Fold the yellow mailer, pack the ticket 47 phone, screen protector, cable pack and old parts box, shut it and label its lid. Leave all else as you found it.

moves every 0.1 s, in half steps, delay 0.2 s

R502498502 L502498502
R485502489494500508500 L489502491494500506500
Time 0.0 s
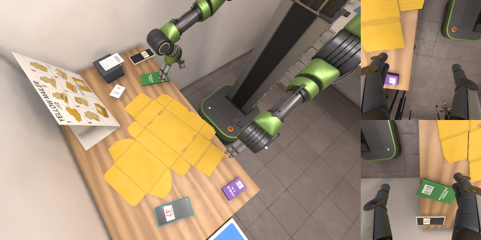C567 R494673391500600500423500437126t500425646i512574647m488574647e546585428 L570673295500600500577500563126t500575645i512426647m488426647e616584337

R462510472483500521500 L470510474485500517500
R459498458474498532500 L458496474476500530500
R481472457470500538500 L460470494470500536500
R510442461468500540500 L467440520466500540500
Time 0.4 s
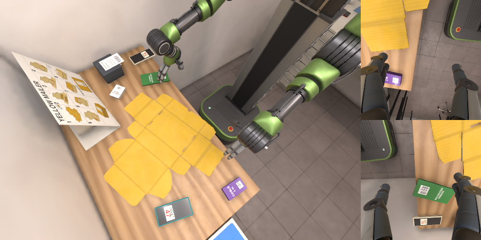C567 R491673388494600495423492437126t500425646i512574647m488574647e545585428 L567674292495600496577507563126t500575645i512426647m488426647e616584337

R532416462468500540500 L470416540466500540500
R542400459466500540500 L469402550466500542500
R541392453464500542500 L465394552466500542500
R541392447463500544500 L461394552465500544500
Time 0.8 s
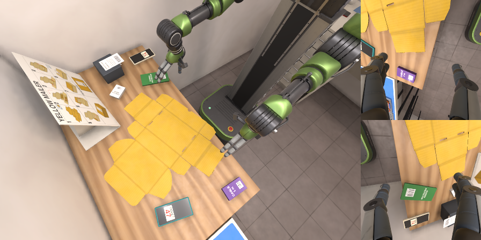C567 R491664381473594479428465440126t500425646i512574647m488574647e557591435 L560664294474594478573534560126t500575645i512426647m488426647e627591348

R539392446464500540500 L459392551466500542500
R539394448470500534500 L459394551470500538500
R530418462479500523500 L470418538480502527500
R519452479 L483452523
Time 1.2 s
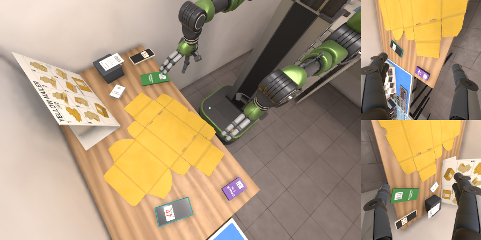C567 R497646372452579461439438450126t500425646i512574647m488574647e572595445 L553646302453579461561561550126t500575645i512426647m488426647e640595361

hold
hold
hold
hold
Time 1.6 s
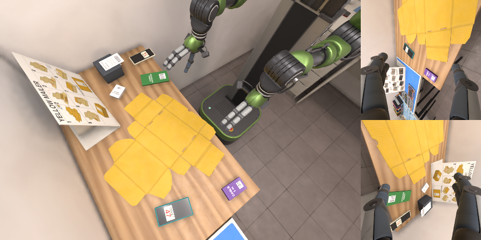C567 R500638368446572456444431455126t500425646i512574647m488574647e576595449 L550638306446572456556569546126t500575645i512426647m488426647e645595365

hold
hold
R504498504 L504498504
hold
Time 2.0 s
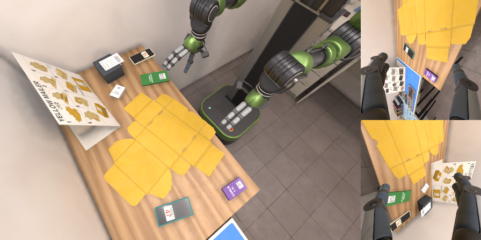C567 R499638368446572456444431455126t500425646i512574647m488574647e576595449 L550638306446572456556569546126t500575645i512426647m488426647e645595365

R504498502 L504498502
hold
hold
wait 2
B505503498
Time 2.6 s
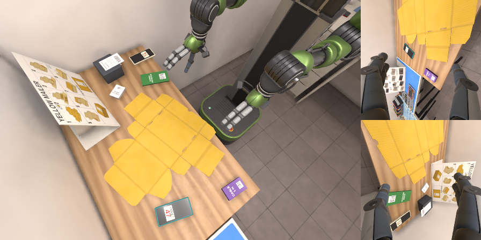C567 R500638368446572456444431454126t500425646i512574647m488574647e576595449 L551638306446572456556569546126t500575645i512426647m488426647e645595365

B516509495
B530516491
B542522488
B549525485
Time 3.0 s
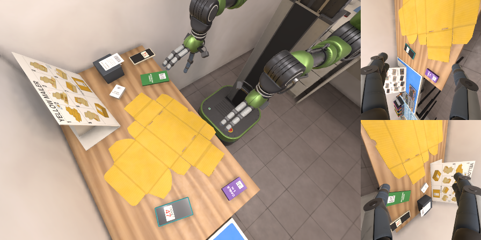C567 R498637367446572456444430455126t500425646i512574647m488574647e576595447 L549637304445572456556570545126t500575645i512426647m488426647e644595362

B551526484
B548525485
B541522488
B529516491
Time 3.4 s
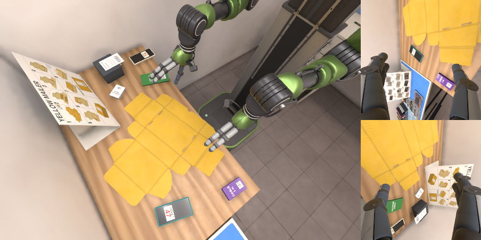C567 R486638349444572459442431457126t500425646i512574647m488574647e568595430 L533639285444572460558569543126t500575645i512426647m488426647e633595343

B515508495
hold
hold
hold
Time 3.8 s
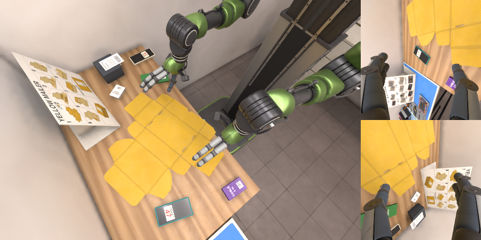C567 R480638341443572461441431458126t500425646i512574647m488574647e563595418 L526638276443572461559569542126t500575645i512426647m488426647e626595329

hold
hold
hold
hold
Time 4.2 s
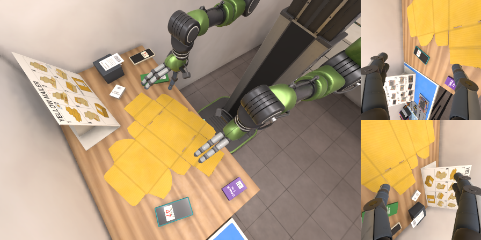C567 R481638344443572460441431459126t500425646i512574647m488574647e563595418 L527638278443572460559570541126t500575645i512426647m488426647e626595329

hold
hold
hold
hold
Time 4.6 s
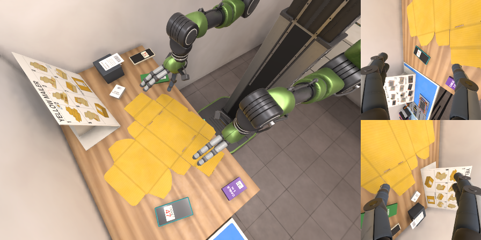C567 R480638342443572460441431459126t500425646i512574647m488574647e563595418 L526638277443572461559569541126t500575645i512426647m488426647e625595329

hold
hold
R502504500 L502504500
R502516502e500516500 L502516502e500516500
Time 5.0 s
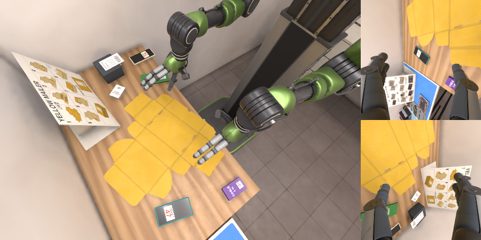C567 R480638343443572460441431459126t500425646i512574647m488574647e563595418 L526638277443572461559569541126t500575645i512426647m488426647e625595329

R504532504e500534500 L504532504e500534500
R502552504e500550500 L502552502e500550500
R502562502e500556500 L502562502e500556500
R500564500e500556498 L500564500e498556500
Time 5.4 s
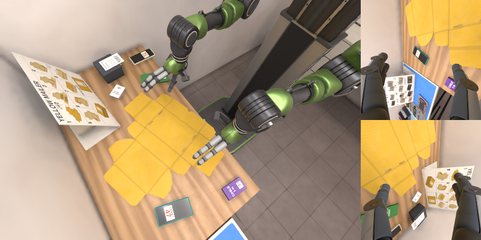C567 R481641343443572460441431459126t500425646i512574647m488574647e563597418 L527642277443572461559569541126t500575645i512426647m488426647e625597329

R502560500e500556498 L502560500e500556500
R502554500e500556498 L502556502e500556500
R502554502e500556498 L502554502e500556500
R502552502e498556498 L502552502e498556500
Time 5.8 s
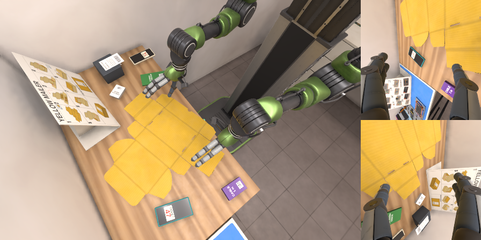C567 R480652343443572460441431459126t500425646i512574647m488574647e563606418 L526652277443572461559569541126t500575645i512426647m488426647e625606329

R502546502e498556498 L502546502e498556498
R502534500e498550498 L502534500e496550498
hold
hold
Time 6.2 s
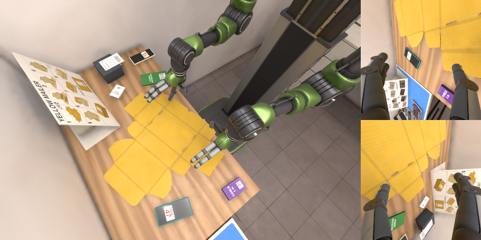C567 R481661343443572460441431459126t500425646i512574647m488574647e563615418 L527661277443572460559569541126t500575645i512426647m488426647e626615329

hold
hold
R459506488492492506500 L479514479493518516500
R416514473487482513500 L453528455484534533500
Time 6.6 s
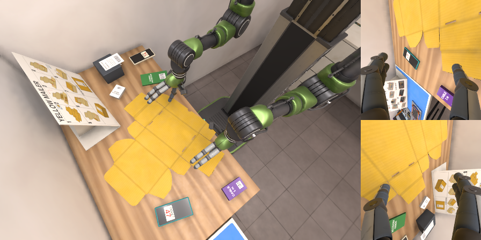C567 R481662343443572460441431459126t500425646i512574647m488574647e563619418 L527662277443572461559569541126t500575645i512426647m488426647e625619329

R379520461481474519500 L436542436479548547500
R369522456479472521500 L432546432477550549500
R367520456479472521500 L447558449480540541500
R367518456479472523500 L466566472486528529500
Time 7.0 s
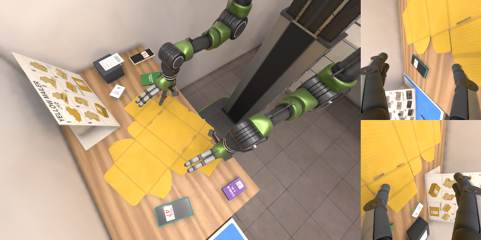C567 R468664338443565450450424459126t500425646i512574647m488574647e558619415 L519666270425558468552582526126t500575645i512426647m488426647e625619329

R367518458479472523500 L485566491
R373522459479472521500 L496554500
R402540468483478517500 L500532502
R435558478487484513500
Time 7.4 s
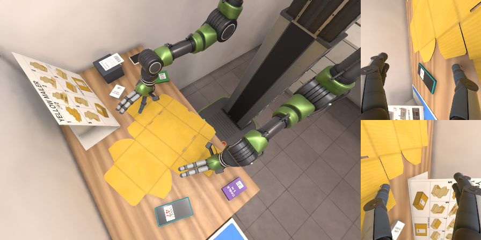C567 R446667330445551434466414461126t500425646i512574647m488574647e545616407 L513676265413543476541590512126t500575645i512426647m488426647e623619326

R469566488
R490556495 Lt500506498
R500536498 Lt500507497
Lt500509496
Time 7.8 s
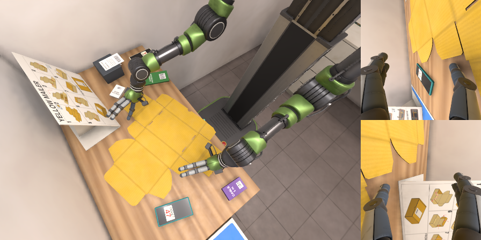C567 R435676326448542426476409465126t500425646i512574647m488574647e532611402 L513678265413543476541590511126t500570648i512426647m488426647e622619326

Lt500510496
Rt500495498 Lt500510496
Rt500493497 Lt500511495
Rt500492497 L500510502t500511495
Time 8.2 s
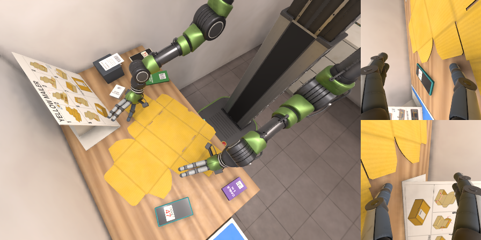C567 R435678326448543426476410465126t500430647i512574647m488574647e530610401 L513678265413543476541590511126t500571647i512426647m488426647e622619326

R512504499t500491496 L499508514t500512494
R534500502t500490496 L496504534t500512494
R557500511t500490496 L503502544t500513494
R574500526t500490496 L518502541t500513494
R581502541t500490495 L534504528
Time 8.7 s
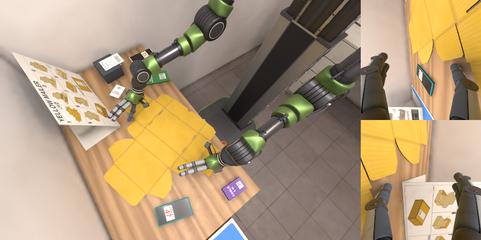C567 R436678326448542426476409465126t500428647i512574647m488574647e531610401 L512678267413543476541590511126t500572646i512426647m488426647e622619326

R583504549t500490495 L543506519t500512495
R583504549 L545506513
R581506549 L545508511
R581506547t500491496 L545508511t500511494
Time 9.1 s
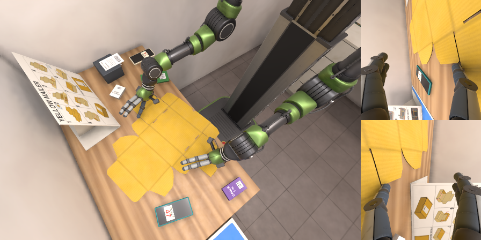C567 R448677332448542426476409465126t500426646i512574647m488574647e544616408 L516677271412542476540591511126t500575646i512426647m488426647e627619329

R583506547 L547508513
R585506549 L547508513t500511493
R587506549t500491495 L547508515
R587506549 L545508515t500512493
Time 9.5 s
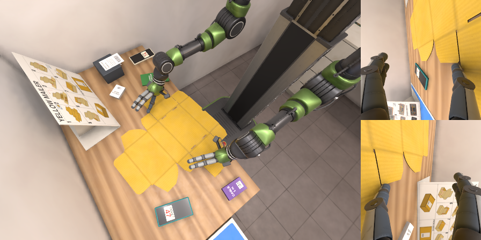C567 R460677339448542426476409465126t500426646i512574647m488574647e556619416 L522677273412542476540591511126t500575646i512426647m488426647e632619333

R585506547t500490495 L545508515
R577506541 L539506514
R560506532 L531508512
R541506522 L523508509
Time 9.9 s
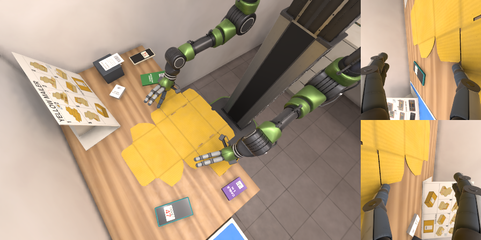C567 R473677346448542426476409465126t500425645i512574647m488574647e569619423 L528677275412542476540591511126t500575645i512426647m488426647e637619336

R525506513 L514508507
R510488507 L508490502t500511495
R498456506 L504456494
R492442504 L503442490
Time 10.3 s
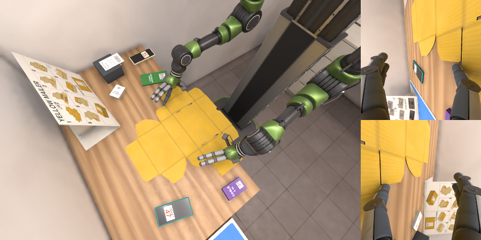C567 R479677349448542426477409465126t500425645i512574647m488574647e576619427 L531677275412542476540591511126t500575645i512426647m488426647e639619339

R492448502t500501500 L502448492t500502499
Rt500506503 Lt500493504
Rt500507504 Lt500491505
Lt500492504
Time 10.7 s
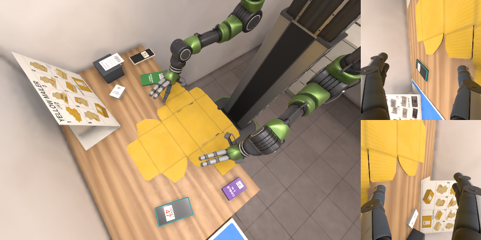C567 R478670350448543426476409465126t500418642i512574647m488574647e577619428 L532670274413543476541590511126t500585641i512426647m488426647e639619339

Rt500503501
hold
hold
L500500500
R500500500
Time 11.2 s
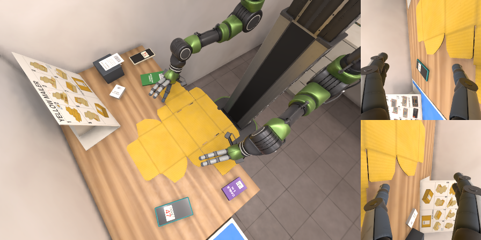C567 R478669350448542426476409465126t500425645i512574647m488574647e577619428 L531669274413543476541591511126t500575645i512426647m488426647e640619339

hold
hold
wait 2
B495500500
B483499500
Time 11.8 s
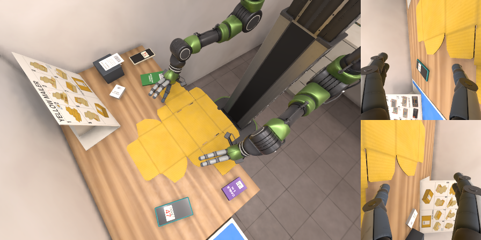C567 R478670350448542426476409465126t500425645i512574647m488574647e577619428 L531670274413542476541591511126t500575646i512426647m488426647e639619339

B468498500
B460497500
B464498501
B479499501
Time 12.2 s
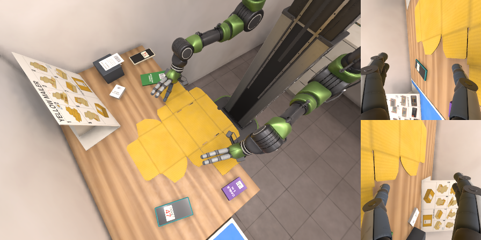C567 R481670353449543426475410465126t500425645i512574647m488574647e582619432 L535670277413543477541590512126t500575646i512426647m488426647e644619343

hold
hold
hold
hold
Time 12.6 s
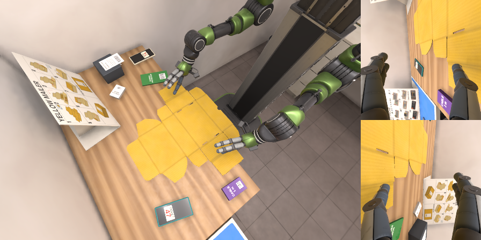C567 R493668361448541425477409466126t500425645i512574647m488574647e589619438 L547668286412541476540591511126t500575646i512426647m488426647e652619349

hold
hold
hold
hold
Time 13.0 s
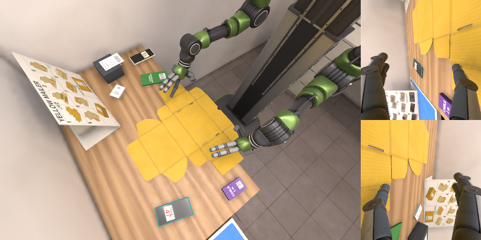C567 R489670358449543426475410465126t500425645i512574647m488574647e589619437 L543670283413543476541590512126t500575646i512426647m488426647e652619349

hold
hold
hold
hold
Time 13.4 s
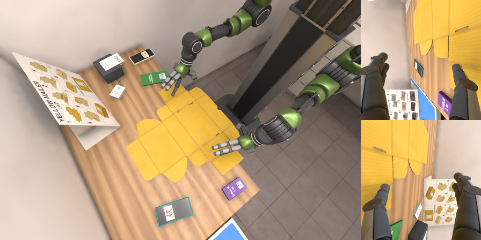C567 R490669359448542426476409465126t500425645i512574647m488574647e589619437 L544669284413542476541591511126t500575646i512426647m488426647e652619349

R482502493498480506500t500502500i500499500m500499500 L512494537520480505500
R457508485499458512500t500510500i500491500m500491500 L518496571541458510500
R436512476497442518500t500504502i500498501m500498501 L520508601561438514500
R430514474497436520500t500510503i500493502m500493502 L519522611571430516500
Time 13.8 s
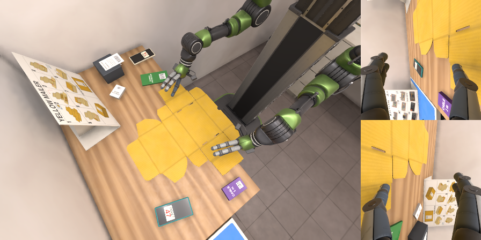C567 R490670359450542425477409465126t500425645i512573647m488573647e588619437 L544669284413542475540591514126t500575646i512426647m488426647e652619349

R441516478497436520500t500505499i500495499m500495499 L517530615575428516500
R453516483497436520500t500508498i500491499m500491499 L519534617577426515500
R469518488497438520500t500506498i500492498m500492498 L521534617577426517500
R479518491495438520500t500510499i500490499m500490499 L521534617577424517500
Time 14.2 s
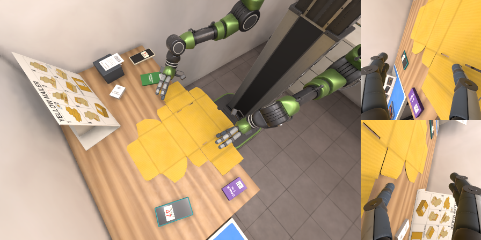C567 R480672354474537411499407462112t500436648i512565648m488565648e573619429 L547672301421547461520580557126t500575646i512426647m488426647e663617352

R488520493495440520500t500511500i500489500m500489500 L521534615577424517500
R492522494493440518500t500504500i500497500m500497500 L519536613577426517500
R494522496493442518500t500512500i500490500m500490500 L516538607573430518500
R496520496495446518500t500505500i500495500m500495500 L516544599567434516500
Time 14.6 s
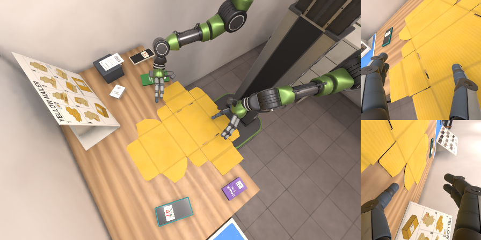C567 R476675352502533405522408469089t500447645i512553647m488553647e557617425 L550678320435560453482548586126t500575646i512426647m488426647e672615347

R498514498497460514500t500505500i500495500m500495500 L513554575551452511500
R500506500498476508500i500499500m500499500 L509566548
Rt500510499i500492500m500492500 L507566522514490503500
Rt500501500i500498500m500498500 L504558508
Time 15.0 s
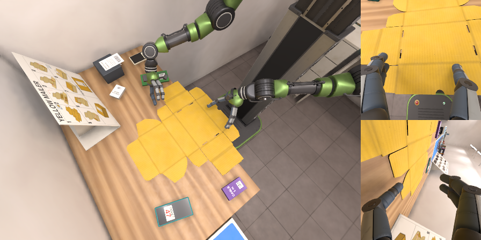C567 R475679351528531409539410481075t500454646i512546647m488546647e543612421 L552685336447572455446512583126t500575646i512426647m488426647e673614338

Rt500505500i500496500m500496500 L504548502
R502500500t500501500i500498500m500498500 L502544500
R504504496498496500500t500503500 L502532500
R507506490496490498500
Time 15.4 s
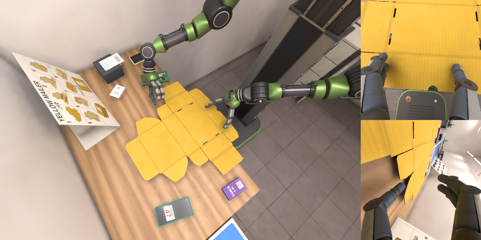C567 R475679352532531410540410483066t500459645i512542647m488542647e541611421 L553695338448574457442506581126t500575646i512426647m488426647e669615337

R516508473496488498500t500504500i500495500m500495500
R529510454t500505500i500493500m500493500
R536512440498494500500t500505500i500489500m500489500
R542512437496496498500t500507500i500493500m500493500
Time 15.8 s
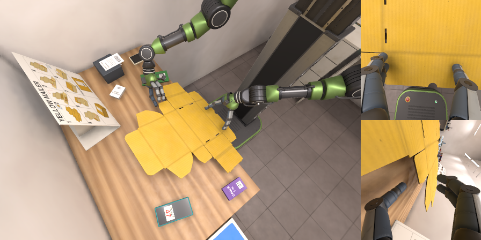C567 R476680350535529411540410486061t500462645i512540647m488540647e538609419 L553699338448574458442506581126t500576645i512426647m488426647e668616338

R535510446t500504500i500493500m500493500 Lt500499500
R530510458496500498500t500507499i500496499m500496499
R522508467496500498500t500502500i500498500m500498500
R520508471496500498500t500509500i500493500m500493500
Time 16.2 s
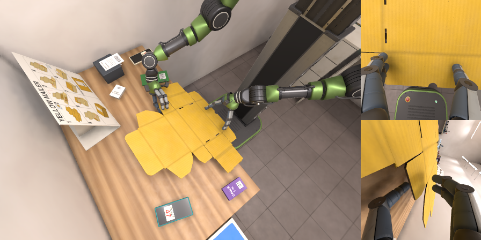C567 R482682340538527412540409489044t500469646i512530647m488530647e538609415 L553699338448574458442506581126t500576645i512426647m488426647e668616338

R517506475496502498500t500511500i500489500m500489500
R515504481t500505500i500495500m500495500
R511504485t500505500i500495500m500495500
R509502489500502500500t500504500i500495500m500495500
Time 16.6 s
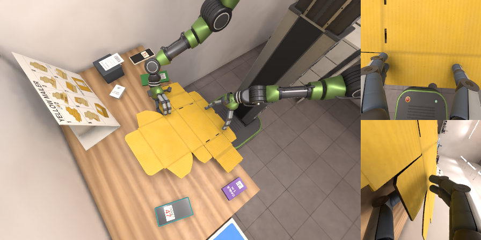C567 R485684335538525411539408491028t500478645i512523647m488523647e538608413 L553699338448574458442506581126t500575645i512426647m488426647e668616338

R506502492500502506500 L502486500
R502504496501502510500t500505500i500495500m500495500 L500470500t500499501
R500506498503500516500t500504500i500501500m500495500 L496448496498500500500
R500508498503500516500t500504500i500502500m500495500 L485434491498500504500t500498501
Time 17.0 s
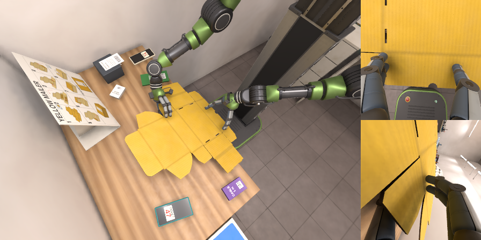C567 R487684333537524410539408491017t500483645i512517647m488517647e539609413 L553699338448574458442506581126t500575645i512426647m488426647e668616338

R500504498501496518500t500499500m500495500 L463434476492500508500t500499500
R500502498499494518500m500495500 L438442462489500515500t500501500
R500498500497490518500m500495500 L413460449485502519500
R500498500497488518500m500495500 L398476442485502521500
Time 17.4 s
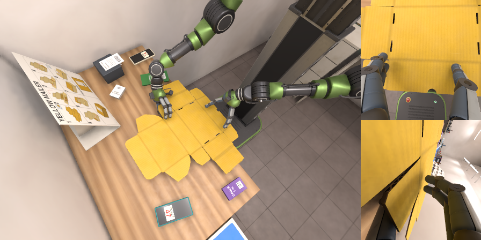C567 R486686332535529411547412490011t500486645i512517647m488511647e542610413 L551690337447573457442506582126t500574646i512426647m488426647e670615338

R502498502493484522500t500505499i500497499m500497499 L405502448485502519500
R506498504490480529500t500511495i500492497m500494496 L419526457487500515500
R508498508486478535500t500518492i500486495m500489494 L450544471491500511500
R510498507486476537500t500518490i500486494m500488493 L475552485
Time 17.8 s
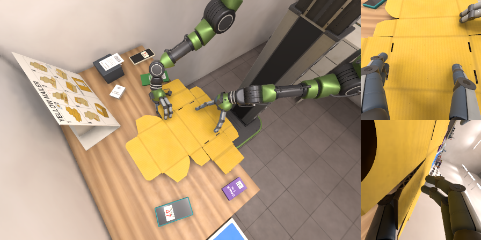C567 R486686332538531413556418495010t500485645i512517646m488506647e542610413 L535685328439563452443506582126t500576646i512426647m488426647e660618341

R508498506490482529500t500515493i500487495m500490495 L494550494
Rt500518491m500488494 L502548498t500499500
Ri500492497 L504542498
Rt500519490i500495498 L504536498t500499499
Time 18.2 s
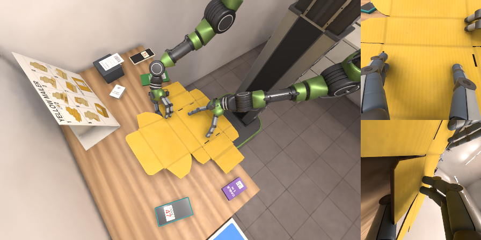C567 R487686333543532416572431510000t500489644i512509644m488503644e542610414 L529691325435558450442505581126t500576646i512426647m488426646e651619342

Ri500499500m500487494
Lm500502501
hold
Lm500503501
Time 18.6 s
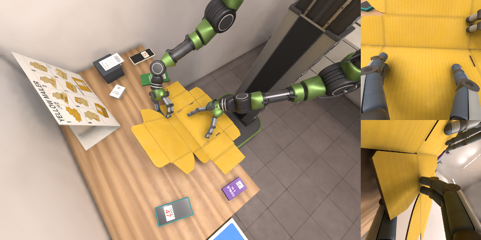C567 R488686334543533416572432511000t500489644i512506643m488504644e542610414 L528693325435557450442505581126t500575645i512426647m488424646e650619342

R502492498498498498500t500512494m500492496 Lt500500501m500504502
R514484497494492492500t500502499i500499500m500498499
R524472499491484485500t500499500i500501500m500501500 Lm500505502
R530462504493476480500t500499499i500503500m500503500
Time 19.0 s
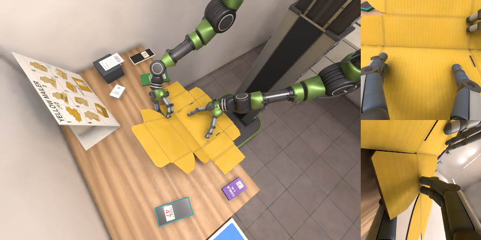C567 R488686333544532416572432511000t500489644i512506643m488504644e542610414 L528693324435557449441505581126t500575645i512426647m488424646e650619342

R533458510499470478500t500502499i500502500m500502500 Lt500501500
R531452518504470474500t500503499i500503501m500503501 Lm500506502
R531446522510474467500t500498499i500509501m500512501
R532438526517482455500t500487499i500520502m500516501 Lm500506503
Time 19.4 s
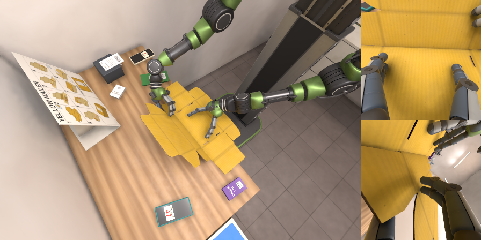C567 R492681334555525420564426521008t500482645i512507643m488505644e539609413 L528693324435557449441505581126t500575646i512426647m488424646e650619341

R538440528523494451500t500477499i500525503m500531501 Lm500506503
R552456533528512458500t500469497i500529503m500528502
R568476538525522478500t500465495i500531501m500532501 Lm500507503
R579502545509518513500t500467494i500524500m500524500
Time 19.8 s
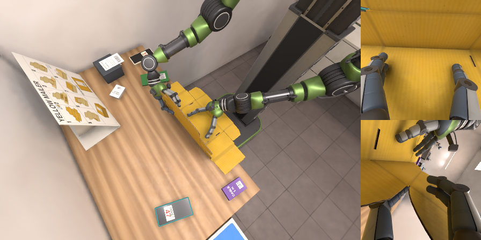C567 R497671338568517428544413522042t500465646i512524645m488523646e538608413 L528693324435557449441505581126t500575646i512426647m488425646e650619341

R577518545494508534500t500476495i500515499m500520498
R554522535490500533500t500486497m500513498
Rt500492499m500509499
Rt500497500m500504499 Lm500507502
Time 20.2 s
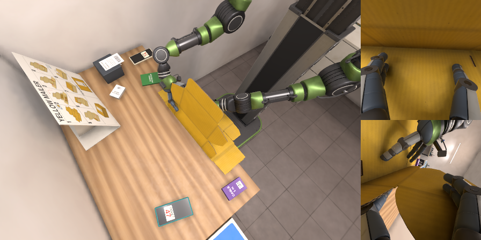C567 R508668344560522423546412511108t500431642i512555647m488556647e558617422 L528693324435556449441506581126t500576646i512426647m488425647e650619341

R502512506504500498500t500509504i500499501m500496501 Lt500499500
R502510504t500517505i500494501m500490502
Rt500524504i500489501m500485502
Rt500528503i500485500m500482501 Lm500508503
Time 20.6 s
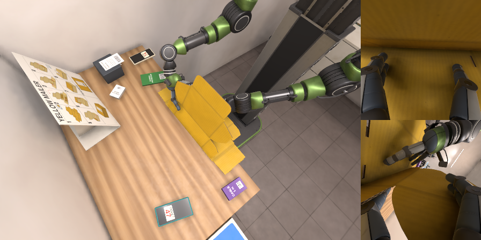C567 R511670346559524423554417516114t500429643i512557647m488563646e564618425 L528693324435556449441506581126t500576645i512426647m488425646e650619341

Rt500522502i500491501m500488501
Rt500514500i500498500m500495500
Rt500507500i500499500m500496500 Lt500499501m500509504
Rt500506499i500497499m500496499
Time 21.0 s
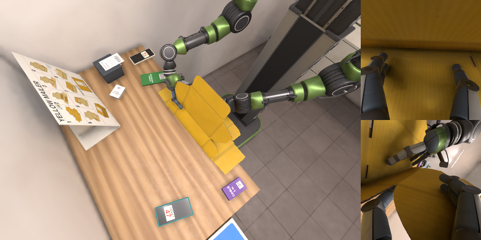C567 R511670346558524423555418515079t500449647i512544648m488547647e564618425 L528693324435557449441505581126t500575645i512426647m488425646e650619341

R490498493507502482500t500505499i500498499m500497499
R460484474517508453500t500499500i500506500m500504500 Lm500510503
R428478462520518435500t500496500i500511500m500507500
R404486462516528433500t500486500i500521500m500517500
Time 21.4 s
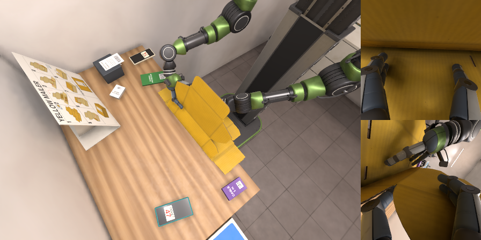C567 R511670346559523422551415514077t500450646i512542647m488546647e563618425 L528693324435556449441506581126t500575646i512426647m488425647e650619341

R399510482509532455500t500494499i500508499m500507499 Lt500498500
R405538514503526488500t500486499i500510499m500512499
R431548544503514512500t500480498i500512500m500517499 Lm500510504
R468534566501500524500t500479498i500515500
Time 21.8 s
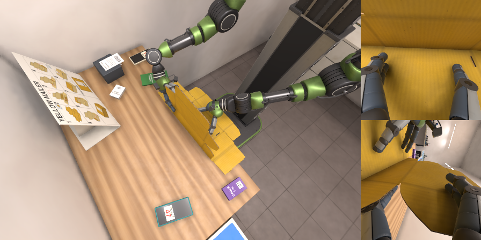C567 R496668341553511416523403502099t500441646i512558647m488558647e546613418 L528693324435557449441506581126t500576645i512426647m488425646e650619342

R510504568501486522500t500488499m500508500 Lt500498501
R549472551499478514500t500496499 Lm500511504
R573456520500478506500t500501500
R587456483500484502500t500501500i500501500m500499500 Lt500498502m500512504
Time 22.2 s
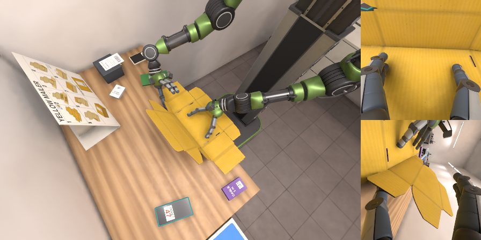C567 R492672351552517416533406502126t500419644i512573647m488575646e543612420 L528693324435557449441506581126t500575645i512426647m488425646e650619342

R585470449500492500500t500503501
R571492420500500500500t500505502
R548516405498506498500t500506503 Lm500512504
R524540400498510498500t500506503 Lt500497501
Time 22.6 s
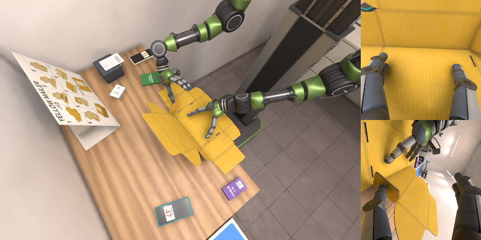C567 R505666348558518421535407504126t500419643i512575647m488574647e555616423 L528693324435557449441505581126t500576646i512426647m488425646e650619342

R507548415498512498500t500505502 Lm500512504
R499536444
Rt500502500 Lt500497501
Lm500513504
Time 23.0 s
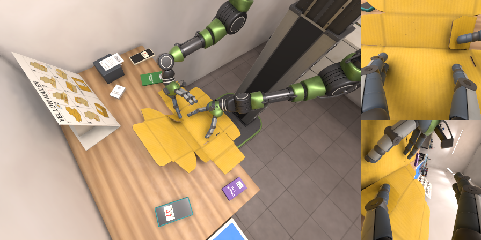C567 R510671333554517418535406504126t500426646i512574647m488574646e557616420 L528693324435556449441505581126t500576646i512426647m488425646e650619341

Rt500499500
hold
Rt500498499 Lm500513505
Rt500498499 Lt500496501
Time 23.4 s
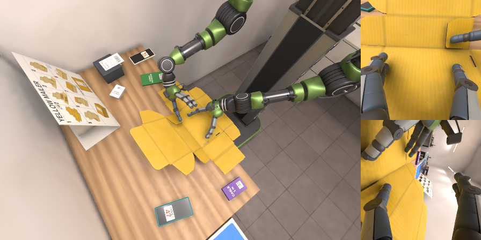C567 R510672332553517417535406503126t500427646i512574647m488574647e556616418 L528693324435556449441506581126t500576645i512426647m488425646e650619341

R496504498
R494504496t500497499
R494504496 Lm500514504
hold
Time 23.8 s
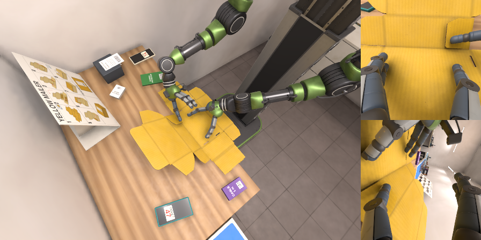C567 R510672332553517417535406503126t500426646i512574647m488574646e556616418 L528693324435556449441506581126t500576645i512426647m488425647e650619341

Rt500498499 Lt500496502
hold
hold
R490474529500494500500 Lt500495502m500515505
R482450561502490498500 L506526502504504492500
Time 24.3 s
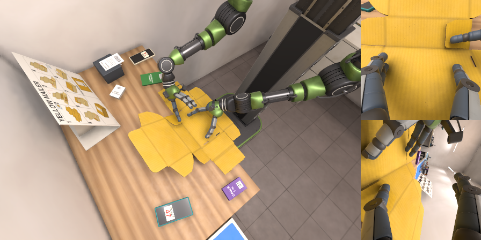C567 R509672331553517417535406503126t500425646i512574647m488574646e555615418 L528693324435556449441506581126t500576645i512426647m488425646e650619341

R472446596505498490500 L504526502511502481500
R469466616509512477500 L502524500520502469500
R471494624514532459500t500501500 L502524496528500458500t500495502
R478512628519546443500 L502524494529498454500t500496502
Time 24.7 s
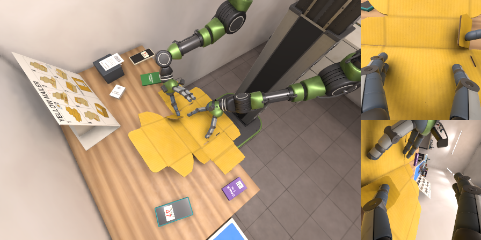C567 R507666339556517419534406503126t500424645i512574647m488574646e556616421 L528693324436558450441505581126t500575645i512426647m488425646e650619342

R485526621520556429500 L502524494531498454500m500517505
R493534613519560419500 L502524494531498454500m500517505
R498540604517562415500 L502524494531496454500m500517505
R502542600515562415500 L502524494531496454500
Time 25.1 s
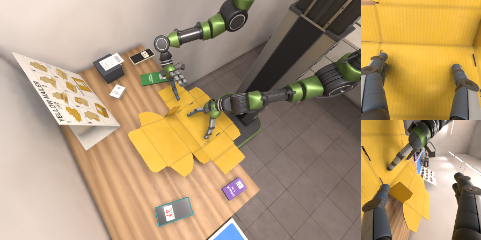C567 R503666359541512409506401490126t500425645i512574647m488574646e561618427 L527693324450577461442504582126t500575645i512426647m488425646e645619342

R504544598515562415500 L502524494531496454500
R506546596515562417500 L502524494531496456500m500517505
R513558587513558423500 L504524496524496467500
R523574575510554433500 Lt500494503m500518506
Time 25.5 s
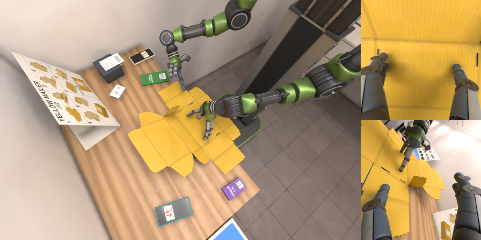C567 R502673376511508401456411488126t500425645i512574647m488574646e567619431 L526693323470592476443503582126t500576645i512426647m488425646e634619339

R532588562507548444500 L510522501
R537592550503544452500
R549574513500534464500 Lm500518505
R558550472497522478500
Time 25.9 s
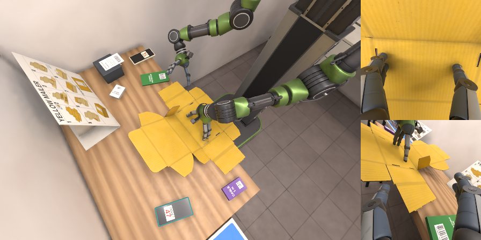C567 R504684390483515403422437503126t500425645i512574647m488574646e572619433 L526693323483598486443502582126t500576646i512426647m488425647e626618337

R568526434493510490500
R571510416492504498500
R571490414484498505500 Lt500493502
R569472422478494507500
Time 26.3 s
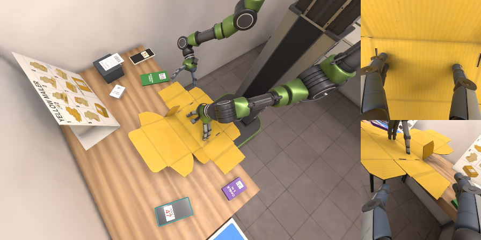C567 R512694389471518406415451517126t500425645i512574647m488574646e578620432 L526693323483598486443502582126t500576646i512426647m488426647e626618337

R556446437469490510500
R535424450463486510500
R499414456464484508500t500500501 Lt500492503
R467414454470482506500
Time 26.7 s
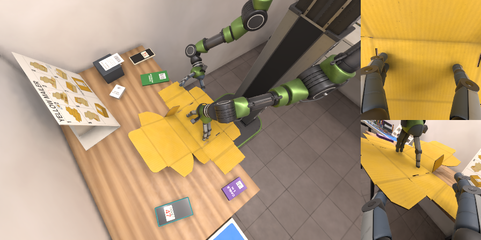C567 R523690375473507404416450520126t500425645i512574647m488574646e587619431 L526693323483598486443502582126t500576645i512426647m488426646e626618337

R439430446480484503500t500503502
R420450437486486501500t500506503
R412480431t500508503
R412506431t500509504 Lm500519505
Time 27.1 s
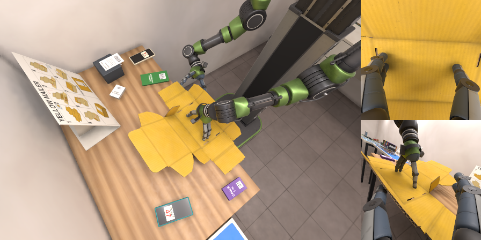C567 R521677368482490402416450521126t500419643i512574647m488574646e583619432 L526693323483598486443502582126t500576645i512426647m488426646e626618337

R433516448t500510504 Lt500492504
R458512468
Rt500508503 Lt500491504m500519506
Rt500506502
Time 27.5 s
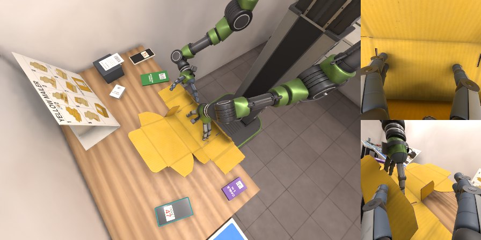C567 R509675358487486402415451518126t500422645i512574647m488574646e565618429 L526693323483598486443502582126t500576645i512426647m488426646e626618337

hold
Lt500491503
R509496510
R534486536500504502500t500503501
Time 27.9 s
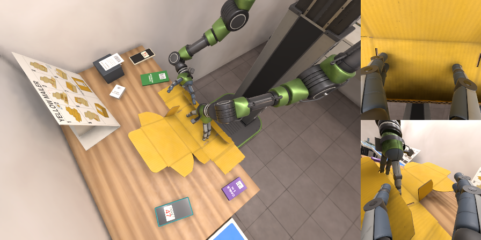C567 R507676357487486402415451519126t500427646i512574647m488574646e562618428 L526693323483597486443502582126t500576646i512426647m488426647e626618337

R554486565500508502500 Lt500491503
R554502593500516502500t500500501
R534522606500522502500t500499500
R507540610500528500500t500499500 Lt500490504
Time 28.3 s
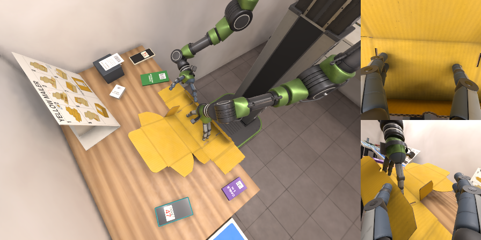C567 R511674361485486402415451520126t500429647i512574647m488574646e570619430 L525693323483598486443502582126t500575645i512426647m488425647e626618337

R480544597500528500500t500499499
R456538575500524500500t500498499
R440518536500516500500t500497499
R431494486502504500500
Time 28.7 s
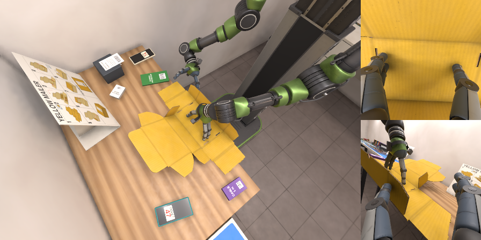C567 R513679378472486405419451531126t500428647i512574647m488574646e577620431 L525693323483598486443502582126t500575645i512426647m488426647e626618337

R436476442506488498500
R450470409512474497500t500501500 Lm500520505
R474472393520466497500
R503478390526464494500t500503501
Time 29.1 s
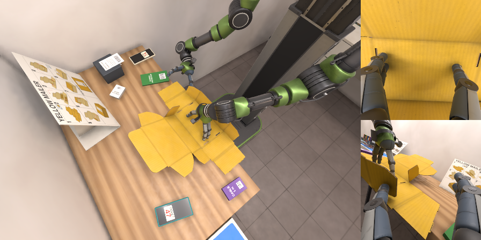C567 R503680380468486406420451534126t500423645i512574647m488574646e569619432 L525693323483598486443502582126t500575645i512426647m488425647e626618337

R532484394528464496500
R556492404526462496500
R575504417524454499500 Lm500521506
R588518433522446501500
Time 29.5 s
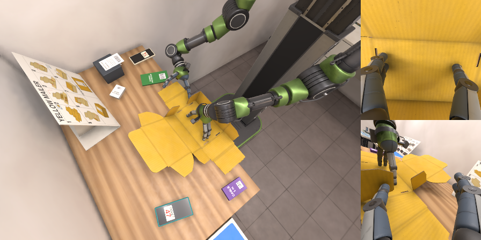C567 R502676362487499401414450512126t500425645i512574647m488574646e564618429 L525693323483598486443502582126t500575645i512426647m488425646e626618337

R579522451516448501500
R554518473510464501500
hold
Rt500499499
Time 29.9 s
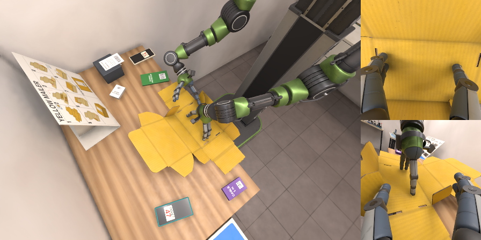C567 R515678350514512402415450481126t500426646i512574647m488574646e562618426 L526693323483598486443502582126t500575645i512426647m488426646e626618337

Rt500498499
Lt500489504
hold
Rt500498499 Lm500521507
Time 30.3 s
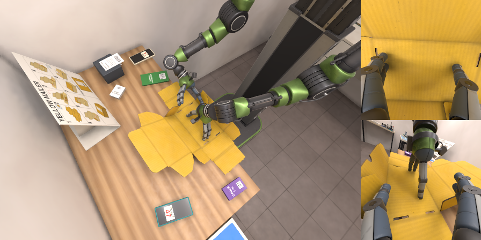C567 R519679349522514403417450474126t500426646i512574647m488574646e560617424 L526693323483598486443502582126t500575645i512426647m488426646e626618337

hold
R502498502
Rt500498500 Lm500522506
hold
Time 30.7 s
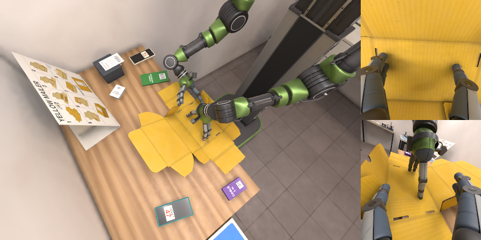C567 R519679349522514403417450474126t500425645i512574647m488574646e560617424 L525693323483598486443502582126t500575645i512426647m488426647e626618337

hold
hold
R469486522492524498500t500499499
R437474546484548499500 Lm500522505
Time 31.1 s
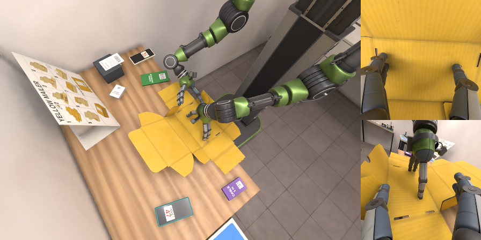C567 R519679349522514403417450474126t500425646i512574647m488574646e561618425 L525693323483598486443502582126t500575645i512426647m488426647e626618337

R414472575478564497500
R413482593478566497500i500499500
R422498609484560497500t500501500
R435510616490554495500t500505500i500496500m500495500
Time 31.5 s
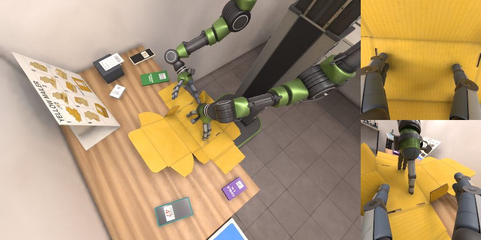C567 R510676355503507400414450494126t500424645i512574647m488574646e565619428 L526693323483598486443502582126t500575645i512426647m488426647e626618337

R455518623495550490500t500506500i500496499
R476524628499548484500t500506500i500496500m500495500
R494528629501548482500t500506500i500496500m500495500
R504530628503548480500t500506500i500491500m500492500 Lt500489504
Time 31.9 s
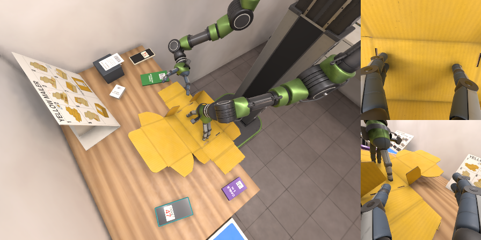C567 R498676373471500404415453525124t500428645i512570647m488570647e570619431 L526693323483598486443502582126t500575645i512426647m488426646e626618337

R507534624503546480500t500505500i500490500m500496500
R507542616503542482500t500505500i500496500m500496500
R505570584501532486500t500502500i500501500m500499500
R499592544t500507502i500496501m500494501
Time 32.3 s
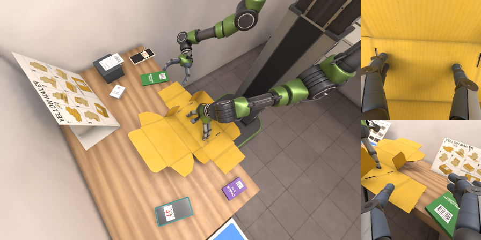C567 R497681395447505415421461547108t500436645i512561647m488562647e579620431 L526693323483598486443502582126t500575645i512426647m488426646e626618337

R479576491t500502500i500498500m500497500
R461540454502502498500t500506500i500497500m500497500
R461502450t500511501i500492501m500493501
R472476464500500496500t500501500i500499500m500499500 Lt500489504m500522506
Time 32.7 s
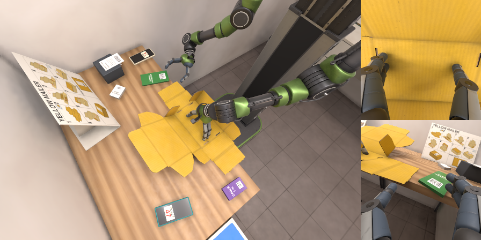C567 R496693405436509424426466558100t500441646i512558647m488558647e572619434 L526693323483598486443502582126t500575645i512426647m488426646e626618337

R484448475489500477500t500495499i500502499m500502499
R488424473477500455500
R490416459474500435500t500495499
R495418442479500425500t500498500i500500499m500500499
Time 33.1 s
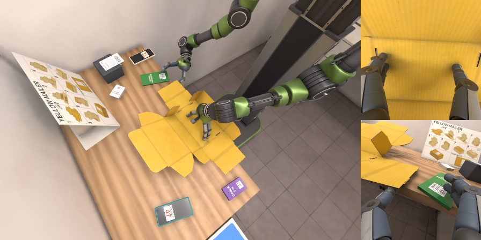C567 R491691398436510424425469558094t500445646i512556647m488556647e571619434 L526693323483598486443502582126t500575645i512426647m488426646e626618337

R504426426491500420500i500499500m500499500
R511436415503500420500
R518442407513500419500t500505501i500497501m500496501
R522448402517502423500t500509501i500493501m500493501
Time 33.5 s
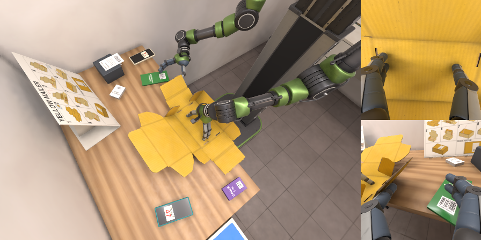C567 R489678390443525422421506560100t500440645i512557646m488557646e579620431 L526693323483598486443502582126t500575646i512426647m488426646e626618337

R530460398516502429500t500517501i500488501m500488501
R538474394512504437500t500517499i500486500m500486500
R544484393507506444500t500519498i500484499m500484499
R546492393505508450500i500488499
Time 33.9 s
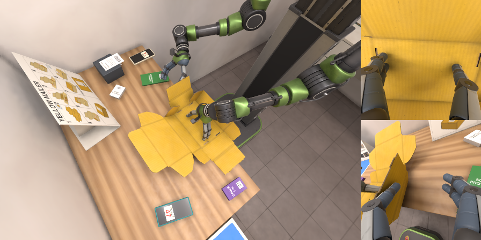C567 R493670375460554426430534563083t500451647i512551647m488550647e584619432 L526693323483598486443502582126t500575646i512426647m488426647e626618337

R550502397504506462500t500503499i500496499m500497499
R552514405502504474500t500489500i500507500m500507500
R540516433501502486500t500482501i500513500m500513500
R524512465t500483500
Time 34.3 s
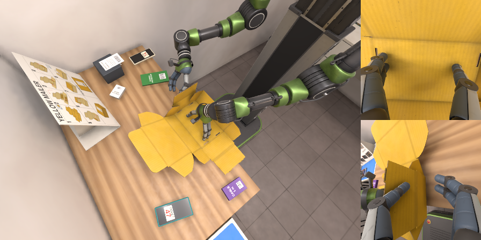C567 R500669357475567430445550567050t500469645i512536646m488536646e584619433 L526693323483598486443502582126t500575645i512426647m488426647e626618337

Rt500486500
Rt500490500
Rt500492500 Lm500521507
hold
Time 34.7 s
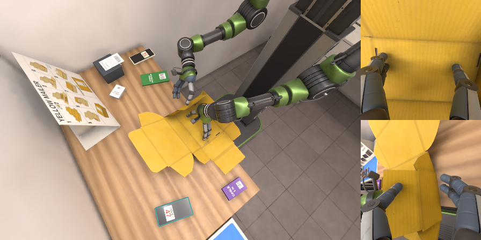C567 R505671349479569430449553568079t500452645i512548646m488548646e584619434 L526693323483598486443502582126t500575646i512426647m488426647e626618337

Rt500497499
Rt500499499 Lm500521506
R489494515502500502500i500502500m500501500
R465480550504500504500t500501500 Lm500521505
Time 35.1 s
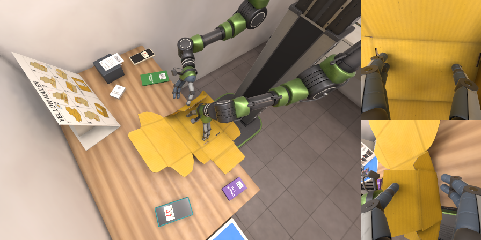C567 R506671349479568430449553568086t500445645i512548646m488548646e584619434 L526693323483598486443502582126t500575646i512426647m488426647e626618337

R443472586506500506500t500499500i500503500m500503500
R431478612510500507500t500500501 Lm500520505
R429484622514498507500t500496501i500505500m500505500
R431482624523498509500 Lm500520505
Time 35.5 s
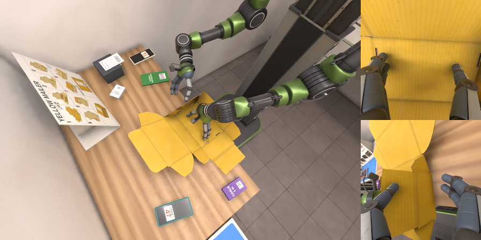C567 R501669355478569431448551568087t500445645i512550646m488549646e584619433 L526693323483598486443502582126t500575646i512426647m488426647e626618337

R437464618532496506500t500495500i500507500m500507500
R448438609546492505500t500496500i500506500m500507500
R474420572556490505500t500494500i500507500m500508500 L514504501498498502500t500490504m500520505
R521418509560492506500t500492500i500509500m500509500 L518466505495498514500
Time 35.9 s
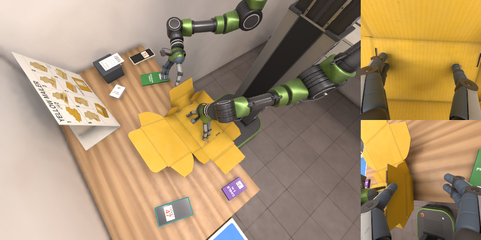C567 R490665375476575438445542572097t500441646i512555647m488555646e579620431 L526693323483598486443502582126t500575646i512426647m488426647e626618337

R563428446558496507500t500494500 L523424509494498526500
R592438404553498509500t500491500i500510500m500509500 L525388513496496534500t500496501m500512503
R603450388545498507500t500494500i500506500 L532372504506486532500t500504497i500502500m500492497
R603472382532498502500t500494500i500506500m500506500 L539378488521468523500t500507497m500485496
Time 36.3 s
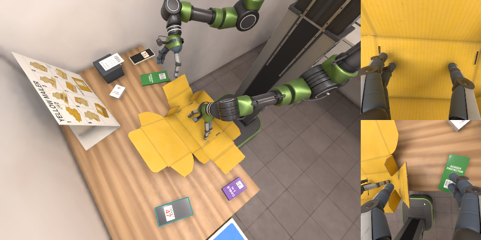C567 R490654381476590463441516579115t500433646i512566647m488565647e577620431 L527689323478596484442500582115t500567649i512426647m488442651e632619339

R597492376520498499500 L546402457539448512500t500505498m500487496
R591508374510500495500 L549438423550432501500t500498500i500504501m500498498
R589514372506500492500 L554472397558424495500t500500499i500502500m500498498
R591518372504500492500 L557490380562420492500t500498499i500504500m500502499
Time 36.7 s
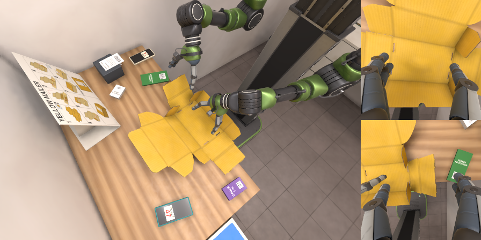C567 R506648363473595484440497580126t500425646i512574646m488574646e579620432 L532669322466593488433484572124t500571647i512428647m488432648e645620342

R585526381502498492500 L561498376566420494500t500498499i500504499m500503499
R574542401502498494500 L563500376566420496500t500496500i500504500m500504500
R554564431 L561502378568422498500t500496500i500504500m500505500
R530586462500500496500 L559506378570422498500t500496500i500505500m500505500
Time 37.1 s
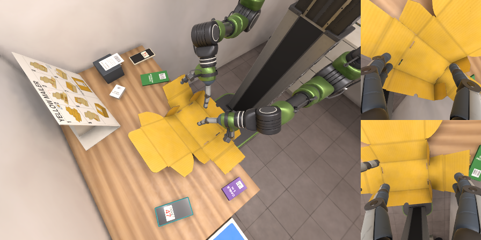C567 R520651342477596487440496580126t500425646i512574647m488574646e575619428 L541666304470595507409469528118t500569646i512433647m488434647e646619343

R511600485 L549524387576426495500t500496500m500505500
R504608498 L528556404586434491500t500496500i500504500
R500604502 L506582428591446485500t500496500i500503500
R500592502 L489592453589462479500m500503500
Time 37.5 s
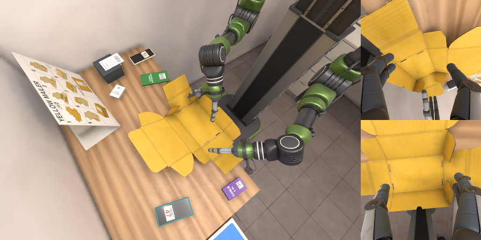C567 R527663333479597488440496580126t500425646i512574647m488574646e575619426 L550667285462588530408470474107t500563646i512439647m488440647e641620340

R500580502 L480590471583472475500t500492501i500507501m500508501
R502574502 L481576485567480478500t500500499i500501500m500501500
R502580504 L490548495543488485500m500498500
R502582504 Lt500503499
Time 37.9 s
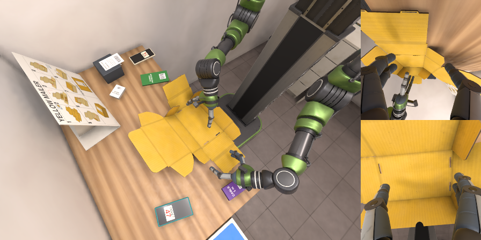C567 R527679333479597488440497580126t500425646i512574647m488574646e575619426 L550680275459568561418501443097t500558646i512442647m488444647e630617322

R500572504
R500550502 L500500504500500498500
R500526502
hold
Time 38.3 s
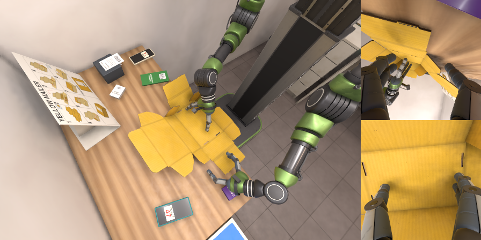C567 R527692333479597488440497580126t500425646i512574647m488574646e574619425 L548686274459557571421517440099t500559645i512443647m488443647e625613312

Rt500501500
hold
L500500500
Rm500498501 L500500502
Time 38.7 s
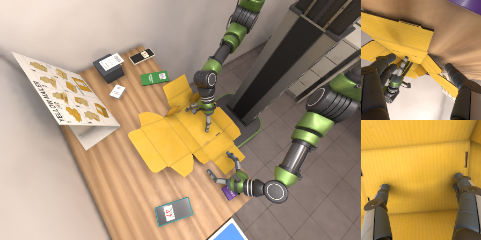C567 R527693333479597487439498580126t500424645i512574647m488575646e574619424 L548686275459558571422518441099t500559645i512442647m488443647e625613312

L485502513508498500500
L465506526518498497500
Rt500501501m500497502 L450508543520500499500
L451508553514502499500t500502500i500497500m500497500
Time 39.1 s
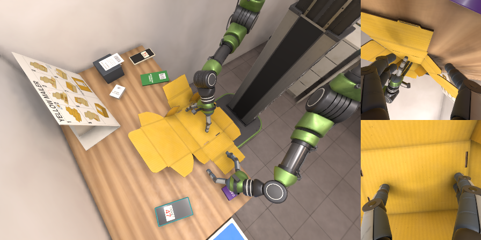C567 R527693333479597487439498580126t500424645i512574647m488575646e574619424 L547687275459557572422519441099t500559645i512442647m488443647e624613312

L485502553496514506500t500506500i500494500m500494500
L529496546477530513500t500502500i500497500m500497500
Rm500496501 L563494540461544522500t500509500i500491500m500491500
Rt500502500 L574494538456550527500t500503500i500497499m500497499
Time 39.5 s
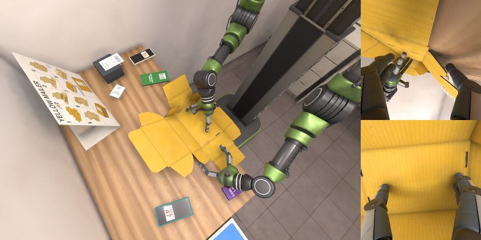C567 R527693333479597487439498580126t500424646i512574647m488575647e574619424 L541688283461552576420521445107t500563645i512439647m488439647e620612310

L569496544456552531500t500511500i500491500m500490500
Rt500502501 L561496552458552531500i500492500m500492500
L543498548467540524500t500508499
Rm500495502 L524498531
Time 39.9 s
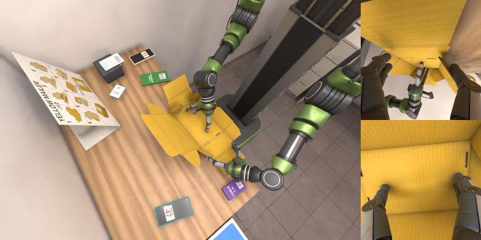C567 R527693332479597487440498580126t500424645i512574647m488575646e574619424 L553687289473566570406497466126t500573645i512430647m488429647e628616320

hold
Rm500495502 L500498504500504502500t500499501
Rt500503501 Lt500497502
Lt500496502
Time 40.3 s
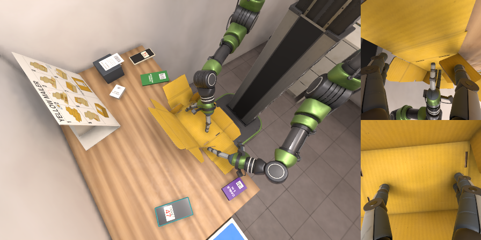C567 R527693333479597487440498580126t500424645i512574647m488575646e574619424 L557687294476572566403486480126t500580644i512426647m488426647e633618327

Lt500496502
Rm500494502 L500500502t500498500i500499499m500499499
Rm500494503 Lt500505497i500493497m500493497
Lt500515490i500483490m500483490
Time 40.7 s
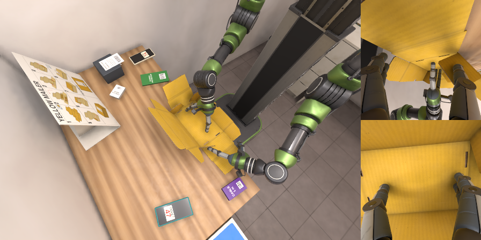C567 R527693333479597487439498580126t500424645i512574647m488575646e574619424 L557687294476571566403486481126t500577645i512426647m488426647e632618327

Rt500503502m500493503 Lt500520486i500477485m500477485
Lt500520485i500479485m500479485
hold
Rt500504501 Lt500507494
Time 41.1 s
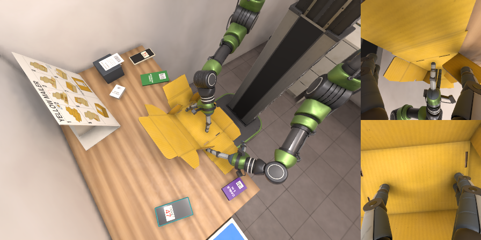C567 R527693333479597487440498580126t500424645i512574647m488575646e574619424 L557687294477571566403486481126t500593634i512407636m488407636e632618327

Lt500504496
hold
Rm500492503 L498508506502494498500t500504497
L497526520506480496500
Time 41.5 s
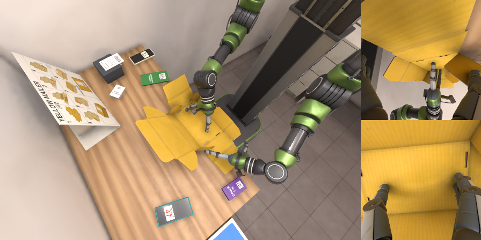C567 R527693333479597487440498580126t500424645i512574647m488575646e574619424 L557687294477571566403486481126t500601628i512398629m488398629e632618327

Rt500504502 L490542535508466492500
L476542541509456489500
Rm500491503 L464532530509454487500t500499501
L456512499509460487500t500498501
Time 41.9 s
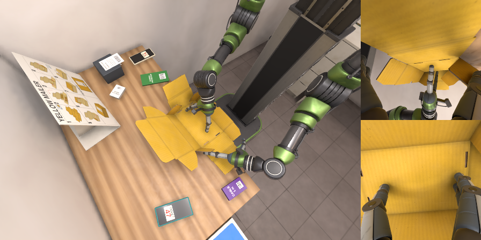C567 R527693333479597487440498580126t500424645i512574647m488575646e574619424 L556691297471570566405490469126t500606624i512398629m488398629e634618329

Rt500505502 L448498471511468487500
R502518504 L438494462513470485500t500498501
Rt500503501 L439498482515476485500
Rm500490503 L458504527513492491500m500501501
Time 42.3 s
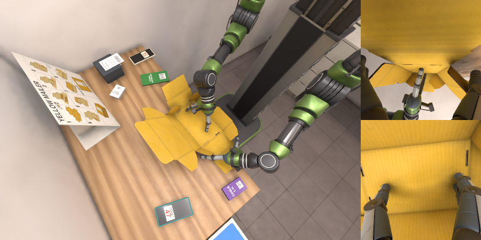C567 R527693333479597486439498579126t500426646i512574647m488575646e574619424 L549693297463568563413499450126t500602627i512398629m488397628e635619332

Rt500502501 L486506565508504502500
L515502579499504512500
L526492567493498516500t500503498
L511486547495492512500t500503497
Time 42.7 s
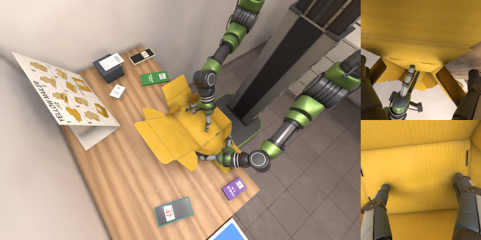C567 R527693333480597487439498579126t500425646i512574647m488575646e574619424 L543694301463565566416506446126t500600629i512398629m488398629e631618329

Rm500490504 L492484529498490506500t500503498
L485486517
hold
Rm500489504 Lt500498502m500501501
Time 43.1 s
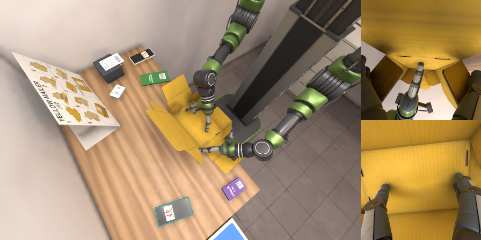C567 R527693333479597486439498579126t500426646i512574647m488575646e574619424 L545692308456564563418500442126t500605625i512398629m488398629e639619338

Rt500501501 L492496504498502500500t500497502
Lt500497502
Rm500488504 Lt500497502
Lt500498501m500503502
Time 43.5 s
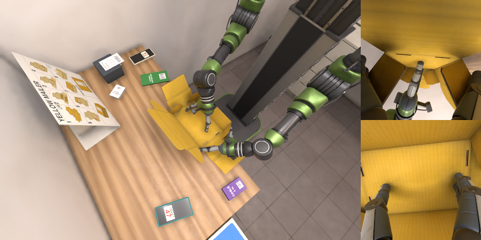C567 R527693333480597486439498580126t500426646i512574647m488575646e574619424 L544691308455564563419500442126t500605625i512398629m488396627e639619338

Rt500501500m500488504 Lt500501499m500501501
Rt500500499 Lt500499501i500502502m500503503
Rm500487504 Lt500492507i500509508m500510508
Lt500483513i500519514m500521515
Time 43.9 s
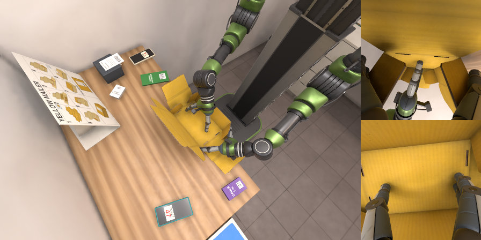C567 R527693333479597486440498580126t500426646i512574647m488575646e574619424 L544691308455564563419500442126t500602628i512398629m488397628e639619338

Lt500479515i500524515m500523516
Rt500500501 Lt500479514i500520511m500520513
Rm500487505 Lt500481511m500518510
Lt500483509i500509504m500516508
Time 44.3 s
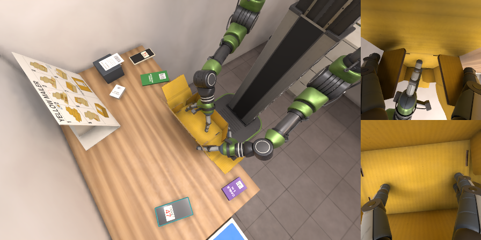C567 R527693333479597487440498580126t500426645i512574647m488575646e574619424 L544691308454564562419499441126t500592636i512418643m488410638e639619338

Rm500486505 Lt500483508i500509503m500516507
Rt500501500i500498500m500488504 Lt500481509i500510504m500518508
R502486504502500502500t500504499i500495500m500491501 L496504508t500478509i500511504m500519508
R502442506t500506500i500494500 L498504504t500476510i500512505m500521508
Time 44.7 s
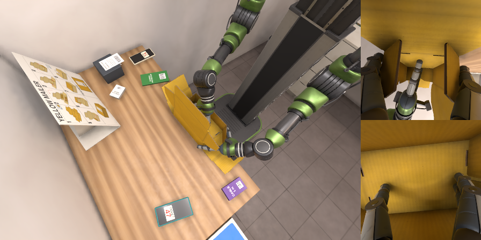C567 R527693333479597487440498580126t500426646i512574647m488575647e574619424 L544690308454564562419499441126t500586640i512420644m488416642e639619338

R500396508498498504500t500506501i500499500m500498501 L500504502t500475510i500514505m500523509
R496362508496498506500t500512503i500491502m500493502 Lt500475510i500515505m500525509
R497356514494498508500t500499500i500500499m500502499 L504504502500502498500t500473510i500516506m500527510
R493358518t500505498i500492499m500493498 Lt500471511i500517506m500528510
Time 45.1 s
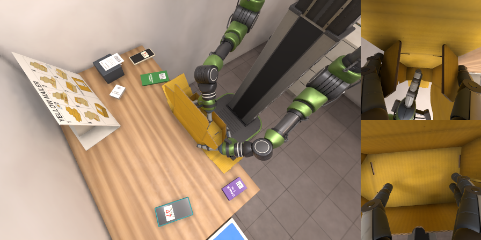C567 R527684333478597486439498579120t500432646i512569647m488569648e575619426 L543691308455564562418499442126t500583641i512420644m488417642e639620338

R478380537492500506500t500506498i500491499m500493498 L502504502t500470511i500518507m500530510
R460406561488500503500t500509499i500489500m500491499 Lt500468511i500519507m500531510
R439438588482500501500t500511500i500489500m500489500 Lt500466511i500520507m500533510
R426462607480502499500t500503500i500498500m500498500 L502504502t500464512i500521507m500535511
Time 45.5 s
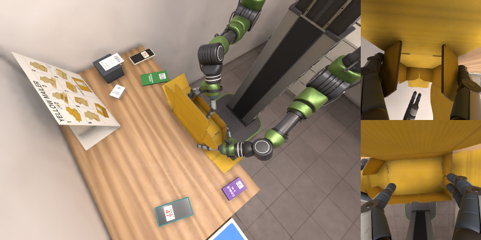C567 R525662337475595483439498579102t500440646i512558647m488560647e577620429 L544690308455564562418499442126t500583642i512421644m488418642e639619338

R419480615478502499500i500500499m500499500 Lt500463512i500522507m500537511
R417488619478502499500t500506500i500494500m500494500 Lt500462511i500523507m500538511
R415490617478502499500t500511500i500488500m500489500 Li500524507m500540511
R415490619478502499500t500511500i500488500m500488500 Lt500461511i500525508m500542511
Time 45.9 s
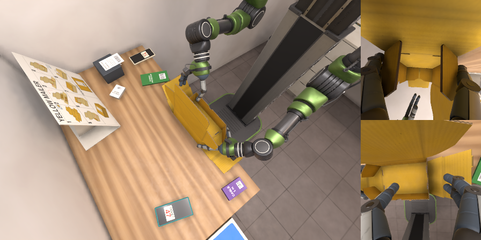C567 R513655353475593472439508579092t500445646i512553646m488554647e582619435 L544690308455564562418499442126t500583642i512421644m488418643e639619338

R415492617478502499500t500511500i500489500m500488500 Lt500460511i500526508m500543511
R417498617476502497500t500505500i500496500m500496500 Li500527508m500545511
R424520605474502494500t500501500i500499500 Lt500459511m500547511
R435550586471502490500t500506500i500493500m500493500 Li500528508m500548511
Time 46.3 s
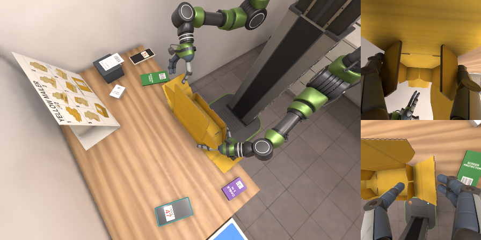C567 R499653372476588460440519578064t500459646i512539647m488540647e584619433 L544690308455564562418499442126t500583642i512421645m488418643e639619338

R450578563471502486500t500512500i500488500m500488500 Li500529508m500550511
R464594542471502486500t500512500i500488500m500488500 Li500530508m500551511
R487594515479502489500t500505500i500497500m500496500 Li500531508
R513586485t500509498i500493499m500493499 Lt500458511i500532508m500551510
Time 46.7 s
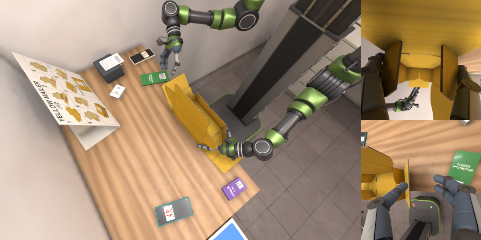C567 R488661385481582446442535574048t500467646i512531647m488533647e576619431 L544690308455564562418499442126t500583642i512422645m488419643e639619338

R532554458496502496500t500504500i500496500m500495500 Li500532508m500551510
R542518439496502496500t500508498i500494499m500494499 Li500533508m500552510
R540484429492502494500t500500501i500500501m500499500
R536466424488502493500t500499500i500499500m500499500 Li500534508m500552509
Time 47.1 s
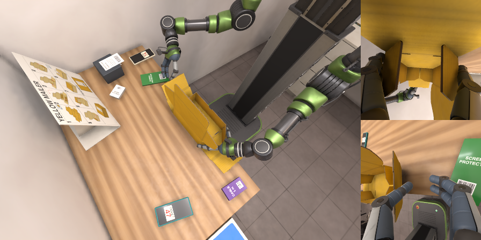C567 R489674383484578440444543571033t500475645i512525646m488526647e573619431 L544690308456564563418499443126t500583641i512423645m488419644e639619338

R531462420486502493500t500497501 Li500534508m500552509
R529464418486502493500 Li500535508
R529476416486502495500
R533488416488502497500 Lt500465511i500528507m500541509
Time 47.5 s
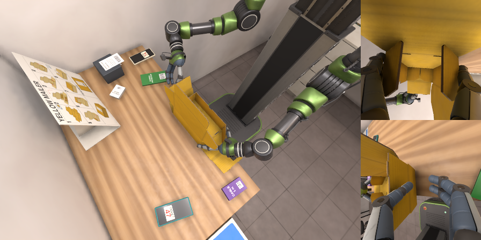C567 R495669370486575435447550569032t500475645i512524646m488524646e577620431 L544690308456564563418500443126t500584641i512424646m488420644e639619338

R535500414488502497500 Lt500480508i500512504m500518506
R537504414490502499500 Lt500481508i500510504m500514506
R528504432492502498500 Lt500482508i500509503m500513505
R518502459 Lt500483508m500513506
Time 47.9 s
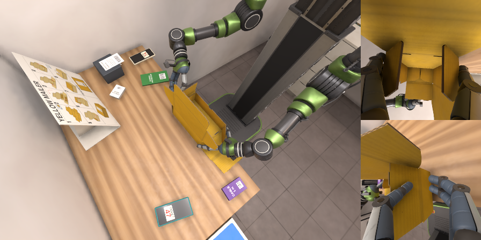C567 R500667356487571430449555566031t500475646i512524646m488524646e579620432 L544690308456564563418500443126t500585641i512423645m488419643e639619338

hold
hold
Rt500496501
Rt500495501
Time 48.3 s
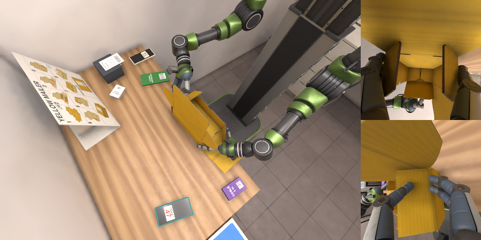C567 R503667349487569429450557565029t500477645i512524646m488524646e580620432 L544690308455564562418499442126t500584641i512423645m488418643e639619338

R502504498504500504500 Lt500490505i500506503m500509504
R504518492517498515500t500495501 Lt500498501i500501500m500502501
R505532484532498526500 Lt500499500i500501500m500501500
R509534481546498537500 Lt500499500i500501500m500501500
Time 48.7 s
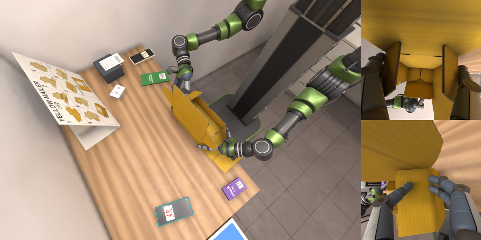C567 R503668349486569429450557565031t500475645i512524646m488524646e580620432 L544690308455564562418499442126t500584641i512423645m488418643e639619338

R511532483553498543500 Lt500487507i500505503m500510505
R509532485555500545500t500501500 Lt500483508i500508503m500513505
R505536488545502543500 Lt500489505i500505502m500508503
R495548484526502540500t500504499i500498500m500498500 Lt500499500i500501500m500501501
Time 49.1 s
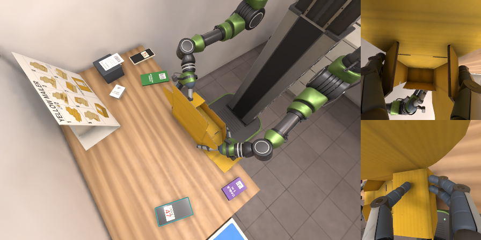C567 R504674346472580448440528575036t500471646i512524646m488524646e581619433 L544691308456564563418500442126t500584641i512423645m488418643e639619338

R485560483506502536500t500507498i500495499m500495499 Lt500503498i500499499m500499499
R479570481494500532500t500507498 Lt500502499
R479566485490502527500m500495499
R487546491t500502500
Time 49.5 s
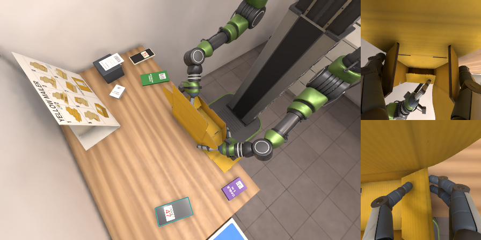C567 R503681344453579460438503578031t500475645i512523646m488523646e582619434 L544691308456564563418500443126t500587639i512423645m488417642e639619338

R494524496t500499501i500497500m500497500 Lm500500501
R498508498498500502500t500498501i500498500m500499500 Lt500499501
Ri500499500 Lm500501501
Rt500499501 Lt500498501m500502501
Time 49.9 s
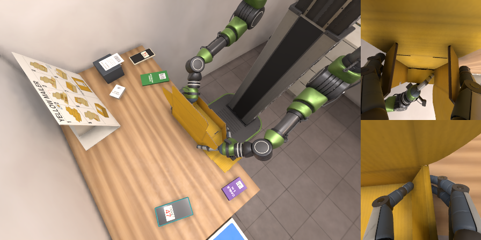C567 R500688342446572457438500578028t500477645i512522646m488522646e581619434 L544691308456564563418500443126t500587639i512422644m488416642e639619338

Rt500499500
Ri500499500m500499500
Rm500500499
R500500504t500504499i500496499m500497499 Lt500488506i500510502m500510504
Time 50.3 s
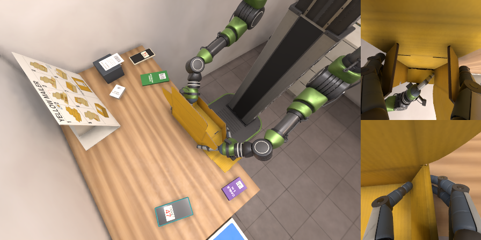C567 R500688342446572457438500578031t500474645i512523646m488523646e581619433 L544691308456564563418500443126t500587639i512422644m488417642e639619338

R496500508t500511497i500491497m500492498
R495500512t500515495i500488496m500488497 Lt500486507i500506503m500511505
R493500512t500510497i500490497m500491498 Lt500480509i500511505m500516507
R493498510t500507499i500490498m500491498 Lt500473510i500519507m500523509
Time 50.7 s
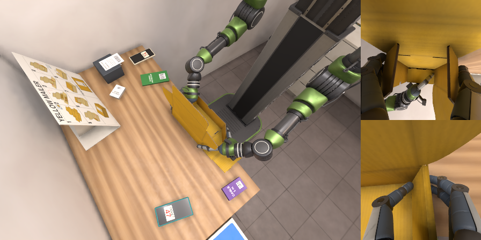C567 R500688342446572457438500578024t500479644i512520646m488520646e581619433 L544691308456564563418500443126t500584641i512425644m488418643e639619338

R494498508t500506499i500491498m500491498 Lt500471509i500523506m500528509
Rt500504499i500494498m500495498 Li500521505
Rt500506498i500493498m500493498 Lt500474508i500517504m500530509
Rm500494499 Li500511503m500533510
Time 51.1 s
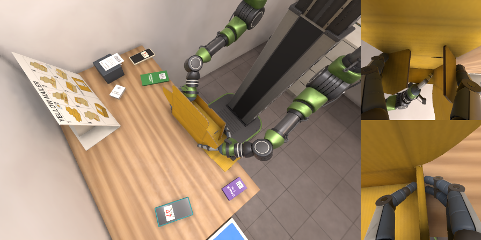C567 R498688344446572457438500578010t500486643i512513644m488513644e581619433 L544691308456564563418500443126t500579643i512430647m488417643e639619338

Li500507502
Rt500506498i500493498m500493498
Rt500507497i500491497m500492497
Rt500508497i500490496m500490496
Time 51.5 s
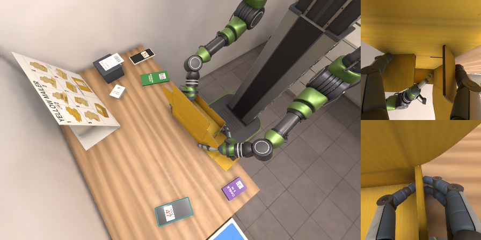C567 R498688344446572457438500578007t500488642i512511644m488512645e581619433 L544691308456564562418499443126t500578644i512435649m488417642e639619338

hold
R502500500i500490497
R500504498500494500500t500506498i500492497m500492497 Lt500477508i500506502m500535511
R496510496500490500500t500504499i500493498m500493498
R496516496t500503500i500494498m500494499 Lt500477507m500536510
R500522498t500502500 Lt500481504i500510502m500521506
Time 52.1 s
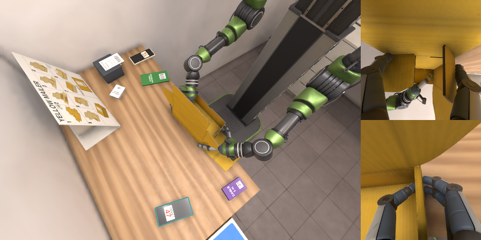C567 R498688344446572457438500578005t500489642i512510645m488511644e581619433 L544691308456564562418499443126t500578644i512435649m488417642e639619338

R502528500t500502500i500495498m500494498 Lt500487501i500510501m500507501
R502528500t500503499m500493497 Lt500489501i500510501m500502500
R502528502500500500500i500495499m500493498 Lt500491500i500508500m500503499
R502530502t500503499i500497499m500495498 Lt500492499i500508500m500504499
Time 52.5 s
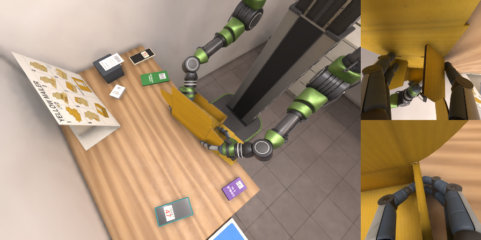C567 R497690344447572455435500576005t500488643i512510644m488511645e579619431 L544691307456564563418500443096t500556651i512441650m488445652e639619338

R502528502t500501500i500499500m500498500 Lt500492499
R502524504t500499500i500501500m500501500 Lt500493499i500508500m500504499
R502524504t500498500i500502500 Lt500493499i500508499m500504499
Lt500496499i500506499m500502499
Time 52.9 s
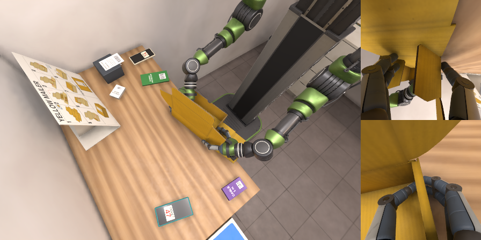C567 R497692343447573456435499576006t500488643i512510645m488512645e578619431 L544691308456564563418501443086t500550650i512445650m488448651e639619338

Lt500500498i500503499m500499498
Rm500502502 Lt500503498i500501499m500498498
Lt500504498i500501499m500498498
Rt500501500 Lt500510499i500493499m500492499
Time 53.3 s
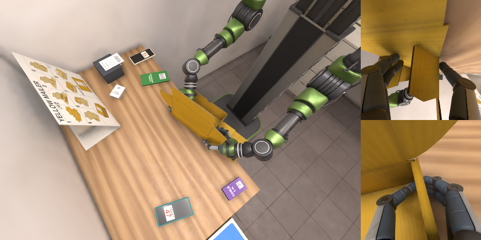C567 R497692343446572457436498577009t500485644i512512645m488512644e578619431 L544691308456564563418501443081t500547648i512449648m488450649e639619338

Lt500510499i500492499m500492499
Rm500503503 Lt500512499i500487498m500487498
Li500489498m500489498
Rm500504504 Li500494499m500491498
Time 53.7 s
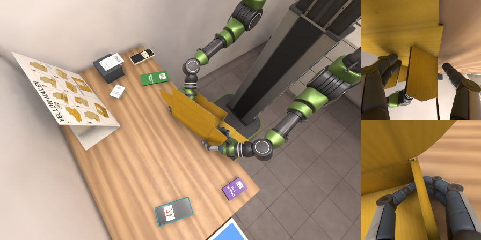C567 R497692343446572456435498576009t500485644i512512645m488511644e578620431 L544691308456564563418500443095t500556646i512444647m488444647e639619338

Li500499500m500495499
Rm500505504 Li500502501m500498500
hold
Rt500502499m500506504 Lm500502501
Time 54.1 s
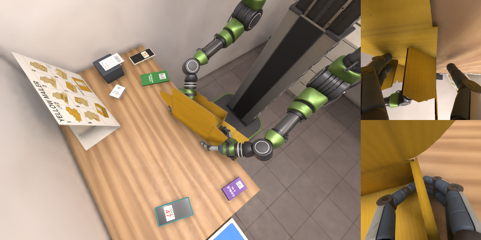C567 R497692343447572456435499576009t500485644i512512645m488511644e578620431 L544691308456564563418500443113t500564646i512435646m488433645e639619338

R504520504m500506505 L500500500t500498500i500503500m500504501
R506506508498494498500m500507505 L519494485t500496500i500505500m500507501
R511490511498486498500 L542488465t500496500i500505500m500509501
R511484511498478498500 L567478454500498500500t500496500i500505500m500512501
R507486510498472500500m500507503 L584472459502498502500t500494500i500507500m500508500
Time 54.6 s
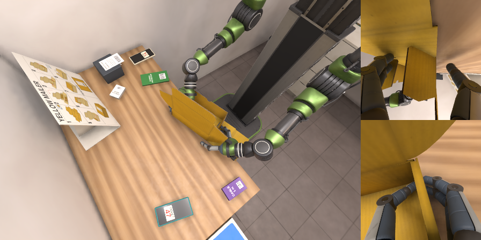C567 R497692343447572455435499576009t500486643i512512645m488511645e578620431 L545691307456564563418500443108t500562646i512439647m488435646e639619338

R504494504498478500500t500500501m500502500 L584468491508494506500t500493500i500505500m500506500
R502504502498486500500t500499500i500499499m500497497 L570472528513488509500t500494500i500505500
R502514502m500495497 L531482554513488509500t500499500i500502500
R500518502t500501500i500498499 L490494561508490506500t500499500m500501500
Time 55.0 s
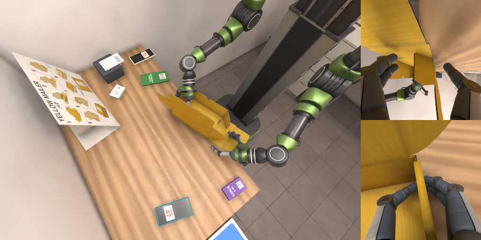C567 R498691344454572449425499567011t500487643i512513645m488518649e578620431 L556687301454563563419500442092t500555646i512446647m488446647e643620342

R500518502t500501500 L457500559t500492500i500506500m500507500
L443504557502496500500t500500499i500501500m500501500
Rm500499500 L441502556500496500500t500501500
Ri500499500 L443502553m500498500
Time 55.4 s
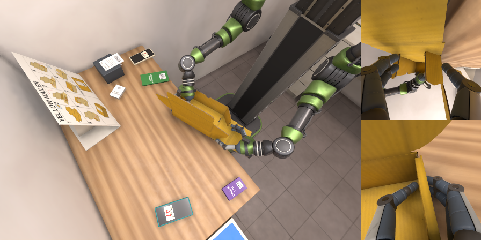C567 R498692345455572448424499565009t500487643i512512644m488514645e576619430 L558685310448558563423500437085t500551646i512449647m488448647e648619349

L445500553500496502500t500504500i500496500m500497500
L445500551
R502510502498504500500 L452498535498500500500
R500510502498510500500i500501500 L459498510496504496500t500501500
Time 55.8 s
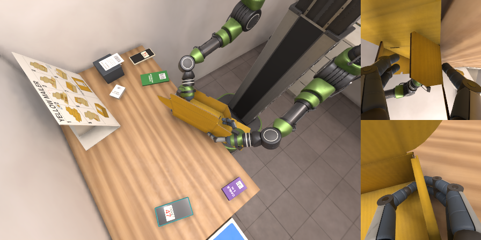C567 R498692345455572447424499565009t500487643i512511644m488513645e576619430 L548685318447558562424500435088t500553646i512448647m488448647e650619348

R498508504500518500500i500501500 L461498490492510494500
R498508506500524500500 L461496480490516493500
R498508508500528500500t500501500 L461496480489518491500t500499500
R498508508500530500500m500503502 L461496482487518491500
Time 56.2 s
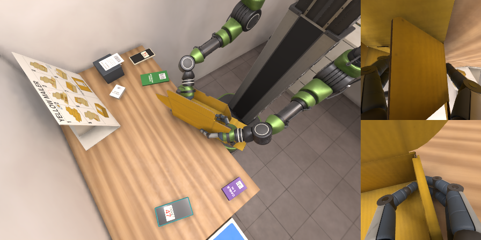C567 R498692345453572448426500567008t500486643i512512644m488511644e577619430 L541685322448559562423500436092t500556645i512446647m488446647e648619345

R498508508500526500500i500499500 L465498488490516493500
R500508508500522502500m500504503 L473498490490512495500t500499500i500501500
R500508506m500505503 L497496478492508494500
Rt500503499m500506503 L524494463492506494500t500498500m500501500
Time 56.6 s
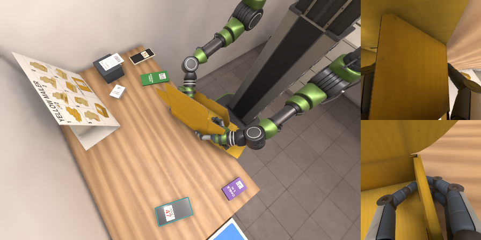C567 R497692346447572455435501576008t500485644i512512644m488510644e579620432 L535684318457564563417500444092t500555645i512446647m488446647e640619340

Rm500507503 L545492443494506496500t500499500
R502508504502506502500t500504499m500508503 L556492429494504498500t500499500i500501500
Rm500509503 L557492422496504498500t500499500m500501500
Rt500504499 L555490423496504496500
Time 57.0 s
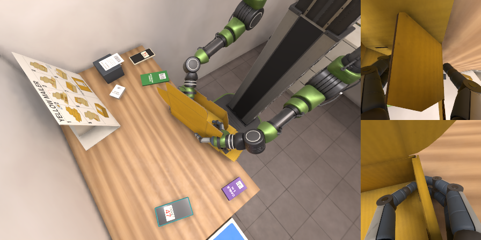C567 R496692346445572457439501579008t500485644i512511644m488509644e580620432 L536684313461567563415500447090t500554645i512447647m488447647e638619338

Rm500509503 L541492441
L524496468
Rm500509503 L509498489498502500500
hold
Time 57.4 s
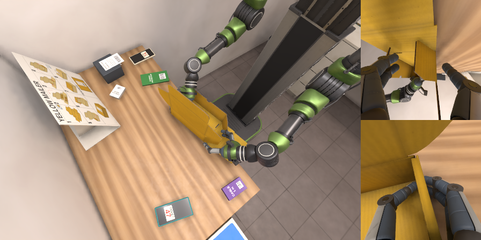C567 R496692346444572459441500580007t500487644i512511644m488511644e580620432 L545683301463569562414500449089t500553645i512447647m488447647e637619336

hold
Rm500509504
R502508504498502500500 L504500498t500499500i500501500m500501500
R506510500500508500500 L511500485
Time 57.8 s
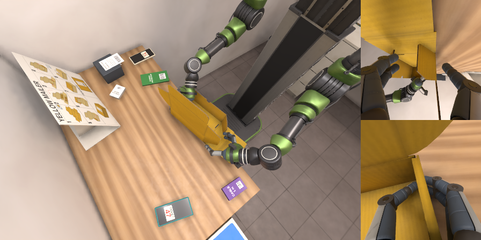C567 R496692346444572459441499581007t500487644i512511644m488512644e580620433 L546682299464569562414500450089t500553645i512447647m488447647e637619335

R510510495500514500500t500502499m500509504 L520502473t500498500i500501500m500501500
R512510491500518498500m500509504 L526502464i500502500m500501500
R513510491498520498500 L528502460t500498500
R515510491498522498500 L528502460t500499500m500502500
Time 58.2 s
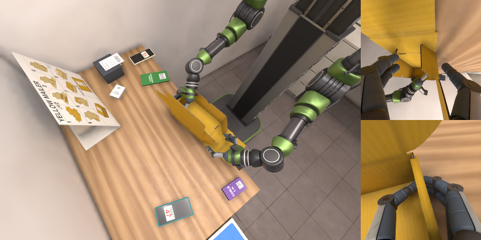C567 R497692346442572462445499583008t500488643i512512645m488514645e580619433 L548683297464569562414500450087t500552645i512448646m488448647e637619335

R515512491498520498500t500501499m500504502 L526502464
Rm500501502 L519502477
Rm500498501
Rm500495500
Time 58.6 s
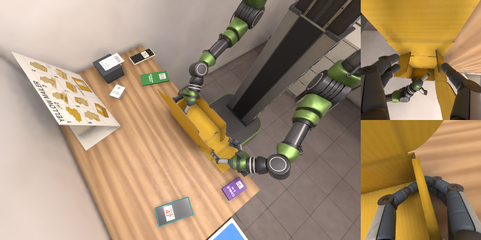C567 R498692344437571468454499589012t500488643i512512645m488522648e581619434 L553683290464569562414500450084t500551645i512449646m488450647e636619332

Rm500493499
Rt500501500m500491498
Rm500489498
Rm500488497
Rt500501500m500486497
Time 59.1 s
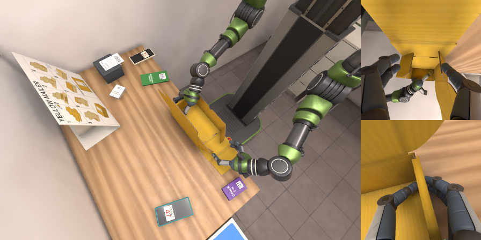C567 R498692344437571469455499589012t500487643i512512645m488522648e581619434 L553683289464570562414500450084t500551645i512449646m488450647e636619331

Rt500500499m500485496 Lt500502500i500499500m500499500
Rm500486496 Lt500513500i500488500m500487500
Rt500500499 Lt500529495i500469494m500468494
Rt500500501m500490497 Lt500543486i500461488m500460488
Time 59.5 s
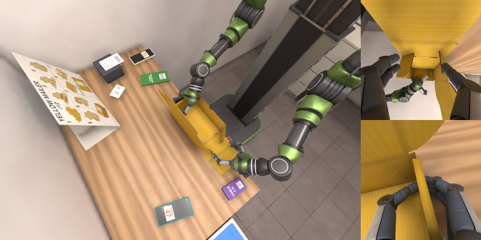C567 R498692344437571469456499590009t500487643i512512645m488514646e581619434 L553683289464570562414500450086t500552645i512449647m488449647e636619332

Lt500538482i500465484m500465484
Rm500491497 Li500478488m500477487
Rt500501500 Li500487491m500488491
hold
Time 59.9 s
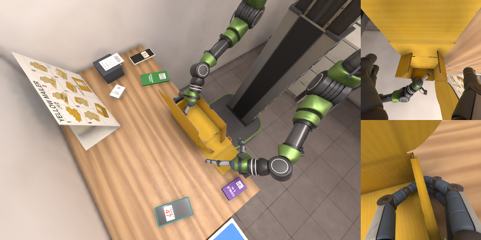C567 R498692344437572469456499590009t500486644i512511645m488513645e581619434 L553683289464570562414500450126t500597631i512407635m488406635e636619332

Li500497498m500498498
L493504510502498500500
Rt500502499m500492497 L472518538504492502500
L454530565506490504500
L445536581506488506500
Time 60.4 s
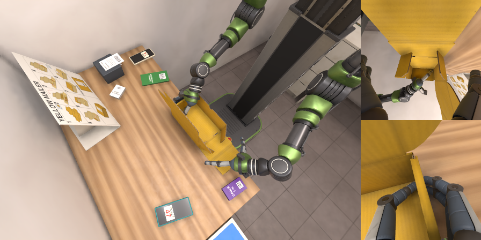C567 R498692344437572469456499590009t500486644i512511645m488513645e581619434 L553683290463569562414500450126t500602627i512399629m488400630e636619332

L445534581506488506500
L450528573506490504500
Rm500493498 L459520557504494504500
L474512534
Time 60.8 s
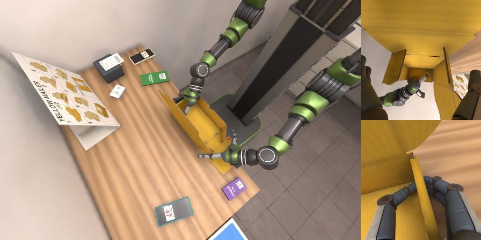C567 R498692344437572469456499590008t500487643i512511645m488512645e581619434 L545688301458566562417500445126t500602627i512398629m488400630e637619335

hold
L496502506t500501499m500498498
hold
Lm500498498
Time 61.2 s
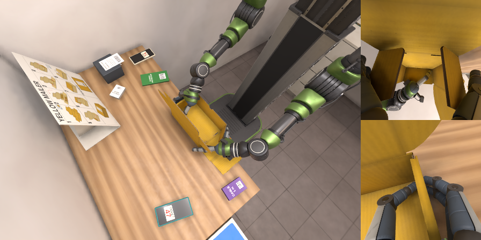C567 R498692344437572469456499590008t500487643i512511645m488512645e581619434 L540691308456565562418500443126t500602627i512398629m488399629e636619336

Lm500499499
Rt500501500m500494498 Lt500498502i500502502m500501501
Lt500490508i500510508m500509507
Lt500482513i500520514m500516512
Rm500494499 Lt500481513i500524515m500524516
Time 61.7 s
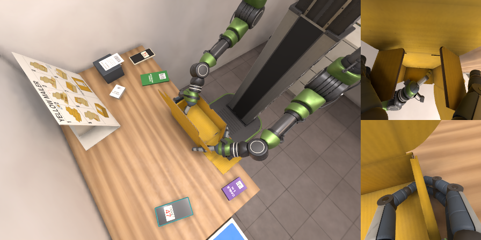C567 R498692344437572469455500590008t500487643i512511645m488512645e581619434 L540691308456564563418500443126t500602627i512398629m488399629e636619336

Lt500482511i500519511m500522514
Lt500486508i500514507m500519511
L496502502t500487507i500514507m500522512
Lt500485507i500517507m500525512
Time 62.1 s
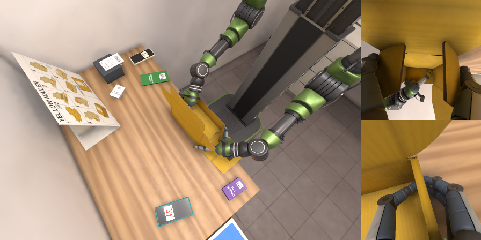C567 R498692344438572469455500589008t500487644i512511645m488513645e581619434 L540691308456564563418500443126t500586640i512414641m488408636e636619336

Rm500494499 Lt500483508i500519508m500529514
Lt500481508i500521508m500532514
Lt500479509i500524509m500535514
Lt500477510i500526510m500538515
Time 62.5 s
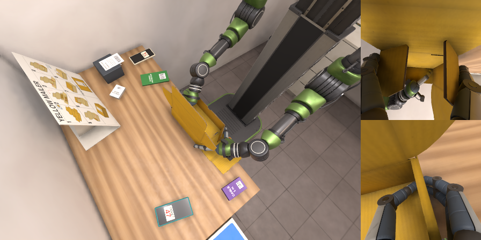C567 R498692344438572469455500589008t500487644i512512645m488513645e581619434 L540691308456564563418500443126t500585640i512415641m488410638e636619336

R506508500t500498499i500503500m500498499 Lt500475510i500528510m500541515
R504504498t500496499i500505500m500500499 Lt500473511i500530510m500544515
R504500496500500500500t500497500i500503500 Lt500471511i500531510m500546515
R502492494500490500500t500493502i500507501m500505501 Lt500468512i500533511m500549515
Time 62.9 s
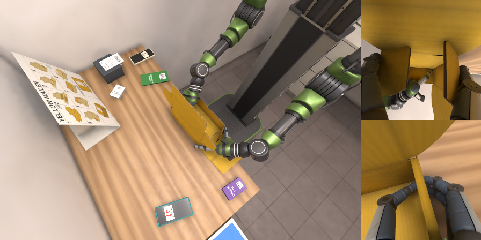C567 R498692344438572469455500589010t500486643i512513645m488513645e581619434 L540691308457564563417500444126t500585640i512416642m488412639e636619336

R500484492500480500500t500493502i500507501m500506501 Lt500466512i500535511m500552515
R497478490500470502500t500494502i500506502m500506501 Lt500464513i500537511m500554515
R496476492500466502500t500501501i500500501m500501500 Lt500461513i500537510
R496480496500474502500t500504499i500497500m500496499 Lt500460513i500538509m500554513
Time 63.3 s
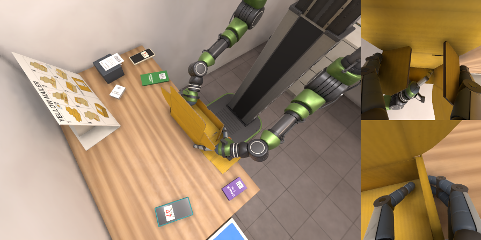C567 R498691343441572464449500586024t500479645i512520645m488520646e581620433 L539690308457564563417500443126t500586640i512419643m488414640e636619336

Rt500510497i500492498m500490498 Lt500458514i500539510m500554513
R496494504500494500500t500515494i500487496m500485496 Li500539509m500555512
R494498506t500514494i500486495m500485495 Lt500457513i500540509m500556512
R496500508t500510495i500487495m500486495 Lt500456513i500541509m500557511
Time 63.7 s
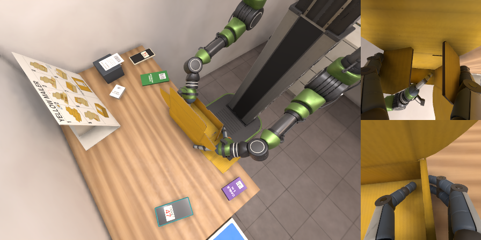C567 R498688342446572457437500578018t500485643i512519646m488520646e579620432 L539690308456564563418501442126t500587640i512420644m488415641e636619336

Rt500507496i500488495m500486494 Lt500455513i500543509
Ri500490496m500488496 Li500544509
Rt500510496i500487496m500486495 Li500544509m500556511
Li500545508
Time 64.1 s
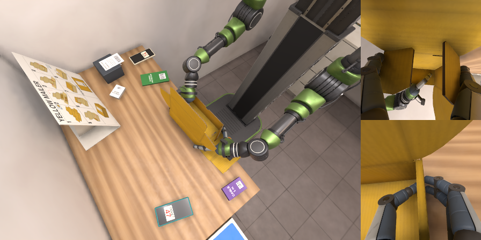C567 R497688343446572456437500578005t500492640i512514644m488514645e579620432 L540690308457564563418501443126t500587639i512421644m488416642e636619336

Rt500511496m500486495 Li500546508
Rt500512495i500487495m500485495 Li500547508
Ri500486494 Li500548508
Rt500513494m500484494 Li500549508
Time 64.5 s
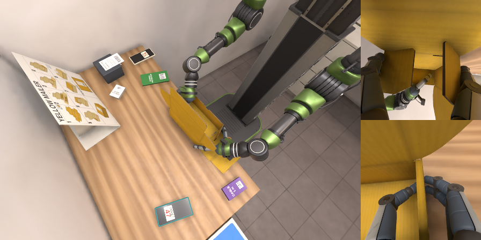C567 R497688343446572456437500578004t500492641i512513645m488514645e579620432 L540690308457565563418501443126t500587639i512422645m488416642e636619336

Ri500485494
R500502502t500509496i500488496m500487495 Li500550508
R500506502500496500500t500507498i500490497m500489496 Lt500454514
R500514502t500505498i500492497m500490496
R500518502t500504498i500493497m500492497
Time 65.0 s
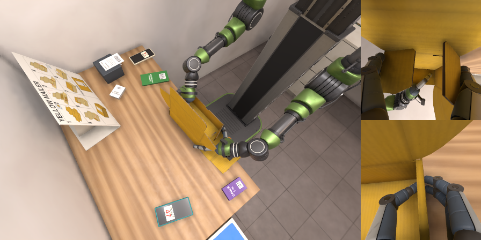C567 R497688343446572456437500578004t500492641i512513646m488514646e579620432 L540690308457565563418501443126t500587639i512422645m488416642e636619336

R500522502t500504498
R502526502t500504499i500494498m500493498
R502530502t500504499i500495498m500495498
R502532502t500502500m500493498
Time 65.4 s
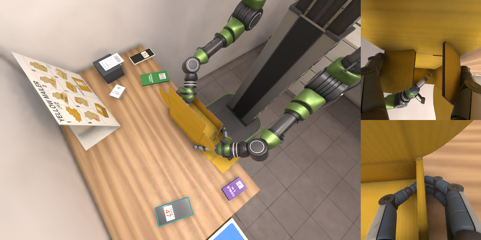C567 R496690343446572455436500577005t500491642i512513645m488513646e578619431 L540690308457565563418501443126t500587639i512422645m488417642e636619336

R502534502t500501500i500497499m500497499
R502534502t500500499i500499500m500499500
Rt500500499i500501500m500501500
Rt500500499
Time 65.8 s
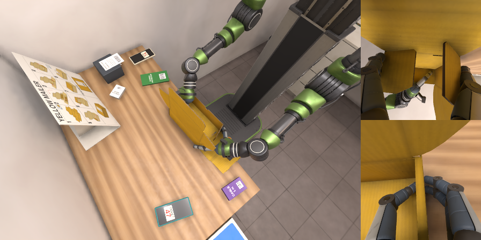C567 R497691343448574457436499577006t500490643i512513645m488513646e577619430 L540690308457565563418501443126t500587639i512422645m488417642e636619335

hold
R500528500
hold
hold
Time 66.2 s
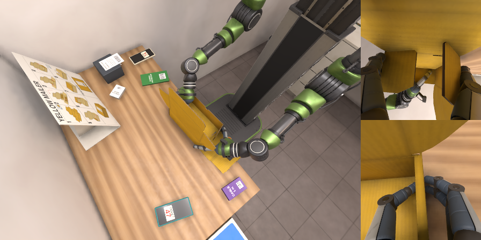C567 R497692343450576458436499577008t500489642i512514645m488514646e577619430 L540690308457565563418501443126t500587639i512423645m488417642e636619335

hold
Rt500501500
hold
hold
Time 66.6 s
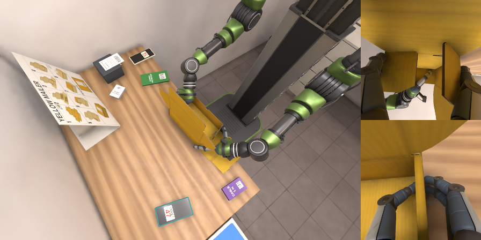C567 R497692343450576459436499577008t500489642i512514645m488514646e576619430 L540690308457565563418501443126t500587639i512424646m488417642e636619335

hold
hold
Rt500501500 Li500540505
Li500539505
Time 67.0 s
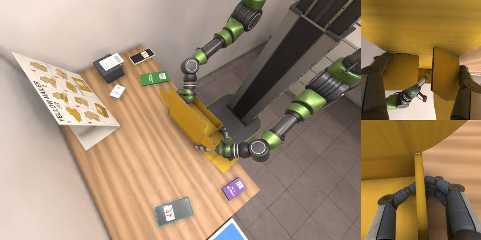C567 R497692343450576458436499577008t500489642i512515645m488515646e576619430 L540690307457565563418501443126t500585640i512431648m488419643e636619335

Li500538505
L494504506i500537505
Rt500501499 L506502494i500536505
L521496477498498502500i500535505
L541480451496496500500i500533505
L556464435494492498500i500527503
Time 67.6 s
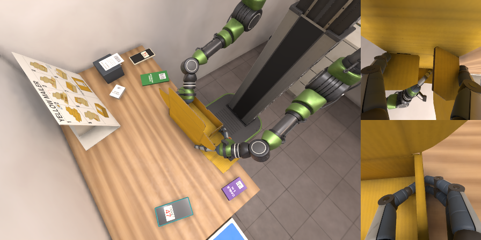C567 R497692343450576458436500577008t500490642i512515645m488514646e576619430 L541690307457564563418501442126t500584641i512433649m488420644e636619336

L549466447494492496500t500480503i500483498m500529502
Rt500507498 L532478468t500495501i500468495m500510500
Rt500508498 L511492487t500511498i500470493m500478499
Lt500526495i500483495m500462496
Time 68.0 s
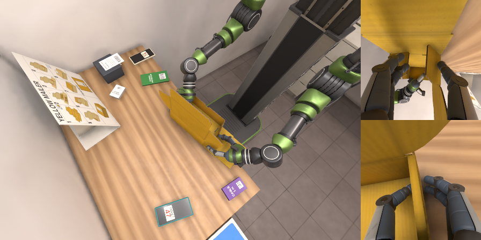C567 R497692343450576458435500576012t500486643i512514645m488514645e576619430 L549686298455567559420500440067t500544653i512450653m488469653e639619337

Rt500508497m500500501 Lt500526494i500492497m500463495
Lt500518495m500476494
Rt500508497 Lt500509496
hold
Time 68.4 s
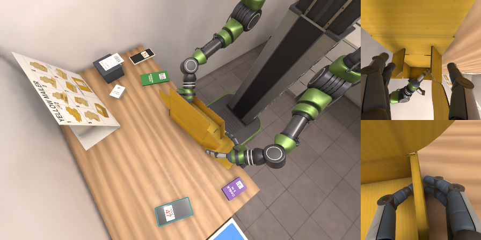C567 R497692343450576458435500576009t500488643i512514645m488514645e576619430 L550685297455567559420500440122t500569648i512427647m488434650e640619338

Rt500508497 L496502498
hold
Rt500507497 L496502496
hold
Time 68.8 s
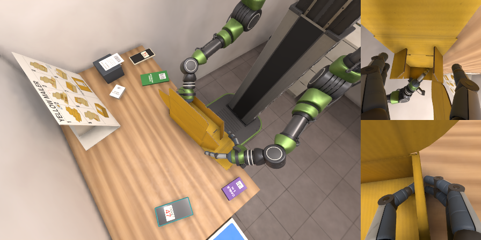C567 R497692343450576457435500576008t500489642i512514645m488514645e576619430 L550685297455567559420500440126t500575645i512426647m488427647e640619338

hold
Rt500507496
Rm500501502
R502520498t500496503i500498501m500498502 L500500496t500497501i500501500m500501500
R502512500t500493503 L503500490500502500500t500492503i500505502m500505502
R502506500t500494503i500497501m500497501 L507498482502504500500t500497500i500502500m500502500
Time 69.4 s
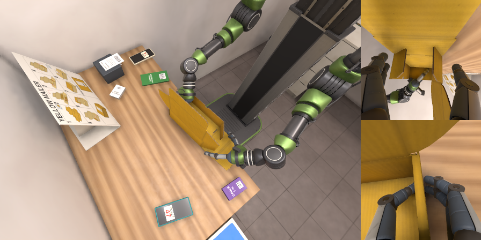C567 R497692343450576457435500576008t500489642i512514645m488514645e576619430 L549685297455567559420500440126t500575645i512426647m488427647e639619338

R502504500i500496500m500501500 L509496477502506502500t500497499i500503499m500503499
R504502498492502508500i500495500m500502500 L511494475t500491499i500509499m500509499
R510502495492506506500t500499500i500495500 L515494475500506502500i500510499m500510499
R516502493494512506500t500504499i500497499m500497499 L515494477t500489499i500511499m500510499
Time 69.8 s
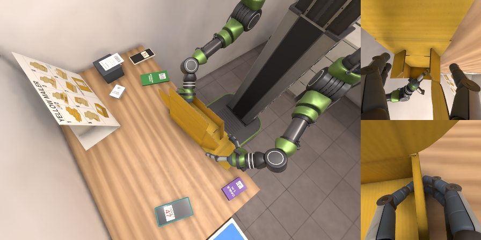C567 R496692343449575457435500576012t500483645i512511647m488513647e577620430 L550685294456567560419500441121t500569646i512431647m488431647e638619336

R519504491496514506500t500513495i500492496m500489497 L515494475500506500500t500497500i500502500m500502500
R521504491496516506500t500521490i500486492m500483493 L515496475502506500500t500490501i500507501m500507501
R519506491496516504500t500521490i500485492m500484493 L515496475502506500500t500495500i500505500m500505500
R518510493498514504500i500484492 L513496479i500504500m500504500
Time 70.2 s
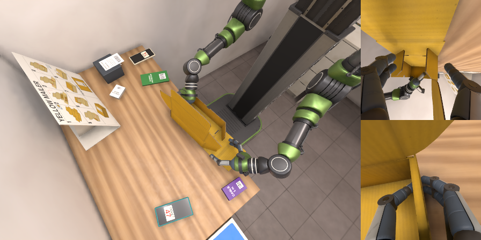C567 R498691342446573459439500579005t500487644i512508646m488510646e578620431 L552684290457566562417499443100t500558646i512441647m488441647e637619333

R512516495t500518491m500483492 L507496488t500498499i500503499m500503499
R508522500 Li500501500m500501500
Lt500488500i500509500m500509500
Lt500498500i500502500m500502500
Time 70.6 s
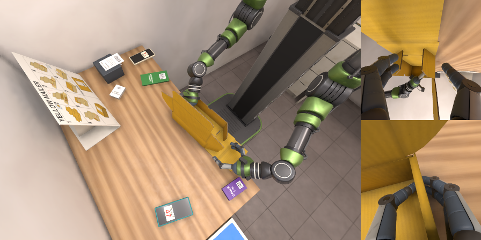C567 R500692341442572462445499583003t500489643i512508645m488510646e580620432 L554683286459566563416500445087t500552646i512448647m488447647e635619330

Lt500502500m500501500
hold
Li500499500
hold
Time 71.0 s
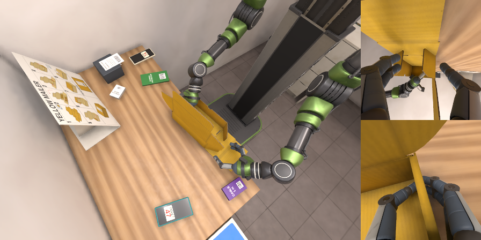C567 R500692341441571462445499583003t500489643i512508645m488511646e579619432 L554683287459566563416500445081t500549646i512451647m488451647e635619330

hold
hold
L502500502
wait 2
L500500500
hold
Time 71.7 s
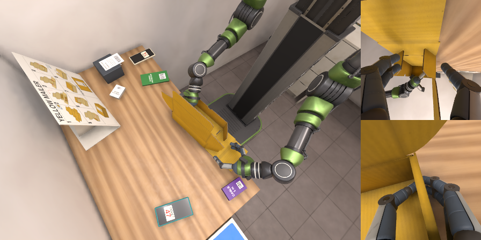C567 R500692341441571462445499583003t500489643i512508645m488511646e580620432 L555683287459566563416500445083t500551646i512450647m488450647e635619330

hold
R506518504500506498500 L496500500500504500500
R506516504500510498500 L494500502
R506516504500512498500 L494500502500504500500
R506514506500514498500
R506514506500516498500 L498498500500502500500
R504512508500516498500
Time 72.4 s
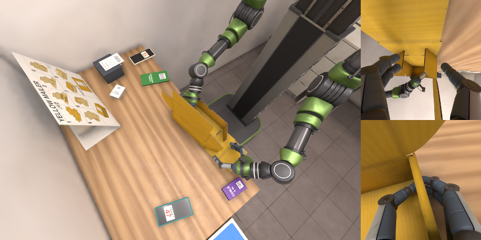C567 R500692341440571463448500585003t500489643i512507645m488511646e580620433 L554683287460566564415500447083t500551646i512450647m488450647e635619330

R504512508500516498500t500518491i500485493m500483493
R505512510502514498500
R504510508502512500500
hold
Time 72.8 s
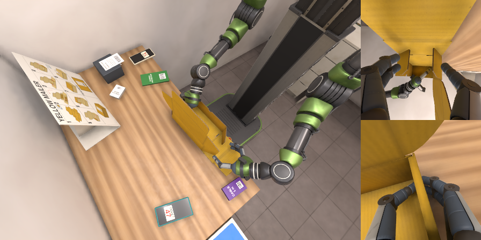C567 R500692341438571468454500589003t500488643i512507645m488510646e580620433 L554683287460566564415500447083t500551646i512450647m488450647e635618329

L500500502
R504512508500502498500
hold
hold
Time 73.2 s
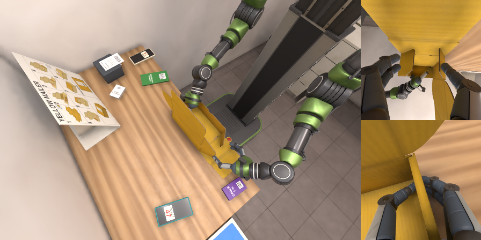C567 R500692341436571471458500591003t500488643i512507645m488510646e580620434 L554683287460566564415500447083t500551646i512450647m488450647e635618329

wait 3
L500498502
hold
hold
L480502527500498500500t500498500i500502500m500501500
L459506553502498502500t500494500i500504500m500504500
L444508573502498502500t500498500i500501500m500501500
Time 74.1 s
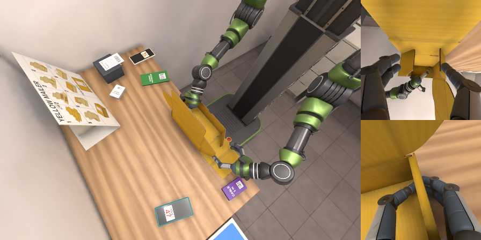C567 R500692341436572471458500591003t500488643i512507645m488510646e580619434 L554683287460566564415500447083t500551646i512450647m488450647e635618329

L441506580502498502500t500503500i500498500m500498500
L443504580
L443500578t500506500i500496500m500496500
L443500578m500496500
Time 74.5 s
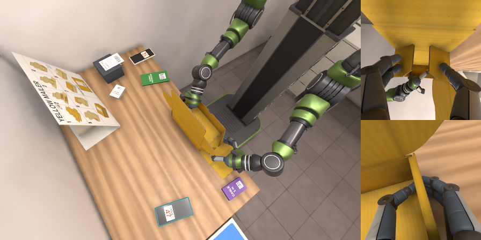C567 R500692341436572471458500591003t500488643i512507645m488510646e581619434 L546684296459565564416500446080t500549646i512452647m488451647e635619332

L448500569t500505500
L478498529
L513494483498500500500
L541490445496500498500m500499500
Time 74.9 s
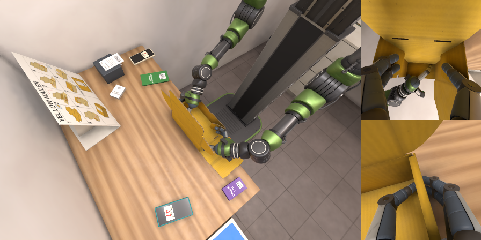C567 R500692341436572471458500591003t500488643i512507645m488510646e581619434 L537685308459564565416500446087t500553646i512448647m488449647e635619335

R504510506t500514494i500489495m500488495 L554490429496502498500t500496500i500503500m500503500
R502506502t500505498i500496498m500496498 L558490426496502498500t500492500i500506500m500506500
R500500500t500499500i500501500m500501500 L554490429492506500500t500488500i500509500m500508500
R502494500t500498500i500502500m500502500 L546488437464526508500t500481498i500515499m500514499
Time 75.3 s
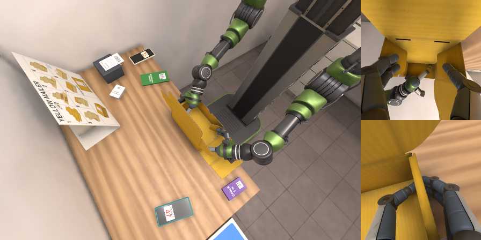C567 R500692341436571471459500591004t500488643i512507645m488510646e581619434 L541684303459566564416500446088t500554646i512448647m488449647e636619335

R504490502t500499500i500500499m500499500 L535486444431548520500t500499500i500501500m500501500
R506486504504496494500t500499500i500501500m500501500 L527484450407566528500t500505500m500497500
R510486503509494487500t500496500i500505500m500505500 L523484455398572532500t500505500i500498500m500498500
R510486503513490481500t500483501i500518501m500517500 L523484457398572532500i500501500
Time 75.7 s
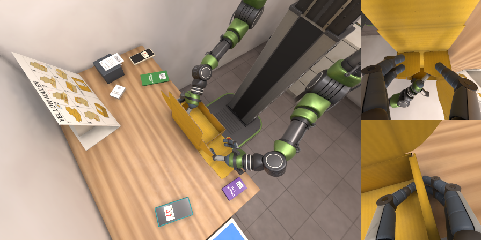C567 R500691341437572471459500591008t500486643i512510646m488513646e581620434 L549682291464574557410489457061t500539645i512460646m488460647e636619333

R510488503515490479500t500491501i500509500m500507500 L523486455400568534500t500496500i500504500m500504500
R510488505515490477500t500488501i500513500m500510500 L525488454402564534500t500496500i500503500m500503500
R510490505515490477500t500494501i500507500 L525488454406562534500t500490499i500507499m500507499
R510488503515490477500t500487501i500514501m500513500 L530490458410558533500t500495500i500505500m500505500
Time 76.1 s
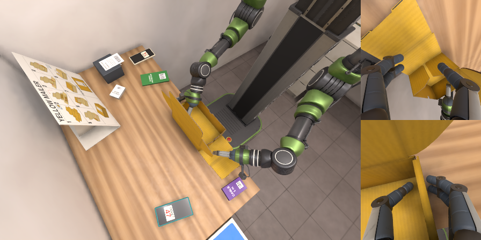C567 R502689341445579473455498589030t500474644i512521646m488523646e580620433 L553680283465591522408462510068t500543645i512458647m488458647e639619337

R510488503515488479500t500494501i500506501m500506501 L532492460412554533500t500495500i500504500m500504500
R512488503515488479500t500489500i500511500m500511500 L540500470416550533500t500488498i500510499m500510499
R512490503515488479500t500495500i500505500m500505500 L549504477420546533500t500495500i500505500m500505500
R510490503515490477500t500488500i500512500m500511500 L562512494426540532500i500504501m500504501
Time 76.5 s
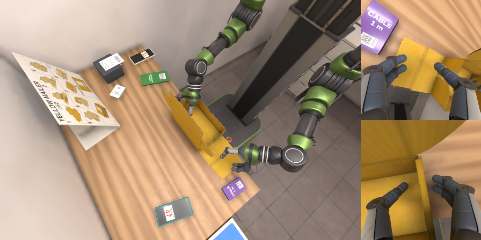C567 R503688342457587477449497586051t500464646i512532647m488533647e577620430 L557679275449586489427464558055t500536645i512464646m488464646e643620343

R510490503515490477500t500495500i500505500m500505500 L571518508430536532500t500498500i500503500m500503500
R510488503515490477500t500489500i500511500m500511500 L578524523434530534500t500499501i500503500m500503500
R510494503515490479500t500484500i500517500m500516500 L578528531438526536500t500496500i500503500m500503500
R508518502511492485500t500479500i500520500m500520500 L578530535440520538500t500490498i500508499m500508499
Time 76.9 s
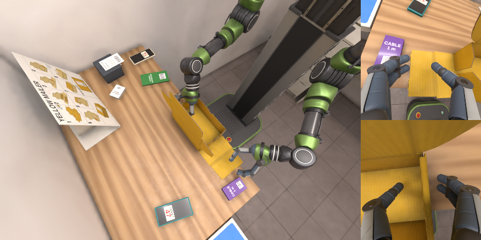C567 R505687342469593482443497582071t500454646i512542647m488542647e574619427 L566680272430565470449485585043t500530645i512470647m488470647e646619349

R506546502t500482501i500524500m500524500 L576530536442514540500t500499500i500501500m500501500
R502556500t500489500 L576532538444506541500t500496499i500504499m500505499
R502548502t500492499i500510499m500510499 L570536536448500541500t500502502i500501501m500501501
R502528502 L550564527464498530500t500497500i500503500m500503500
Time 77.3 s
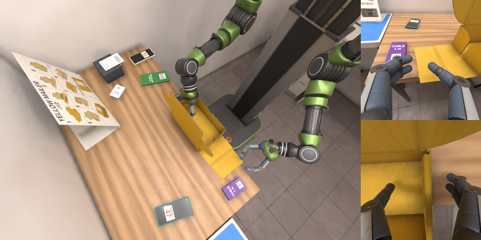C567 R507689343479597487439497579115t500433646i512564648m488564647e569619423 L578684277415537462462507592030t500523644i512475646m488475646e645618355

R502518504 L521590517t500492498i500506499m500506499
L480578497t500502500i500499500m500499500
L447546483
L445516481i500497501
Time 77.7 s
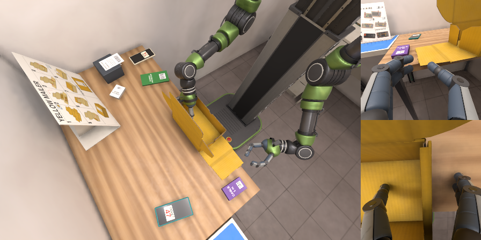C567 R507694343480597486439499579126t500424645i512574647m488574647e568618422 L587693281411510456459520589025t500521644i512478646m488478646e642619347

Lt500502501
Rm500499501
R504512502 L498498500500500500500
Rt500501501m500498501
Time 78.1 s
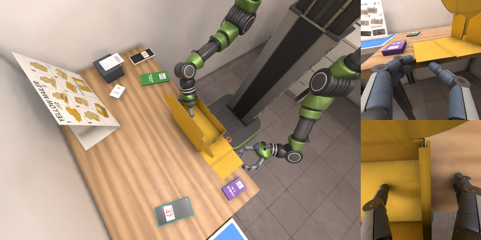C567 R507694343480597485439499579126t500424645i512574647m488575646e568618422 L580699279411510456459521589031t500525645i512476647m488476646e642619338

hold
L498490496502496502500
L495468486508484504500
Rm500497500 L489442483518480505500
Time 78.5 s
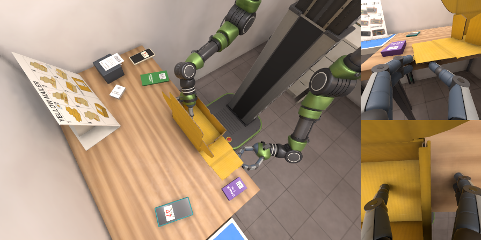C567 R507694343480597485439499579126t500424646i512574647m488575646e568618422 L580698279411510456459521589032t500525646i512476647m488476646e642619338

L475416483530488506500
Rt500501500 L459402492542502505500
Rm500497501 L446400501556516501500
L437406512564522492500
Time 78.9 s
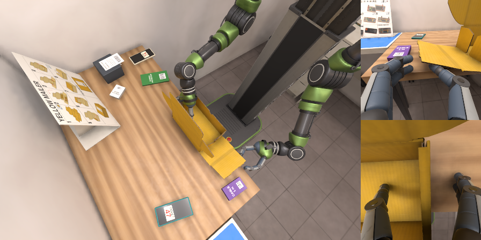C567 R507694343480597485439500579126t500424645i512574647m488575646e568618422 L577689276414514450451510587031t500525646i512476647m488477646e643619347

Rt500503501m500496502 L427418520567520480500
Rt500504502 L422428531568518470500
Rt500505502 L416436537568514464500
Rm500496502 L414446541566512464500
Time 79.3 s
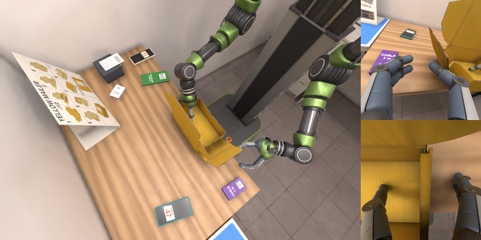C567 R507694342480597486440499580126t500423644i512574647m488575646e568618422 L567675278411533468460481590031t500525645i512476647m488476646e645619353

Rm500495502 L411466549560506466500t500501500
Rt500506503m500495503 L409482558556502471500
L408494562552500473500
L416504561541498476500
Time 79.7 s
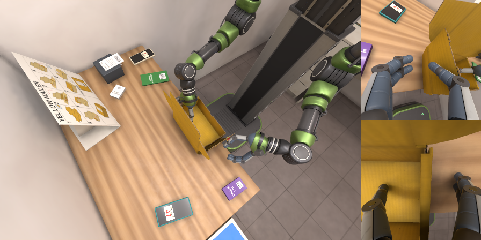C567 R507694342480597486440499580126t500423644i512574647m488575646e568618422 L552668286419558490459457581032t500525646i512476647m488476646e647619349

Rt500507503 L429520556521498475500
Rm500494502 L449530547494498470500
L468532536466498464500
Rt500507503 L480530527447500459500t500503501
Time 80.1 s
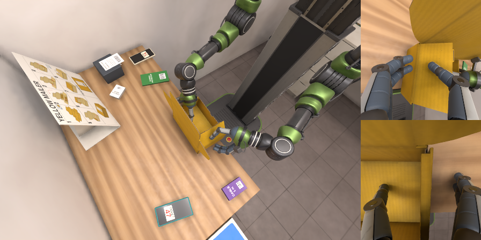C567 R507694342480597486439499580126t500423645i512574647m488575647e568618422 L539669295429570503451448570030t500523645i512476647m488476646e644619344

Rt500508503 L487530521437500458500
L487538511442500467500
Rm500494501 L482550501451498487500m500503500
Rt500508503 L477564491462498504500m500504500
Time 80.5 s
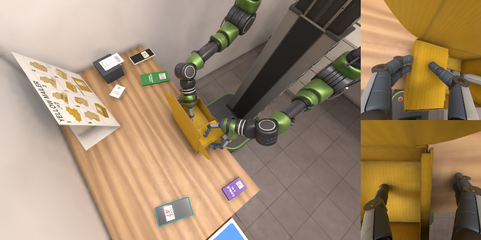C567 R507694342480597486439499580126t500424645i512574647m488574647e568618422 L536675299447583481443481580033t500525645i512476647m488473647e646619344

L475572487469500516500m500505500
L479566485477500517500t500497499i500503499m500504499
Rt500509503m500495502 L491546485485500513500t500487496i500510497m500510497
L501524484t500479493i500517495m500516495
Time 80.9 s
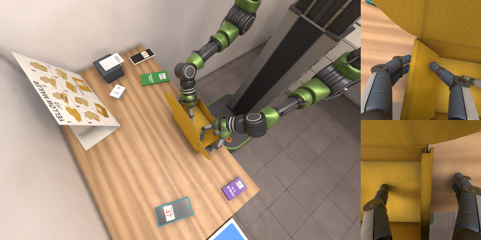C567 R507694342480597486439499580126t500424645i512574647m488573646e568618422 L532684298446576463442498582035t500527646i512474647m488473647e646619343

L507510486t500479492i500519494m500519494
L507502490t500484494i500518495m500517495
Rt500509504 L508502494t500485494m500516495
L506502494t500484494m500514496
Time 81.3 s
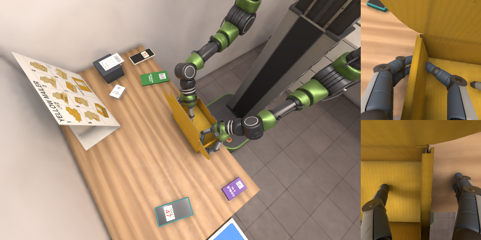C567 R507694342480597486439499580126t500424645i512574647m488574646e568618422 L532688295443572460442500582017t500516643i512482645m488481645e645619343

Rm500496502
Lt500483493
Rt500510504
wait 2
Rm500497502 L492504494500506498500t500490497i500508498m500507498
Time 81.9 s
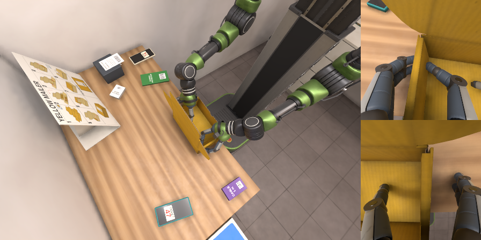C567 R507693342480597486439499580126t500424645i512574647m488573647e568618422 L532688295443572460442500582017t500517643i512483645m488482645e645619343

Rt500510504 L484504493500512498500t500499500i500501500m500501500
L482504493t500501500i500499500m500499500
Rt500510503m500497501 Lt500502500i500499500m500498500
L492502496
Rt500509503
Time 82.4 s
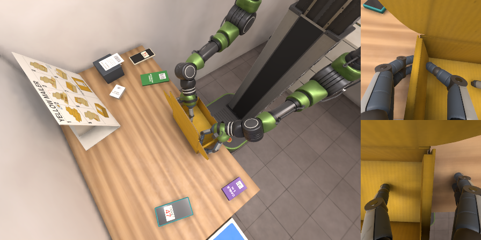C567 R507693342479597485440499580126t500425646i512574647m488574647e568618421 L531688294442572462446500584020t500518644i512481646m488481646e643620342

Rm500497501
Li500501499
Rt500509503 Lt500500501i500501500
Rm500497500 Lt500492498i500508498m500507498
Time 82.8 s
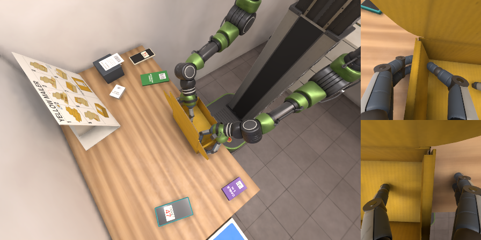C567 R507693342480597486440499580126t500425645i512574647m488574647e568618422 L530688294442572463447500585023t500520644i512480646m488479646e642620341

Lt500483494i500514496m500514496
Lt500481492i500516494m500515495
L502498498t500481492i500517494m500516495
Rt500509504 L504498496
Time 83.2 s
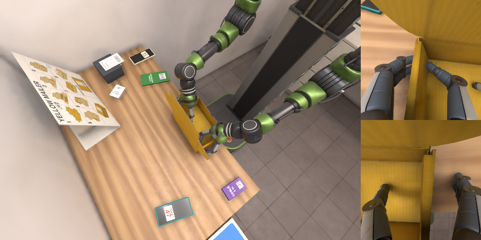C567 R507694342480597485440499580126t500425645i512574647m488574646e568618422 L530688294442572463447500585018t500518644i512482646m488482645e642620341

L506498494
Rt500509504m500497502 L506500494
hold
hold
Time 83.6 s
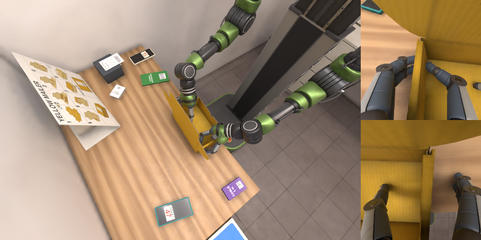C567 R507694342480597485439499580126t500425646i512574647m488574646e568618422 L530688293442572463447500585014t500516643i512485645m488485645e642620341

Rm500498501 Lt500482492i500514495m500513495
L502498500
Rt500509503
hold
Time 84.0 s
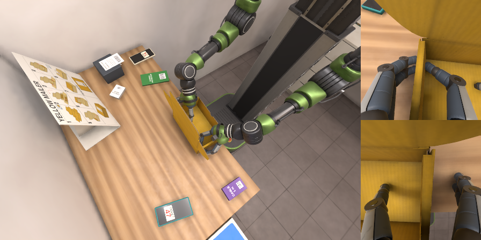C567 R507693342480597485439499580126t500425646i512574647m488573647e568618422 L530688293442572463447500585010t500514643i512487645m488487645e642620341

Lt500485494i500513495m500512496
Rt500508503m500498501 Lt500489496i500511496m500510497
Lt500493498i500508497m500507498
hold
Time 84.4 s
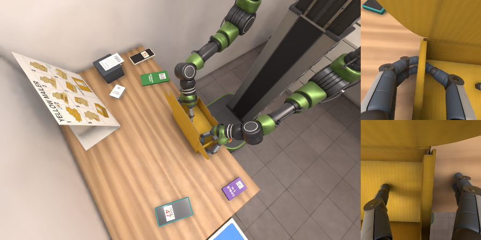C567 R507693342480597485439499579126t500426646i512574647m488574647e568618422 L530688292442572463446500584004t500510642i512489645m488489644e642620341

Lt500491497i500510497m500509497
L498496502t500489495i500512496m500511496
Rt500507503 Lt500490496i500511496m500510496
Lt500489495i500512495m500511496
Lt500487494i500513494m500512495
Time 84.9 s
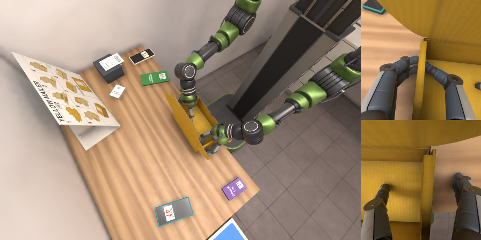C567 R507693342480597485439499580126t500425646i512574647m488574647e568618422 L530688292442572463446500584004t500510643i512489646m488489645e642620341

Rm500499500 Lt500485492i500515493m500514494
Rt500507502
L500498502500502502500t500486493i500514494
L498502500t500489495i500512495m500511495
L498508498500504502500t500495498i500508497m500507497
L498516498500504500500t500497499i500506498m500505498
Rt500506503 L498522498t500496499m500505499
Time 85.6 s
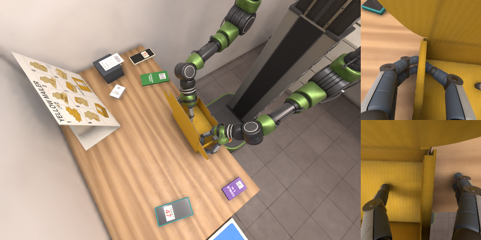C567 R507693342480597485439499580126t500426645i512574647m488574647e568618422 L530688292441572463447500585004t500510643i512489645m488489645e642620341

L498528500t500495499
R502510508t500508501i500496500m500495500 L498530500t500494498
R502494506504498504500t500506500i500495500 L500528500
R502476506502500506500t500509500i500492500m500494500 L500530502t500495499i500505499m500504499
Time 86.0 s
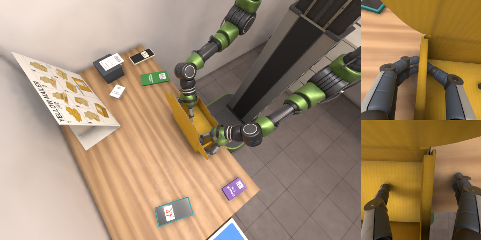C567 R507693342480597485439499580126t500425646i512574647m488573647e568618422 L530690292440572464448500586005t500511643i512489645m488489645e640619340

R498470502497500512500t500507501i500496500m500494501 L502532502t500499500i500502500m500501500
R492472496491504517500t500508500i500493500m500491500 L500532502t500501500i500499500m500499500
R492484494487504521500t500505500i500496500m500495500 Lt500502500i500498500m500498500
R488492493483506523500t500507500i500493500m500493500 L500528500i500499499
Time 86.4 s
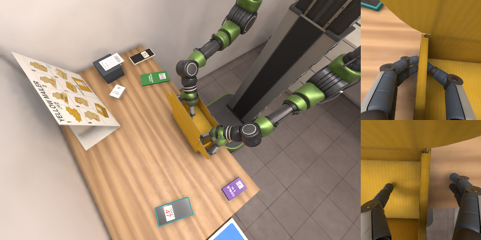C567 R507690343476596485440497580115t500433646i512566647m488566647e570619423 L530691292442573465448500585006t500512644i512488646m488488646e639619339

R490496493483506523500i500498500m500499500 Lt500501500
R488498493481506523500i500498500m500497500
R488498495481506523500t500502500i500498500m500497500
R488500495481506525500t500510500i500489500m500489500
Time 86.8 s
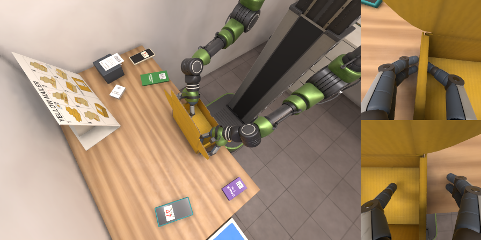C567 R505688342464590478443497582102t500441646i512560647m488560647e574619427 L530692292444575466448500585009t500514644i512487645m488487646e638619339

R490500495481506525500t500511500m500489500
R488500493481506525500t500511500i500489500m500489500 Lm500499500
R490500493481506525500t500511500i500489500m500488500
R490500493483506523500t500511500i500489500m500488500
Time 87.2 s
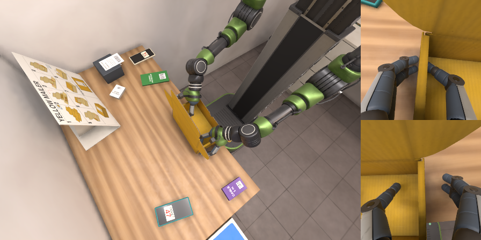C567 R503688341451582470446498584082t500450646i512550647m488549647e578620431 L530692292444575466448500585009t500514644i512487645m488487646e638619339

R492500494487504517500t500504500i500490500m500495500
Rt500504500i500495500m500495500 Lm500499500
Ri500499500m500498500
Rt500506499i500498499m500495499
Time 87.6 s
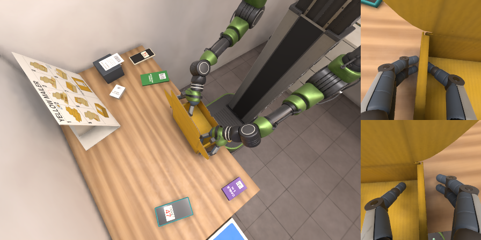C567 R501687340441572464448500586061t500460646i512538647m488539647e581619434 L530692292444575466448500585009t500514644i512487645m488487645e638619339

Rt500502500m500498500
Ri500499500
Rt500498500m500501500
Rt500499500
R498502496
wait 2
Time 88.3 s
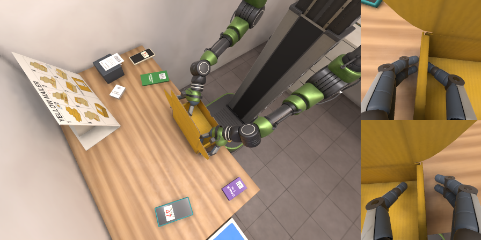C567 R501687340440572464448500586056t500463646i512536647m488536646e581619434 L530692292444575466448500585010t500514644i512487645m488486645e638619339

Lm500501500
R498502498
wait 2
Rt500501500i500499500m500499500 L500510502t500501500i500498500m500499500
Rt500506499i500495499m500495500 L500496502t500503501i500497501m500498501
Rt500503500i500497500m500497500 L498482502
R498500498500502500500t500508500i500492500m500492500 L496470500t500499501i500501501m500502501
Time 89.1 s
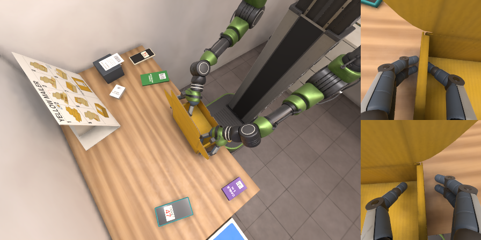C567 R501688340440572464448500586056t500463646i512536647m488536646e581619434 L530692292444575466448500585010t500514644i512487645m488487645e638619339

Rt500511500i500488500m500488500 L498470500t500497501i500503501
Rt500504500i500497500m500497500 L500480502496502504500
Rt500511497i500492498m500491498 Lt500496499i500504499m500504499
Rt500505500i500495500m500495500 Lt500492496i500507497m500508497
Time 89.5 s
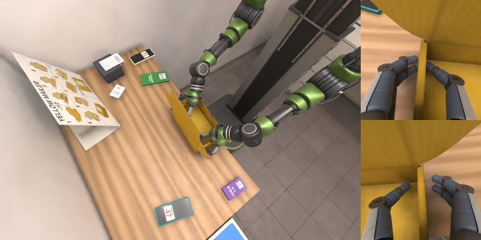C567 R500688339440572464449500586039t500472645i512528647m488528647e581620434 L529688292441573465448500586011t500515645i512486646m488487646e640620340

Rt500503501i500496501 Lt500493497i500506498m500506498
Rt500502502i500497501m500497501
Rt500503500i500496500m500496500 Lm500505498
Rt500505500i500495500m500495500
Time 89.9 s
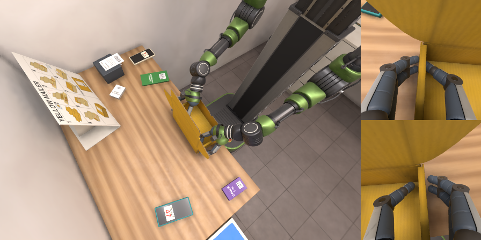C567 R500688340440572464449500586025t500479645i512522646m488521646e581619434 L529687292440572465449500586005t500512644i512489646m488489646e641620340

Rt500505500i500495500m500495500
Rt500505500i500495500m500495500
R500500502t500504500i500495500m500495500
Rt500504498i500497499m500497499
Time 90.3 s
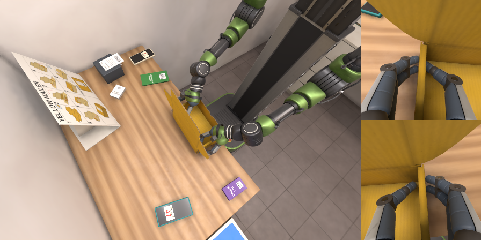C567 R500688340440572464449500586016t500483646i512517647m488516647e581619434 L529687292440572464449500586005t500512644i512489646m488489646e641620340

Rt500509496i500493497m500493497
R486500501500498500500t500511495i500491496m500491496 L488500505500498500500
R462498504500496500500t500506497i500494497m500494497 L465498510500496500500t500496499m500505499
R436498506500494500500t500506497i500493497m500494497 L443498513500494500500
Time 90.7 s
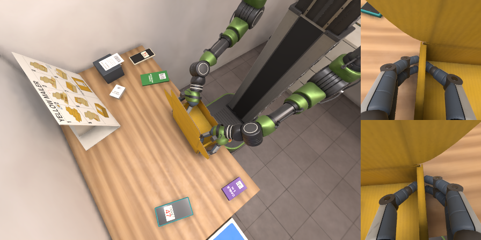C567 R500688340440572464449500586007t500489644i512513646m488513646e581619434 L529687292440572464449500586005t500512644i512489646m488489646e641620340

R422498509500494500500m500493497 L431498516500494502500i500504498
R414498509500494500500t500508496i500492497m500492497 L427500518500494500500m500505498
R414500509500494500500t500509496i500491497m500491497 L427498518500494500500t500498499i500503499m500504498
R416498509500494500500i500490496m500490496 L427498518500494500500i500502499
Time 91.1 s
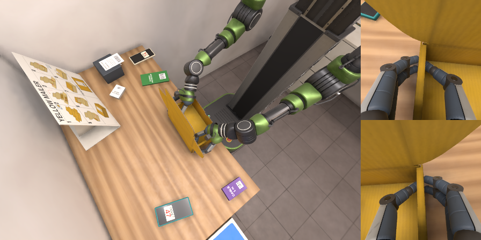C567 R492688340441572463447500585005t500490643i512513646m488513645e577620430 L522687293441572463447500585006t500512645i512489646m488489647e636619338

R416498509500492500500t500510495i500489496m500489496 L427498516500494502500m500503499
R430498508 L441498514i500503499m500504499
R456498505 L463498510t500497499i500504499
L484498505500498500500m500505498
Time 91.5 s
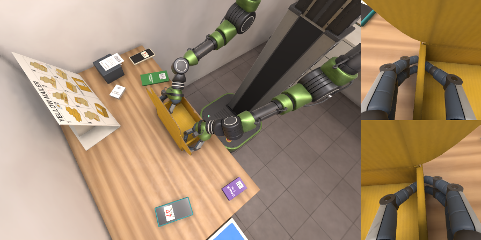C567 R478688342442572461444500583005t500491643i512513645m488512645e568619424 L510688296443572461444500583006t500512645i512488646m488488646e627618335

hold
hold
hold
Rt500507497i500492497m500492497 Lt500498499i500503499m500503499
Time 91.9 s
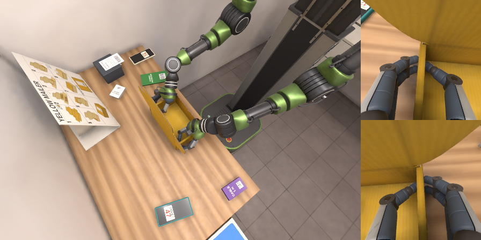C567 R472688342443572460443500582004t500491643i512512645m488512645e563618422 L505688297443572460442500582006t500512645i512488646m488489646e622617334

Rt500503499i500497499m500497499 Lt500499500i500501500m500501500
Rt500499500i500501500m500501500 Lt500501500i500499500m500499500
Rt500498500i500502500m500502500 L502498502t500502500i500498500m500498500
Rt500497500i500503500m500503500 Lt500504500i500497500m500497500
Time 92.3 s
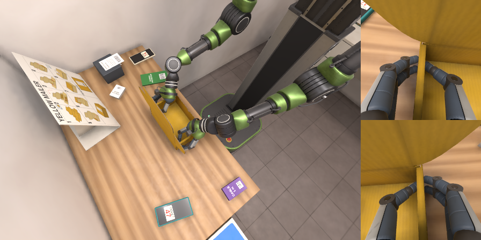C567 R472688342443572460443500582005t500490643i512513646m488512645e563618422 L505688297443572460442500582006t500512645i512488647m488488647e622617334

Rt500496500i500504500m500504500 Lt500504500i500496500m500496500
Rt500492501i500506500m500506500 Lt500508500i500492500m500492500
Rt500492502m500505501
Rt500493502i500504501m500504501 Lt500505501
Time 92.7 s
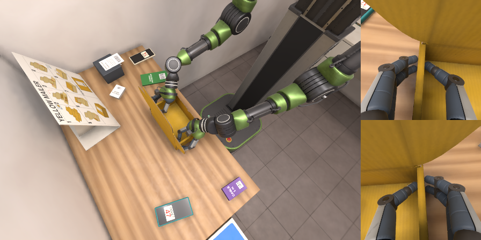C567 R472688342443572460443500582012t500487643i512516646m488516646e563618422 L505687297443572460442500582013t500516645i512485647m488485647e622617334

Rt500496501
R504494502t500496500i500503500m500503500 L504494502t500503500i500498500m500498500
R513468509i500502500 L514468507t500502500
R525438519t500497500i500503500m500503500 L525438517t500503500i500497500m500497500
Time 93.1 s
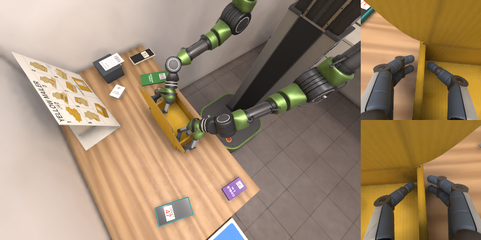C567 R472688342443572460443500582026t500478645i512521647m488521647e563618422 L505688297443572460442500582027t500522646i512478647m488478647e622617334

R535414524 L535414524
R540404528t500497500i500503500m500503500 L540404528t500503500i500497500m500497500
R540402528 L542402526
R538408526 L537408524
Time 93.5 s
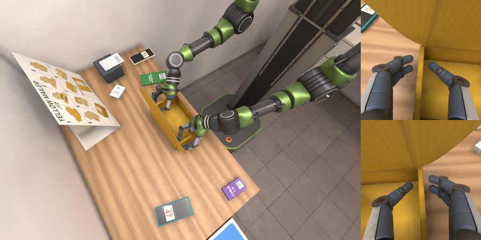C567 R475681344443572460443500582032t500475645i512524646m488524647e568619425 L507680299443572460443500582032t500525646i512476647m488476647e628618336

R527434516 L527434516
R515464509
hold
hold
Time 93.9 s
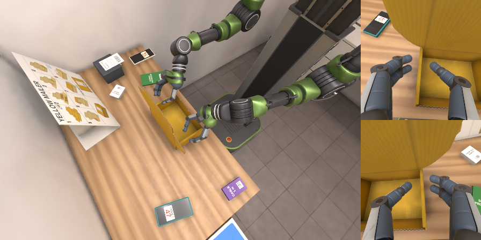C567 R481666348443572460443500582036t500473645i512526646m488526647e576619430 L514665303443572460443500582036t500527646i512474647m488474647e637619339

hold
hold
L502498502
hold
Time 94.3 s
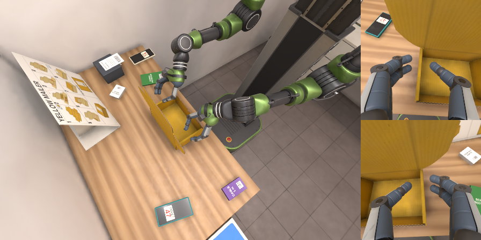C567 R481664349443572460443500582036t500473645i512526646m488526647e577620430 L514664303443572460442500582036t500527646i512474647m488474647e637619340

R504496502
R504496504
L502498500
R504498502
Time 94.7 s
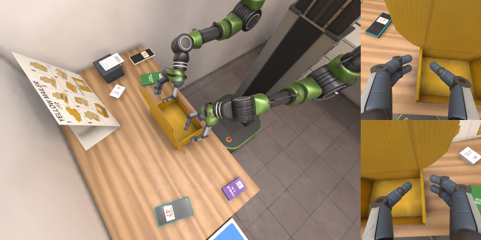C567 R482664349443572460443500582036t500473645i512526646m488526647e577620430 L514664303443572460442500582036t500527646i512474647m488474647e638619340

L504498500
hold
hold
R514496541507500490500 L511502479485528479500t500504500i500496500m500495500
R527494581515500479500 L521504455467558456500m500496500
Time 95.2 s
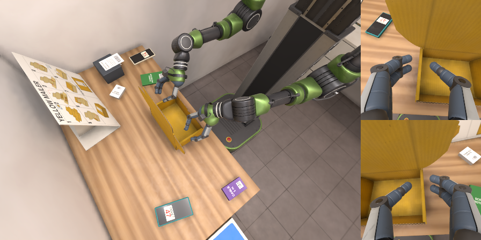C567 R482664349443572460443500582036t500473645i512526646m488526647e577620431 L514664303443572460442500582036t500527645i512474647m488474647e638619340

R539490616522500471500 L528504434456584441500t500508500i500492500m500492500
R541490624524500467500 L534504428454594435500t500503500i500497500m500497500
R544490628524500467500 L534504428456598435500t500509500i500491500m500491500
R544492628524500467500 L534504428456600437500t500503500i500496500m500496500
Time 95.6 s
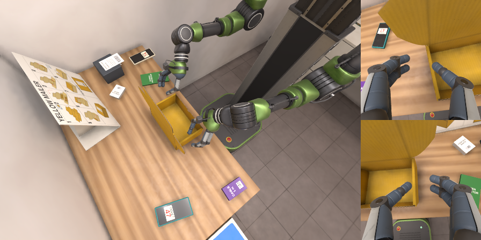C567 R486663361451580466442500582036t500473645i512526646m488526647e580620432 L517665297448577464473525593048t500533646i512468647m488468647e632619337

R544492628522500471500 L536504430455600445500t500511500i500489500m500489500
R543492622519500475500 L536504430451600455500t500503500i500496500m500497500
R533494590513500483500 L538504432448604461500t500510500i500490500m500490500
L536506432446610465500t500504500i500496500m500496500
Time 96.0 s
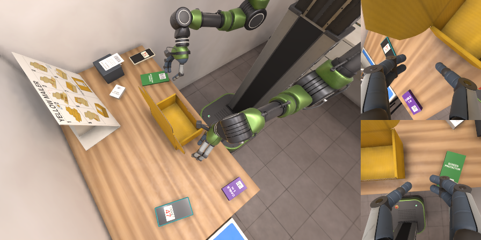C567 R493662382467591476442500582036t500473645i512526646m488526647e584619433 L522666285456585470536547580064t500541646i512460647m488460647e618615329

L536506432451616457500t500511500i500489500m500489500
L534506430459620448500t500504500i500496500m500496500
L532504428472616436500t500511500i500489500m500489500
L530506428486612427500t500505499i500495499m500495499
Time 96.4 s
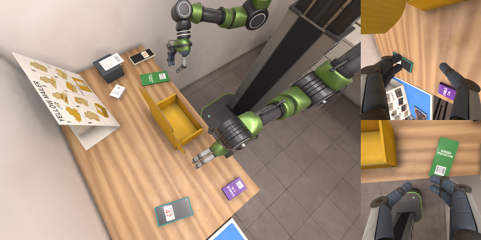C567 R497662391472594480442500581036t500473645i512526646m488526647e586619433 L528667274456586473582551527081t500550646i512451647m488452647e615614326

L530504426492610428500t500512499i500488499m500488499
L530504430496604438500t500508500
L525502450500576460500
hold
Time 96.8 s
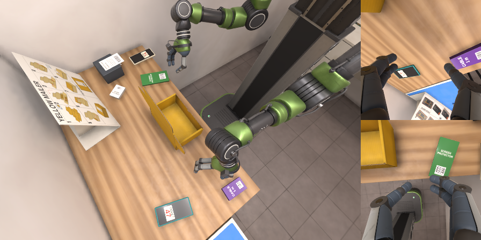C567 R496662391472594480442500582036t500473645i512526646m488526647e586619433 L533669262478597487592517465101t500560645i512441647m488441647e605609320

L508498494500516492500i500499500m500499500
L502498500498504498500
hold
hold
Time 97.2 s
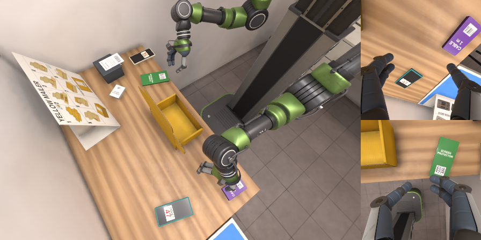C567 R496662391472594480442500582036t500473645i512526646m488526647e586619433 L536669257488599492581505442109t500564646i512437646m488437646e602607317

hold
L502498500
L502498500
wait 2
L511502477502538492500t500504500i500496500m500496500
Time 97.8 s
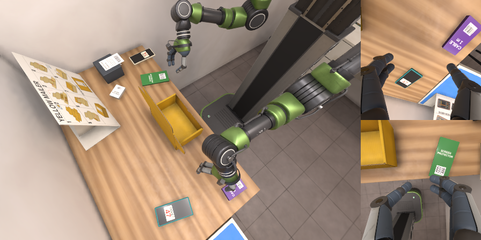C567 R496662391472594480442500582036t500473645i512526646m488526647e586619433 L536669257488599491581505442109t500564646i512437646m488437646e602607317

L519504455503576482500
L530506436507606476500
L534506430507606478500
L536506430505578484500
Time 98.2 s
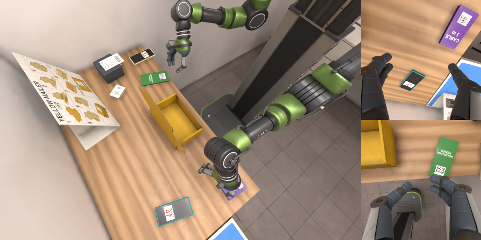C567 R496662391472594480442500582036t500473645i512526646m488526647e586619433 L537670253492600495565502424117t500567646i512433646m488433646e602607316

L534506434
L525504454
L515502475
hold
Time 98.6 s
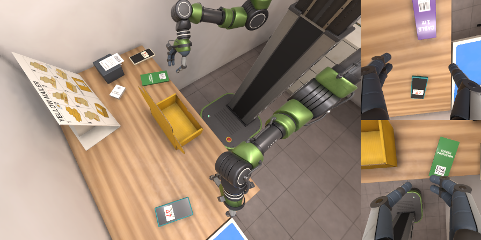C567 R496662391472594480442500582036t500473645i512526646m488526647e586619433 L543671242500600500529500404118t500568646i512433646m488433646e605607313

hold
hold
hold
B506498500
B517494500
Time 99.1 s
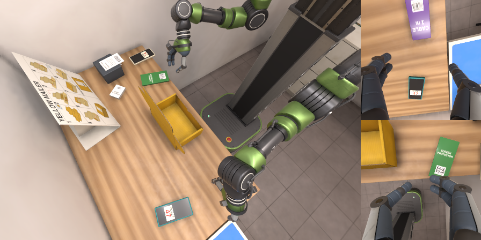C567 R496662391472594480442500582036t500473645i512526646m488526647e586619433 L544671240500600500529500404118t500568646i512433646m488433646e605607311

B530490500
B540486499
B547483499
B552481499
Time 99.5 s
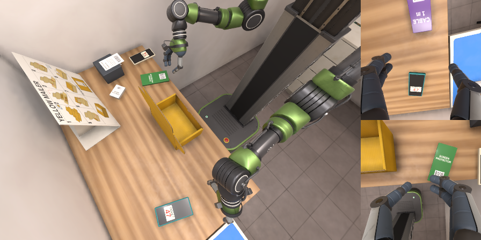C567 R490661389471594480442499582036t500473645i512526646m488526647e580619431 L537670238499600499529500404118t500568646i512433646m488433646e599607309

B553481499
R504498504 B550482499
B544484499
B536487500
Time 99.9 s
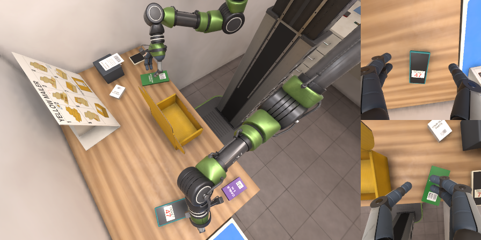C567 R466662383472594481442500582036t500473645i512526646m488526647e559619425 L513671232500600500528500404118t500568646i512433646m488433646e578607304

B526491500
B514496500
hold
hold
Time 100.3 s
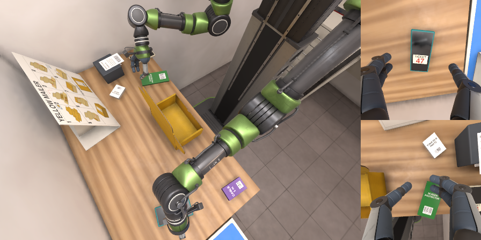C567 R452662379472594481442500582036t500473645i512526646m488526647e544619421 L498671228500600500528499404118t500568646i512433646m488433646e562607300

hold
hold
hold
hold
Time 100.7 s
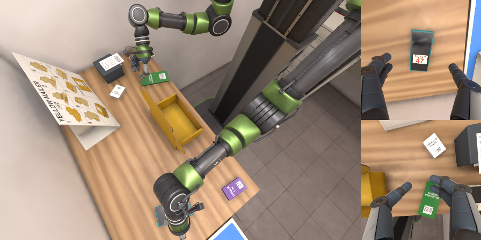C567 R453661379471594480442500582036t500473645i512526646m488526647e543619421 L500671228500600500528500404118t500568646i512433646m488433646e562607299

hold
hold
hold
L498496502
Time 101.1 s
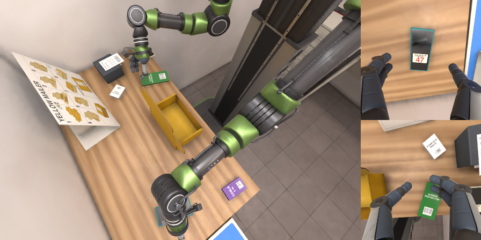C567 R452662379472594481442500582036t500473645i512526646m488526647e542619421 L498671228500600500528500404118t500568646i512433646m488433646e561607299

R504500504 L490498501
hold
hold
R502498502
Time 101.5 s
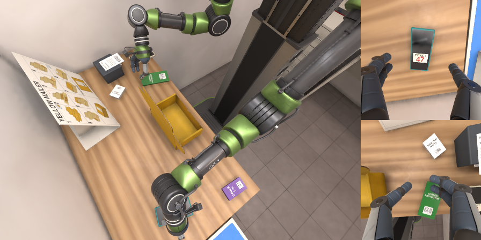C567 R453662379472594481442500582036t500473645i512526646m488526647e542619421 L498671228500600500528500404118t500568646i512433646m488433646e561606299

hold
hold
hold
hold
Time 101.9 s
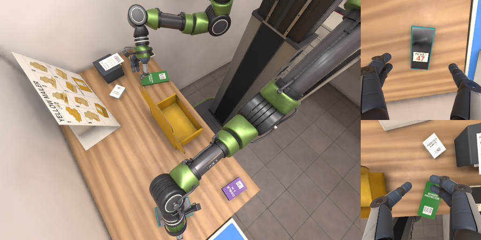C567 R453662379472594481442500582036t500473645i512526646m488526647e543619421 L497671228500600500528500404118t500568646i512433646m488433646e560606299

hold
R500500500
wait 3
L502522500t500499500i500502500m500502500
L500546500502502500500t500495501i500505501m500505501
L500566498t500497500i500504500m500504500
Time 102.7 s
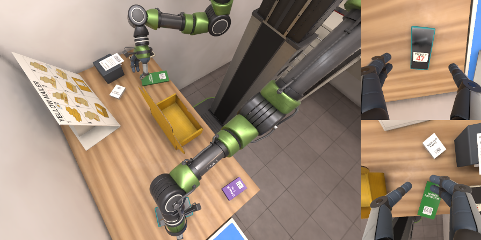C567 R453662379472594481442500582036t500473645i512526646m488526647e543619421 L497671228500600500528500404118t500568646i512433646m488433646e560606299

L500572498t500492500i500509500m500509500
L500574498t500490500i500511500m500511500
L502574500t500498500i500502500m500502500
L502566502t500493501i500506501m500506501
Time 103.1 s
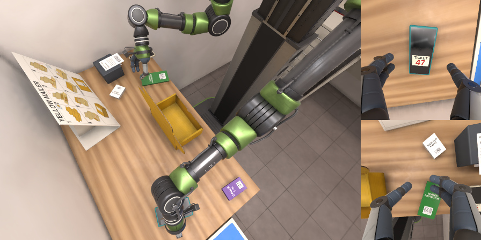C567 R453662379472594481442500582036t500473645i512526646m488526647e543619421 L497680227500600501528500404106t500563646i512439647m488439647e558604297

L502552502t500497500i500505500m500505500
L502532502i500504500m500504500
Lt500498499i500503499m500503499
Lt500497500
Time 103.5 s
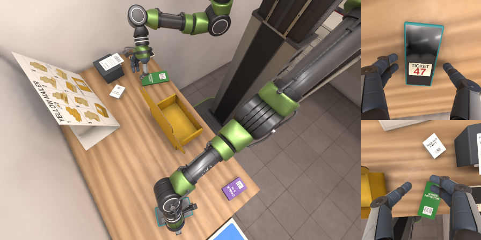C567 R453662379472594481442500582036t500473645i512526646m488526647e543619421 L497692227500600501528501404090t500555647i512447647m488447647e554601294

Lt500497500i500505500m500505500
Lt500496499i500505500m500505500
Lt500497499i500506500m500506500
Lt500496500i500505500m500505500
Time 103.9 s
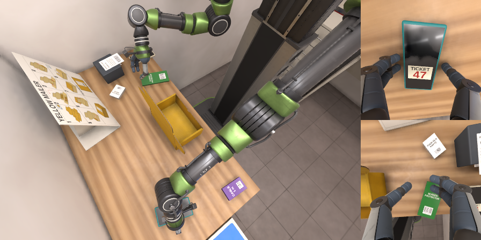C567 R453662379472594481442500582036t500473645i512526646m488526647e543619421 L497694227500600501528500404083t500552646i512452646m488452646e553600293

Lt500495500i500505500m500505500
Lt500495500i500505500m500505500
Lt500495500i500505500m500505500
Lt500499500i500501500m500505500
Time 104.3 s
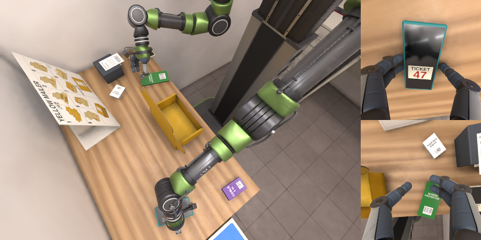C567 R453662379472594481442500582036t500473645i512526646m488526647e543619421 L497694227500600501528501404070t500545645i512458646m488458646e553600293

Lt500494500i500504500m500504500
Lt500488499i500508499m500508499
Lt500482498i500513499m500512499
L502496502t500484498
L502490502t500483498i500514499m500514499
L502478502
L500462500i500514498
L500436500
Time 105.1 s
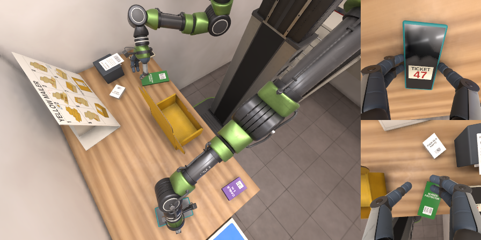C567 R453662379472594481442500582036t500473645i512526646m488526647e543619421 L497693227500600501528501404066t500543645i512459647m488459647e553600293

L502412502
L502394502
L504394502
L502422502
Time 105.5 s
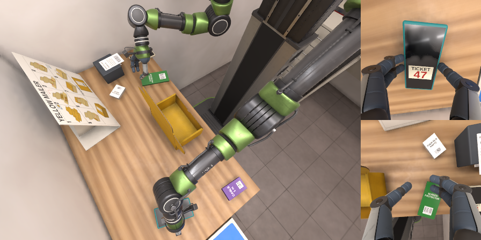C567 R453662379472594481442500582036t500473645i512526646m488526647e543619421 L497685227500600500528500404066t500543645i512459647m488460647e557603296

L502456502
hold
hold
hold
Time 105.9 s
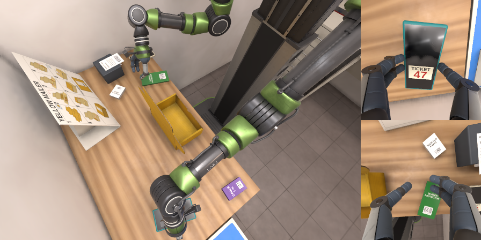C567 R453662379472594481442500582036t500473645i512526646m488526647e543619421 L497671227500600500528500404066t500543645i512459647m488460647e560606298

hold
R502494502 L502492502
R502482502e498482500 L502478502e498480498
R502462502e498464500 L502460500e498462498
R502446502e498448500 L500444500e498446498
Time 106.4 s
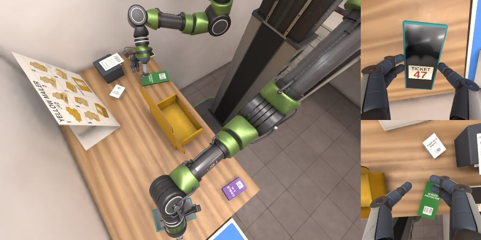C567 R453662379472594481442500582036t500473645i512526646m488526647e543619421 L497671227500600501528500404066t500543645i512459647m488460647e560606298

R502440502e496444500 L502438500e498442498
R502444502e498444500 L502442502e498442498
R502456502e498452500 L502454502e496448498
hold
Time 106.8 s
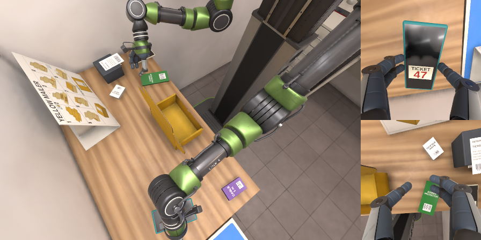C567 R453655379472594481442500582036t500473645i512526646m488526647e543613421 L497664227500600500527500404066t500543645i512459647m488460647e560599298

hold
hold
hold
hold
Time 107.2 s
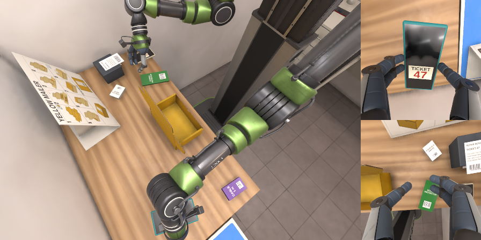C567 R453649379472594481442500582036t500473645i512526646m488526647e543606421 L497658227500600501528501404066t500543645i512459647m488460647e559593298

B494500500
B481499501
B467499503
B463499503
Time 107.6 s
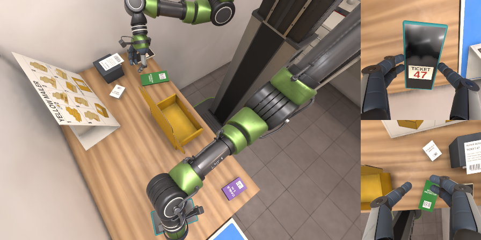C567 R453649379472594481442500582036t500473645i512526646m488526647e543606421 L497659227500600501528501404066t500543645i512459647m488460647e560593298

B471499502
hold
hold
hold
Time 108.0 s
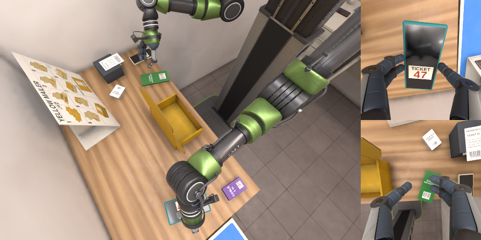C567 R465649387471594480442500581036t500473645i512526646m488526647e554606429 L510657236500600500528500404066t500543645i512459647m488460647e572593306

hold
hold
hold
hold
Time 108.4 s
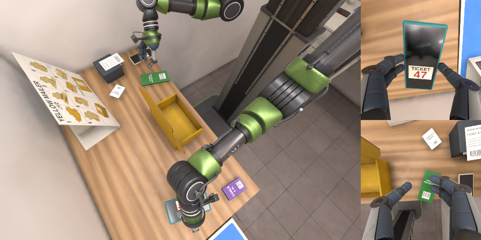C567 R462650386472594481442500581036t500473645i512526646m488526647e553606429 L508659234501600501528501404066t500543645i512459647m488460647e571593306

hold
hold
hold
hold
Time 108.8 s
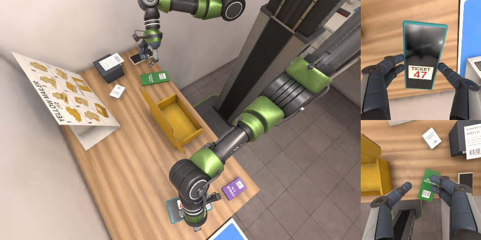C567 R465649387472594480442500581036t500473645i512526646m488526647e554606429 L510658236500600500528500404066t500543645i512459647m488460647e572593306

hold
R504496504
R506496504 L513494515500504500500
R508498504 L535496546500518500500
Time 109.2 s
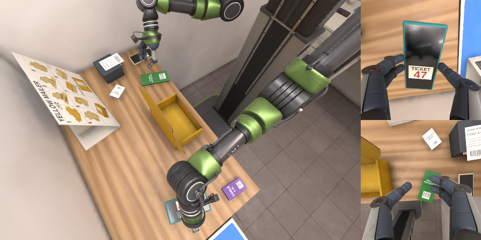C567 R463650386472594481442500581036t500473645i512526646m488526647e553606429 L509659235500600501528501404066t500543645i512459647m488460647e571593306

R510500501 L557498579500532500500
L574500604500544500500
L583498613500548500500
R504498504 L585496617500550500500
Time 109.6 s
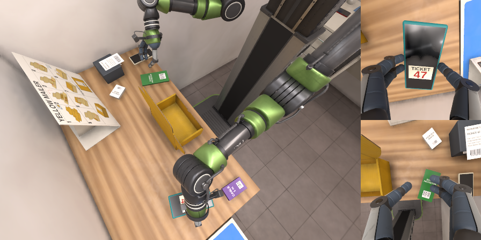C567 R464649387472594480442500581036t500473645i512526646m488526647e554606429 L513658240500600501521501402066t500543645i512459647m488460647e577597311

L583498617500548500500
L581498615500548500500
L573500618500548500500
L549504623500548500500
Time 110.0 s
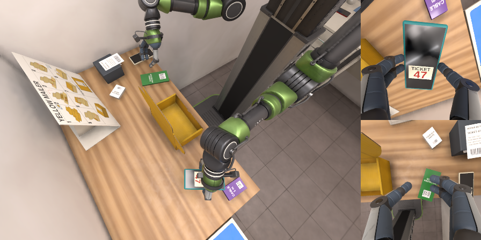C567 R465649387472594480442500581036t500473645i512526646m488526647e555606429 L526658259500600500493500400066t500543645i512459647m488460647e597606328

L520508627502548500500
L479514625502548500500
L445518618502548500500
L422520611500548500500
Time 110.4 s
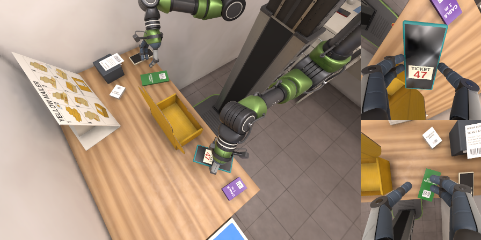C567 R465649387472594480442500581036t500473645i512526646m488526647e554606429 L535659279500600499467499406066t500543645i512459647m488460647e615607341

L412520607500548502500
L408520606502548502500
L408520606502548502500
L408520606502548500500
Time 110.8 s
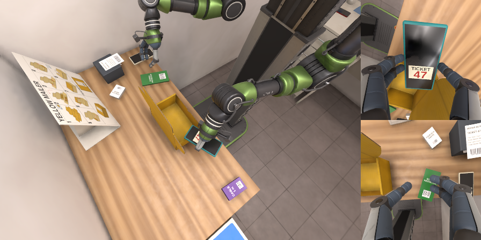C567 R465649387472594480442500581036t500473645i512526646m488526647e554606429 L525662298500600499442500418066t500543645i512459647m488460647e617606340

L408520606502544500500
L408520606502530500500
L416526595502516502500
L442546568
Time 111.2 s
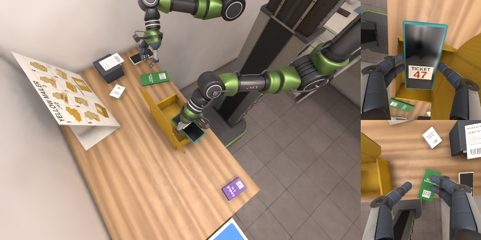C567 R465649387472594480442500581036t500473645i512526646m488526647e554606429 L510666315501600499422500437066t500543645i512459647m488460647e609607337

L472566534
L493582510
L502586502
L502584500
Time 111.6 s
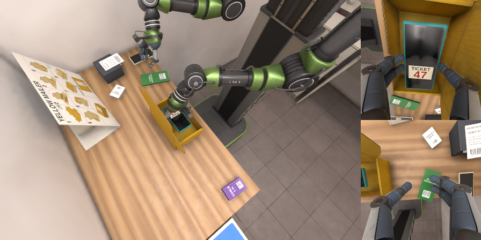C567 R465649387472594480442500581036t500473645i512526646m488526647e554606429 L499673327500600500418500443066t500543645i512459647m488460647e599606337

L502576500
L502560500
L502540500
L502520500
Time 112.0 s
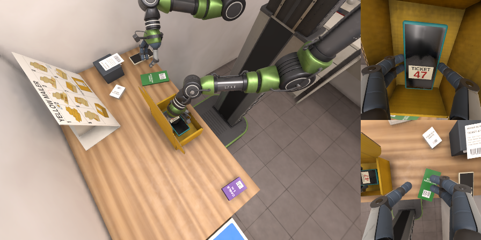C567 R465649387472594480442500581036t500473645i512526646m488526647e555606429 L499687327500600500418500442066t500543645i512459647m488460647e596606337

hold
R504498500
hold
hold
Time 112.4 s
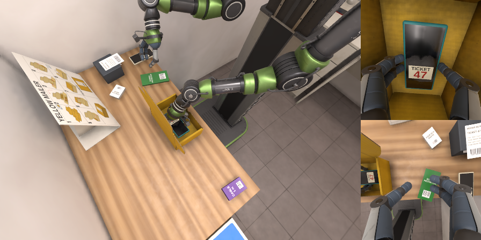C567 R465649387472594480442500581036t500473645i512526646m488526647e555606429 L499693327500600500418500442066t500543645i512459647m488460647e594605337

hold
hold
hold
R504498500
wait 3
R504508506511472511500t500494500i500506500m500506500 L502500500t500489499i500509499m500509499
R505518512522442525500t500496500i500505500m500505500 L502494500t500497500i500502500m500502500
R507526516532420538500t500489500i500511500m500511500 L502468500t500501500i500499500m500499500
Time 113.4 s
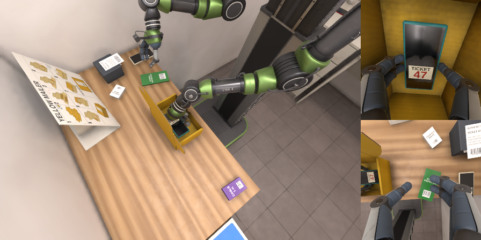C567 R465649387472594480442500581037t500472645i512526647m488526647e555606429 L499693327500600500418500442066t500543645i512459647m488460647e594606337

R507528518535412548500t500496500i500504500m500504500 L502438500t500502500i500498500m500498500
R509528517539404550500t500490500i500510500m500510500 L502412502t500503500i500497500m500497500
R509528517543398550500t500496500i500504500m500504500 L502404502t500505500i500494500m500494500
R509524515542404540500t500489500i500511500m500511500 L504416502m500494500
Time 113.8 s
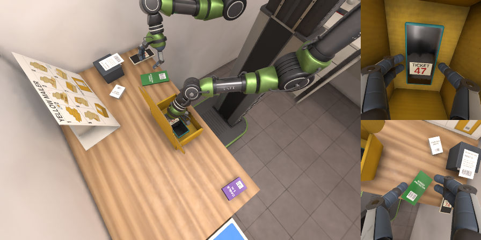C567 R465654390460590481417473548054t500464645i512535647m488535647e556606430 L499687327500600500418500442070t500545645i512458647m488458647e595606337

R505520512538416530500t500497500i500504500m500504500 L502432500
R505516510535428520500t500491500i500510500m500510500 L502444500
R502514508533434516500t500496500i500504500m500504500 L502452498500496500500
R502512508533434512500t500491500i500509500m500509500 L506464496498480500500
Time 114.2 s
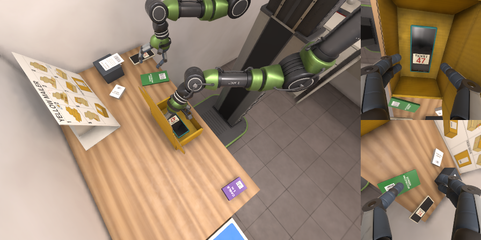C567 R466657392451584477414449493071t500455645i512543647m488543647e559606432 L499674327500600500418500442080t500550645i512452647m488452647e599606337

R503512510533434510500t500496500i500504500m500504500 L512480491498462502500
R503512510535434508500t500492500i500508500m500508500 L515490487498448504500
R503514510536430504500t500496500i500504500m500504500 L517494485498438504500
R503518510546416497500t500490500i500510500m500510500 L521496479498420506500
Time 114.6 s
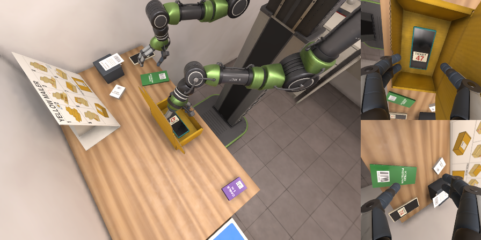C567 R466660393454585475429448453087t500448646i512551647m488551647e559606433 L500668326499600500426499433080t500550645i512452647m488452647e599606337

R501522512556400491500t500495500i500505500m500505500 L525496474498400508500
R501524514559392478500t500489500i500511500m500511500 L528494470499386510500
R501526514558392470500t500495500i500505500m500505500 L528492470499378512500
R501526514552398463500t500492499i500508499m500508499 L530492470501378512500
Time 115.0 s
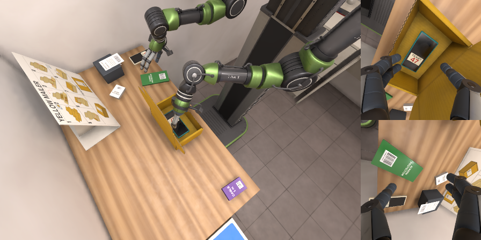C567 R466663395467592479462467414104t500439646i512560647m488560647e555606432 L503668323496600498464497407080t500550645i512452647m488452647e598606338

R501526516544408461500t500495500 L530494468503378514500
R503526518530434470500 L530492468507384524500
R505524518517460483500t500499500 L534494468510392533500
R505518512506482494500 L536494470513396545500
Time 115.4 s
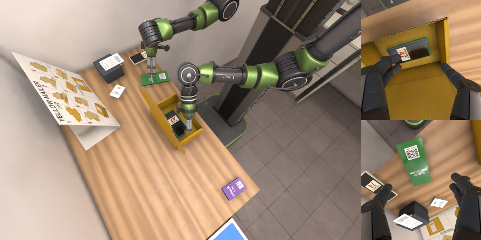C567 R467668398494600496513496401122t500430645i512569646m488569647e547607428 L507667318491599495532498405080t500550645i512452647m488452647e593605337

L538494470517396551500
R504502504500498500500 L536494470523392555500
L534496468529386552500
R502500500 L532496468535378546500
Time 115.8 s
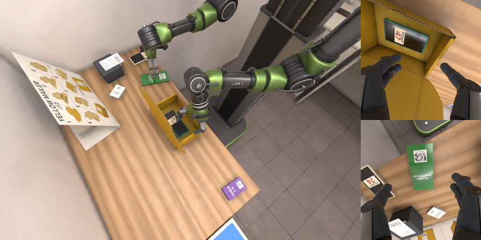C567 R467671400500600500525500403123t500429645i512569646m488569646e545607427 L512666313470595492578519440080t500550645i512452647m488452647e600606336

L528494470536378538500
L521494479528410524500
L513498489517450513500
L506498498
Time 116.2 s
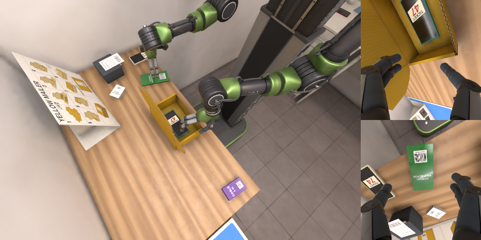C567 R467671400500600500525500403123t500429645i512569646m488569646e545607427 L517665308455588483588547506080t500550645i512452647m488452647e609607337

hold
hold
hold
L510498491514460505500
L519496481531418510500
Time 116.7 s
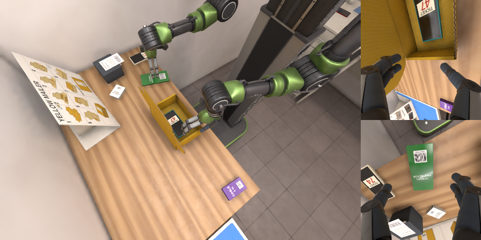C567 R467671400500600500525500403123t500429645i512569646m488569646e545607427 L518665307454587481585549520080t500550645i512452647m488452647e611607338

L526494472545388511500
L528492470549380507500
L528492468550386501500
L528492468550390497500
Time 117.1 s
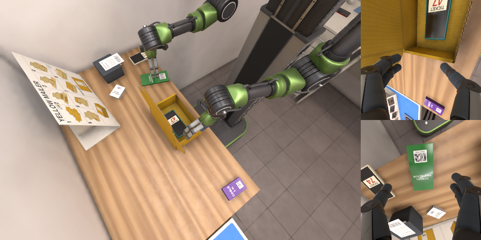C567 R467671400500600500525500403123t500429645i512569646m488569646e545607427 L520665304458588477570548553080t500550645i512452647m488452647e612607338

L528494468546394501500
L528494468541394510500
L530494470533390518500
L532494472530390524500
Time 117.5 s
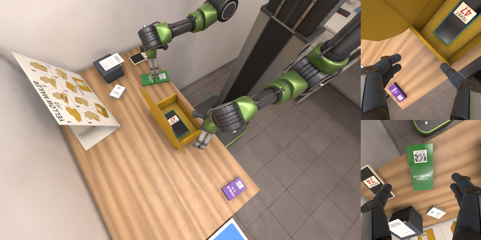C567 R467671400500600500525500403123t500429645i512569646m488569646e545607427 L524664299472594480521526594080t500550645i512452647m488452647e610607338

L532494472524404525500
L532494472517424521500
L530494470511452513500
L528494470
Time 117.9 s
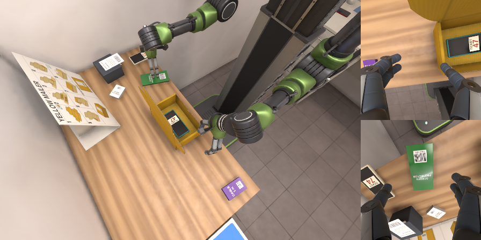C567 R467671400500600500525500403123t500429645i512569646m488569646e545607427 L529663294473595481460507591080t500550645i512452647m488452647e617606344

L519496479
hold
L506498498
hold
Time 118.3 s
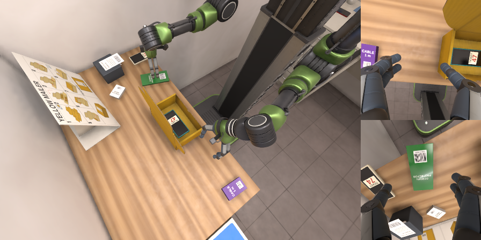C567 R467671400500600500525500403123t500429645i512569646m488569646e545607427 L533662289472594480442499581080t500550645i512452647m488452647e619606347

hold
hold
R502522500t500501500i500498500m500499500
R504546500t500505501i500496501m500496501
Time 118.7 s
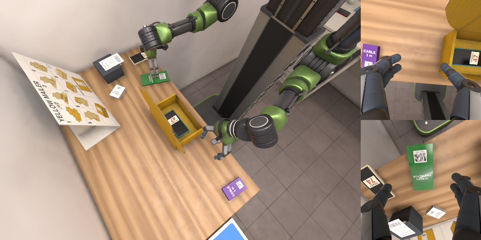C567 R467671400500600500525500403123t500429645i512569646m488569646e545607427 L534662289472594480442500581080t500550645i512452647m488452647e619606348

R504568500t500503500i500496500m500496500
R504574500t500508500i500491500m500491500
R504576500t500505500i500499500m500499500
R504574500t500505501i500497501m500497501
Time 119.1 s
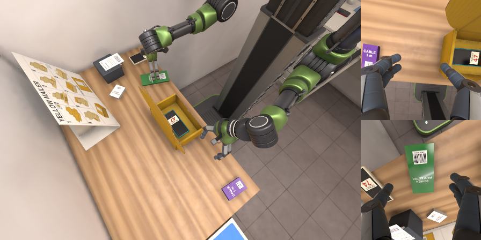C567 R467677400500600500525500403116t500433646i512566647m488566647e545607427 L534662289472594480442500581080t500550645i512452647m488452647e619606348

R502566502t500502500i500497500m500497500
R502552502t500503500i500490500m500490500
R502532502i500497499
R502516500t500503499i500496499m500496499
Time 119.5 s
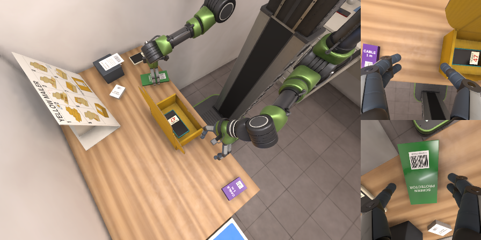C567 R468689400500600500525500403105t500439646i512561647m488561647e542607425 L534662289472594480442500581080t500550645i512452647m488452647e619606348

Rt500503500i500497500m500498500
Rt500504500i500495500m500495500
Rt500504500i500494500m500495500
Rt500504500m500495500
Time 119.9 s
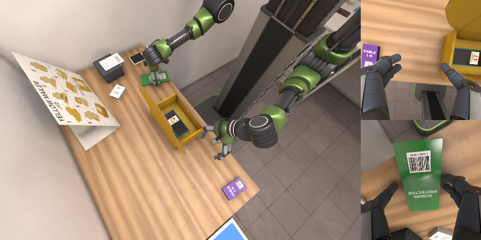C567 R468694400500600500525500403094t500443646i512555646m488554646e541607425 L534662289472594480442500581080t500550645i512452647m488452647e619606348

Rt500504499i500494500m500495500
Rt500504499i500494500m500494500
Rt500505500i500494500m500494500
Rt500506500i500494500m500494500
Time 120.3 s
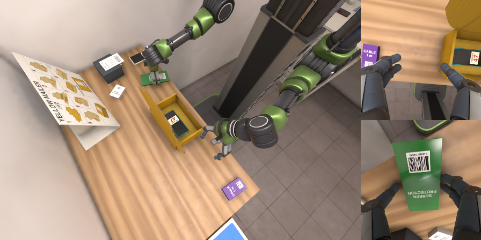C567 R468694399500600500525500403084t500448645i512549646m488549646e541607425 L534662289472594480442500581080t500550645i512452647m488452647e619606348

Rt500506500i500494500m500494500
Rt500501500i500494500m500494500
Rt500503500i500497500m500497500
Rt500507500i500495500m500495500
Rt500512500i500493500m500493500
Ri500492500m500492500
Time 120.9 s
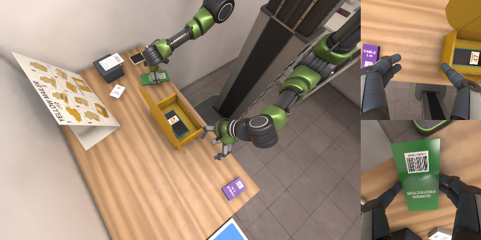C567 R468694399500600500525500403074t500453645i512544646m488544646e541607425 L534662289472594480442500581080t500550645i512452647m488452647e619606348

R500496502t500511499i500490500m500491500
R500492502m500490500
R500480502
R502464500
R502438500
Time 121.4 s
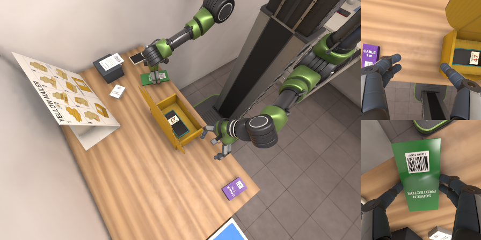C567 R468693400500600500525500403072t500454645i512544646m488544646e541607425 L534662289472594480442500581080t500550645i512452647m488452647e619606348

R502414500
R502398502
R502396502
R502424502
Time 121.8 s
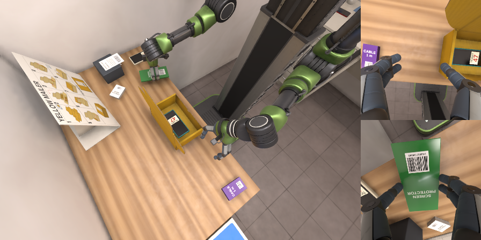C567 R468683400500600500525500403072t500454645i512544646m488544646e543607426 L534662289472594480442500581080t500550645i512452647m488452647e619606348

R502458502
hold
hold
hold
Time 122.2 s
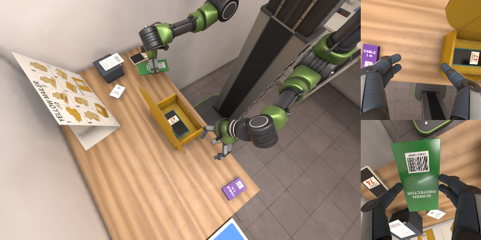C567 R468671400500600500525500403072t500454645i512544646m488544646e546607427 L534662289472594480442500581080t500550645i512452647m488452647e619606348

hold
R518498461500466500500 L504500500
R535496420500432500500 L506500498
R551494387500404500500
R557494376500394500500
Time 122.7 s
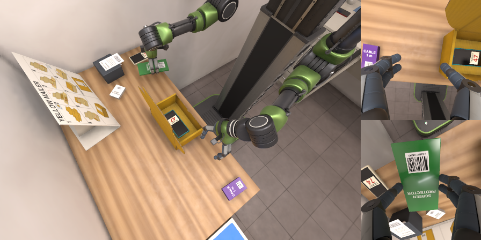C567 R468671399500600500528500404072t500454645i512543646m488544646e546607427 L534662289472594480442500581080t500550645i512452647m488452647e619606348

R559494374500392500500 L502498500
R556494372498392500500
R554494373498392498500
R555494375498392498500
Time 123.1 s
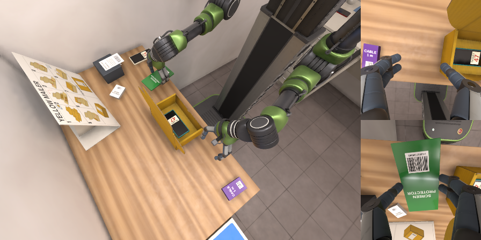C567 R476671380500600501575501433072t500454645i512543646m488544646e548607430 L534662288472594480442500581080t500550645i512452647m488452647e619606348

R557494374498392498500
R557494374498392500500
R556494372498390500500
R556494372498394500500
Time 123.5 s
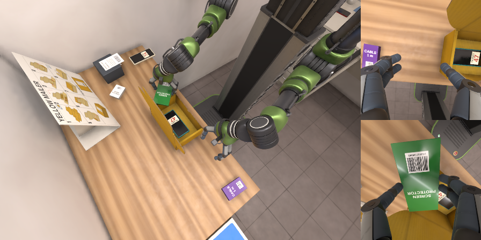C567 R485670359500600501599500488072t500454645i512543646m488544646e547607430 L534662288472594480442500581080t500550645i512452647m488452647e619606348

R556494372496414498500
R553498379496440498500
R539522414496468498500
R521548453498486500500
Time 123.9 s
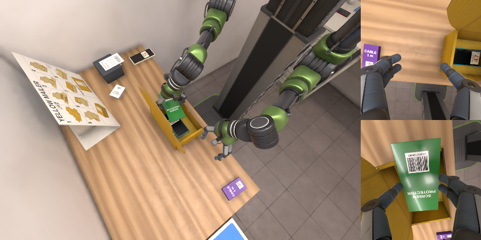C567 R494669338500600501589500545072t500454645i512543646m488544646e544607425 L534662288472594480442500581080t500550645i512452647m488452647e619606348

R509570485
R502578500
R502576502
R500568502
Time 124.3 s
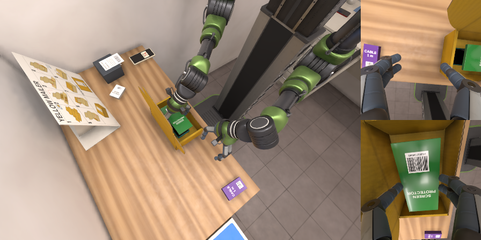C567 R499675327500600501582500557072t500454645i512543646m488544646e542606417 L534662288472594480442500581080t500550645i512452647m488452647e619606348

R500554502
R500540502
R500522502
hold
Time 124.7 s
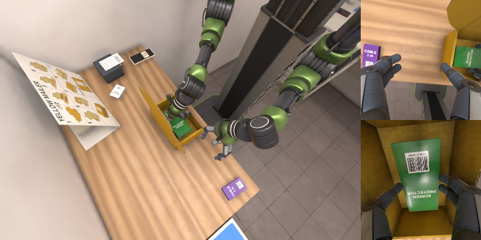C567 R499687327500600500582500557072t500454645i512543646m488544646e541606415 L534662288472594480442500581080t500550645i512452647m488452647e619606348

hold
hold
hold
hold
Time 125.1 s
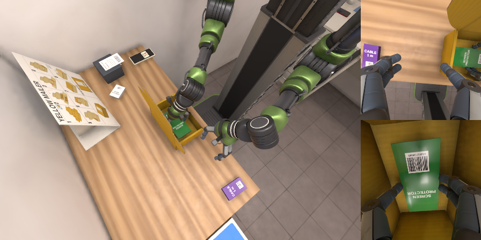C567 R499690327500600500582500557072t500454645i512543646m488544646e541606414 L534662288472594480442500581080t500550645i512452647m488452647e619606348

hold
R500500502
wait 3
Rt500506500i500495500m500496500 L513502487491538488500t500501500i500498500m500499500
R500492502t500501500i500500501m500500501 L524506470483574479500t500502500i500497500m500497500
R500458502t500498500i500502500m500502500 L534508458468600474500t500502500
R500418502t500497500i500502500m500502500 L537510456459604478500t500503500i500497500m500497500
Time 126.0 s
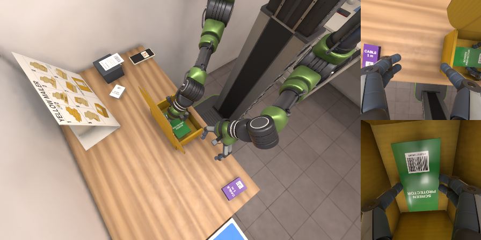C567 R499690327500600500582500557073t500454645i512544646m488544646e541606414 L535662288472594480445501583081t500550645i512452647m488452647e619606347

R502384502t500496500i500503500m500503500 L540510458449606483500
R502378504500502500500t500495500i500506500m500506500 L540510460443604485500t500502500i500498500m500498500
R500408508500518500500 L536506466447596485500
R497448514498538502500 L528506472457584483500t500501500i500498500
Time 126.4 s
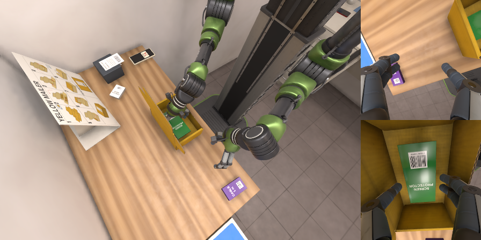C567 R499680327500600500582500557078t500451645i512546647m488547647e542606417 L540664280472593476499525597087t500553645i512449647m488448647e613607342

R493482518498554502500 L523504477467574480500t500501500
R489494517496560504500 L519504477471568480500t500502500m500498500
R489496517496560502500 L519504477477568477500
R491496519496560502500 L519504479480568473500i500499500
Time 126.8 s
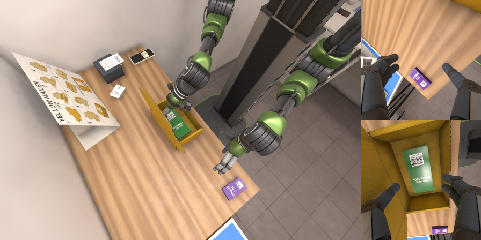C567 R498668329499600499590501543087t500447645i512551647m488551647e542606418 L545665275465588468547547575089t500554645i512447647m488447647e615606343

R493496520496562502500 L519504479482568471500
R491496521496564502500 L519504477484572467500t500502500i500498500m500498500
R489496525494580502500 L522504469489584457500
R486494531492598502500 L528504460499600446500t500503500i500497500m500497500
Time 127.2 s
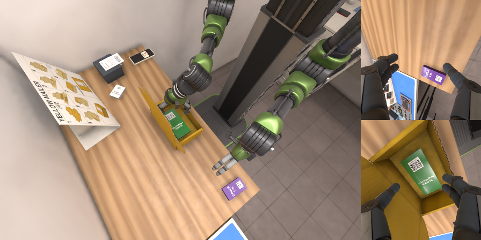C567 R497668331497600497599503510087t500447645i512551647m488551647e542606417 L548666271465589471577545544092t500555645i512446647m488446647e614607342

R482494535490614503500 L531506454510604437500
R482494535486620503500 L533508452518604439500t500502500i500497500m500497500
R482494537476614501500 L533508452513608449500
R484494537468602502500 L536508458508608465500t500501500
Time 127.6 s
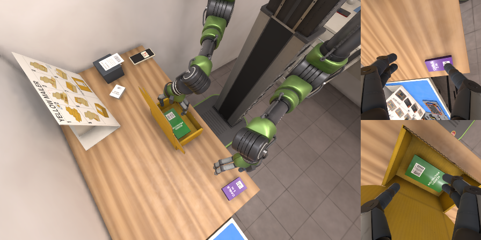C567 R494667336494600495592503460087t500447645i512551647m488551647e541606413 L552667265477596484597522496097t500558645i512444647m488443647e608607336

R488494531472570504500 L528504472503582480500
R495494520484538503500
L508498498498518496500
hold
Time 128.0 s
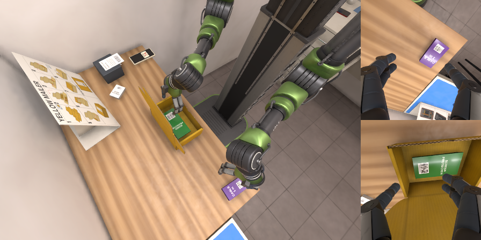C567 R491667341488598485554494416087t500447645i512551647m488551647e540606415 L558669258496600498582502443100t500559645i512442647m488441647e605607332

hold
hold
hold
L500498504
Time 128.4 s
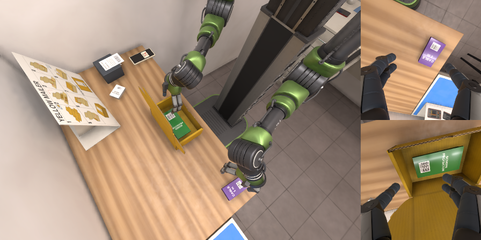C567 R491666342486598484549492413087t500447645i512551647m488551647e540606415 L559669257497600497577500436100t500559645i512442647m488441647e605607333

L500496506500500502500
R502500502
hold
hold
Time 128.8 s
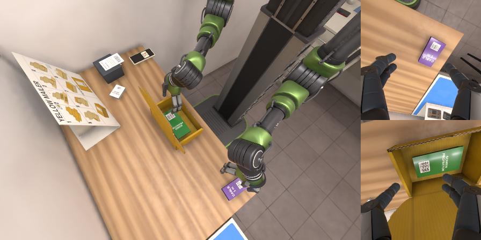C567 R491666342486598484549492413087t500447645i512551647m488551647e540606415 L559669257497600497577500436100t500559645i512442647m488441647e605607333

hold
R495498514480532499500 L513502487502540496500
R490496527460566498500 L524506472504574492500
R486496539446598495500 L536508460504572492500
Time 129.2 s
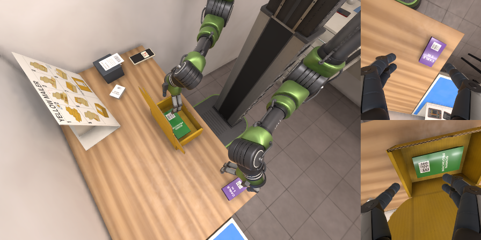C567 R491667341486598483549492413087t500447645i512551647m488551647e540606415 L558669257497600497577501436100t500559645i512442647m488441647e606607333

R484494541441614489500 L538508460502544496500
R484494541445624483500 L528506470
R482494539451628477500
R482494537458630468500
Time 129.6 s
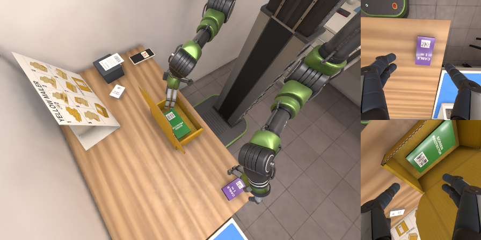C567 R489666346476591466499464407087t500447645i512551647m488552647e543607423 L564670251500600500551500414100t500559645i512442647m488441647e607607335

R482494535464630462500
R482492535471628458500
R482492535477622455500
R482492535485614453500
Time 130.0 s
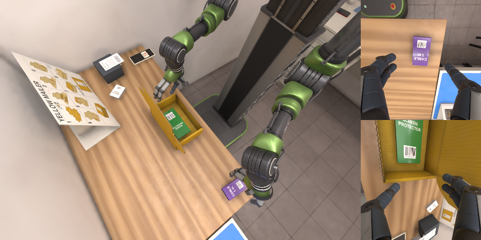C567 R485665352465587466433452444087t500447645i512551647m488552647e546607428 L565671250500600500550500413100t500559645i512442647m488441647e607607334

R480492535487608453500
R480492535483606457500
R480492535478606465500
R482494537472610474500
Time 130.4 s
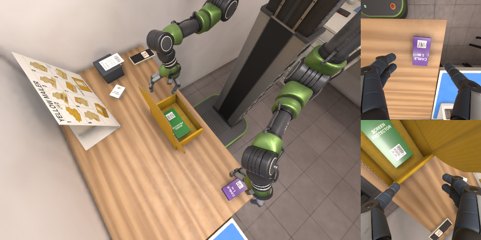C567 R482664358471594479404471503087t500447645i512551647m488552647e546607428 L565671250500600500550500413100t500559645i512442647m488441647e607607334

R484494535469606482500
R492496529475578487500
R497496516486544495500
hold
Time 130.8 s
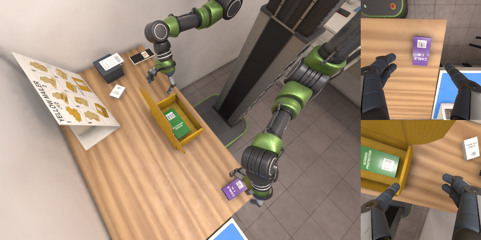C567 R479663363474595482421491561087t500447645i512551647m488552647e551607431 L565671250500600500550500413100t500559645i512442647m488441647e607607334

hold
R500500500
hold
hold
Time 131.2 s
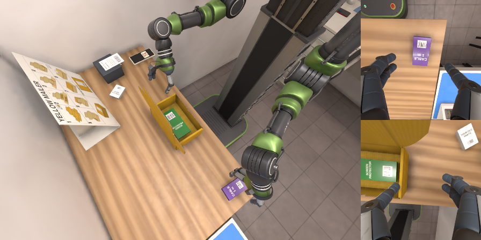C567 R478663364473595481430494571087t500447645i512551647m488552647e554606433 L565671250500600500550500413100t500559645i512442647m488441647e607607334

L502498502
hold
R502500502
R502500502
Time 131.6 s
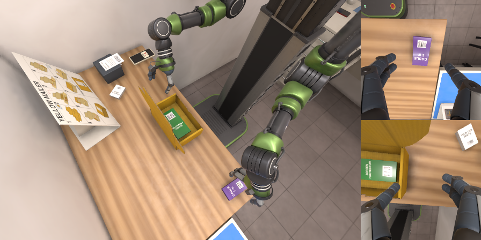C567 R478663364473594481429494571087t500447645i512551647m488552647e554606433 L565671250500600500550500413100t500559645i512442647m488441647e607607334

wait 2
R502498502
hold
R498498508496510498500
R493496518490528497500
R488496529488534495500
R484494535492526496500
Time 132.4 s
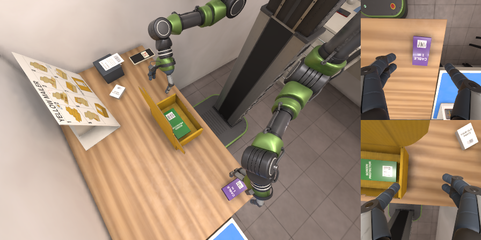C567 R478663365473594481431495572087t500447645i512551647m488552647e555606433 L565671250500600500550500413100t500559645i512442647m488441647e607607334

R486494529
R491496521
hold
hold
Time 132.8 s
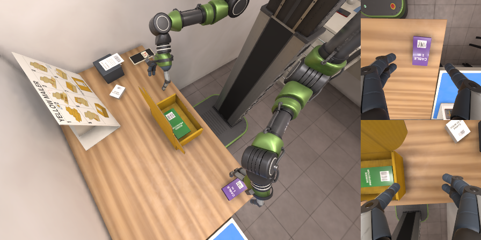C567 R476662370473594480442500581087t500447645i512551647m488552647e558606434 L565671250500600500550500413100t500559645i512442647m488441647e607607334

hold
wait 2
L500522500t500496500i500504500m500503500
L500546498t500495500i500508499m500508499
L500568498t500495500i500504500m500509500
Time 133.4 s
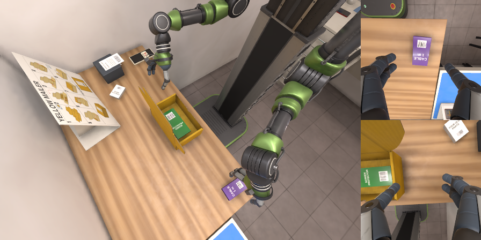C567 R476662370472594480442500581087t500447645i512551647m488552647e558606433 L565671250500600500550500413100t500559645i512442647m488441647e607607334

L500574498t500492500i500506500m500506500
R500498500 L500576498498500498500t500495500i500505500m500505500
L500574500t500495500i500509500m500504500
L500566502t500495500i500505500m500505500
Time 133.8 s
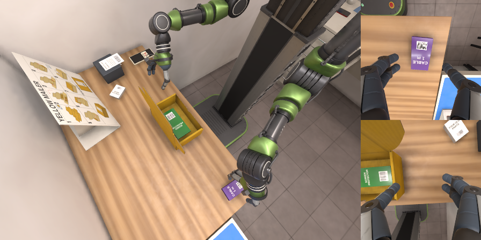C567 R476662370472594480442500581087t500447645i512551647m488552647e558606433 L564680249500600500550500414087t500553645i512448647m488450647e606607333

L502552502t500495500i500505500m500505500
L502532500t500495500m500505500
Li500503500m500502500
Lm500502500
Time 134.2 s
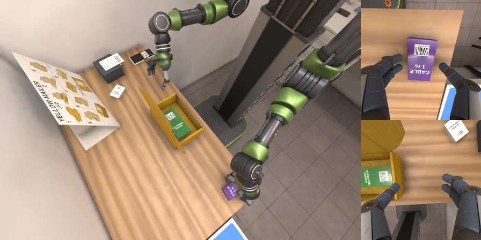C567 R475662370472594480442500581087t500447645i512551647m488552647e558606433 L564691249501600500550499414074t500546645i512455647m488455647e604606330

Lt500496500i500503500m500503500
L500500502t500493500i500506500m500506500
Lt500489499i500508499m500509499
Lt500490498i500509499m500510499
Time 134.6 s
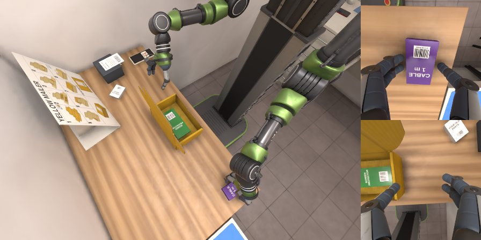C567 R475662370472594480442500581087t500447645i512551647m488552647e558606433 L564693249501600499550499414067t500543645i512458647m488458647e603606329

Lt500490498i500509499m500510499
Lt500491499i500509499m500509499
Li500509499
L502496502
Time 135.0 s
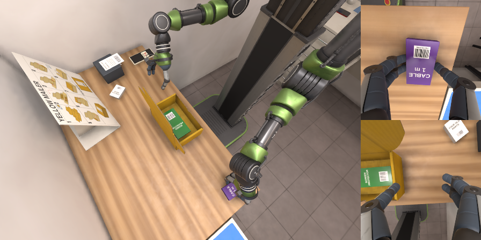C567 R475662370472594480442500581087t500447645i512551647m488552647e558606433 L564693249501600499550499414052t500534644i512465646m488465646e603606329

L502492502
L502480502
L502464502
L502438502
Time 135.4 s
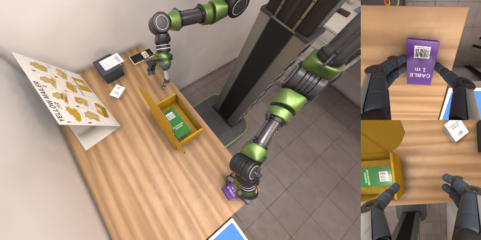C567 R475662370472594480442500581087t500447645i512551647m488552647e558606433 L564693249501600499550499414051t500534645i512466646m488466646e603606329

L500412502
L500396502
L500396502
L500424502
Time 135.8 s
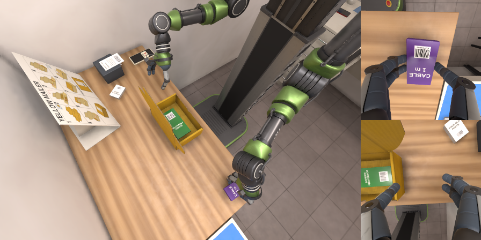C567 R475662370472594480442500581087t500447645i512551647m488552647e558606433 L564685249501600499550499414051t500534645i512466646m488466646e605607332

hold
hold
L502496500
hold
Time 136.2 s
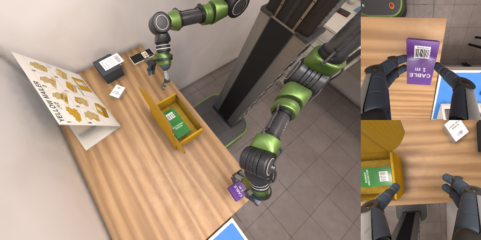C567 R475662370472594480442500581087t500447645i512551647m488552647e558606433 L564671249501600499550499413051t500534645i512466646m488466646e607607334

hold
R504500502 L474498536500520500500
R504500500 L444496569500540500500
R504500500 L422496599500558500500
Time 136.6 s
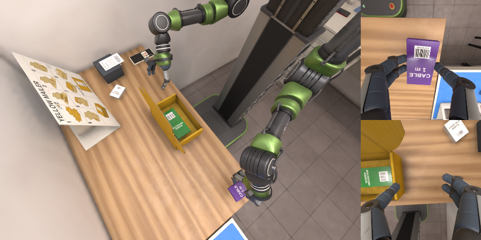C567 R475662370472594480442500581087t500447645i512551647m488552647e558606433 L564671249501600499550499413051t500534645i512466646m488466646e607607334

L414496607502564500500
L414496609502564502500
L412496607502564502500
L412498607502564502500
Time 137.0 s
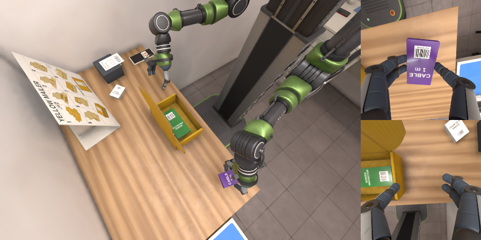C567 R476662370472594480442500581087t500447645i512551647m488552647e558606434 L554671262501600499526499403051t500534645i512466646m488466646e611607339

L412498607502566500500
L412498609502566500500
R502498502 L412496609500566502500
L412496609502564502500
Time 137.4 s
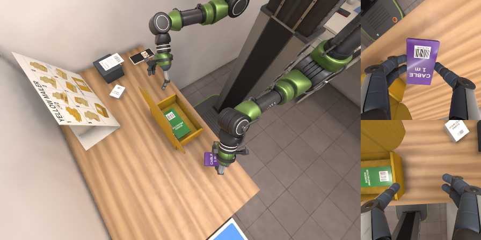C567 R476662370472594480442500581087t500447645i512551647m488552647e558606434 L539670279501600499490499401051t500534645i512466646m488466646e615607340

L412496609502564502500
L412496607502564500500
L412496607502566500500
L410496608502566500500
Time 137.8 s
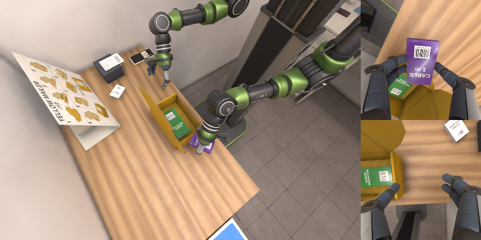C567 R476662370472594480442500581087t500447645i512551647m488552647e558606434 L525670296501600499455500411051t500534645i512466646m488466646e614607339

L410494610502562502500
L412496609502546502500
L418500603502528502500
L440528574
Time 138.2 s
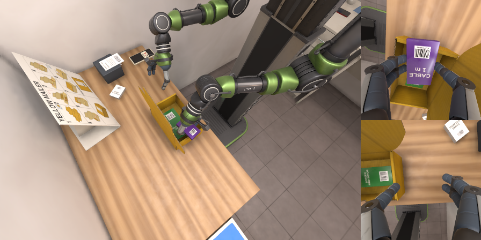C567 R476662370472594480442500581087t500447645i512551647m488552647e558606434 L510669314501600499426500433051t500534645i512466646m488466646e608607337

L468560540
L491586515
L500592504
L502576500
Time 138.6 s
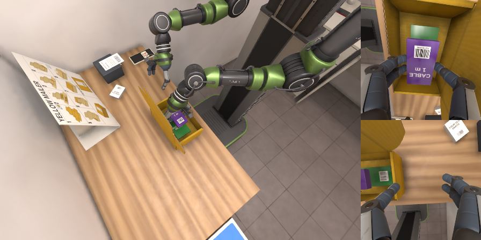C567 R476662370472594480442500581087t500447645i512551647m488552647e558606434 L499673327501600499418500442051t500534645i512466646m488466646e599606337

L502554500
L502530500
L502512500
hold
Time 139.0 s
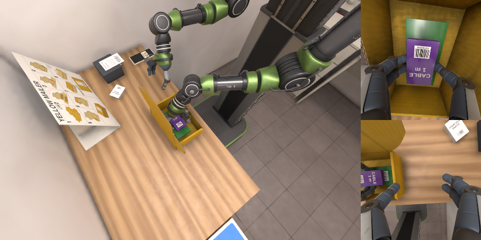C567 R476662370472594480442500581087t500447645i512551647m488552647e558606434 L499686328501600500418500442051t500534645i512466646m488466646e596606337

hold
hold
hold
hold
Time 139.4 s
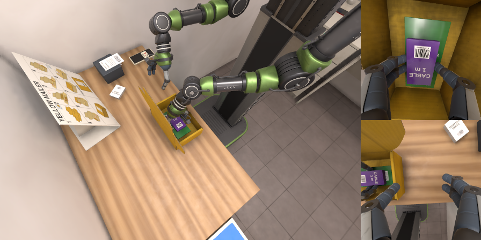C567 R476662370472594480442500581087t500447645i512551647m488552647e558606434 L499688328500600500418500442051t500534645i512466646m488466646e595606337

hold
R502498498
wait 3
R482502501510464505500i500501500 Lt500493499i500506500m500505500
R464504502519428513500t500499501m500501500 L502496500t500498500i500502500m500502500
R446506503527400520500 L502464500t500501500i500499500m500499500
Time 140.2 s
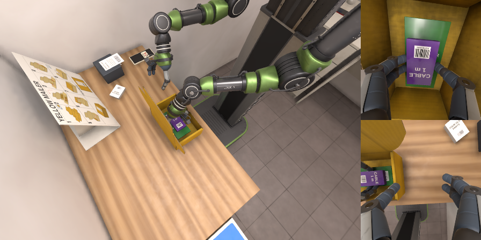C567 R476662370472594480442500581087t500447645i512551647m488552647e558606434 L499688328500600500418500442051t500534645i512466646m488466646e595606337

R444508503528394526500t500498500i500502500m500502500 L500428500t500502500i500498500m500498500
R446508505526396536500 L500396502t500503500i500497500m500497500
R450506505525398547500i500502500m500502500 L506390500500494500500t500504500i500496500m500496500
R450506507525394551500t500499500 L516416493498462502500t500505500i500496500m500496500
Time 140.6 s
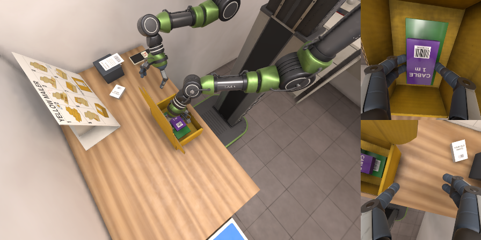C567 R468663370472594479413485546089t500446646i512552647m488552647e546607428 L499684327500600500418500442054t500536645i512464646m488464646e597606337

R448506505529388550500t500499500i500502500m500502500 L523450483496424504500
R444506503537380542500 L529480474496394508500
R442506501542376534500t500498500 L526490468497382510500
R442506501549376521500 L526494466499378512500
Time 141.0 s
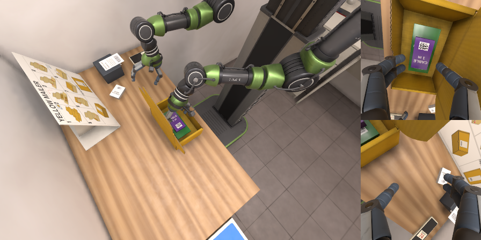C567 R459664371462588472410457487093t500445645i512554647m488554647e541607425 L500669327499600499429499430063t500541645i512460647m488460646e599606337

R442506501551380509500i500502500m500502500 L526492466499376512500
R442504503552386499500 L530494468501376512500
R442504503548392495500t500499500 L532492468501378514500
R444504503540390502500 L532492470505386524500
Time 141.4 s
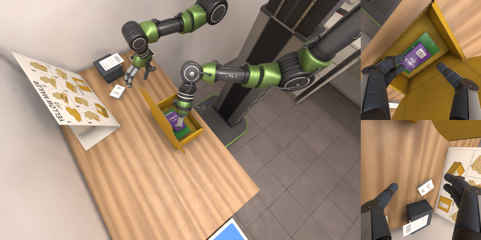C567 R450666371469590470450458425095t500443645i512555647m488555647e532605419 L504668321495600497489496401064t500541645i512460646m488460646e596606338

R448506503529394508500t500499500 L532494470508398532500
R464504504517420511500 L525496478506430528500
L517498487503462516500
hold
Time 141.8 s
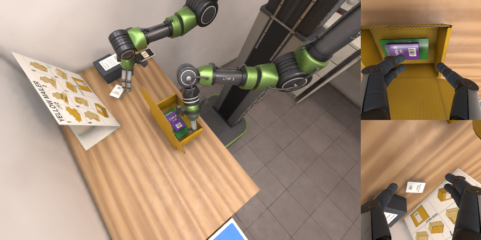C567 R440667372486597478506479402097t500442646i512557647m488556647e522603413 L509667316486599494552502415064t500541645i512460646m488460646e594606337

L502498500
hold
hold
R484500501504464506500t500499500i500502500m500502500 L512498491507468520500
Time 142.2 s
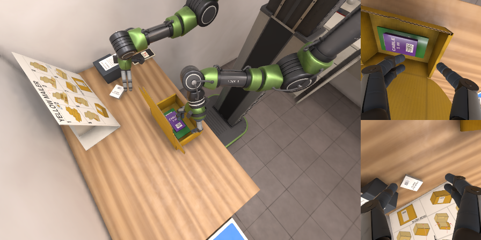C567 R438667372487597479525483405097t500442646i512557647m488556647e522603413 L511667315480598492566507425064t500541645i512460646m488460646e596606337

R466502502509426512500t500498500 L525498480514434539500
R450504505513394517500 L534496472523402551500
R446506505513386519500t500499500 L536494470527386552500
R444506505511388521500 L534494470533378546500
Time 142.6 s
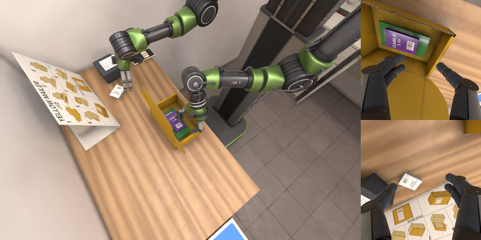C567 R435668372488597479540485410099t500441646i512558647m488558647e523603413 L511667314474596492574515435064t500541645i512460646m488460646e599606336

R442506505509400519500 L532494470538372540500
R442506505507432514500 L530494470544370531500
R444506503502464508500 L530494470547368523500
R462504502500488504500 L528494470549372515500
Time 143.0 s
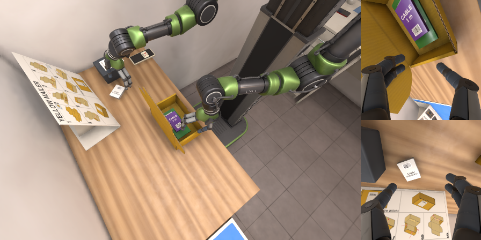C567 R426669373492597479587496450101t500440646i512558647m488558647e522603415 L516666308456588483590545497064t500541645i512460646m488460646e609607337

R480500501 L528494468549376507500
L528492468548384501500
L528492468548390497500
L530492468546394501500
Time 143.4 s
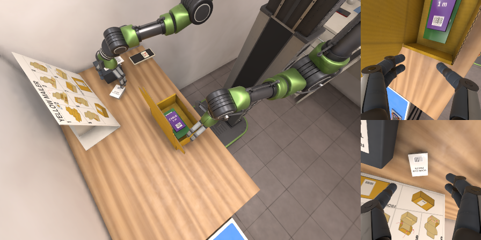C567 R419671373492597479593500464101t500440646i512558647m488558647e517602414 L521665303461589476559544568064t500541645i512460646m488460646e612607338

L530494468541394510500
L530494470535392520500
L530494472528394524500
R502498502 L523494481519422519500
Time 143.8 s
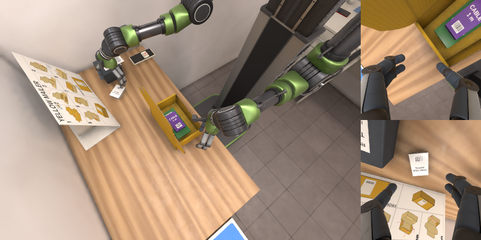C567 R419670373492597479593500464101t500440646i512558647m488558647e517602414 L525664298475595481506521598064t500541645i512460646m488460646e611607338

L513496491509456512500
hold
hold
hold
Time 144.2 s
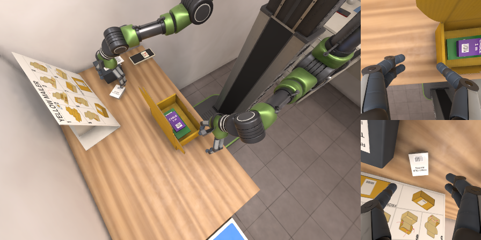C567 R419670373492597479593500464101t500440646i512558647m488558647e517602414 L529663294474595481458506590064t500541645i512460646m488460646e618606344

hold
hold
hold
L504500500
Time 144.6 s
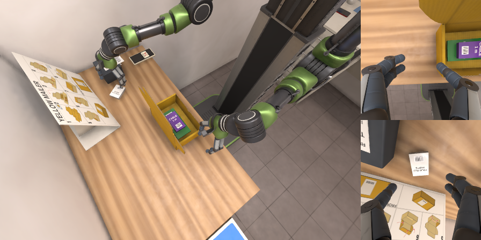C567 R419670373492597479593500464101t500440646i512558647m488558647e517602414 L529663294473594480456506590064t500541645i512460646m488460646e618606344

hold
hold
R502498500
hold
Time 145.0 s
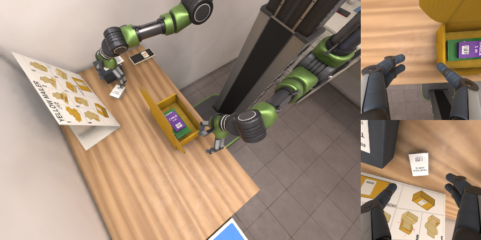C567 R419670373492597479593500464101t500440646i512558647m488558647e517602414 L529663294473594480456506590064t500541645i512460646m488460646e618606344

hold
L511496489504482506500
L521494481509466510500
L528494472509466510500
L528494472
L521496479
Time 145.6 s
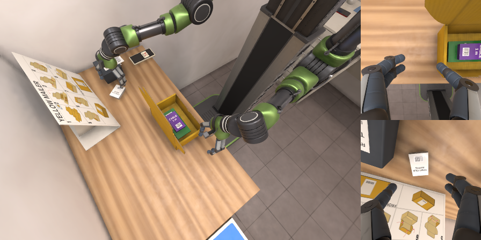C567 R419670373492597479593500464101t500440646i512558647m488558647e517602414 L530663293473594480450504586064t500541645i512460646m488460646e619606346

hold
hold
hold
R502498502
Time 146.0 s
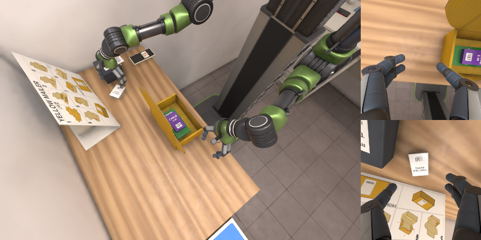C567 R419670373492597479593500464101t500440646i512558647m488558647e517602414 L534662289472594480442500582064t500541645i512460646m488460646e619606348

hold
R502510502t500505500i500496500m500496500
R500534502
R500556504t500505500
R500570504500502500500t500505500i500496500m500496500
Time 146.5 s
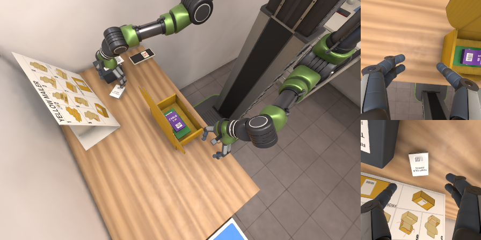C567 R419670373492597479593500464099t500441646i512558647m488557647e517602414 L534662289472594480442501582064t500541645i512460646m488460646e619606348

R500574506t500505500i500490500m500490500
R500576504t500505500
R500570502t500505500i500491500m500491500
R502560502t500505500i500496500m500496500
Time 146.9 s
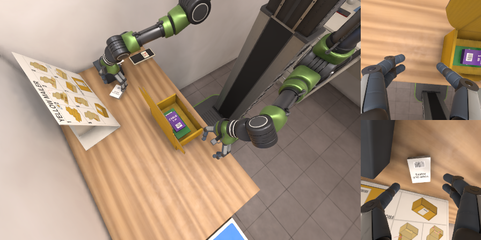C567 R419681374492597479593500464086t500448646i512551647m488551647e515600413 L534662289472594480442501582064t500541645i512460646m488460646e619606348

R502542500t500505500i500497500m500497500
R504524500t500501500i500499500m500500499
Rt500504500i500496500m500496500
Rt500502500i500499500m500499500
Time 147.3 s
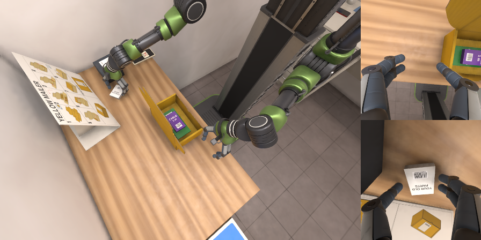C567 R418692374492597479593500463072t500454646i512543647m488543647e510598411 L534662289472594480442501582064t500541645i512460646m488460646e619606348

R502500502t500504500i500497500m500497500
Rt500507499i500494499m500495499
Rt500511499i500491499m500492499
Rt500510499i500490499m500491499
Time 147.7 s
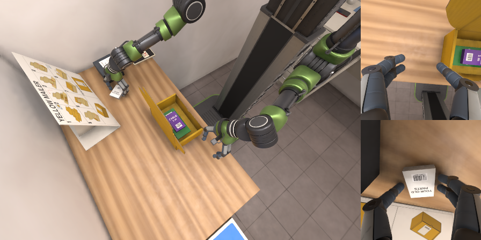C567 R419693374492597479593500463068t500457646i512542647m488541647e509598411 L534662289472594480442501582064t500541645i512460646m488460646e619606348

Rt500509499i500490500m500491500
Rt500509499i500491500m500491500
R502496500m500491499
R502494500t500509499i500491499
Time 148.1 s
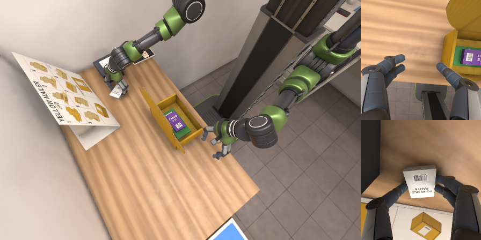C567 R418693374492597479593500463052t500465645i512535646m488535646e509598411 L534662289472594480442501582064t500541645i512460646m488460646e619606348

R502486500i500492499
R502474502
R502452502
R502424502
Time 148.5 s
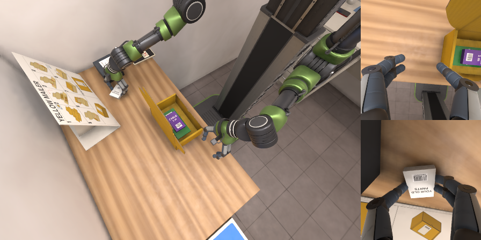C567 R418692374492597479593500463051t500466645i512534646m488534646e510598411 L534662289472594480442501582064t500541645i512460646m488460646e619606348

R502402502
R502390500
R502408500
R502440500
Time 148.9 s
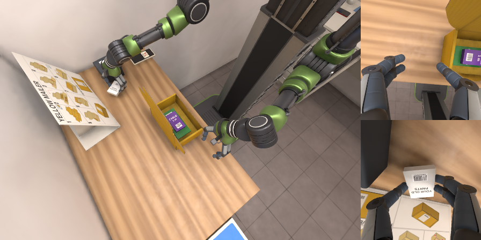C567 R418682374492597479593500463051t500466645i512534646m488534646e514600413 L534662289472594480442501582064t500541645i512460646m488460646e619606348

hold
hold
hold
hold
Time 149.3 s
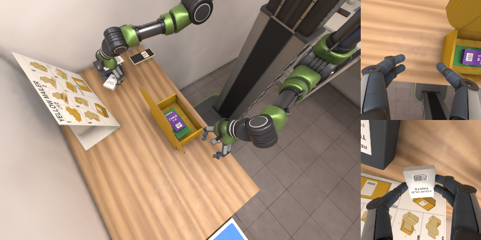C567 R419670374492597479593500463051t500466645i512534646m488534646e517602414 L534662289472594480442501582064t500541645i512460646m488460646e619606348

hold
hold
R500498500
hold
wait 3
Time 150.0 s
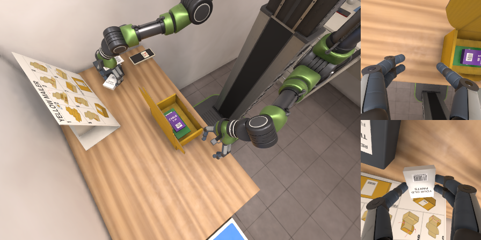C567 R418670374492597479593500463051t500466645i512534646m488534646e517601414 L534662289472594480442501582064t500541645i512460646m488460646e619606348

R548498497502488500500 L506498500
R594496494502474500500 L508498500
R634496492504462500500
R644492491504458500500
R646492489502456500500
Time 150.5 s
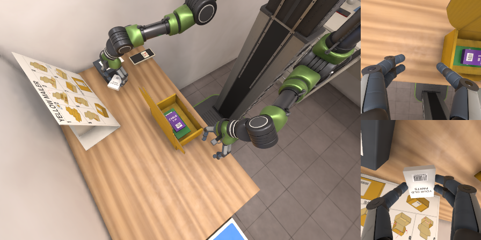C567 R426670373494598479596500471051t500466645i512534646m488534646e522603416 L534662288473594480442501581064t500541645i512460646m488460646e620606348

R646494489502456500500 L502500500
R646494489500456498500
R644494489500456498500
R644494487500458498500
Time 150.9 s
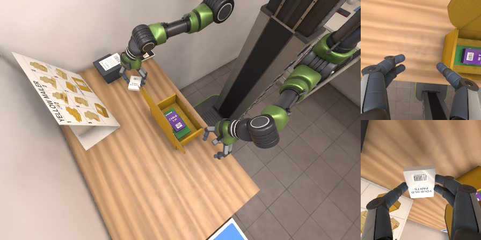C567 R450669371498598480600501495051t500466645i512534646m488534646e541607424 L535662288472594480442501582064t500541645i512460646m488460646e620606348

R643494481500458498500
R634494460498458498500
R620496435498456498500
R595498406498456498500
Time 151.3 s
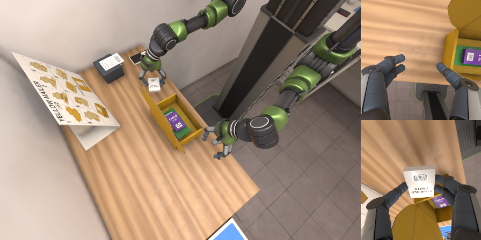C567 R474668369503598481598500519051t500466645i512534646m488534646e555606435 L535662288472594480442501582064t500541645i512460646m488460646e619606348

R573500383498456498500
R556500368496456498500
R550500363496460496500
R548498361496470496500
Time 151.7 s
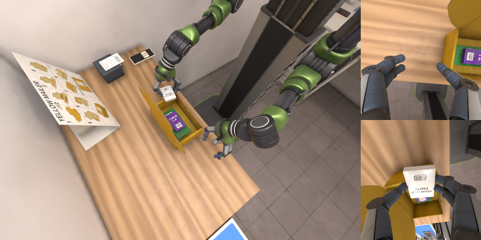C567 R489668354508598482590500543051t500466645i512534646m488534646e556605439 L535662288472594480442501582064t500541645i512460646m488460646e619606348

R546502369496482498500
R534524406
R521550449
R507568484
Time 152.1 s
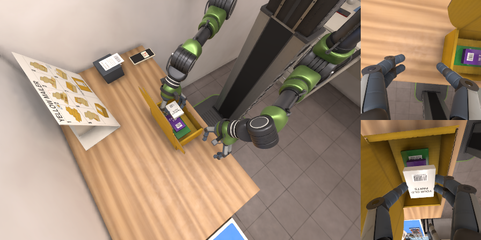C567 R497668332513598482582500557051t500466645i512534646m488534646e547607429 L535662288472594480442501582064t500541645i512460646m488460646e619606348

R502570498
R500558502
R500542502
R500522502500500500500
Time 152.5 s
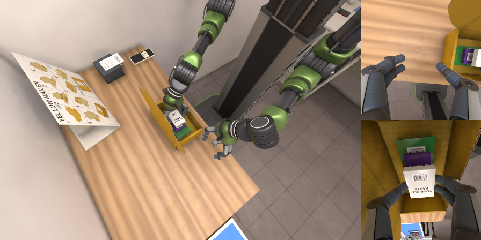C567 R499679328513597482582500558051t500466645i512534646m488534646e544607424 L535662288472594480442501582064t500541645i512460646m488460646e620606348

hold
hold
R502500502
hold
hold
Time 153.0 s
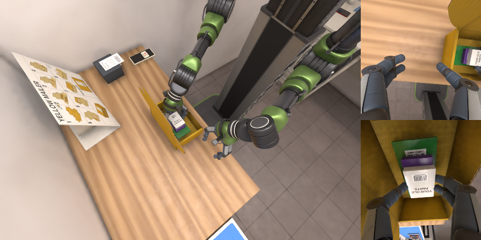C567 R499683328513597482582500558051t500466645i512534646m488534646e543607423 L535662288472594480442500582064t500541645i512460646m488460646e620606348

hold
hold
R500500502 L500498502
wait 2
Rt500505499i500496499m500496499 L496494498496538494500
R502496502t500499500i500499500m500499500 L490490497489574491500
R500472502t500498500i500502500m500502500 L486486495477600491500
R500442500t500498500i500503500m500503500 L486486497468606496500
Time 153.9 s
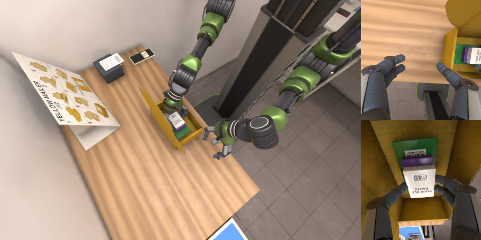C567 R499683328513597482582500558052t500465645i512534646m488534646e543607423 L534662288472594481450502586064t500541645i512460646m488460646e619606347

R500418500t500497500i500504500m500504500 L488486499456602505500
R502408508498502498500t500495500i500505500m500505500 L490486501447602511500
R502404534496520494500 L490486501441606514500
R496400562493540488500 L490486501438612510500
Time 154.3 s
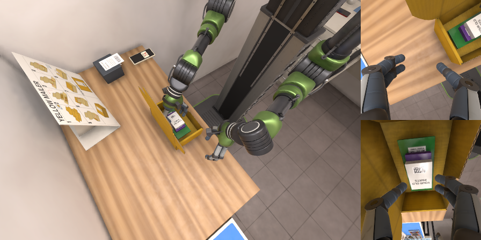C567 R498674328513597482582500557058t500462645i512537646m488537646e544607424 L531660287462591482505522597064t500541645i512460646m488460646e613607341

R493398585491556483500 L488486499438622502500
R488396593489562479500 L486484497440628496500
R480400593489564477500 L484484495445630487500
R463406588490564475500 L484484495453630483500
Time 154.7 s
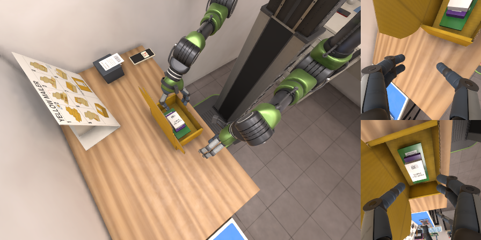C567 R498658337514596475592496539064t500459645i512540646m488540646e548607432 L529658287445582482557553563064t500541645i512460646m488460646e615606342

R434426572490562473500 L484484495463626478500
R403448552490562471500 L484484495472622476500
R378470531490560469500 L482484493483614477500
R373486518492556468500 L484486493493604478500
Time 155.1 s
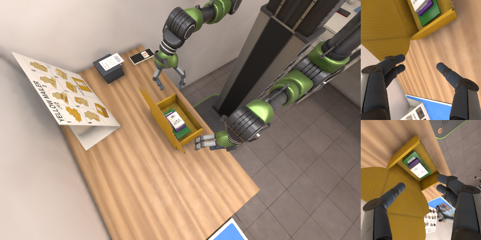C567 R491643350517591463599484505065t500458645i512540646m488540646e553606437 L526655286446584501584554493064t500541645i512460646m488460646e612607339

R404496510495540476500 L488490495497572484500
R448498505 L496492498500540492500
hold
hold
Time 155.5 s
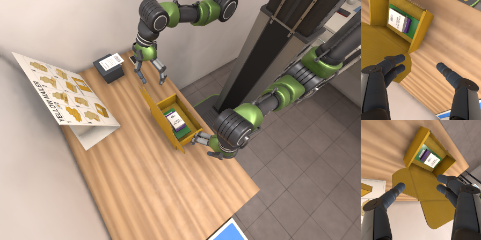C567 R472641353520586453592467478065t500458645i512540646m488540646e545607427 L524654285462590521573543447064t500541645i512460646m488460646e603606333

hold
hold
hold
hold
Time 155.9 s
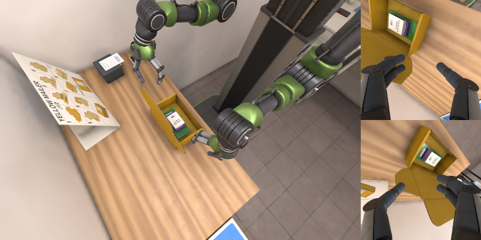C567 R472641353519586453591467477065t500458645i512540646m488540646e544607426 L524653286463590523571543445064t500541645i512460646m488460646e602606332

R500500498 L498502500
R500500498 L500500500
L500500500
hold
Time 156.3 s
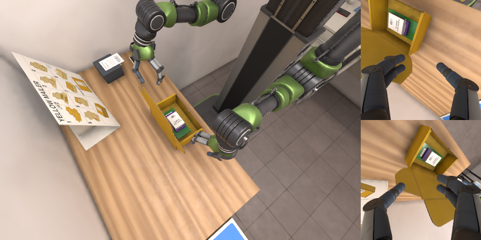C567 R471641353519586453591467477065t500458645i512540646m488540646e544607426 L524653285463590523571543445064t500541645i512460646m488460646e602606332

hold
R458498503500508496500 L496496500491536511500
R420498505498514492500 L492490498483572523500
R420498505498514492500 L488488497474602534500
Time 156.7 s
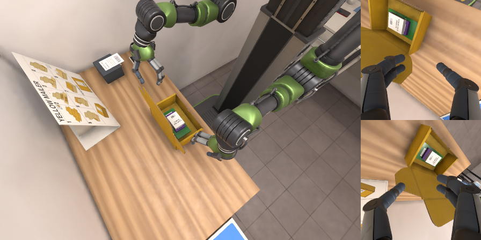C567 R471641353519586453591467477065t500458645i512540646m488540646e543607426 L524653285463590523571543445064t500541645i512460646m488460646e602606332

R450500505 L486486495472606538500
R484500503 L488486495474592536500
L490484495480570529500
L490484497487542519500
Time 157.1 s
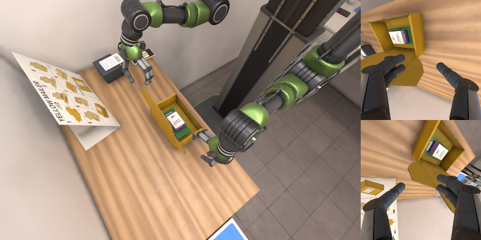C567 R459641353520585451588463471065t500458645i512540646m488540646e536606421 L521652285462587532525543413064t500541645i512460646m488460646e606607334

L486484497
L484486497
L484486497
L486486497
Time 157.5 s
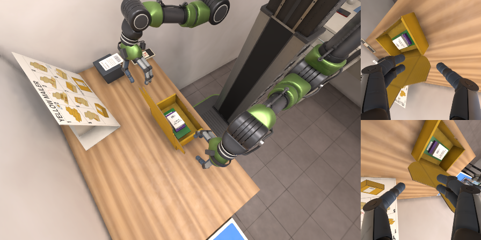C567 R460641353519585451588463471065t500458645i512540646m488540646e535606421 L519649284461585535498537407064t500541645i512460646m488460646e607607336

L486484499
L486484499
L486484497
L486484497
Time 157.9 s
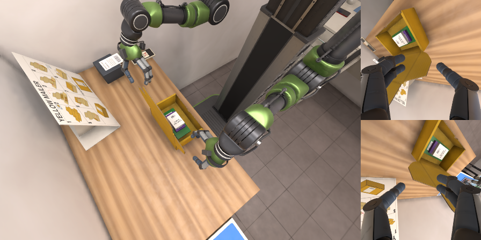C567 R459641353519585451588463471065t500458645i512540646m488540646e535606421 L516647283461585535498537407064t500541645i512460646m488460646e605607334

L486486497
L486486497
L486486497
L486484497
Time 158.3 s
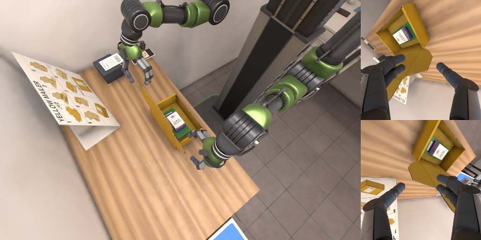C567 R460641353519585451588463471065t500458645i512540646m488540646e535606421 L514645283461585535498537407064t500541645i512460646m488460646e603606332

L486484499
L486484499
L488486497
L492490498
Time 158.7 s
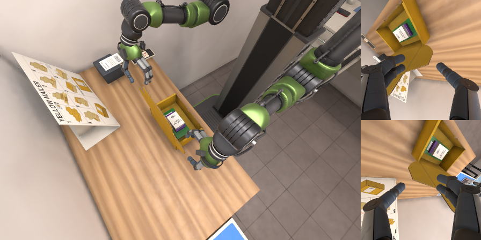C567 R460641353519585451588463471065t500458645i512540646m488540646e535606421 L511642282461585535498537407064t500541645i512460646m488460646e601606331

hold
hold
hold
L502498500
hold
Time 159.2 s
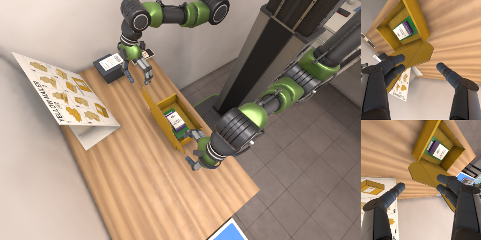C567 R460641353519585451588463471065t500458645i512540646m488540646e535606421 L509641282461585535498537407064t500541645i512460646m488460646e599606329

R502498502 L502498500
R504498504 L504498502
hold
L504498502
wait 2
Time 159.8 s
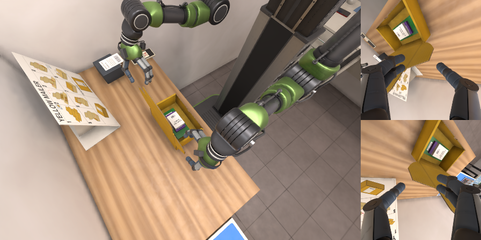C567 R460641353519585451588463471065t500458645i512540646m488540646e536606421 L510641282461585535498537407064t500541645i512460646m488460646e599606330

R513506481 L487508519498500502500
R522516461498500502500 L472518536
R533524444 L461526550498502504500
R533526444498504502500 L459526551500498504500
R526514460501518490500 L472516538510484497500
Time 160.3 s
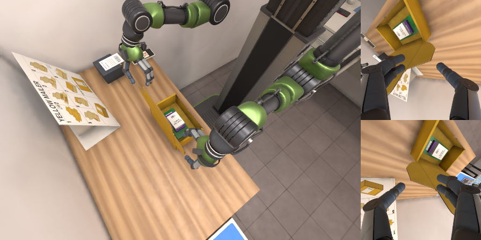C567 R461642351519585451588463471065t500458645i512540646m488540646e536606421 L508642284460585534498537407064t500541645i512460646m488460646e599606330

R517502479505536476500 L485502525521466489500
R510492491508548463500 L497490512531452480500
R508490498507554457500 L500488508535446478500
R508488502498554462500 L504490508535444488500
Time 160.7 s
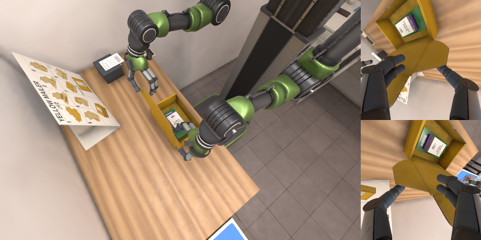C567 R466645343519584450584460464065t500458645i512540646m488540646e536606419 L503645290459584535505540409064t500541645i512460646m488460646e598606330

R512490503488558469500t500501500 L509490512534444500500
R518490505479560477500 L511492515531442512500t500499501
R522490505473560480500 L513492519527440518500t500498501
R524492505471560480500 L511494521527438520500
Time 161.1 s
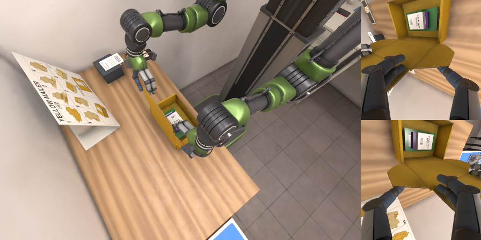C567 R466644343520580444559444442065t500458645i512540646m488540646e533605417 L502644291454580538535556424065t500542645i512460646m488460646e595605328

R524494501471560478500m500499500 L507494522529440520500t500497500
R520496499470558474500 L505494518535442520500i500502500m500502500
R514498501468554470500t500503501 L505496512541448522500t500494499i500505500m500505500
R506498508464548464500 L508498504547454523500t500493499
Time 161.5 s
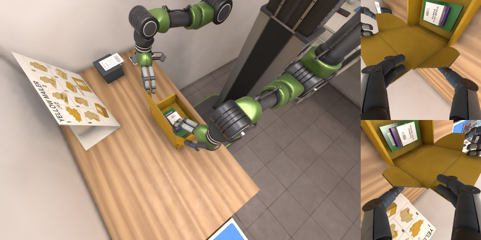C567 R470642343506569428530430436066t500457645i512540646m488540646e540607423 L504642294434569530550570449066t500543646i512460646m488460646e603606333

R499500512460542460500t500503501 L512500495552458525500i500502500m500502500
R495500516455538459500t500502500 L513500491554462527500t500497500
R495502518455536459500m500501500 L515500489554462525500t500502500i500496500m500496500
R495502516461536458500 L513502491553464521500t500503500
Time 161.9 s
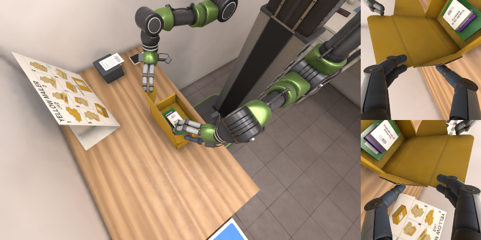C567 R471641343495554416498416447063t500459646i512540646m488540646e545607427 L504642295419553525550585483058t500539645i512464647m488464646e609607337

R497502512471536458500t500501500 L510502493551466513500
R496504504493532454500 L504506498546468491500t500502501
R498508494515526453500 L496508500538474470500t500501501
R501508488529516456500 L490510505531482456500
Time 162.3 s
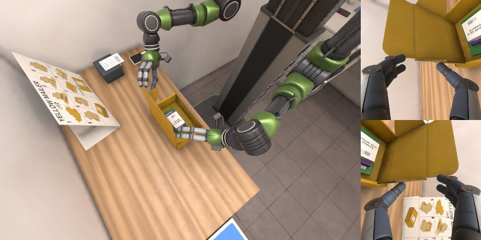C567 R469641346487536408469410470064t500459646i512540646m488540646e549607429 L506641293409535520539590519064t500542645i512461647m488461646e612607339

R505510484534506464500t500501499 L487512511523494455500
R515510481529482482500 L487510519506518466500
R523508481522462499500 L490506527493538480500
R521504485512462505500t500498500 L493504524490538493500t500501500
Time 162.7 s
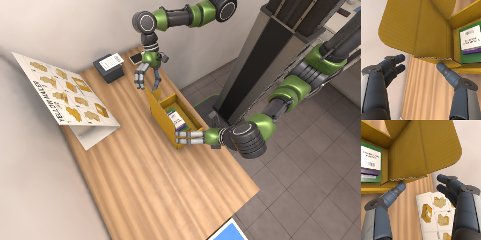C567 R469643345487549414444424466063t500460646i512540646m488540646e543607426 L505643293414549517551576541064t500541646i512460647m488460646e607607335

hold
hold
R506500500t500498501
Rt500498501 L502498502500500500500t500500499
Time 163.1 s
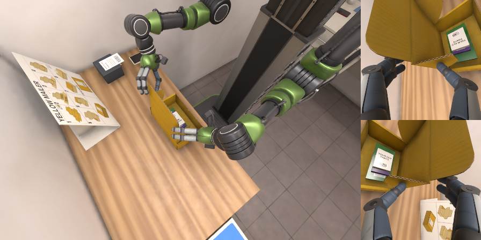C567 R472645342502557418451429450063t500460645i512540646m488540646e537606422 L503645297423557530564572528064t500542646i512460647m488460646e602606331

hold
Rt500498500
Lt500499500
hold
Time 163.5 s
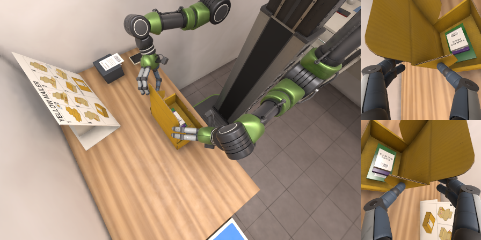C567 R472645342502557418452429449064t500459646i512540646m488540646e537606422 L504645297424557530564572527065t500542645i512460647m488460646e601606331

R508500506492494504500 L508502508500506506500
R519506513481480509500 L521506515499520520500
R531510520469466514500t500501500 L533512524498532534500
R538514526461456518500 L544514529497540544500t500499501
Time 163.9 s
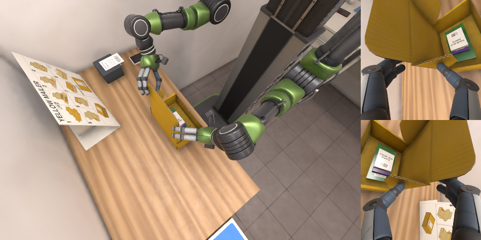C567 R473645342503556417453428449066t500458646i512540646m488540646e537606422 L504645297423556532564573526064t500542645i512460647m488460646e601606331

R542518528459454522500 L546518531493542549500
R544524529460456526500 L548526533487542549500
R546532531460458532500 L546534531481540547500
R546538535462462536500t500501500 L548540531477538547500
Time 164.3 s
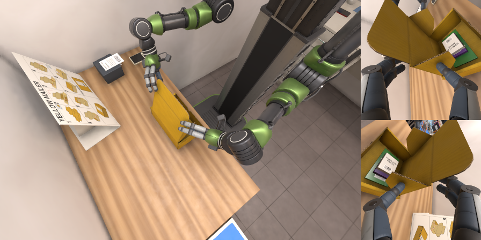C567 R479647346519539410473414457065t500458645i512541646m488540646e541607425 L510647302421538547549587511064t500541646i512459647m488460646e606607334

R544542537464462540500 L548542529475536546500
R540544538467464544500i500499500 L550544525471536546500
R532538534472468540500t500501500 L541538520472530538500i500502500
L527524512481520525500t500500499
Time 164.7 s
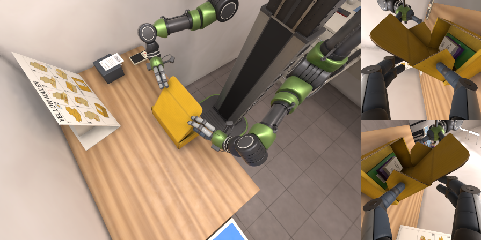C567 R486653351533525409499404474065t500458645i512541647m488540646e546607428 L518653307424525560525597491064t500541646i512459647m488460646e611607339

R511512511493490512500
Rt500502500i500498500 Li500503500
hold
L502500502
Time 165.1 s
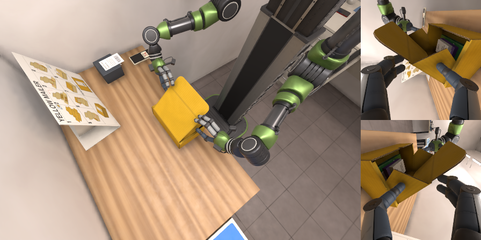C567 R489657355540521411516403484065t500458645i512541647m488540646e549607428 L522657309428521566509597480064t500541645i512459647m488460646e613607341

hold
Ri500497500 L502496502498502498500
L502470502485508491500
L502440502469516480500i500503499
L504420508454524471500t500500501i500501500
Rt500500501i500497500 L503416514448528465500i500499500
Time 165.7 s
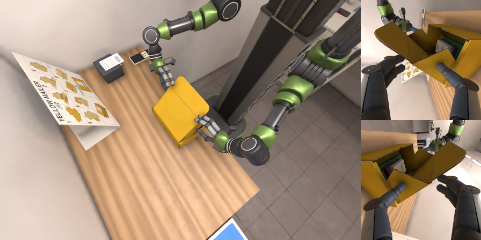C567 R489657355540521411516403484064t500459645i512541647m488540646e549607428 L522656309429523567511597478064t500541645i512460647m488460646e613607341

L502424528444532463500
L500436540442532461500
Rt500500499 L507456550442530465500i500499500
R498496502 L513474553446524471500
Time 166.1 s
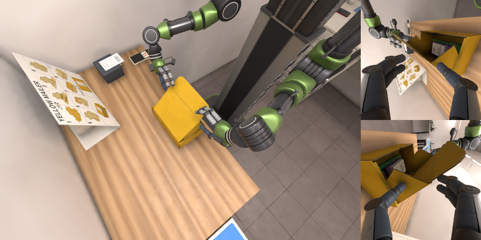C567 R489657355540521411516403484064t500459646i512540647m488540646e549607428 L523644311446553565522584450063t500541646i512461646m488460646e613607341

R479484509502496504500 L527506550459516484500
R455468517508488508500t500499500 L539532544470508498500
R430472500521474519500i500499500 L544548535478498503500
R418488471536458528500t500497500i500502500m500503500 L542550528480494507500
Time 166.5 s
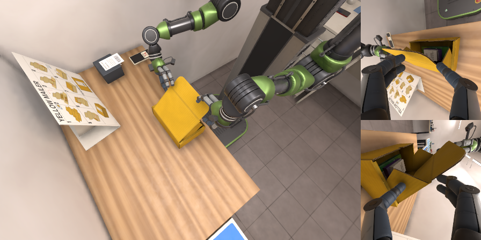C567 R489656355541522411516403484063t500459645i512540647m488540646e549607428 L525640319467579551525560424064t500541646i512460646m488460646e615607340

R432504430542452534500t500496500i500505500 L535548524482490505500
R456514400542452534500t500497500i500504500 L531546522482490505500
R483518385536458530500t500495500i500506500m500505500 L531544522480490503500
R501520380534460528500t500497500i500504500m500503500 L533544522480488503500
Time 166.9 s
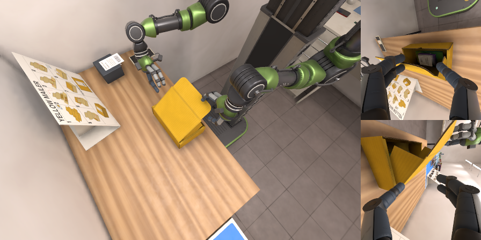C567 R477654353552540425533409474067t500457645i512540647m488542646e533606422 L532648324464584540526551418064t500541646i512460646m488459646e628605343

R507520379532464528500t500494500i500507500m500506500 L533546522480488505500
R511520381530466526500 L529548520480486507500
R529526390521476519500 L527550518480486507500
R550534403m500502500 L523550519478486507500m500502501
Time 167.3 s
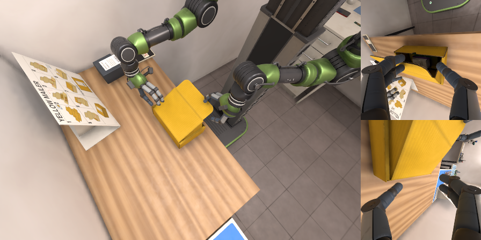C567 R475658334559562449554422467077t500452645i512546647m488546646e520601408 L536655327460587529531542415064t500541646i512460646m488459646e638602343

R569542414 L521550517478484507500
R575544421500498502500 L521552519478484507500
R574540427 L519554517477482511500
R570538438 L515554515477482515500m500502500
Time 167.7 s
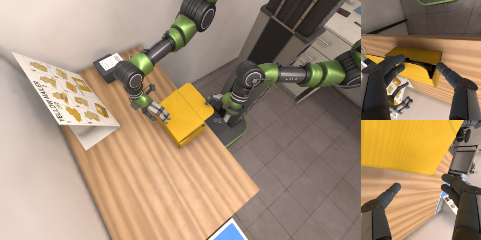C567 R481664317559571462563430466083t500449645i512550647m488550647e517597396 L540664329455588515536533413064t500541646i512460646m488459647e645600337

R559528454 L513556511475482518500
R549518475 L511554511475482518500
R531508490 L509540510481486513500m500502499
L504520506488492509500
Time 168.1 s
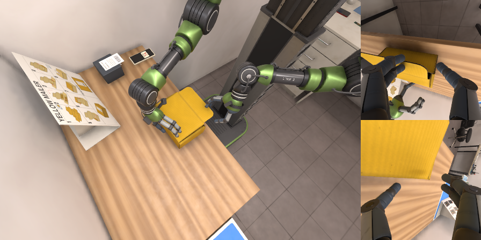C567 R493670306559572462564430467084t500449645i512550647m488550647e519595389 L542673331448585498543525413064t500541646i512460646m488459647e645599329

R506500502 L502506504
hold
hold
hold
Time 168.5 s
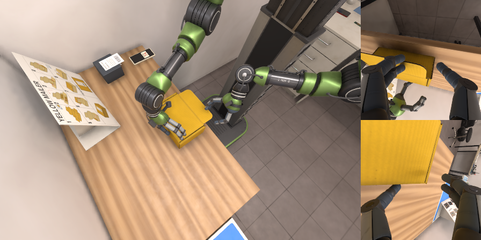C567 R497672304558572462564430467084t500449645i512550647m488550647e521595389 L543678332443581488547520414064t500541646i512460646m488460646e642600324

hold
hold
R500498504 L500500504
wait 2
R500498502
L500500502m500500501
Lm500499501
hold
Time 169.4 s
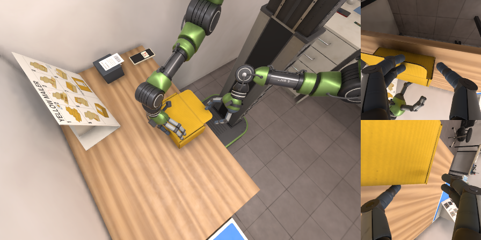C567 R497672305559572462564430467084t500449645i512550647m488550647e521595390 L543678332443581488547520414063t500541646i512460646m488461646e642600324

hold
R504498508500502500500 L496514500487500517500
R507498512 L492526496476500533500m500498500
L488538495465502546500
L486540495463502550500
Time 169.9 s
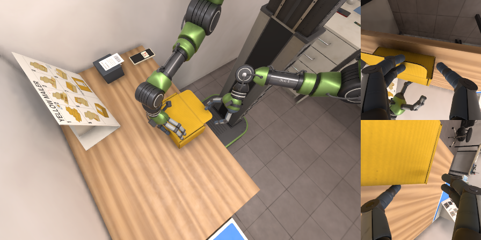C567 R497672305558572462563430466084t500449645i512550647m488550647e521595390 L543679332440579485547520414064t500541646i512460646m488460647e642600323

R502500506 L482538493461502552500
L481530491463502550500
L482502493468502542500m500501500
Rt500502500 L484472495478500531500
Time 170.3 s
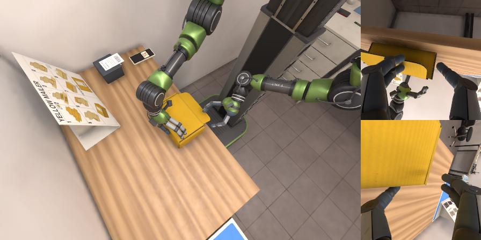C567 R497671305558572461564431466085t500448645i512550647m488550647e522596391 L541684330421555472541514410065t500541646i512460646m488458646e634601319

L484448495485498521500m500502501
Rt500504501 L481440491491498515500
Rt500505501 L479438485i500501501m500502501
L473442482
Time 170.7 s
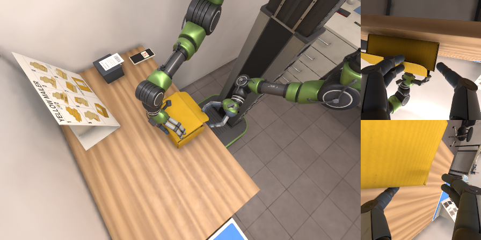C567 R496671305558572461564431467087t500446645i512550647m488550647e522596391 L538680329413537468538509408065t500541646i512459646m488459647e629603319

Rt500506501 L467452478500496500500m500503500
Rt500506501 L460466472504496492500
Rt500506501 L458478470513494477500m500504500
Rt500506500 L460488472520492467500
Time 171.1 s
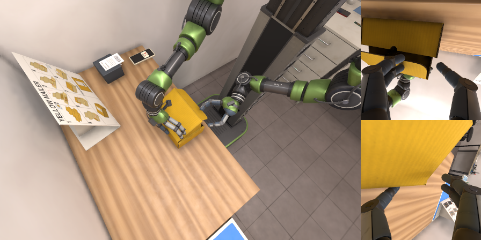C567 R496671305557572461564431467086t500447645i512550647m488550647e522596391 L534672326412535467538509408065t500541646i512460647m488458647e633602319

R506502506502502498500 L473492480518492471500
Lm500504500
L494498496
hold
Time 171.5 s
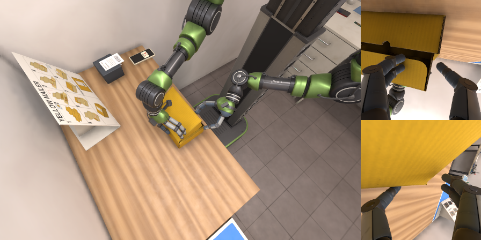C567 R497672306558572461564431466083t500450646i512550647m488550647e522596391 L529670322420550468542511410064t500541646i512460647m488459647e637602325

hold
hold
R509498512490486507500t500503500 L498498502502498496500
R511498519479474513500 L498496502504498492500
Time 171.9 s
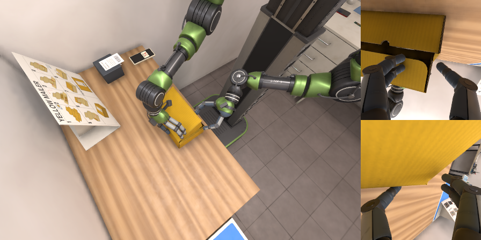C567 R497672306558572461564431466083t500450646i512550647m488550647e522596391 L528670322420552469543511410064t500541646i512460647m488460646e637602326

R513500523475468518500t500502500 L502500506509492479500
R511500523477470517500 L507504510512486467500
R509502521481472517500 L509508512513482457500
R509506519481472517500 L509508512513480453500
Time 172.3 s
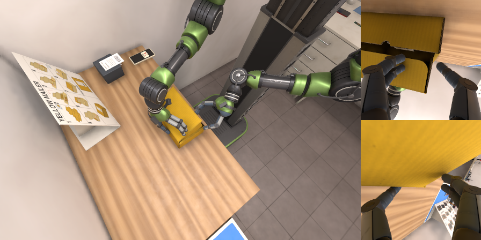C567 R498672308558572461572433482083t500450645i512550647m488550647e525599396 L528670322424557469545511411064t500541646i512460647m488460646e637602326

R509510519483474517500i500499500 L509508510511482455500
R509512517485474517500t500501500i500498500 L509508512508482459500
R509510515489480515500i500497500 L517502517504488470500
R507510514491484513500 L525496521
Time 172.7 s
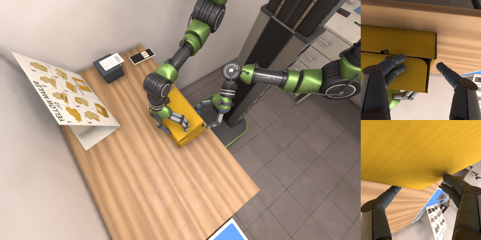C567 R499672310557573462579439500083t500451645i512552646m488550647e528601401 L531672324444576467555505417063t500541646i512460647m488461646e631604329

R509514513493482516500i500496500 L537488516502498496500m500501501
R509516513491478521500t500499500 L542482505500500502500m500499500
R509518513491474525500i500496500 L547472487498502506500m500498500
R507522514491476525500i500496501 L546464471496502508500
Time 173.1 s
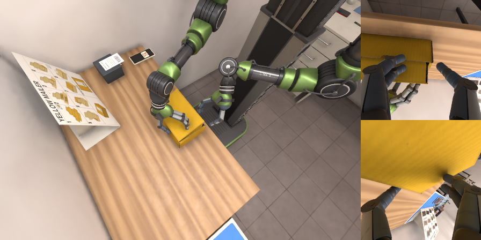C567 R499674312554576464583446512083t500451645i512552646m488550647e530603404 L535672326453582466558500419063t500541646i512460647m488462647e628605330

R505526512495482516500t500499501i500496501 L546462463497504510500
R502526508497490510500i500496501 L546460459497504512500m500499500
R502522506 L546460457497504512500
L544462459497504512500
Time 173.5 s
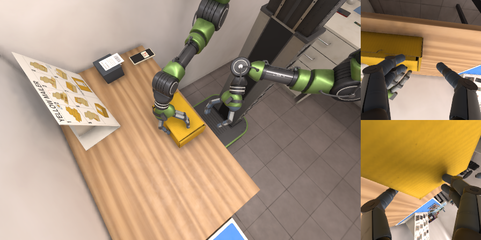C567 R500677313550580467587456524084t500449646i512550647m488550647e533604407 L542666322449579466557502418063t500541646i512460647m488461647e637602326

R502508504i500497500m500498500 L530472472
Rt500505499i500495500m500495500
Rt500508499i500492500m500493500
Rt500506499i500493500
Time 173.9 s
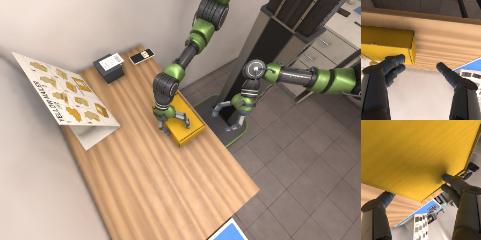C567 R500679313549581467587457525084t500449646i512551646m488549646e533604407 L548661316443575466555504417064t500541646i512460647m488460647e649597324

Rt500506500i500492500m500496500
Rt500504500i500492500m500499500
R496486506t500502500i500493500m500501500 L492498500516484503500t500498500i500502500m500501500
R486456507500502500500t500501500i500494501m500502500 L476500497543456509500t500492499i500506499m500506499
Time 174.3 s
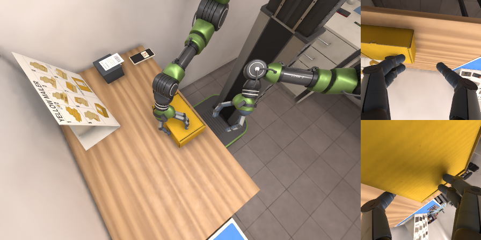C567 R500679313550580467587457525079t500452645i512552646m488543646e532604406 L548660315443575466555504417064t500541646i512460647m488460647e650597324

R475422514500504498500 L458498495569430516500t500495500i500505500m500505500
R467396522502508494500t500498500i500502500m500506500 L448498495583412517500t500499500i500501500m500501500
R460408540502508494500t500499500i500502500m500504500 L442496495587406517500t500493499i500506500m500505500
R454442561 L442498495587404515500t500496500i500504500m500503500
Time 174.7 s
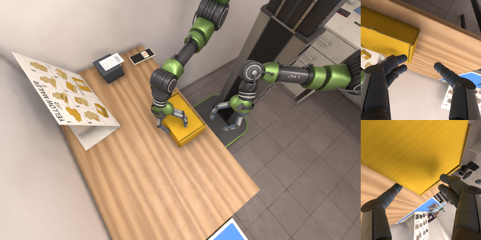C567 R498672314549580467587456524076t500452645i512546647m488544647e533604408 L545661315447580471573526436054t500536646i512465647m488465646e647599331

R451480579t500503500i500498500m500497500 L444498493583402519500t500495500i500505500m500505500
R449502589t500507500i500494500m500494500 L445498493581400521500t500496500i500505500m500505500
R449508591t500501500i500499500m500499500 L448498495577394521500t500495500i500505500m500505500
R449510591t500508500i500494500m500494500 L446498495579390515500t500495500i500505500m500505500
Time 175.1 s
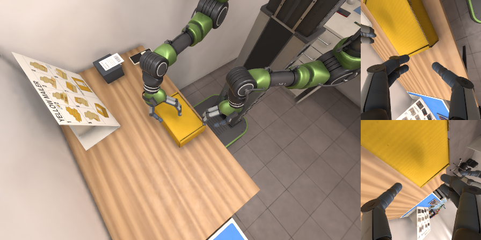C567 R490663324550579466586454520077t500453645i512547647m488546647e533605412 L535661314451585484586550502045t500531645i512469647m488468647e633604342

R449510591t500503500i500497500m500497500 L446500495580388505500t500495500i500505500m500505500
R447510591t500506500i500495500m500495500 L444498495582388495500t500495500i500505500m500505500
R447510591t500501500 L442498493581392481500t500495500i500505500m500505500
R447510591t500505500i500497500m500497500 L442498493582398469500t500495500i500505500m500505500
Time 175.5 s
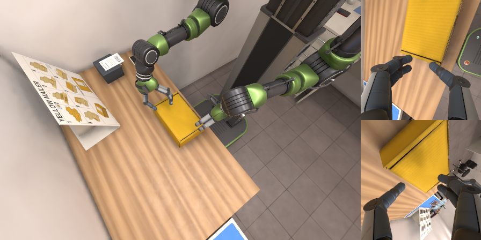C567 R481664339550579466586454521066t500459645i512542647m488541647e534606417 L526661313452587492559539571033t500525645i512475647m488474646e622606343

R457508577t500499500m500499500 L452498495570420468500t500496500i500505500m500505500
Rt500499500i500499500 L472496498545450477500m500505500
R489502523 Lt500495499i500504499m500504499
Lt500499500i500501500m500502500
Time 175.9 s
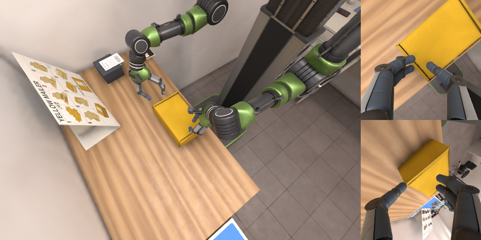C567 R473666353551579465586454521061t500461645i512539647m488539647e534606420 L517661312466594509513495599021t500519645i512481647m488480646e608607336

hold
L502500500500500500500
L500500500
hold
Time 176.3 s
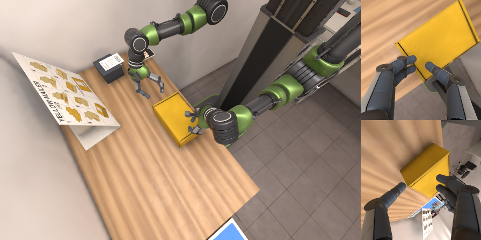C567 R472666355550579466586454521062t500460645i512539647m488539647e534606421 L516660312468594512507490599018t500518645i512483647m488483646e605607335

hold
R502498500
hold
R504498500
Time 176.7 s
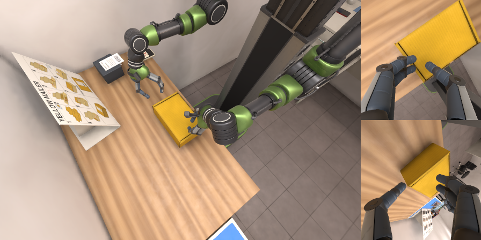C567 R472666354550579466586454521062t500460645i512539647m488539647e534606420 L516661312469594512507490599018t500518645i512483647m488483646e605607334

hold
hold
R502498500
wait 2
R484502529t500502500i500498500m500498500 L484500499519468487500t500499500i500502500m500501500
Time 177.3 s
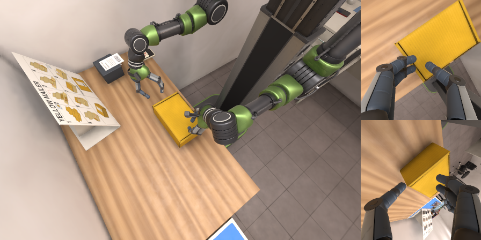C567 R472666354550579466586454521062t500460645i512539647m488539647e534606420 L516661312469594512507490599018t500518645i512483647m488483646e605607334

R467506558502506502500t500507499i500495499m500495499 L466500496538434474500t500493497i500506498m500505498
R453508583508532508500t500502500i500499500m500499500 L449500493552404463500t500498500i500502500m500501500
R451508591515564515500t500508499i500493499m500493499 L444500493554398461500t500493497i500506498m500506498
R454508595517588519500t500503500i500497500m500497500 L444498495538424472500t500501502i500500501m500501501
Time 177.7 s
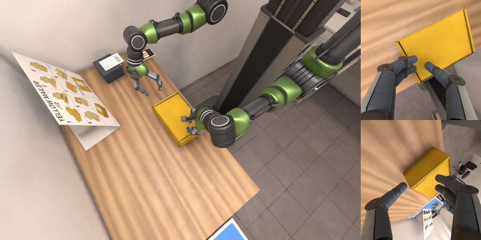C567 R469667359549580465587454519055t500464645i512536646m488536646e533606421 L513661312474595517486479597011t500514644i512486646m488485646e603606333

R458508595513602521500t500505500i500496500m500496500 L450496497521458485500t500498500i500502500m500502500
R458508595505606520500t500511498i500491499m500491499 L466496498t500503502i500498501m500499501
R455510593495608516500t500503501i500496501m500496501 L482498499m500499501
R453510593485606513500t500500501i500499500m500499500
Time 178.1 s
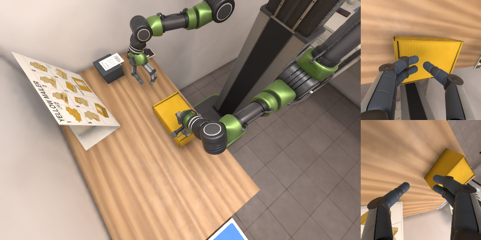C567 R460668374522586455589463473046t500469645i512532646m488532646e542607426 L504661311480594528446466577008t500513645i512487646m488487646e597606329

R453512593477604509500t500504500i500497500m500497500
R453512593466602508500t500501500i500497500m500497500
R453512593458598507500t500504499i500497500
R454514595448594503500t500510497i500492498m500492498
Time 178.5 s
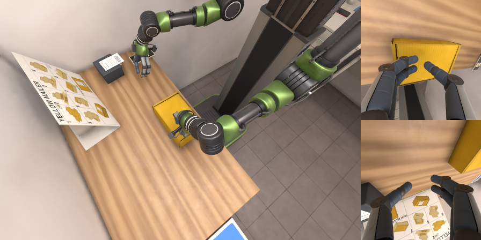C567 R452670389486582445561463430036t500474645i512527646m488527646e552607429 L502661310480594528445466576011t500515646i512486646m488486647e595605328

R453512593438588502500t500501500i500499500m500499500
R453514593430582500500t500506499i500494499m500494499
R453516591424576501500t500496502i500501501m500501501
R451516591416568499500t500502500i500498500m500498500
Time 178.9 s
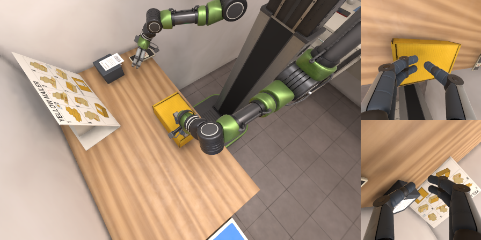C567 R443672404454564439521440422026t500479644i512522645m488522645e557606428 L502661311480594528445466576011t500515646i512486646m488486647e595605328

R451516593410560499500t500496501i500502501m500502501
R451514593404552498500t500497501
R453512589406542500500
R466506564432528500500
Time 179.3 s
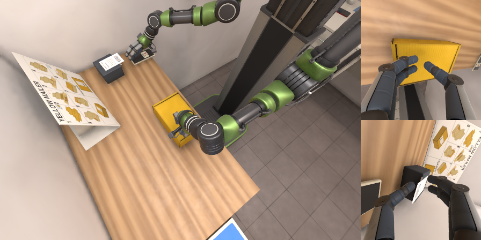C567 R434675418430534437496410456026t500478645i512522646m488522646e552607426 L502661310480594528445466576011t500515646i512486646m488486647e595605328

R480500537462514502500
hold
hold
hold
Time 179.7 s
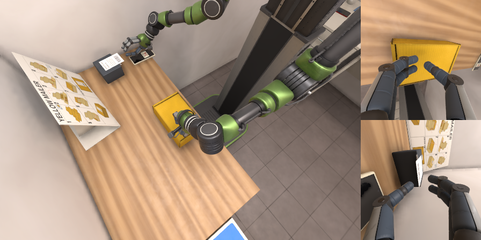C567 R428675429420511441492401493029t500476645i512523646m488523646e539607430 L502661311480594528445466576011t500515646i512486646m488486647e595605328

hold
hold
hold
L502498498
hold
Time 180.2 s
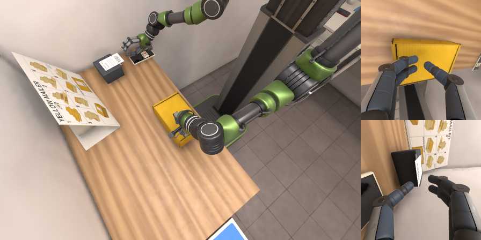C567 R428675429420511441492401493029t500476645i512523646m488523646e539606430 L502661311480594528445466576011t500515646i512486646m488486647e595605328

hold
hold
hold
R493510486t500502500i500498500m500498500
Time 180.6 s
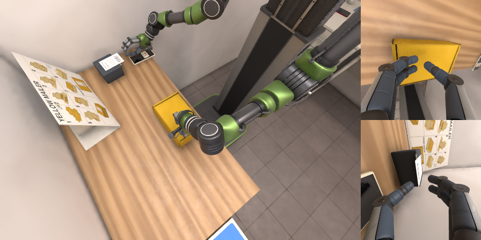C567 R428675429420511441492401493029t500476645i512523646m488523646e539606430 L502661310480594528445466576011t500515646i512486646m488486647e595605328

R484520471500502500500t500503499
R470520460t500503500i500497500m500497500
R462512460t500505500i500496500m500496500
R462504468i500496500m500496500
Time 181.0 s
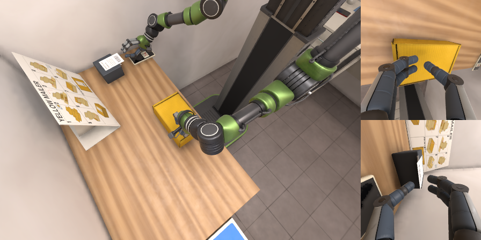C567 R427677426420511441492401493026t500478645i512521646m488521646e537606431 L502661310480594528445466576011t500515646i512486646m488486647e595605328

R468500476t500501500i500499500m500499500
R483500485t500505498i500496499m500496499
R492498492t500501500i500499500m500499500
Rt500504499i500497499m500497499
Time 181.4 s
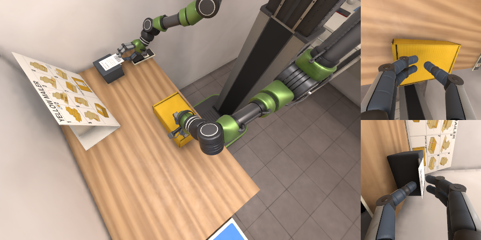C567 R421679421420511441492401493019t500482645i512518646m488518646e532606431 L502661310480594528445466576011t500515646i512486646m488486647e595605328

Rt500501501i500498501m500498501
Rt500503501i500497501m500497501
Rt500503501i500497501m500497501
Rt500504500i500495500m500495500
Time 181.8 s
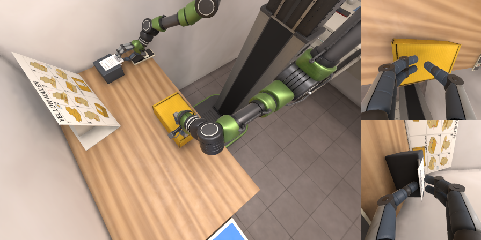C567 R420679420420511441492401493013t500485645i512515646m488515646e531606431 L502661310480594528445466576011t500515646i512486646m488486647e595605328

Rt500505500i500494500m500494500
Rt500505500i500494500m500494500
Rt500505500i500494500m500494500
Rt500502499i500498499m500498499
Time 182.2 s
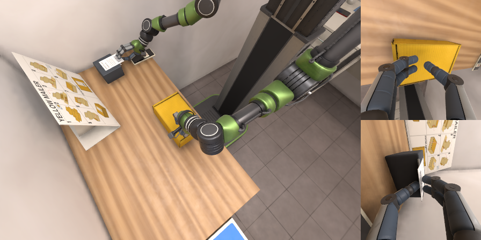C567 R420679420420511441492401493002t500490645i512510647m488510647e531606431 L502661310480594528445466576011t500515646i512486646m488486647e595605328

Rt500505498i500496498m500496498
Rt500509495i500493496m500493496
R504496502t500510495i500492496m500492496
R506488504
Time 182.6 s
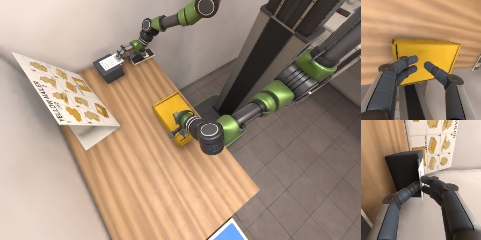C567 R420678420420511441492401493000t500493645i512507647m488507647e531606431 L502661310480594528445466576011t500515646i512486646m488486647e595605328

R508478506i500492497m500492497
R512464507
R515450511
R515438511
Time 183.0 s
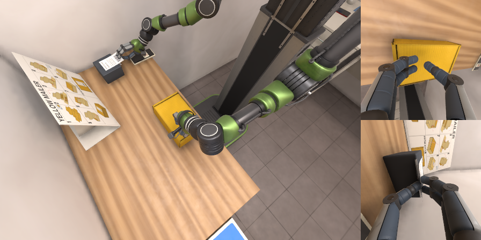C567 R420677420420511441491401493000t500494644i512507646m488507646e532606431 L502661310480594528445466576011t500515646i512486646m488486647e595605328

R515432511
R515430511
R515432511
R510450507
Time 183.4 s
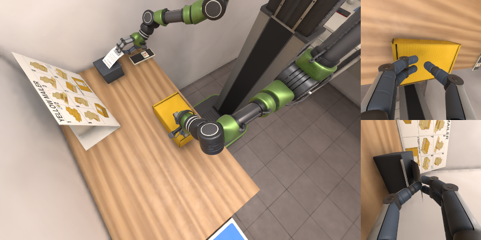C567 R422667422420511441491401493000t500494644i512507646m488507646e539607429 L502661310480594528445466576011t500515646i512486646m488486647e595605328

hold
R504490502
hold
hold
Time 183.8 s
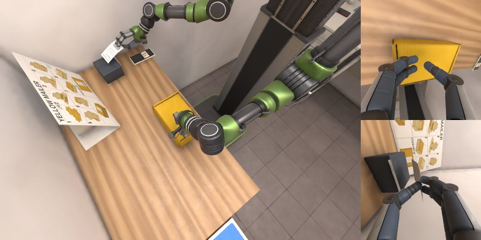C567 R424660423420511441491401493000t500494644i512507646m488507646e544607428 L502661310480594528445466576011t500515646i512486646m488486647e595605328

R518498459
R531496416
R547494379500502498500
R550494369
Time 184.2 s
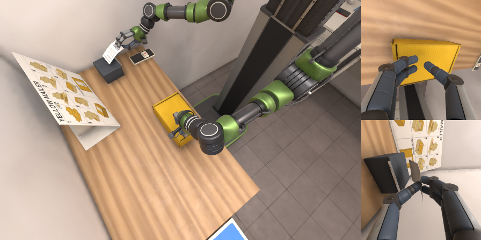C567 R424660421420511441492401493000t500494644i512507646m488507646e544607428 L502661310480594528445466576011t500515646i512486646m488486647e595605328

R552494369502502498500
R550494369
R550494371502502498500
R550494371
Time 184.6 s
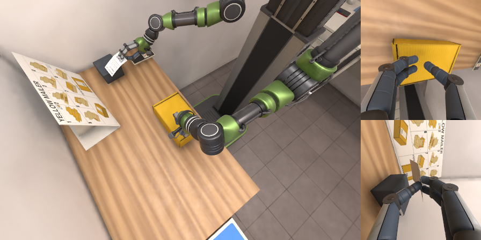C567 R432659399419513443490401492000t500494644i512507646m488507646e556606426 L502661310480594528445466576011t500515646i512486646m488486647e595605328

R556496372
R563494376500500500500
R579496387500500498500
R594496400500502498500
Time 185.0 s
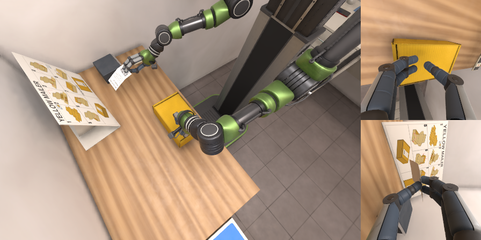C567 R440659378418514444489401492000t500494644i512507646m488507646e562605432 L502661310480594528445466576011t500515646i512486646m488486647e595605328

R609496417500502498500
R620498431500502498500
R627498438
R629498442502502498500
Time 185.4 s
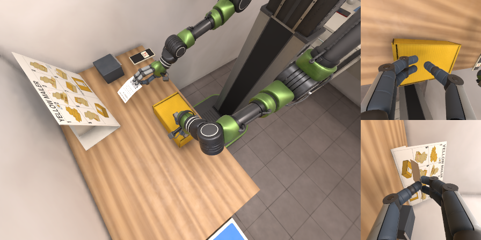C567 R456658362418515445488401491000t500494644i512507646m488507646e563604440 L502661310480594528445466576011t500515646i512486646m488486647e595605328

R629498442
R627496444
R627496444500502498500
R629498444
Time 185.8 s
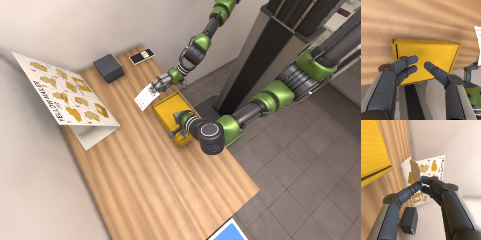C567 R477658352417517446486401490000t500494644i512507646m488507646e560603451 L502661310480594528445466576011t500515646i512486646m488486647e595605328

R629498442
R623502445502500498500
R592518462513500483500
R555536483524500467500 L498500506
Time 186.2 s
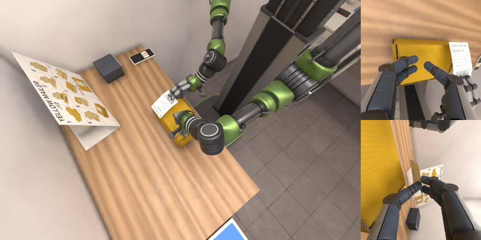C567 R497658343417517447486402490000t500494644i512507646m488507646e549603453 L502661310480594528445466576011t500515646i512486646m488486647e595605328

R524548499533500454500 L484508529
R512548503533500450500 L467516556
R510544505533498452500 L457522577
R508538506529498456500 L453524585500498500500
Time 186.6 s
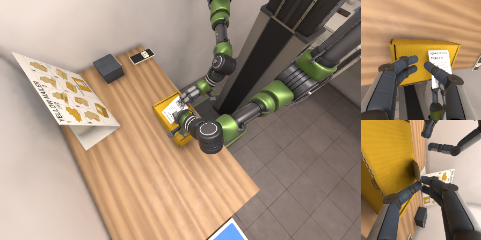C567 R507664340422538451469407478000t500494644i512507646m488507646e545605447 L501661312480594528445466576011t500515646i512486646m488486647e595605328

R506526504522498469500t500508497i500491496m500492496 L461526582
R504514502 L470528576
L483530557500500500500
L490532541
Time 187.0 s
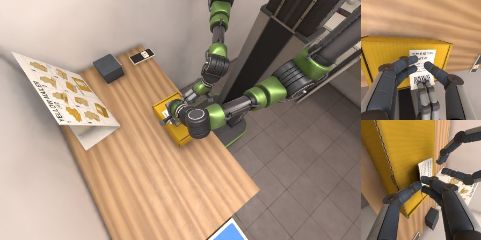C567 R508671340433561458450421464000t500494645i512507646m488506646e547606442 L493666325480594528444466576011t500515646i512486646m488486647e593605330

L497532522
L499532510
L502530504
L502528500
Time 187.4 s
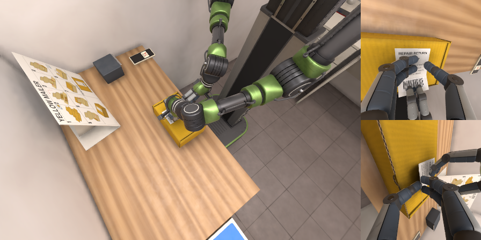C567 R508671340434563459449422463000t500494645i512507646m488506646e547606441 L491671332480594528445466576011t500515646i512486646m488486647e592605331

L502524502
L502520502m500496502
Li500494503m500493503
Li500492504m500492504
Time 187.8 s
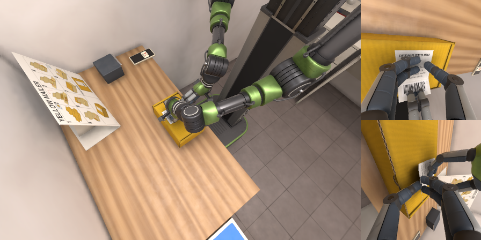C567 R508671340434563459449422463000t500494645i512507646m488506646e547606441 L491674331480594527444466576006t500515646i512491644m488491644e591605331

Li500491505m500490505
Li500489506m500489505
R500496500t500504498i500496498m500496498 Li500488506m500488505
R498492498t500501500i500499500m500499500 Li500487506m500487505
R496490498t500498500i500502500m500502500 Li500486506m500486506
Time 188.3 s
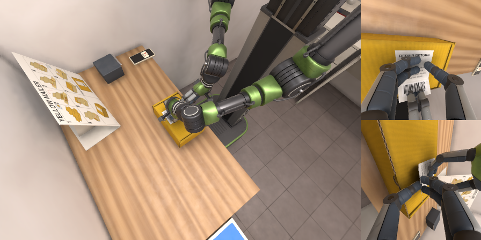C567 R508671340434563459449422463000t500494645i512507646m488506646e547606441 L491674331480594527444466576006t500515646i512491644m488491644e591605331

Rt500497500i500503500m500503500 Li500485506m500485506
R500494500t500496500i500504500m500504500 Lm500484506
R504498504t500494499i500506500m500506500 Li500484507m500484506
R508498506t500494499i500505500m500505500 Li500483507m500483506
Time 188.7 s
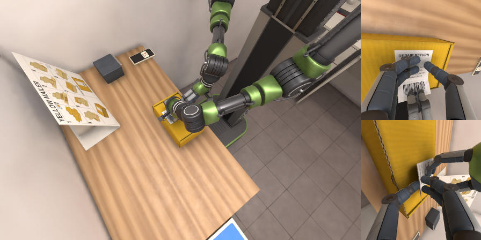C567 R508670340434563459449422463002t500490646i512509647m488509646e547606440 L491673331480594527445466576007t500515646i512490645m488490645e591605331

R513500509t500496499 Lm500482506
R517498513 Li500482506m500482505
R523496517i500501500m500501500 Li500482506m500481505
R529494522t500502498 Li500481506
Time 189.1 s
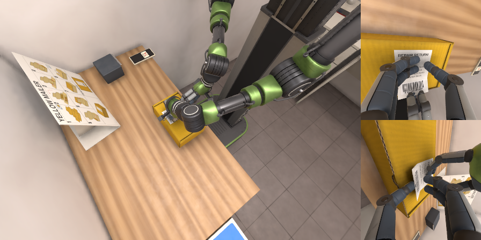C567 R508670340434562458449422463016t500481646i512514647m488514646e547606441 L491673332480594527444466576008t500515646i512489645m488489646e591605331

R538490530t500504498 Li500480506m500480505
R538490528t500504498 Li500479506m500480505
Rt500505497 Li500478507m500480506
R521494515 Li500477507m500479506
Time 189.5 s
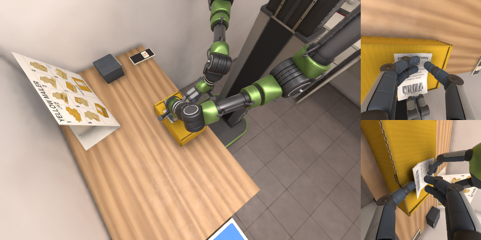C567 R511670343434562458450422464016t500481647i512515647m488514646e547605443 L491673332480594528445466576009t500515646i512490645m488488646e591605331

Rt500505497
R506496506t500501500 Li500476506
Li500476506m500479506
Li500475505m500479505
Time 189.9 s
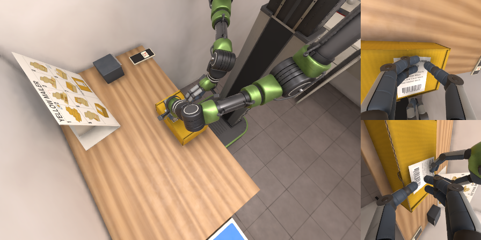C567 R515669345434562459449422463012t500486644i512515647m488514646e546605446 L491673332479594527445466576010t500515646i512489646m488487646e591605331

Rt500499501
R496502496 Li500474505
R496504494
R494504494 Lm500479506
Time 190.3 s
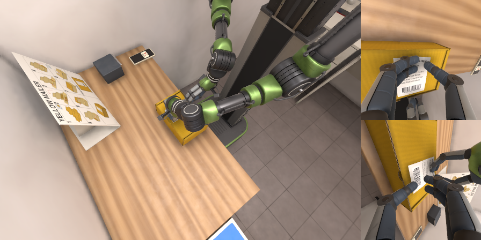C567 R515669345434563459449422463013t500484645i512515647m488514646e546605446 L491673332479594528445466576010t500515646i512488646m488487646e591605331

Li500474506
Li500473506
hold
Li500473505
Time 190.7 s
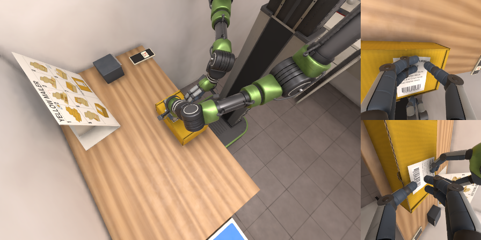C567 R514669345434563459449422463013t500484645i512515647m488514646e547605446 L491673332480594528445466576011t500515646i512488646m488486646e590605331

Li500472505
R500496508t500493500i500507500m500507500 Lm500479505
R504486534t500492500i500508500m500509500
R504476560i500507500 L510518499i500472505
R491470577 L523498509m500479506
R475468582 L539484520500498498500i500471505
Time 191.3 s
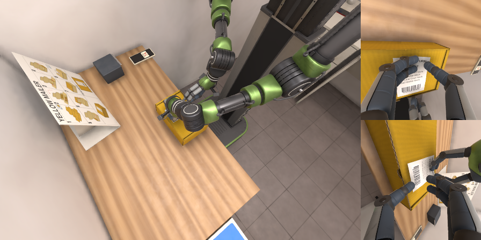C567 R514668348434563459449422463026t500478646i512520647m488521646e547605447 L491672332480594528445465576011t500515646i512487646m488486646e590605331

R467468584 L556478533
R465470586 L565482540i500482503m500487502
R467470586 L569492546i500492501m500496500
R471472578 L563504542i500502500m500511497
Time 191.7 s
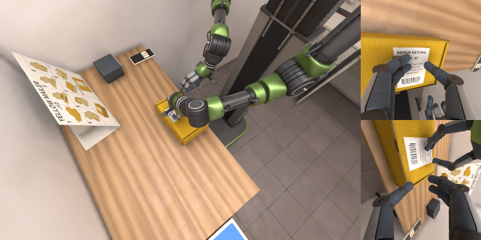C567 R510663361435563459449423463030t500476646i512523647m488523646e550601460 L496670335480594527444466576029t500515646i512467651m488470652e596606333

R481482551 L546518531i500517497m500517495
L525528519i500521496m500515496
L510534507i500517496m500509497
L504534502i500510498
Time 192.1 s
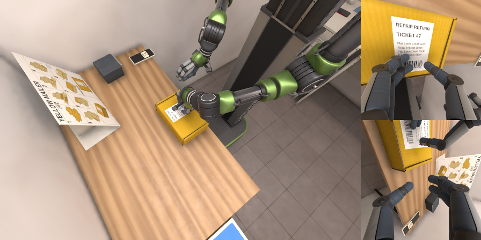C567 R506659372434563458449422463030t500476646i512523647m488523646e559596470 L505670342480594527444466576022t500515646i512472650m488480648e607607336

R500500500 L502526500i500504499
L502522502i500500501
Li500497502m500497502
Li500495503m500495503
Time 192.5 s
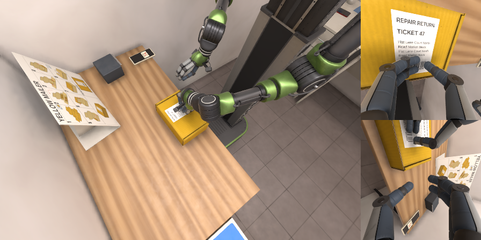C567 R506659373434563459449422463030t500476646i512523647m488523646e559595470 L506674342480594527444466576008t500515646i512490644m488489644e608607337

Li500493504m500494504
L500506504i500492504m500493504
L500486504i500490505m500492505
L504462498t500503500i500486505m500488505
L517436479i500486504m500488504
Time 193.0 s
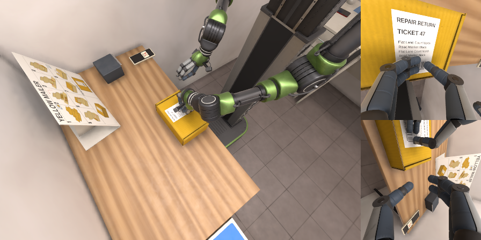C567 R506659373434563459449422463030t500476646i512523647m488523646e559595470 L506674342480594527444466576007t500515646i512491644m488490644e607607337

L533420454t500506500i500490501m500492500
L554426427t500506500i500496498m500496498
L566440406i500500498m500500498
L572452396t500508500i500496499m500495499
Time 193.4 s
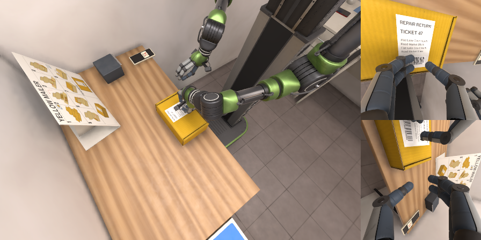C567 R505659373434563459449422463030t500476646i512523647m488523646e559595470 L508666340480594528444466576023t500518646i512477649m488478649e610607337

L574456393t500506500i500497499m500496499
L574458393t500510500i500491500m500490500
L566464406m500492500
L544476437
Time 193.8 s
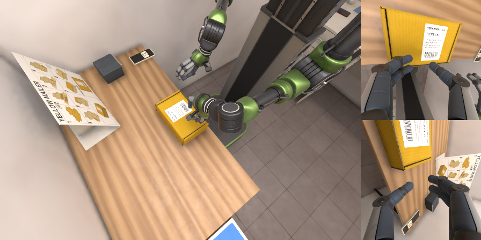C567 R506659373434563459449422463030t500476646i512523647m488523646e559595470 L519657324479594528444465575035t500527646i512474647m488475647e613607340

L522488469
hold
hold
hold
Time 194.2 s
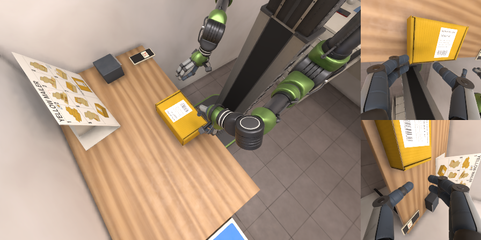C567 R505659373434563459449422463030t500476646i512523647m488523646e559595470 L527652312479594528444465575049t500534646i512468647m488467647e613607340

hold
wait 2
R504498504
hold
hold
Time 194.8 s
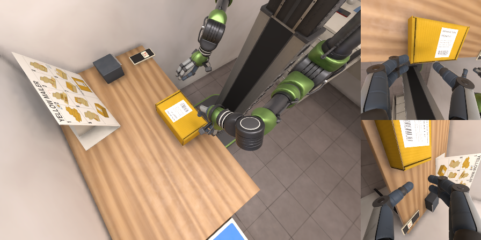C567 R505659373434563459449422463030t500476646i512523647m488523646e559595470 L527652311480594527444466576049t500534646i512467647m488467647e612607340

hold
hold
hold
hold
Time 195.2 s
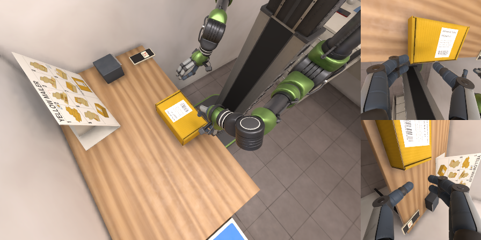C567 R506659373434563459449422463030t500476646i512523647m488523646e559595471 L527652311480594527444466576049t500534646i512467647m488467647e612607340

hold
hold
hold
hold
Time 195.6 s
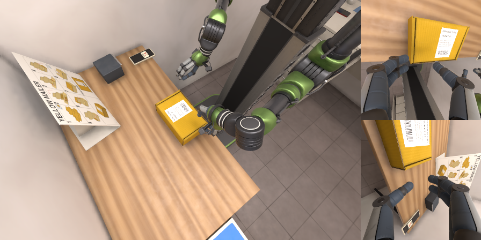C567 R506659373434563459449422463030t500476646i512523647m488523646e559595471 L527652311480594527444466576049t500534646i512467647m488467647e612607340

hold
hold
hold
hold
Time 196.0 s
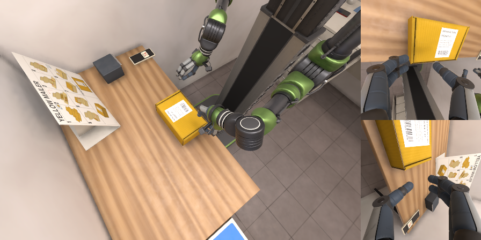C567 R506659373434563459449422463030t500476646i512523647m488523646e559595471 L527652311480594527444466576049t500534646i512467647m488467647e612607340

done
